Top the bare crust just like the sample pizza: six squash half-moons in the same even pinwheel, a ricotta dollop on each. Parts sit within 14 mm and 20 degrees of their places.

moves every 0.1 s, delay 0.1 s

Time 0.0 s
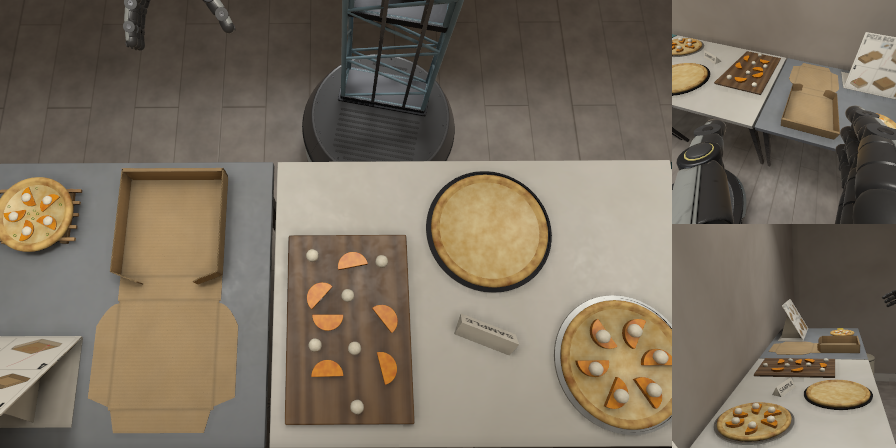C575 R422706403519552416403496476152t500408676i530590678m500590678r470590678e429558470

hold
Ri500503499r500503499
Ri500513494r500513494
Ri500520490r500520490
Ri500527483r500527483
Ri500521485r500521485
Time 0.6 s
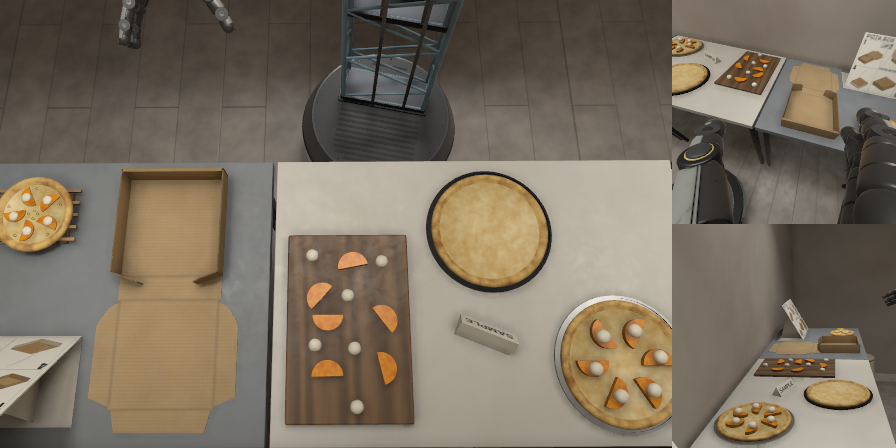C575 R422706403519552416403496476152t500408676i530606671m500590678r470606671e429558470

Ri500514489r500514489
Ri500507494r500507494
hold
hold
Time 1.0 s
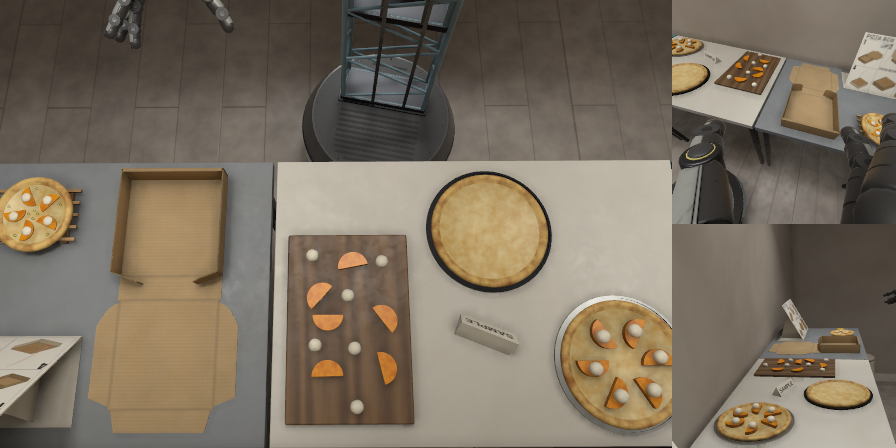C575 R422706403519552416403496476152t500407676i530624658m500590678r470624658e429558470

B505500500
B518500500
B535500500
B548500500
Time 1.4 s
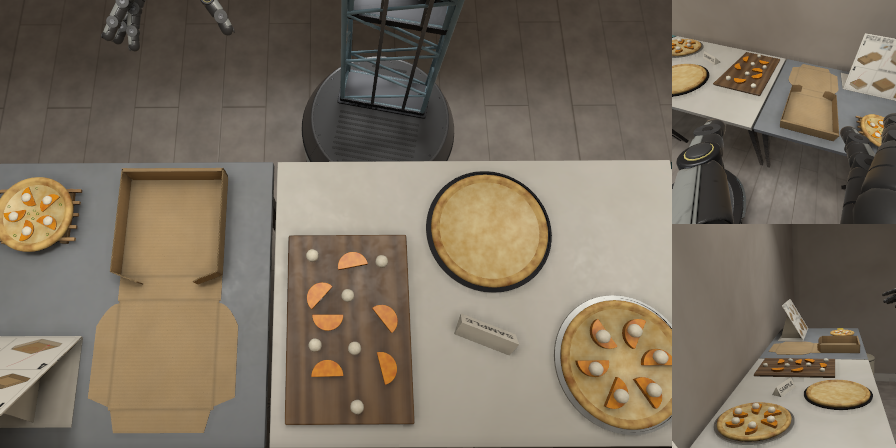C575 R421706399519551416403496476152t500407676i530624657m500590678r470624657e429558467

B551500499
B546500499
B532500500
B515500500
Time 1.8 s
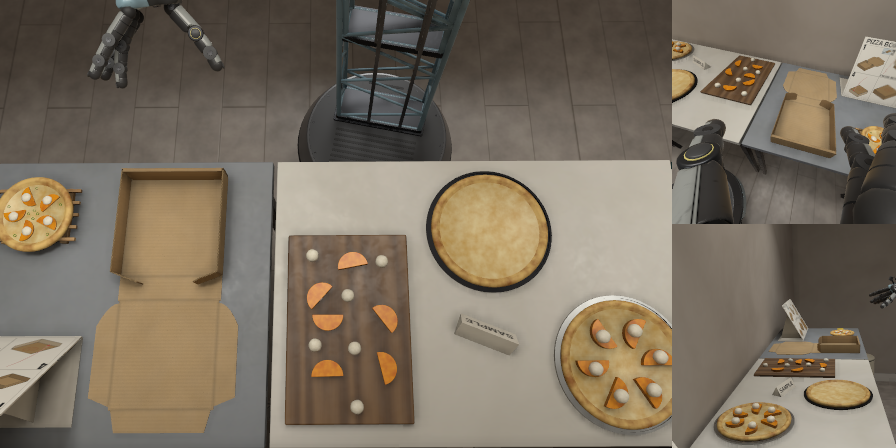C575 R417707378519552417403496476152t500407676i530624657m500590678r470624657e425558446

hold
hold
hold
hold
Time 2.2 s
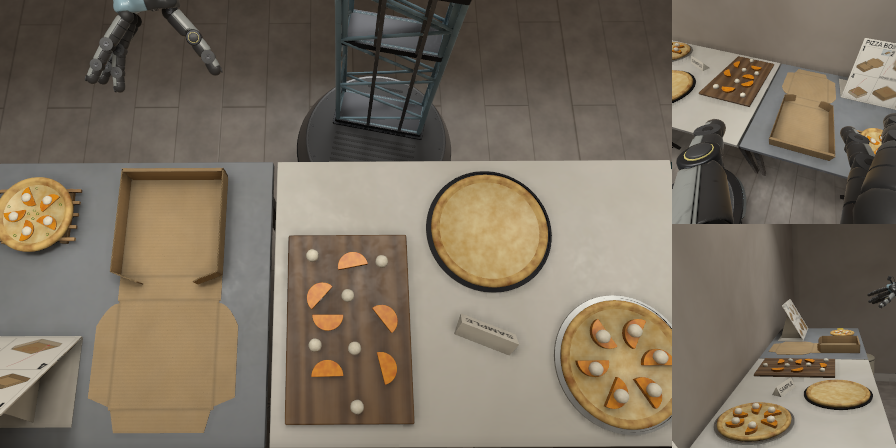C575 R417706379519552416403496476152t500407676i530624657m500590678r470624657e425557445

R500499500t500502500m500498500
R500498502t500505500m500495500
R500498501t500508500m500492500
Rt500510500m500490500
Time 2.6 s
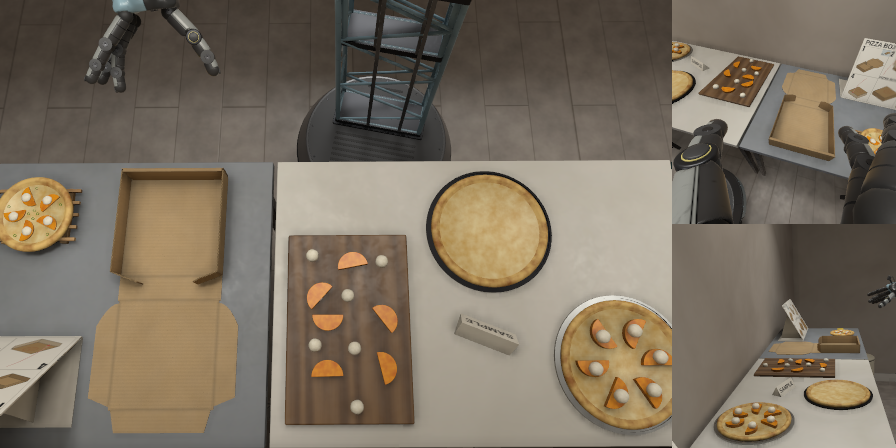C575 R417706378519552416403496476149t500413676i530624657m500584679r470624657e425557445

Rt500510499m500490499
Rt500509499m500490499
Rt500507500m500490500
Rt500506500m500490500
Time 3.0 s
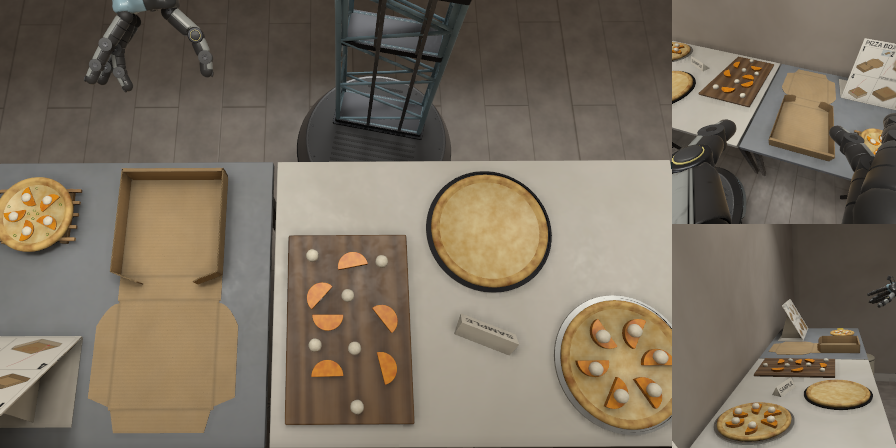C575 R417706378519552416403496476126t500423676i530624657m500572678r470624657e425557445

Rt500507500m500489500
R501500500t500507500m500489500
R502501499501500499500t500508500m500489500
R503503498502500499500t500508499m500489500
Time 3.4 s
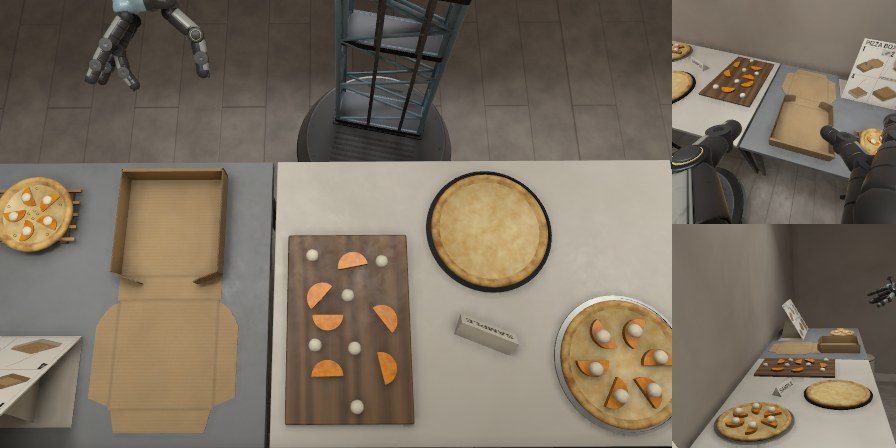C575 R417706378519552416403496476106t500430676i530624657m500559678r470624657e425557445

R504505497502500498500t500509500m500489500
R505506497503499498500t500509500m500488495
R506508497504499497500t500509500m500488489
R507509495505499497500t500509500m500489485e499500491
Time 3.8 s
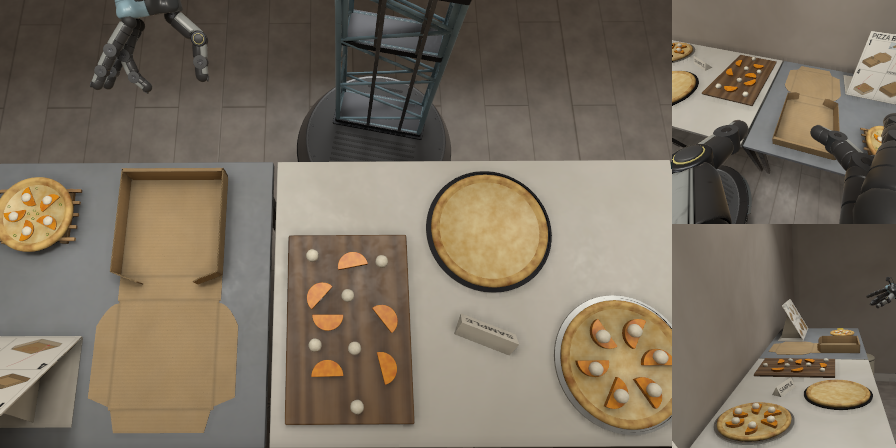C575 R419709377521555419403500475078t500441676i530624657m500542673r470624657e424557442

R509511494506500496500t500509500m500491488e499501491
R509511495507499496500t500509498m500496493e499501488
R511513495507499496500t500510492m500496497e498502485
R511514494508499496500t500511488e498501483
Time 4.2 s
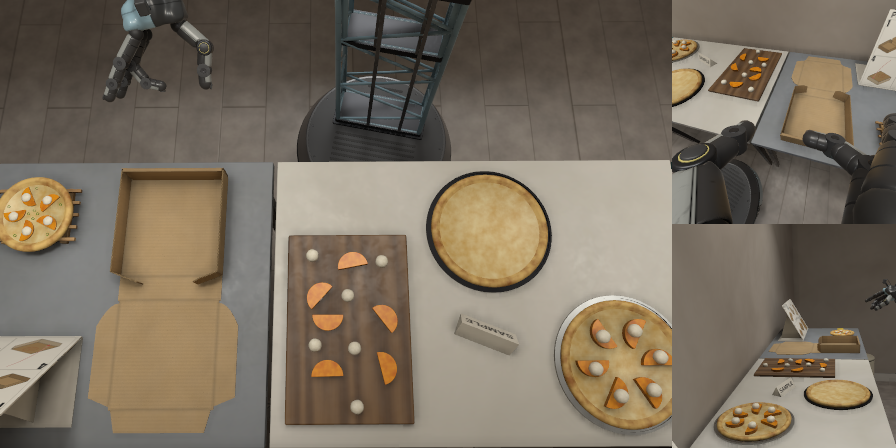C575 R423713375525560424404508475058t500452674i530625657m500533661r470625657e424558438

R513515494509499496500t500511484e499501481
R513516494510499496500t500510489e500500480
R514518494511500495500t500506499i500499501m500494498r500499501e499503479
R514518494512500495500t500494506i500501500m500499500r500501500e500502477
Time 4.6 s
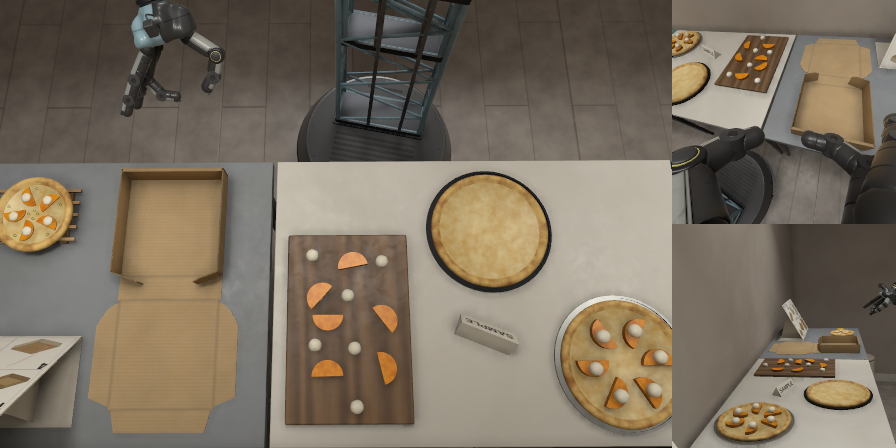C575 R427719373529567431404515475043t500465659i530624657m500531660r470624657e423559432

R515518495512500496500t500496501e500501475
R515519496513500497500t500501496e501502474
R515519497514500497500t500505495e502502472
R514519497514500498500t500507497i500498502m500490496r500498502e503502471
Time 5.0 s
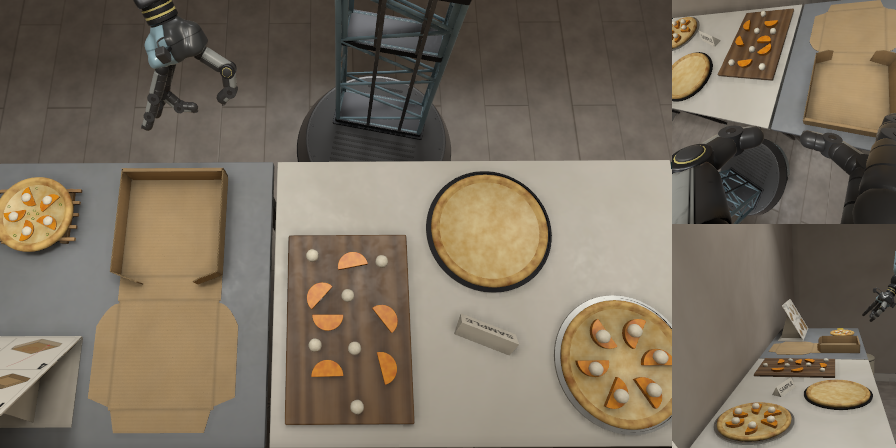C575 R433727372532576443405525480044t500463660i530624657m500530660r470624657e423560423

R514519497515501498500t500498500i500499501m500501500r500499501e503502470
R514519498515501499500t500500499i500501499r500501499e504503469
R513519498515501500500t500500499e505503467
R513519499515501501500e506503466
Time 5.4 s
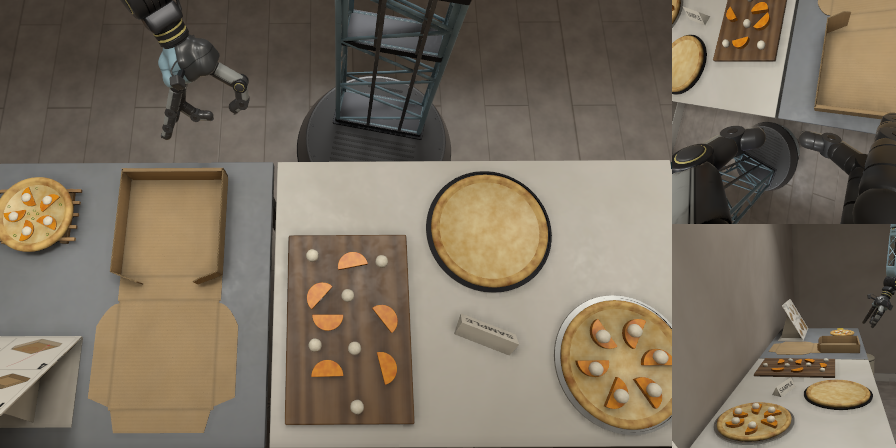C575 R439736371533586460406531487041t500466658i530623658m500530660r470623658e425562409

R512518499515502502500t500501500i500502498r500502498e507503466
R511517499515502503500e509503465
R509516499515502505500e511503464
R508515499515503506500e512503463
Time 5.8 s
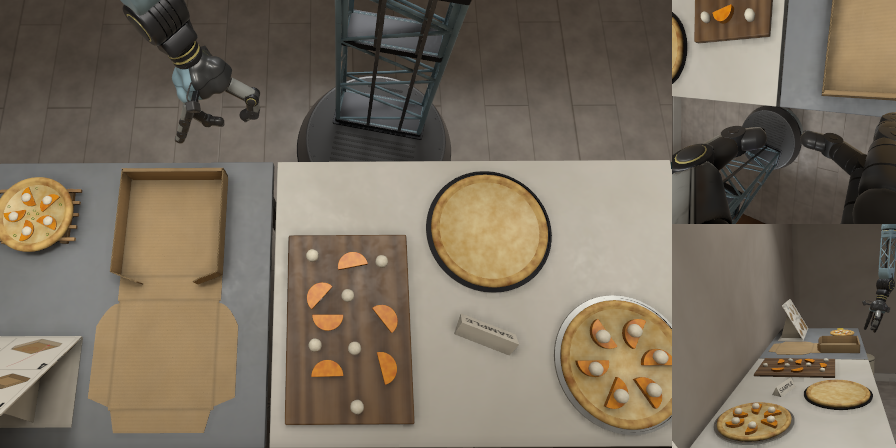C575 R443744371529593477404529497041t500467658i530623659m500531660r470623659e428564396

R506514498514503507500e513504462
R504513497514503508500e514504462
R503512497513503509500
R502511496511503510500
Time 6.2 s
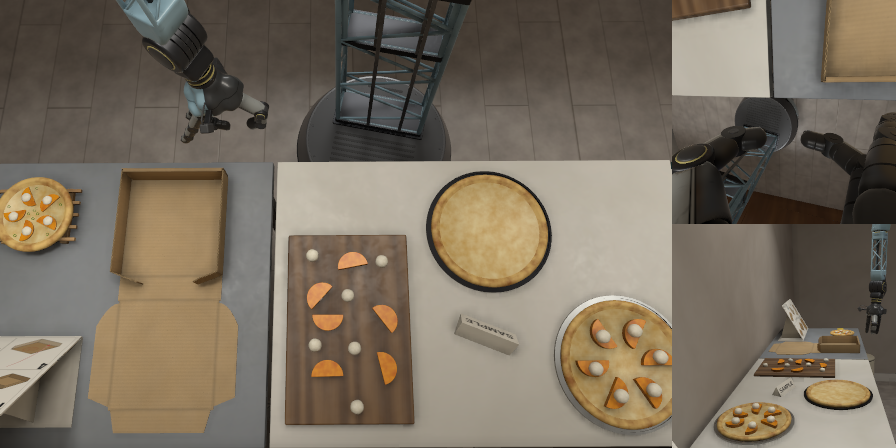C575 R444749370518598493402518506041t500467658i530623659m500531660r470623659e433566382

R501509495510503511500
R500507493509503512500e521505463
R499506491508503513500e523505462
R499505489507503514500e523505463
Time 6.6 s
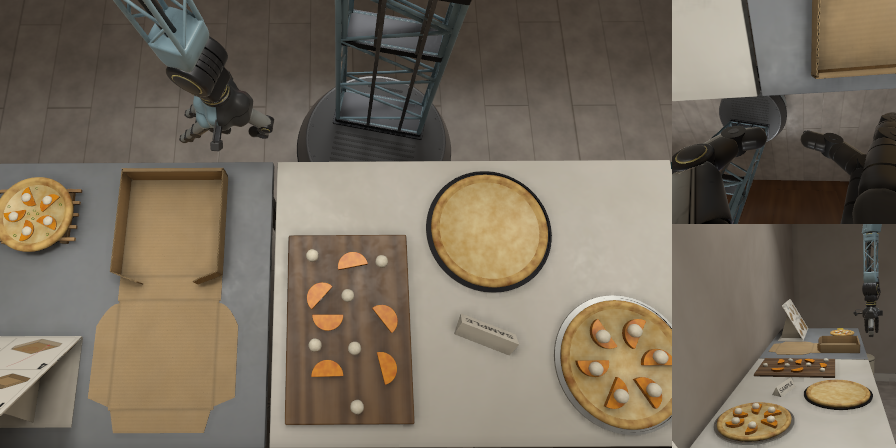C575 R444753368502600504401502512041t500467658i530623659m500531660r470623659e440568368

R498503488505503515500e524505465
R498502485503503515500e525505466
R501501483501504514500e526506467
R505500481500504514500e527506467
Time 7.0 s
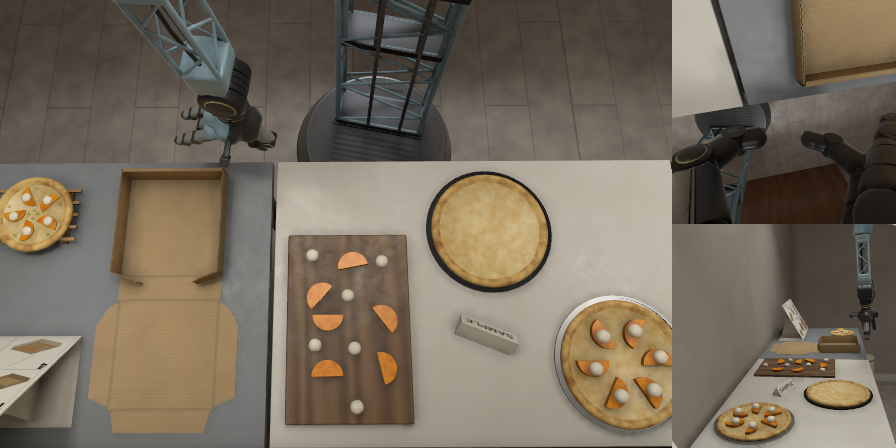C575 R443753362483598509403482517041t500467658i530623659m500531660r470623659e450570355

R508499480499504514500e527507469
R511499478497504513500e528508470
R514499478495505512500e529508471
R517499477494505511500e530508472
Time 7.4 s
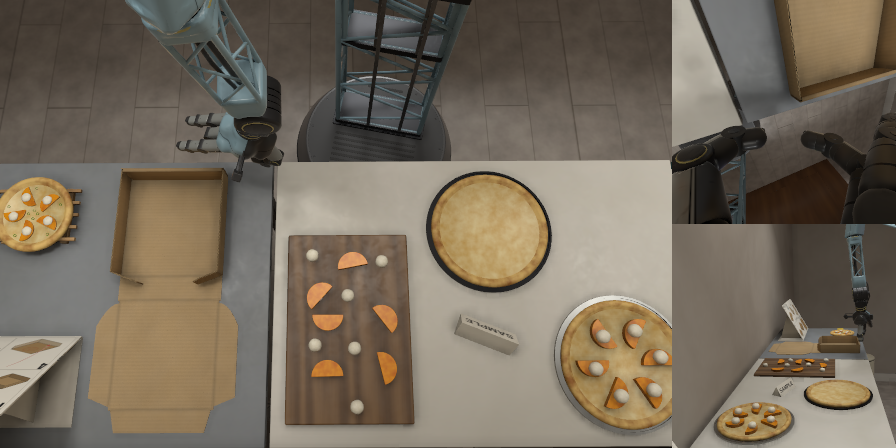C575 R447753353467594506409467525041t500467658i530623659m500531660r470623659e461573344

R519498477493505510500e530508474
R521497477492504510500e530508475
R521497478491504509500e530508477
R521497479490504509500e529508478
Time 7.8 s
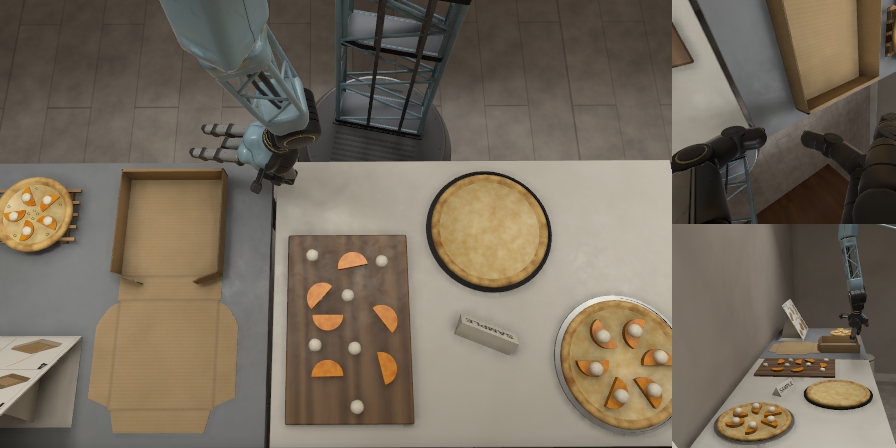C575 R455752344456590498416459535041t500467658i530623659m500531660r470623659e473576334

R521496479490503508500e529508480
R522495479489503507500e529507481
R523495480489502506500e531507482
R523495481489502505500e529507484
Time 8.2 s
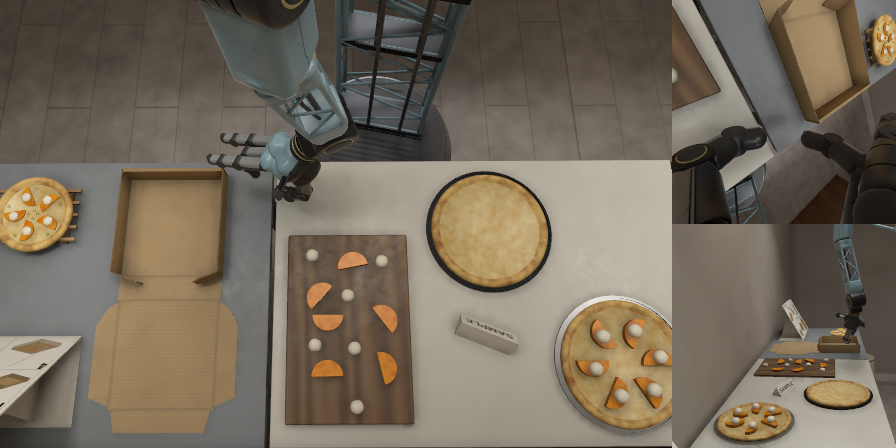C575 R463750336448585489421458544041t500467658i530623659m500531660r470623659e482578328

R523495482489502504500e528507486
R522494482488502503500e527506487
R522494483488501503500e527507488
R522494485489501502500e527505489
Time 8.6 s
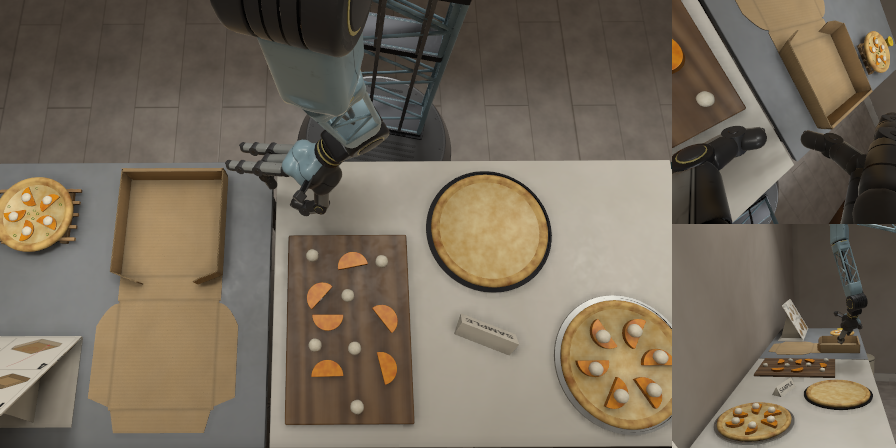C575 R472748328444580477424462553041t500467658i530623659m500531660r470623659e493580323

R522495486489501502500e524506490
R521494487490500501500e522506492
R520495488490500501500e521506492
R519494489491500500500e520505494
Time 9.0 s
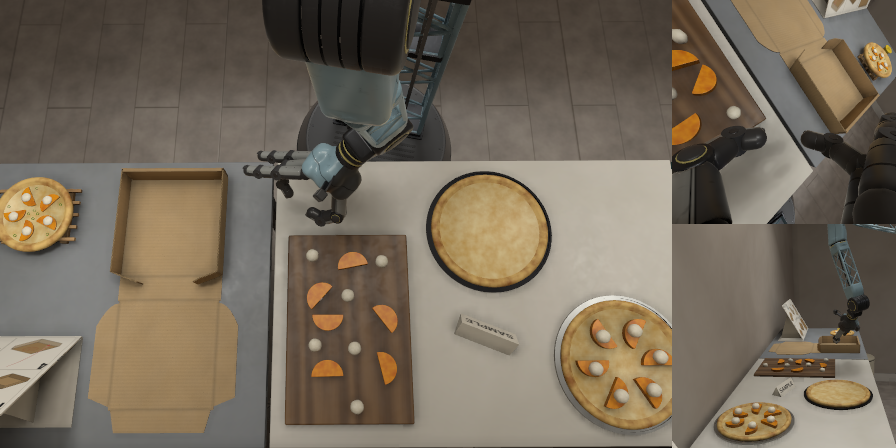C575 R481745323443575467425469558041t500467658i530623659m500531660r470623659e503582319

R519495490491500500500e519506494
R517495492492500499500e519504495
R516496493492500499500e517505495
R514496494493500499500e515504496
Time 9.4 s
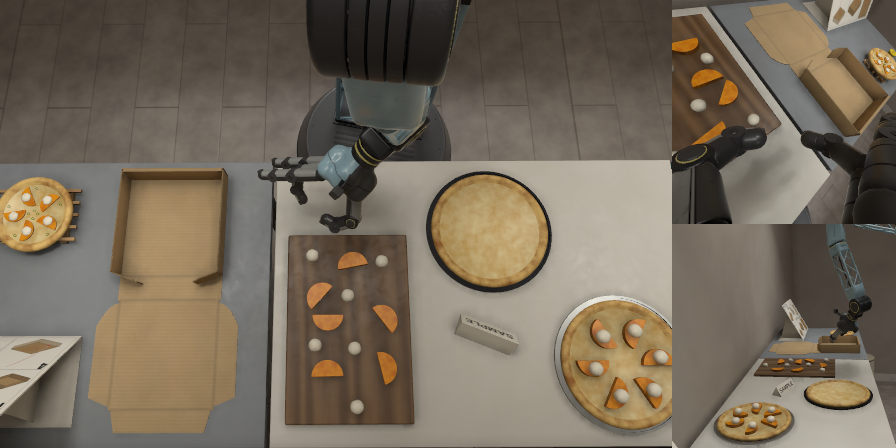C575 R489743318444571458425478562041t500467658i530623659m500531660r470623659e512584317

R513497494494500500500e513504496
R510497495495500500500e511503497
R509498496496500499500e509502498
R507498497497500499500
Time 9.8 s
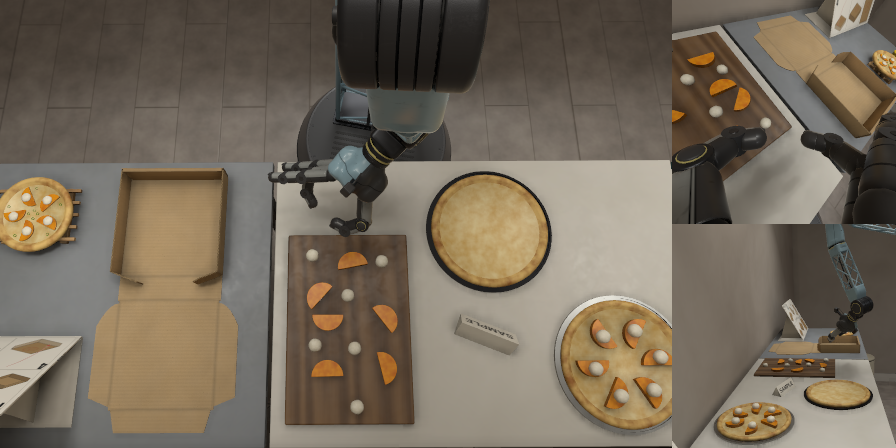C575 R494742316444568453425483564041t500467658i530623659m500531660r470623659e516585316

R505498498498500500500
R503499499498499500500
hold
hold
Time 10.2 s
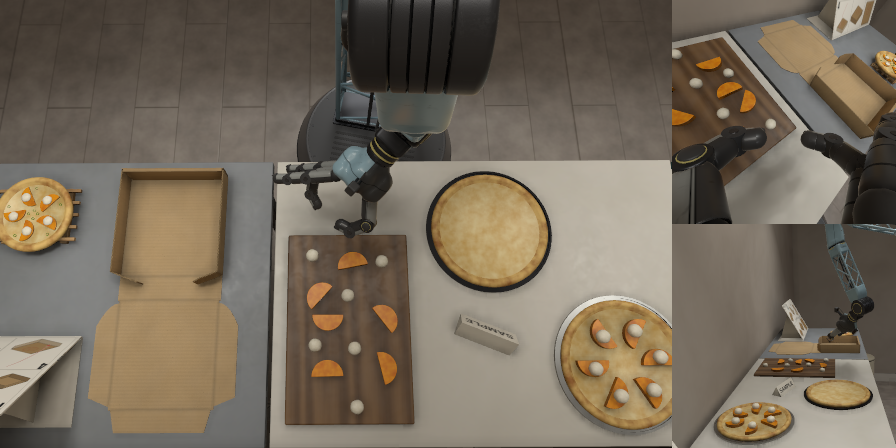C575 R496741316445567451424485564041t500467658i530623659m500531660r470623659e518586315

hold
R503504498500504500500
R506509495500508500500
R511515491501513500500
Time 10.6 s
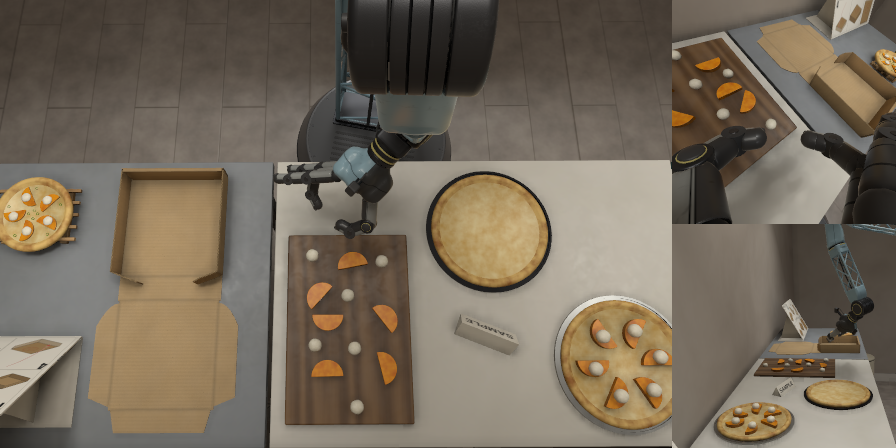C575 R497743315443567453428486568041t500467658i530623659m500531660r470623659e519587315

R514520488501518500500
R519528484501524500500
R522535482501527499500
R522536481501526499500
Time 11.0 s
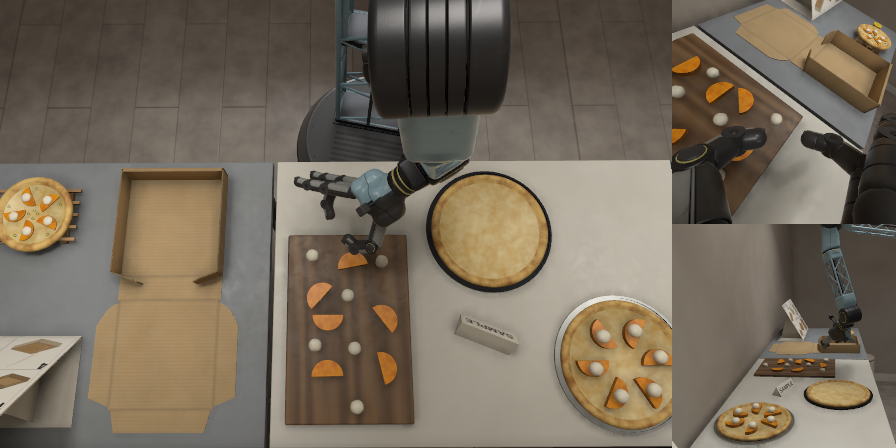C575 R502752310433568470447485584041t500467658i530623659m500531660r470623659e523592313

R519534484500523499500
R514530488500518499500
R510526492500513499500
R506519495500507499500
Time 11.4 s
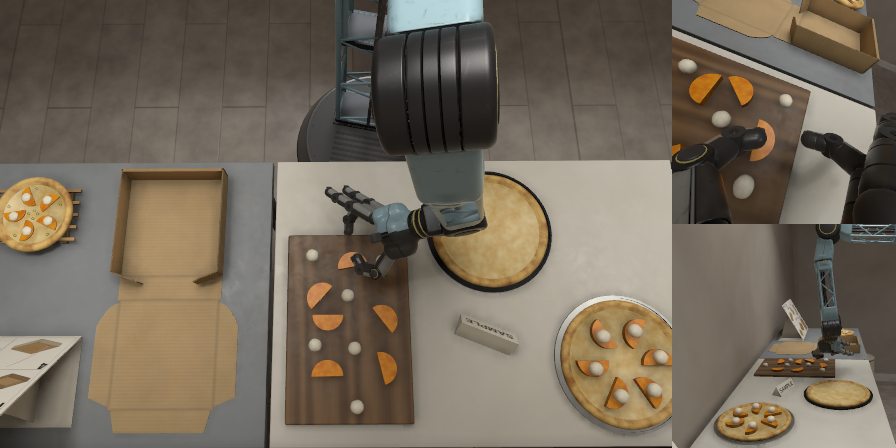C575 R509766305428568492476485596041t500467658i530623659m500531660r470623659e525608310

R502514498500504499500
R500507499
hold
hold
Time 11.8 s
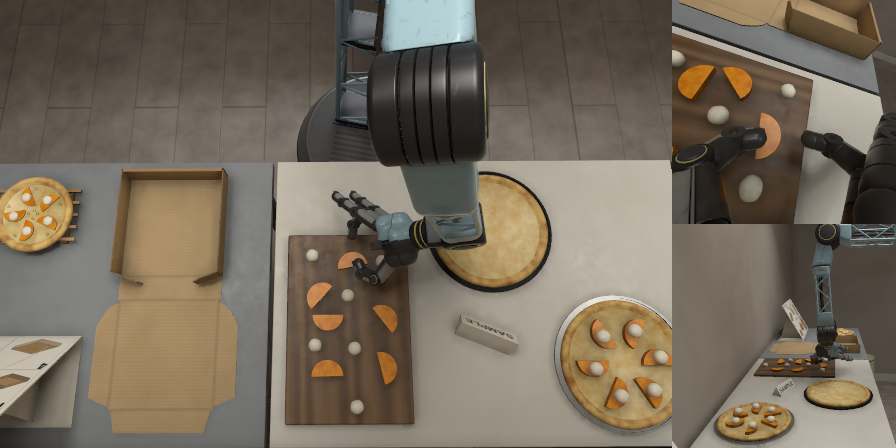C575 R510770304428569495480485597041t500467658i530623659m500531660r470623659e525612310

hold
R500500499
R500501497
R500501495
R499501494
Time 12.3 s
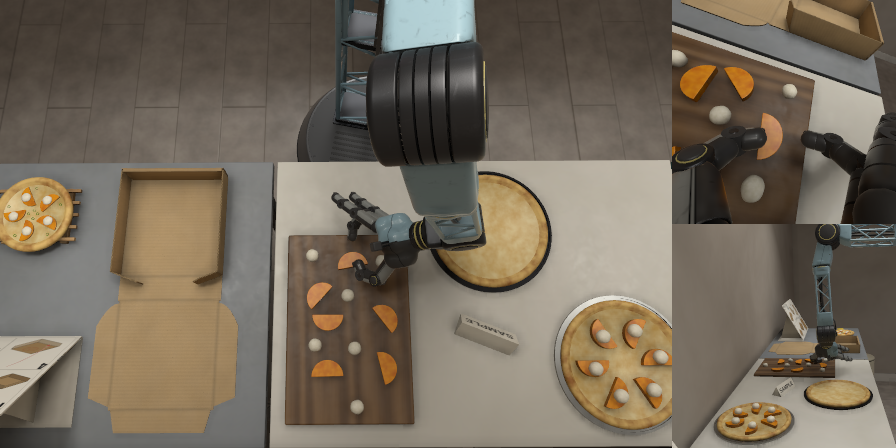C575 R510770303428569495479485597041t500467658i530623659m500531660r470623659e525612310

R499501494
R499502494
R500502494
R500504496
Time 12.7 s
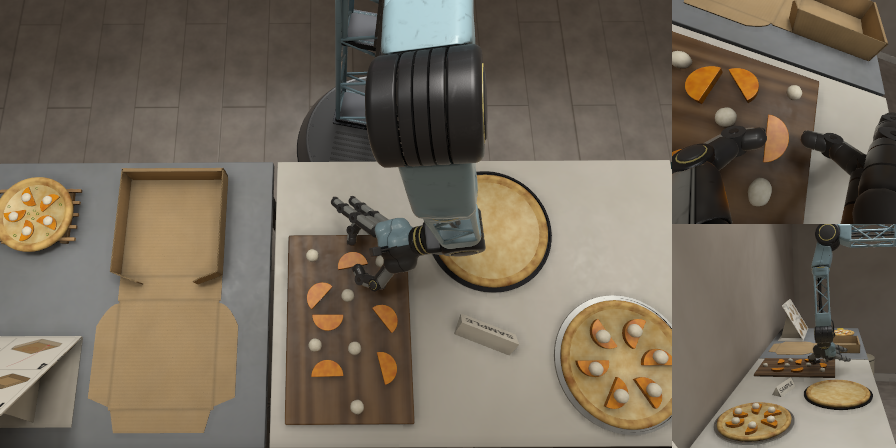C575 R509770301428569495479485597041t500467658i530623659m500531660r470623659e524613310

R500505499
R499506500
R500506500
R500506500
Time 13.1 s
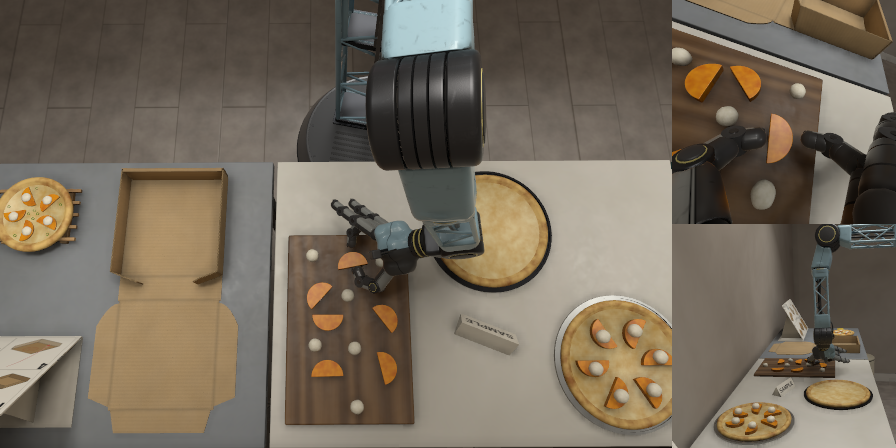C575 R509773300428569495479485597041t500467658i530623659m500531660r470623659e525615310

R500506501
R500506500
R500505500
R500503500
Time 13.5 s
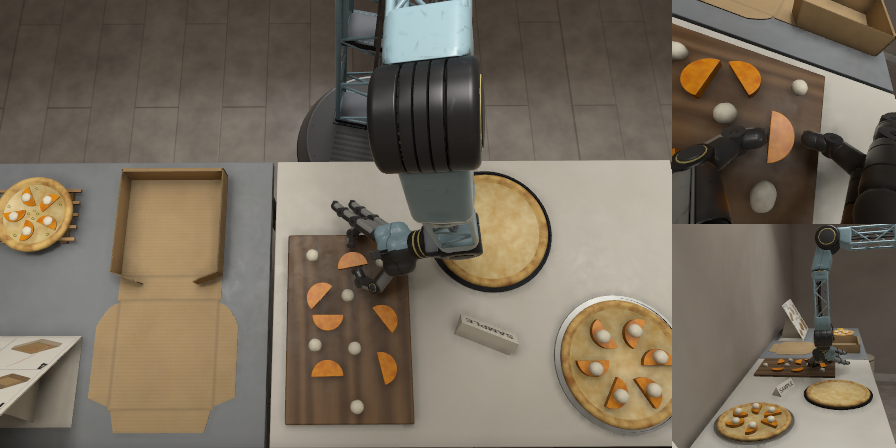C575 R510775300428569495479485597041t500467658i530623659m500531660r470623659e525617310

R499502500
R499502500
R500502500
R500502500
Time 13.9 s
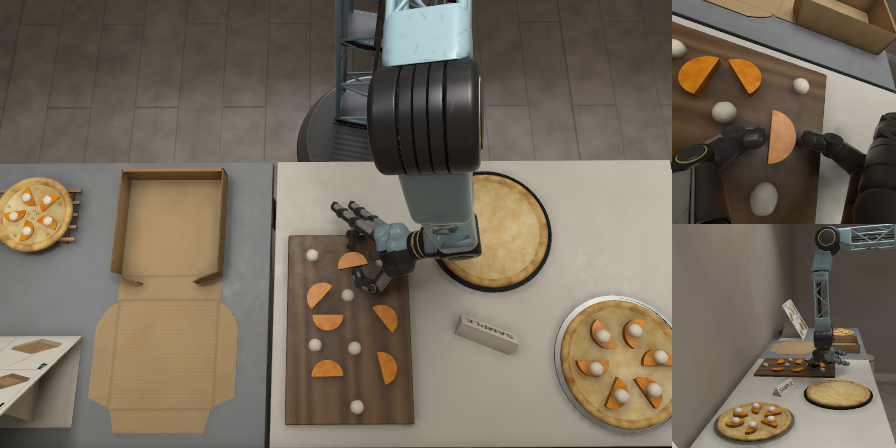C575 R509776300428569495479485597041t500467658i530623659m500531660r470623659e525618310

R500502501
R500503501
R500500500
hold
hold
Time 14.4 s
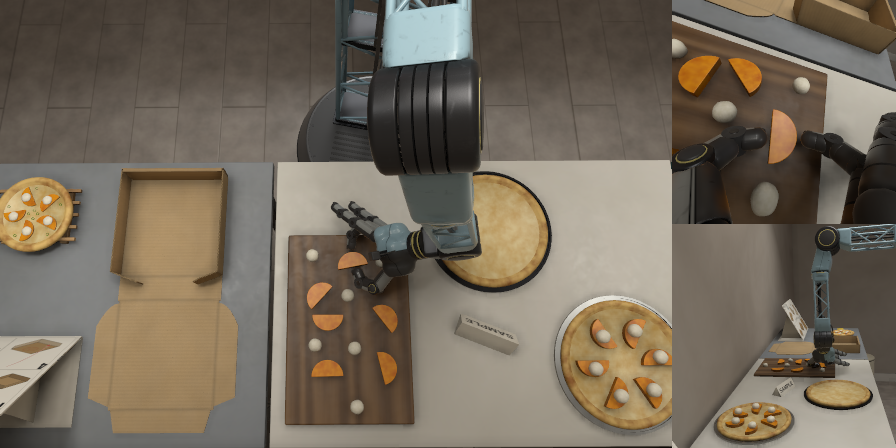C575 R509776300428569495479485597041t500467658i530623659m500531660r470623659e525618310

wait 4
R500500501t500503500i500502498m500497500r500502498
Rt500507500m500494500
Rt500510500m500491500
Rt500511500m500489500
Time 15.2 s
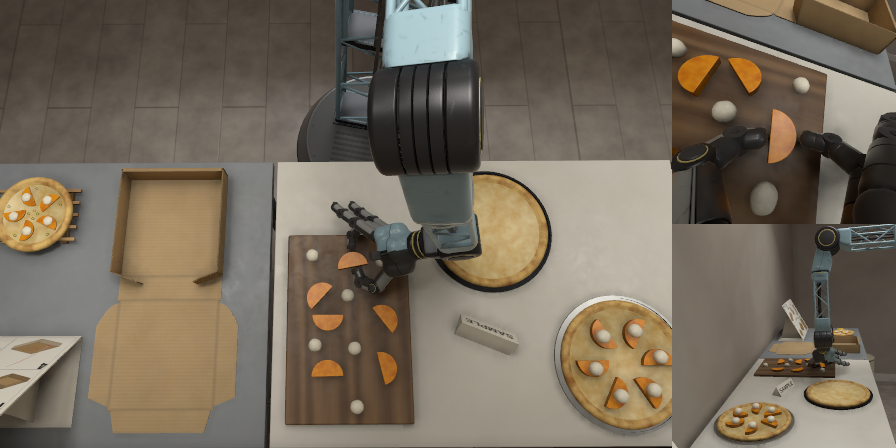C575 R510776300428569495479485597033t500471658i530622659m500527660r470622659e525619310

Rt500509500m500490500
Rt500497499i500502498m500497498r500502498
Ri500499501m500497496r500499501
Ri500498502m500497496r500498502
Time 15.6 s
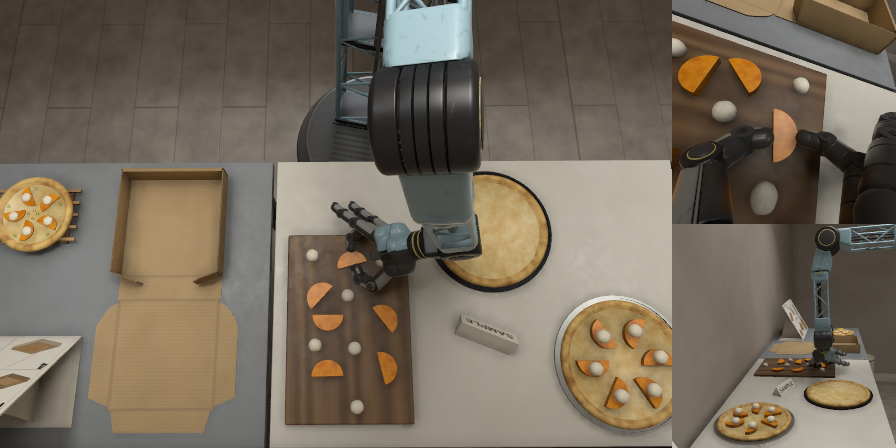C575 R510776300428569495479485597026t500474658i530621660m500523661r470621660e525619310

Rt500502499i500497502m500495499r500497502
Ri500497502m500497500r500497502
Ri500498502m500497500r500498502
Ri500495504r500495504
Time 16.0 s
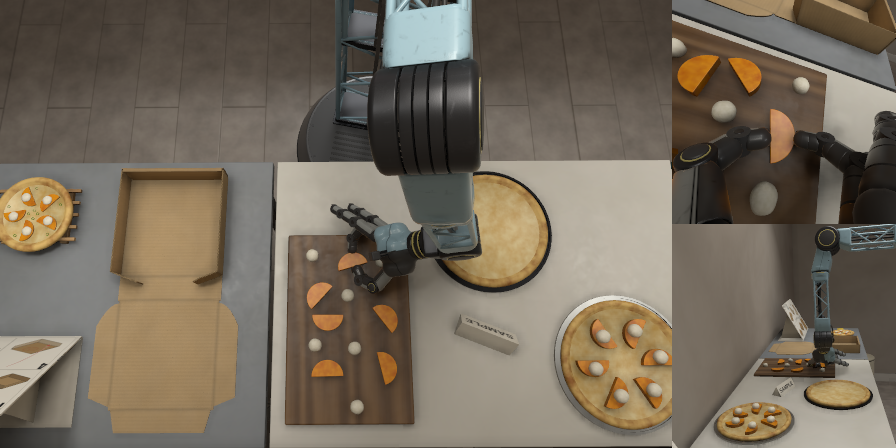C575 R510776300428569495479485597026t500473658i530617663m500522660r470617663e525619310

R500493500
R500485501500499500500i500498501r500498501
R507479504500494500500
R516479509500487500500i500499500r500499500
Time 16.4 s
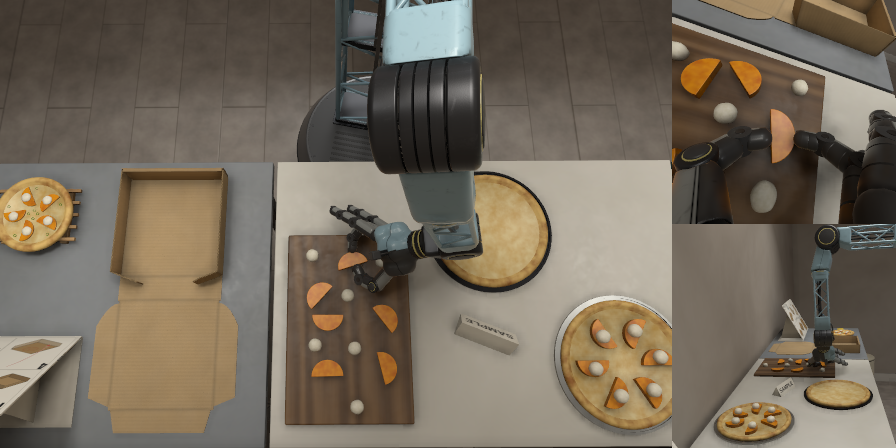C575 R510774300428569495479485597025t500473658i530613666m500522660r470613666e525616310

R527482515500480500500i500497502r500497502
R534486519500474500500
R538490521500471500500
R539493521500470500500
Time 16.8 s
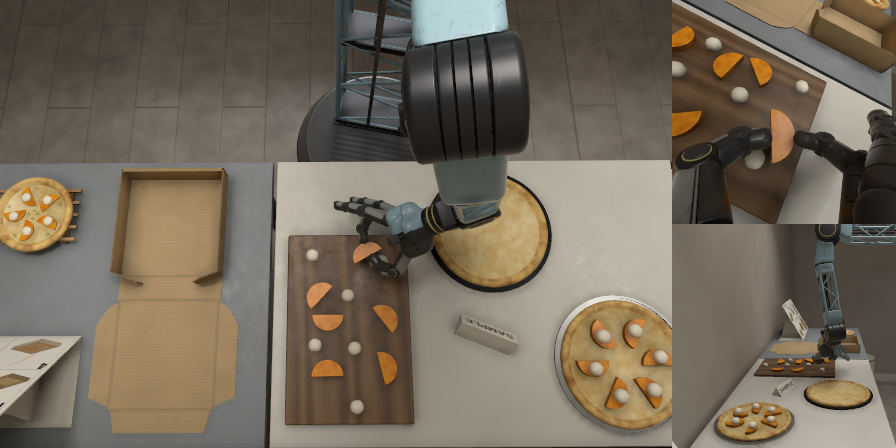C575 R519767305432569477455485588025t500474658i530611667m500522660r470611667e535608310

R538496521500470500500
R538497521500470500500
R537499521500470500500
R537500520500470500500
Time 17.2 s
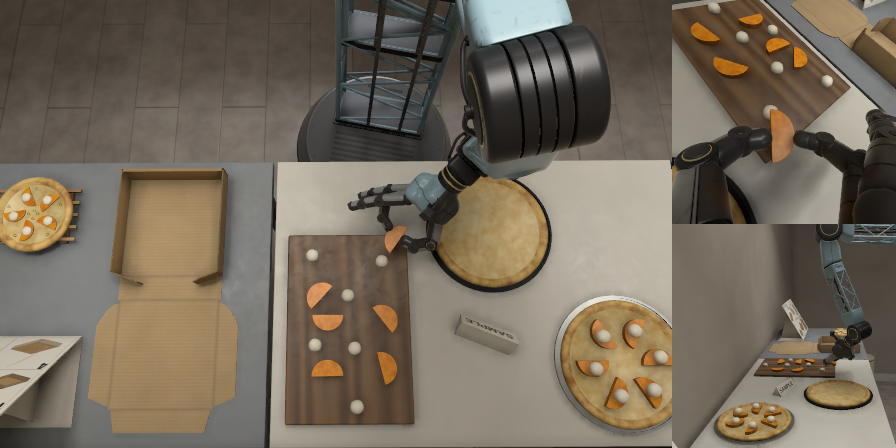C575 R536764313447570451423485562025t500474658i530611668m500522660r470611668e551608312

R537501519500470500500
R537501519500470500500
R537502519500470500500
R537504519500470500500
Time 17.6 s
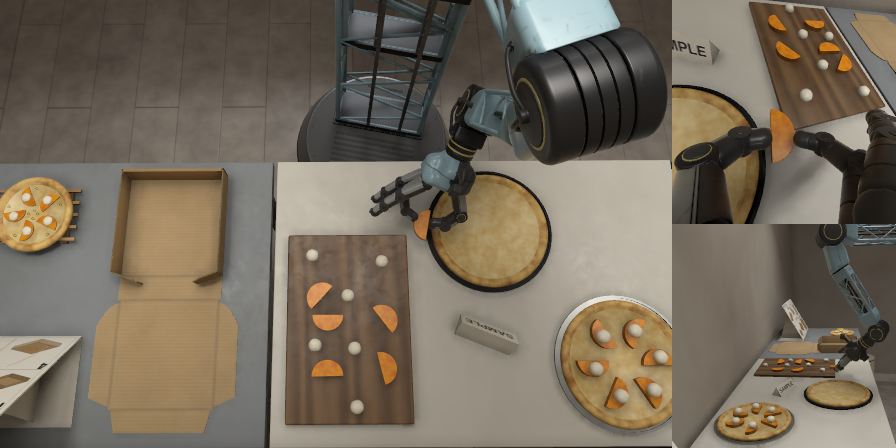C575 R551765321472570434404485525025t500474658i530611668m500521660r470611668e566614314

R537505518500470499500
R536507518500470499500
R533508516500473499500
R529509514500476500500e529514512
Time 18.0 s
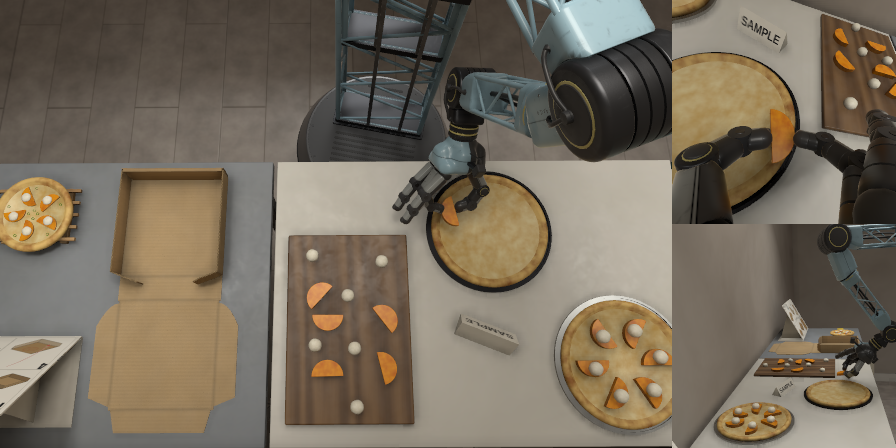C575 R569767330504570429403485479025t500474658i530611668m500521660r470611668e582622320

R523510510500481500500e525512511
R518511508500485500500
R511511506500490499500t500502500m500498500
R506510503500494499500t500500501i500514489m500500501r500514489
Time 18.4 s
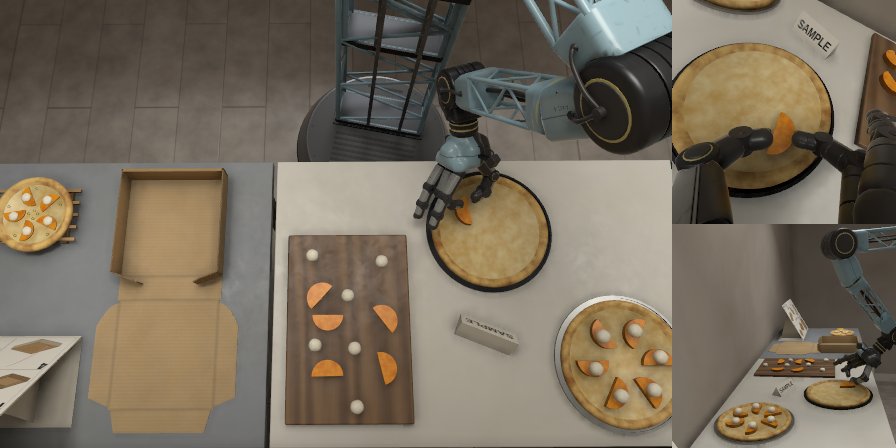C575 R579771335522570432412485456021t500475657i530611668m500519659r470611668e590627324

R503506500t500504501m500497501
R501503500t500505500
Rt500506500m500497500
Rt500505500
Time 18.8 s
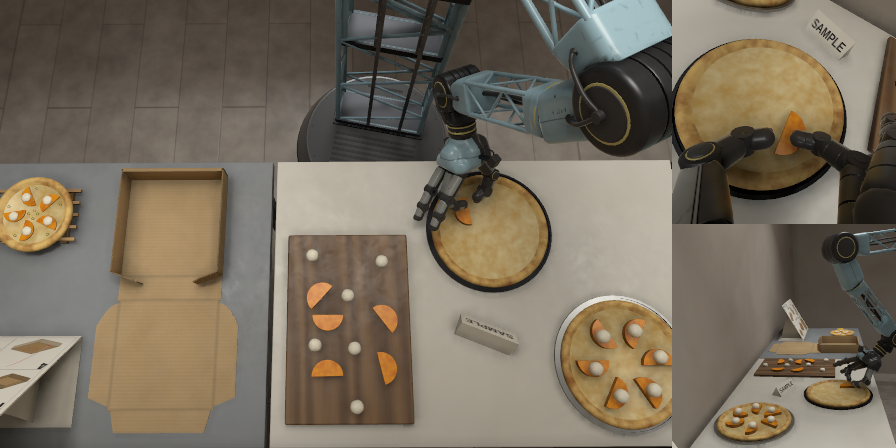C575 R580773335525570433413485453015t500478658i530624658m500517660r470624658e590629324

Rt500501499i500498501m500497499r500498502
R499496500t500498499i500498502m500499499r500498502
R496489501t500491501i500500501m500508501r500499501
R490479504t500484502i500502499m500518502r500501499
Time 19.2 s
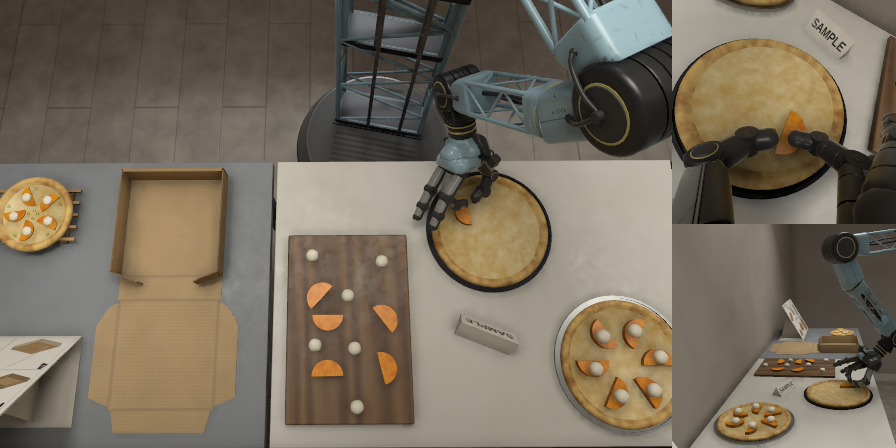C575 R580772335525570433413485453012t500480657i530623658m500515659r470623659e590627324

R482470507t500484502i500501499m500519502r500502498e493481496
R476465509
R472463509
R473467509
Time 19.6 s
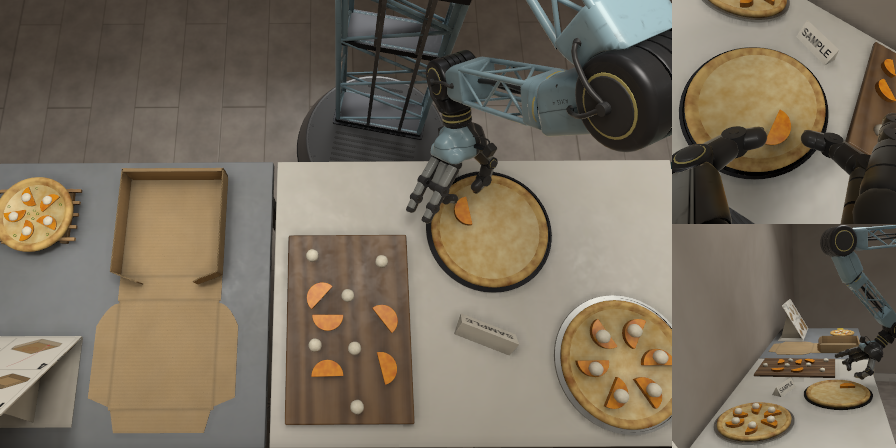C575 R573762337525570433413485453045t500465659i530624658m500533662r470624657e588621322

R477473508m500501500e493488497
R483480505
R489487504
R493491501
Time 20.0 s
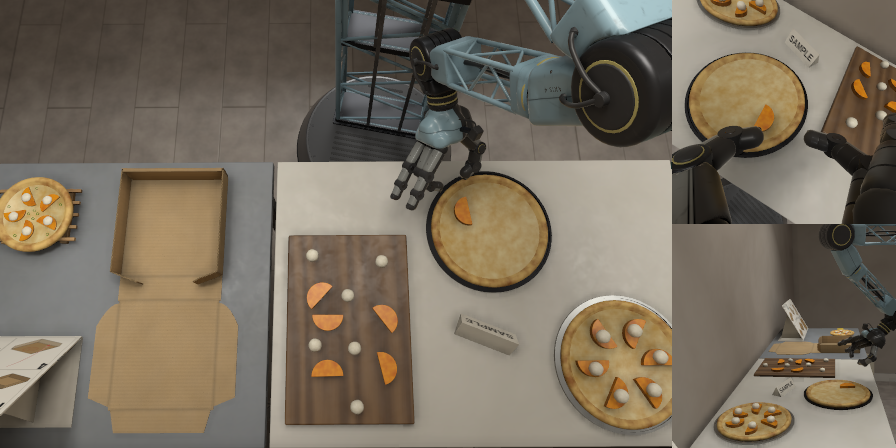C575 R564750341525570433413486453050t500462659i530624657m500535662r470625657e583614320

hold
hold
hold
R504506498500503500500t500504498m500497498
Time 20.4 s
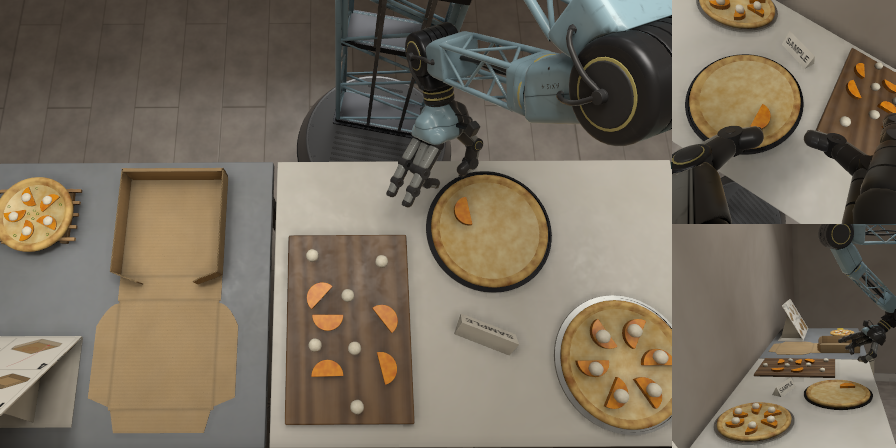C575 R562749341525570433413485453050t500462660i530624657m500535662r470625657e583614320

R509512495500506500500t500502499m500497499r500499501
R516521491500511500500t500508497i500495504m500487496r500495504
R521528487500514501500t500501499i500501500m500499499r500501500
R523533486500516501500t500502499i500500501m500494498r500500501e506512502
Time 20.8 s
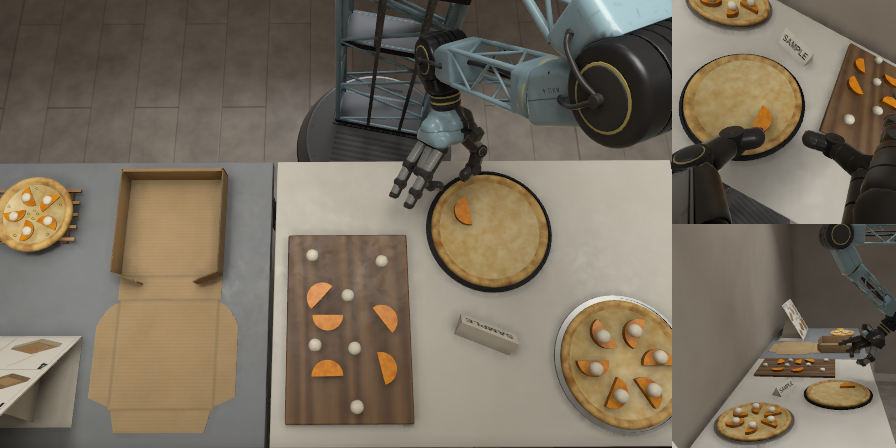C575 R567755338517570430408486463038t500467658i530622659m500528659r470622659e583617320

R523534487500516500500t500499500i500503498m500504501r500503498
R519530490500513500500t500500501
R513525492501509500500e503514502
R507518496501505500500
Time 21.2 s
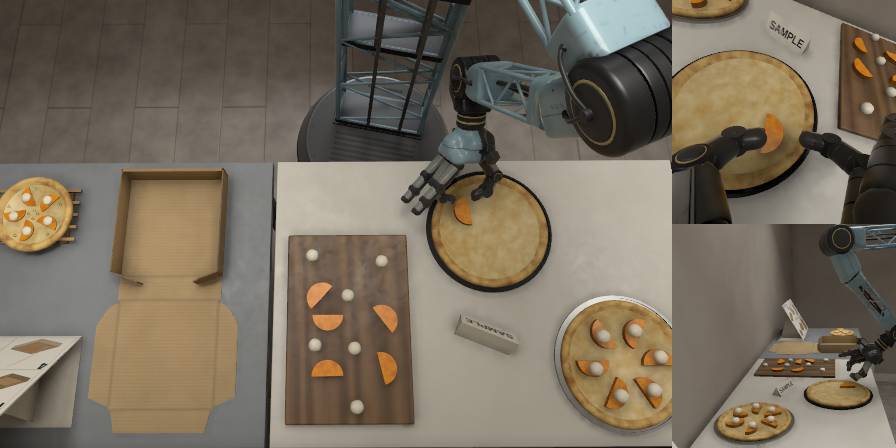C575 R574766333504569428403485480039t500467657i530624657m500530659r470625657e584622321

R503512498
R501506500
hold
hold
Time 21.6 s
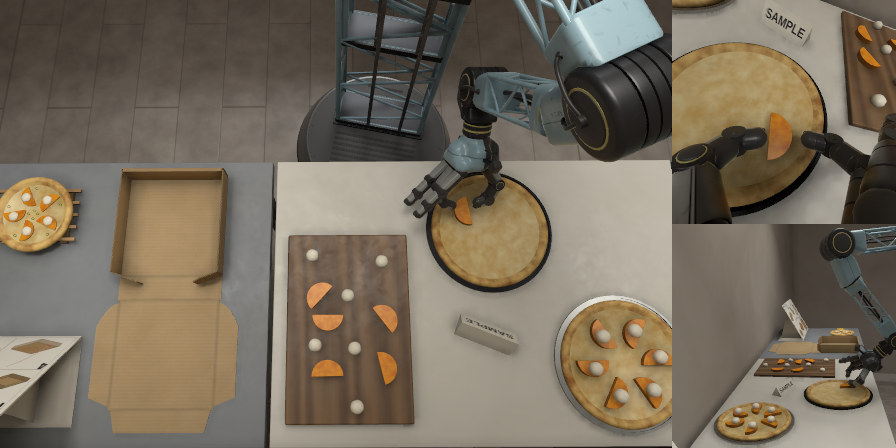C575 R576772332501570428402485485041t500467658i530625657m500531660r470625657e585626321

hold
R500501499
R499503497500501500500
R499504496
R500504498
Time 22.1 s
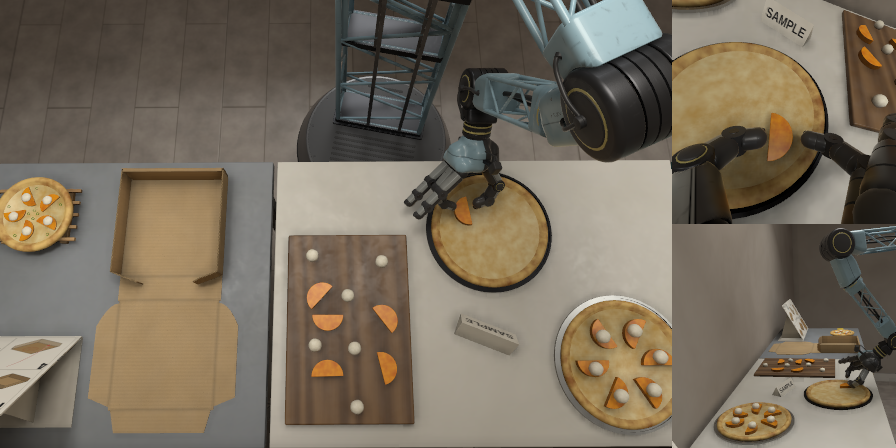C575 R576773331500570428402485485041t500467658i530625657m500531660r470625657e584626321

R500505500
R500506500
R500506500
R500506500501500500500
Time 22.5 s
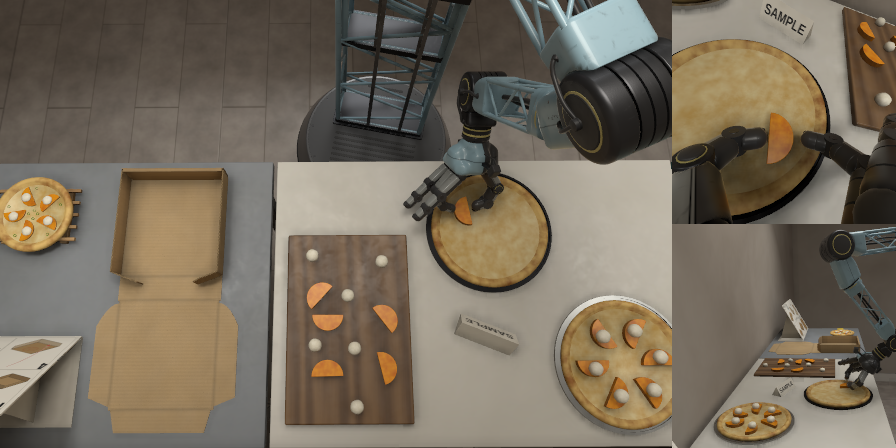C575 R576775331500570428402485485041t500467658i530625657m500531660r470625657e584628321

R500506501
R500505500
R499503500
R499502500
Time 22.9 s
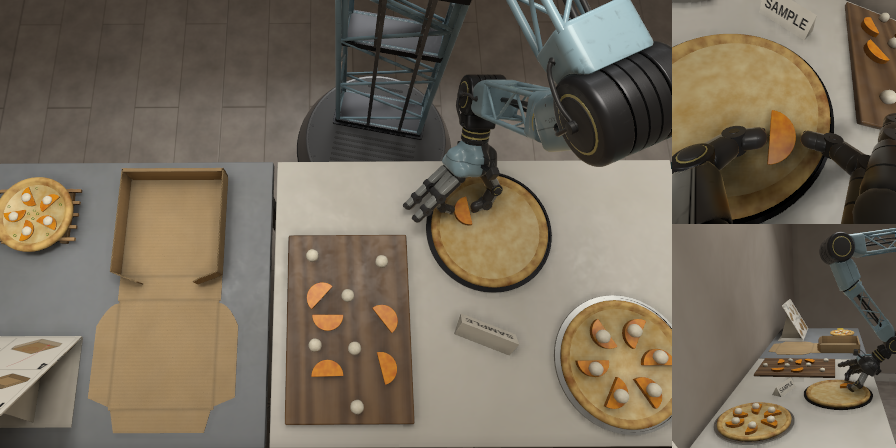C575 R576777331500570429402485485041t500467658i530625657m500531660r470625657e584630321

R500500500
hold
R500499500
hold
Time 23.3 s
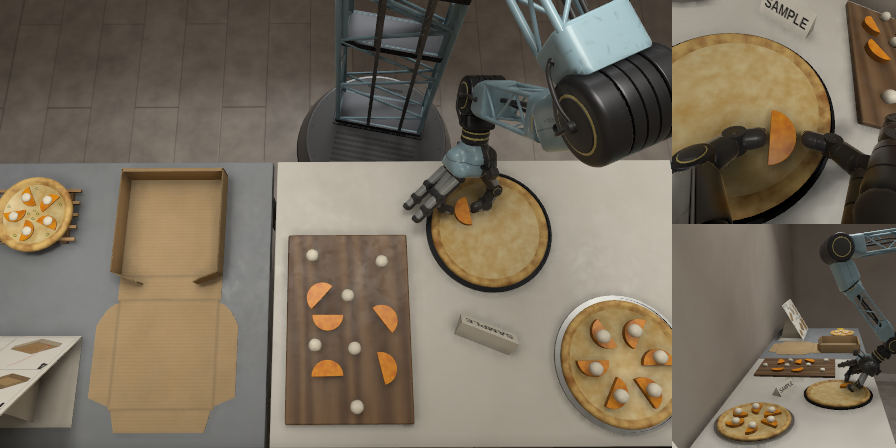C575 R576777331500570429402485485041t500467658i530625657m500531660r470625657e584629321

hold
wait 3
R499500501
R499500501499499500500
R499501501
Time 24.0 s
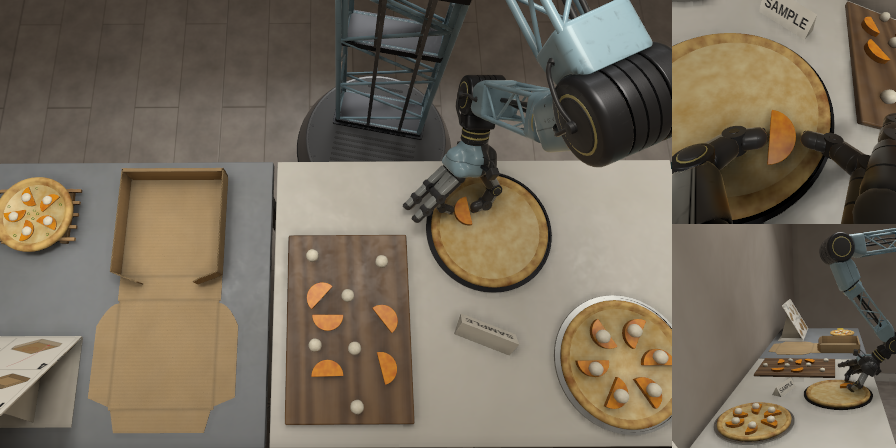C575 R576777331500570429402485485041t500467658i530625657m500531660r470625657e584629321

R500502500
R500503500
R500499500
R499499500
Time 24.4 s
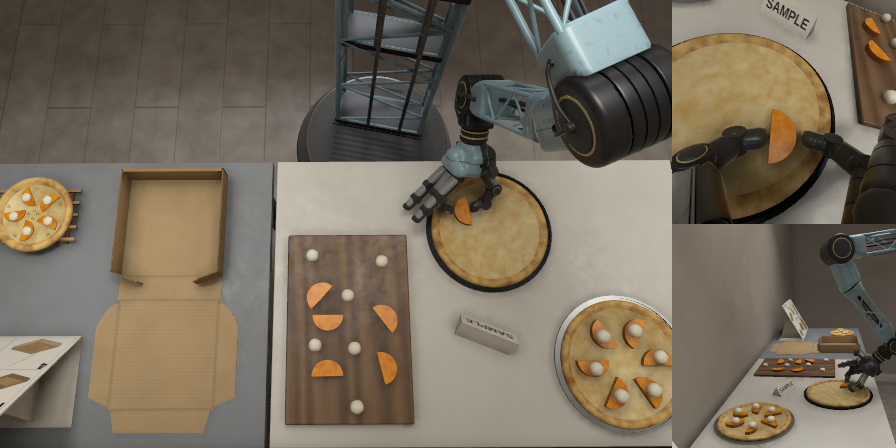C575 R576777331501570429402485484040t500468658i530625657m500531660r470625657e584630321

Rt500499500
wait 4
Rt500504500m500497500
Rt500507500m500493500
Rt500510500m500490500
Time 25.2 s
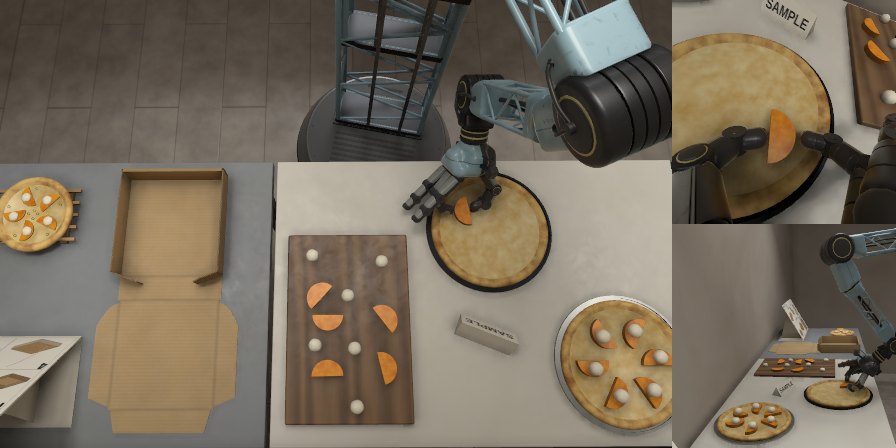C575 R576777331501570428402485484035t500470658i530625657m500528660r470625657e584630321

Rt500511500m500489500
Rt500509500m500494500
Rt500497499i500499501m500497498r500499501
Ri500496503r500496503
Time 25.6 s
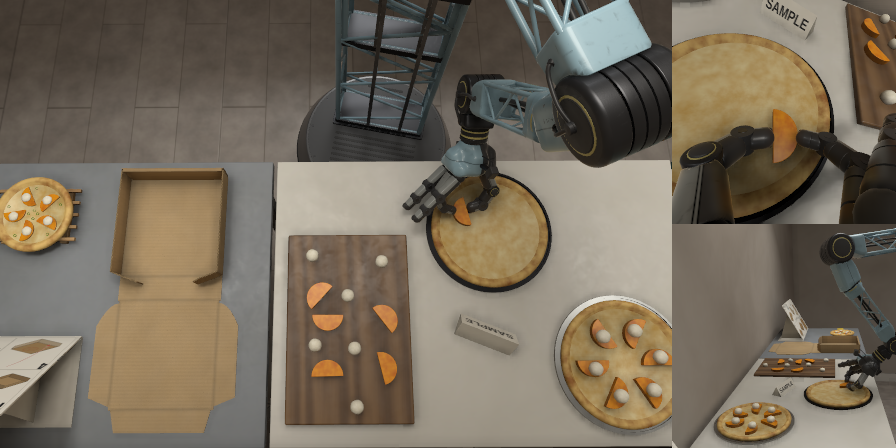C575 R576777331501570428402485484026t500476659i530625657m500525662r470625657e584630321

Ri500494505m500496496r500494505
Rt500501499i500494505m500495498r500494505
Ri500493506r500492506
Ri500494505m500497500
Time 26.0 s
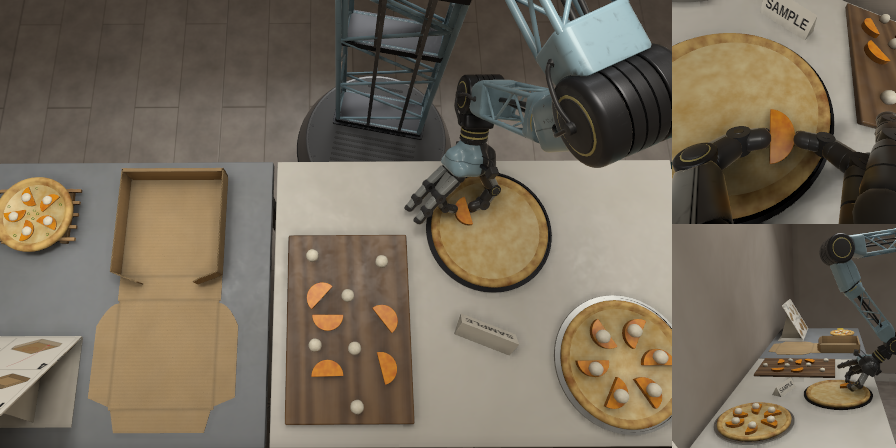C575 R576777331501570428402485484026t500472658i530618663m500522659r470617663e584630321

R500499500i500497502
R500493500i500501499r500496502
R500487500500499500500i500501499m500497499r500497502
R502487501500495500500i500498501
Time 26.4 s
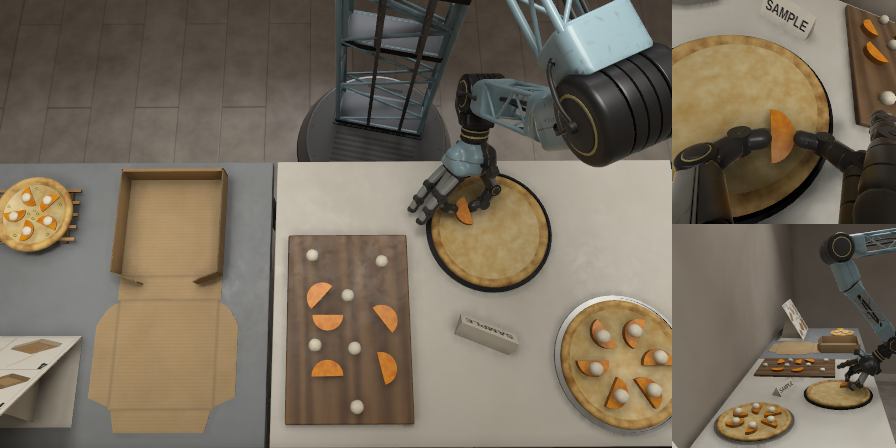C575 R576775331501570428402485484025t500473658i530615665m500522660r470611667e584628321

R504492503500489500500
R505498504500485500500i500497502m500497499
R505502504500483500500
R504505504501485500500
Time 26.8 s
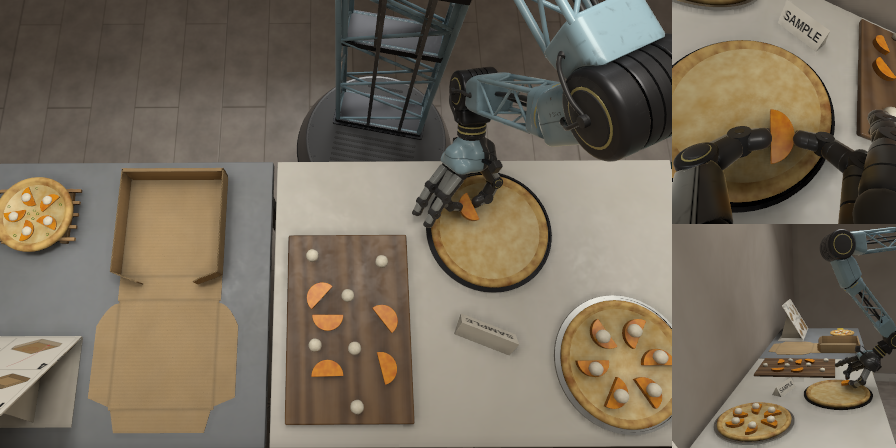C575 R578773332512570429406485470025t500473658i530612667m500521660r470611668e586627322

R504505503501488499500e508505504
R503505503500492499500
R502505502500494500500
R501505501
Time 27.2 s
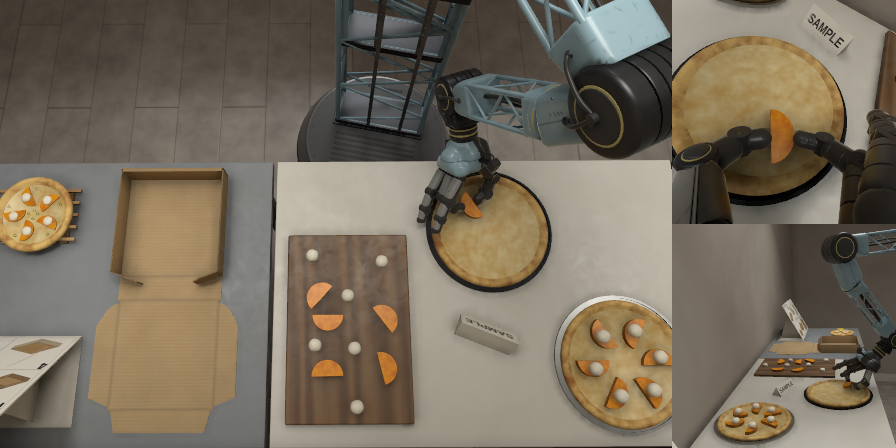C575 R580775334523570433412485454025t500473658i530611667m500521660r470611668e589629323

R500504500500498500500
hold
R500501500
hold
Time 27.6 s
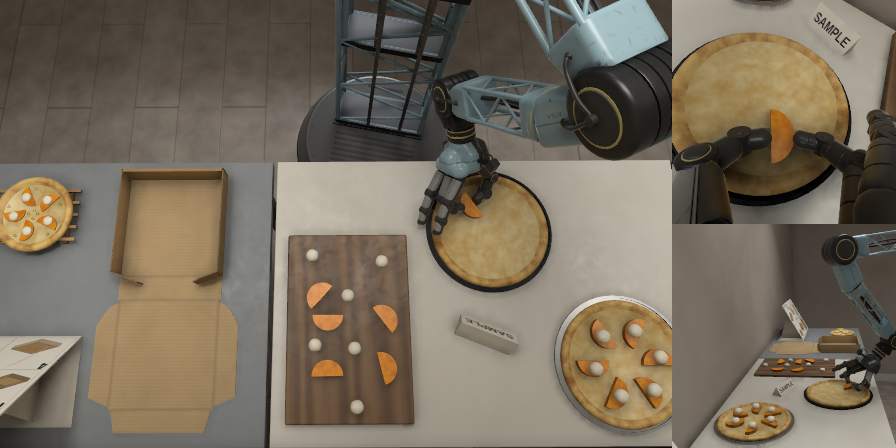C575 R580776334524570433413485453025t500473658i530611667m500521660r470611668e590631324

hold
hold
R501500503
R503500505
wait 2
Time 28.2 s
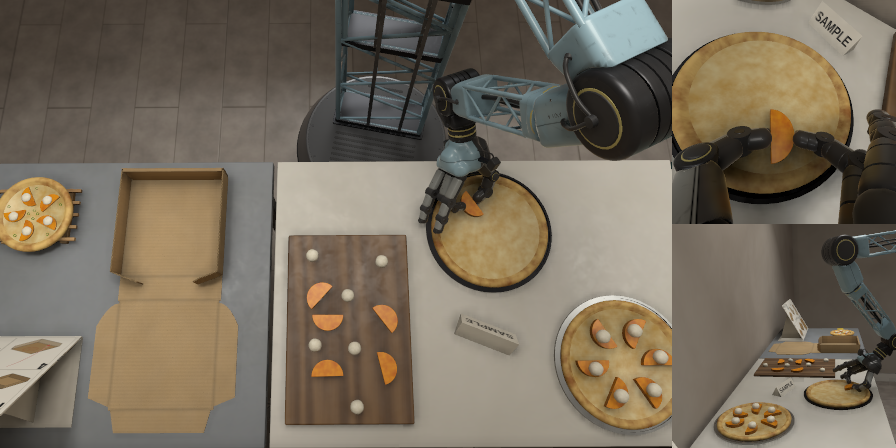C575 R581777335524570433413485453025t500473658i530611667m500521660r470611668e590631324

hold
Ri500499500
R500501500t500501500m500499500
Rt500499500i500501500m500501500
hold
Rt500498500m500501500
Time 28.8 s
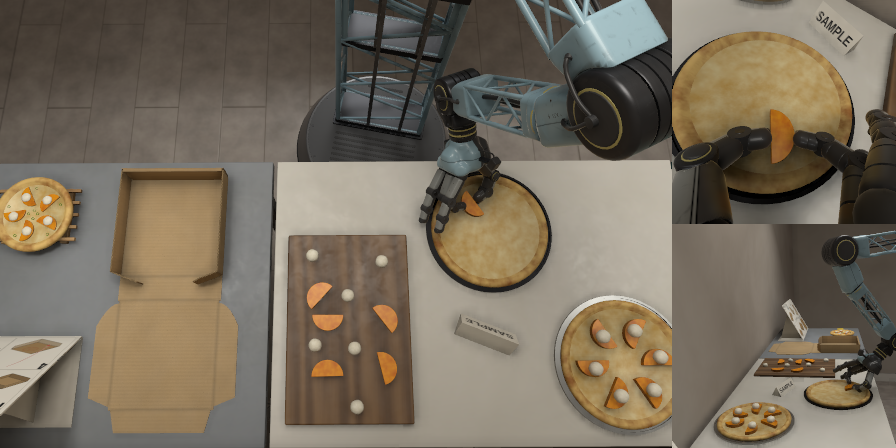C575 R581777335524570433413485453026t500473658i530612667m500522660r470611668e590632324

Rt500498500m500502500
Rt500496500m500504500
Rt500494500i500506495m500508500r500507495
R499497500t500499500i500507494m500503500r500510493
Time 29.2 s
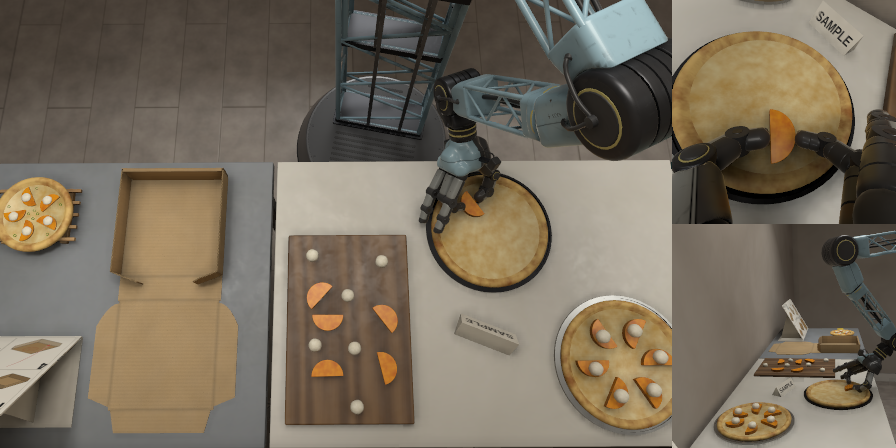C575 R581777335524570433413485453034t500469658i530613667m500526660r470612667e590632324

R499490500t500498500i500508493m500504500r500511492
R497483497i500508494m500503500r500507494
R491478489500499499500i500506495r500504496e493477496
R482478477500498499500r500502498e488473494
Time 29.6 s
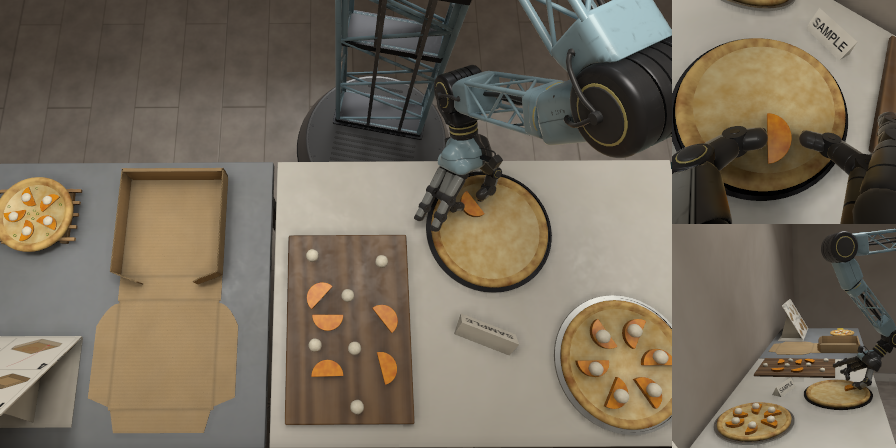C575 R580772334524570433413485453039t500468657i530622659m500530660r470622660e590628323

R472481463499497499500r500503497e480471490
R465487455499496500500i500501499r500503497e471475488
R462490450499496500500r500505496e466476487
R461495450500496499500e468482489
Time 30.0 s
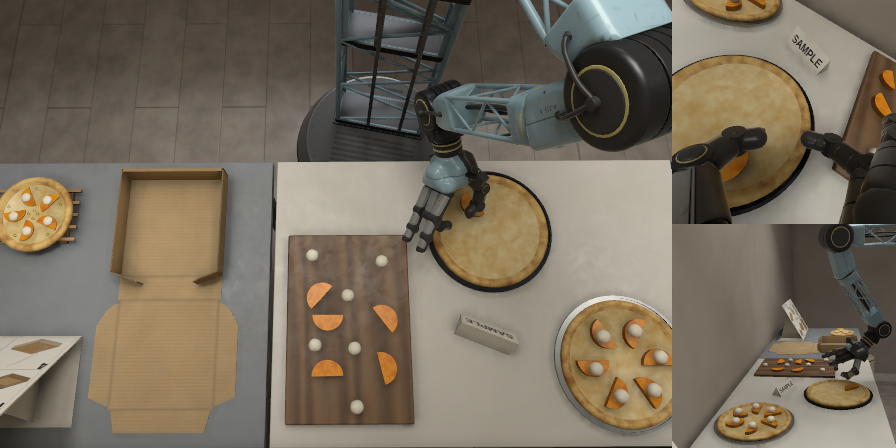C575 R567765317529569434416485448041t500467658i530624657m500531660r470620661e579616318

R462494449500496499500
R462498451500496500500
R461500450499496500500e469494492
R461501450499496500500e470497493
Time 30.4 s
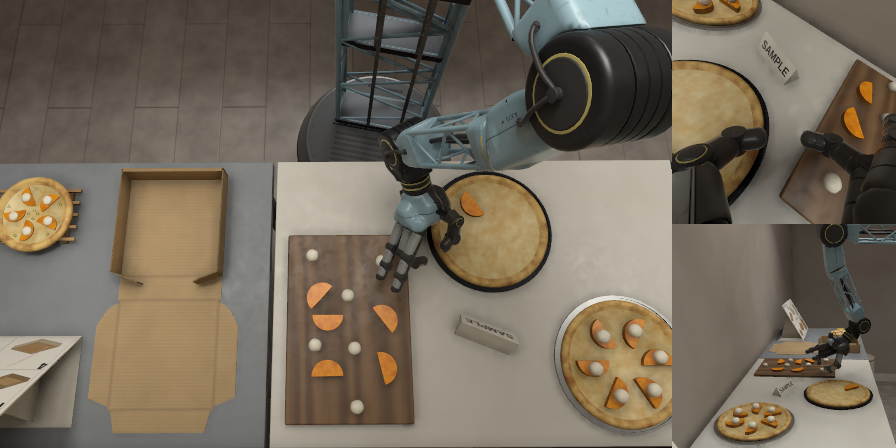C575 R552764296533569435419486443041t500467658i530625657m500531660r470623659e565610314

R462503450499496499500e469500493
R464505452499497499500e471505494
R467508458500497500500
R474509466500498500500
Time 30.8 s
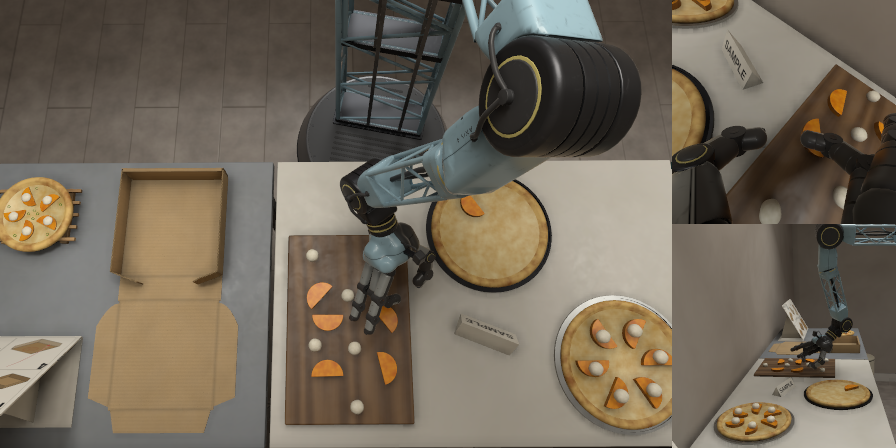C575 R538766277537568437422486439041t500467658i530625657m500531660r470623658e554612312

R480510475499499500500
R486512483499499500500
R492511490e497511499
R497508495
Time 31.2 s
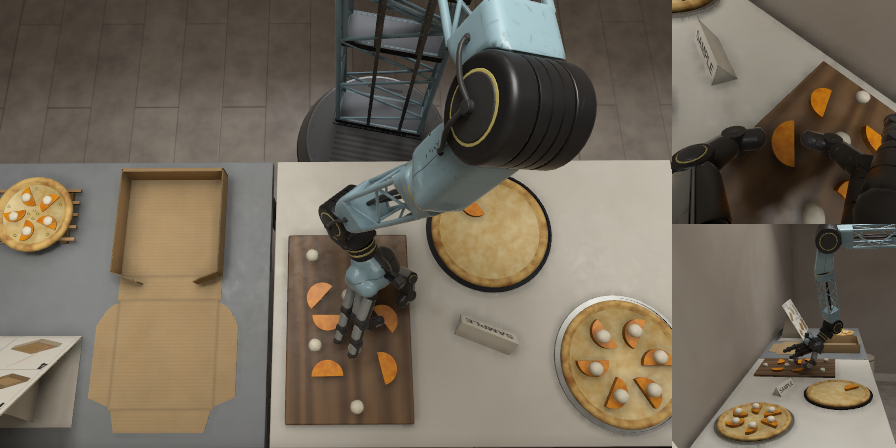C575 R532770269539567437423486438041t500467658i530625657m500531660r470623658e548615311

hold
hold
hold
hold
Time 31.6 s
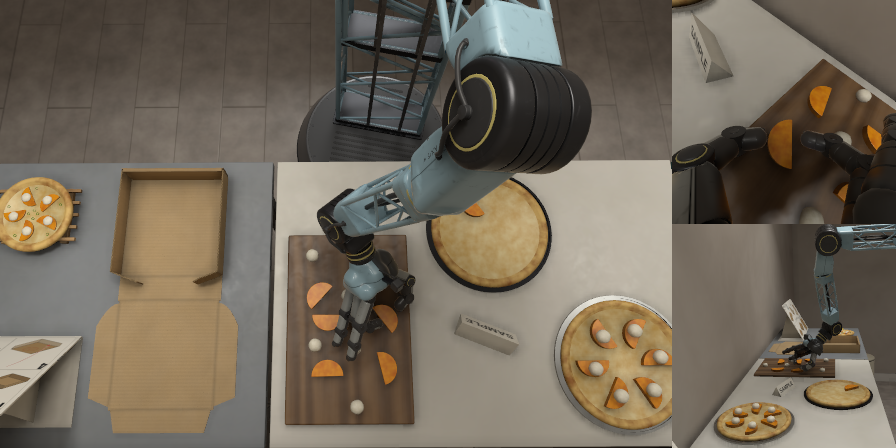C575 R531772269538567437423485438041t500467658i530625657m500531660r470623658e548618311

R499501501t500502500m500499500
R498502503m500498499r500501499
R498505503t500504499i500496503m500494498r500499501
R499508502t500501500i500500501m500499500r500502498
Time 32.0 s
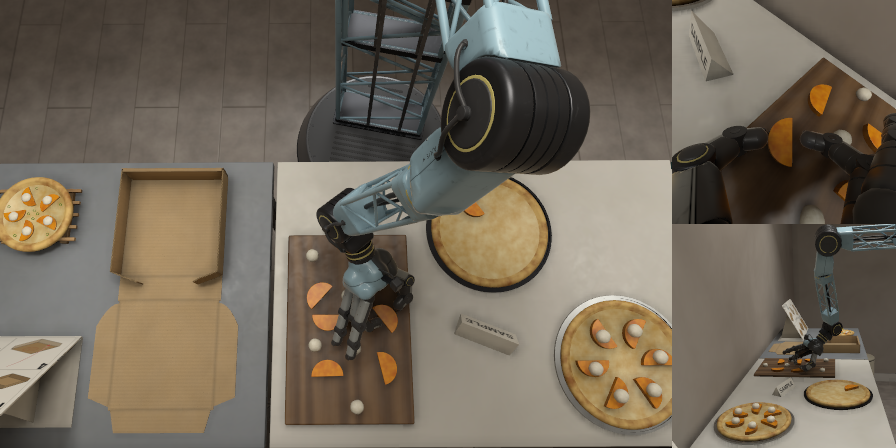C575 R531772269538567437423485438036t500469657i530624658m500529659r470622659e547619311

R500509500t500503499i500498502m500496499r500501499
R500508500t500500501i500502498m500501501r500503497
R500506500
R500505501
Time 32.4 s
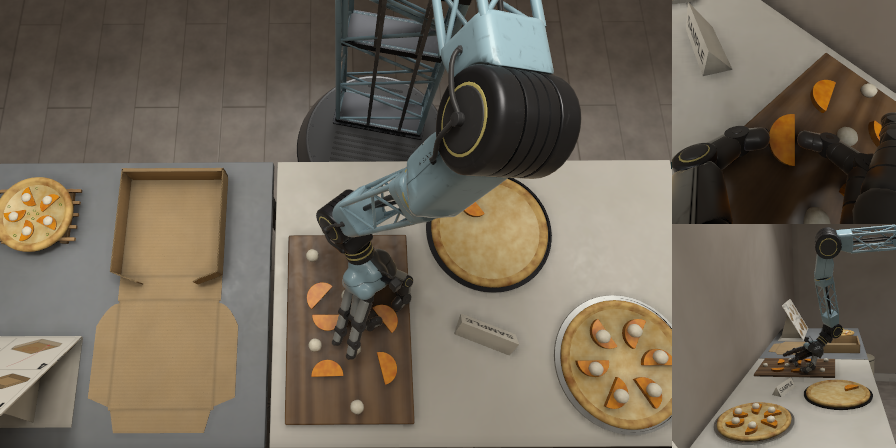C575 R531776269538567437423485438034t500470658i530623658m500527660r470622659e546622310

R500503500
hold
Rt500499500
hold
R500500500500500501500
hold
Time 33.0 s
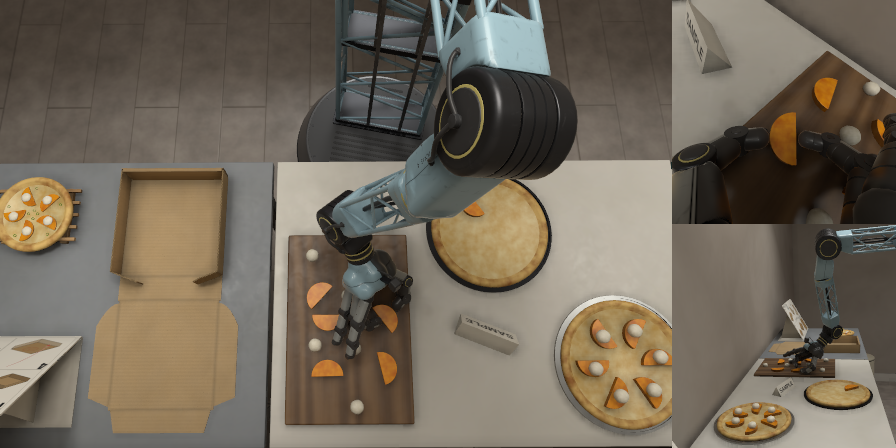C575 R531776269538567437423485438035t500470658i530624657m500528660r470622659e546622310

hold
hold
Rt500503500m500497500
Rt500507500m500493500
Rt500510500m500490500
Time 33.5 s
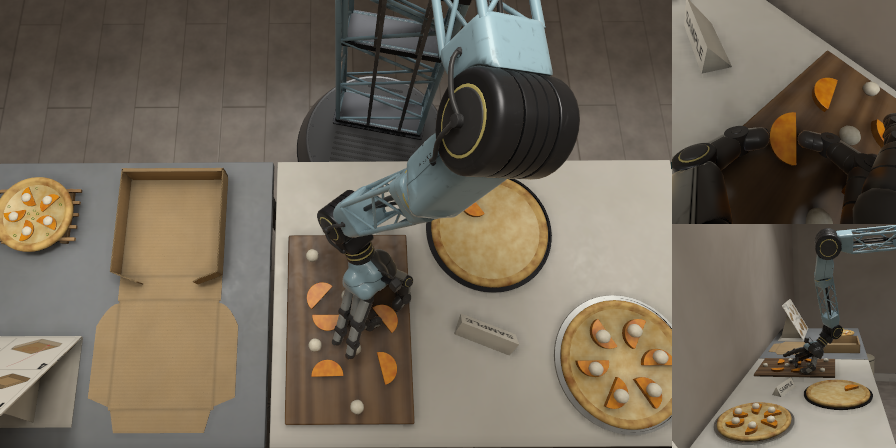C575 R531776269538568437423485438030t500472658i530624657m500525660r470622659e547622310

Rt500511500m500490500
Rt500499499i500499502m500497498r500501499
Ri500497503r500499501
Ri500494505r500497502
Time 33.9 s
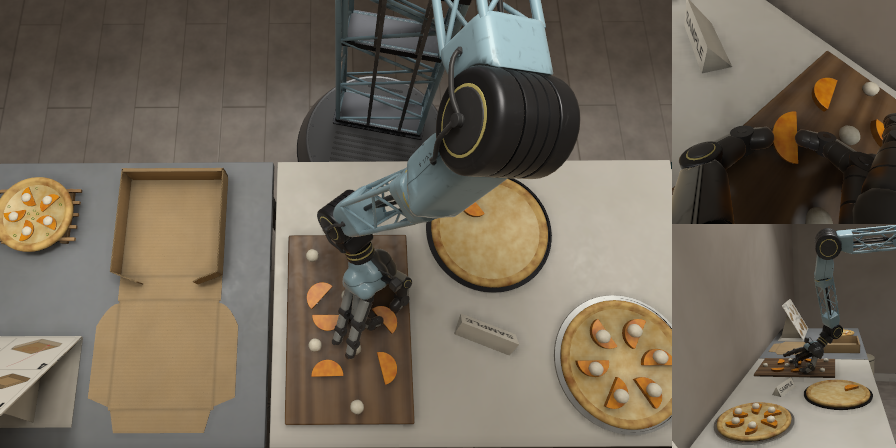C575 R531776269538568437423485438026t500474658i530624658m500523660r470621660e547622310

Rt500502499i500493506m500496498r500497502
Ri500492506r500497502
Ri500492506r500494504
Rr500493505
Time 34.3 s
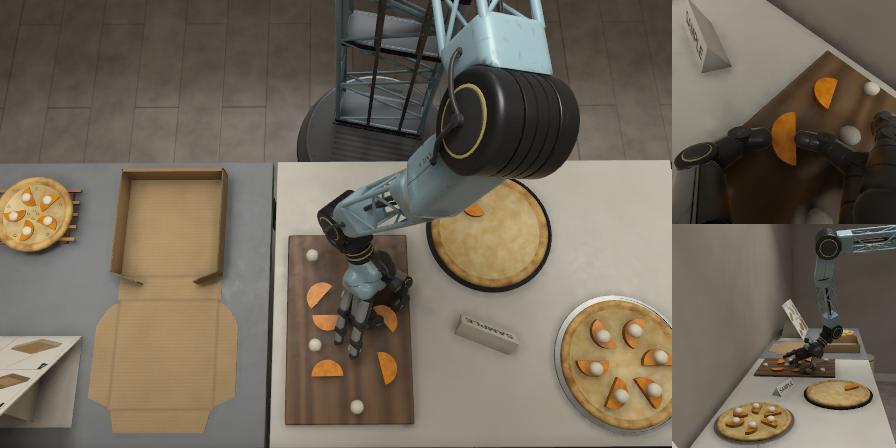C575 R531776269538568437423485438026t500474658i530616664m500523660r470617663e547622310

R499500500m500497499
R499499500i500498501
R500493500
R502486501
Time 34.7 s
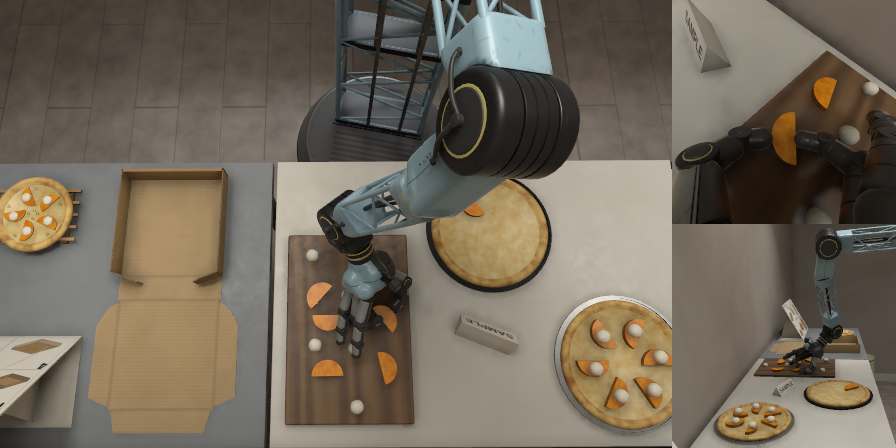C575 R531776269538568437423485438025t500474658i530611668m500523660r470612666e547622310

R510480506500497500500e512482500
R521479515501493500500e518482503
R536481523500489500500e525485504
R545487531500486500500e528490505
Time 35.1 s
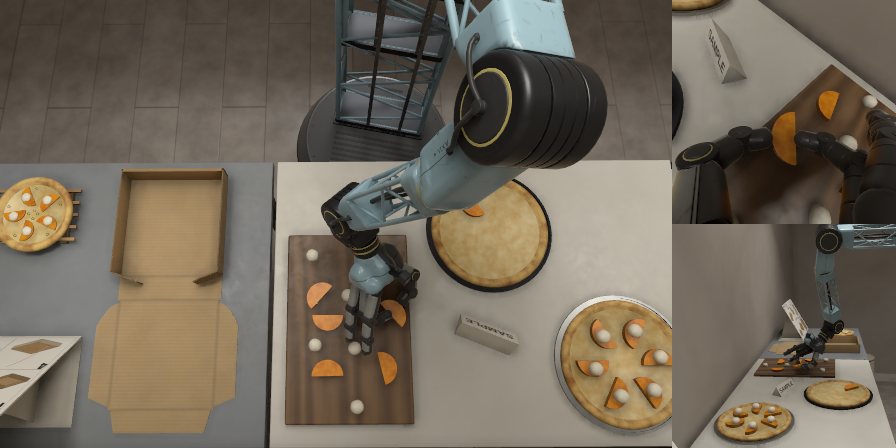C575 R536769273541568439427485433025t500474658i530610668m500523660r470611667e551616311

R551490533500484500500
R551496535500483500500
R552498535500483500500e534499508
R552499535500483500500
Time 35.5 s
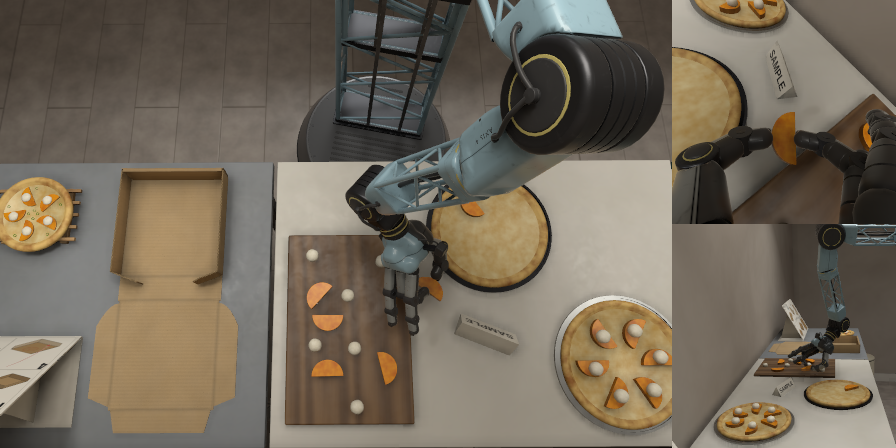C575 R556765287553568449443484420025t500474658i530610668m500522660r470611667e562612313

R553500535500483500500
R552501535500484500500e534500511
R552503535500483500500e537502513
R552504535500483501500e537504515
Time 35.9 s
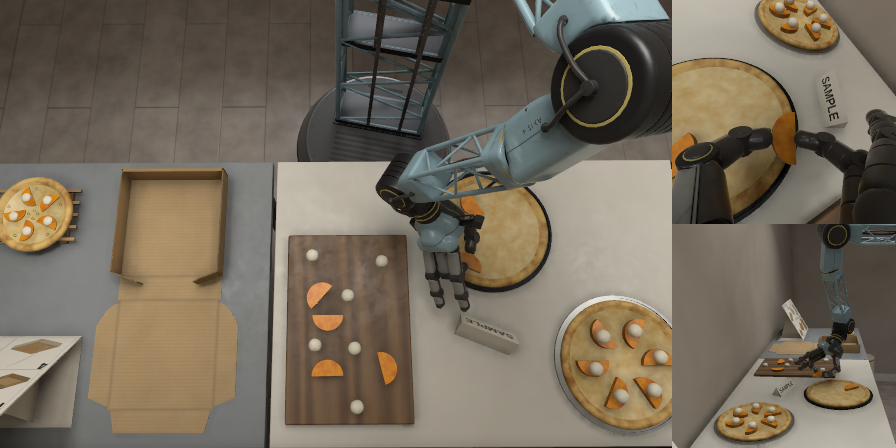C575 R577765302562568462462483409025t500474658i530610667m500522660r470611667e576612318

R552506534500484501500e536504516
R551508534500484500500e537504517
R545509530500485500500e532507516
R538510525500488500500e527506514
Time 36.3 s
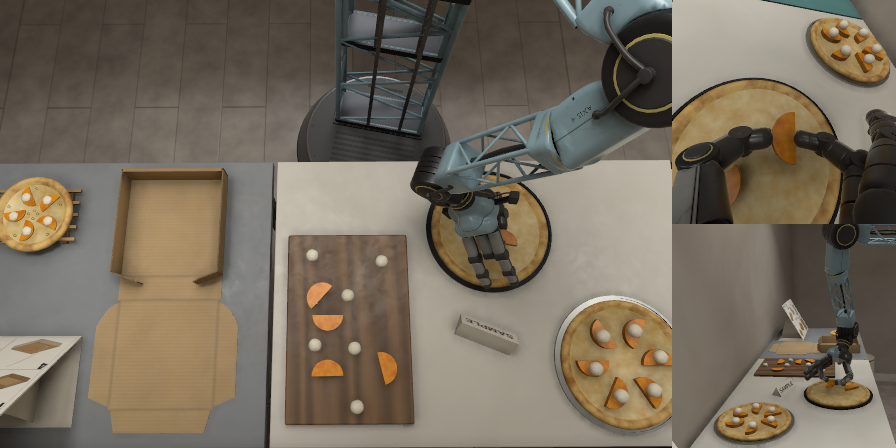C575 R600769318569569478486482403025t500474658i530610668m500522660r470611667e595614326

R529511519500491500500e520508511
R521511514501493500500
R512510508
R506509505500498500500
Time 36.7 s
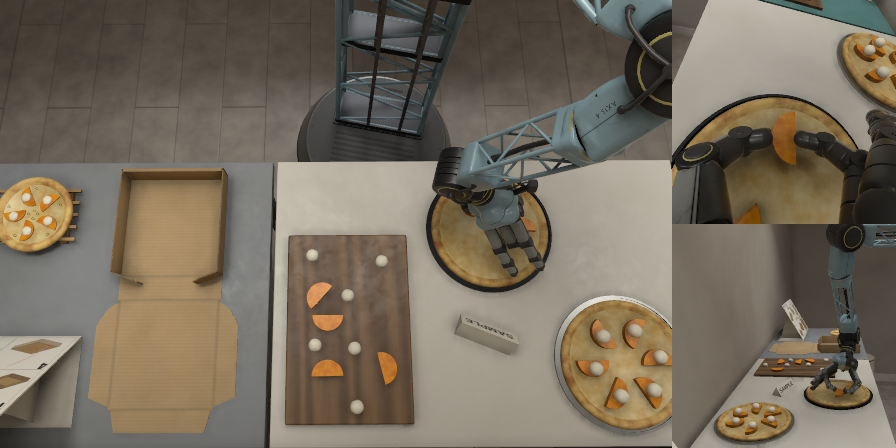C575 R610773324571569485496482402025t500474658i530610668m500522660r470611667e601617330

R502506503
hold
hold
hold
R500501499
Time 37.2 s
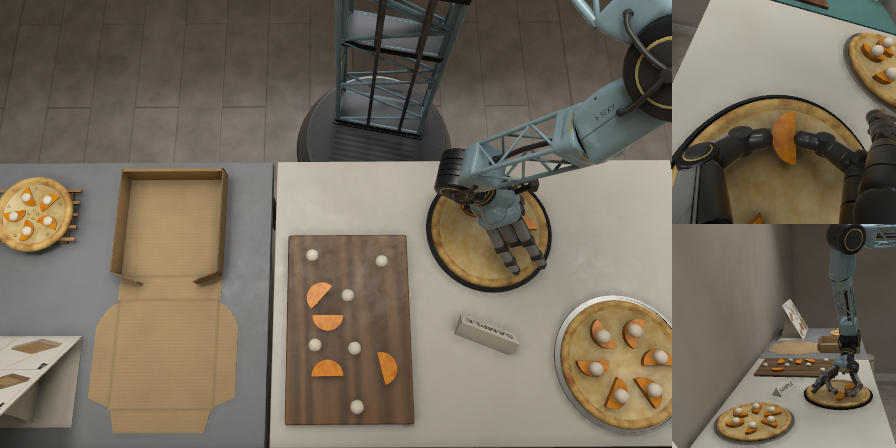C575 R610774325571569485497482402025t500474658i530610668m500522660r470611667e601619330

R502503499500499500500
R503504499
R502504500
R500504500
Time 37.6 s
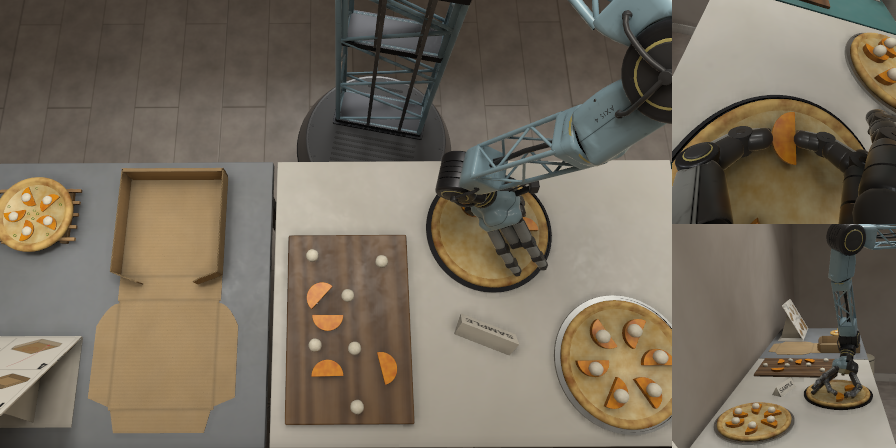C575 R611776324571569486498482402025t500474658i530610668m500522660r470611667e601620330

R499503501
R499502500
R500502500
R500502500
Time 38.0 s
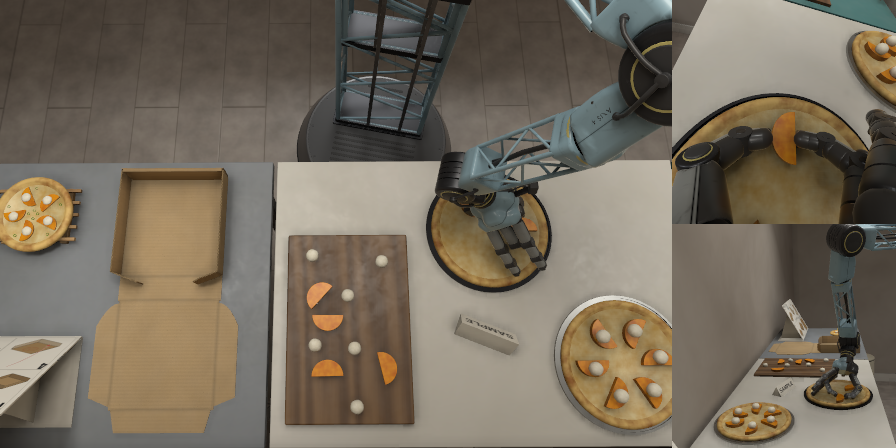C575 R611777324571569486498482402025t500474658i530610668m500522660r470611667e601621330

R500500500
hold
hold
hold
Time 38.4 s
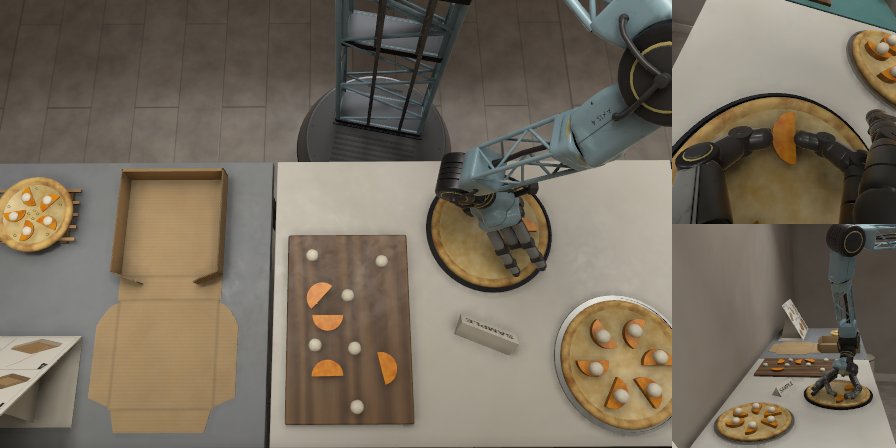C575 R611777324571569486498482402025t500474658i530610668m500522660r470611667e601621330

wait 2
R500499501
Rt500501500m500499500
Rt500499500m500501500
hold
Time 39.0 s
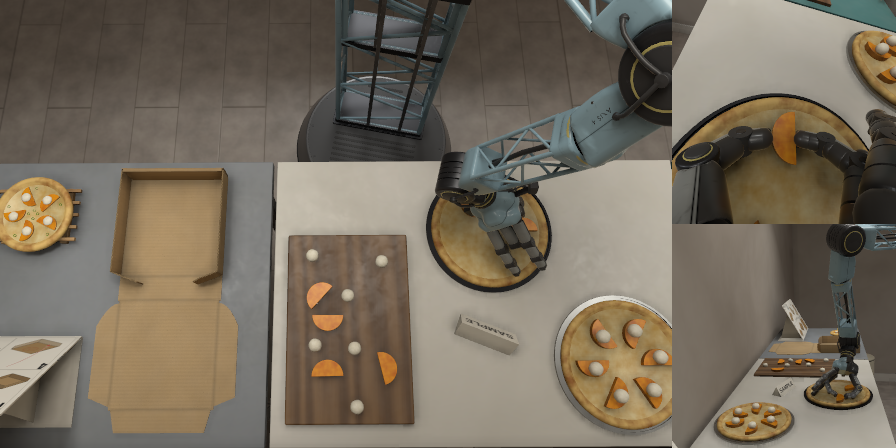C575 R611777325571569486498482402025t500474658i530610668m500523660r470611667e601621330

R499499500m500501500
Rt500498500m500501500
Rt500497500m500502500
R500500500t500494500i500503498m500506500r500503498
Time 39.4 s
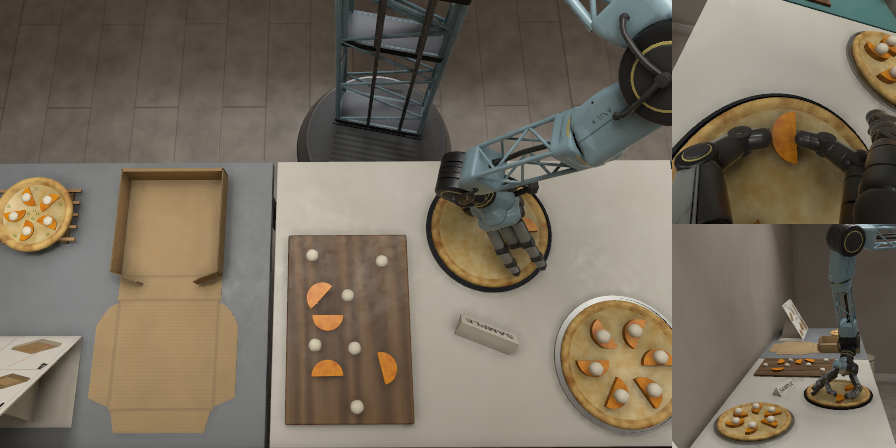C575 R611777325571569486498482402028t500473658i530610668m500524660r470611667e601620330

Ri500508494m500506500r500508494
Rt500501500i500510492m500501500r500510492
R500494500t500499500i500509493m500501500r500509493
R500486500t500498500i500506496m500502500r500506495
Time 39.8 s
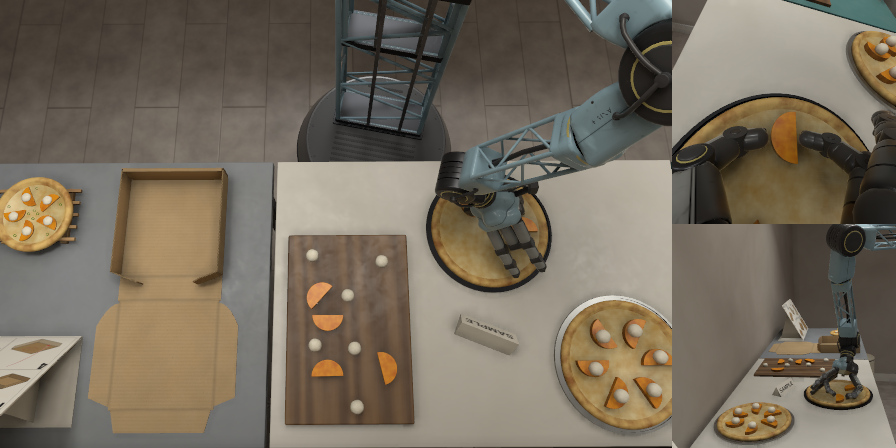C575 R611777325571569486498482402037t500469658i530617663m500529660r470618663e601620330

R493481497500505500500i500504497r500504497
R484481493500513500500i500502498
R473484489500521501500r500501499e487485493
R466487486500526501500i500505496e483489491
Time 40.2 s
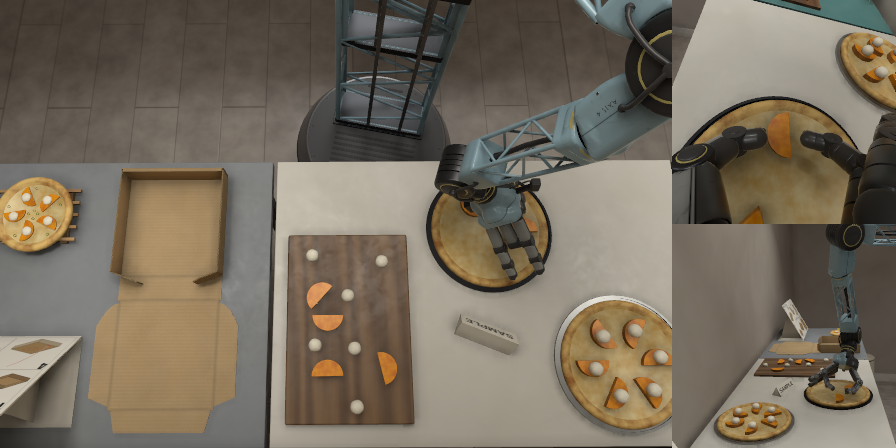C575 R607770323569569478486482403040t500467657i530621661m500530660r470625657e597613328

R462491485500529502500i500505496e483491491
R461494484501531502500e480492490
R462495483501531502500e483492492
R462495483501530501500e482493492
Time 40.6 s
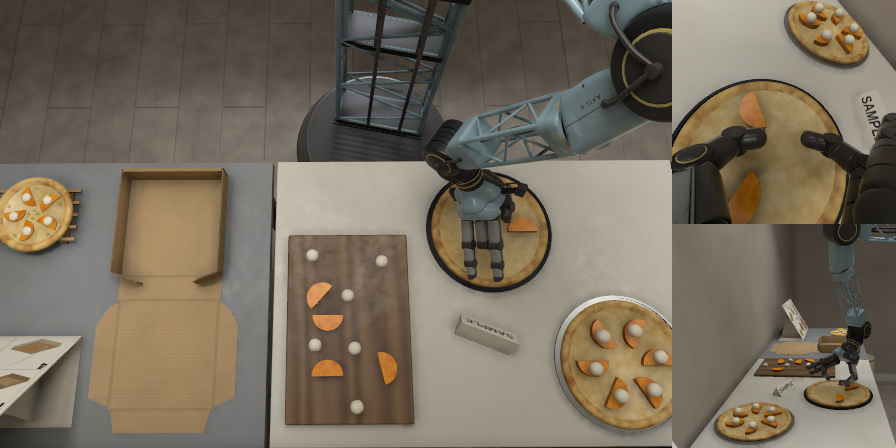C575 R594766316556571457454483413040t500467657i530624658m500531660r470624657e592610325

R463496483501530501500e485494494
R463497483501530502500
R463497482501531502500
R464497482501531502500
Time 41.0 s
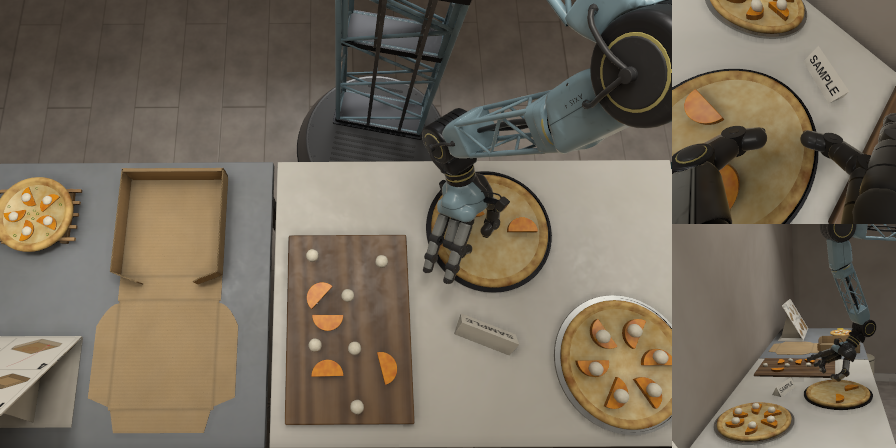C575 R578765308533572439423484438040t500467658i530625657m500531660r470625657e585607322

R463498482501531501500e489489497
R463499482501530501500
R464499481502531501500
R464499480502531501500
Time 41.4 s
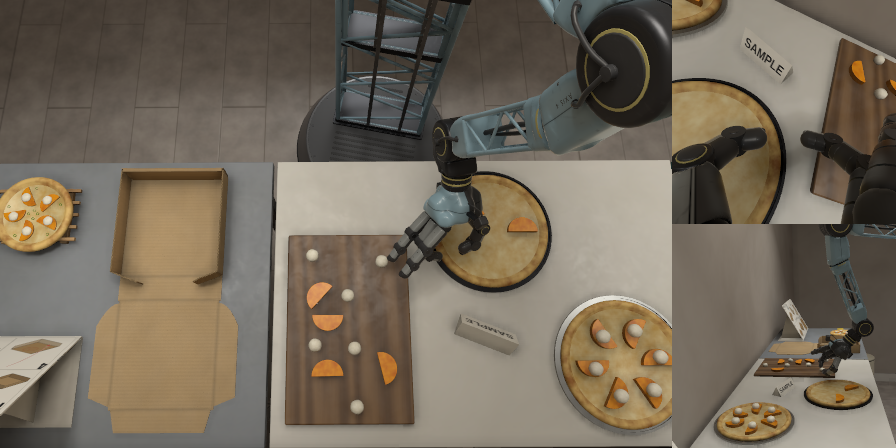C575 R563764301505574433405484475041t500467658i530625657m500531660r470625657e579603320

R464500480502531501500e492488499
R464500480502530500500e494490500
R465500480502530500500e494490500
R464501479502531500500e495493500
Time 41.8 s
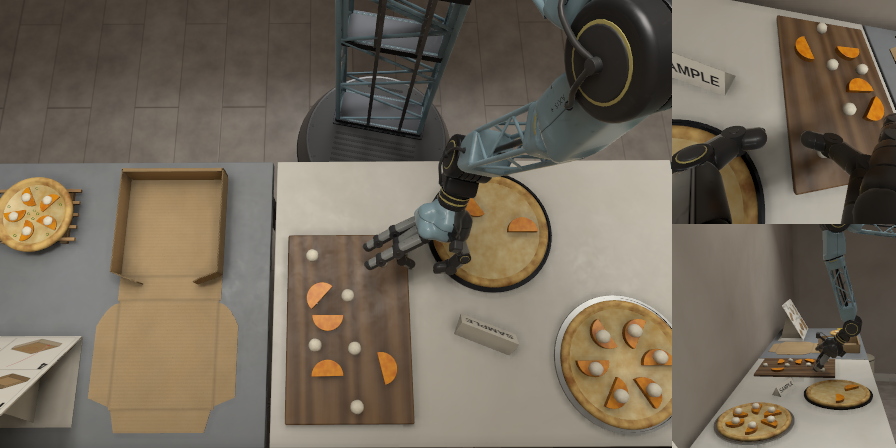C575 R548764293478576438403484516040t500467658i530625657m500531660r470625657e574598319

R463501479502531500500
R464501478502530500500
R466501479501529499500
R468502479501527499500e476502493
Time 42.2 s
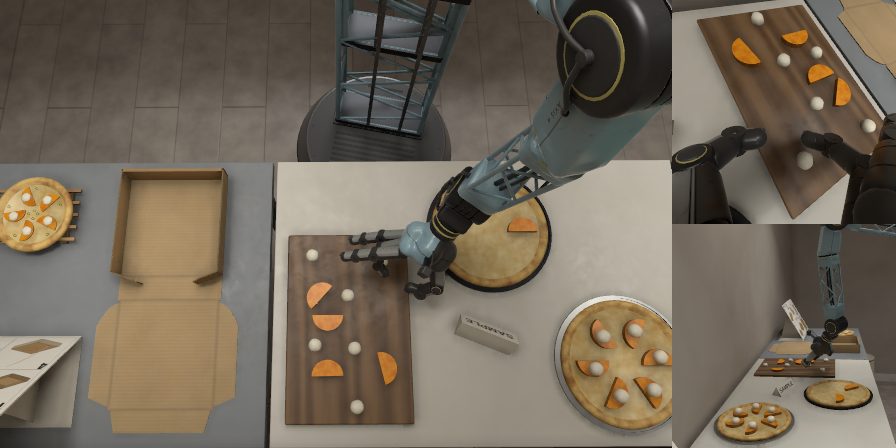C575 R531765284453577457420484558040t500467658i530625657m500531660r470625657e570596318

R468503480501526499500e464504490
R466504480501527499500e458508489
R466504480501528498500e457510490
R465505480501529498500e449515490
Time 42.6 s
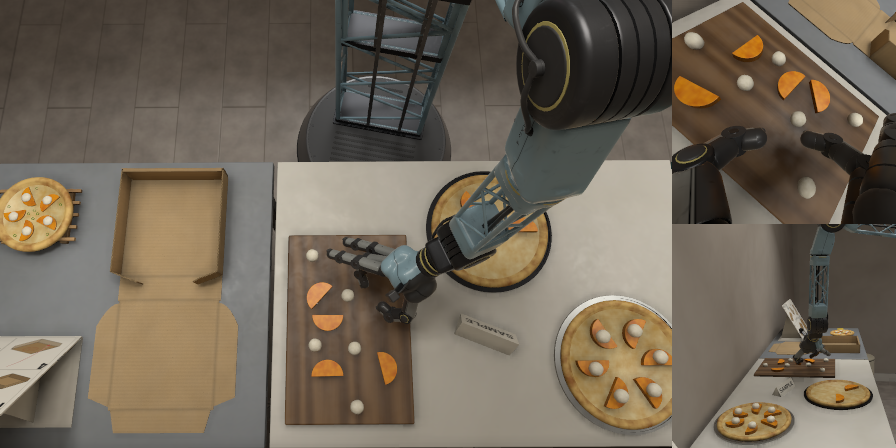C575 R517766276442578478447485583040t500467658i530625657m500531660r470625657e554599313

R464506480501528498500
R466507481501526498500
R472508484500522498500
R479508488500517499500
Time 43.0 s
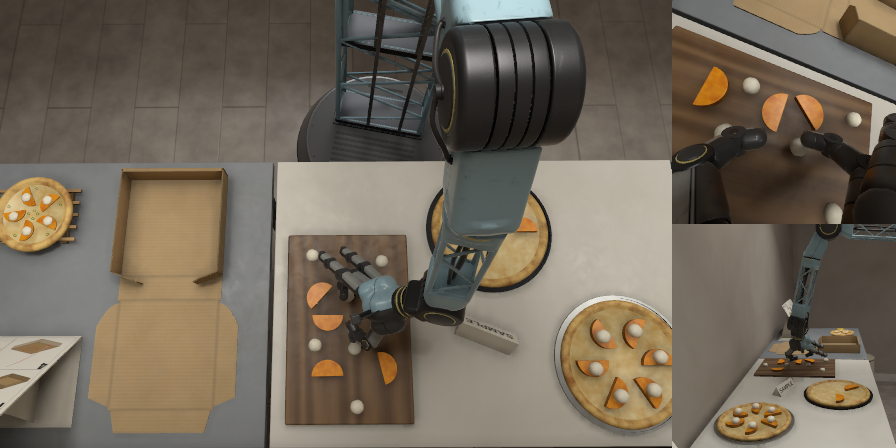C575 R503768269440580501481484597040t500467658i530625657m500531660r470625657e534607310

R484509491500513499500
R488508493500509500500
R492508496499505500500
hold
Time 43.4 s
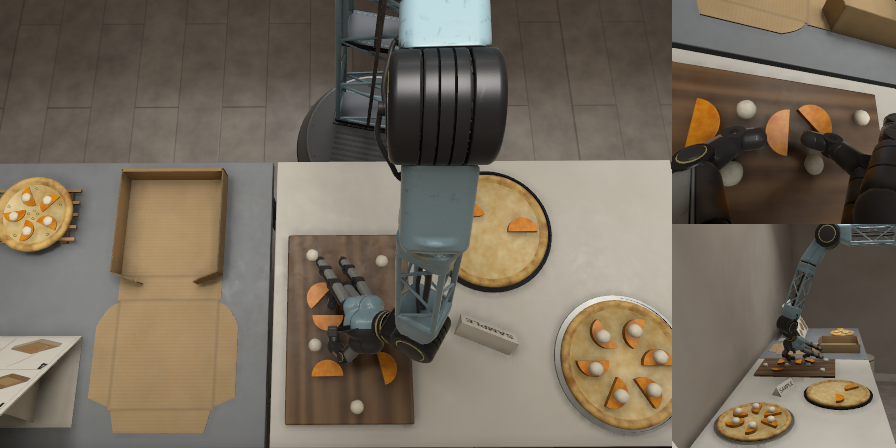C575 R497771265442581511498484599040t500467658i530625657m500531660r470625657e527613310

hold
R500499500500500500500
R500500500
Rt500501500
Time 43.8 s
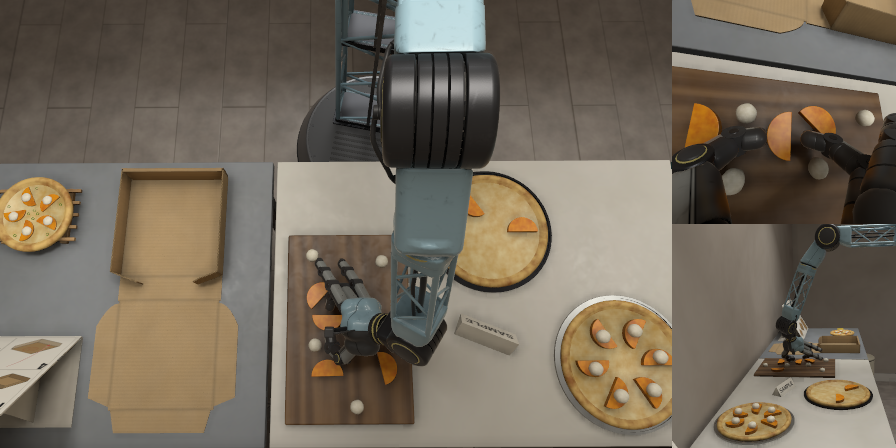C575 R496772265442581512499485599040t500467658i530625657m500531660r470625657e527614310

R500503500m500499499
R498507499t500503499i500498502m500495498r500497502
R498510498500500499500t500502500i500499500m500498500r500501500
R499509499t500502500m500497500r500500501
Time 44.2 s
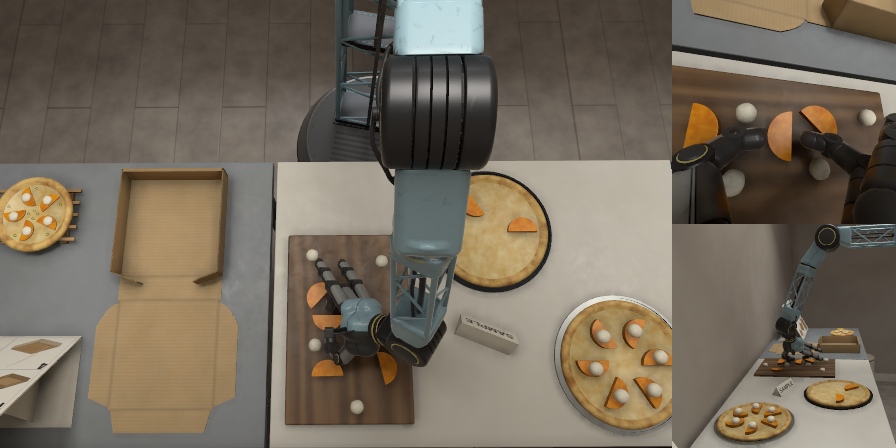C575 R496773265442581512499485599038t500468657i530625657m500529659r470624658e526616310

R500506500t500505499i500497503m500494498r500496504
R500505501t500500501i500503497m500501501r500500499
R500503500
Rt500498501i500504496
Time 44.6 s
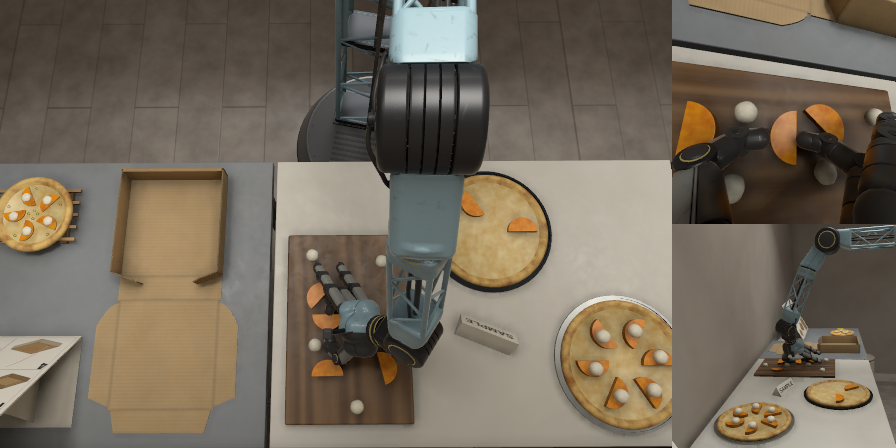C575 R496776265443581512499485599031t500471657i530621660m500526659r470620661e526619310

Rr500505496
Rt500497502
hold
Rt500500502m500498500
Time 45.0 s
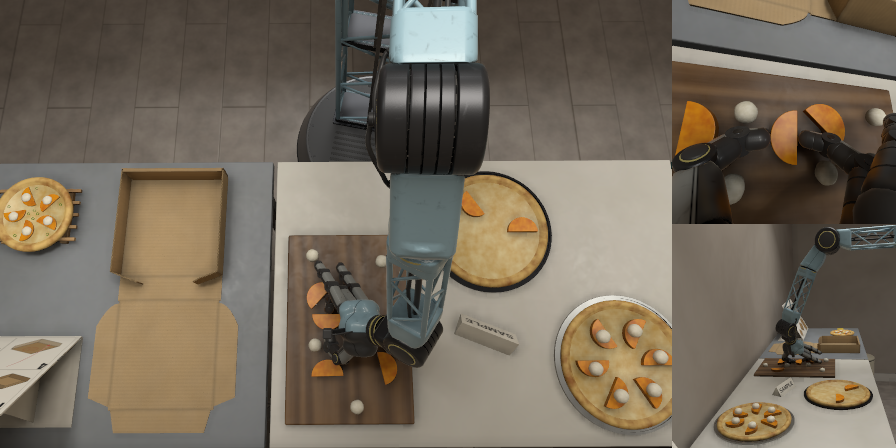C575 R496776265443581512499485599034t500471657i530624657m500528660r470622660e526618310

Rt500505501m500494500
Rt500508501m500491500
Rt500510501m500489500
Rt500499499i500499502m500498498r500501499
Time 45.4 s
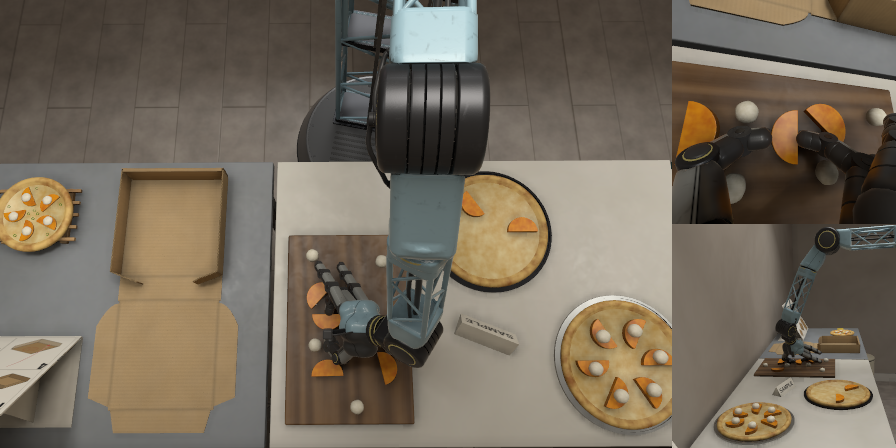C575 R496776264443581512499485599028t500474658i530624657m500525661r470623659e526618310

Ri500495505m500497497r500498502
Ri500493506r500496503
Rr500496503
Rm500499499r500497502
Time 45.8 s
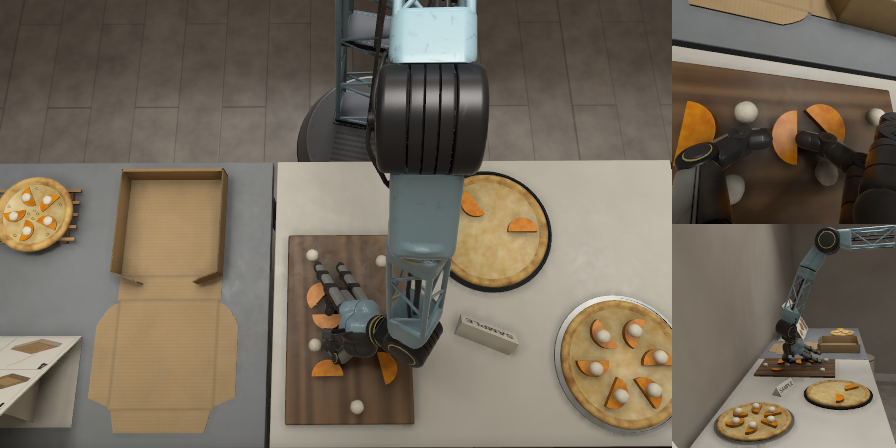C575 R495777265443581512499485599027t500474657i530619662m500524660r470618663e526619310

Rt500501501i500496503m500497500
Ri500495503r500503498
hold
Ri500496503m500497499r500504497
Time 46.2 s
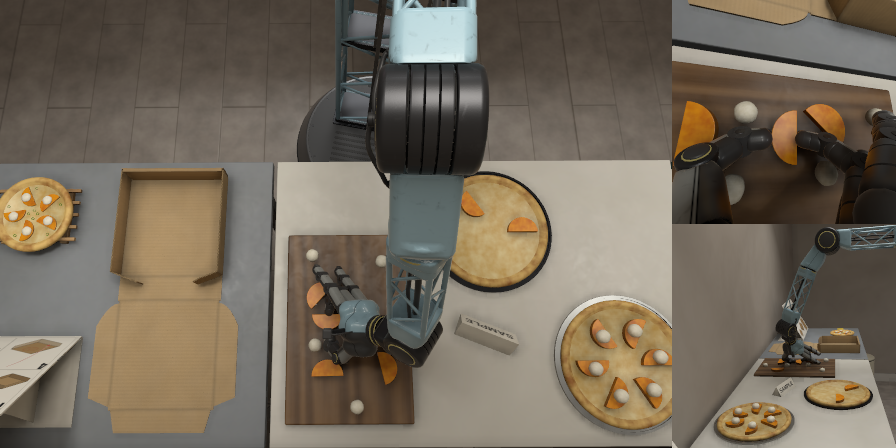C575 R496776265443581512499485599027t500474657i530614666m500524660r470613666e526618310

R500496500
R500488500
R508482503500495500500
R521481509500489500500t500502499m500497499
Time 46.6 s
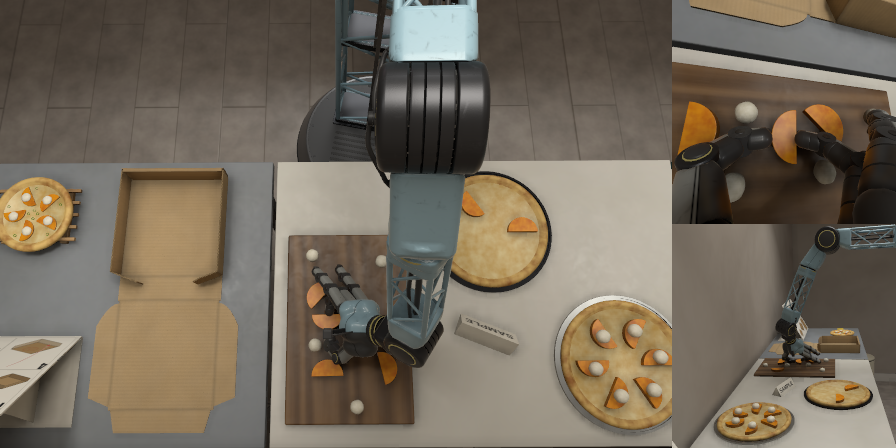C575 R496774264443581512499485599026t500474658i530611668m500523660r470616665e526614310

R536484515500481500500
R547487520500475501500e555467504
R553491522500471500500e566471507
R554494523500471500500e569479510
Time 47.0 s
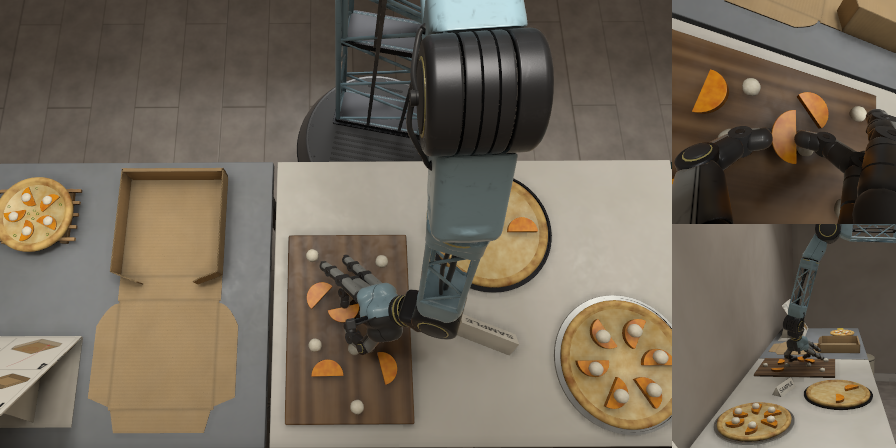C575 R511768270442581495471485594026t500474657i530611668m500523660r470616665e546601312

R553496523500471500500e565484513
R553497522500471501500e561488515
R553498522500471501500e552492515
R553500522500471500500e540495513
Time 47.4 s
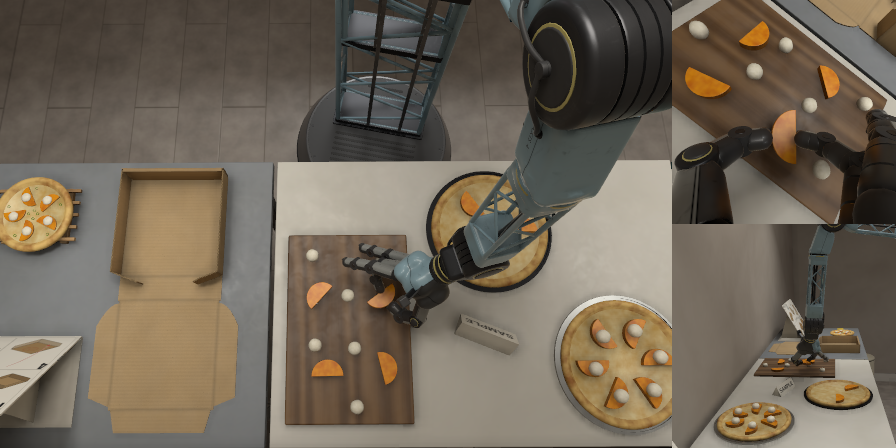C575 R533767279449581472435485575026t500474657i530611668m500523660r470616665e570596318

R552501522500470500500e528496510
R552501521500470500500e522499508
R553502521500470500500e519501507
R554503520500470499500e519503507
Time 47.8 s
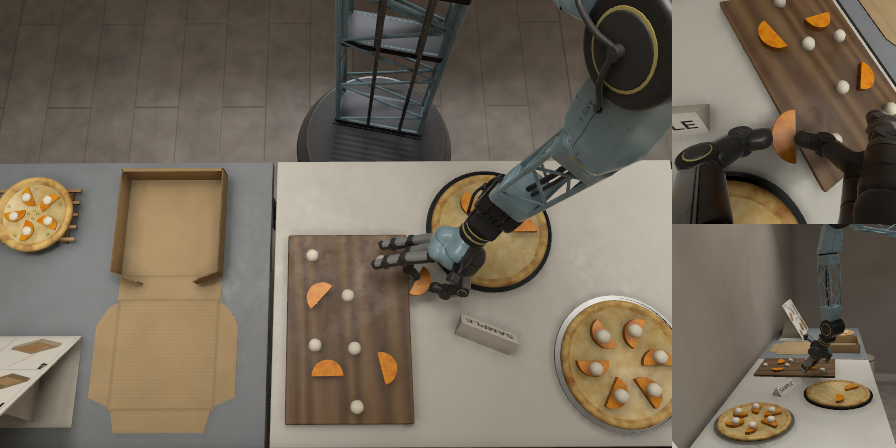C575 R555767288464581453411484542025t500474657i530611668m500523660r470616665e581596322

R553504520500470499500
R553504520500470499500
R552506520500470499500
R552507519500470499500
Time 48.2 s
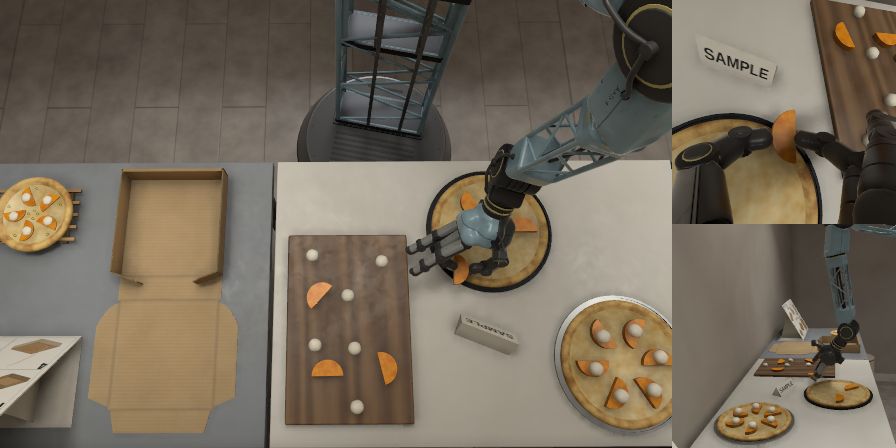C575 R577768296486581443401485502025t500474657i530611668m500523660r470616665e588598325

R548509517500473499500e518511507
R543509515500476499500e517511507
R534509512500480500500e511510504
R526509510500484500500e505510501
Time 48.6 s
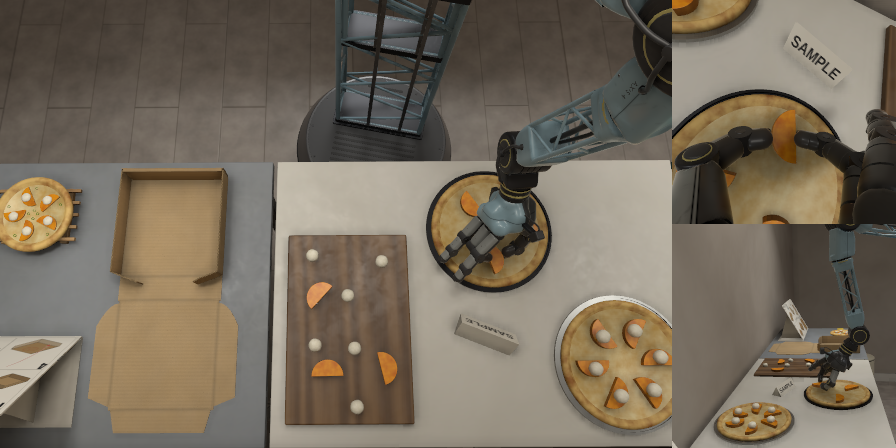C575 R597772304508581442407485467025t500474657i530611668m500523660r470616665e595602328

R518509507500489499500e503510500
R513509505500492499500
R509507502500495499500
R504506501
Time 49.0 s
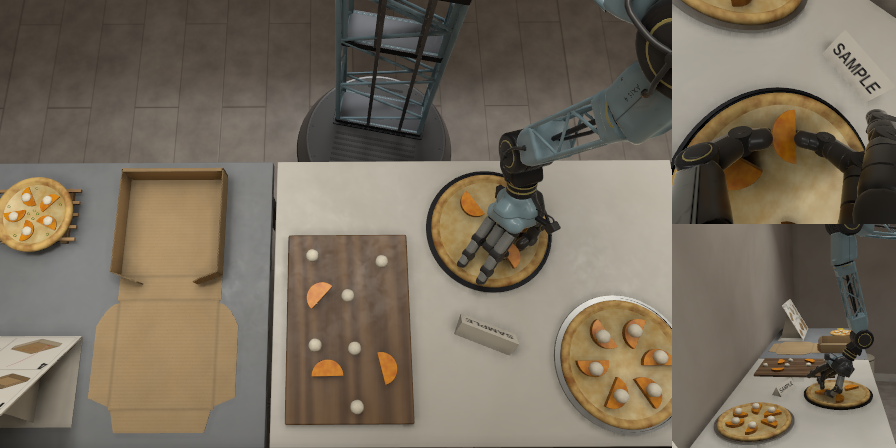C575 R604775306515581444412485454025t500474657i530611668m500523660r470616665e597605328

R501504500500499500500
hold
hold
R500499500500500499500
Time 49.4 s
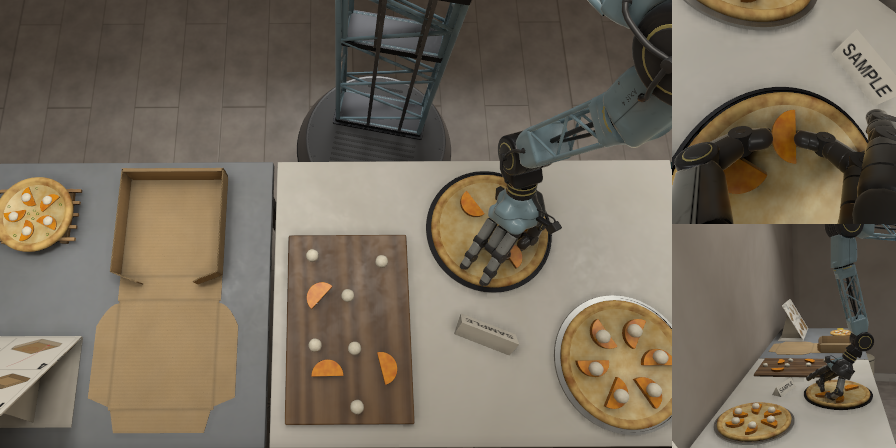C575 R605777307517581444414485452025t500474657i530611668m500523660r470616665e597607328

hold
hold
R499501500
Rt500501500m500499500
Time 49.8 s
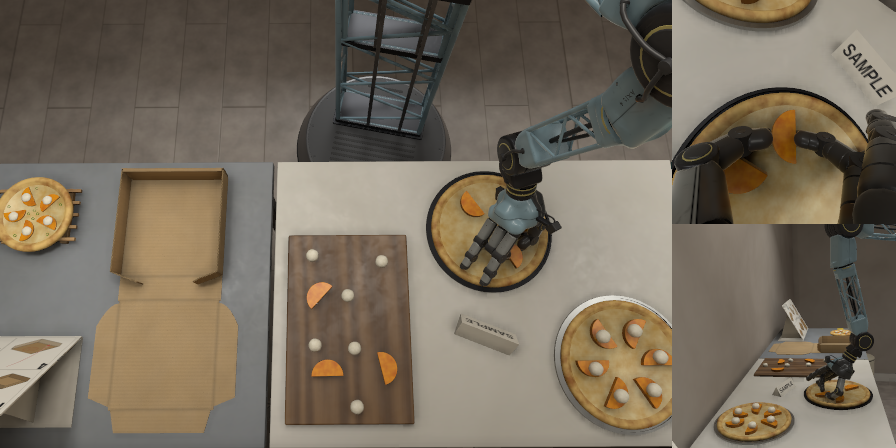C575 R605777307518581444414486452025t500474657i530611668m500523660r470616665e596607328

Rt500499500m500501500r500501500
R499500500r500501500
Rt500498500m500502500
Rt500498500
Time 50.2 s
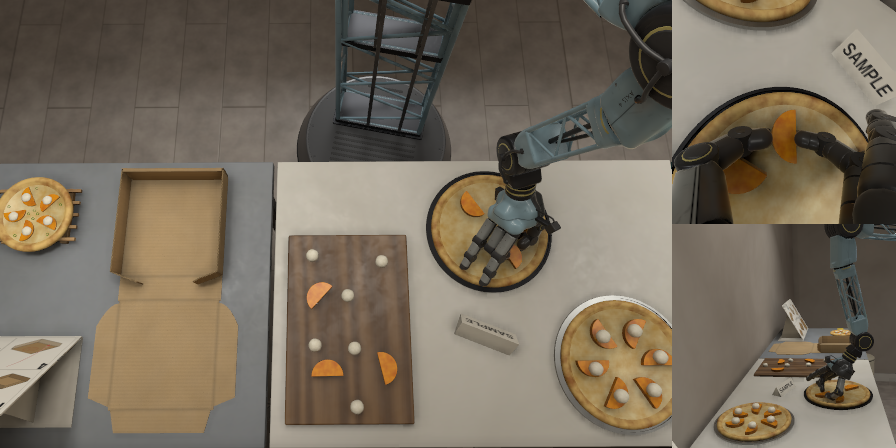C575 R605777307518581444414486452027t500473657i530611668m500523660r470617664e596607328

Rt500496500m500504500r500499501
Rt500494500i500505496m500506500r500502498
R500497500t500498500i500509493m500502500r500505495
R500489500t500497501i500510492m500504500r500507494
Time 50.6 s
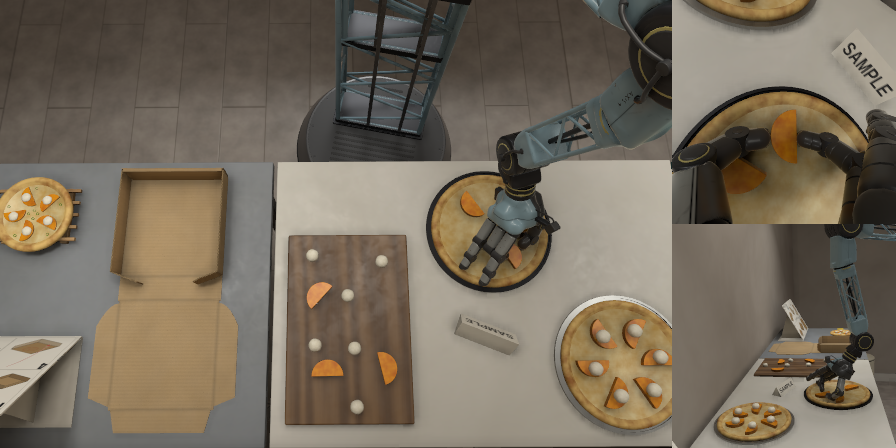C575 R605777307518581444414486452036t500469657i530613666m500528660r470617664e596607328

R495482497499503500500i500508493r500506495
R484479491499509500500i500506495r500504497
R470481483498516500500t500499500r500502498e489483497
R457484475497523500500e486487495
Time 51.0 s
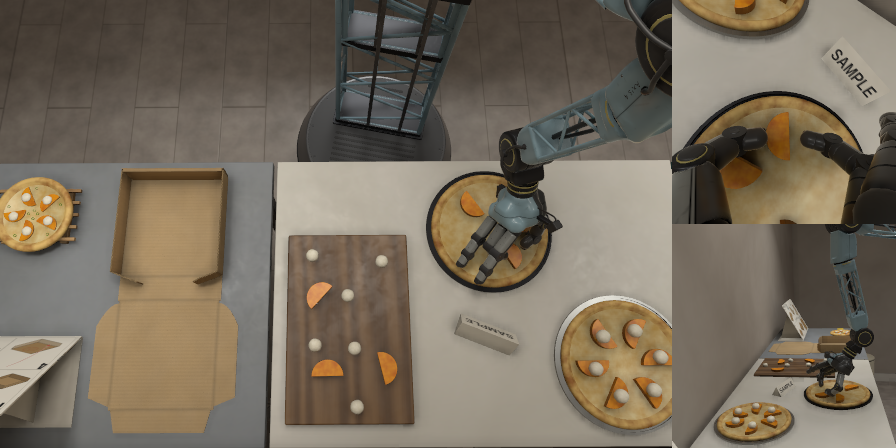C575 R601770304513580442410485459040t500467658i530623658m500531660r470624658e593600327

R449488470496527499500e483492493
R447491468496529500500r500504497
R446494468497530500500r500503497
R447495468497530501500r500503497
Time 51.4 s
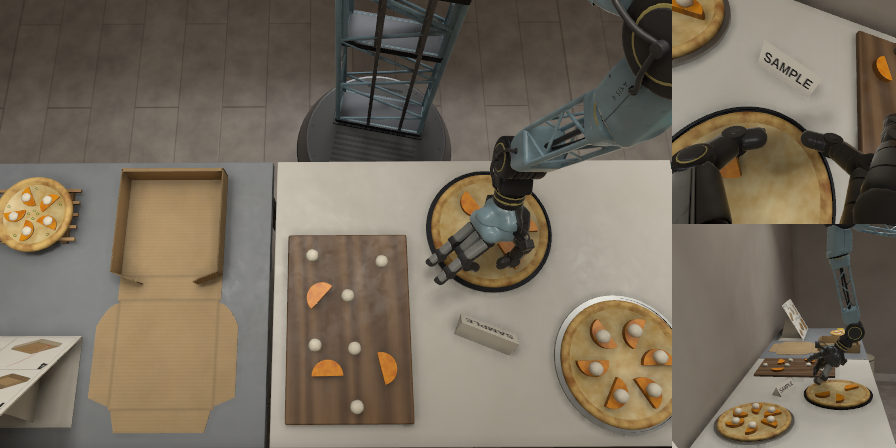C575 R580766292492578438401485495041t500467658i530624657m500531660r470623659e586597324

R446497468496530501500
R446498468496530502500e490503495
R446499467497530502500e493506496
R447499466497530502500e491507495
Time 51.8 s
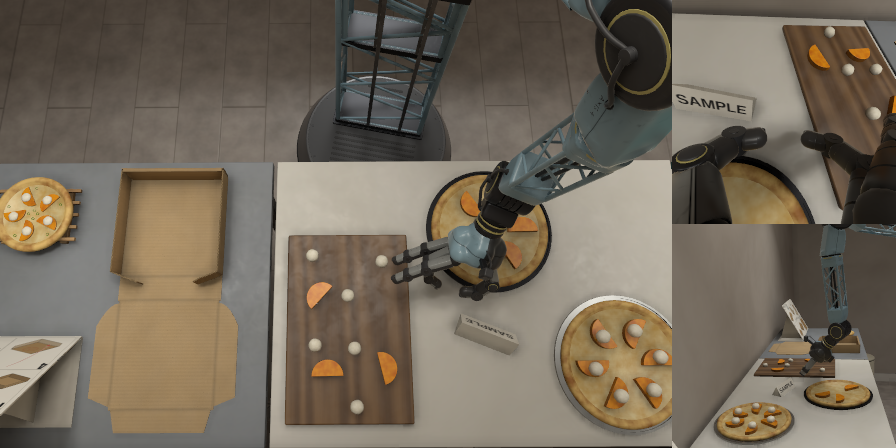C575 R558764279466575443408486536041t500467658i530624657m500531660r470625657e580597321

R447500466498530503500e484511492
R446501466498530503500
R447502465498529503500
R447504465498529503500
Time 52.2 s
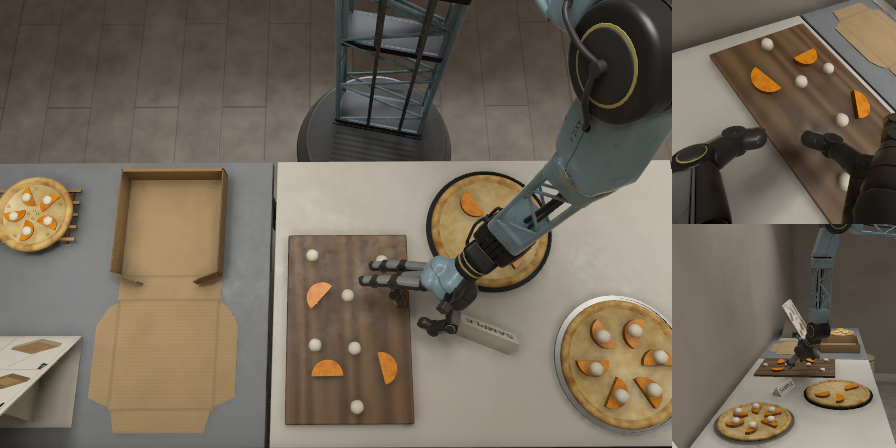C575 R538764267446572457427485567041t500467658i530624657m500531660r470625657e574601318

R447505466498529503500
R448506467499528503500
R451507468499526503500
R455508471499524503500
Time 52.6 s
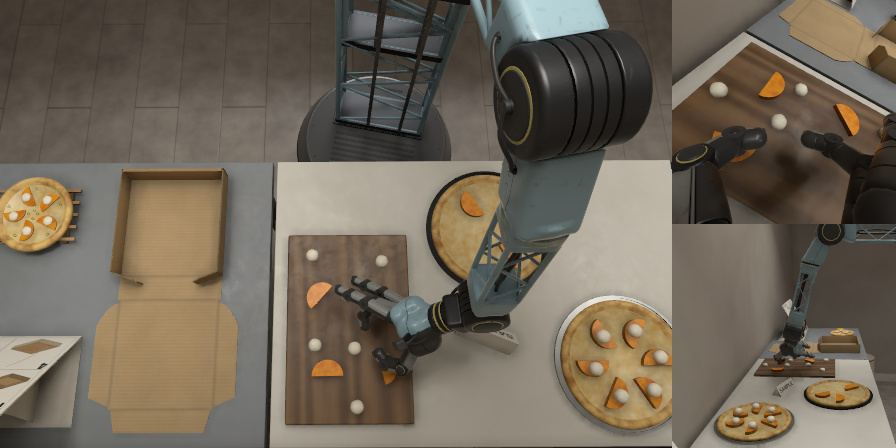C575 R516766253430569481460485591041t500467658i530624657m500531660r470625657e556612312

R461509474499521502500
R469510480499516502500
R476511485499511502500
R486510491499507501500
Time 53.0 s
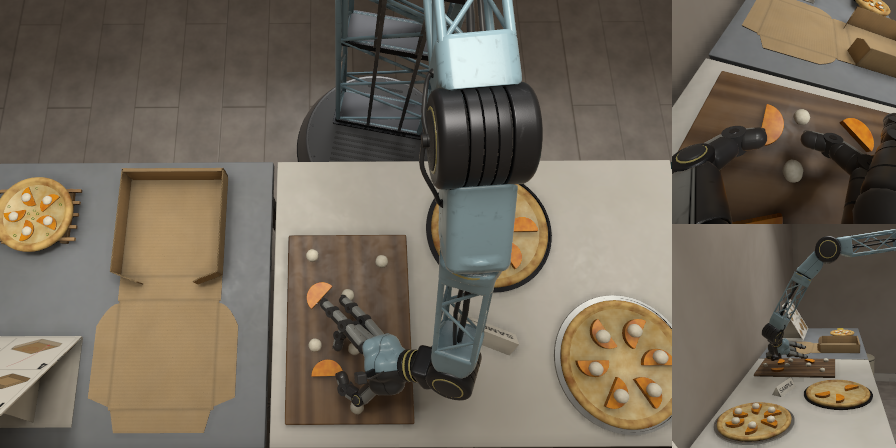C575 R500769243425566503490485598041t500467658i530624657m500531660r470625657e541631310

R492508495499504501500
R496505498
hold
hold
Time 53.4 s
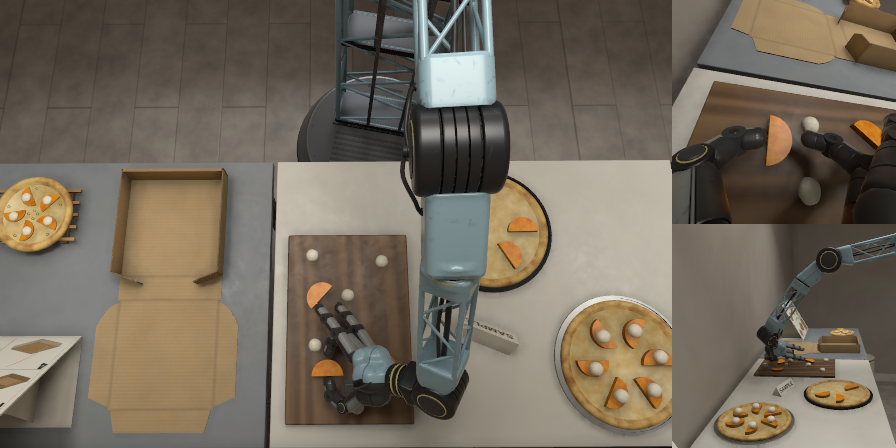C575 R495772241425565508498485599041t500467658i530624657m500531660r470625657e538641312

R501500500t500501500m500499500
R501504500500499499500m500498499
R501508499500498499500t500504499i500497502m500494498r500497503
R501509500t500501500i500501500m500499500r500501500
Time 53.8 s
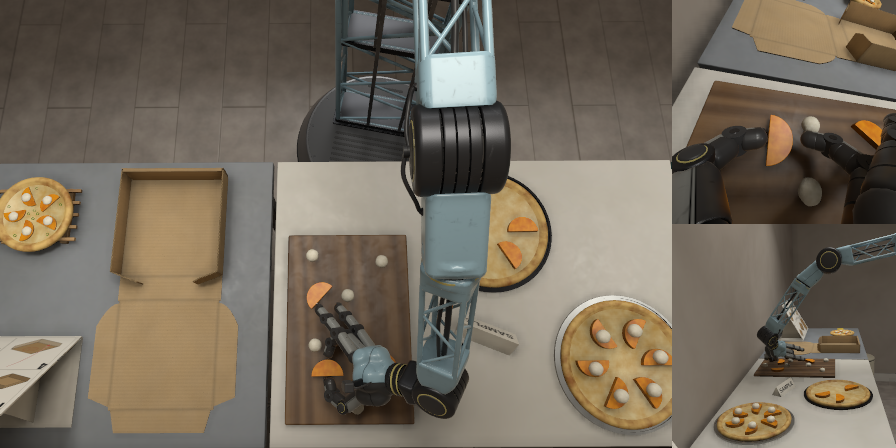C575 R496773241425566508497485599040t500468658i530624657m500530660r470625657e538641312

R501506500t500504499i500498502m500495499r500497502
R500504500t500500501i500502498m500501501r500501499
R500503500i500501499r500502498
R500503500
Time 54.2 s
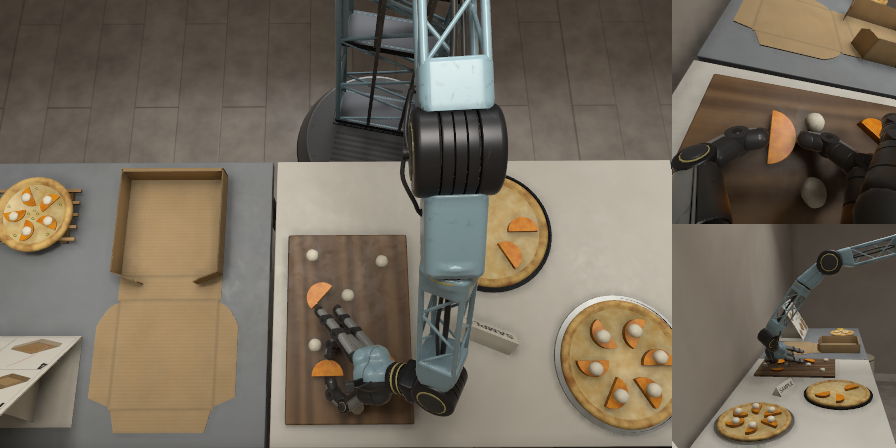C575 R496776240425566507496485599033t500470657i530623658m500527659r470621660e538644312

Rr500504496
hold
Rt500498501
R500502501r500504496
Rt500497501r500503497
Rt500501501m500497500
Rt500505501m500494500
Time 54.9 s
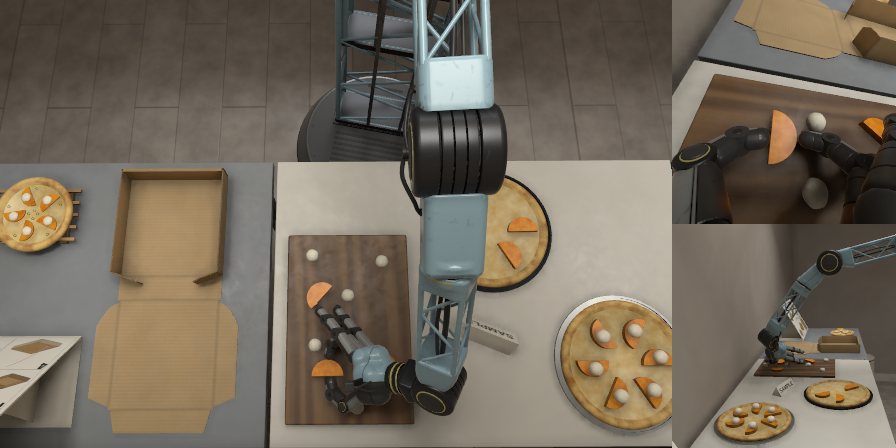C575 R496776240425566506496486599034t500471657i530624657m500528660r470621660e538644312

Rt500509500m500491500
Rt500511500m500490500
Rt500499499i500498502m500498498r500503498
Ri500495505m500497497r500499500
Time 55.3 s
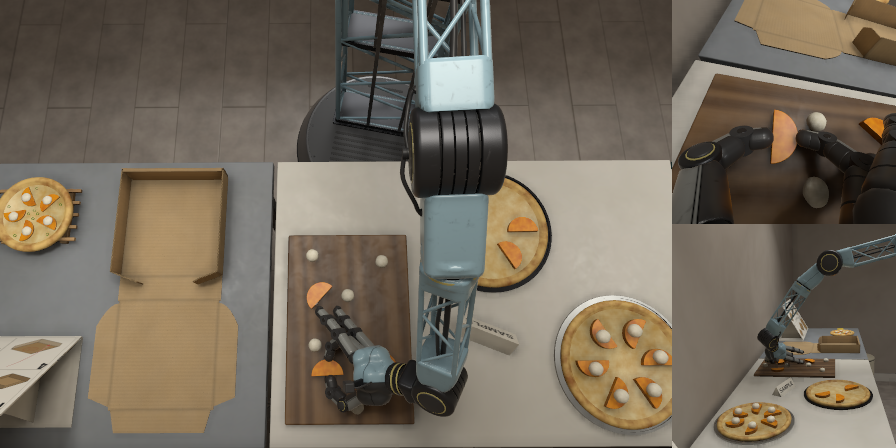C575 R496776240425566506496486599026t500475659i530624657m500525662r470621660e538644312

Ri500493506r500498502
Rt500500499i500492506m500496498r500494505
Rt500501500i500496503r500492506
Ri500495504r500496503
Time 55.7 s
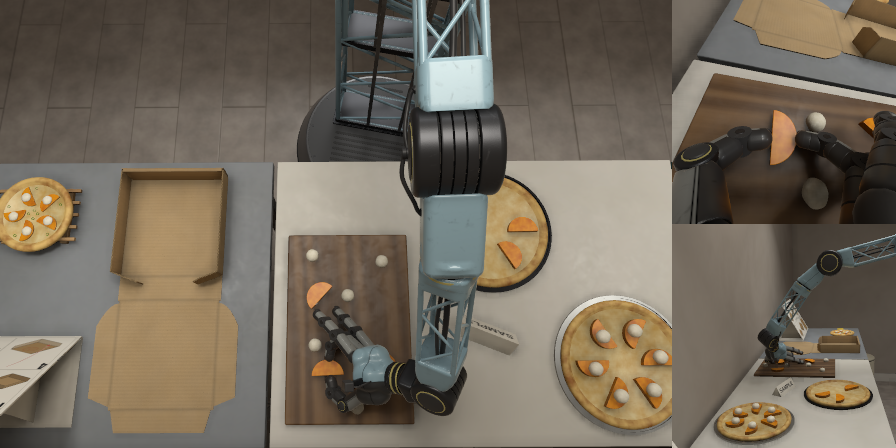C575 R496776240425566506496486599027t500474657i530616664m500524660r470618663e538644312

Ri500495503r500497502
Rr500496502
hold
Ri500499501r500496503
R500500501
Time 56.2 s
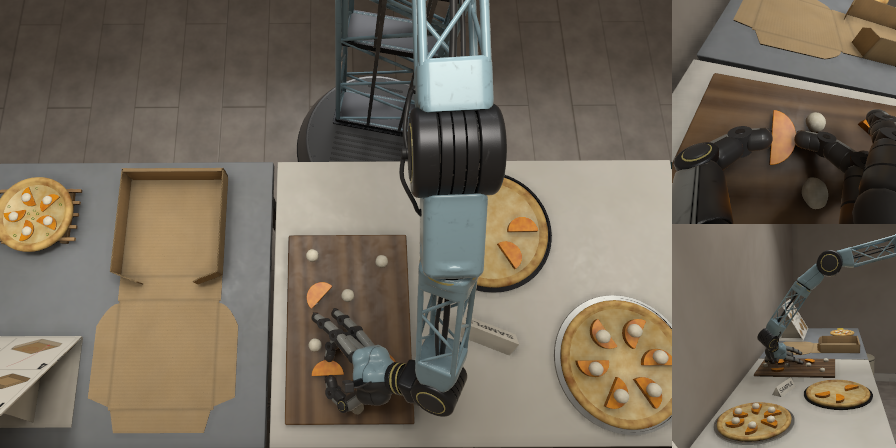C575 R496776240425566507496485599026t500474657i530611667m500523660r470614665e538644312

R500494501
R501486502
R509479509500497500500
R519477519500495500500e516453495
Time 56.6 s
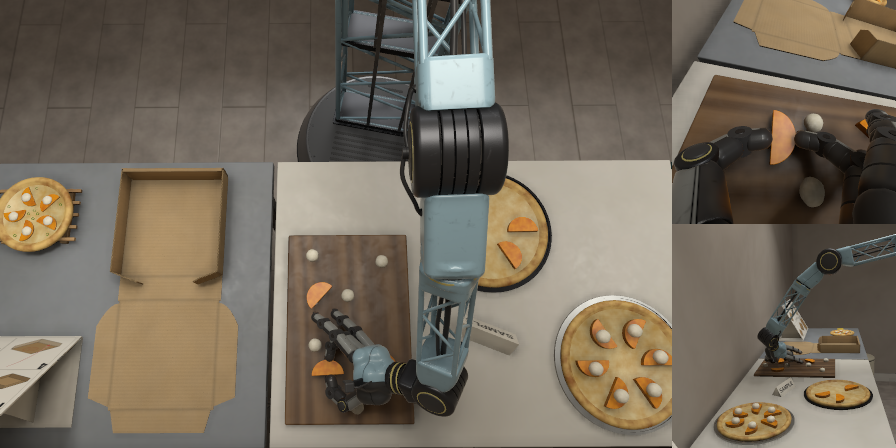C575 R496772241425566506495485599026t500474657i530610668m500523660r470611668e539637311

R532481530500492500500e527448498
R539485537500490500500e533451500
R544489543501489499500
R545491546501488499500
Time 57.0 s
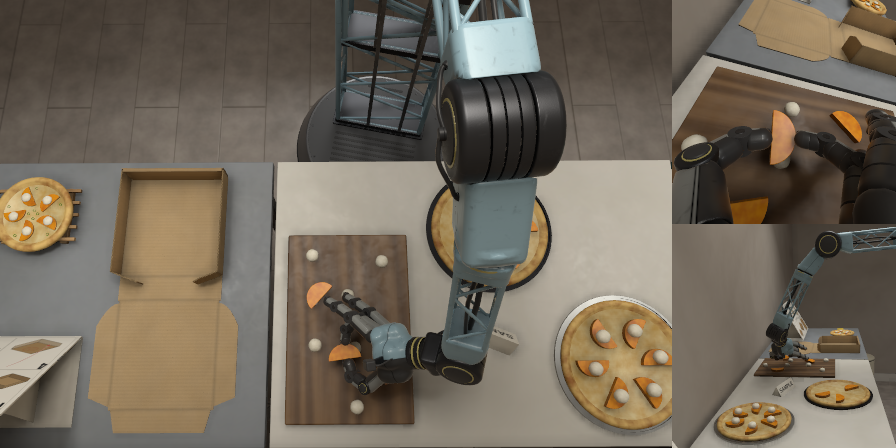C575 R510766253425567496482486597026t500474657i530610668m500523660r470611668e551617311

R547494546501488500500e546470510
R548496546501488500500e548477512
R548497546501488500500e547481514
R547498546501488499500e546483516
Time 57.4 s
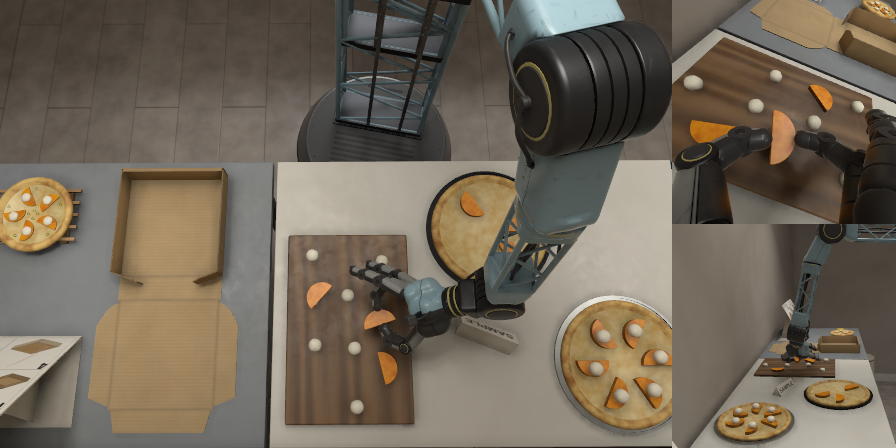C575 R526764269427567485467486593026t500474657i530610668m500523660r470611668e565608314

R547499546501488499500
R547500546501488500500
R547500545501488500500
R547501545501487500500
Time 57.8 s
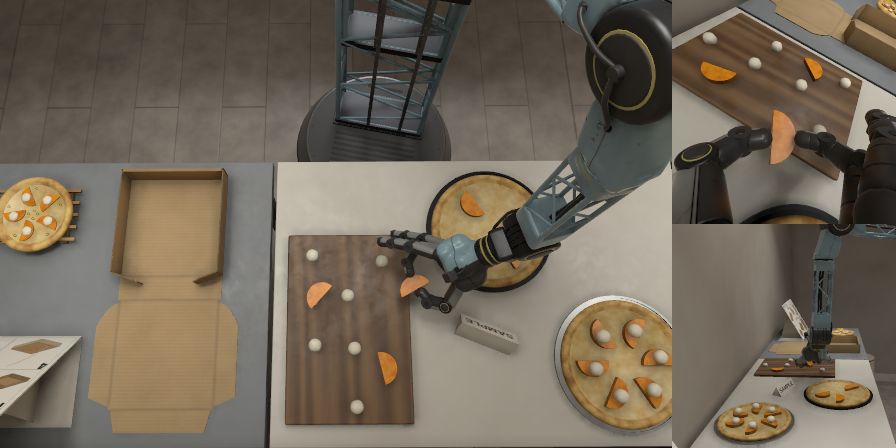C575 R545764287432568473451486586026t500474657i530610668m500523660r470611668e584602322

R546502545501487500500
R546504545501487500500
R547505545501488500500
R547506545501488500500
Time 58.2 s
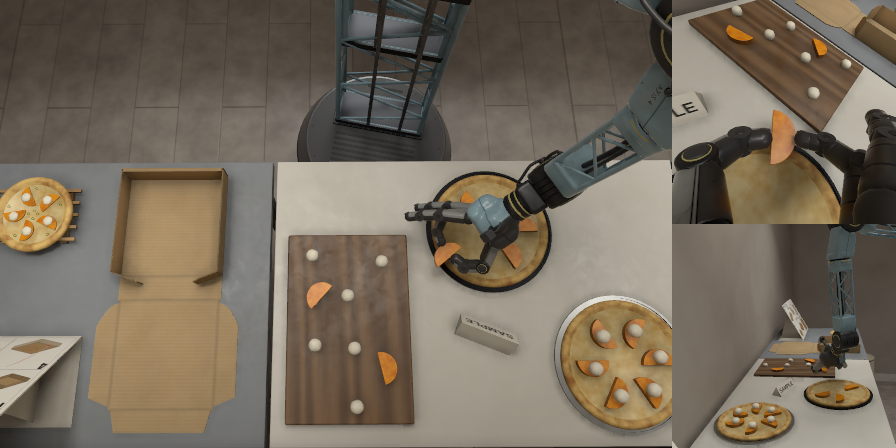C575 R567765308439569460434485574026t500474657i530610668m500523660r470611668e605602334

R546508545500488500500e543508531
R546510544500487499500
R542511540501488499500
R536512534501490500500
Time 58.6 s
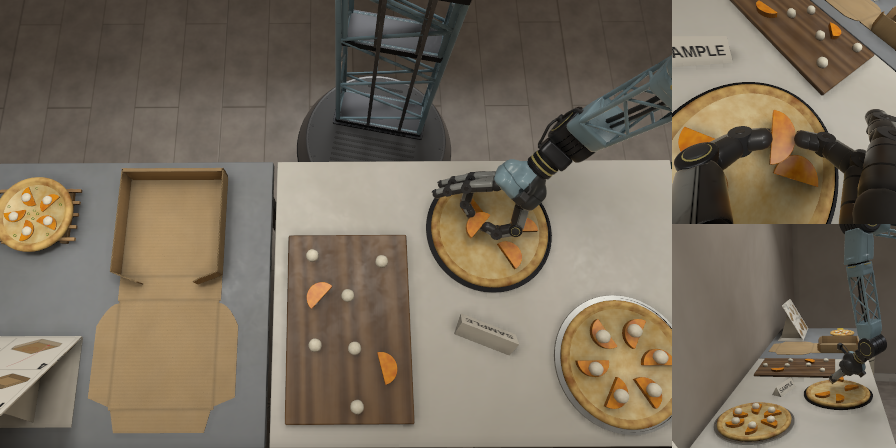C575 R583768324446569452424485563026t500474657i530610668m500523660r470611668e618605344

R527511526501493500500
R521511520500494500500
R514511513500496499500
R508510508500497499500
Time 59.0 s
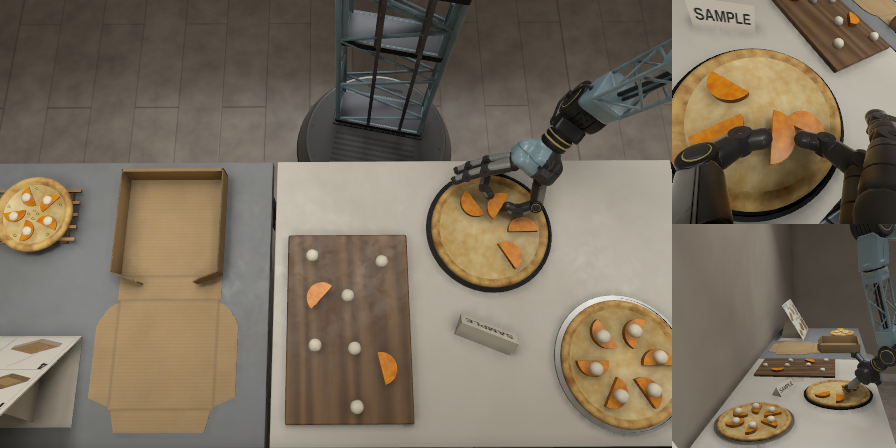C575 R597773336453570446417485553026t500474657i530610668m500523660r470611668e628612353

R504508504
R502506503
R501503501
hold
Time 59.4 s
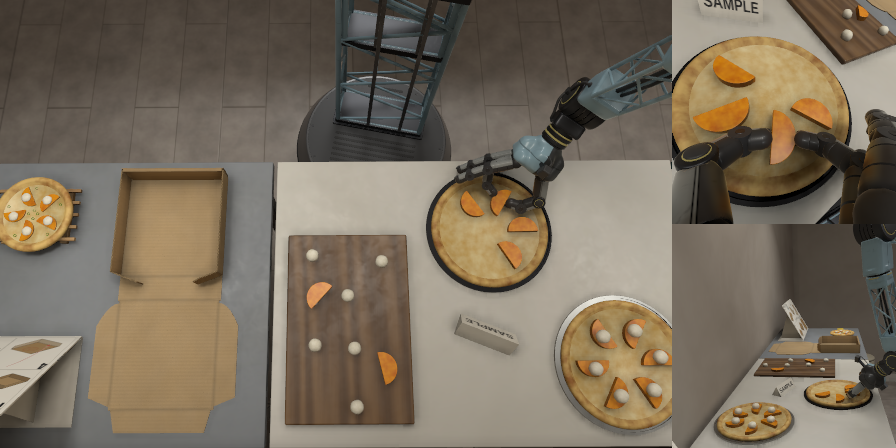C575 R599776338454570445416485552026t500474657i530610668m500523660r470611668e629615354

hold
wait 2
R501501501m500498499
R502501501t500501500m500499500
R502501501t500499500m500501500
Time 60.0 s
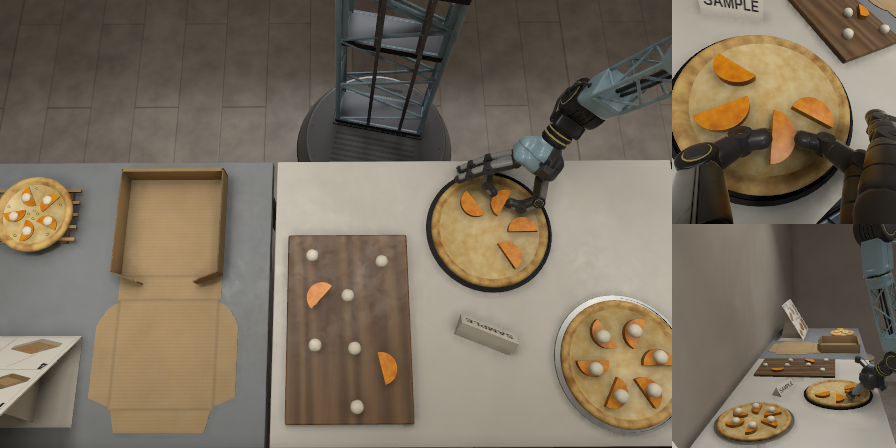C575 R599776338454570445416485552026t500474657i530610668m500523660r470611668e629615354

hold
Rt500498500m500502500
Rt500496500i500505497m500504500r500504497
Rt500495500i500509493m500506500r500509493
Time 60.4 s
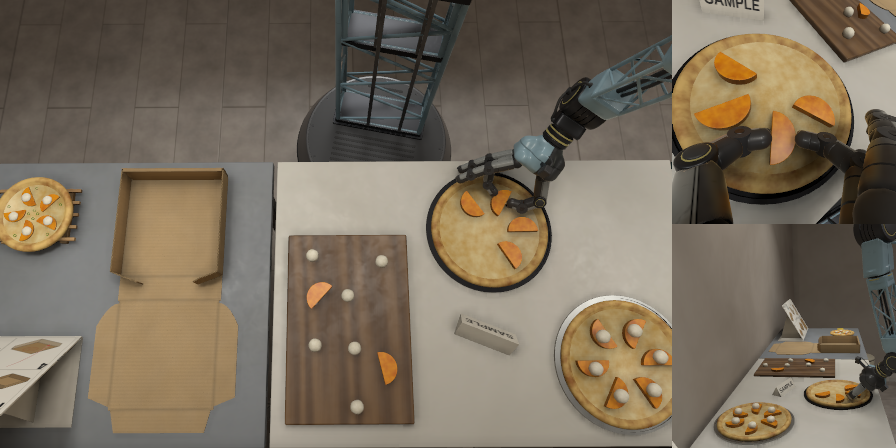C575 R599777338454570445416485552028t500473657i530610668m500524660r470611668e629615354

Ri500510492m500505500r500511492
R499497500t500499500i500509493m500501500r500509493
R499490500t500498501i500506495m500502500
R496483496500499500500i500503497r500502498
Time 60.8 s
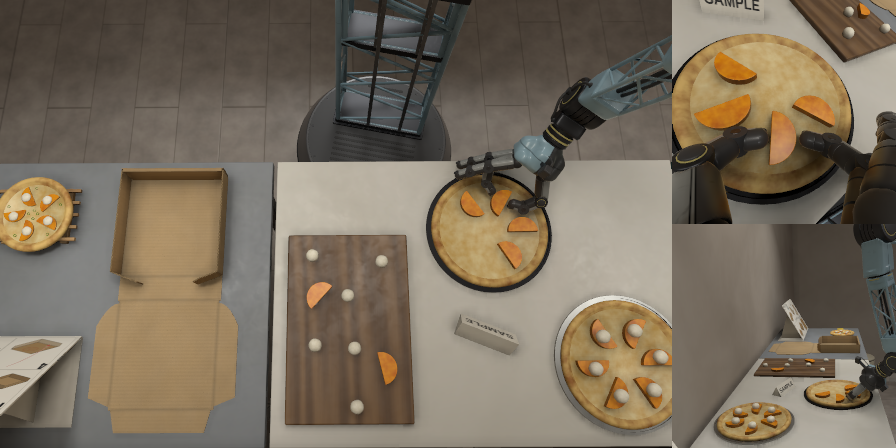C575 R599776338454570445416485552037t500469657i530622659m500529660r470623659e629613354

R489479486501496500500r500501499
R478480473501493500500i500502499
R468483458502490499500r500501499
R462488450502489499500e474481477
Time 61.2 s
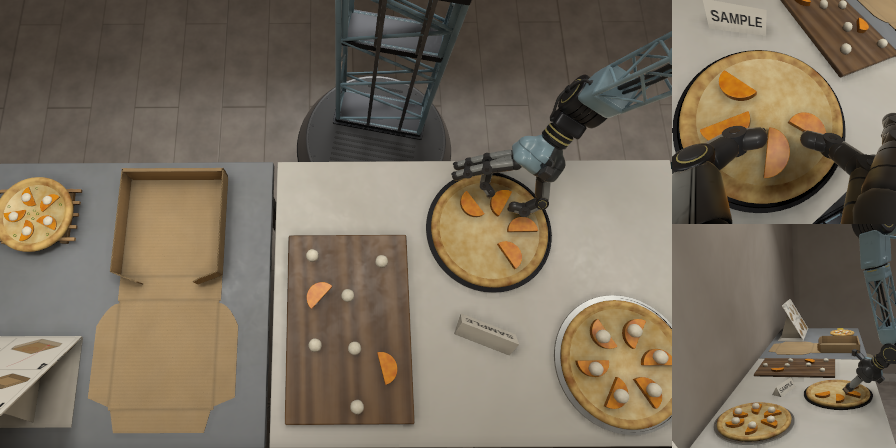C575 R594768331458571443412485546040t500467658i530625657m500531660r470624658e623605350

R459491446503488499500e469485474
R459493447503487499500e464488471
R458495447503487498500e458490468
R458497446503487498500
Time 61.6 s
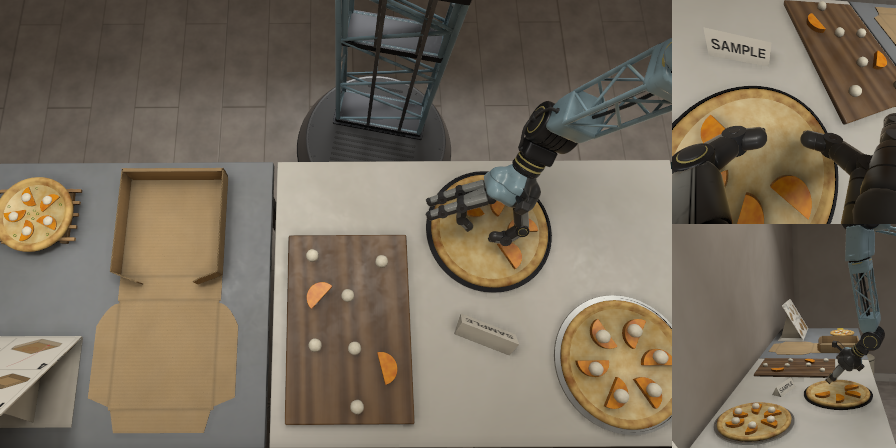C575 R578765309469573440406484530040t500467658i530625657m500531660r470624657e610599338

R459498445503487498500
R460499446503487499500
R459500446502487499500e445497471
R459502446502487499500e443498473
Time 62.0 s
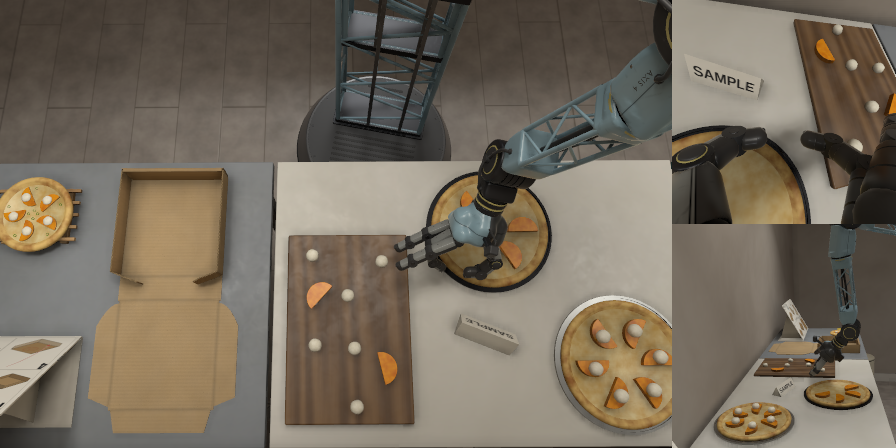C575 R564764289479576438402484514040t500467658i530625657m500531660r470624657e595597328

R459503445503487498500e440499475
R459504445503487498500
R459505445503487499500
R462507448503487499500
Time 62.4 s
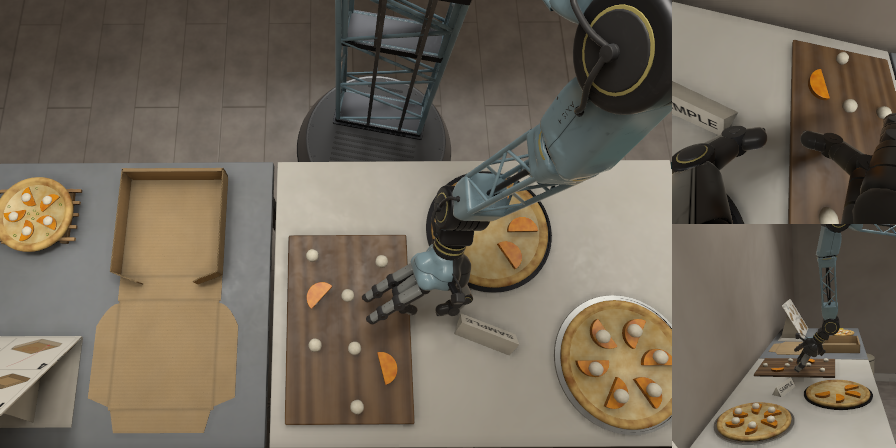C575 R546765265492578439401484494040t500467658i530625657m500531660r470624657e566597316

R467509454503489499500e442509487
R472509461502491499500e452511491
R479510470501493499500
R485509479500495500500
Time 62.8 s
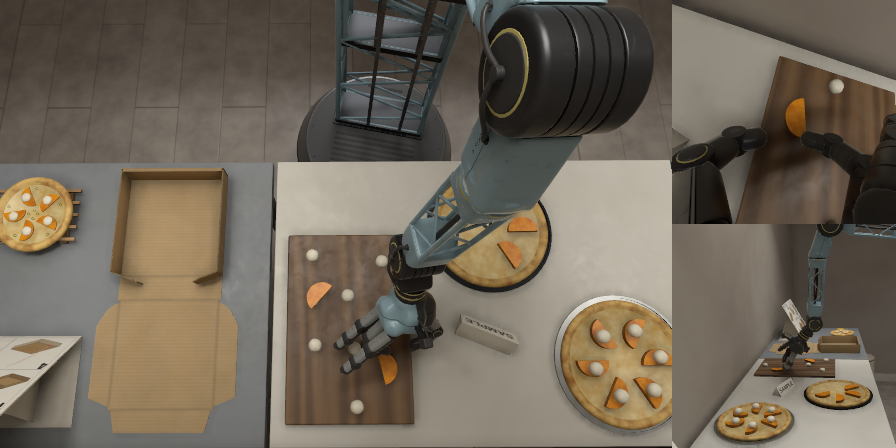C575 R533769247500581441403485479040t500467658i530625657m500531660r470625657e547602312

R492510488500497500500
R497508494
R500504498500499499500
R500501499
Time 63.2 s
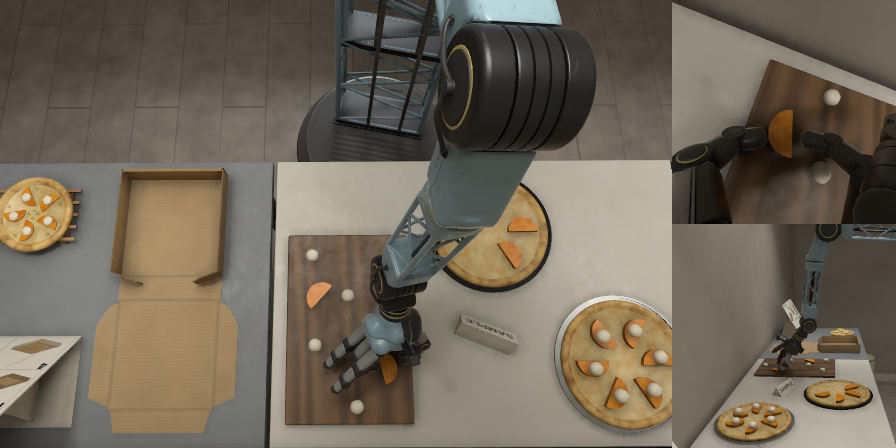C575 R530772242502581441404484475040t500467658i530625657m500531660r470625657e542605311

R499500500
hold
Rt500502500m500499500
R501503499
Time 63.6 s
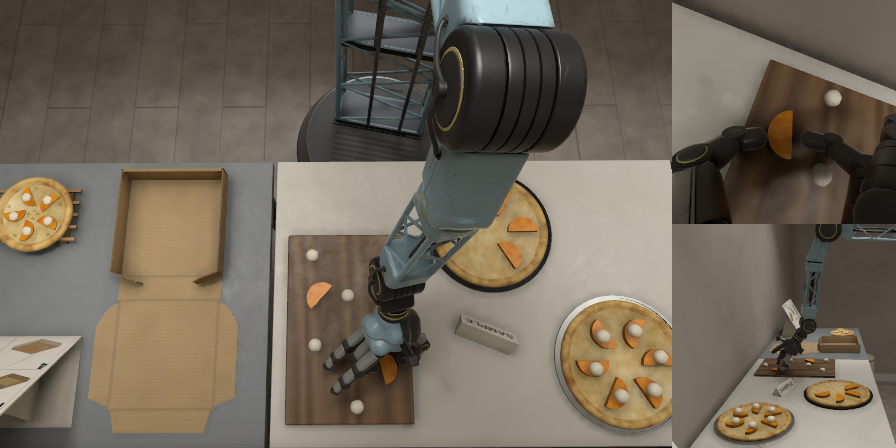C575 R530772242503581441404485475040t500467658i530625657m500531660r470625657e541605311

R501507497501501500500t500504498i500497503m500495498r500497503
R501509497t500501500i500499500m500498500r500501500
R501507499t500502499i500499501m500496499r500499501
R500505500t500500501i500502498m500501501r500501499
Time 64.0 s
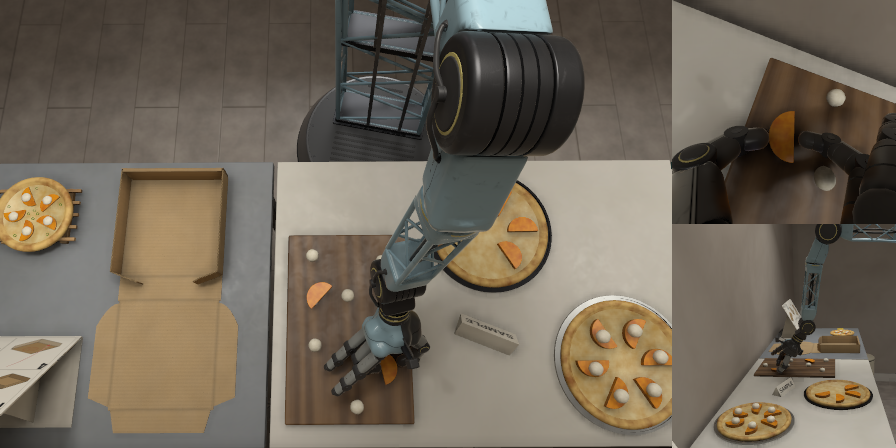C575 R530775241502581442404485475035t500470657i530622659m500528659r470624658e541608311

R500504500
Ri500503497
Rr500502498
Rt500499500i500503497
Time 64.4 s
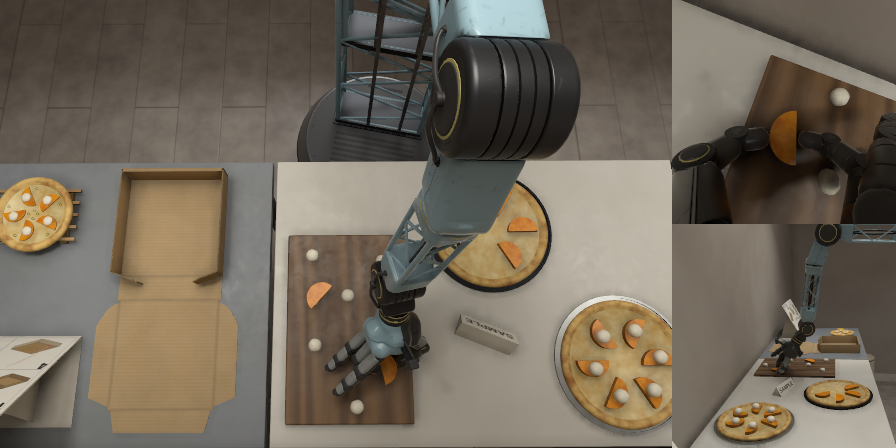C575 R531776241502581442404485476035t500470658i530622659m500528660r470623659e541609311

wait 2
Rr500503497
Rt500501500i500503497m500498500r500502498
Rt500505500m500495500
Rt500509500m500491500
Rt500511500i500503497m500489500
Rt500498500m500499499
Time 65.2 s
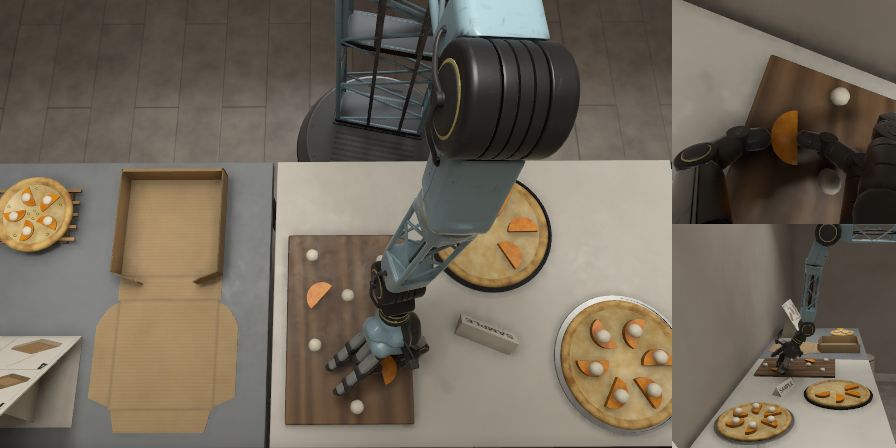C575 R531776241502581442404485476028t500473658i530621660m500525660r470622660e541609310

R499501500t500498498i500500499m500497497r500500499
Rt500498498i500499501r500498502
Rt500502499i500498501m500496499r500498502
Ri500499500m500497500r500499501
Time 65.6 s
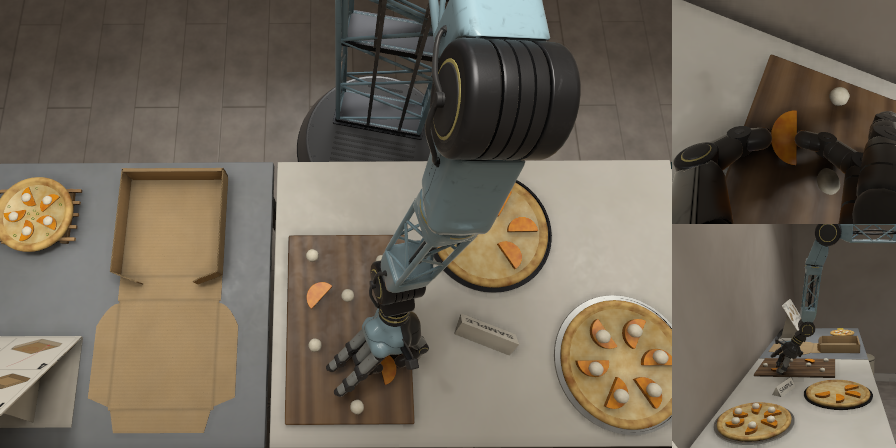C575 R530776241502581442404485476028t500473657i530618663m500523659r470618663e541609310

hold
Ri500494504r500499501
hold
R500495500
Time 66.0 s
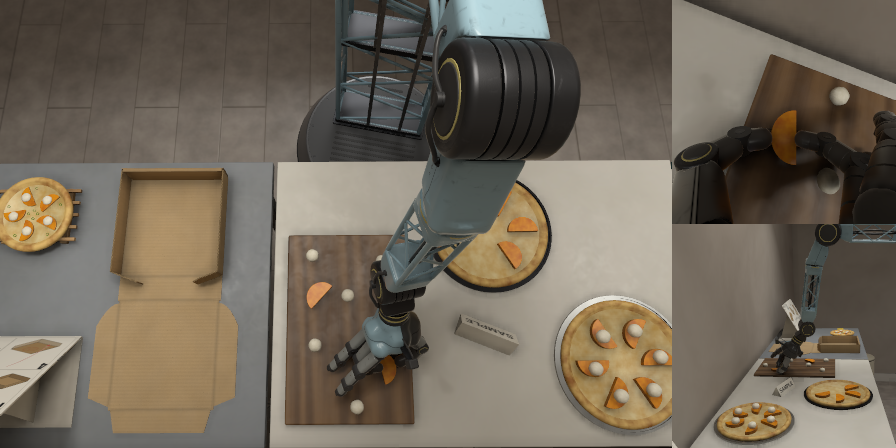C575 R530776241502581442404485476026t500473657i530614665m500523660r470618663e541609310

R500487500
R507480507499502500500
R517478518499507500500e535477506
R529482531500511500500e556481509
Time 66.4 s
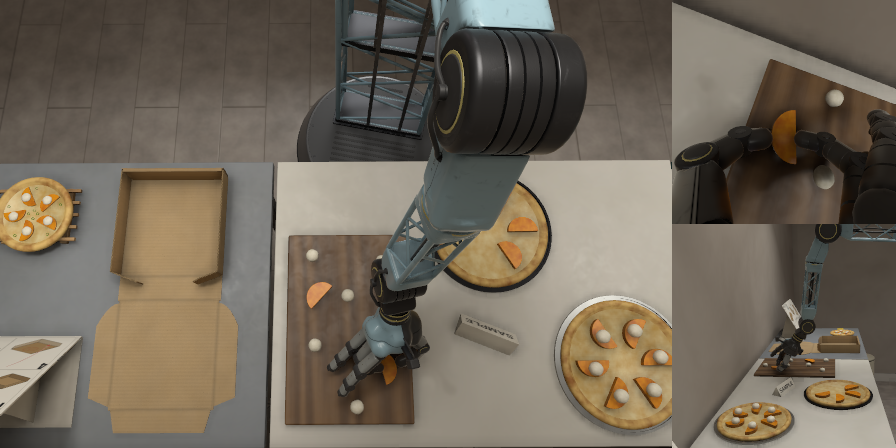C575 R532771243501581441404485477026t500474657i530612667m500523660r470617664e546602312

R537487537500514501500
R541493542500516501500
R542495544500517501500
R543497546500518501500
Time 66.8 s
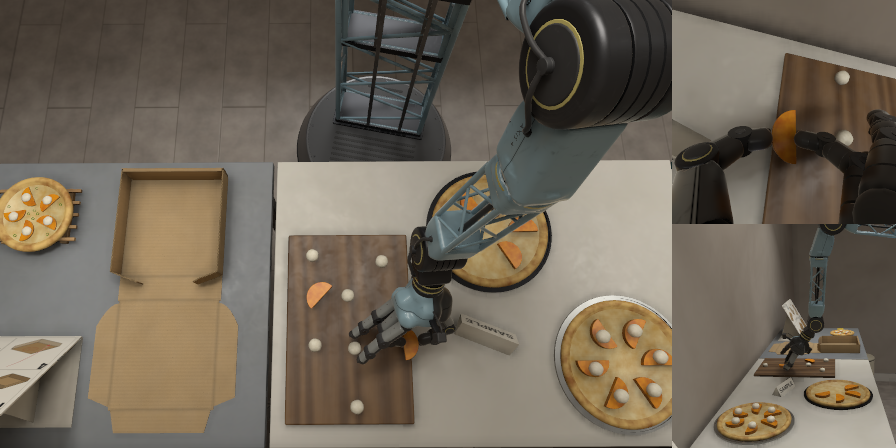C575 R546767258491581442401486497026t500474657i530611667m500523660r470617664e572597318

R543500546500518502500e580502533
R543502545500517502500e579505538
R542504544500516501500e576508542
R540505543500516501500e570510544
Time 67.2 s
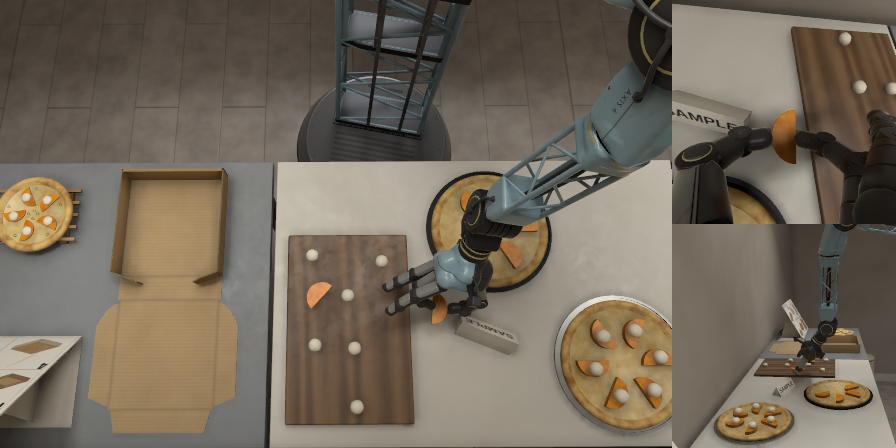C575 R562767277477581446403486520026t500474657i530611667m500523660r470617664e600598332

R539506541500516501500e567512548
R538508538500515501500e562514550
R535510535500514501500e556517550
R529511529500512501500
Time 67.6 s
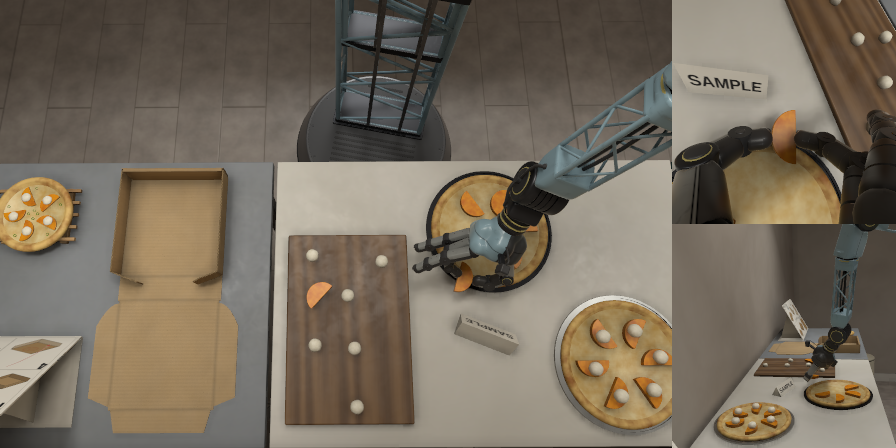C575 R575769291468581451408486537026t500474657i530611667m500523660r470617664e618601345

R522512523500509501500
R515511516500506501500
R509510510500504500500
R505508506500502500500
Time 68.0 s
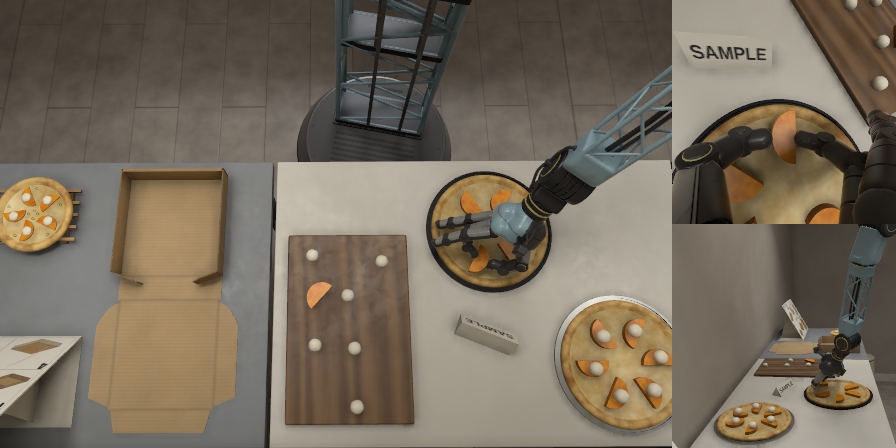C575 R585774302460581456415485550026t500474657i530611667m500523660r470617664e631608358

R502506502
R501504501
hold
hold
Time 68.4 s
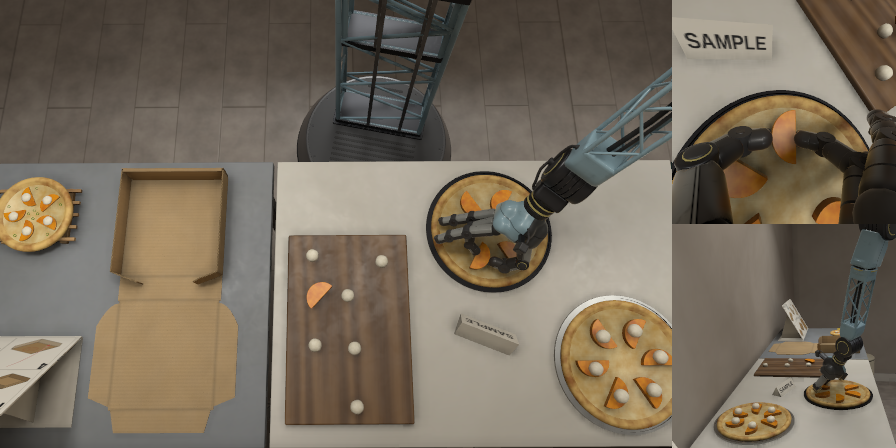C575 R586776303460581457415485551026t500474657i530611667m500523660r470617664e631609358

hold
R500501501t500501500e503502503
R500502502t500501500m500499500
R500501502500501500500t500499500m500501500
hold
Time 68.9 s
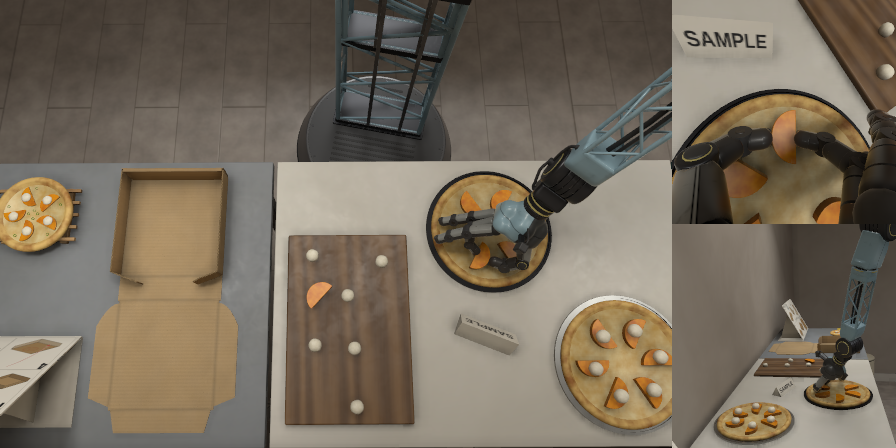C575 R586777303460581457415485551026t500474658i530611667m500523660r470617664e632610359

Rt500498500m500502500
Rt500497500i500504498m500504500r500502498
Rt500494500i500508495m500507500r500504496
Rt500495500i500509493r500506495
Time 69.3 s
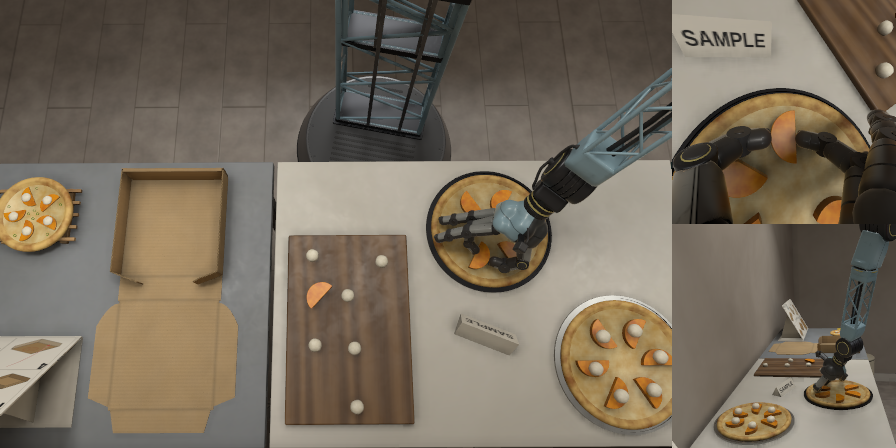C575 R586777303460581457416485551029t500472658i530613666m500525660r470617663e632610359

R499497500t500499501i500507494m500501500r500505496
R499490501t500498501i500505495m500502500r500505496
R494482499i500504497r500504496
R483478496
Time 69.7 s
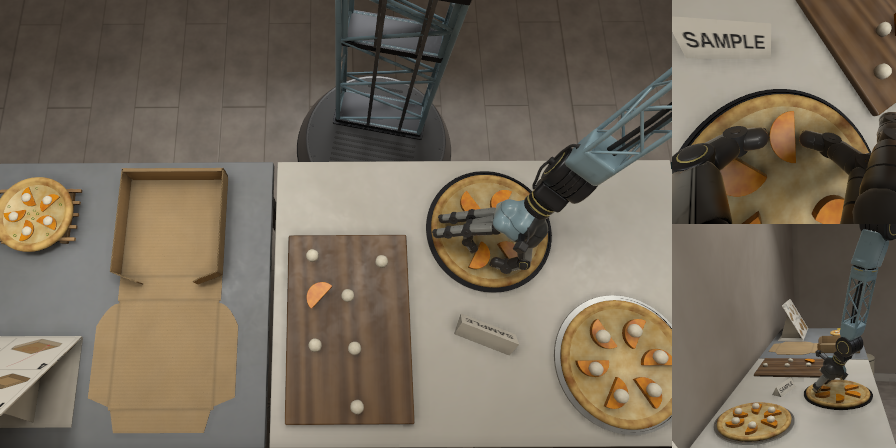C575 R586774304460581457416485551038t500468658i530623659m500530660r470621660e632606359

R467479492499502500500t500499500r500503497
R451483490499503501500r500505496
R440488488499503501500
R436492487499503501500
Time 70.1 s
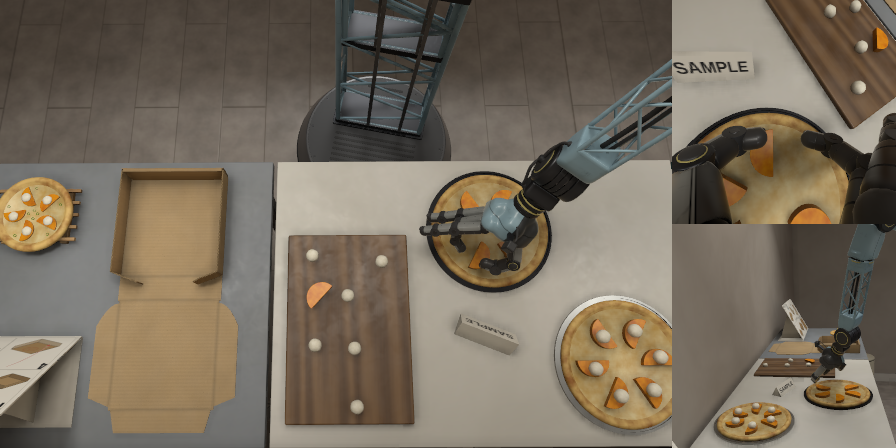C575 R575767301459580457417485553041t500467658i530624657m500531660r470621660e627601355

R436494486498503501500r500501499e457497461
R437496487498503501500e457500464
R438497487498503501500
R437499487498504501500
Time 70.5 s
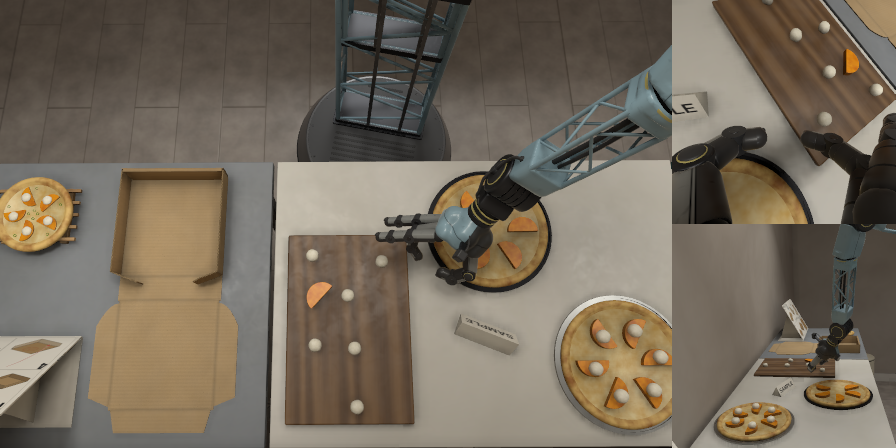C575 R546765294455579457419485557041t500467658i530624657m500531660r470625657e606600335

R436501486499504501500
R436502487499503501500e452507472
R437503487498503501500e453509475
R438505488498503501500e453510477
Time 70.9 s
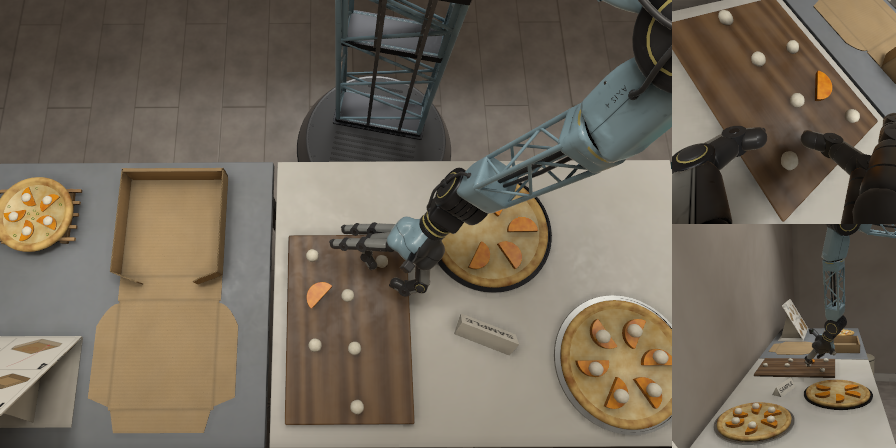C575 R521765288452577458422485561041t500467658i530624657m500531660r470625657e587602323

R441507487498503501500e452512479
R448508488499503501500
R458510492499502501500
R469510493499501501500
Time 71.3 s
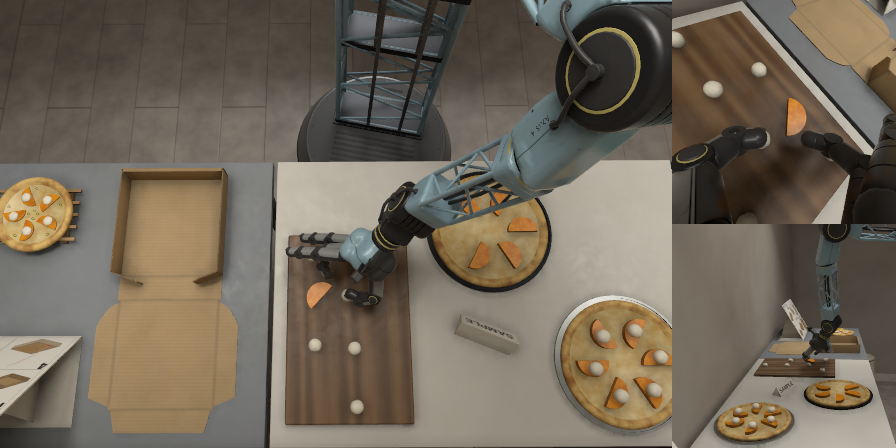C575 R498768283449576459425485565041t500467658i530624657m500531660r470625657e570607316

R478510496
R487510497
R494507500
R498504500
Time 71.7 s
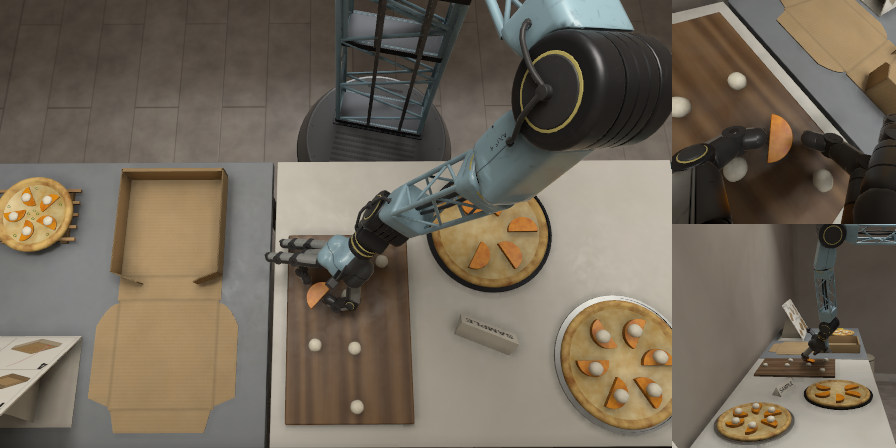C575 R490772281449575459426485565041t500467658i530624657m500531660r470625657e564612314

hold
R500500500500501500500
hold
hold
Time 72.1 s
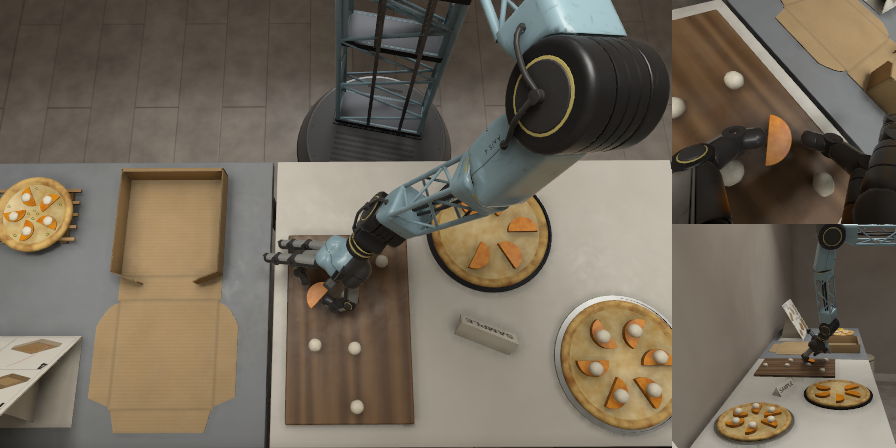C575 R489773281448575459426485566041t500467658i530624657m500531660r470625657e564612314

R502504501t500502500m500498500
R503508501t500502499m500497499
R502509501t500504498i500497503m500493497r500496503
R501506501t500501500i500500499m500499500r500499500
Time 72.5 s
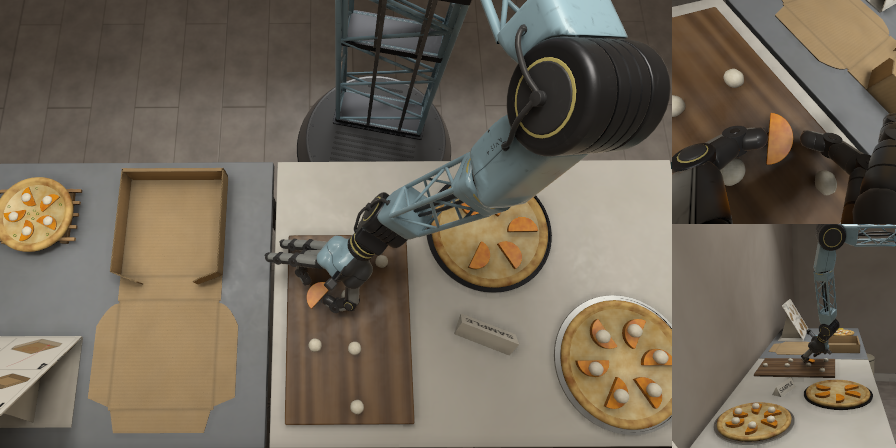C575 R490775281448575459426485566037t500468658i530624657m500529660r470624657e565614314

R500505500t500503500i500499501m500496499r500498502
R500504500t500500501i500502498m500502501r500503498
hold
hold
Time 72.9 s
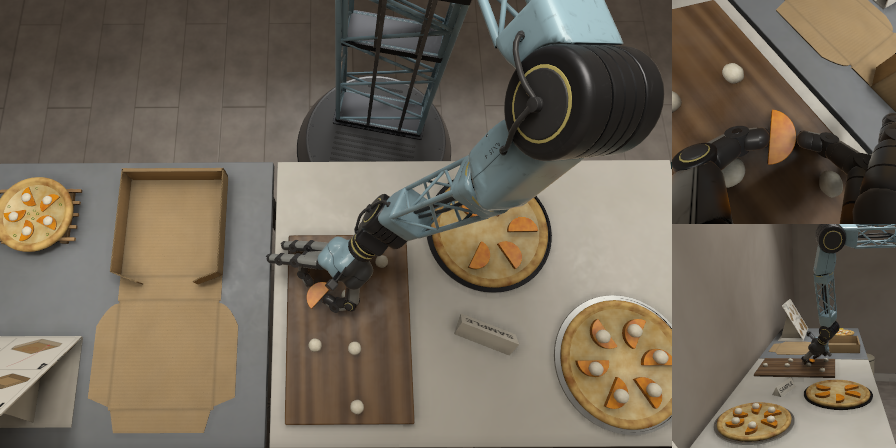C575 R490776281448575459426485566032t500470658i530625657m500526659r470624658e565616314

Ri500503497
hold
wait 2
R499500500499501500500
hold
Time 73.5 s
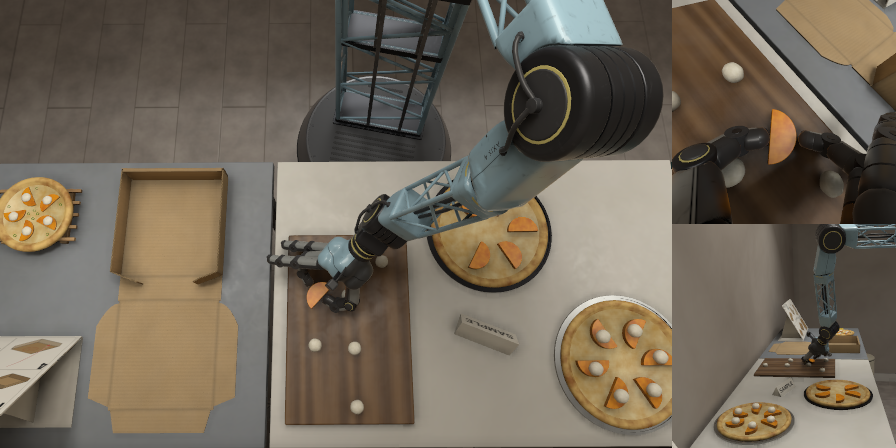C575 R490777281448575459427485566035t500470658i530622659m500528660r470625657e565616314

R500501500
R500502500e507504500
Re505503501
R500500500t500499500
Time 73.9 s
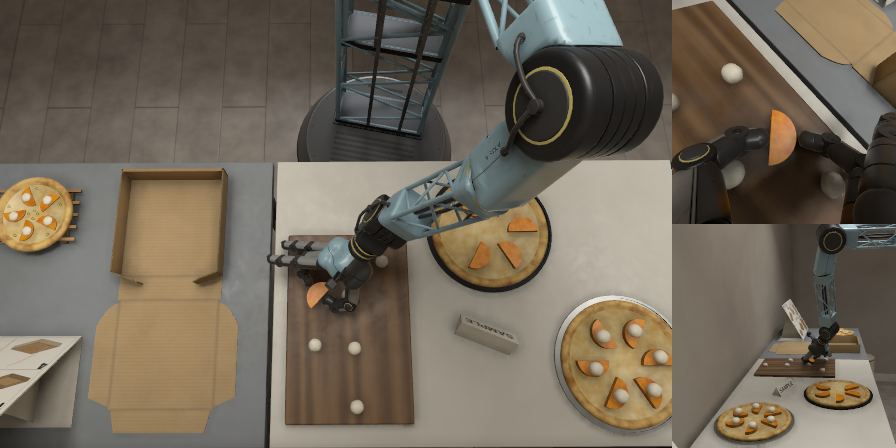C575 R490777281448575459427486567035t500470658i530622659m500528660r470625657e566617314

Re496497499
hold
hold
hold
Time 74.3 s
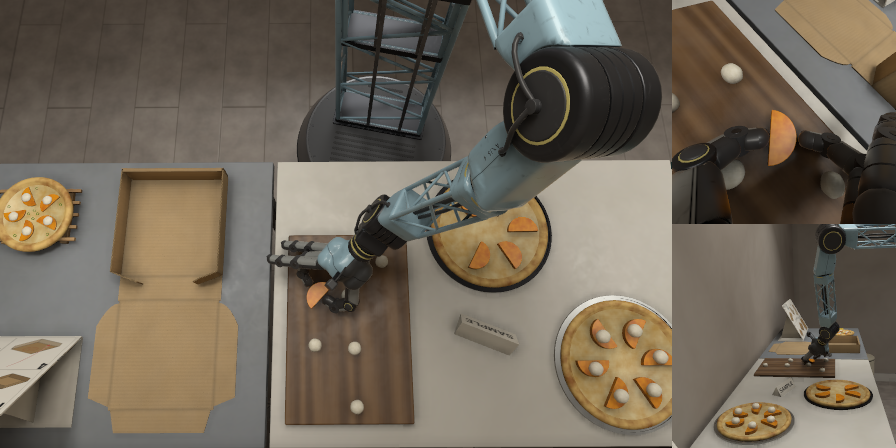C575 R490777281448575459427486567035t500470658i530622659m500528660r470625657e565616314

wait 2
Rt500501500i500502498m500499500
R500500501t500505500m500496500
Rt500508500m500492500
Rt500511500i500503497m500490500
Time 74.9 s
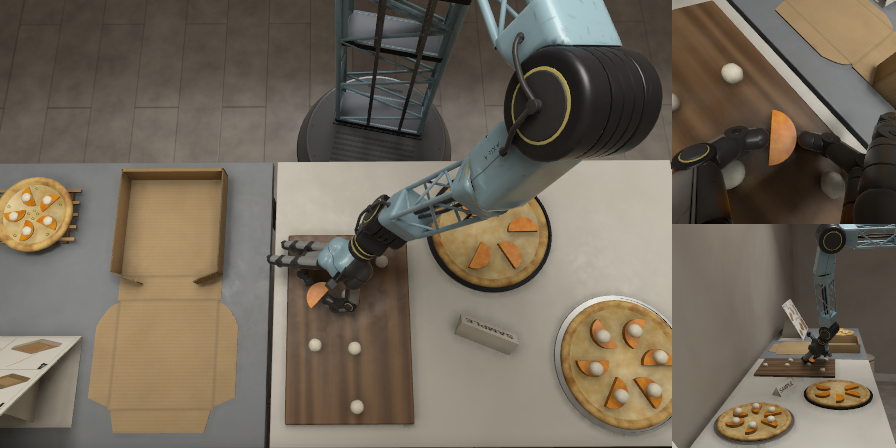C575 R490777281448575459427486567031t500472658i530622660m500526660r470625657e565616314

Rt500498500m500500499
Rt500498499i500501499m500498498r500497502
Ri500499501m500498497r500495504
Rt500502499i500498502m500496499r500495505
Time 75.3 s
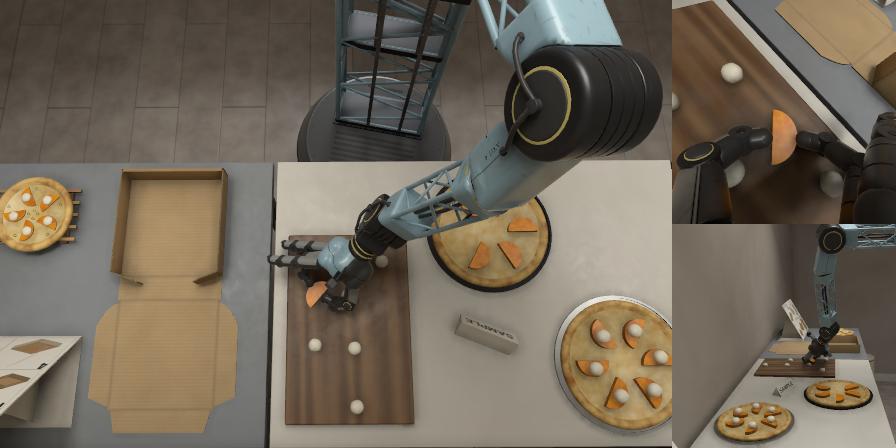C575 R490777281448575459427486567028t500473658i530620661m500524660r470622659e565616314

Ri500498501r500492506
Ri500498501r500492506
Ri500498501
Ri500494504r500496503
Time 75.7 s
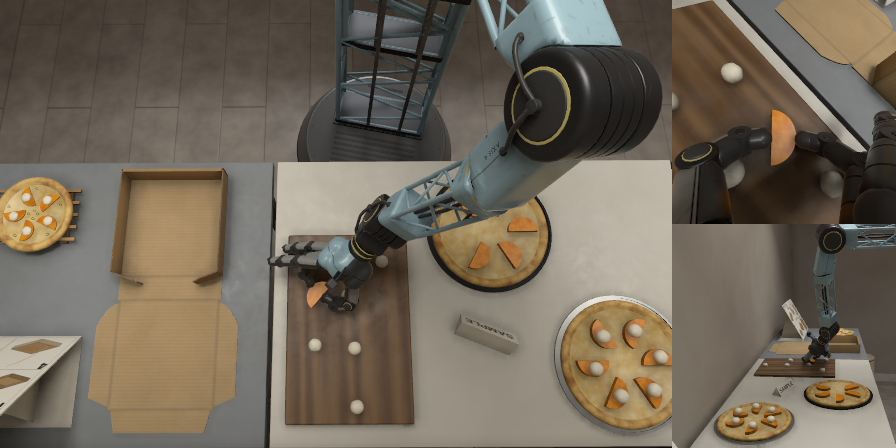C575 R490777281448575459427486567026t500474658i530617663m500523660r470614665e565616314

R500496500
R500489500
R504482502500497500500
R512480506501490500500
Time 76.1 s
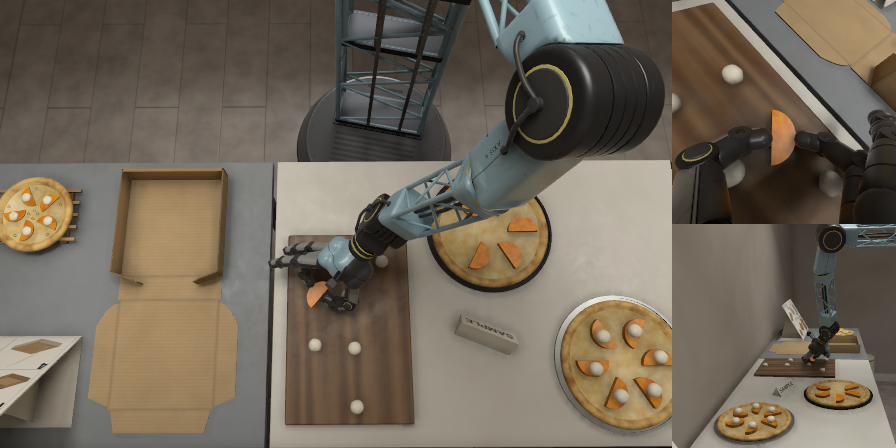C575 R490774281448575459427486566026t500474658i530612667m500523660r470611667e565612314

R521483511501482500500
R529488514501476500500e498488501
R534492516500472500500
R537495517500470500500
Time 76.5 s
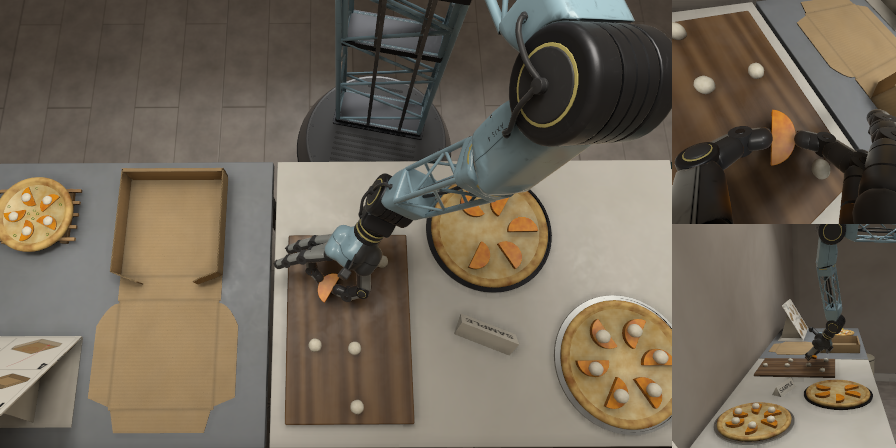C575 R498768285457575450415484549026t500474658i530611667m500523660r470611668e563607314

R537496517500470500500
R536498517500470500500e508509501
R537499516500469500500e510510501
R537500516500469500500e512514502
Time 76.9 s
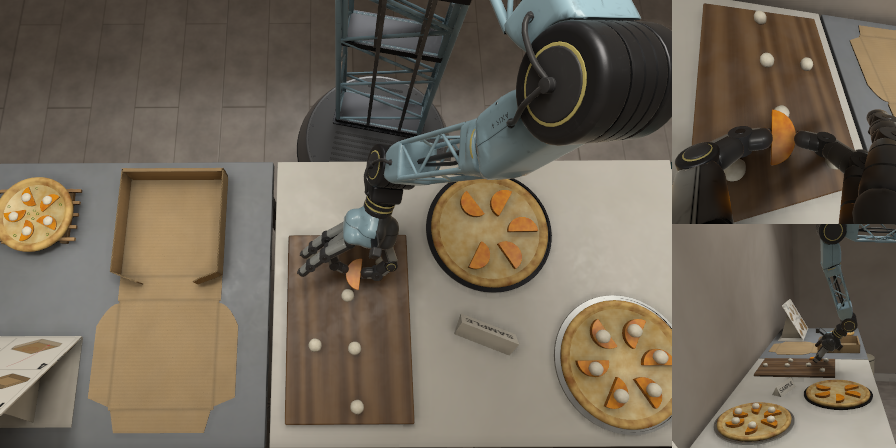C575 R515766293483575436402483506026t500474658i530611667m500523660r470611668e567609315

R536500516500469499500e511515502
R536501516500469499500e514516503
R536501515500470500500
R536503515500470500500
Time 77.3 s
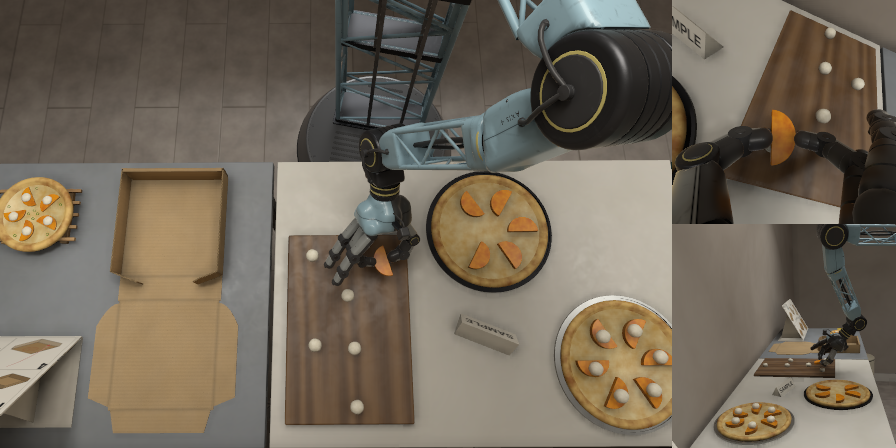C575 R529766298507575435406483470026t500474658i530611667m500523660r470611668e572613316

R536503514500469500500e518514505
R536503514500469500500e522514507
R537504514500469500500e523514508
R537505514500470500500e522514509
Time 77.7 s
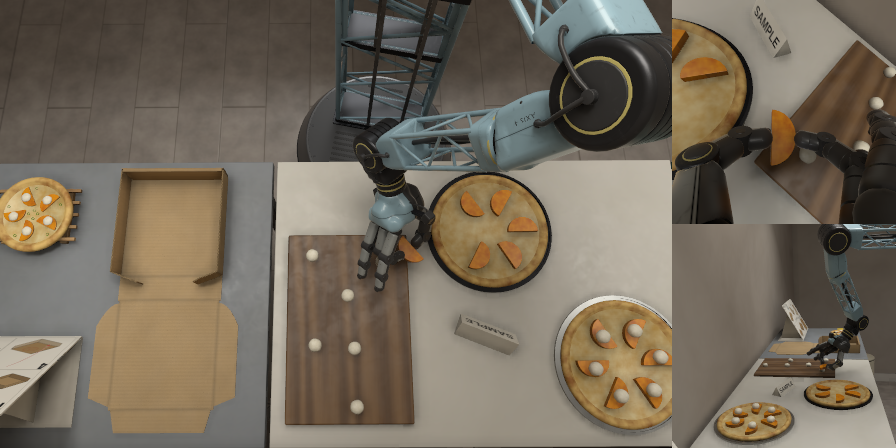C575 R546767306535576445430482431026t500474658i530611667m500523660r470611668e582619320

R536506514500470500500e524512510
R537507513500470500500e525514512
R536508512500471500500e526513513
R532509511500475500500e525512513
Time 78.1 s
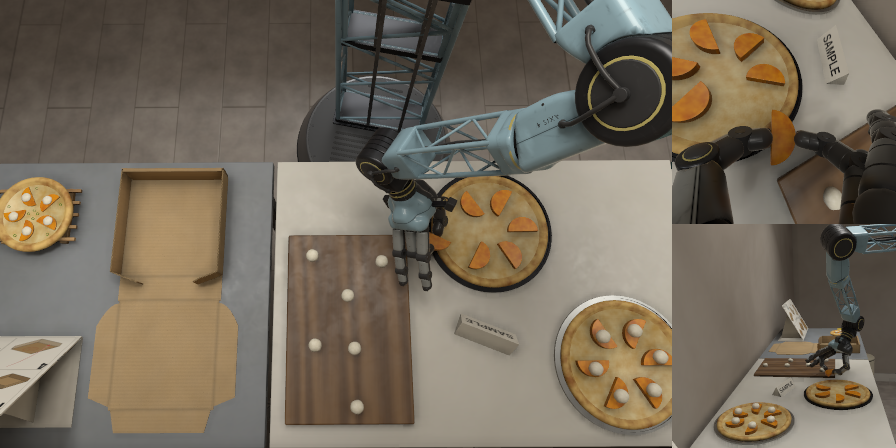C575 R561770312554576463464481409026t500474658i530611667m500523660r470611668e592625325

R526508509500479500500e519511511
R520508507500484500500e514511509
R515508505500488500500
R511508504501492500500
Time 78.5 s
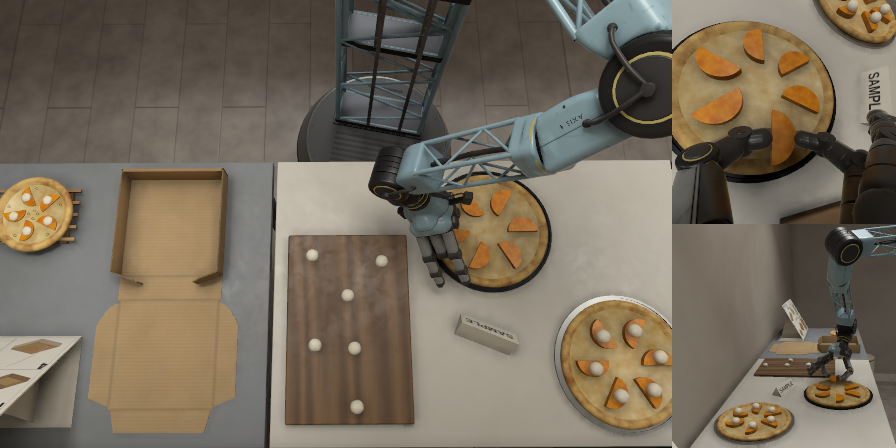C575 R571773316561576478488481402026t500474658i530611667m500523660r470611668e598628328

R507508503501494500500
R503506501
R501504501
hold
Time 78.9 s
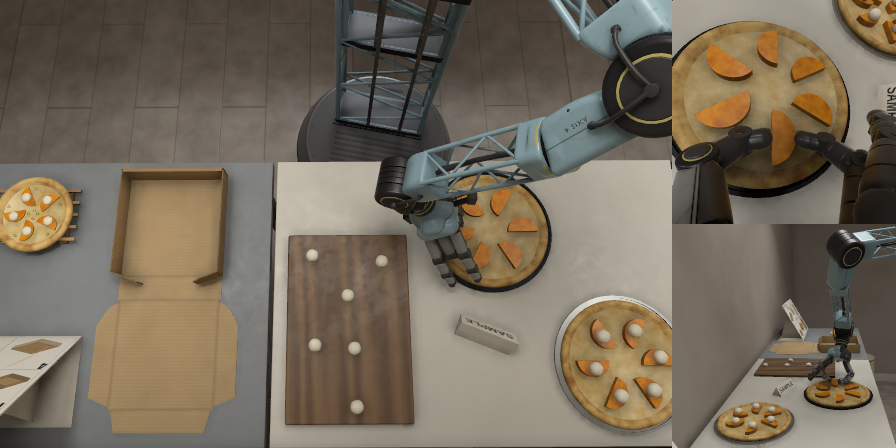C575 R574776318563576484497482402026t500474658i530611667m500523660r470611668e600630329

hold
hold
R500501501499499500500t500501500m500498499
R501502502t500501500m500499500
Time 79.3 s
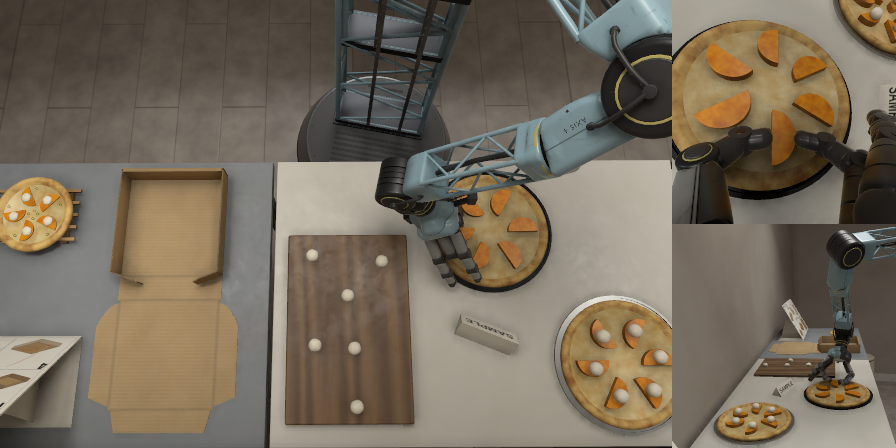C575 R574776318563576484498481402026t500474658i530611667m500523660r470611668e600631329

R501502502500499499500t500499500m500501500
hold
Rt500498500m500502500
Rt500498500m500502500
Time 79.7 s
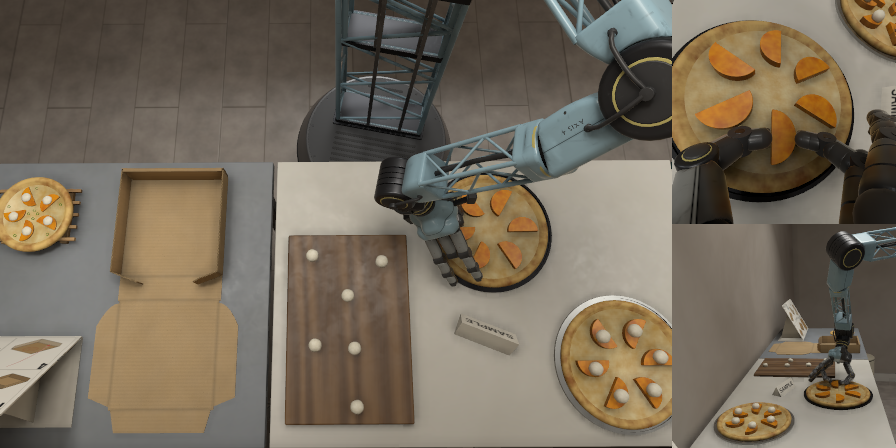C575 R574777318564576485498481402027t500473658i530611667m500524660r470611668e599632329

Rt500495500i500502499m500505500r500502499
Ri500507495m500506500r500507495
R500497500t500499500i500510493m500501500r500510493
R500490500t500499500i500509493m500501500r500509492
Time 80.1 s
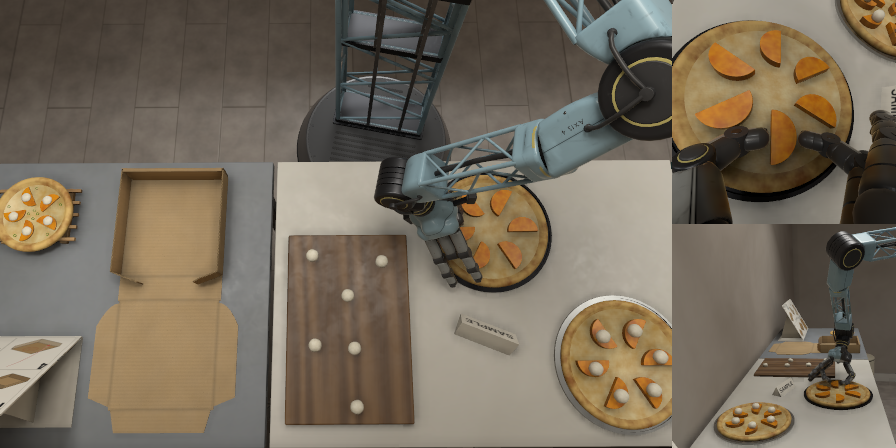C575 R574777318564576485498481402036t500469658i530616664m500529660r470615665e599632329

R496482498500502500500i500506495r500507494e502486500
R486478490500507500500e493483495
R473479480500514499500i500504496r500503498e481483488
R458483470500521498500e465484480
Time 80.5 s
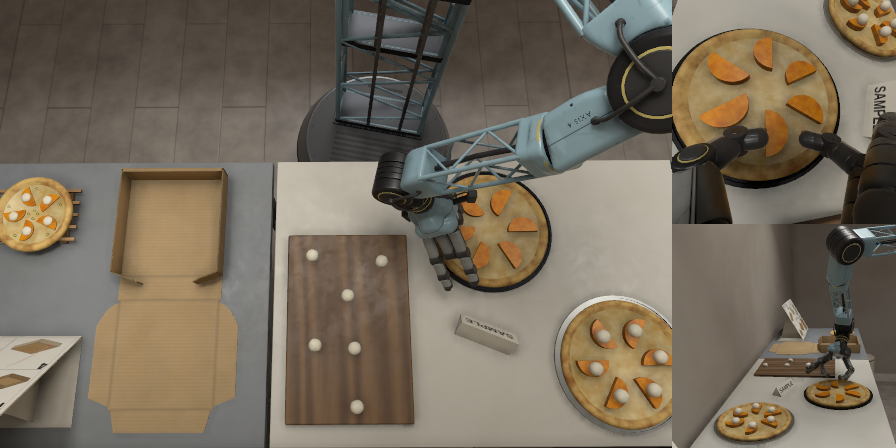C575 R569769314562576479489481402037t500469658i530622660m500529660r470624657e597625327

R449486464500525497500e457488478
R445490461499527497500i500504496e452490477
R445492460499527497500i500505496e454491481
R445495460499528497500e457491484
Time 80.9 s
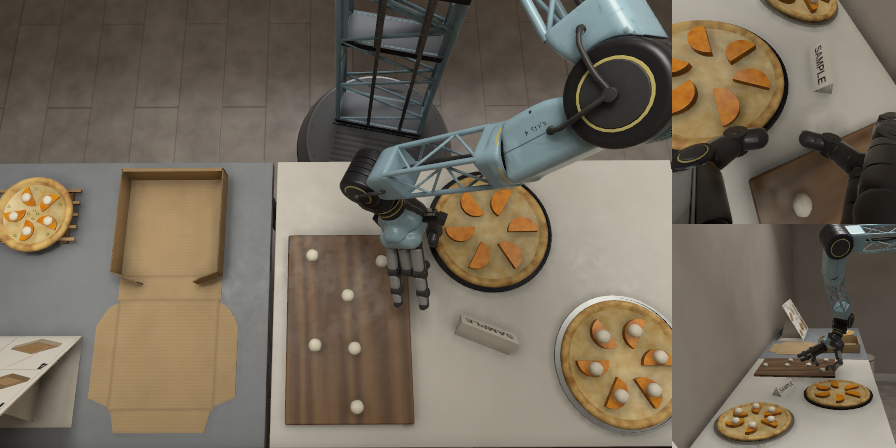C575 R548765298553573458454483413037t500469658i530622659m500529660r470625657e579620318

R445496459498528498500i500503497e460491487
R445498460498529498500e462492489
R446499459498529498500i500499500e465492491
R446501460498528498500e469494493
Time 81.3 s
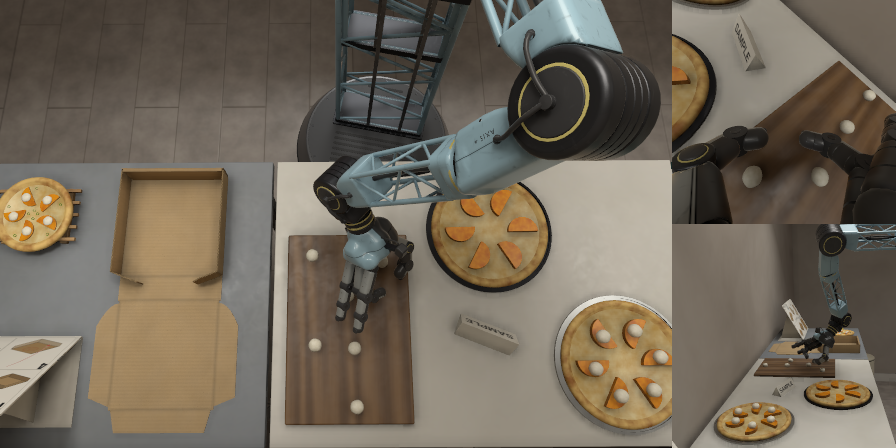C575 R529763283539571441427484433037t500469658i530625656m500529660r470625657e566618314

R446503459497528499500e474498495
R447504459497528500500i500501500e476498496
R450504460497528500500i500500501e480500497
R455507465498525500500i500500501e485502498
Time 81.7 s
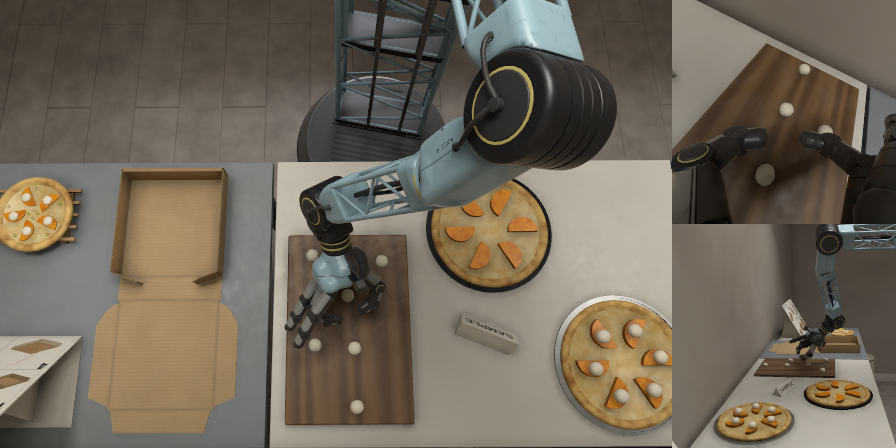C575 R507764265515568428407485466037t500469658i530626656m500529660r470625657e554616312

R463510472498521500500e488507498
R472510478499516500500e493509499
R480510484499512501500i500501499e497510499
R488513491500507501500e499511499
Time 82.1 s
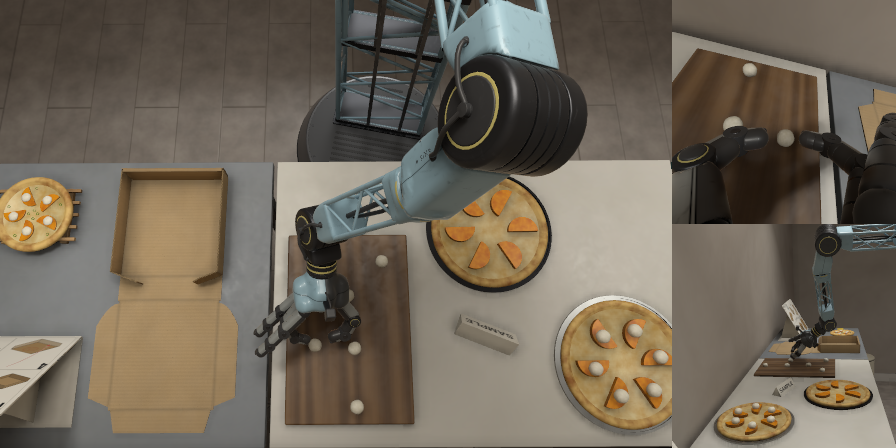C575 R491769254495567425401486493037t500469658i530623658m500529660r470625657e546619310

R495508494499504501500
R499506499
hold
hold
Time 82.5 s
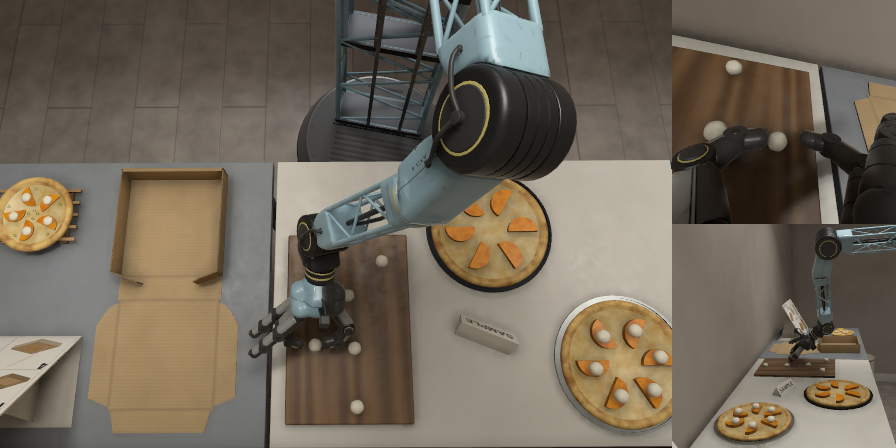C575 R489771252492566425401485497037t500469658i530623658m500529660r470625657e546622310

hold
R502506499501500500500t500501500m500499500
R503512499i500501499
R503513500t500505499i500499501m500493498r500498502
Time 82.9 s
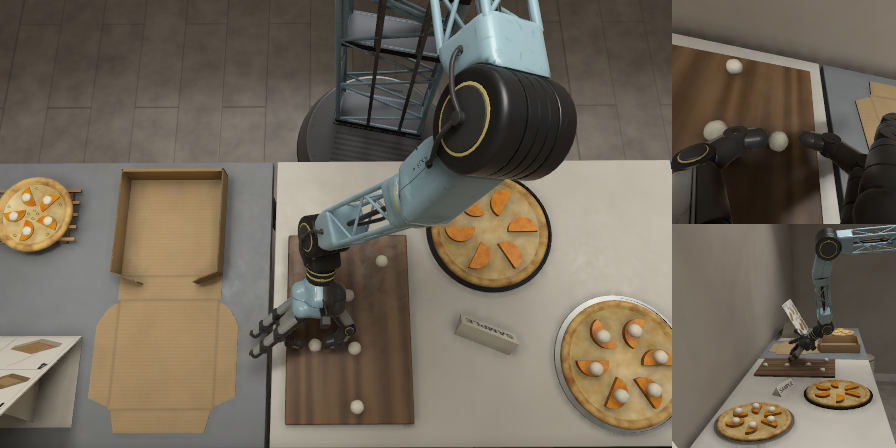C575 R490772252492566426401485497036t500469658i530623658m500528660r470625657e546622310

R501510501t500501500i500502498m500499500r500500499
R500506500t500504499i500500499m500494498r500499501
R499505500t500500501i500502498m500501501r500502498
Ri500504496
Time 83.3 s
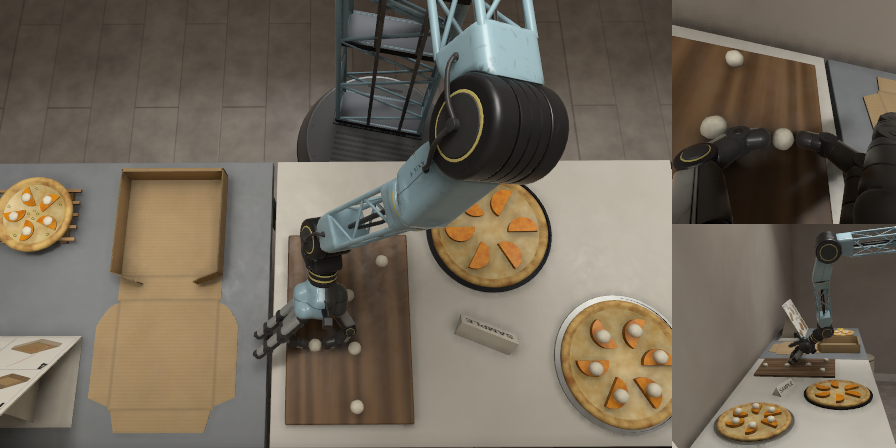C575 R491776252492566426401485497029t500472657i530621660m500524659r470622660e546626310

Ri500505496r500503497
Ri500505496
Ri500503497m500501500r500503497
hold
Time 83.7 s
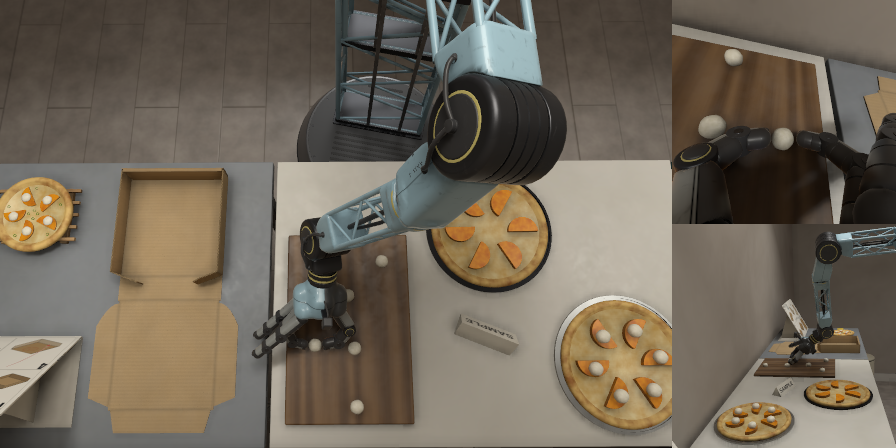C575 R490776252492566426401485497031t500472658i530624658m500526660r470622659e545626310

Rt500504500m500496500r500502498
Rt500505500i500502498m500495500
Rt500505500m500495500
Rt500504500m500495500r500503497
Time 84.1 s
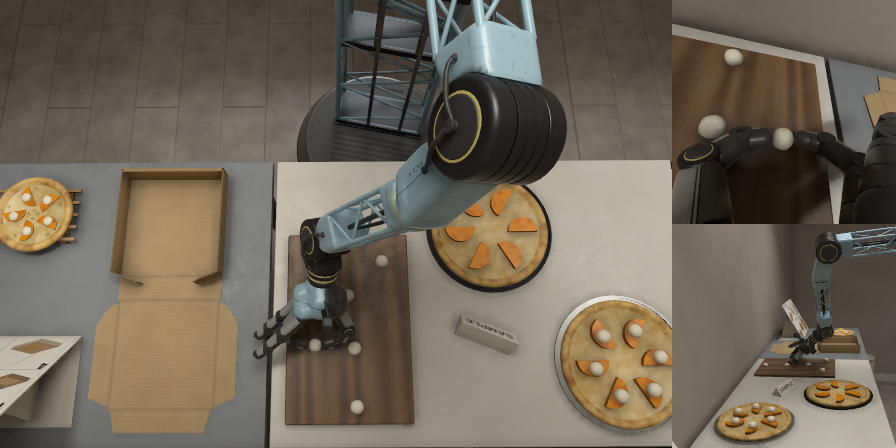C575 R490776252492566426401485497023t500476658i530622660m500522660r470621660e545626310

Rt500503500m500495500
Rt500499499m500498499
Rt500500498i500499500m500497498r500501499
Rt500502498i500498502m500496498r500499501
Ri500498502r500498502
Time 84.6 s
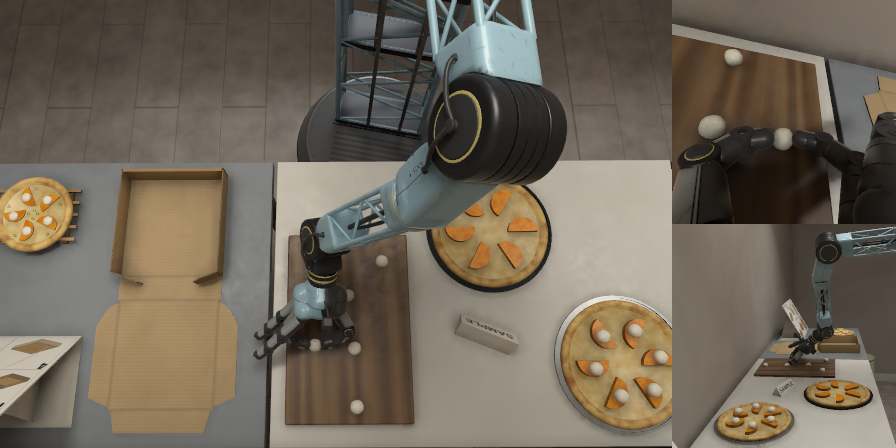C575 R490776252492566426401485497021t500476658i530619662m500520660r470620661e545626310

Ri500499500r500498501
Ri500499500r500498501
Ri500499501r500498501
Ri500494504r500495504
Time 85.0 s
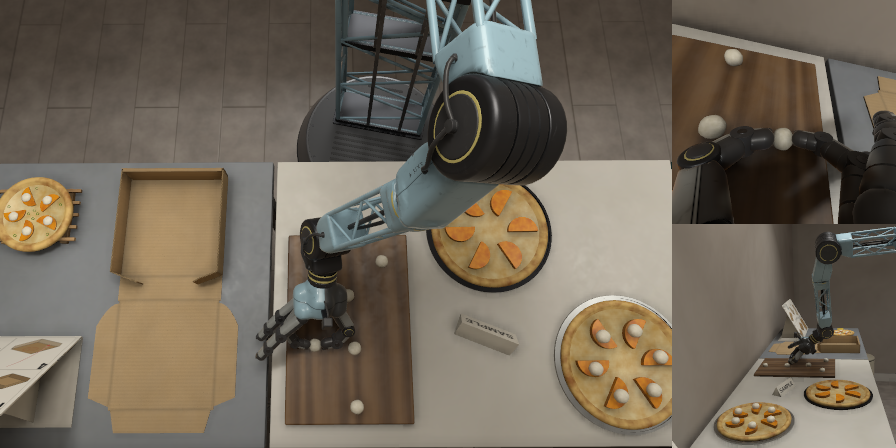C575 R490776252492566426401485497021t500476658i530617663m500520660r470616664e545626310

R500499500
R500492500i500498501r500495503e503493500
R502484502i500499501r500499501e505485500
R512479509500498500500r500499500e511479500
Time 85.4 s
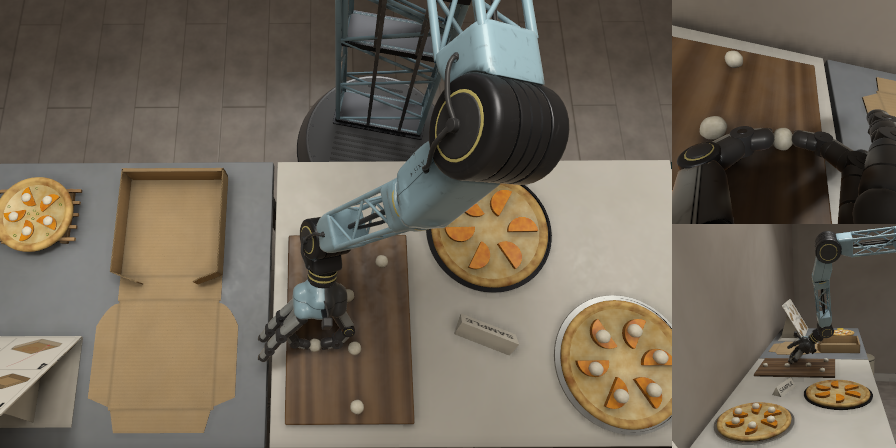C575 R491773252492566426401485497021t500476658i530612667m500520660r470611667e546624310

R524479518500496500500
R538482528501493500500e528483504
R548487536501491500500e531486505
R553491540501489500500e533491506
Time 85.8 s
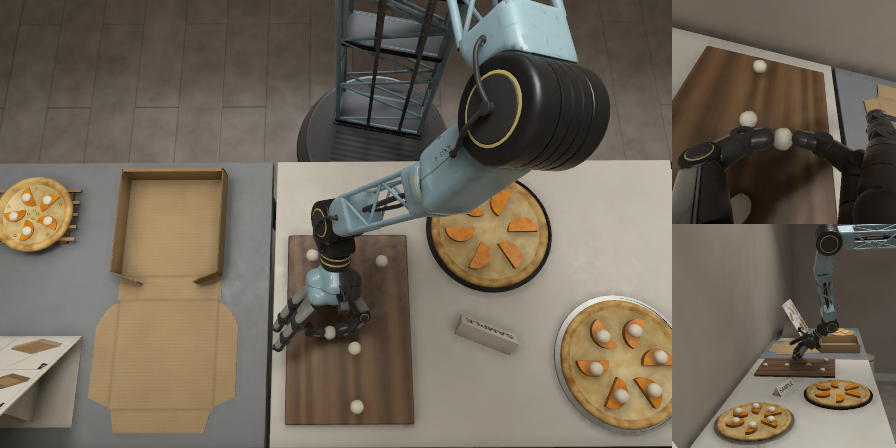C575 R504766262498567426402485489020t500476658i530611668m500520660r470611667e556616312

R554494541500489500500e535494507
R554497541501489500500e536500509
R555499541501489499500e534501509
R555499540501489499500e534501510
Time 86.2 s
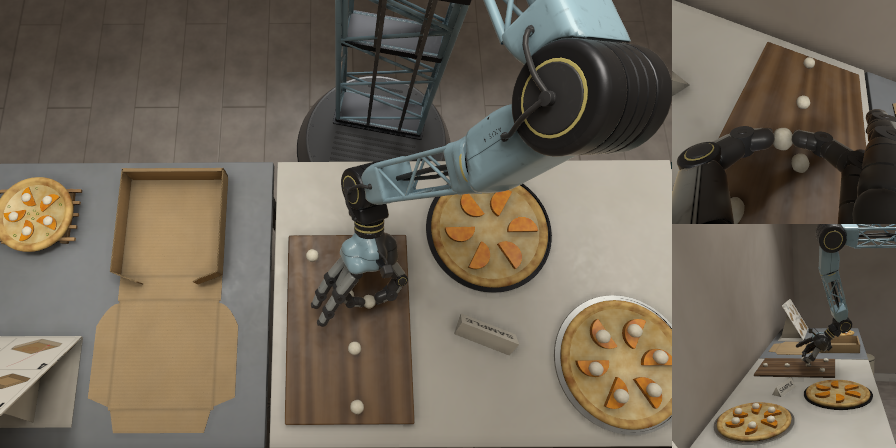C575 R526764279509568427405485474020t500476658i530611668m500520660r470611667e570614316

R554501541500489500500e535504511
R554503541500489500500e537507513
R555503541500489500500e535509514
R555506541501489499500e537510516
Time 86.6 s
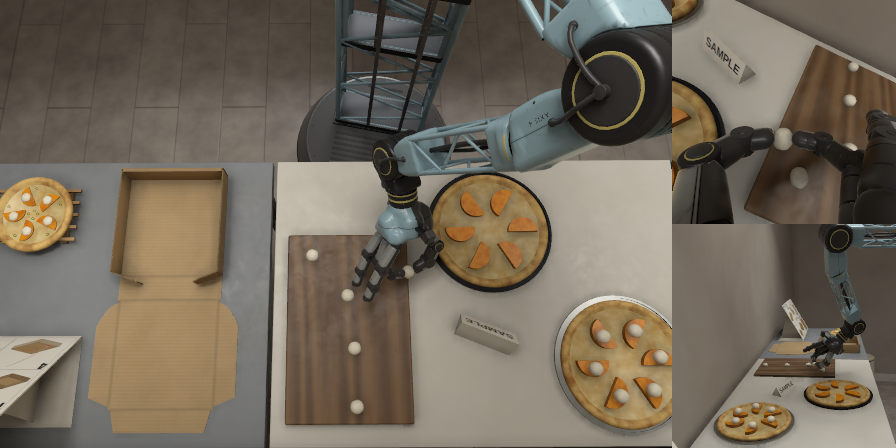C575 R548765296519569430409485461020t500476658i530611668m500520660r470611667e585616321

R552507540501489500500e536510517
R547509536501490500500e531513516
R540507529500492500500e527510515
R531510523501494499500
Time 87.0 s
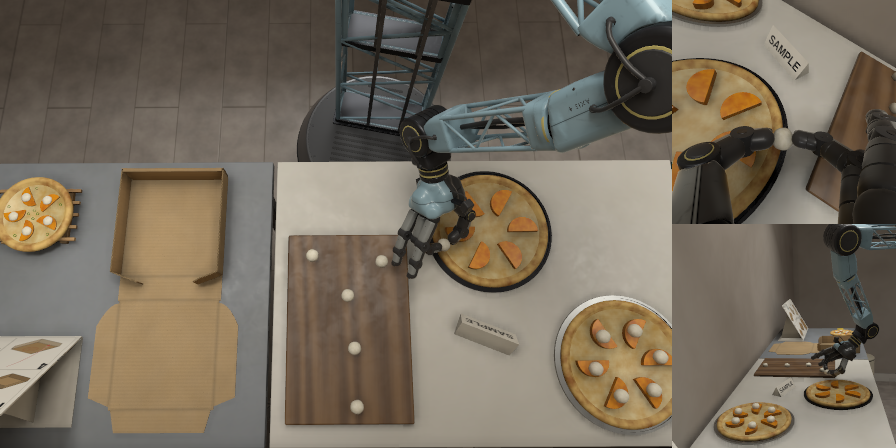C575 R567768311527569433415485449020t500476658i530611668m500520660r470611667e598620328

R523511518501495499500
R515509512500496500500
R510509508
R506507505
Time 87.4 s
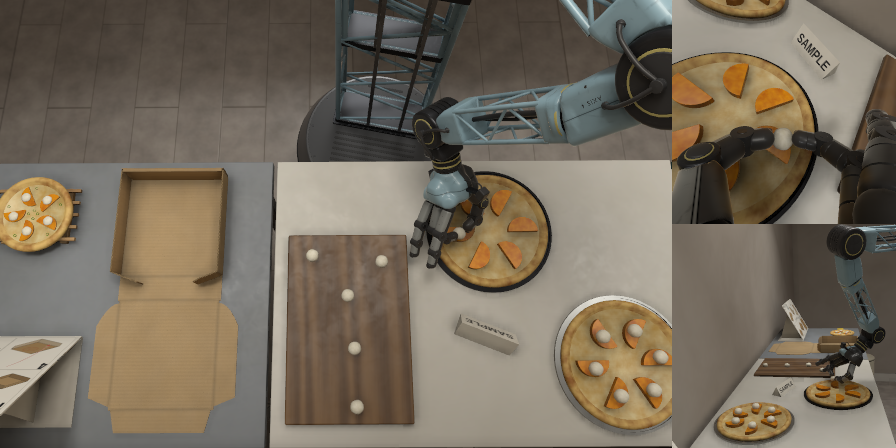C575 R574772316531569435418485445020t500476658i530611668m500520660r470611667e602623330

R503505502501499499500
R500503501
R499501500
hold
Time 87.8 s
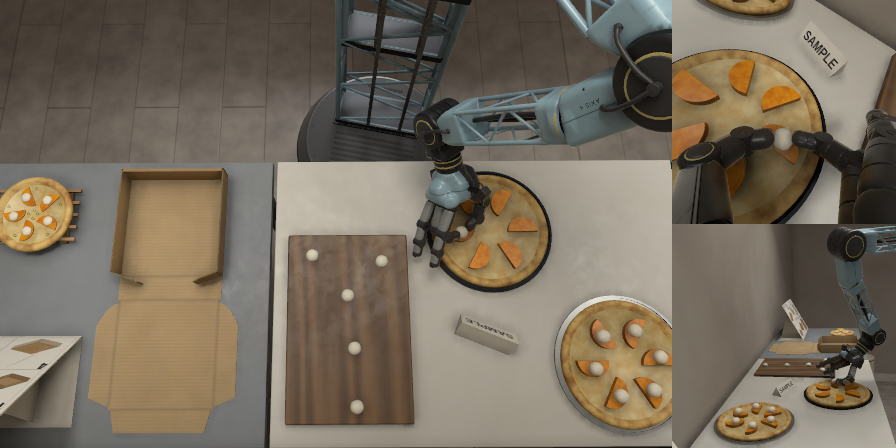C575 R575773317532570436419486444020t500476658i530611668m500520660r470611667e602625331

hold
R500500500499500501500t500501500m500498499
R500501500t500501500m500499500e506503504
R500501501t500499500m500501500
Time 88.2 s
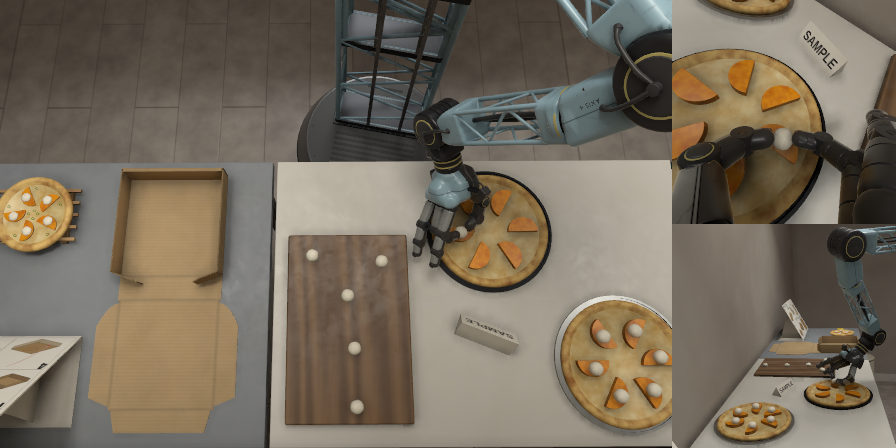C575 R575773317532569435419485444021t500476658i530611668m500520660r470611667e602626331

hold
Rt500498500m500502500
Rt500496500i500506496m500505500r500506496
Rt500494500i500509493m500507500r500510493
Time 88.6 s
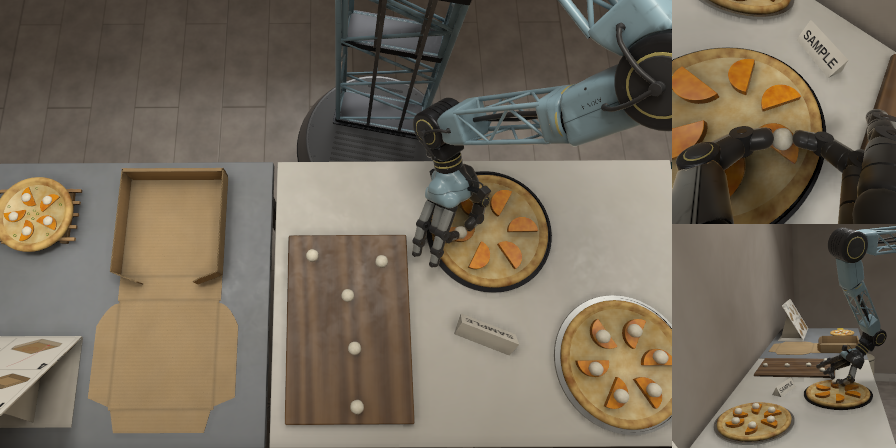C575 R575774317532569435419485444025t500474658i530613667m500522660r470612667e603626331

Ri500510492m500506500r500510492
R500497500t500501500i500505496m500501500r500508494
R500490500t500498500i500505496m500502500r500505496
R496482499500501500500i500505496
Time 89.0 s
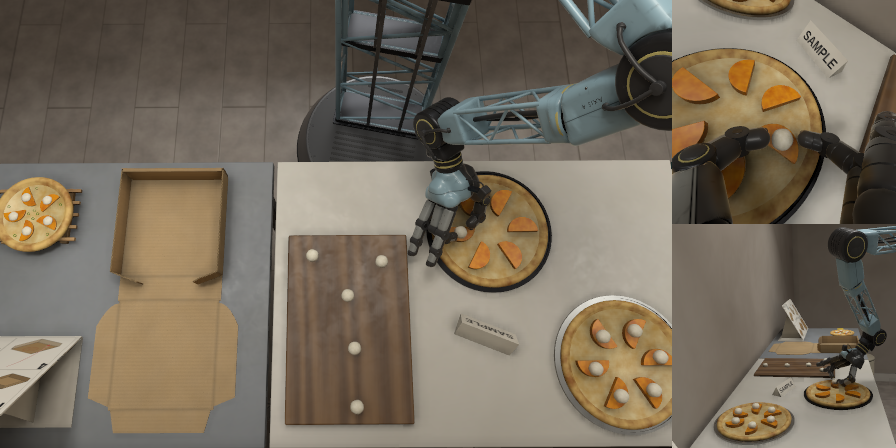C575 R575773317532569435419485444032t500471658i530620661m500527660r470623658e603626331

R485476495500504500500t500498500i500504496e493478495
R470475489500507500500i500503497r500502498
R453481483500511500500i500503497e471486484
R440490479500514500500i500505496e465494481
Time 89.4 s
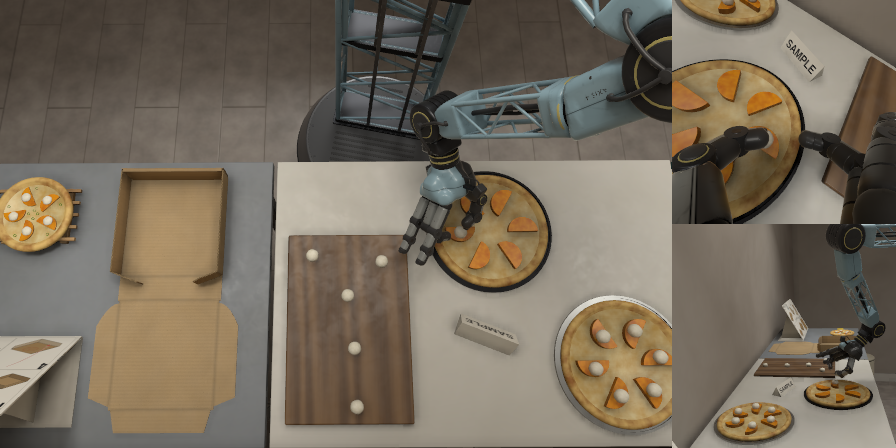C575 R564763313526569433414485451036t500469658i530621660m500528660r470623659e597617327

R434497477499515500500e460500479
R436503478499515500500i500503498e458505480
R444508481499513500500e462508483
R454512484500511500500e471510488
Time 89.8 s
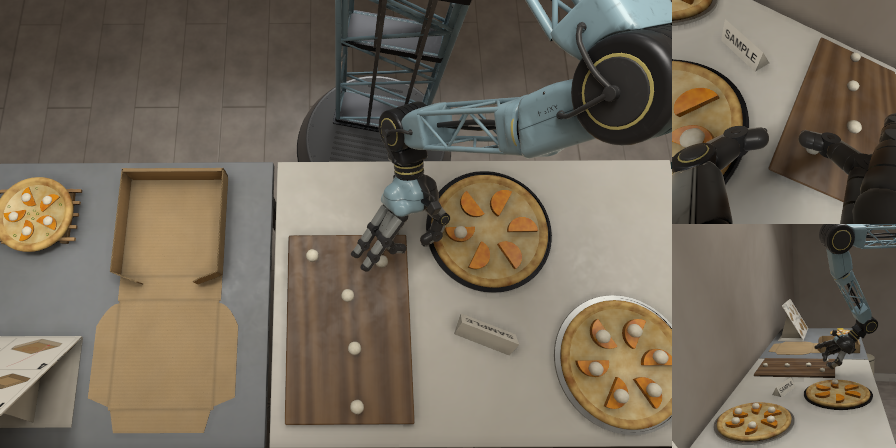C575 R539764304512569428406485469036t500469658i530626656m500528660r470623659e581618319

R466514489500509500500
R477516492500506500500
R487514496
R494511498500502501500
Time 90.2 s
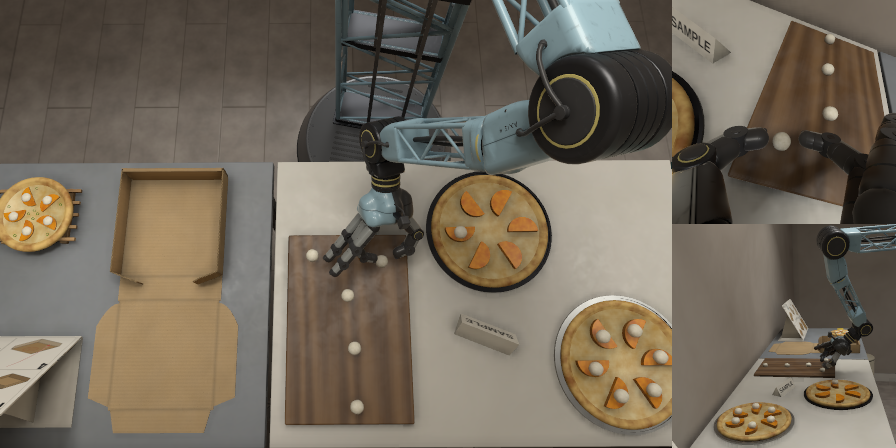C575 R528770300506569428404485478036t500469658i530624658m500528660r470623659e573623316

hold
hold
hold
hold
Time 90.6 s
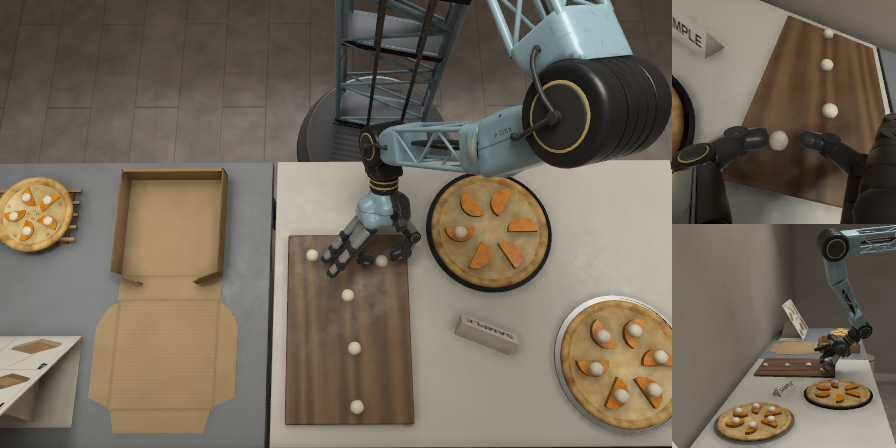C575 R528771300505569428403485479036t500469658i530624658m500528660r470623659e573624316

R501506500500499499500t500502500m500498500r500502498e502508501
R501512500i500500499m500496498r500501499
R501513500i500501499m500498500r500502498
R500509500t500502500i500501499m500497499r500502498
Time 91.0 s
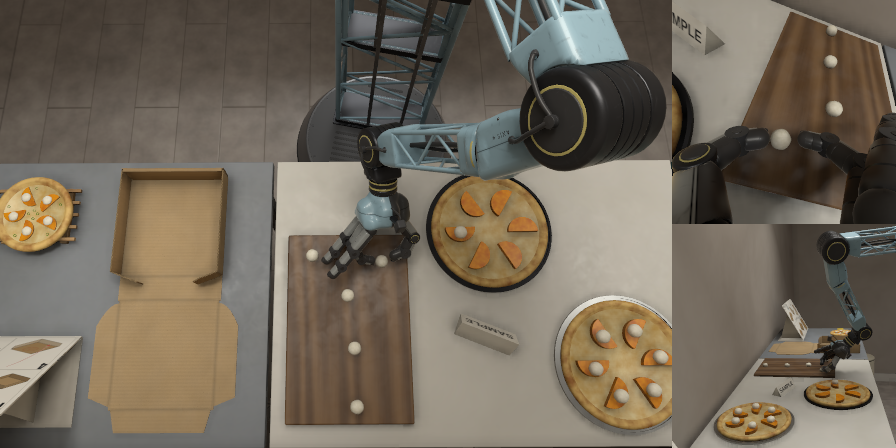C575 R528775300506569428404485478032t500471658i530622660m500526659r470622660e573628317

R500507500t500504499i500499501m500493498r500499501
R500505501t500499500i500503497m500499500r500503497
R500502500t500499500m500503501r500504496
Rt500499501
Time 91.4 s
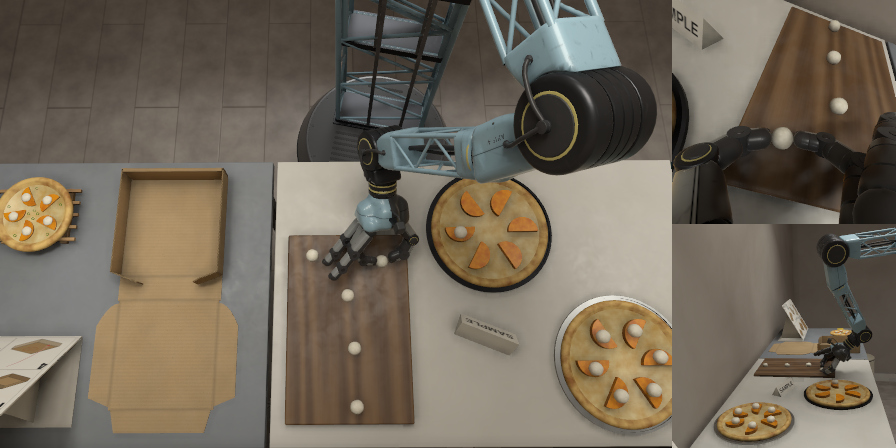C575 R528777300506569428404485478027t500472657i530622660m500523659r470621660e572630316

Ri500504496r500505496
hold
Rr500503497
Rt500505500i500503497m500497500
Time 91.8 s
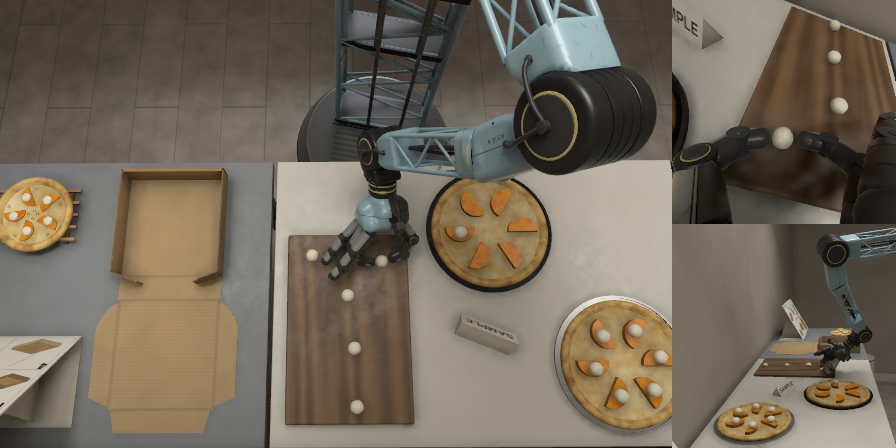C575 R528777300506569428404485478031t500472658i530622660m500526660r470625657e572630316

Rt500506500m500495500
hold
Rm500495500
Rt500502500m500495500
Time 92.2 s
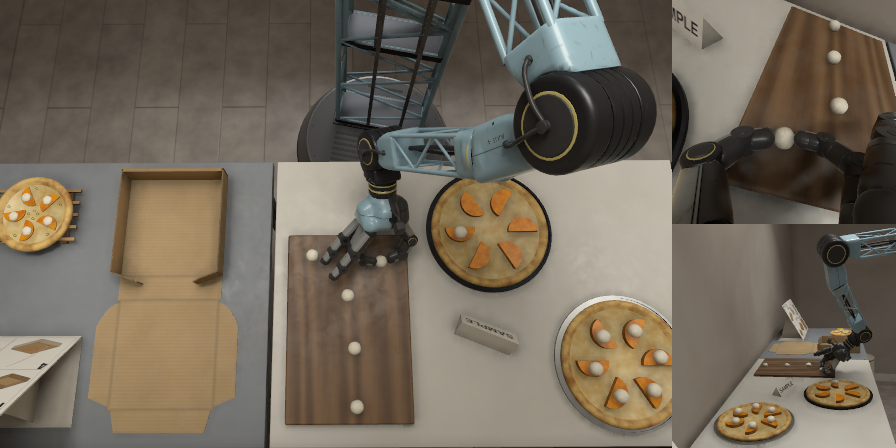C575 R528777300506569428404485478022t500477658i530621660m500522660r470625657e572630316

Rt500499499m500499499r500499501
Ri500501499m500498498r500494505
Rt500502498i500499501m500496498r500493506
Rt500502499i500498502m500497499r500492506
Ri500498501r500492506
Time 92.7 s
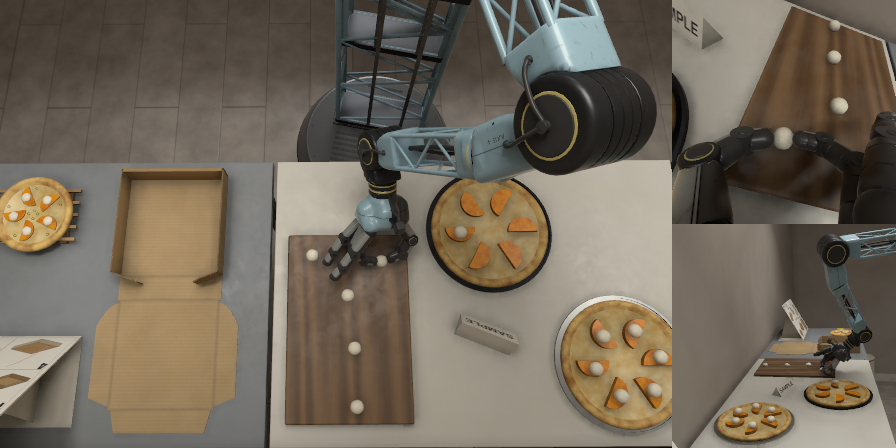C575 R528777300506569428404485478021t500476658i530619662m500520660r470618662e572630316

Ri500498501r500493505
Ri500498501
Ri500495504r500497502
R500499500
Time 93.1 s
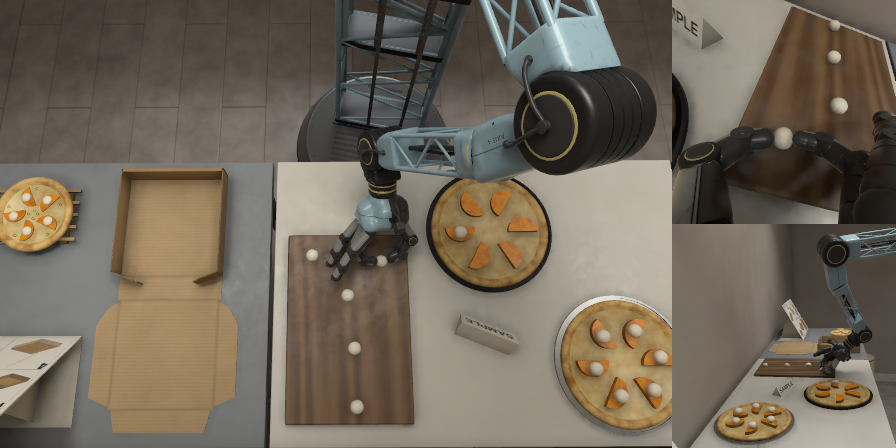C575 R528777300506569428404485478021t500476658i530615664m500520660r470613666e573630316

R500492500
R502484501
R510478507500497500500i500501499e510481502
R522476514501494500500e521482507
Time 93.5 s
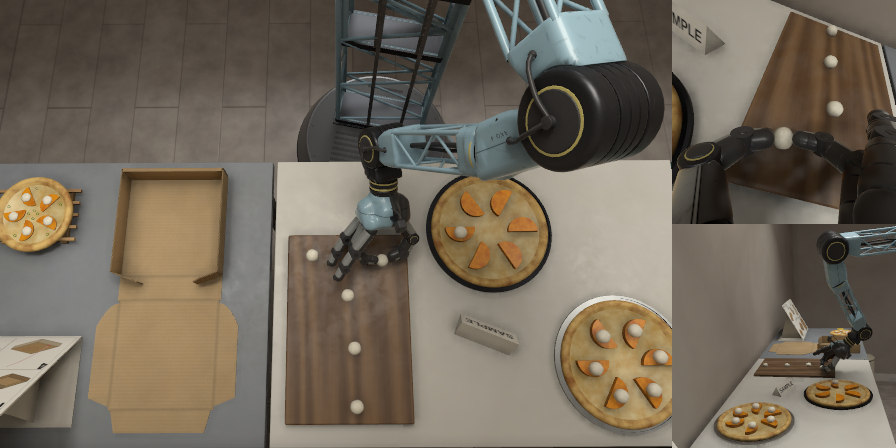C575 R529772301507569428404485477021t500476658i530612667m500520660r470611667e574625317

R538480524501490501500
R550485530500487501500i500499501
R555492534500485501500e541502518
R556496535500485501500e544505521
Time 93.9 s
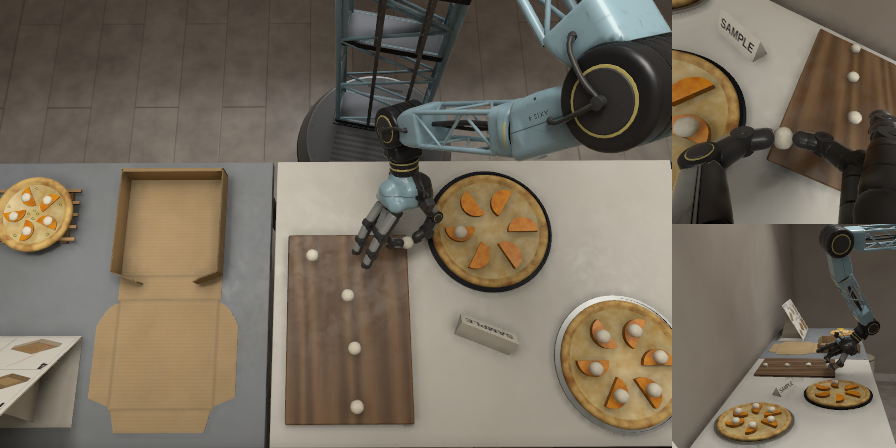C575 R547765312517570430409484462021t500476658i530613667m500520660r470611667e588621322

R557502536500485501500i500501499e544509523
R556504534499485501500e540510523
R549508531500486501500e533513522
R541509526500488500500i500499500e528511519
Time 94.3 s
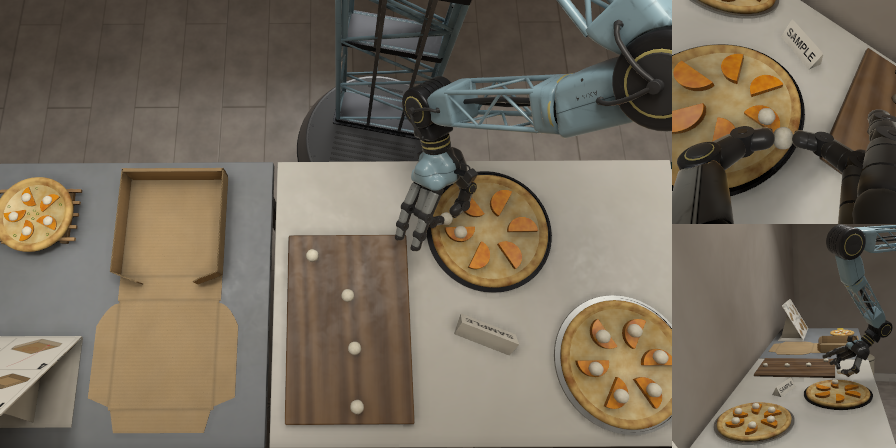C575 R567766325528570434418482446021t500476658i530613666m500520660r470611667e601623330

R532511520500491500500e521511515
R523512515500493500500i500498501e517512513
R515512510
R509509506500497500500
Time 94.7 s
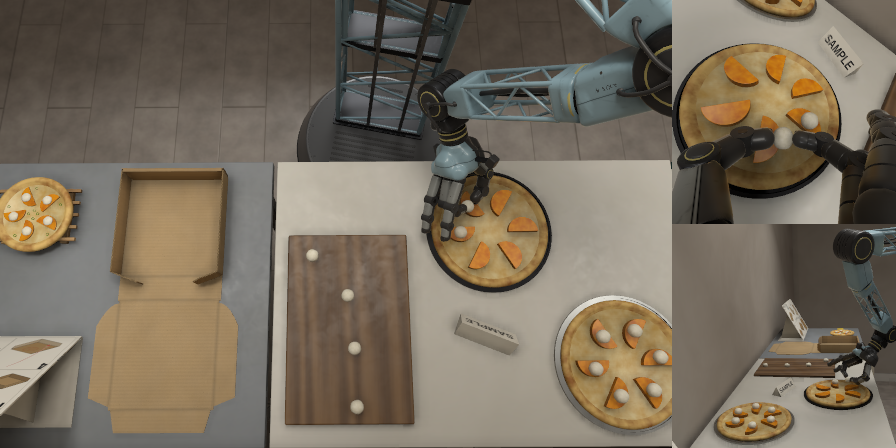C575 R579770333535570438425482437021t500476658i530611667m500520660r470611667e610628337

R504509503
R502506501
hold
R500501500
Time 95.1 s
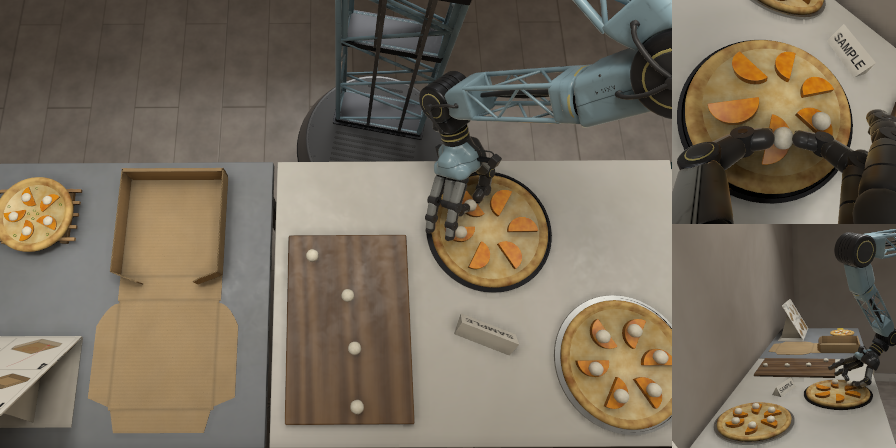C575 R581774334536570438426482436021t500476658i530611667m500520660r470611667e612631338

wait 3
R500500501t500501500m500499500
R501500502500500499500t500499500m500499500
Rm500501500
hold
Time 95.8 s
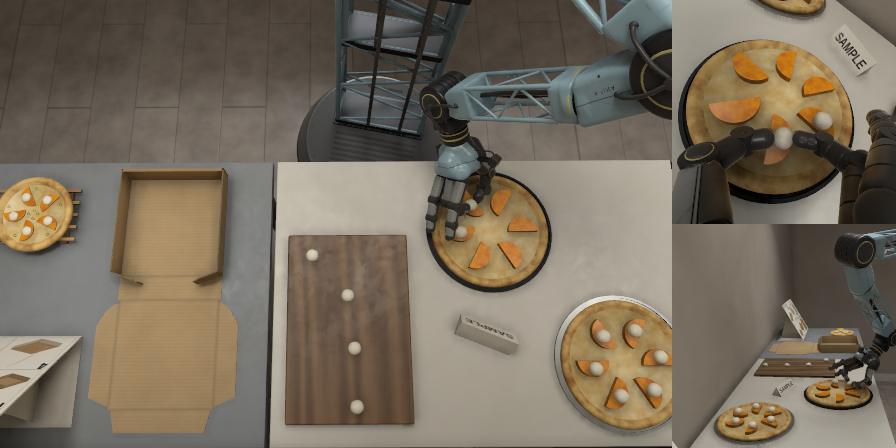C575 R582774335537570438426482436021t500476658i530611667m500520660r470611667e611632338

Rt500497500i500504497m500504500r500504497
Rt500494500i500509494m500507500r500509494
Ri500510492r500510492
Ri500508494r500508494
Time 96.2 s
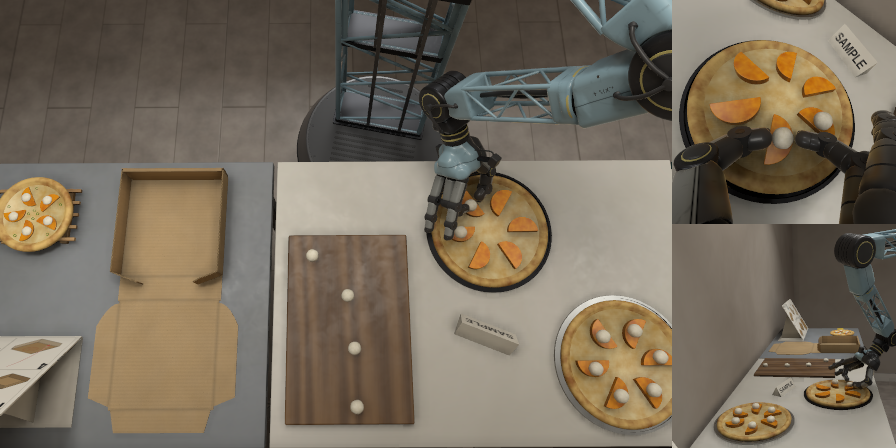C575 R582774335537570438426482436030t500472658i530618663m500525660r470618663e611632338

R500498500t500499500i500505496m500501500r500504497
R500491500t500499500i500503497m500501500r500505496
R496484499500501500500i500501499m500501500
R485479496500503500500i500501499e496483495
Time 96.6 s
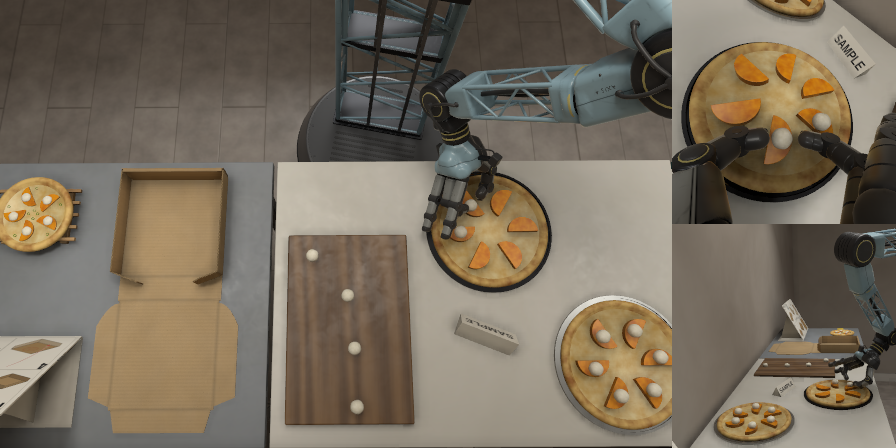C575 R581771334536570438425482436035t500470657i530622660m500528660r470624658e611629337

R471479491500507500500e486486489
R456483486500511499500i500504496e474492481
R445488482500514499500e463497476
R439492481499514499500e460500474
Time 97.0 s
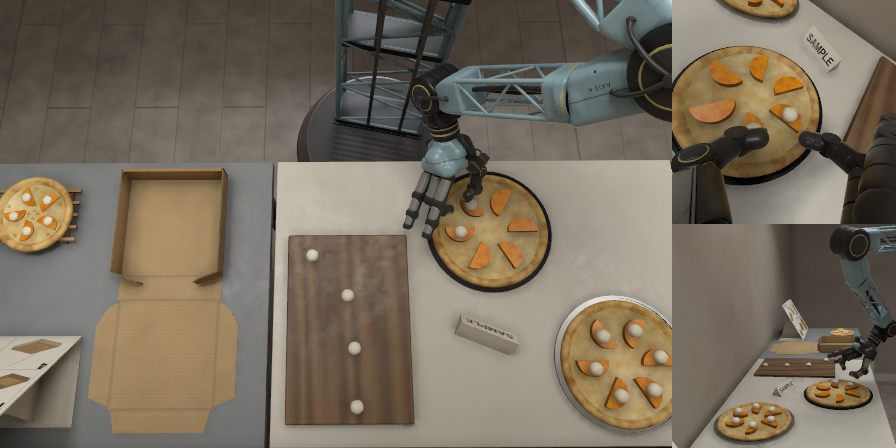C575 R569764330530570435419483444036t500470658i530622659m500528660r470624657e606625333

R439494480499515499500i500504496e458501476
R438498481500515500500e458503479
R439498480500515500500e456499480
R439500481500515500500e457499482
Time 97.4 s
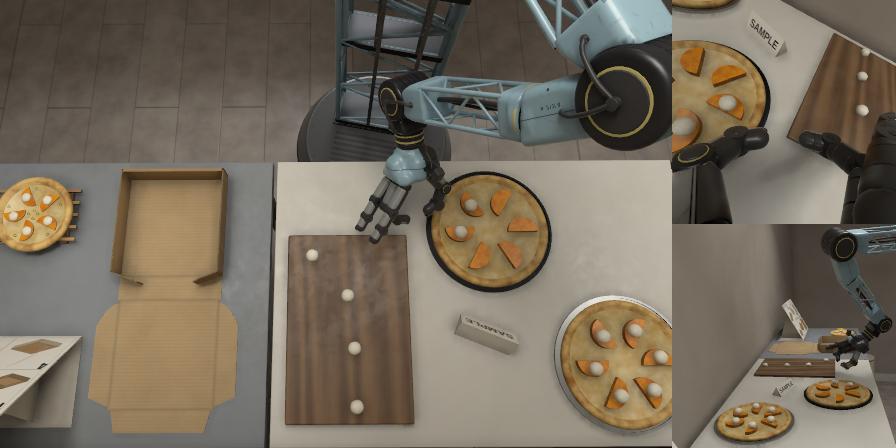C575 R541762321515569430408484464036t500469658i530622660m500528660r470624657e585625321

R439501481499515499500e457497482
R439502481500515500500e458498486
R439504480500516500500e458498488
R440506481500516500500e459496489
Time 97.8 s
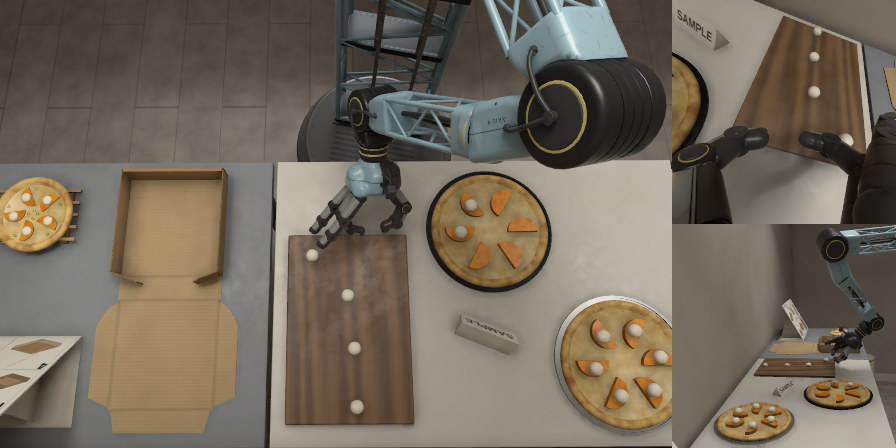C575 R519763313503569428403485481036t500469658i530622660m500528660r470624657e572625316

R442507482499515500500e459500491
R449508484500513500500e467501494
R457510486500511500500
R468510489500508500500
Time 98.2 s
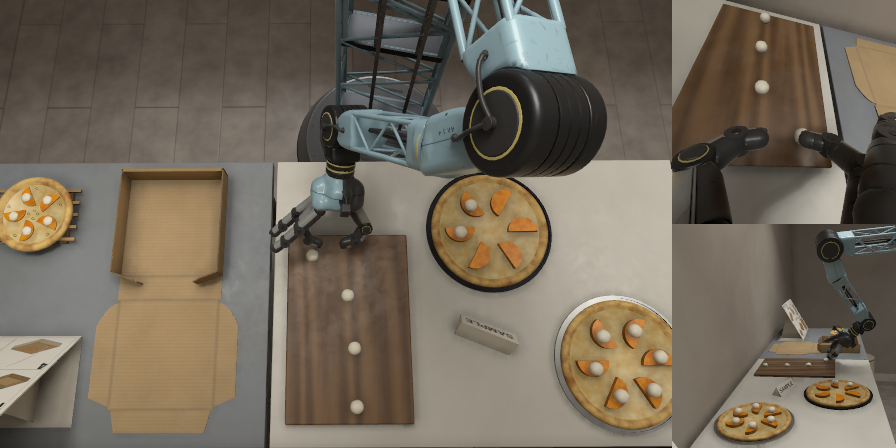C575 R494767305489569428401486502036t500469658i530622660m500528660r470624657e553625311

R477511493500506500500
R487511496
R494508498500502501500e500507500
R498504499
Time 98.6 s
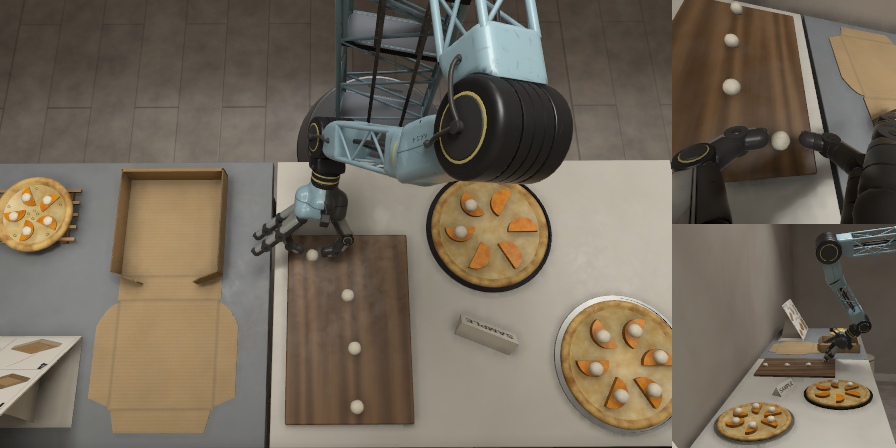C575 R488771303485569429401486507036t500469658i530622660m500528660r470624657e547626311

hold
hold
hold
R500507500t500501500i500503497
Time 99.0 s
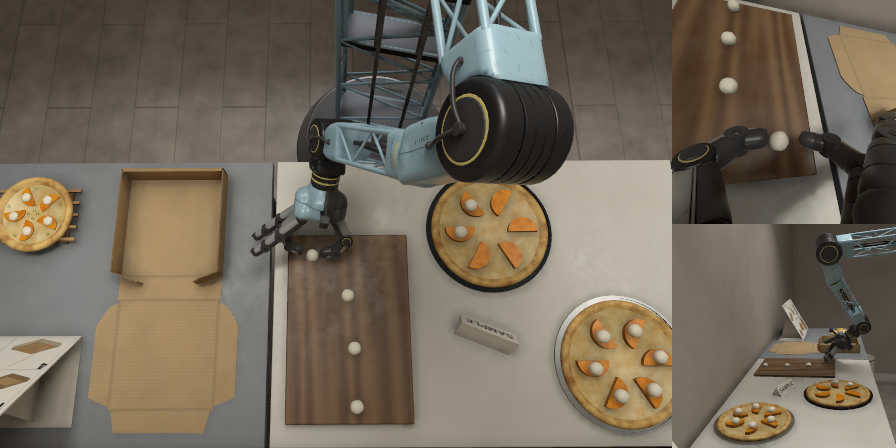C575 R487771303484569429401485508036t500469658i530622660m500528660r470624657e548628311

R500512500m500499500
R500514500t500504499i500501499m500494498r500498502
R500510500t500500501i500503497m500499500r500500499
R500507500t500503499i500502498m500495498r500499501
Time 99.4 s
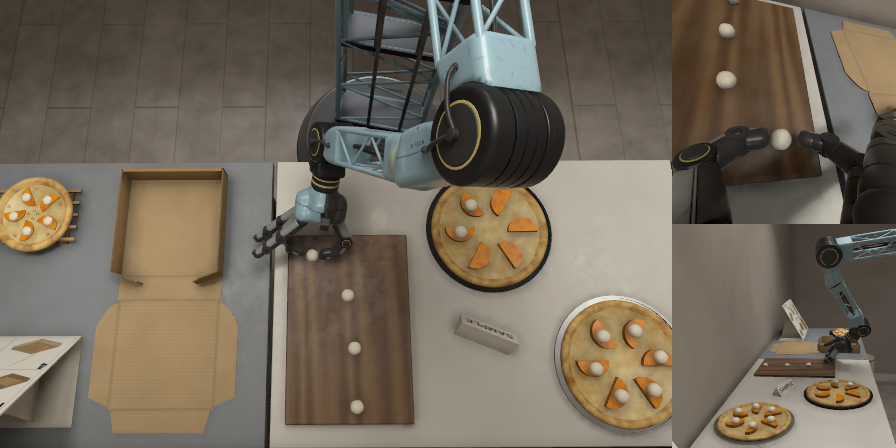C575 R487776302484569429401485508030t500471657i530620661m500525659r470624658e547632311

R500504501t500500501i500505496m500501501r500501498e502505501
R500503501r500504496
hold
Rr500503497
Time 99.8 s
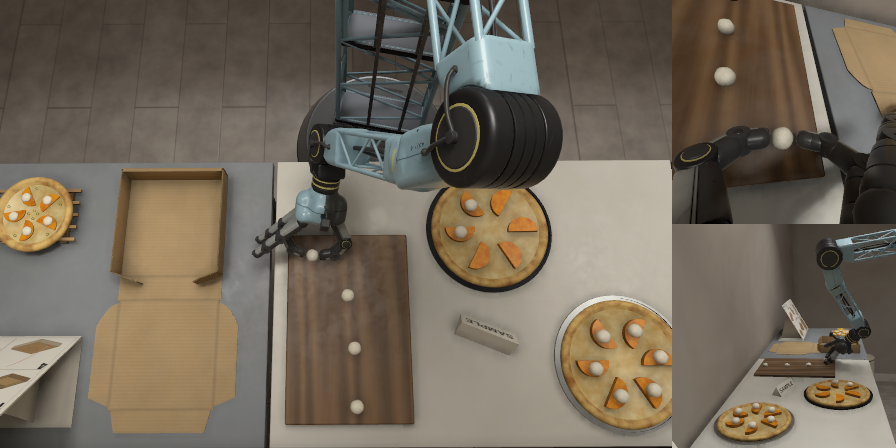C575 R487777302484568429401485508030t500472658i530624658m500525660r470621660e547633311

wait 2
Rt500503500m500497500
Rt500505500m500495500
hold
Rt500504500m500495500
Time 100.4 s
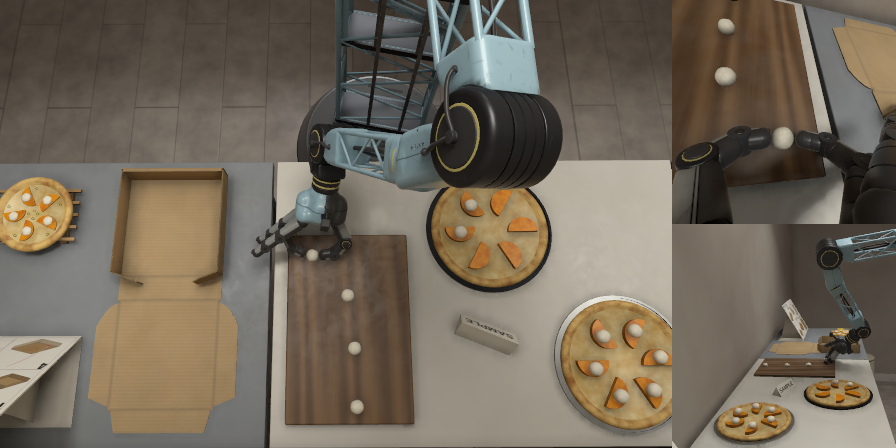C575 R487777302484569429401486508026t500474658i530625657m500524660r470620661e547633311

Rt500503500m500495500
Rt500499500i500499500m500499500
Rt500500499i500496503m500498498r500502498
Ri500493506m500498498r500499500
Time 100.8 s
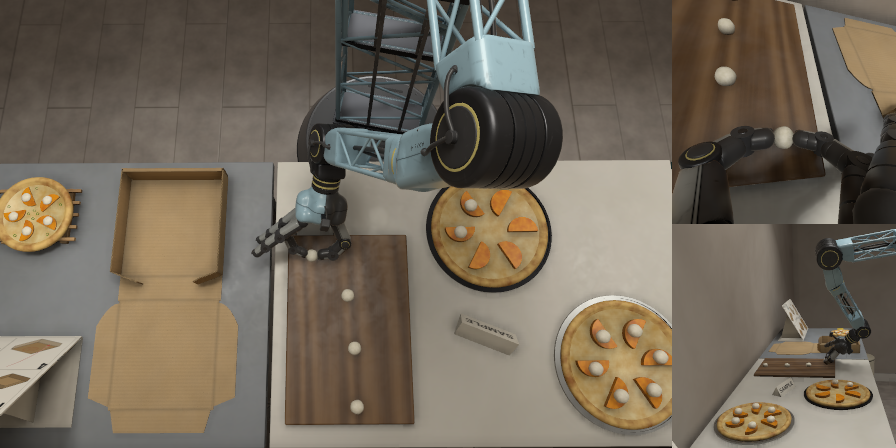C575 R487777303484569429401485508021t500476658i530624657m500521660r470620661e547633311

Rt500502499m500496498r500499501
Ri500494505m500497499r500499500
Ri500493505r500501499
hold
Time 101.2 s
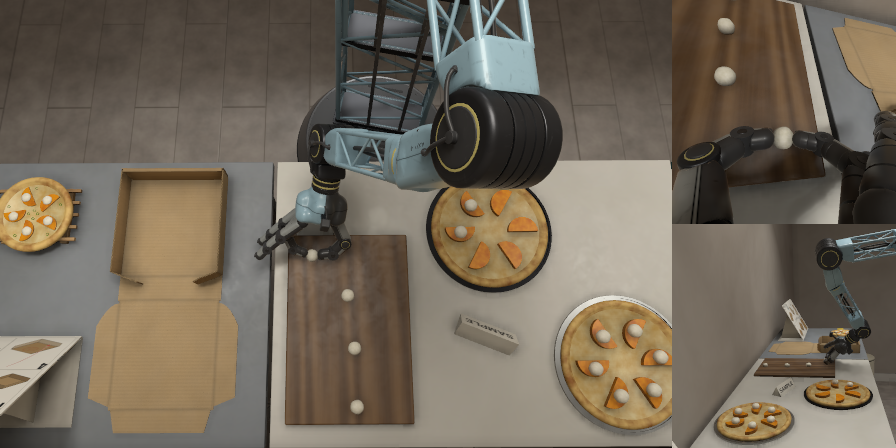C575 R487777303484569429401485508021t500476657i530616664m500520660r470616664e547633311

Ri500495503r500495503
R500498500
R500492500
R502485500m500497499r500498502
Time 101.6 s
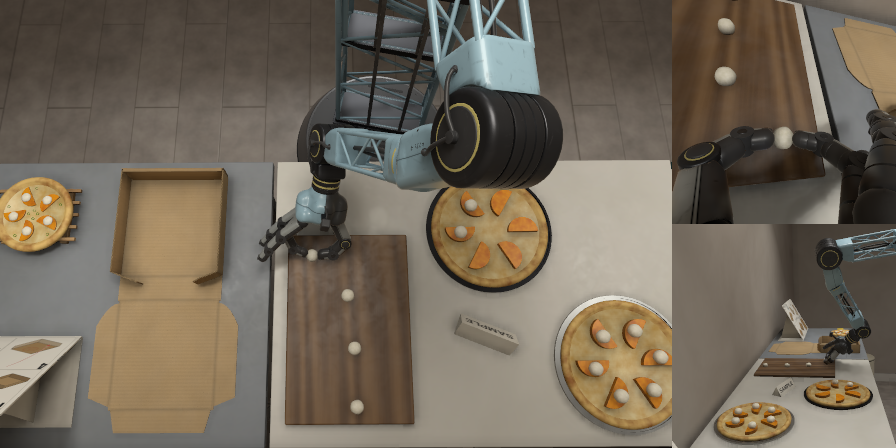C575 R487776302484569429401485508021t500476658i530611667m500520660r470612667e547632311

R512480504501498500500e512482500
R527479508501495500500e523483502
R544482513500492500500e534488504
R555486516500490501500e540493507
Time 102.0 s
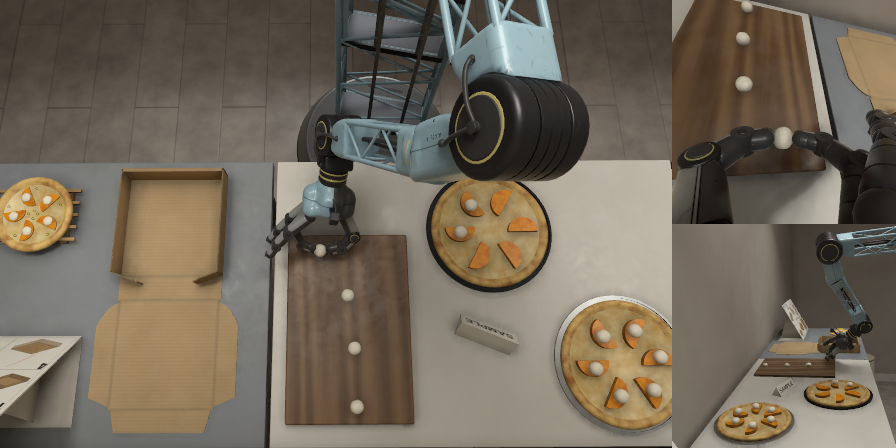C575 R495769305487569429401485503021t500476658i530610667m500520660r470611668e552627311

R561492519500489501500r500501499e543498509
R563494519500489501500e543499511
R563496519500489500500e543501513
R563498519500489500500r500499500e545501515
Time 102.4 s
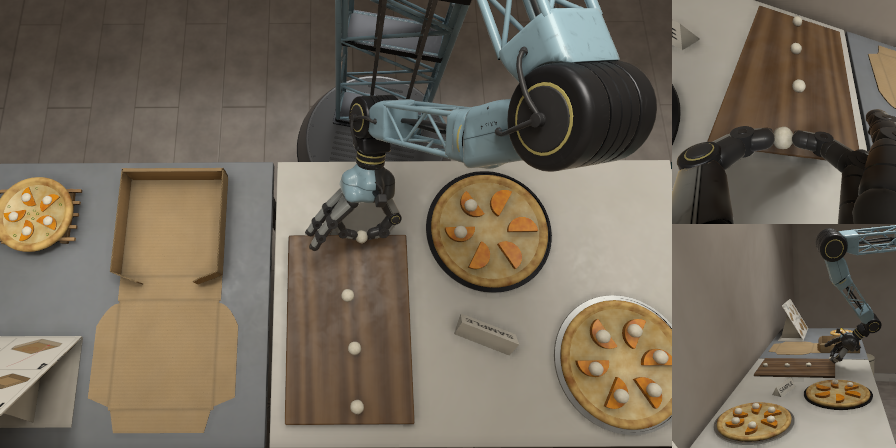C575 R522765314498569428402484487021t500476658i530610667m500520660r470612667e573624316

R563499519500488500500e544500516
R563500519500488500500e542501518
R562500518500488500500e543499520
R562501518500489500500e541497521
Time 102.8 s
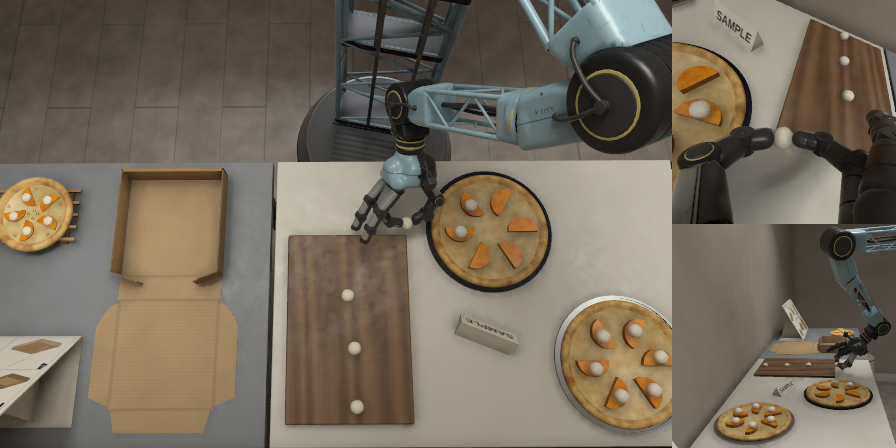C575 R548765322509570429406483472021t500476658i530610667m500520660r470610668e591624324

R563503519500489500500e540497522
R563504519500488500500e540497524
R563506519500488500500e539499526
R561505518500489500500e537495526
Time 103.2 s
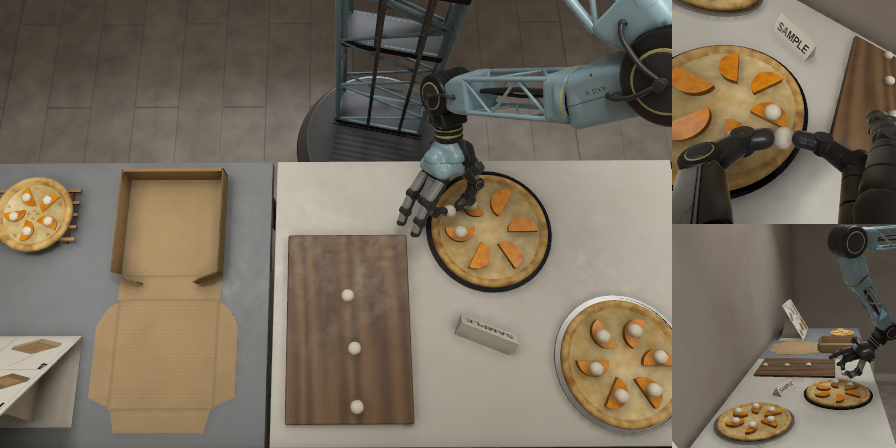C575 R573766330519569431411482457021t500476658i530610667m500520660r470610668e607622334

R555508516500490500500
R546509514500491500500
R536509511500493500500e520500516
R527508508500495500500e515502513
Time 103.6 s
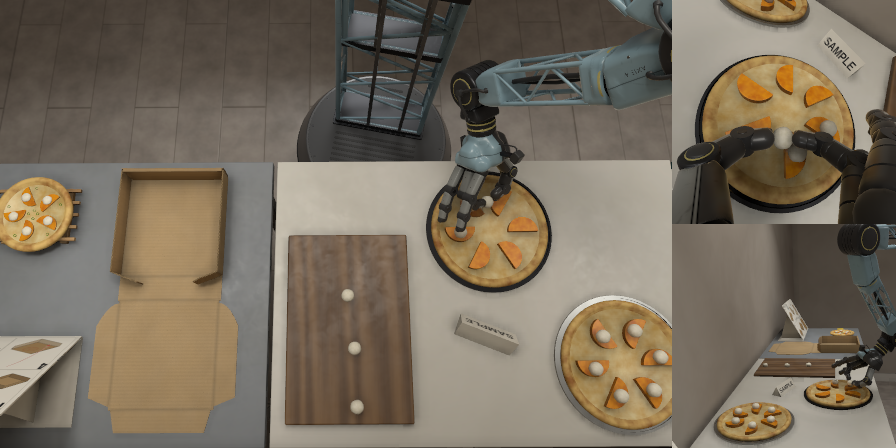C575 R593770336527569433417482447021t500476658i530610667m500520660r470610668e617622342

R519508506500496500500e510504509
R512509504e506505505
R506507501e504504503
R503505500
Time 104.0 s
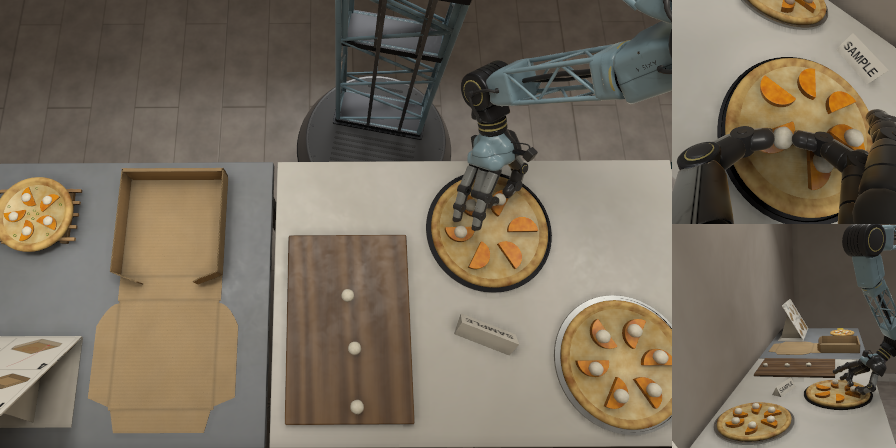C575 R599773338529569434419482444021t500476658i530610667m500520660r470610668e620624345

hold
R500500500
hold
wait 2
R500500501500499500500t500501500m500499500
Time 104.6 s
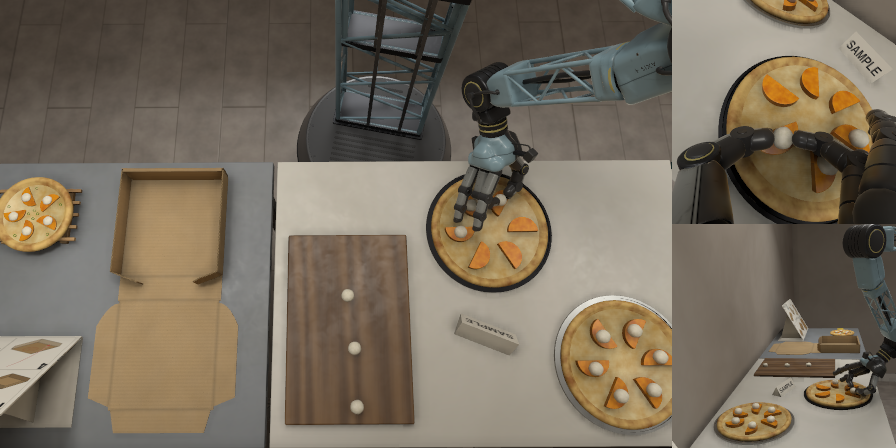C575 R599774338529569434419482444021t500476658i530610667m500520660r470610668e621625346

R500501502t500501500m500499500
Rt500499500m500501500
hold
Rt500498500m500502500
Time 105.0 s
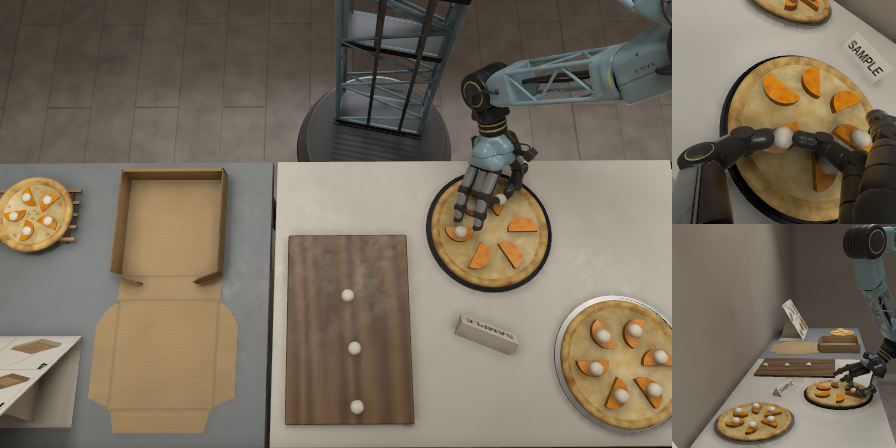C575 R599774338530569435419482444022t500476658i530610667m500521660r470610668e621625346

Rt500497500i500503498m500503500r500503498
Rt500494500i500508494m500507500r500508494
Ri500510493r500510493
R500497500t500499500i500509494m500501500r500509494
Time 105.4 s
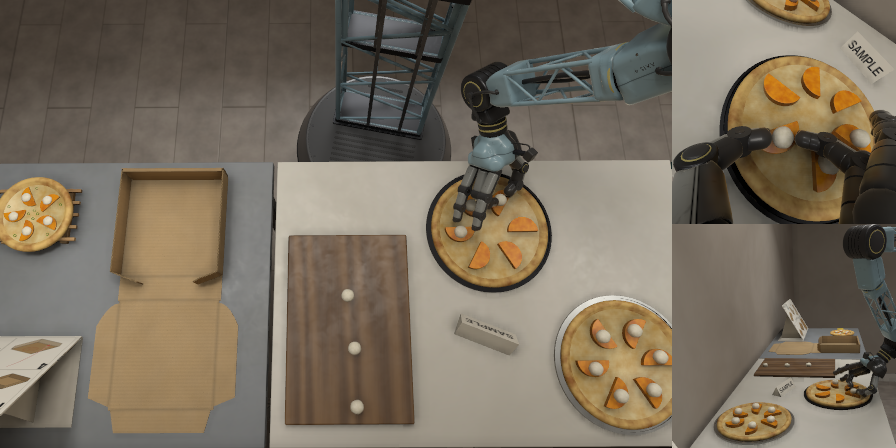C575 R599774338530569435419482444030t500472658i530615664m500525660r470615664e621625346

R500489500t500498500i500507495m500502500r500507495
R496482496m500502500r500504497
R486479486500502500500e491477491
R473481474500504500500i500501499r500501499e482479484
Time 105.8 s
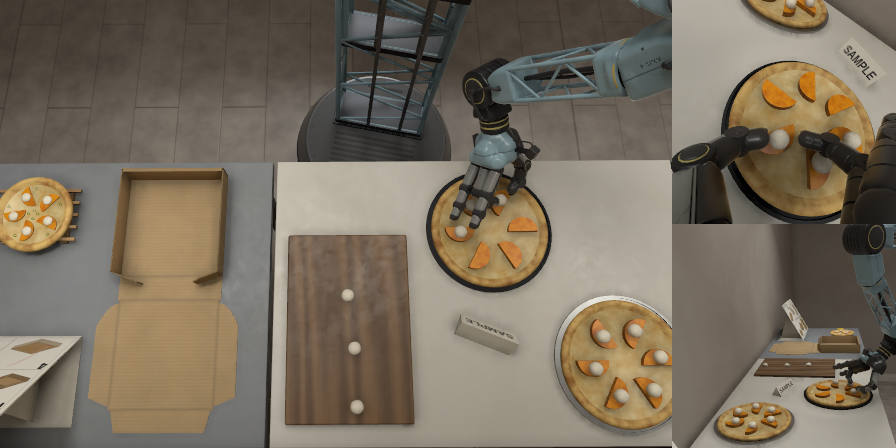C575 R597768336529570434419482444035t500470657i530624658m500528660r470624658e619619344

R461484462500506499500e471482476
R453490455500507499500e464487472
R449492451500508499500r500502498e461488472
R450494451499507499500e460490473
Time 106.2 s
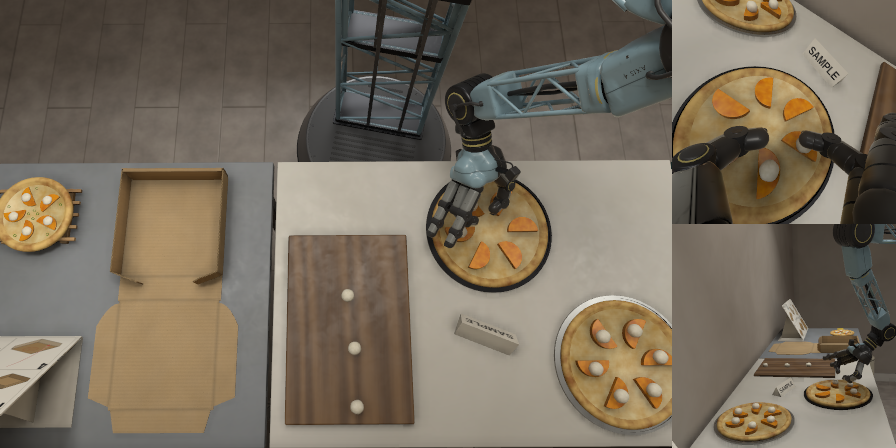C575 R580763319524569432414482452036t500469658i530623658m500529660r470623658e606613334

R450496452500507499500e460492476
R450498452500508499500e461492478
R449498451499508499500e462494480
R449500451499508499500e461495481
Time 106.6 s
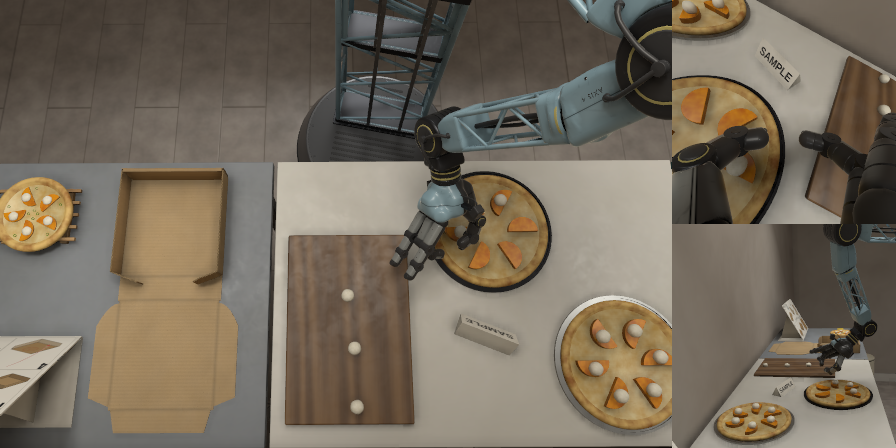C575 R563762301519569430410484460036t500469658i530623658m500529660r470623659e594611326

R449501452499508500500e462495483
R450502451500508500500e461497485
R450503452500508499500e461499486
R450504452500508499500e464502488
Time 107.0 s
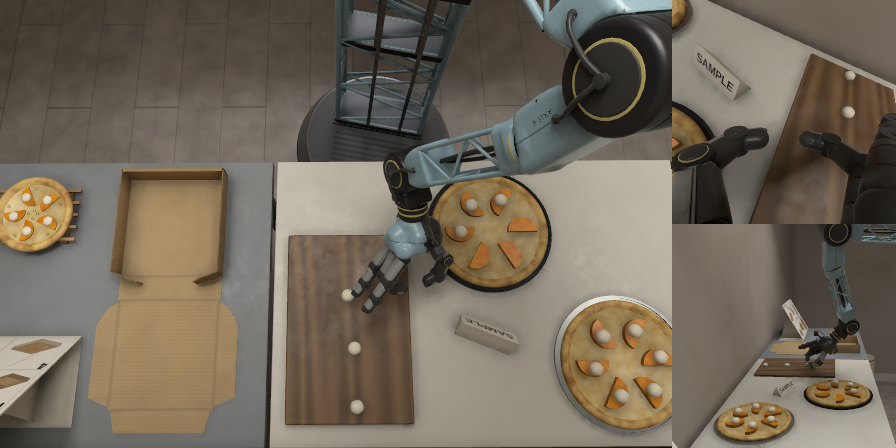C575 R540763278511568427406485471036t500469658i530623658m500529660r470623659e574609317

R450506452499508500500e464505489
R453507454499507500500e467507491
R458508460499506500500e468510492
R466509467500505500500e474510494
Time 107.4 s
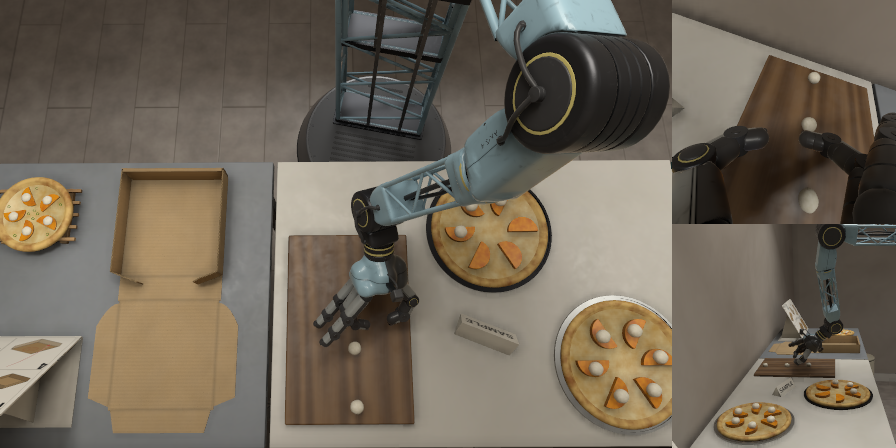C575 R523766261505567426403485479036t500469658i530623658m500529660r470623659e563611314

R474509475500504500500e482510496
R482511483500503500500
R489510489500502500500
R494507494
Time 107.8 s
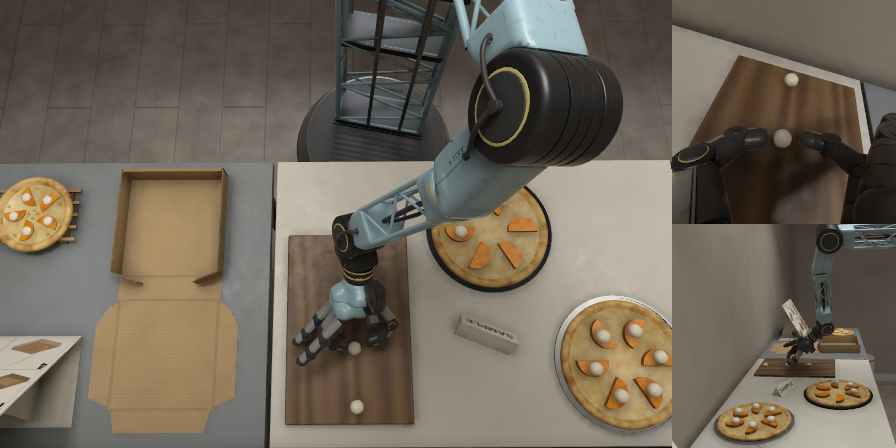C575 R513770252502567426402485484036t500469658i530623658m500529660r470623659e555616312

R498504498500501500500
R500502501
hold
hold
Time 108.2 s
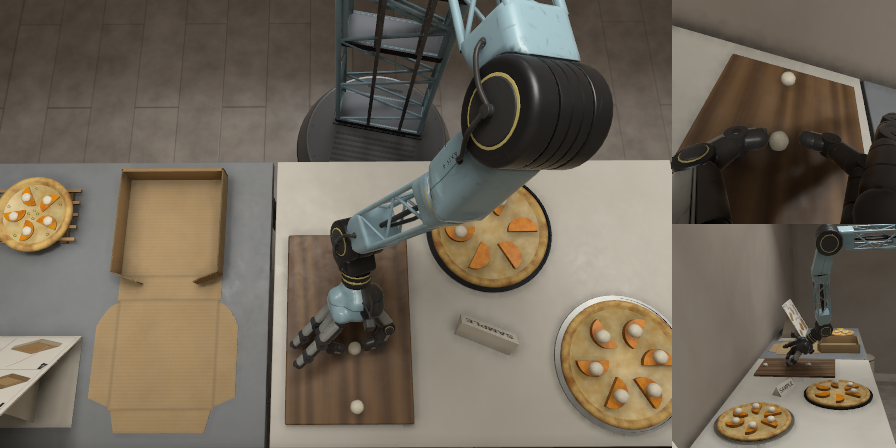C575 R512771251501567426402486485036t500469658i530623658m500529660r470623659e553618311

R501505500t500501500m500499500r500502498
R501511500499500501500m500498500
R501512500t500504499i500499501m500493498r500499500
R501509500t500500501i500501498m500499500r500502498
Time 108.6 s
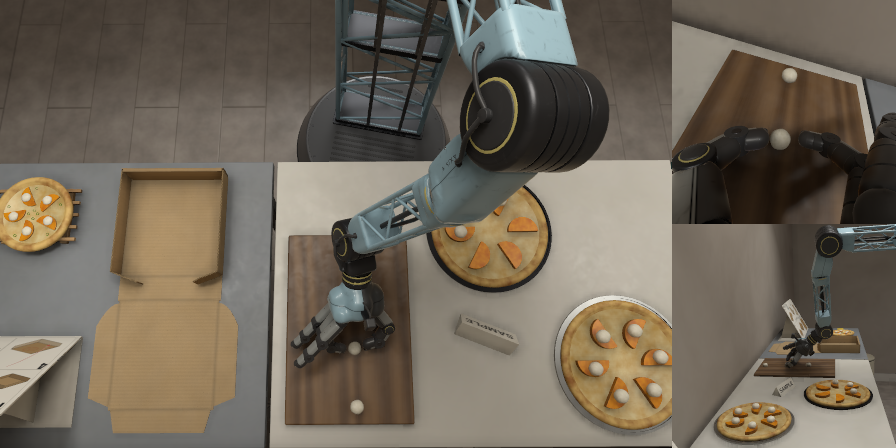C575 R512775251501566425402485485033t500470657i530623659m500526660r470621660e553621311

R500506500t500504499i500500499m500495498r500502498
R500505501t500500501i500503497m500502501r500503497
Ri500503497r500505496
Rt500499500i500503497
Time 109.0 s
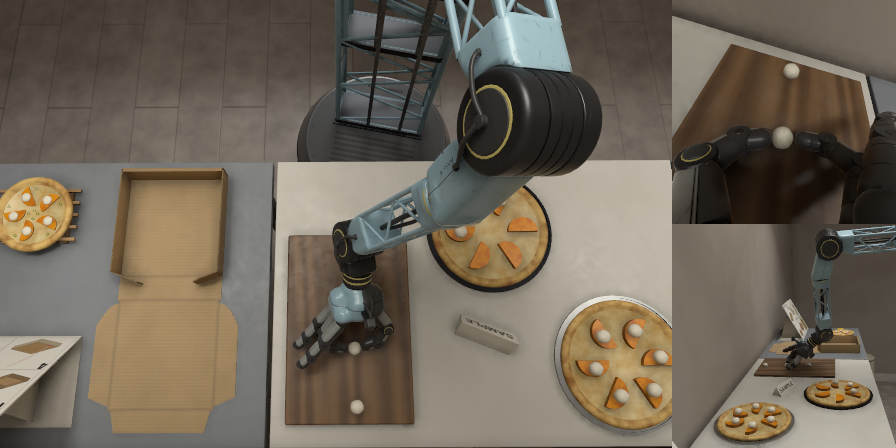C575 R512776251501566425402485485030t500472658i530620661m500525660r470619662e553623311

Rt500499500i500503497
Ri500503497r500504496
Ri500503497
Rt500504500i500506494m500497500r500502498
Rt500505500m500495500
Rm500495500
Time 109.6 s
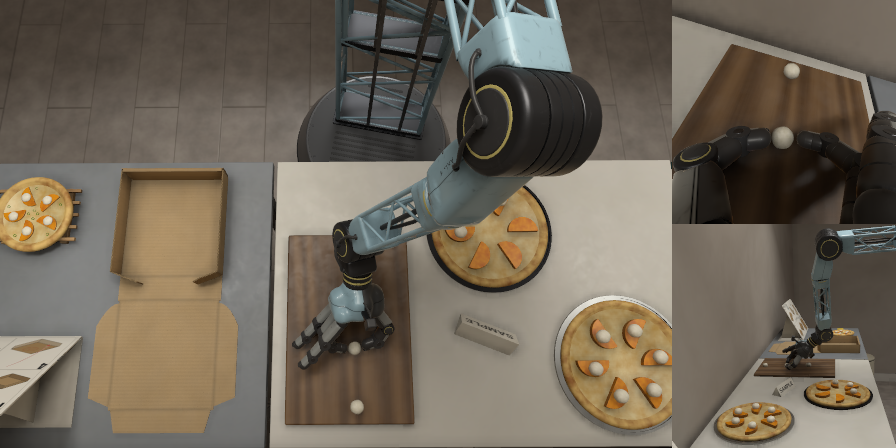C575 R512776251501566425402485485028t500473658i530618663m500525660r470621660e553623311

Rt500503500m500495500
Rt500503500m500495500
Rt500498500m500499500
Rt500500499i500504496m500497498r500501499
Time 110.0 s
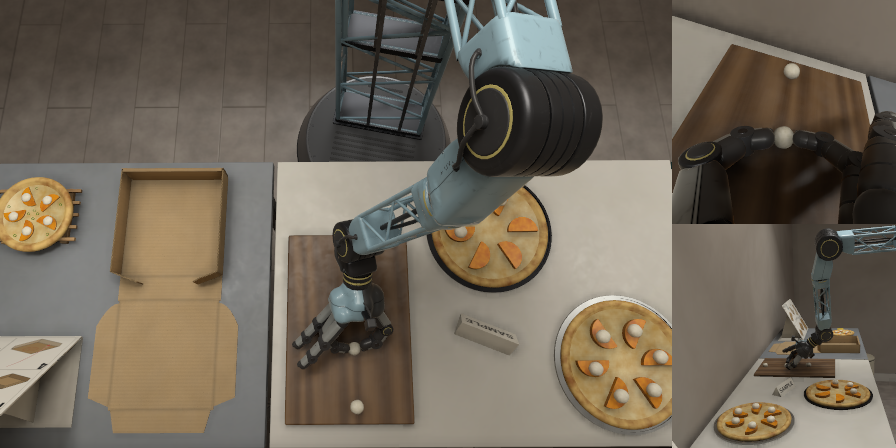C575 R512776251501566425402485485021t500476658i530619662m500521661r470621660e553623311

Ri500502499r500499501
Rt500502500i500501500m500496499r500498502
Ri500499500m500497499r500498502
Rt500502499
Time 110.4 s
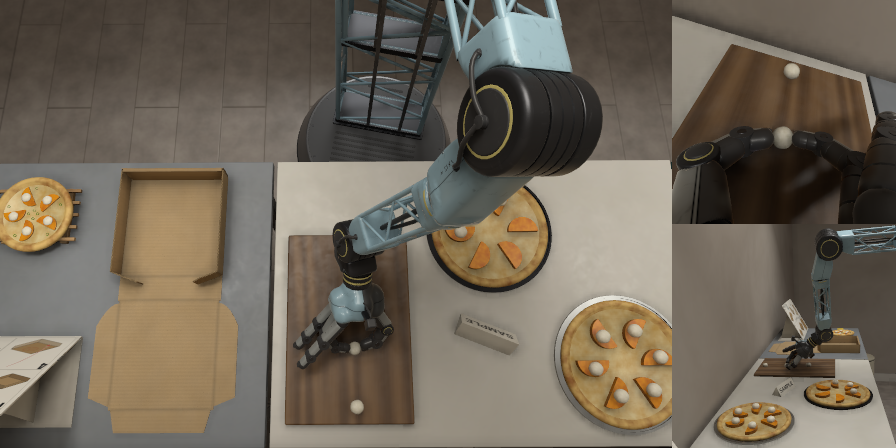C575 R512776251501566425402485485021t500476658i530619662m500520660r470619662e553623311

Ri500499501r500498501
Ri500502498
R500499500
R500492500e502493500
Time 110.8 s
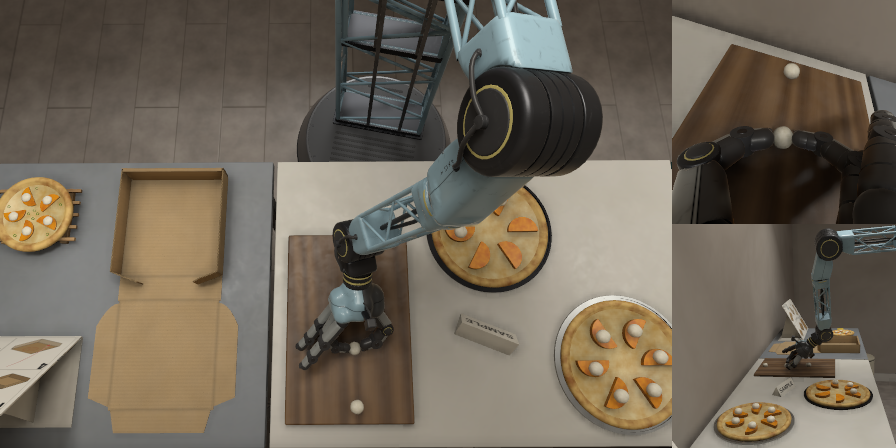C575 R512776251501566425402484485021t500476658i530615665m500520660r470613667e553623311

R502484501i500497502r500503497e505486501
R512479507500498500500i500494504e511480502
R525479515500495500500e516478503
R541483525500492500500e528481506
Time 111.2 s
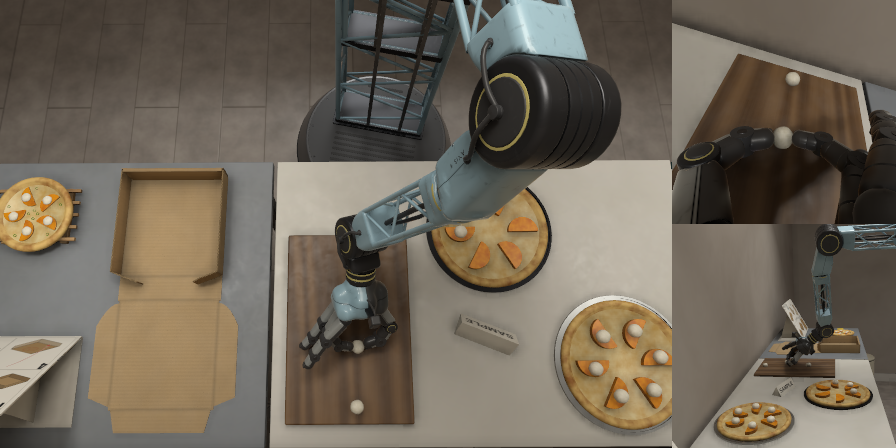C575 R517769254503566425403484482021t500476658i530611667m500520660r470611668e557616312

R552486530500489500500e534484508
R558492535501488500500e537491510
R559493534500488501500e537492511
R559497535500488501500e537496512
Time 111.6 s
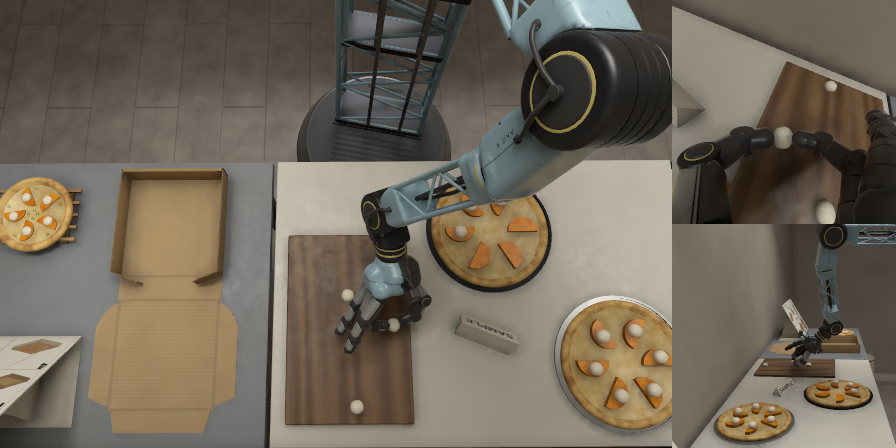C575 R536765265512567427406484470021t500476658i530610668m500520660r470611668e568611315

R560498534500488500500e537497513
R559499534501488500500e538498515
R559501534501488500500e537500516
R559502535500488500500e537501517
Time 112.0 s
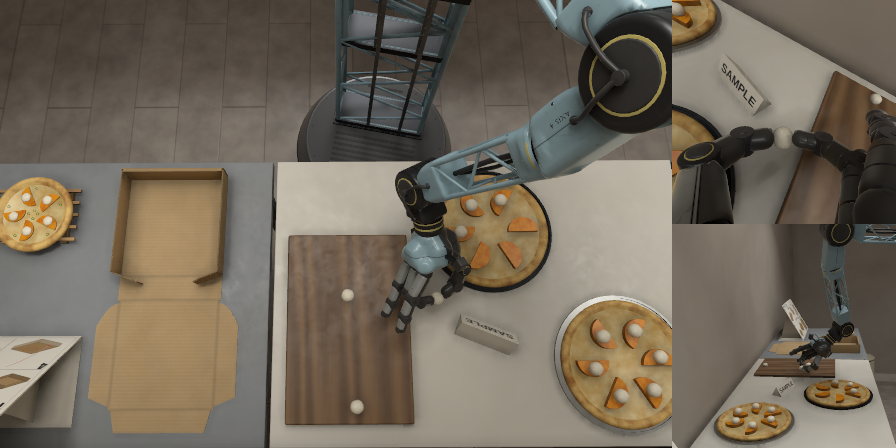C575 R560764280523567430412483455021t500476658i530610668m500520660r470611668e583610321

R559503535500489500500e538501519
R559505534500488500500e537504520
R557507533500488501500e534505520
R551508530500490501500e530506519
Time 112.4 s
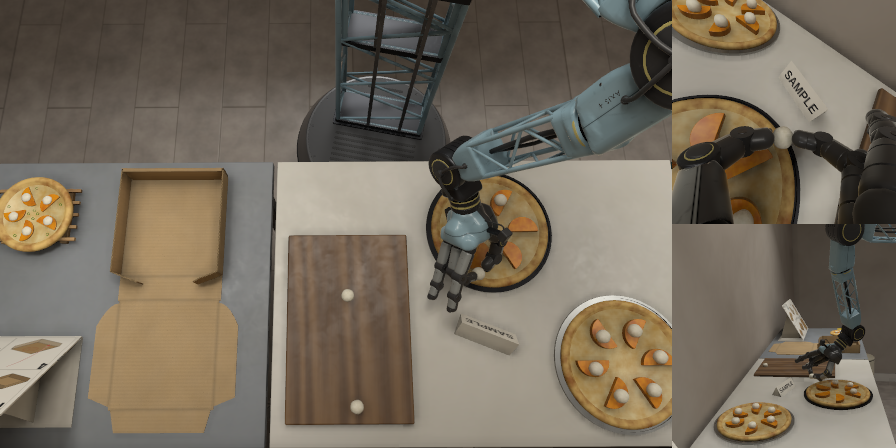C575 R587766296535568435422482440021t500476658i530610668m500520660r470611668e602611331

R544508525500491500500e527507518
R534509520501493500500
R525510515501495500500
R516509510500497500500
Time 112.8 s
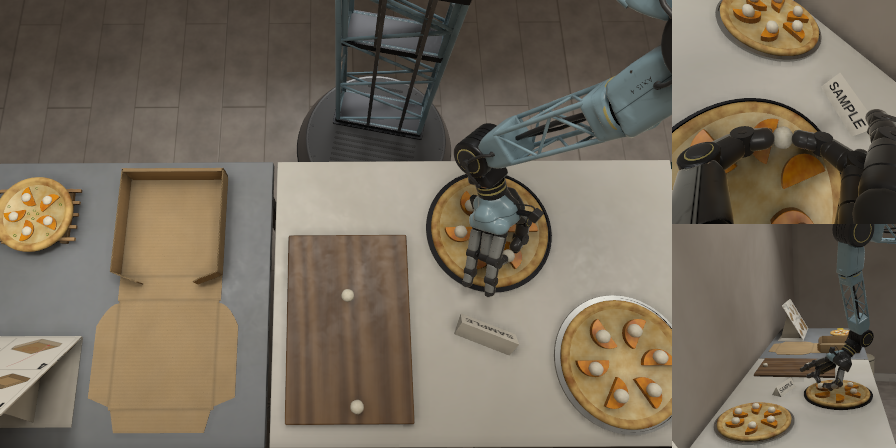C575 R601769304540568439428482433021t500476658i530610668m500520660r470611668e610613336

R511508507500497500500
R506507504
R503505502
hold
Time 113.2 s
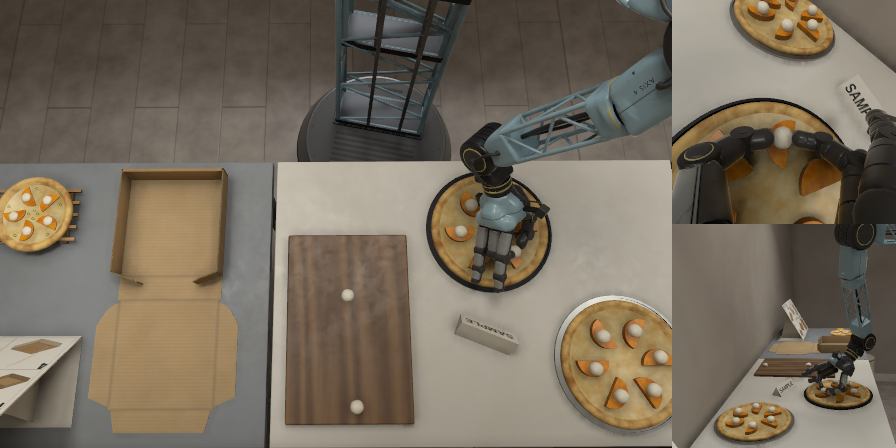C575 R605773307542568440430482431021t500476658i530610668m500520660r470611668e612616338

R500501500
hold
hold
hold
R500500500t500501500m500498500r500503498
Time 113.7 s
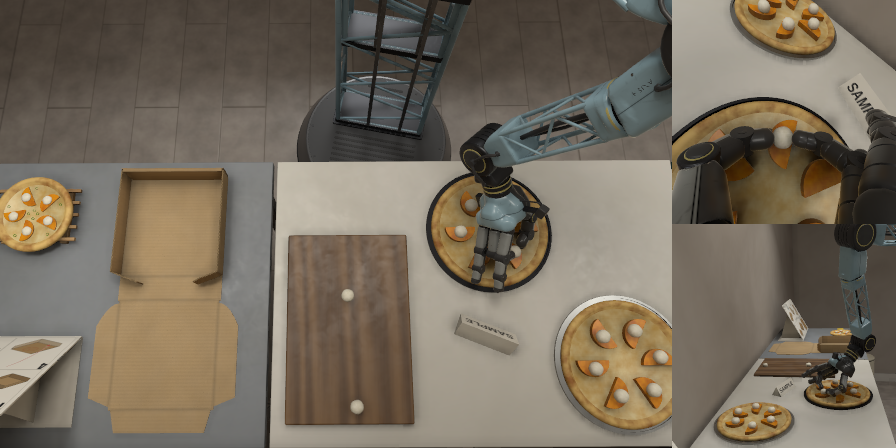C575 R605773307542568440430482431021t500476658i530610668m500520660r470611668e612617338

R500501500t500499500m500499500r500501500
Rm500501500
Rt500499500
R500500500t500498500m500502500
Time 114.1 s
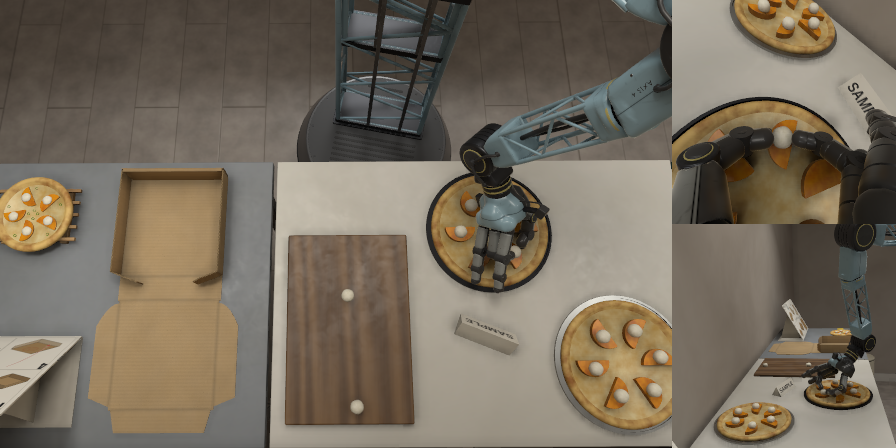C575 R605774307542568440430482431021t500475658i530610668m500520660r470611668e612617338

Rt500496500i500505496m500505500r500505497
Rt500494500i500510493m500507500r500509493
Rt500496500i500511492m500506500r500510492
R500497500t500501500i500508494m500501500r500505496
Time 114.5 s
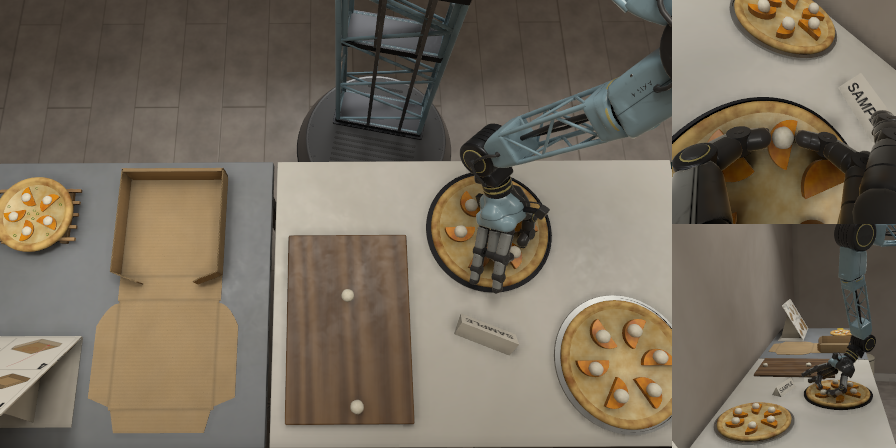C575 R605774307542568440430482431033t500471658i530619662m500526660r470617664e612617338

R500490500t500498500i500505496m500502500r500505496e503492503
R496482497i500503497r500505496e500483501
R488476490499502499500e493479496
R477476479499504499500i500501499e483478489
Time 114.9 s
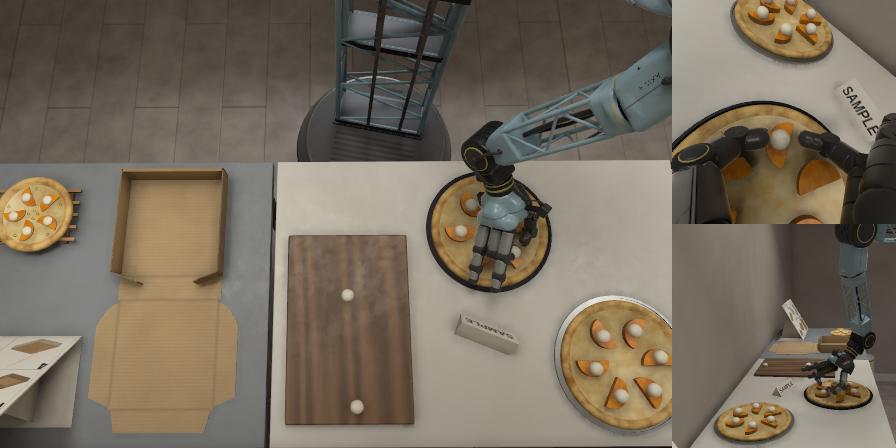C575 R604769306542568440430482431035t500470657i530623659m500528660r470622659e613614338

R465480467500507499500i500505496e475481484
R457484460500508499500i500505496e468485480
R452489457500509499500i500502498e466489479
R451492456500509499500e466491480
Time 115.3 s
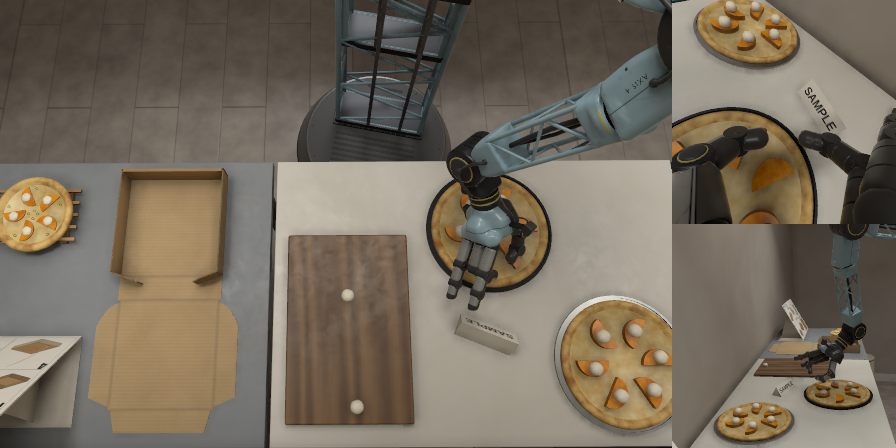C575 R590761292537567436423483438036t500469657i530625656m500528660r470624657e604606332

R452494456500509499500e467495482
R452496456500509499500i500502498e467496483
R452497456499509500500i500503497
R452498455499509500500
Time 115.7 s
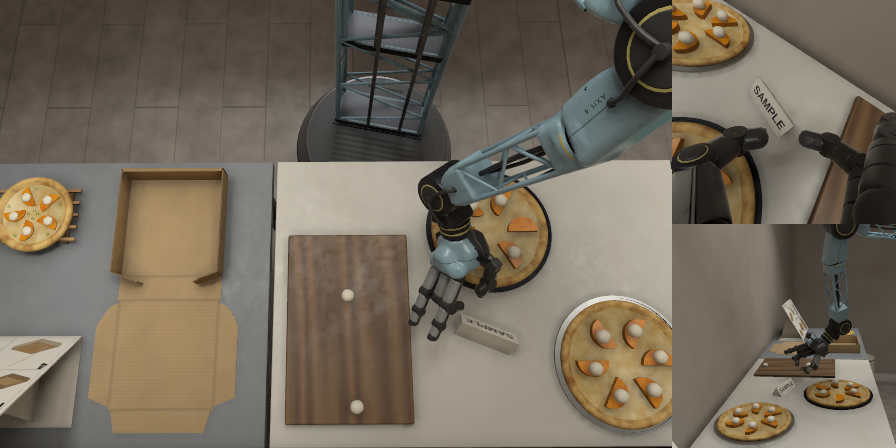C575 R571759274530567432416484448036t500469657i530622659m500528660r470624657e590604325

R451500456499510500500e467502486
R451501456500510499500e469504488
R453502457500509499500e470506489
R452503456499509499500e468507489
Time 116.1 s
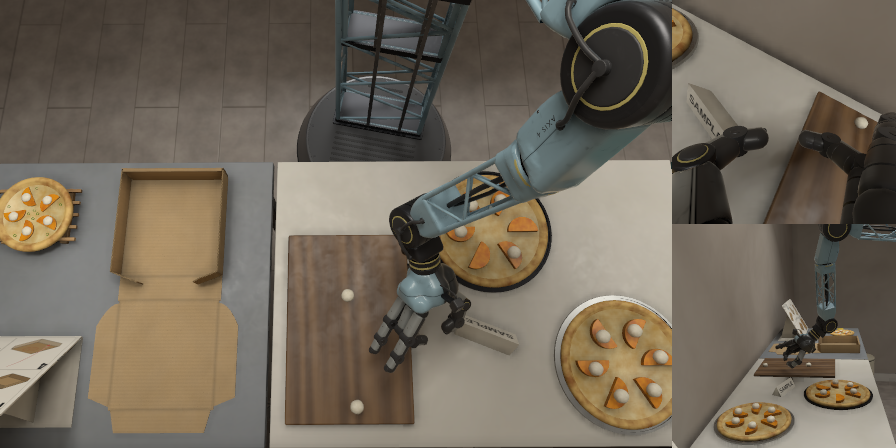C575 R549760253520566428409485461036t500469657i530622659m500528660r470624657e573605317

R452504456499509500500e468509490
R452506457499509500500e469512491
R453508457499509500500e469514492
R456510459499509499500e470517493
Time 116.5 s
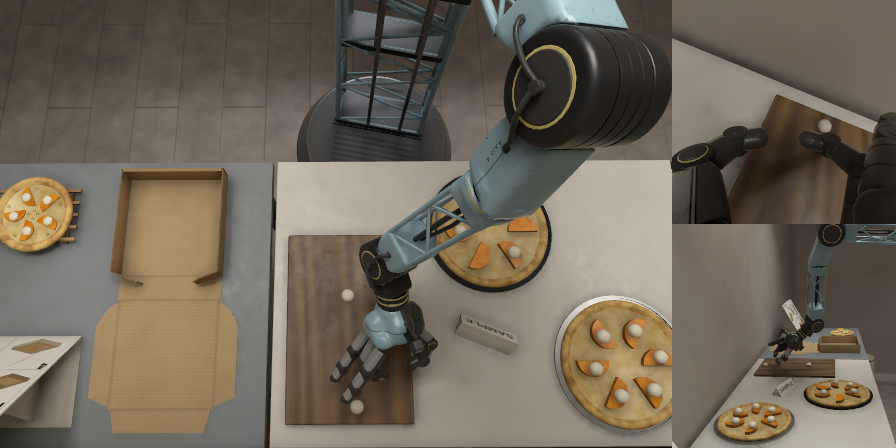C575 R530762235512565425405485472036t500469657i530622659m500528660r470624657e559610313

R461512464500508499500e473521494
R468512471500507500500
R477513479499505501500
R485514485499503500500
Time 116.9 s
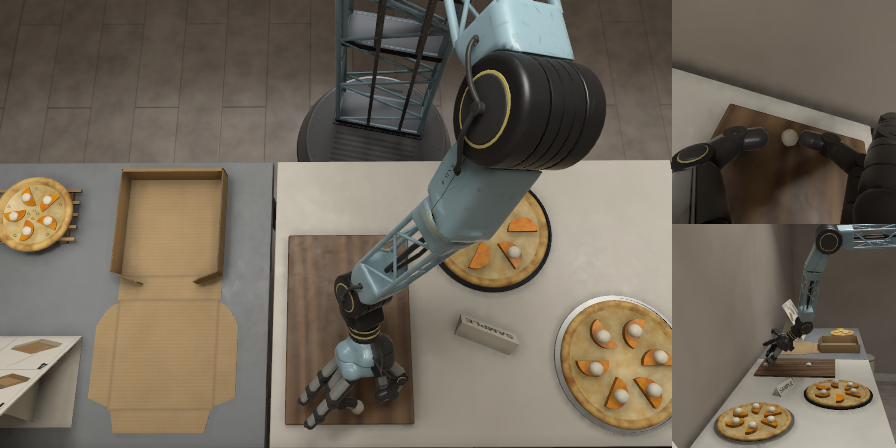C575 R517766223506565424403486481036t500469657i530622659m500528660r470624657e551616311

R491513492500502500500
R496509496
R500505500
hold
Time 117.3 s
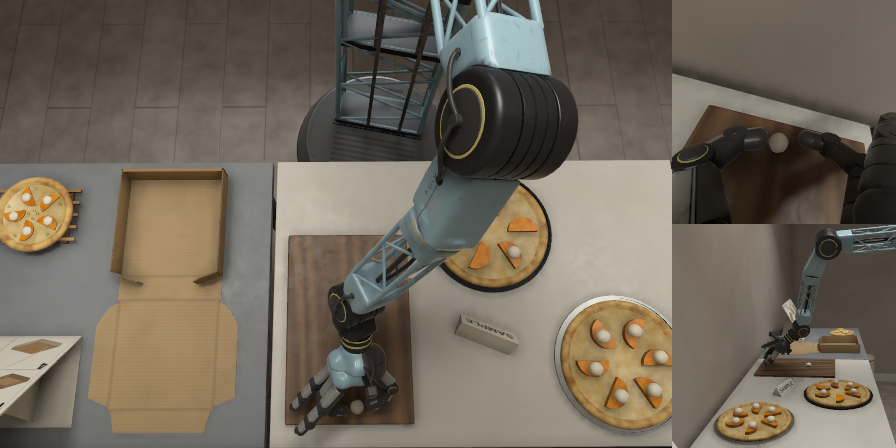C575 R513771220504565424403486483036t500469657i530622659m500528660r470624657e547623310

hold
hold
R500505500t500503501i500502498m500498500
R501511501t500503499m500496498r500499501
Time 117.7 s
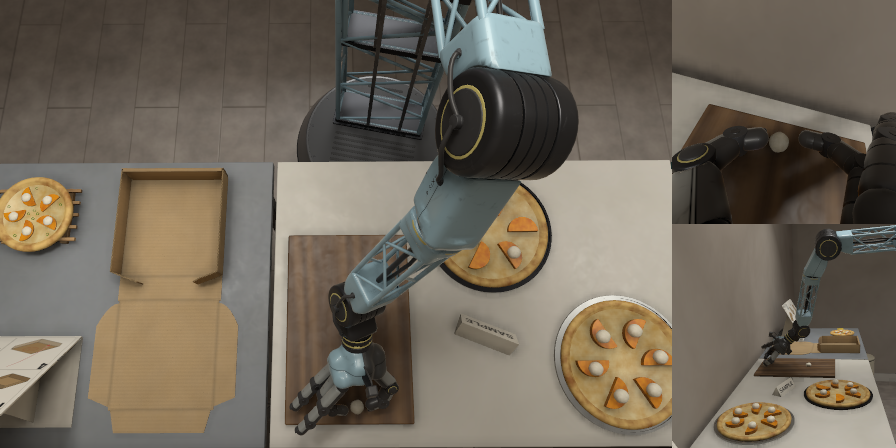C575 R513771220504565424403486483036t500469658i530622659m500528660r470624657e547623310

R501513501500501500500t500501500m500498500r500500499
R500511500t500501499m500497499r500499500
R500507500t500504499i500500499m500494498r500496504e505509501
R500504501t500499500i500504497m500499500r500501499e505506501
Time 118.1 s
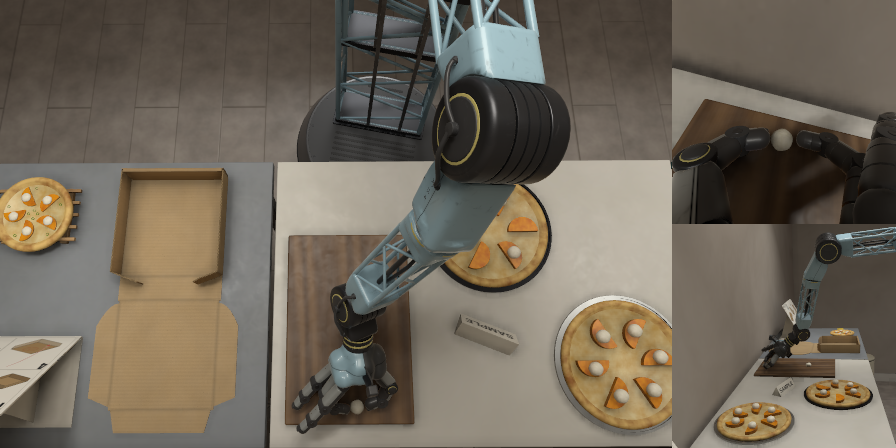C575 R513776220503565424402486484029t500472657i530620661m500524659r470623658e547628311

R501502500t500500501m500503501r500502499e502504500
Ri500505496
Ri500504496
Ri500502498
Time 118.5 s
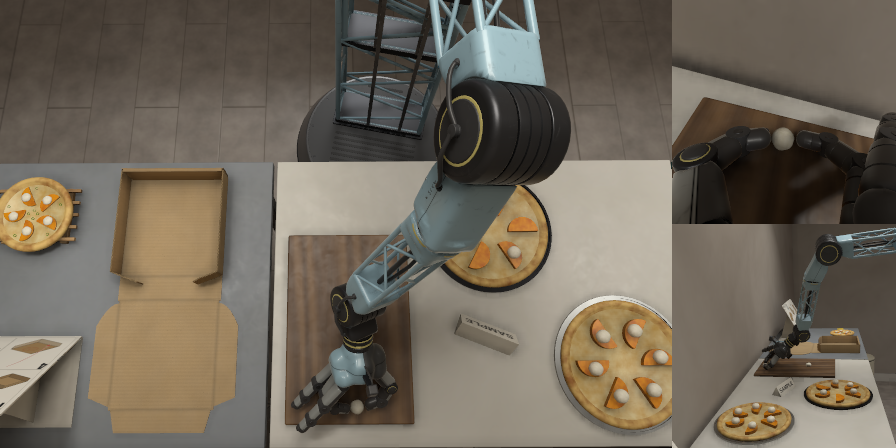C575 R514776220503565424402486484031t500472658i530623659m500526660r470625657e547628311

hold
Rt500504500m500497500
Rt500505500m500495500
Rt500505500
Rm500495500
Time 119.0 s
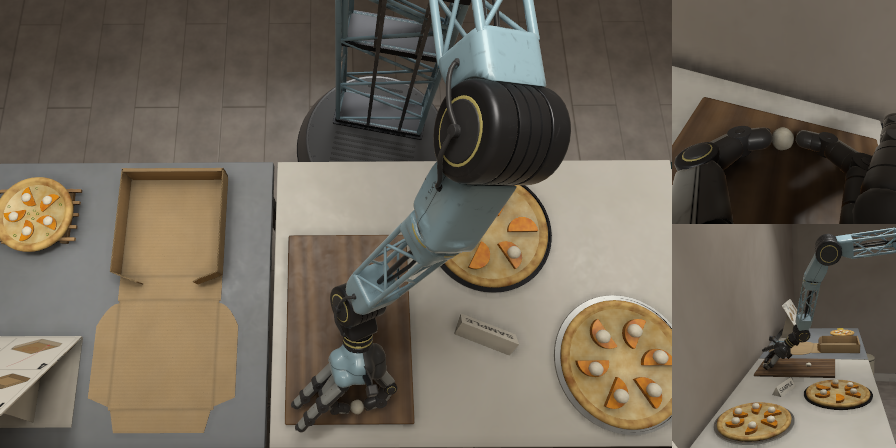C575 R514776220503565424402486484025t500475658i530625657m500523660r470625657e547628311

Rt500503500m500495500
Rt500498500m500499500
Rt500500499i500496503m500498499r500498502
Ri500493506m500498498r500495504
Rt500502499i500493506m500497499r500494505
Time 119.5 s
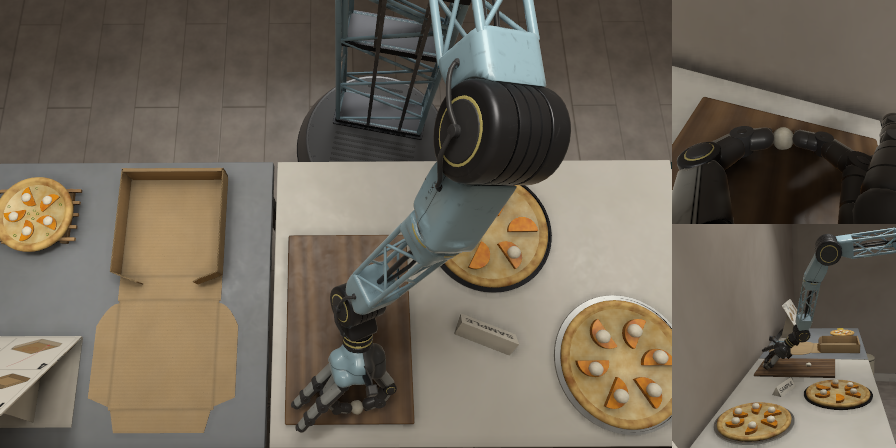C575 R514776220503565424402486484022t500476658i530622659m500520660r470624658e547628311

Ri500493506r500495504
Ri500494504r500493505
Ri500497502
Ri500498501r500494504
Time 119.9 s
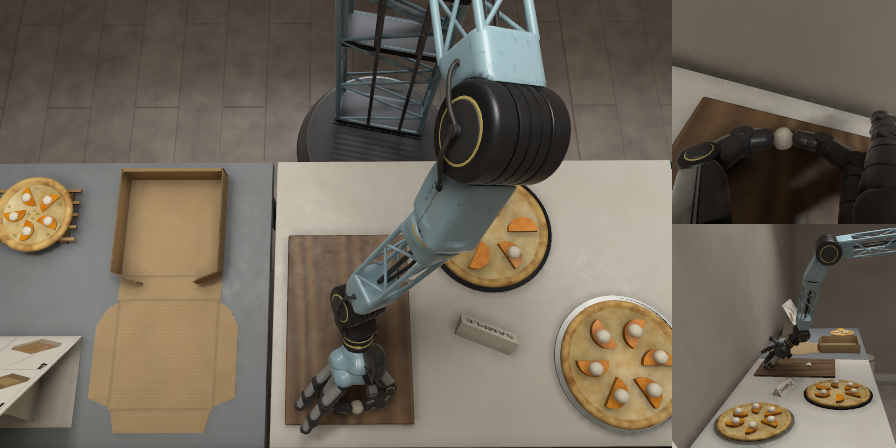C575 R514776220503565424402485484021t500476658i530613666m500520660r470616664e547628311

R500499500i500497502r500495504
R500492500
R502484502
R510478511500498500500
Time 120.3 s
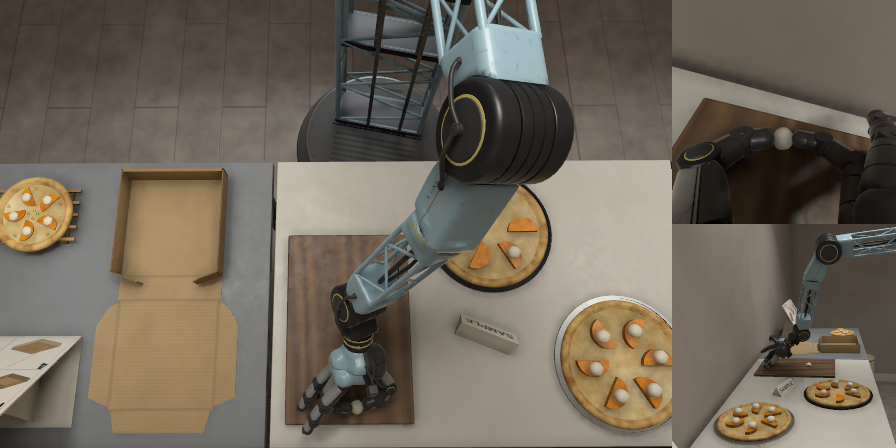C575 R514774220503565424402485484021t500476658i530611667m500520660r470612667e548627311

R520478523500496500500
R533482537500493500500e527475504
R542487547501492500500e533477506
R547491552501491500500e534482507
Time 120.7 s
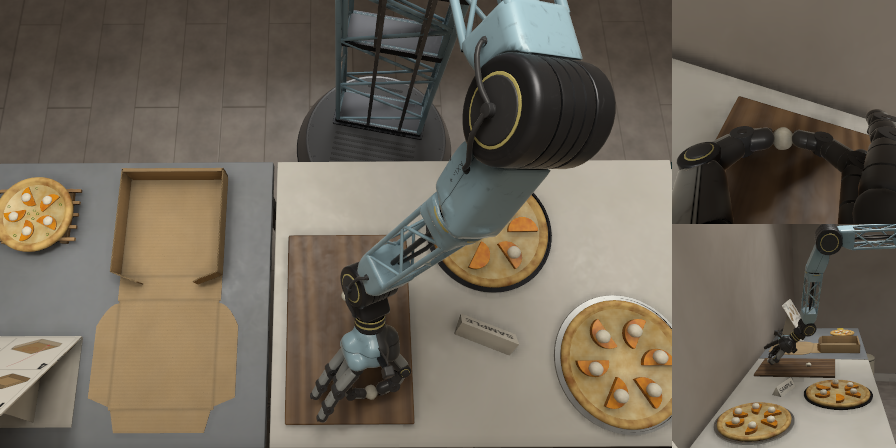C575 R525766234509565425404485476021t500476658i530611668m500520660r470611668e557615312

R547494552501491500500e533485508
R546497552501491500500e534491509
R547499553501491500500e534493510
R548499553501491500500e531494510
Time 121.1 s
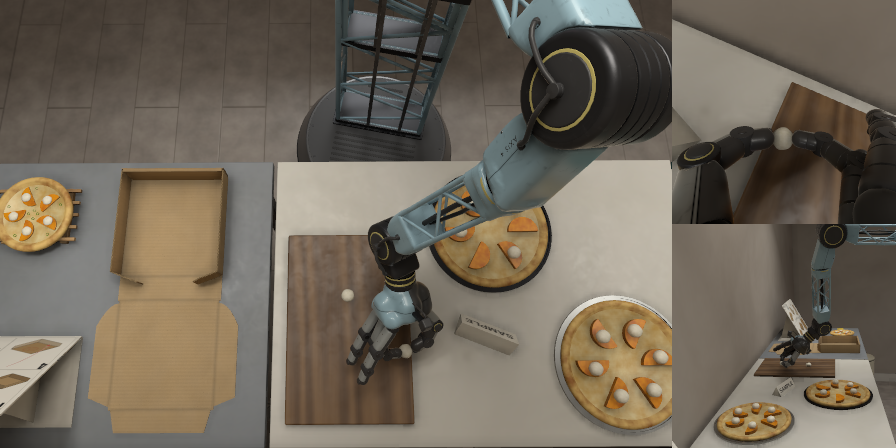C575 R541764252516566427407485466021t500476658i530611668m500520660r470611668e568611315

R547500553501490500500e532497511
R546502552501490500500e533500512
R547505553501490500500e533505513
R548506552501491500500e533506514
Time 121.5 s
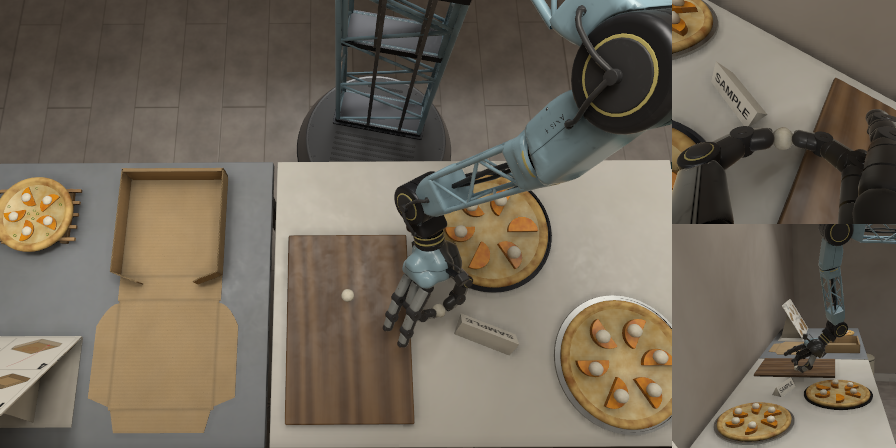C575 R563765276526567431413485453021t500476658i530611668m500520660r470611668e584609321

R546507551501491500500e533508515
R541508546501492500500e531510515
R534509539500493500500e528512514
R527509530500495500500e521510511
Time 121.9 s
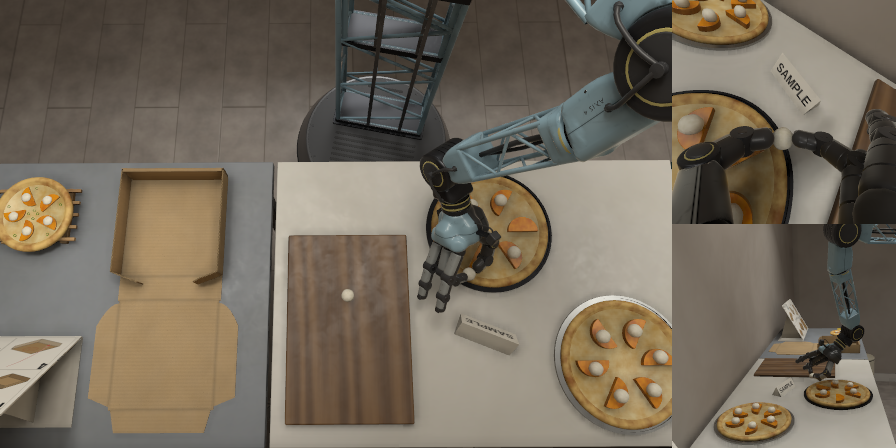C575 R580768295533568435419485444021t500476658i530611668m500520660r470611668e597613328

R520510523500496500500
R514509515500497500500
R509508510
R505507506501499500500
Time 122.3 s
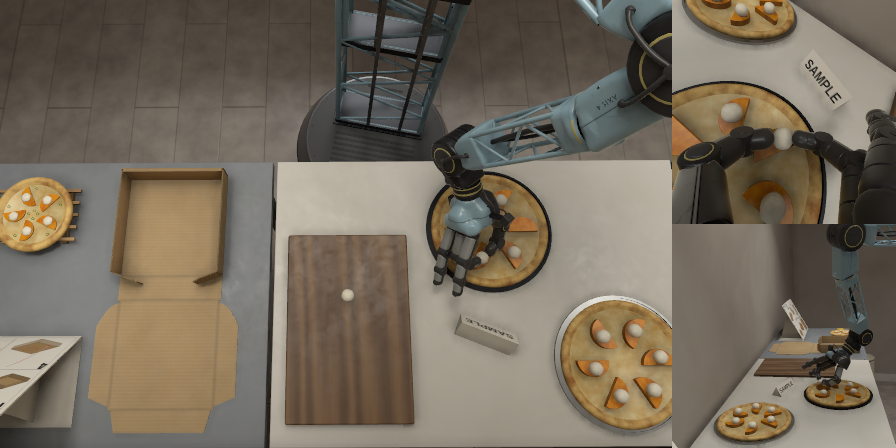C575 R586771302535568436421484441021t500476658i530611668m500520660r470611668e601616330

R502506503501499500500
hold
hold
R500500500
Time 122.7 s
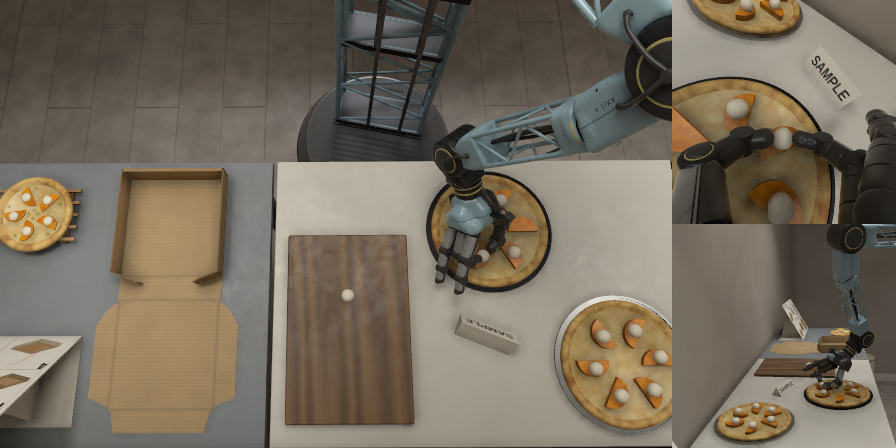C575 R587773303536569437422485440021t500476658i530611668m500520660r470611668e602618330

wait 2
R500501499t500501500
R501501499t500501500m500499500
R501501500500500499500t500499500m500501500
hold
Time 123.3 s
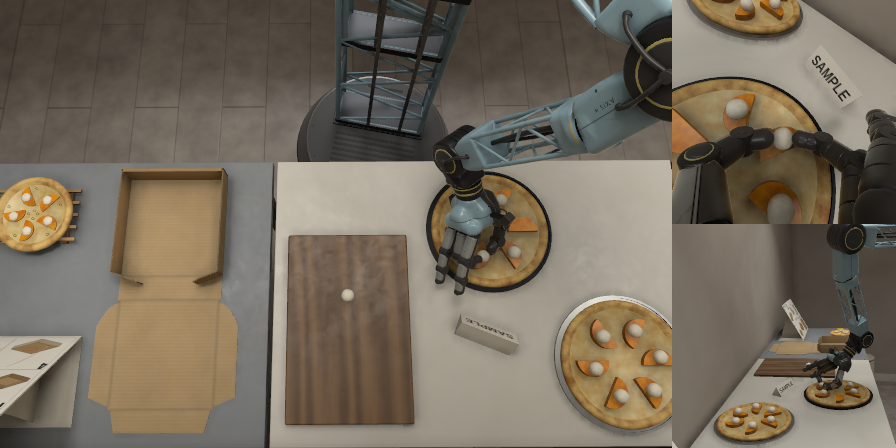C575 R587774303536569437422485440021t500476658i530611668m500520660r470611668e601619330

Rt500498500m500502500
Rt500496500i500506496m500505500r500506496
R500500500t500494500i500510493m500507500r500509493
Rt500496500i500511492m500506500r500510492
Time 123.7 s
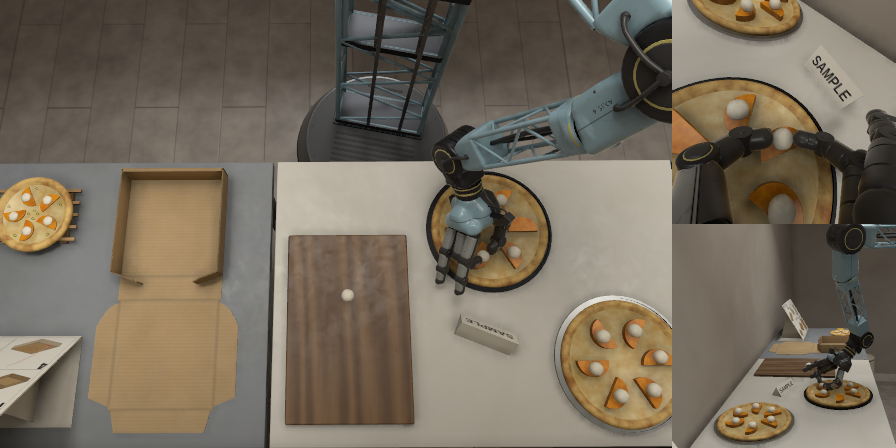C575 R587774303536568437422486440025t500474658i530612667m500522660r470613667e601619330

R500497500t500501500i500507494m500501500r500505496
R500490500t500498500i500504496m500502500r500505496e504492503
R496483499500501500500i500503497r500505496e502485502
R485479496500503500500i500505496
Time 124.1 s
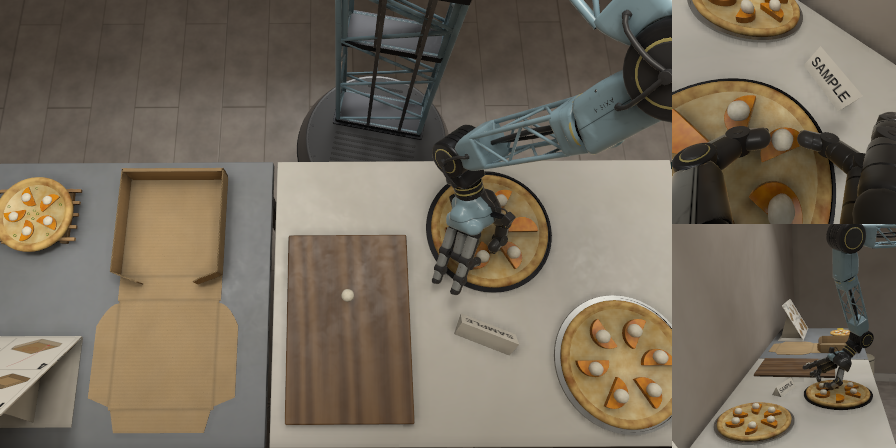C575 R587771303536568437422486440033t500471658i530620661m500527660r470622660e602616331

R470479492500506500500
R455483487499509500500e477488487
R446488485499511500500i500501499r500501499e471493484
R442492484499512500500e467498483
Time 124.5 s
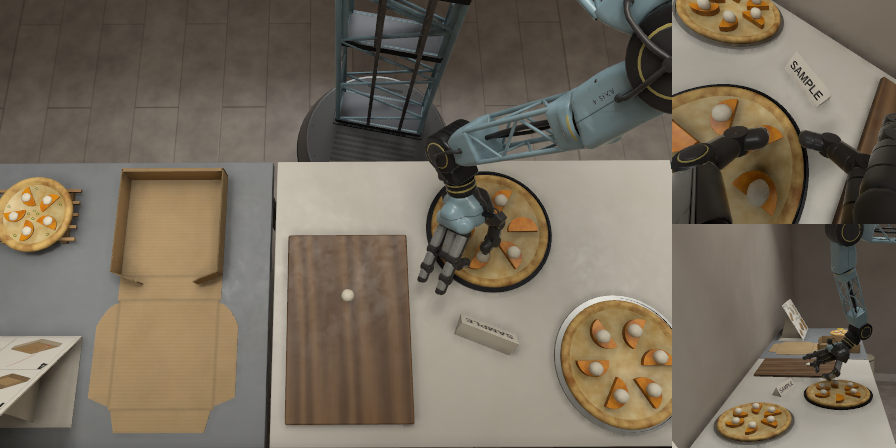C575 R576764300531568434417485446036t500469658i530624657m500528660r470624658e596611327

R441495484500512500500e466500484
R440498484500512500500e466502485
R440500484500512500500e464502485
R440503484499513500500e465505486
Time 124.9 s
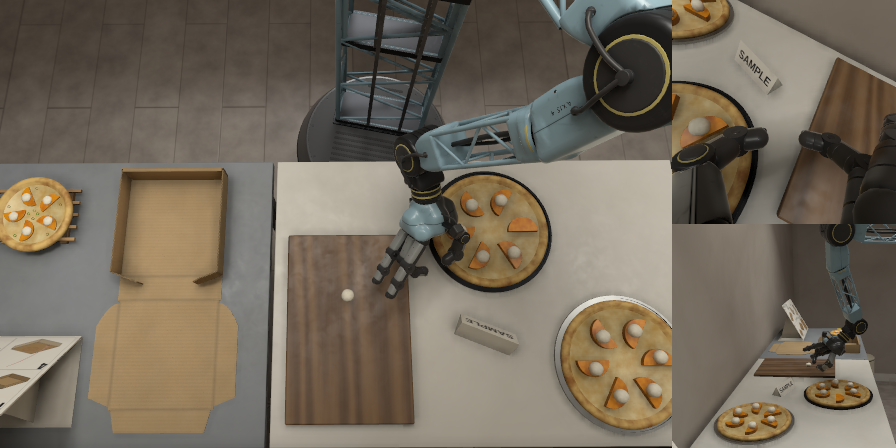C575 R550762292519568429409486462036t500469658i530624657m500528660r470625657e579611319

R440504483499513500500e466507488
R441506484500512500500e464508489
R445508484500511501500e465507490
R451510487500510501500e469509492
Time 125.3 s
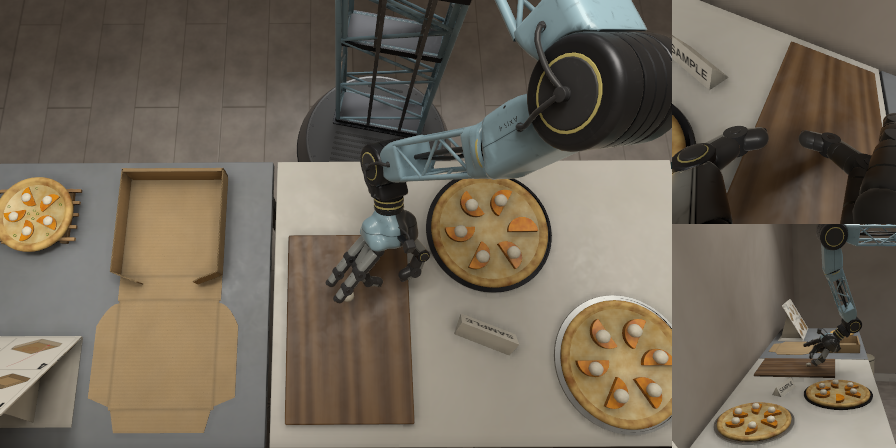C575 R526764285507568427404486478036t500469658i530624657m500528660r470625657e564613314

R460511489500509500500e477512495
R470511492500507500500e482510496
R480512495500505501500e488510496
R488509497e494510498
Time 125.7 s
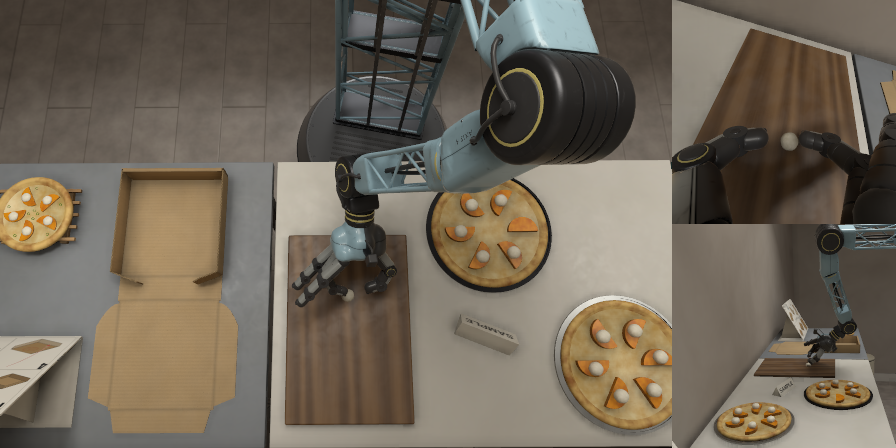C575 R512768281500568427402486488036t500469658i530624657m500528660r470625657e557617312

R494510499
hold
R500502500500501500500
R500500501
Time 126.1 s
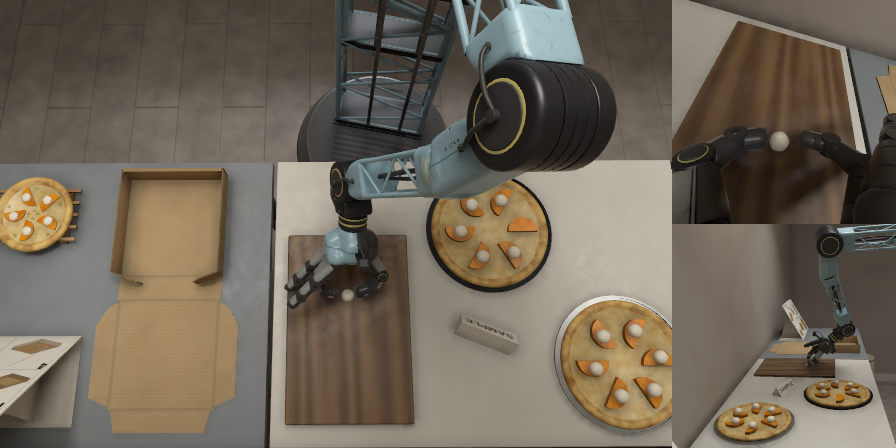C575 R508772280497568426402485490036t500469658i530624657m500528660r470625657e555620312

hold
hold
hold
R500505500t500503500m500498500
R501510499t500503499i500499501m500496498r500499501
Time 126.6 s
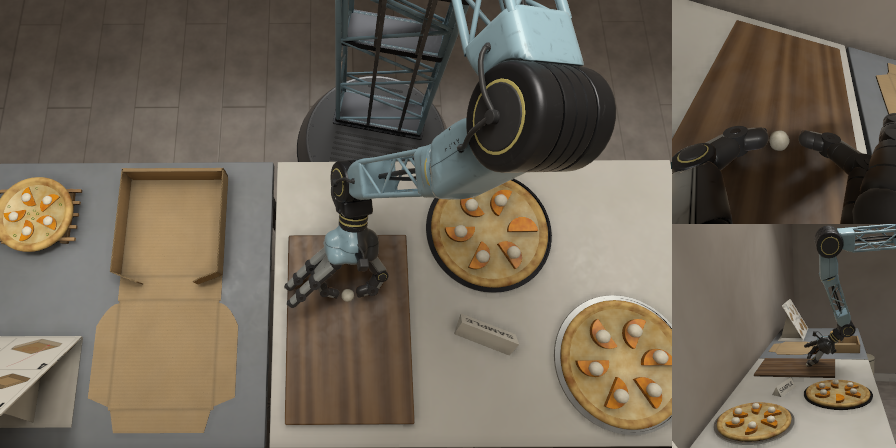C575 R508772280497568426402485491036t500469658i530624657m500528660r470625657e555621312

R501512500501500500500t500501500i500500499m500499500r500500499
R500509499t500502500i500499501m500497499r500499501
R500506500t500504499i500495504m500493498r500494505
R500505500t500499500i500501499m500499500r500501500
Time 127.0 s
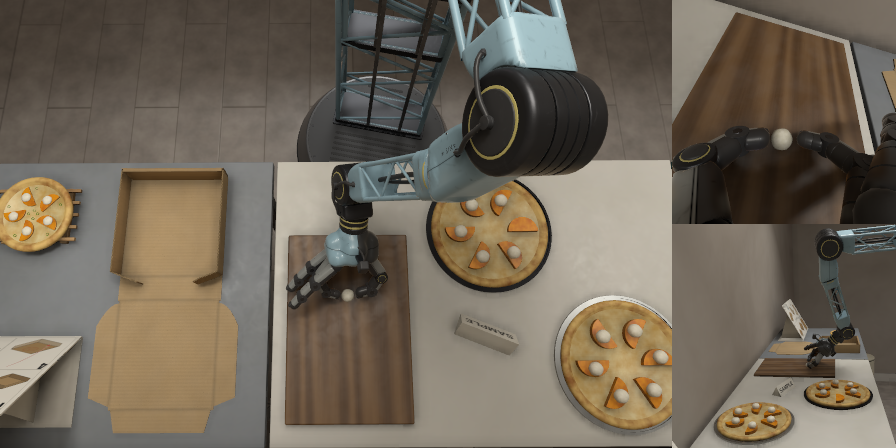C575 R508776279497568427402485491031t500471658i530624657m500525659r470624657e554624312

Rt500500501m500502501
Rt500499501
hold
hold
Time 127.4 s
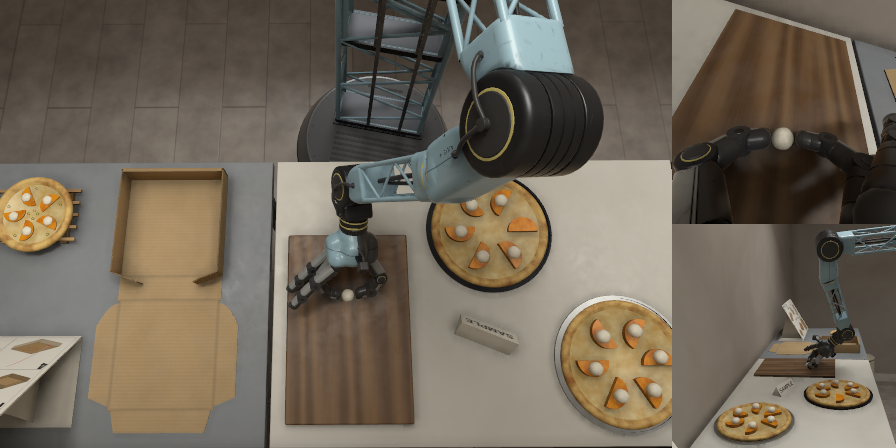C575 R508777280497568427402485490030t500472658i530624657m500525660r470624657e554624312

Rt500503500m500497500
Rt500505500m500495500
Rt500505500
Rt500504500m500495500
Rt500498500m500499500
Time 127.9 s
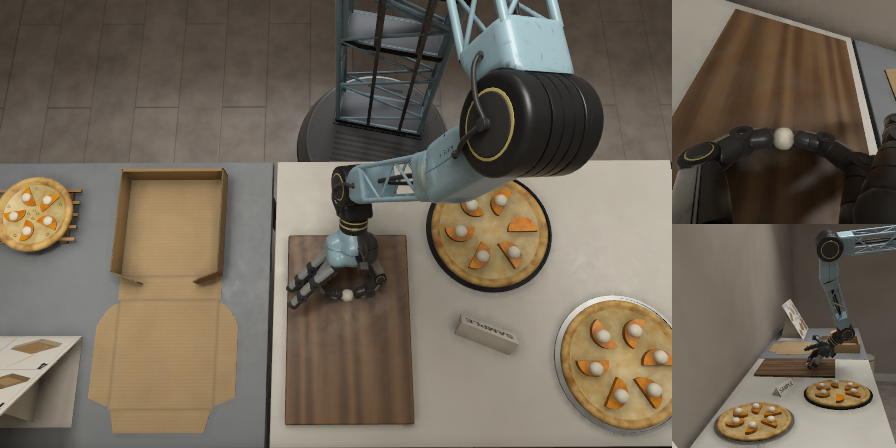C575 R508777280497568427402485490022t500477658i530625657m500521660r470624657e554624312

Rt500499500i500498502m500497499r500498502
Rt500500499i500494505r500495504
Rt500502499i500493506m500497499r500494505
Ri500492506r500495504
Ri500493505r500494505
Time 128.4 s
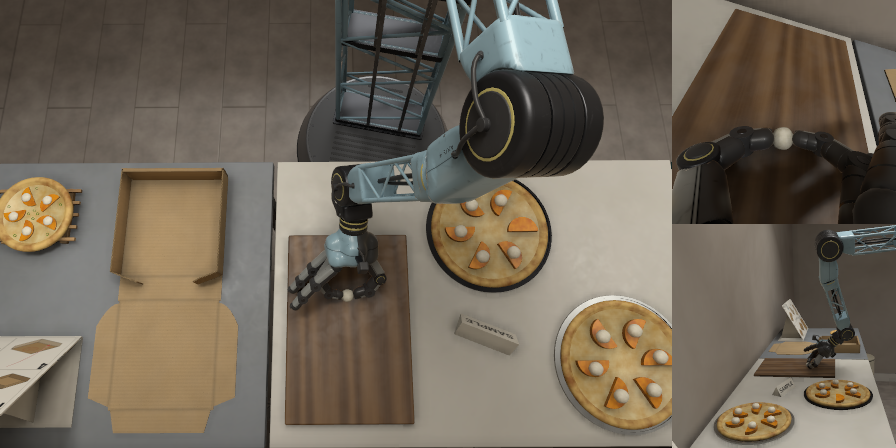C575 R508777279497568427402485490021t500476657i530619661m500520660r470619661e554624312

Ri500493505r500494505
R500499501r500496503
R500492501r500499500e503495499
R502485501500499500500
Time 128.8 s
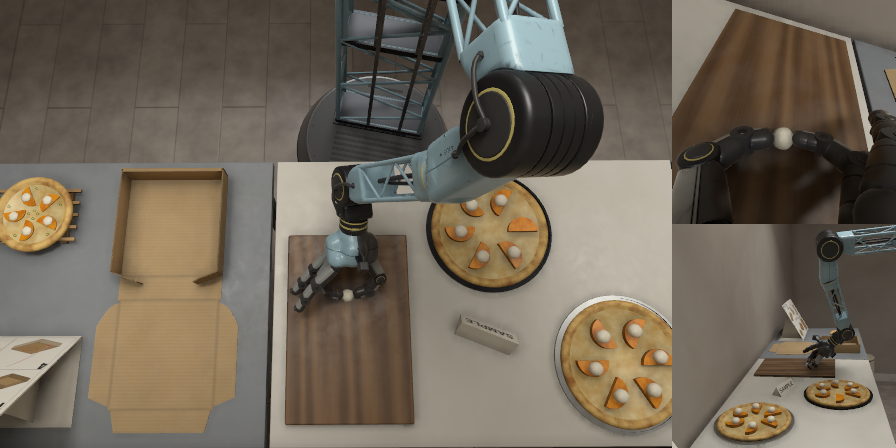C575 R508777280497568427402485490021t500476657i530612667m500520660r470615665e554624312

R511480504500495500500r500498501
R524479509500491500500r500497502e516483503
R539483517500485500500e526490505
R551486521500481501500e531494507
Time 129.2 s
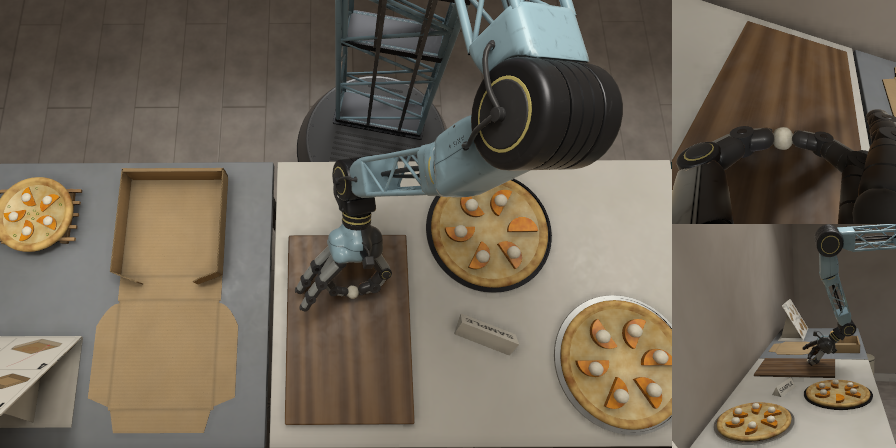C575 R513770282501568427402485484021t500476658i530611667m500520660r470613666e558618312

R556490524500479501500e532498508
R558494524500479500500
R558496524499478500500e533504510
R558498524500478500500e535505512
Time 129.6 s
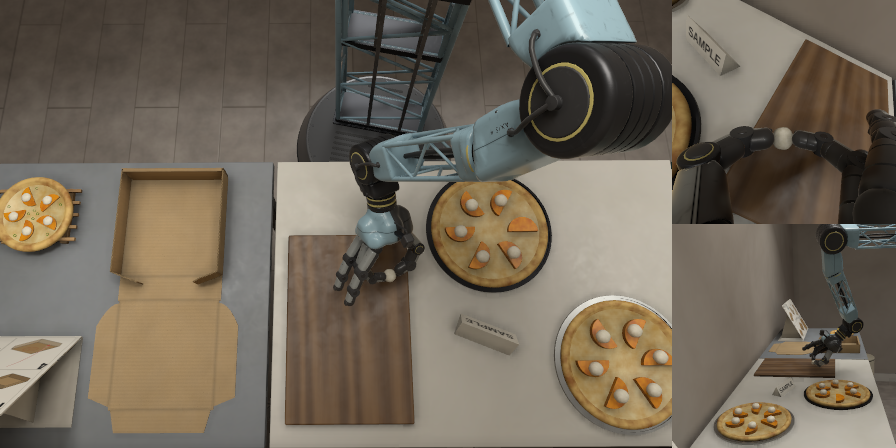C575 R535765291520569430410484459021t500476658i530611667m500520660r470611667e571616316

R558499524500478500500e537506514
R558499523500478500500e537504514
R558502524500478500500e536506515
R558500522500478500500e536501518
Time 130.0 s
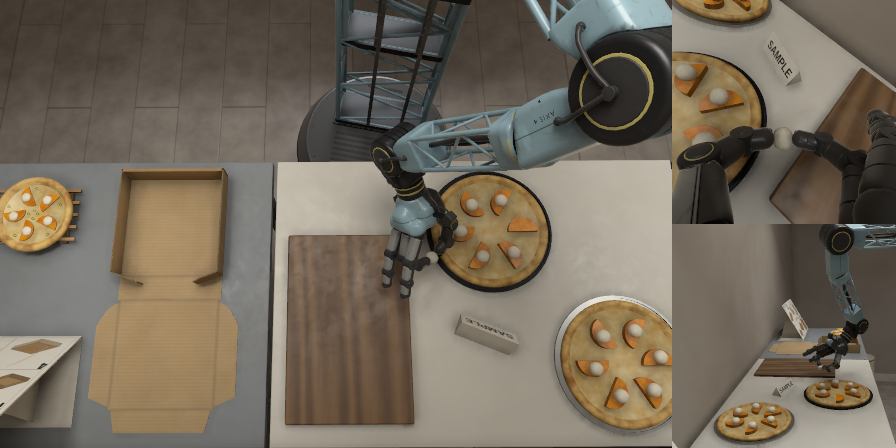C575 R561765303541569440429483432021t500476658i530611667m500520660r470611667e589618323

R559502523500478499500e536502519
R558503523500478500500e536502521
R558506524500478500500e535503522
R557506522500479500500e534501523
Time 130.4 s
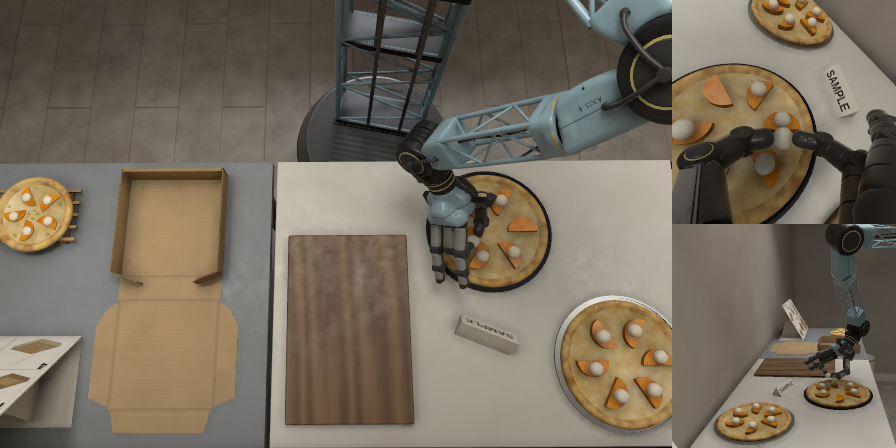C575 R585766313557569455453482414021t500476658i530611667m500520660r470611667e604618332

R551508521500481500500e529503521
R544508517500484500500e525504519
R534508513500487499500e518505514
R525508510500490500500e513504510
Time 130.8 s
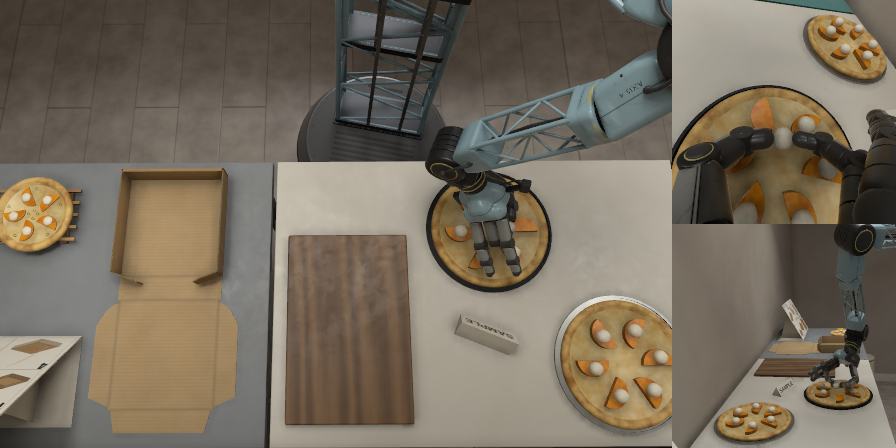C575 R605769322566569470475482405021t500476658i530611667m500520660r470611667e615620340

R516510507500493500500e508507507
R511507504500496500500
R506506503
R503505501500499500500
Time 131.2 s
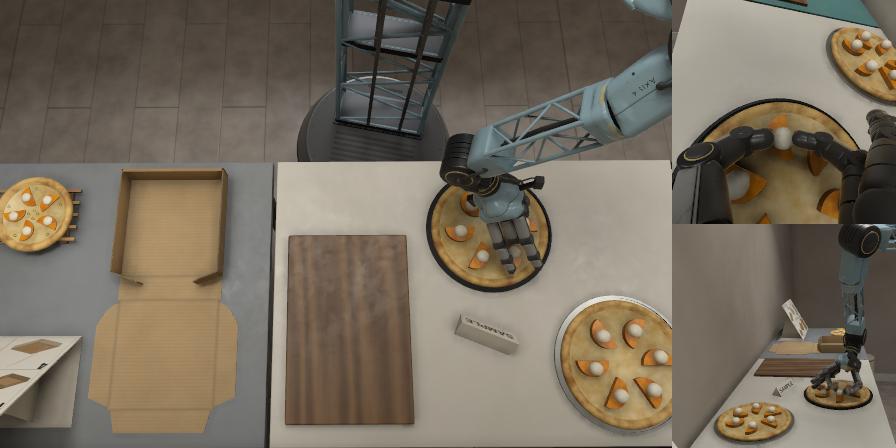C575 R611772324568569475484481403021t500476658i530611667m500520660r470611667e617622342

hold
hold
hold
hold
R499501501
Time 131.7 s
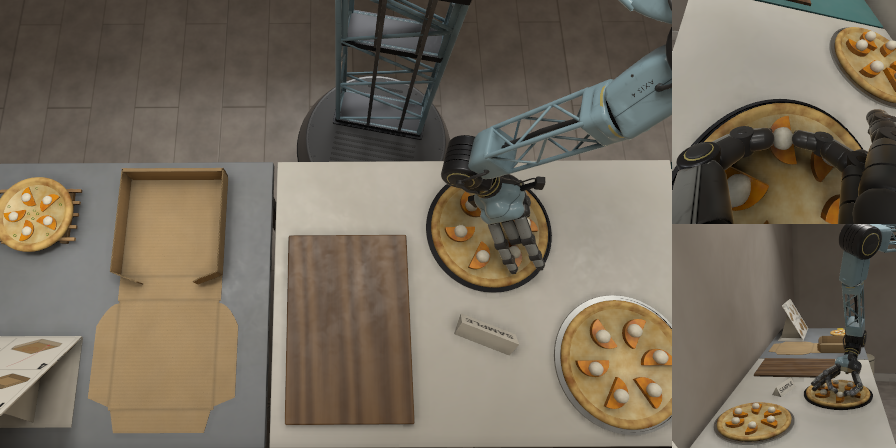C575 R612773325569569476485481403021t500476658i530611667m500520660r470611667e617623342

R499502501t500501500m500499500
R499502501501501499500t500499500m500501500
hold
R499500500500500500500t500498500m500502500
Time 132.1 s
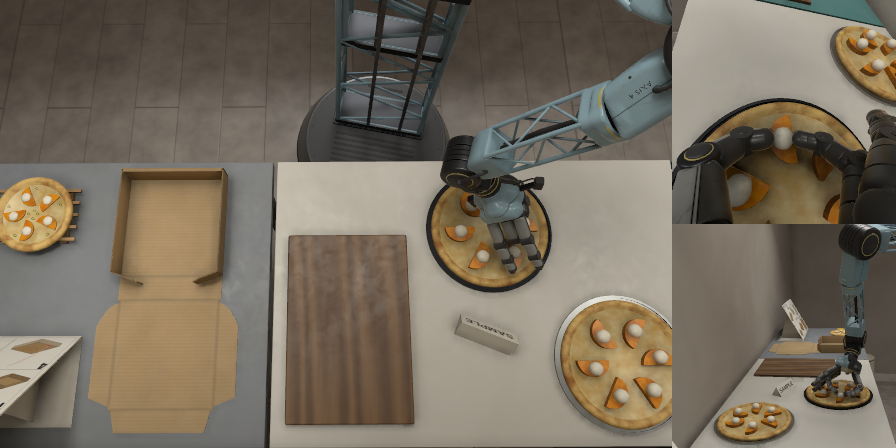C575 R612774325569568476484482403022t500476658i530611667m500520660r470611667e617623342

Rt500497500i500503498m500503500r500503498
Rt500494500i500508494m500507500r500508494
Rt500495500i500510492r500510492
R500497500t500499500i500509493m500502500r500509493
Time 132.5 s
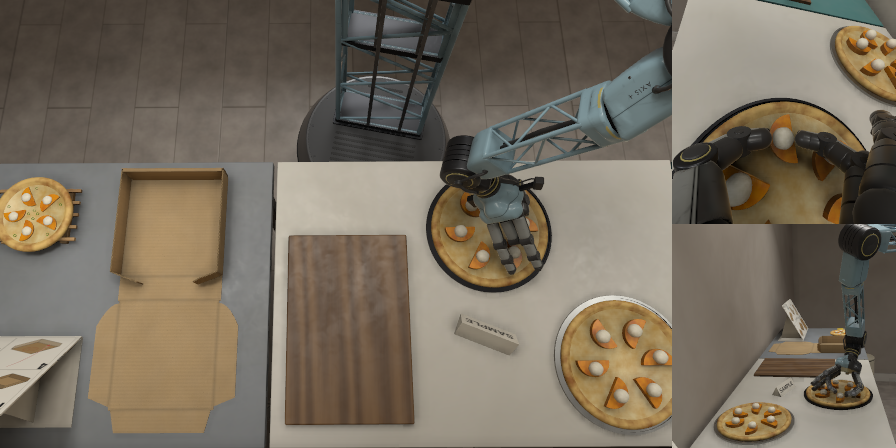C575 R612774325569568476484482403032t500471658i530617663m500526660r470618663e616623342

R500489500t500498500i500506495m500503500r500506495
R497480501t500495500i500504497m500505500r500504497
R488471502t500492502m500509502e500477500
R476465504t500489508m500510507e495477497
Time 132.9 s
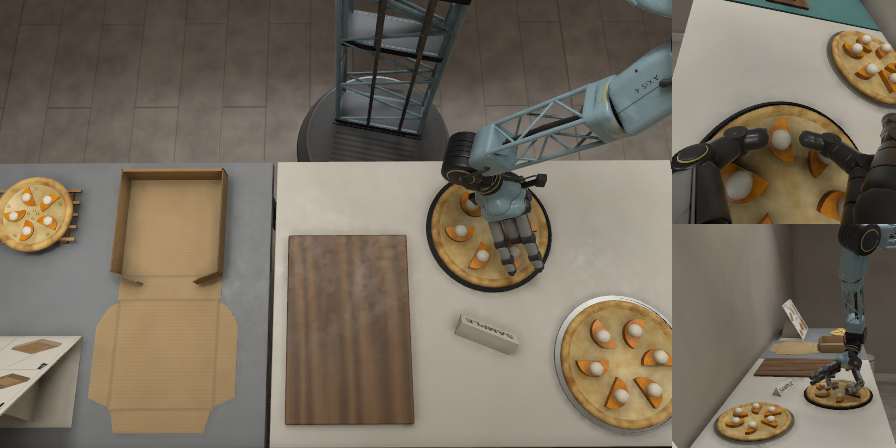C575 R610767325569569476484482403041t500467658i530624657m500531660r470624657e616617342

R462459506t500490512m500511512e489474492
R454459508t500489515m500511515e482477487
R455463507t500491511m500509510e480482486
R462471506m500505505e482487487
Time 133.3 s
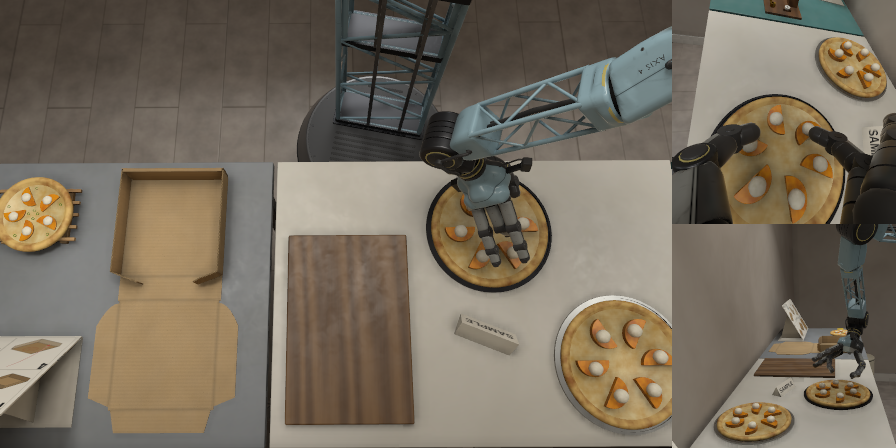C575 R594751328568569475484481403070t500453673i530624657m500547676r470624657e611608338

R470479505e486493490
R476484504e488496492
R483489502
R489493502t500499500
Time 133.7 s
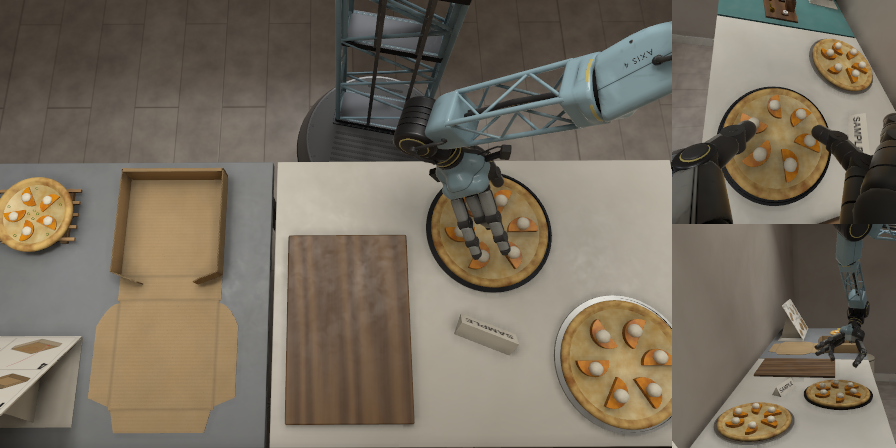C575 R584744329569569476484482403075t500450676i530624657m500549678r470624657e607606335

hold
hold
hold
hold
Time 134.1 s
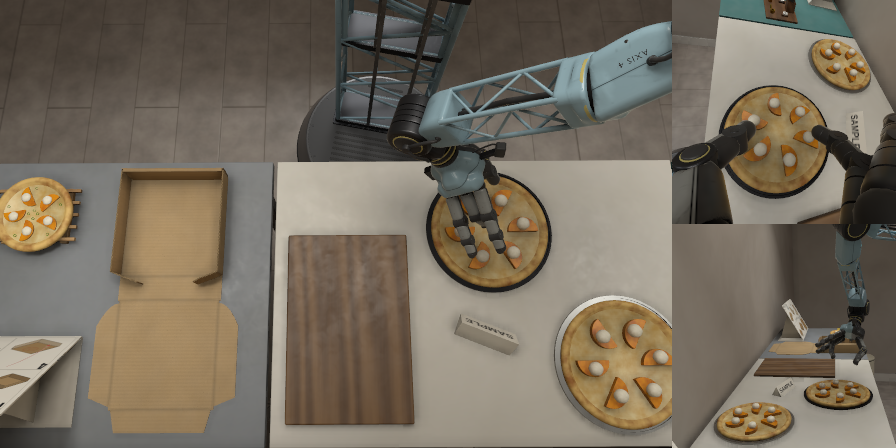C575 R582743329569568476484482403076t500449676i530624657m500549678r470624657e605605334

hold
hold
hold
hold
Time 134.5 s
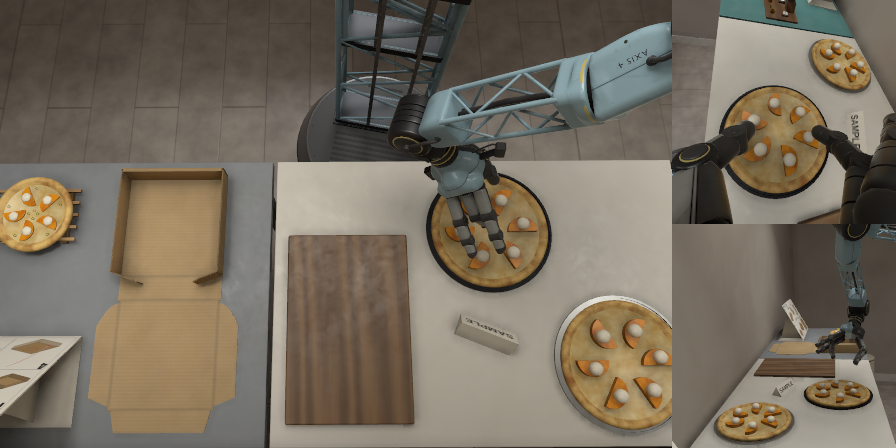C575 R582743329569568476484482403076t500449676i530624657m500548678r470624657e605605334

hold
hold
hold
hold
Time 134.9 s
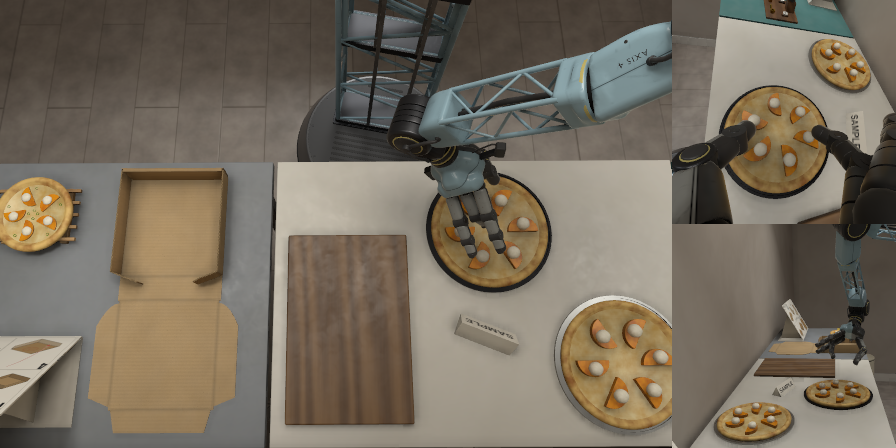C575 R582743329569568476484482403076t500449676i530624657m500548678r470624657e605605334

done
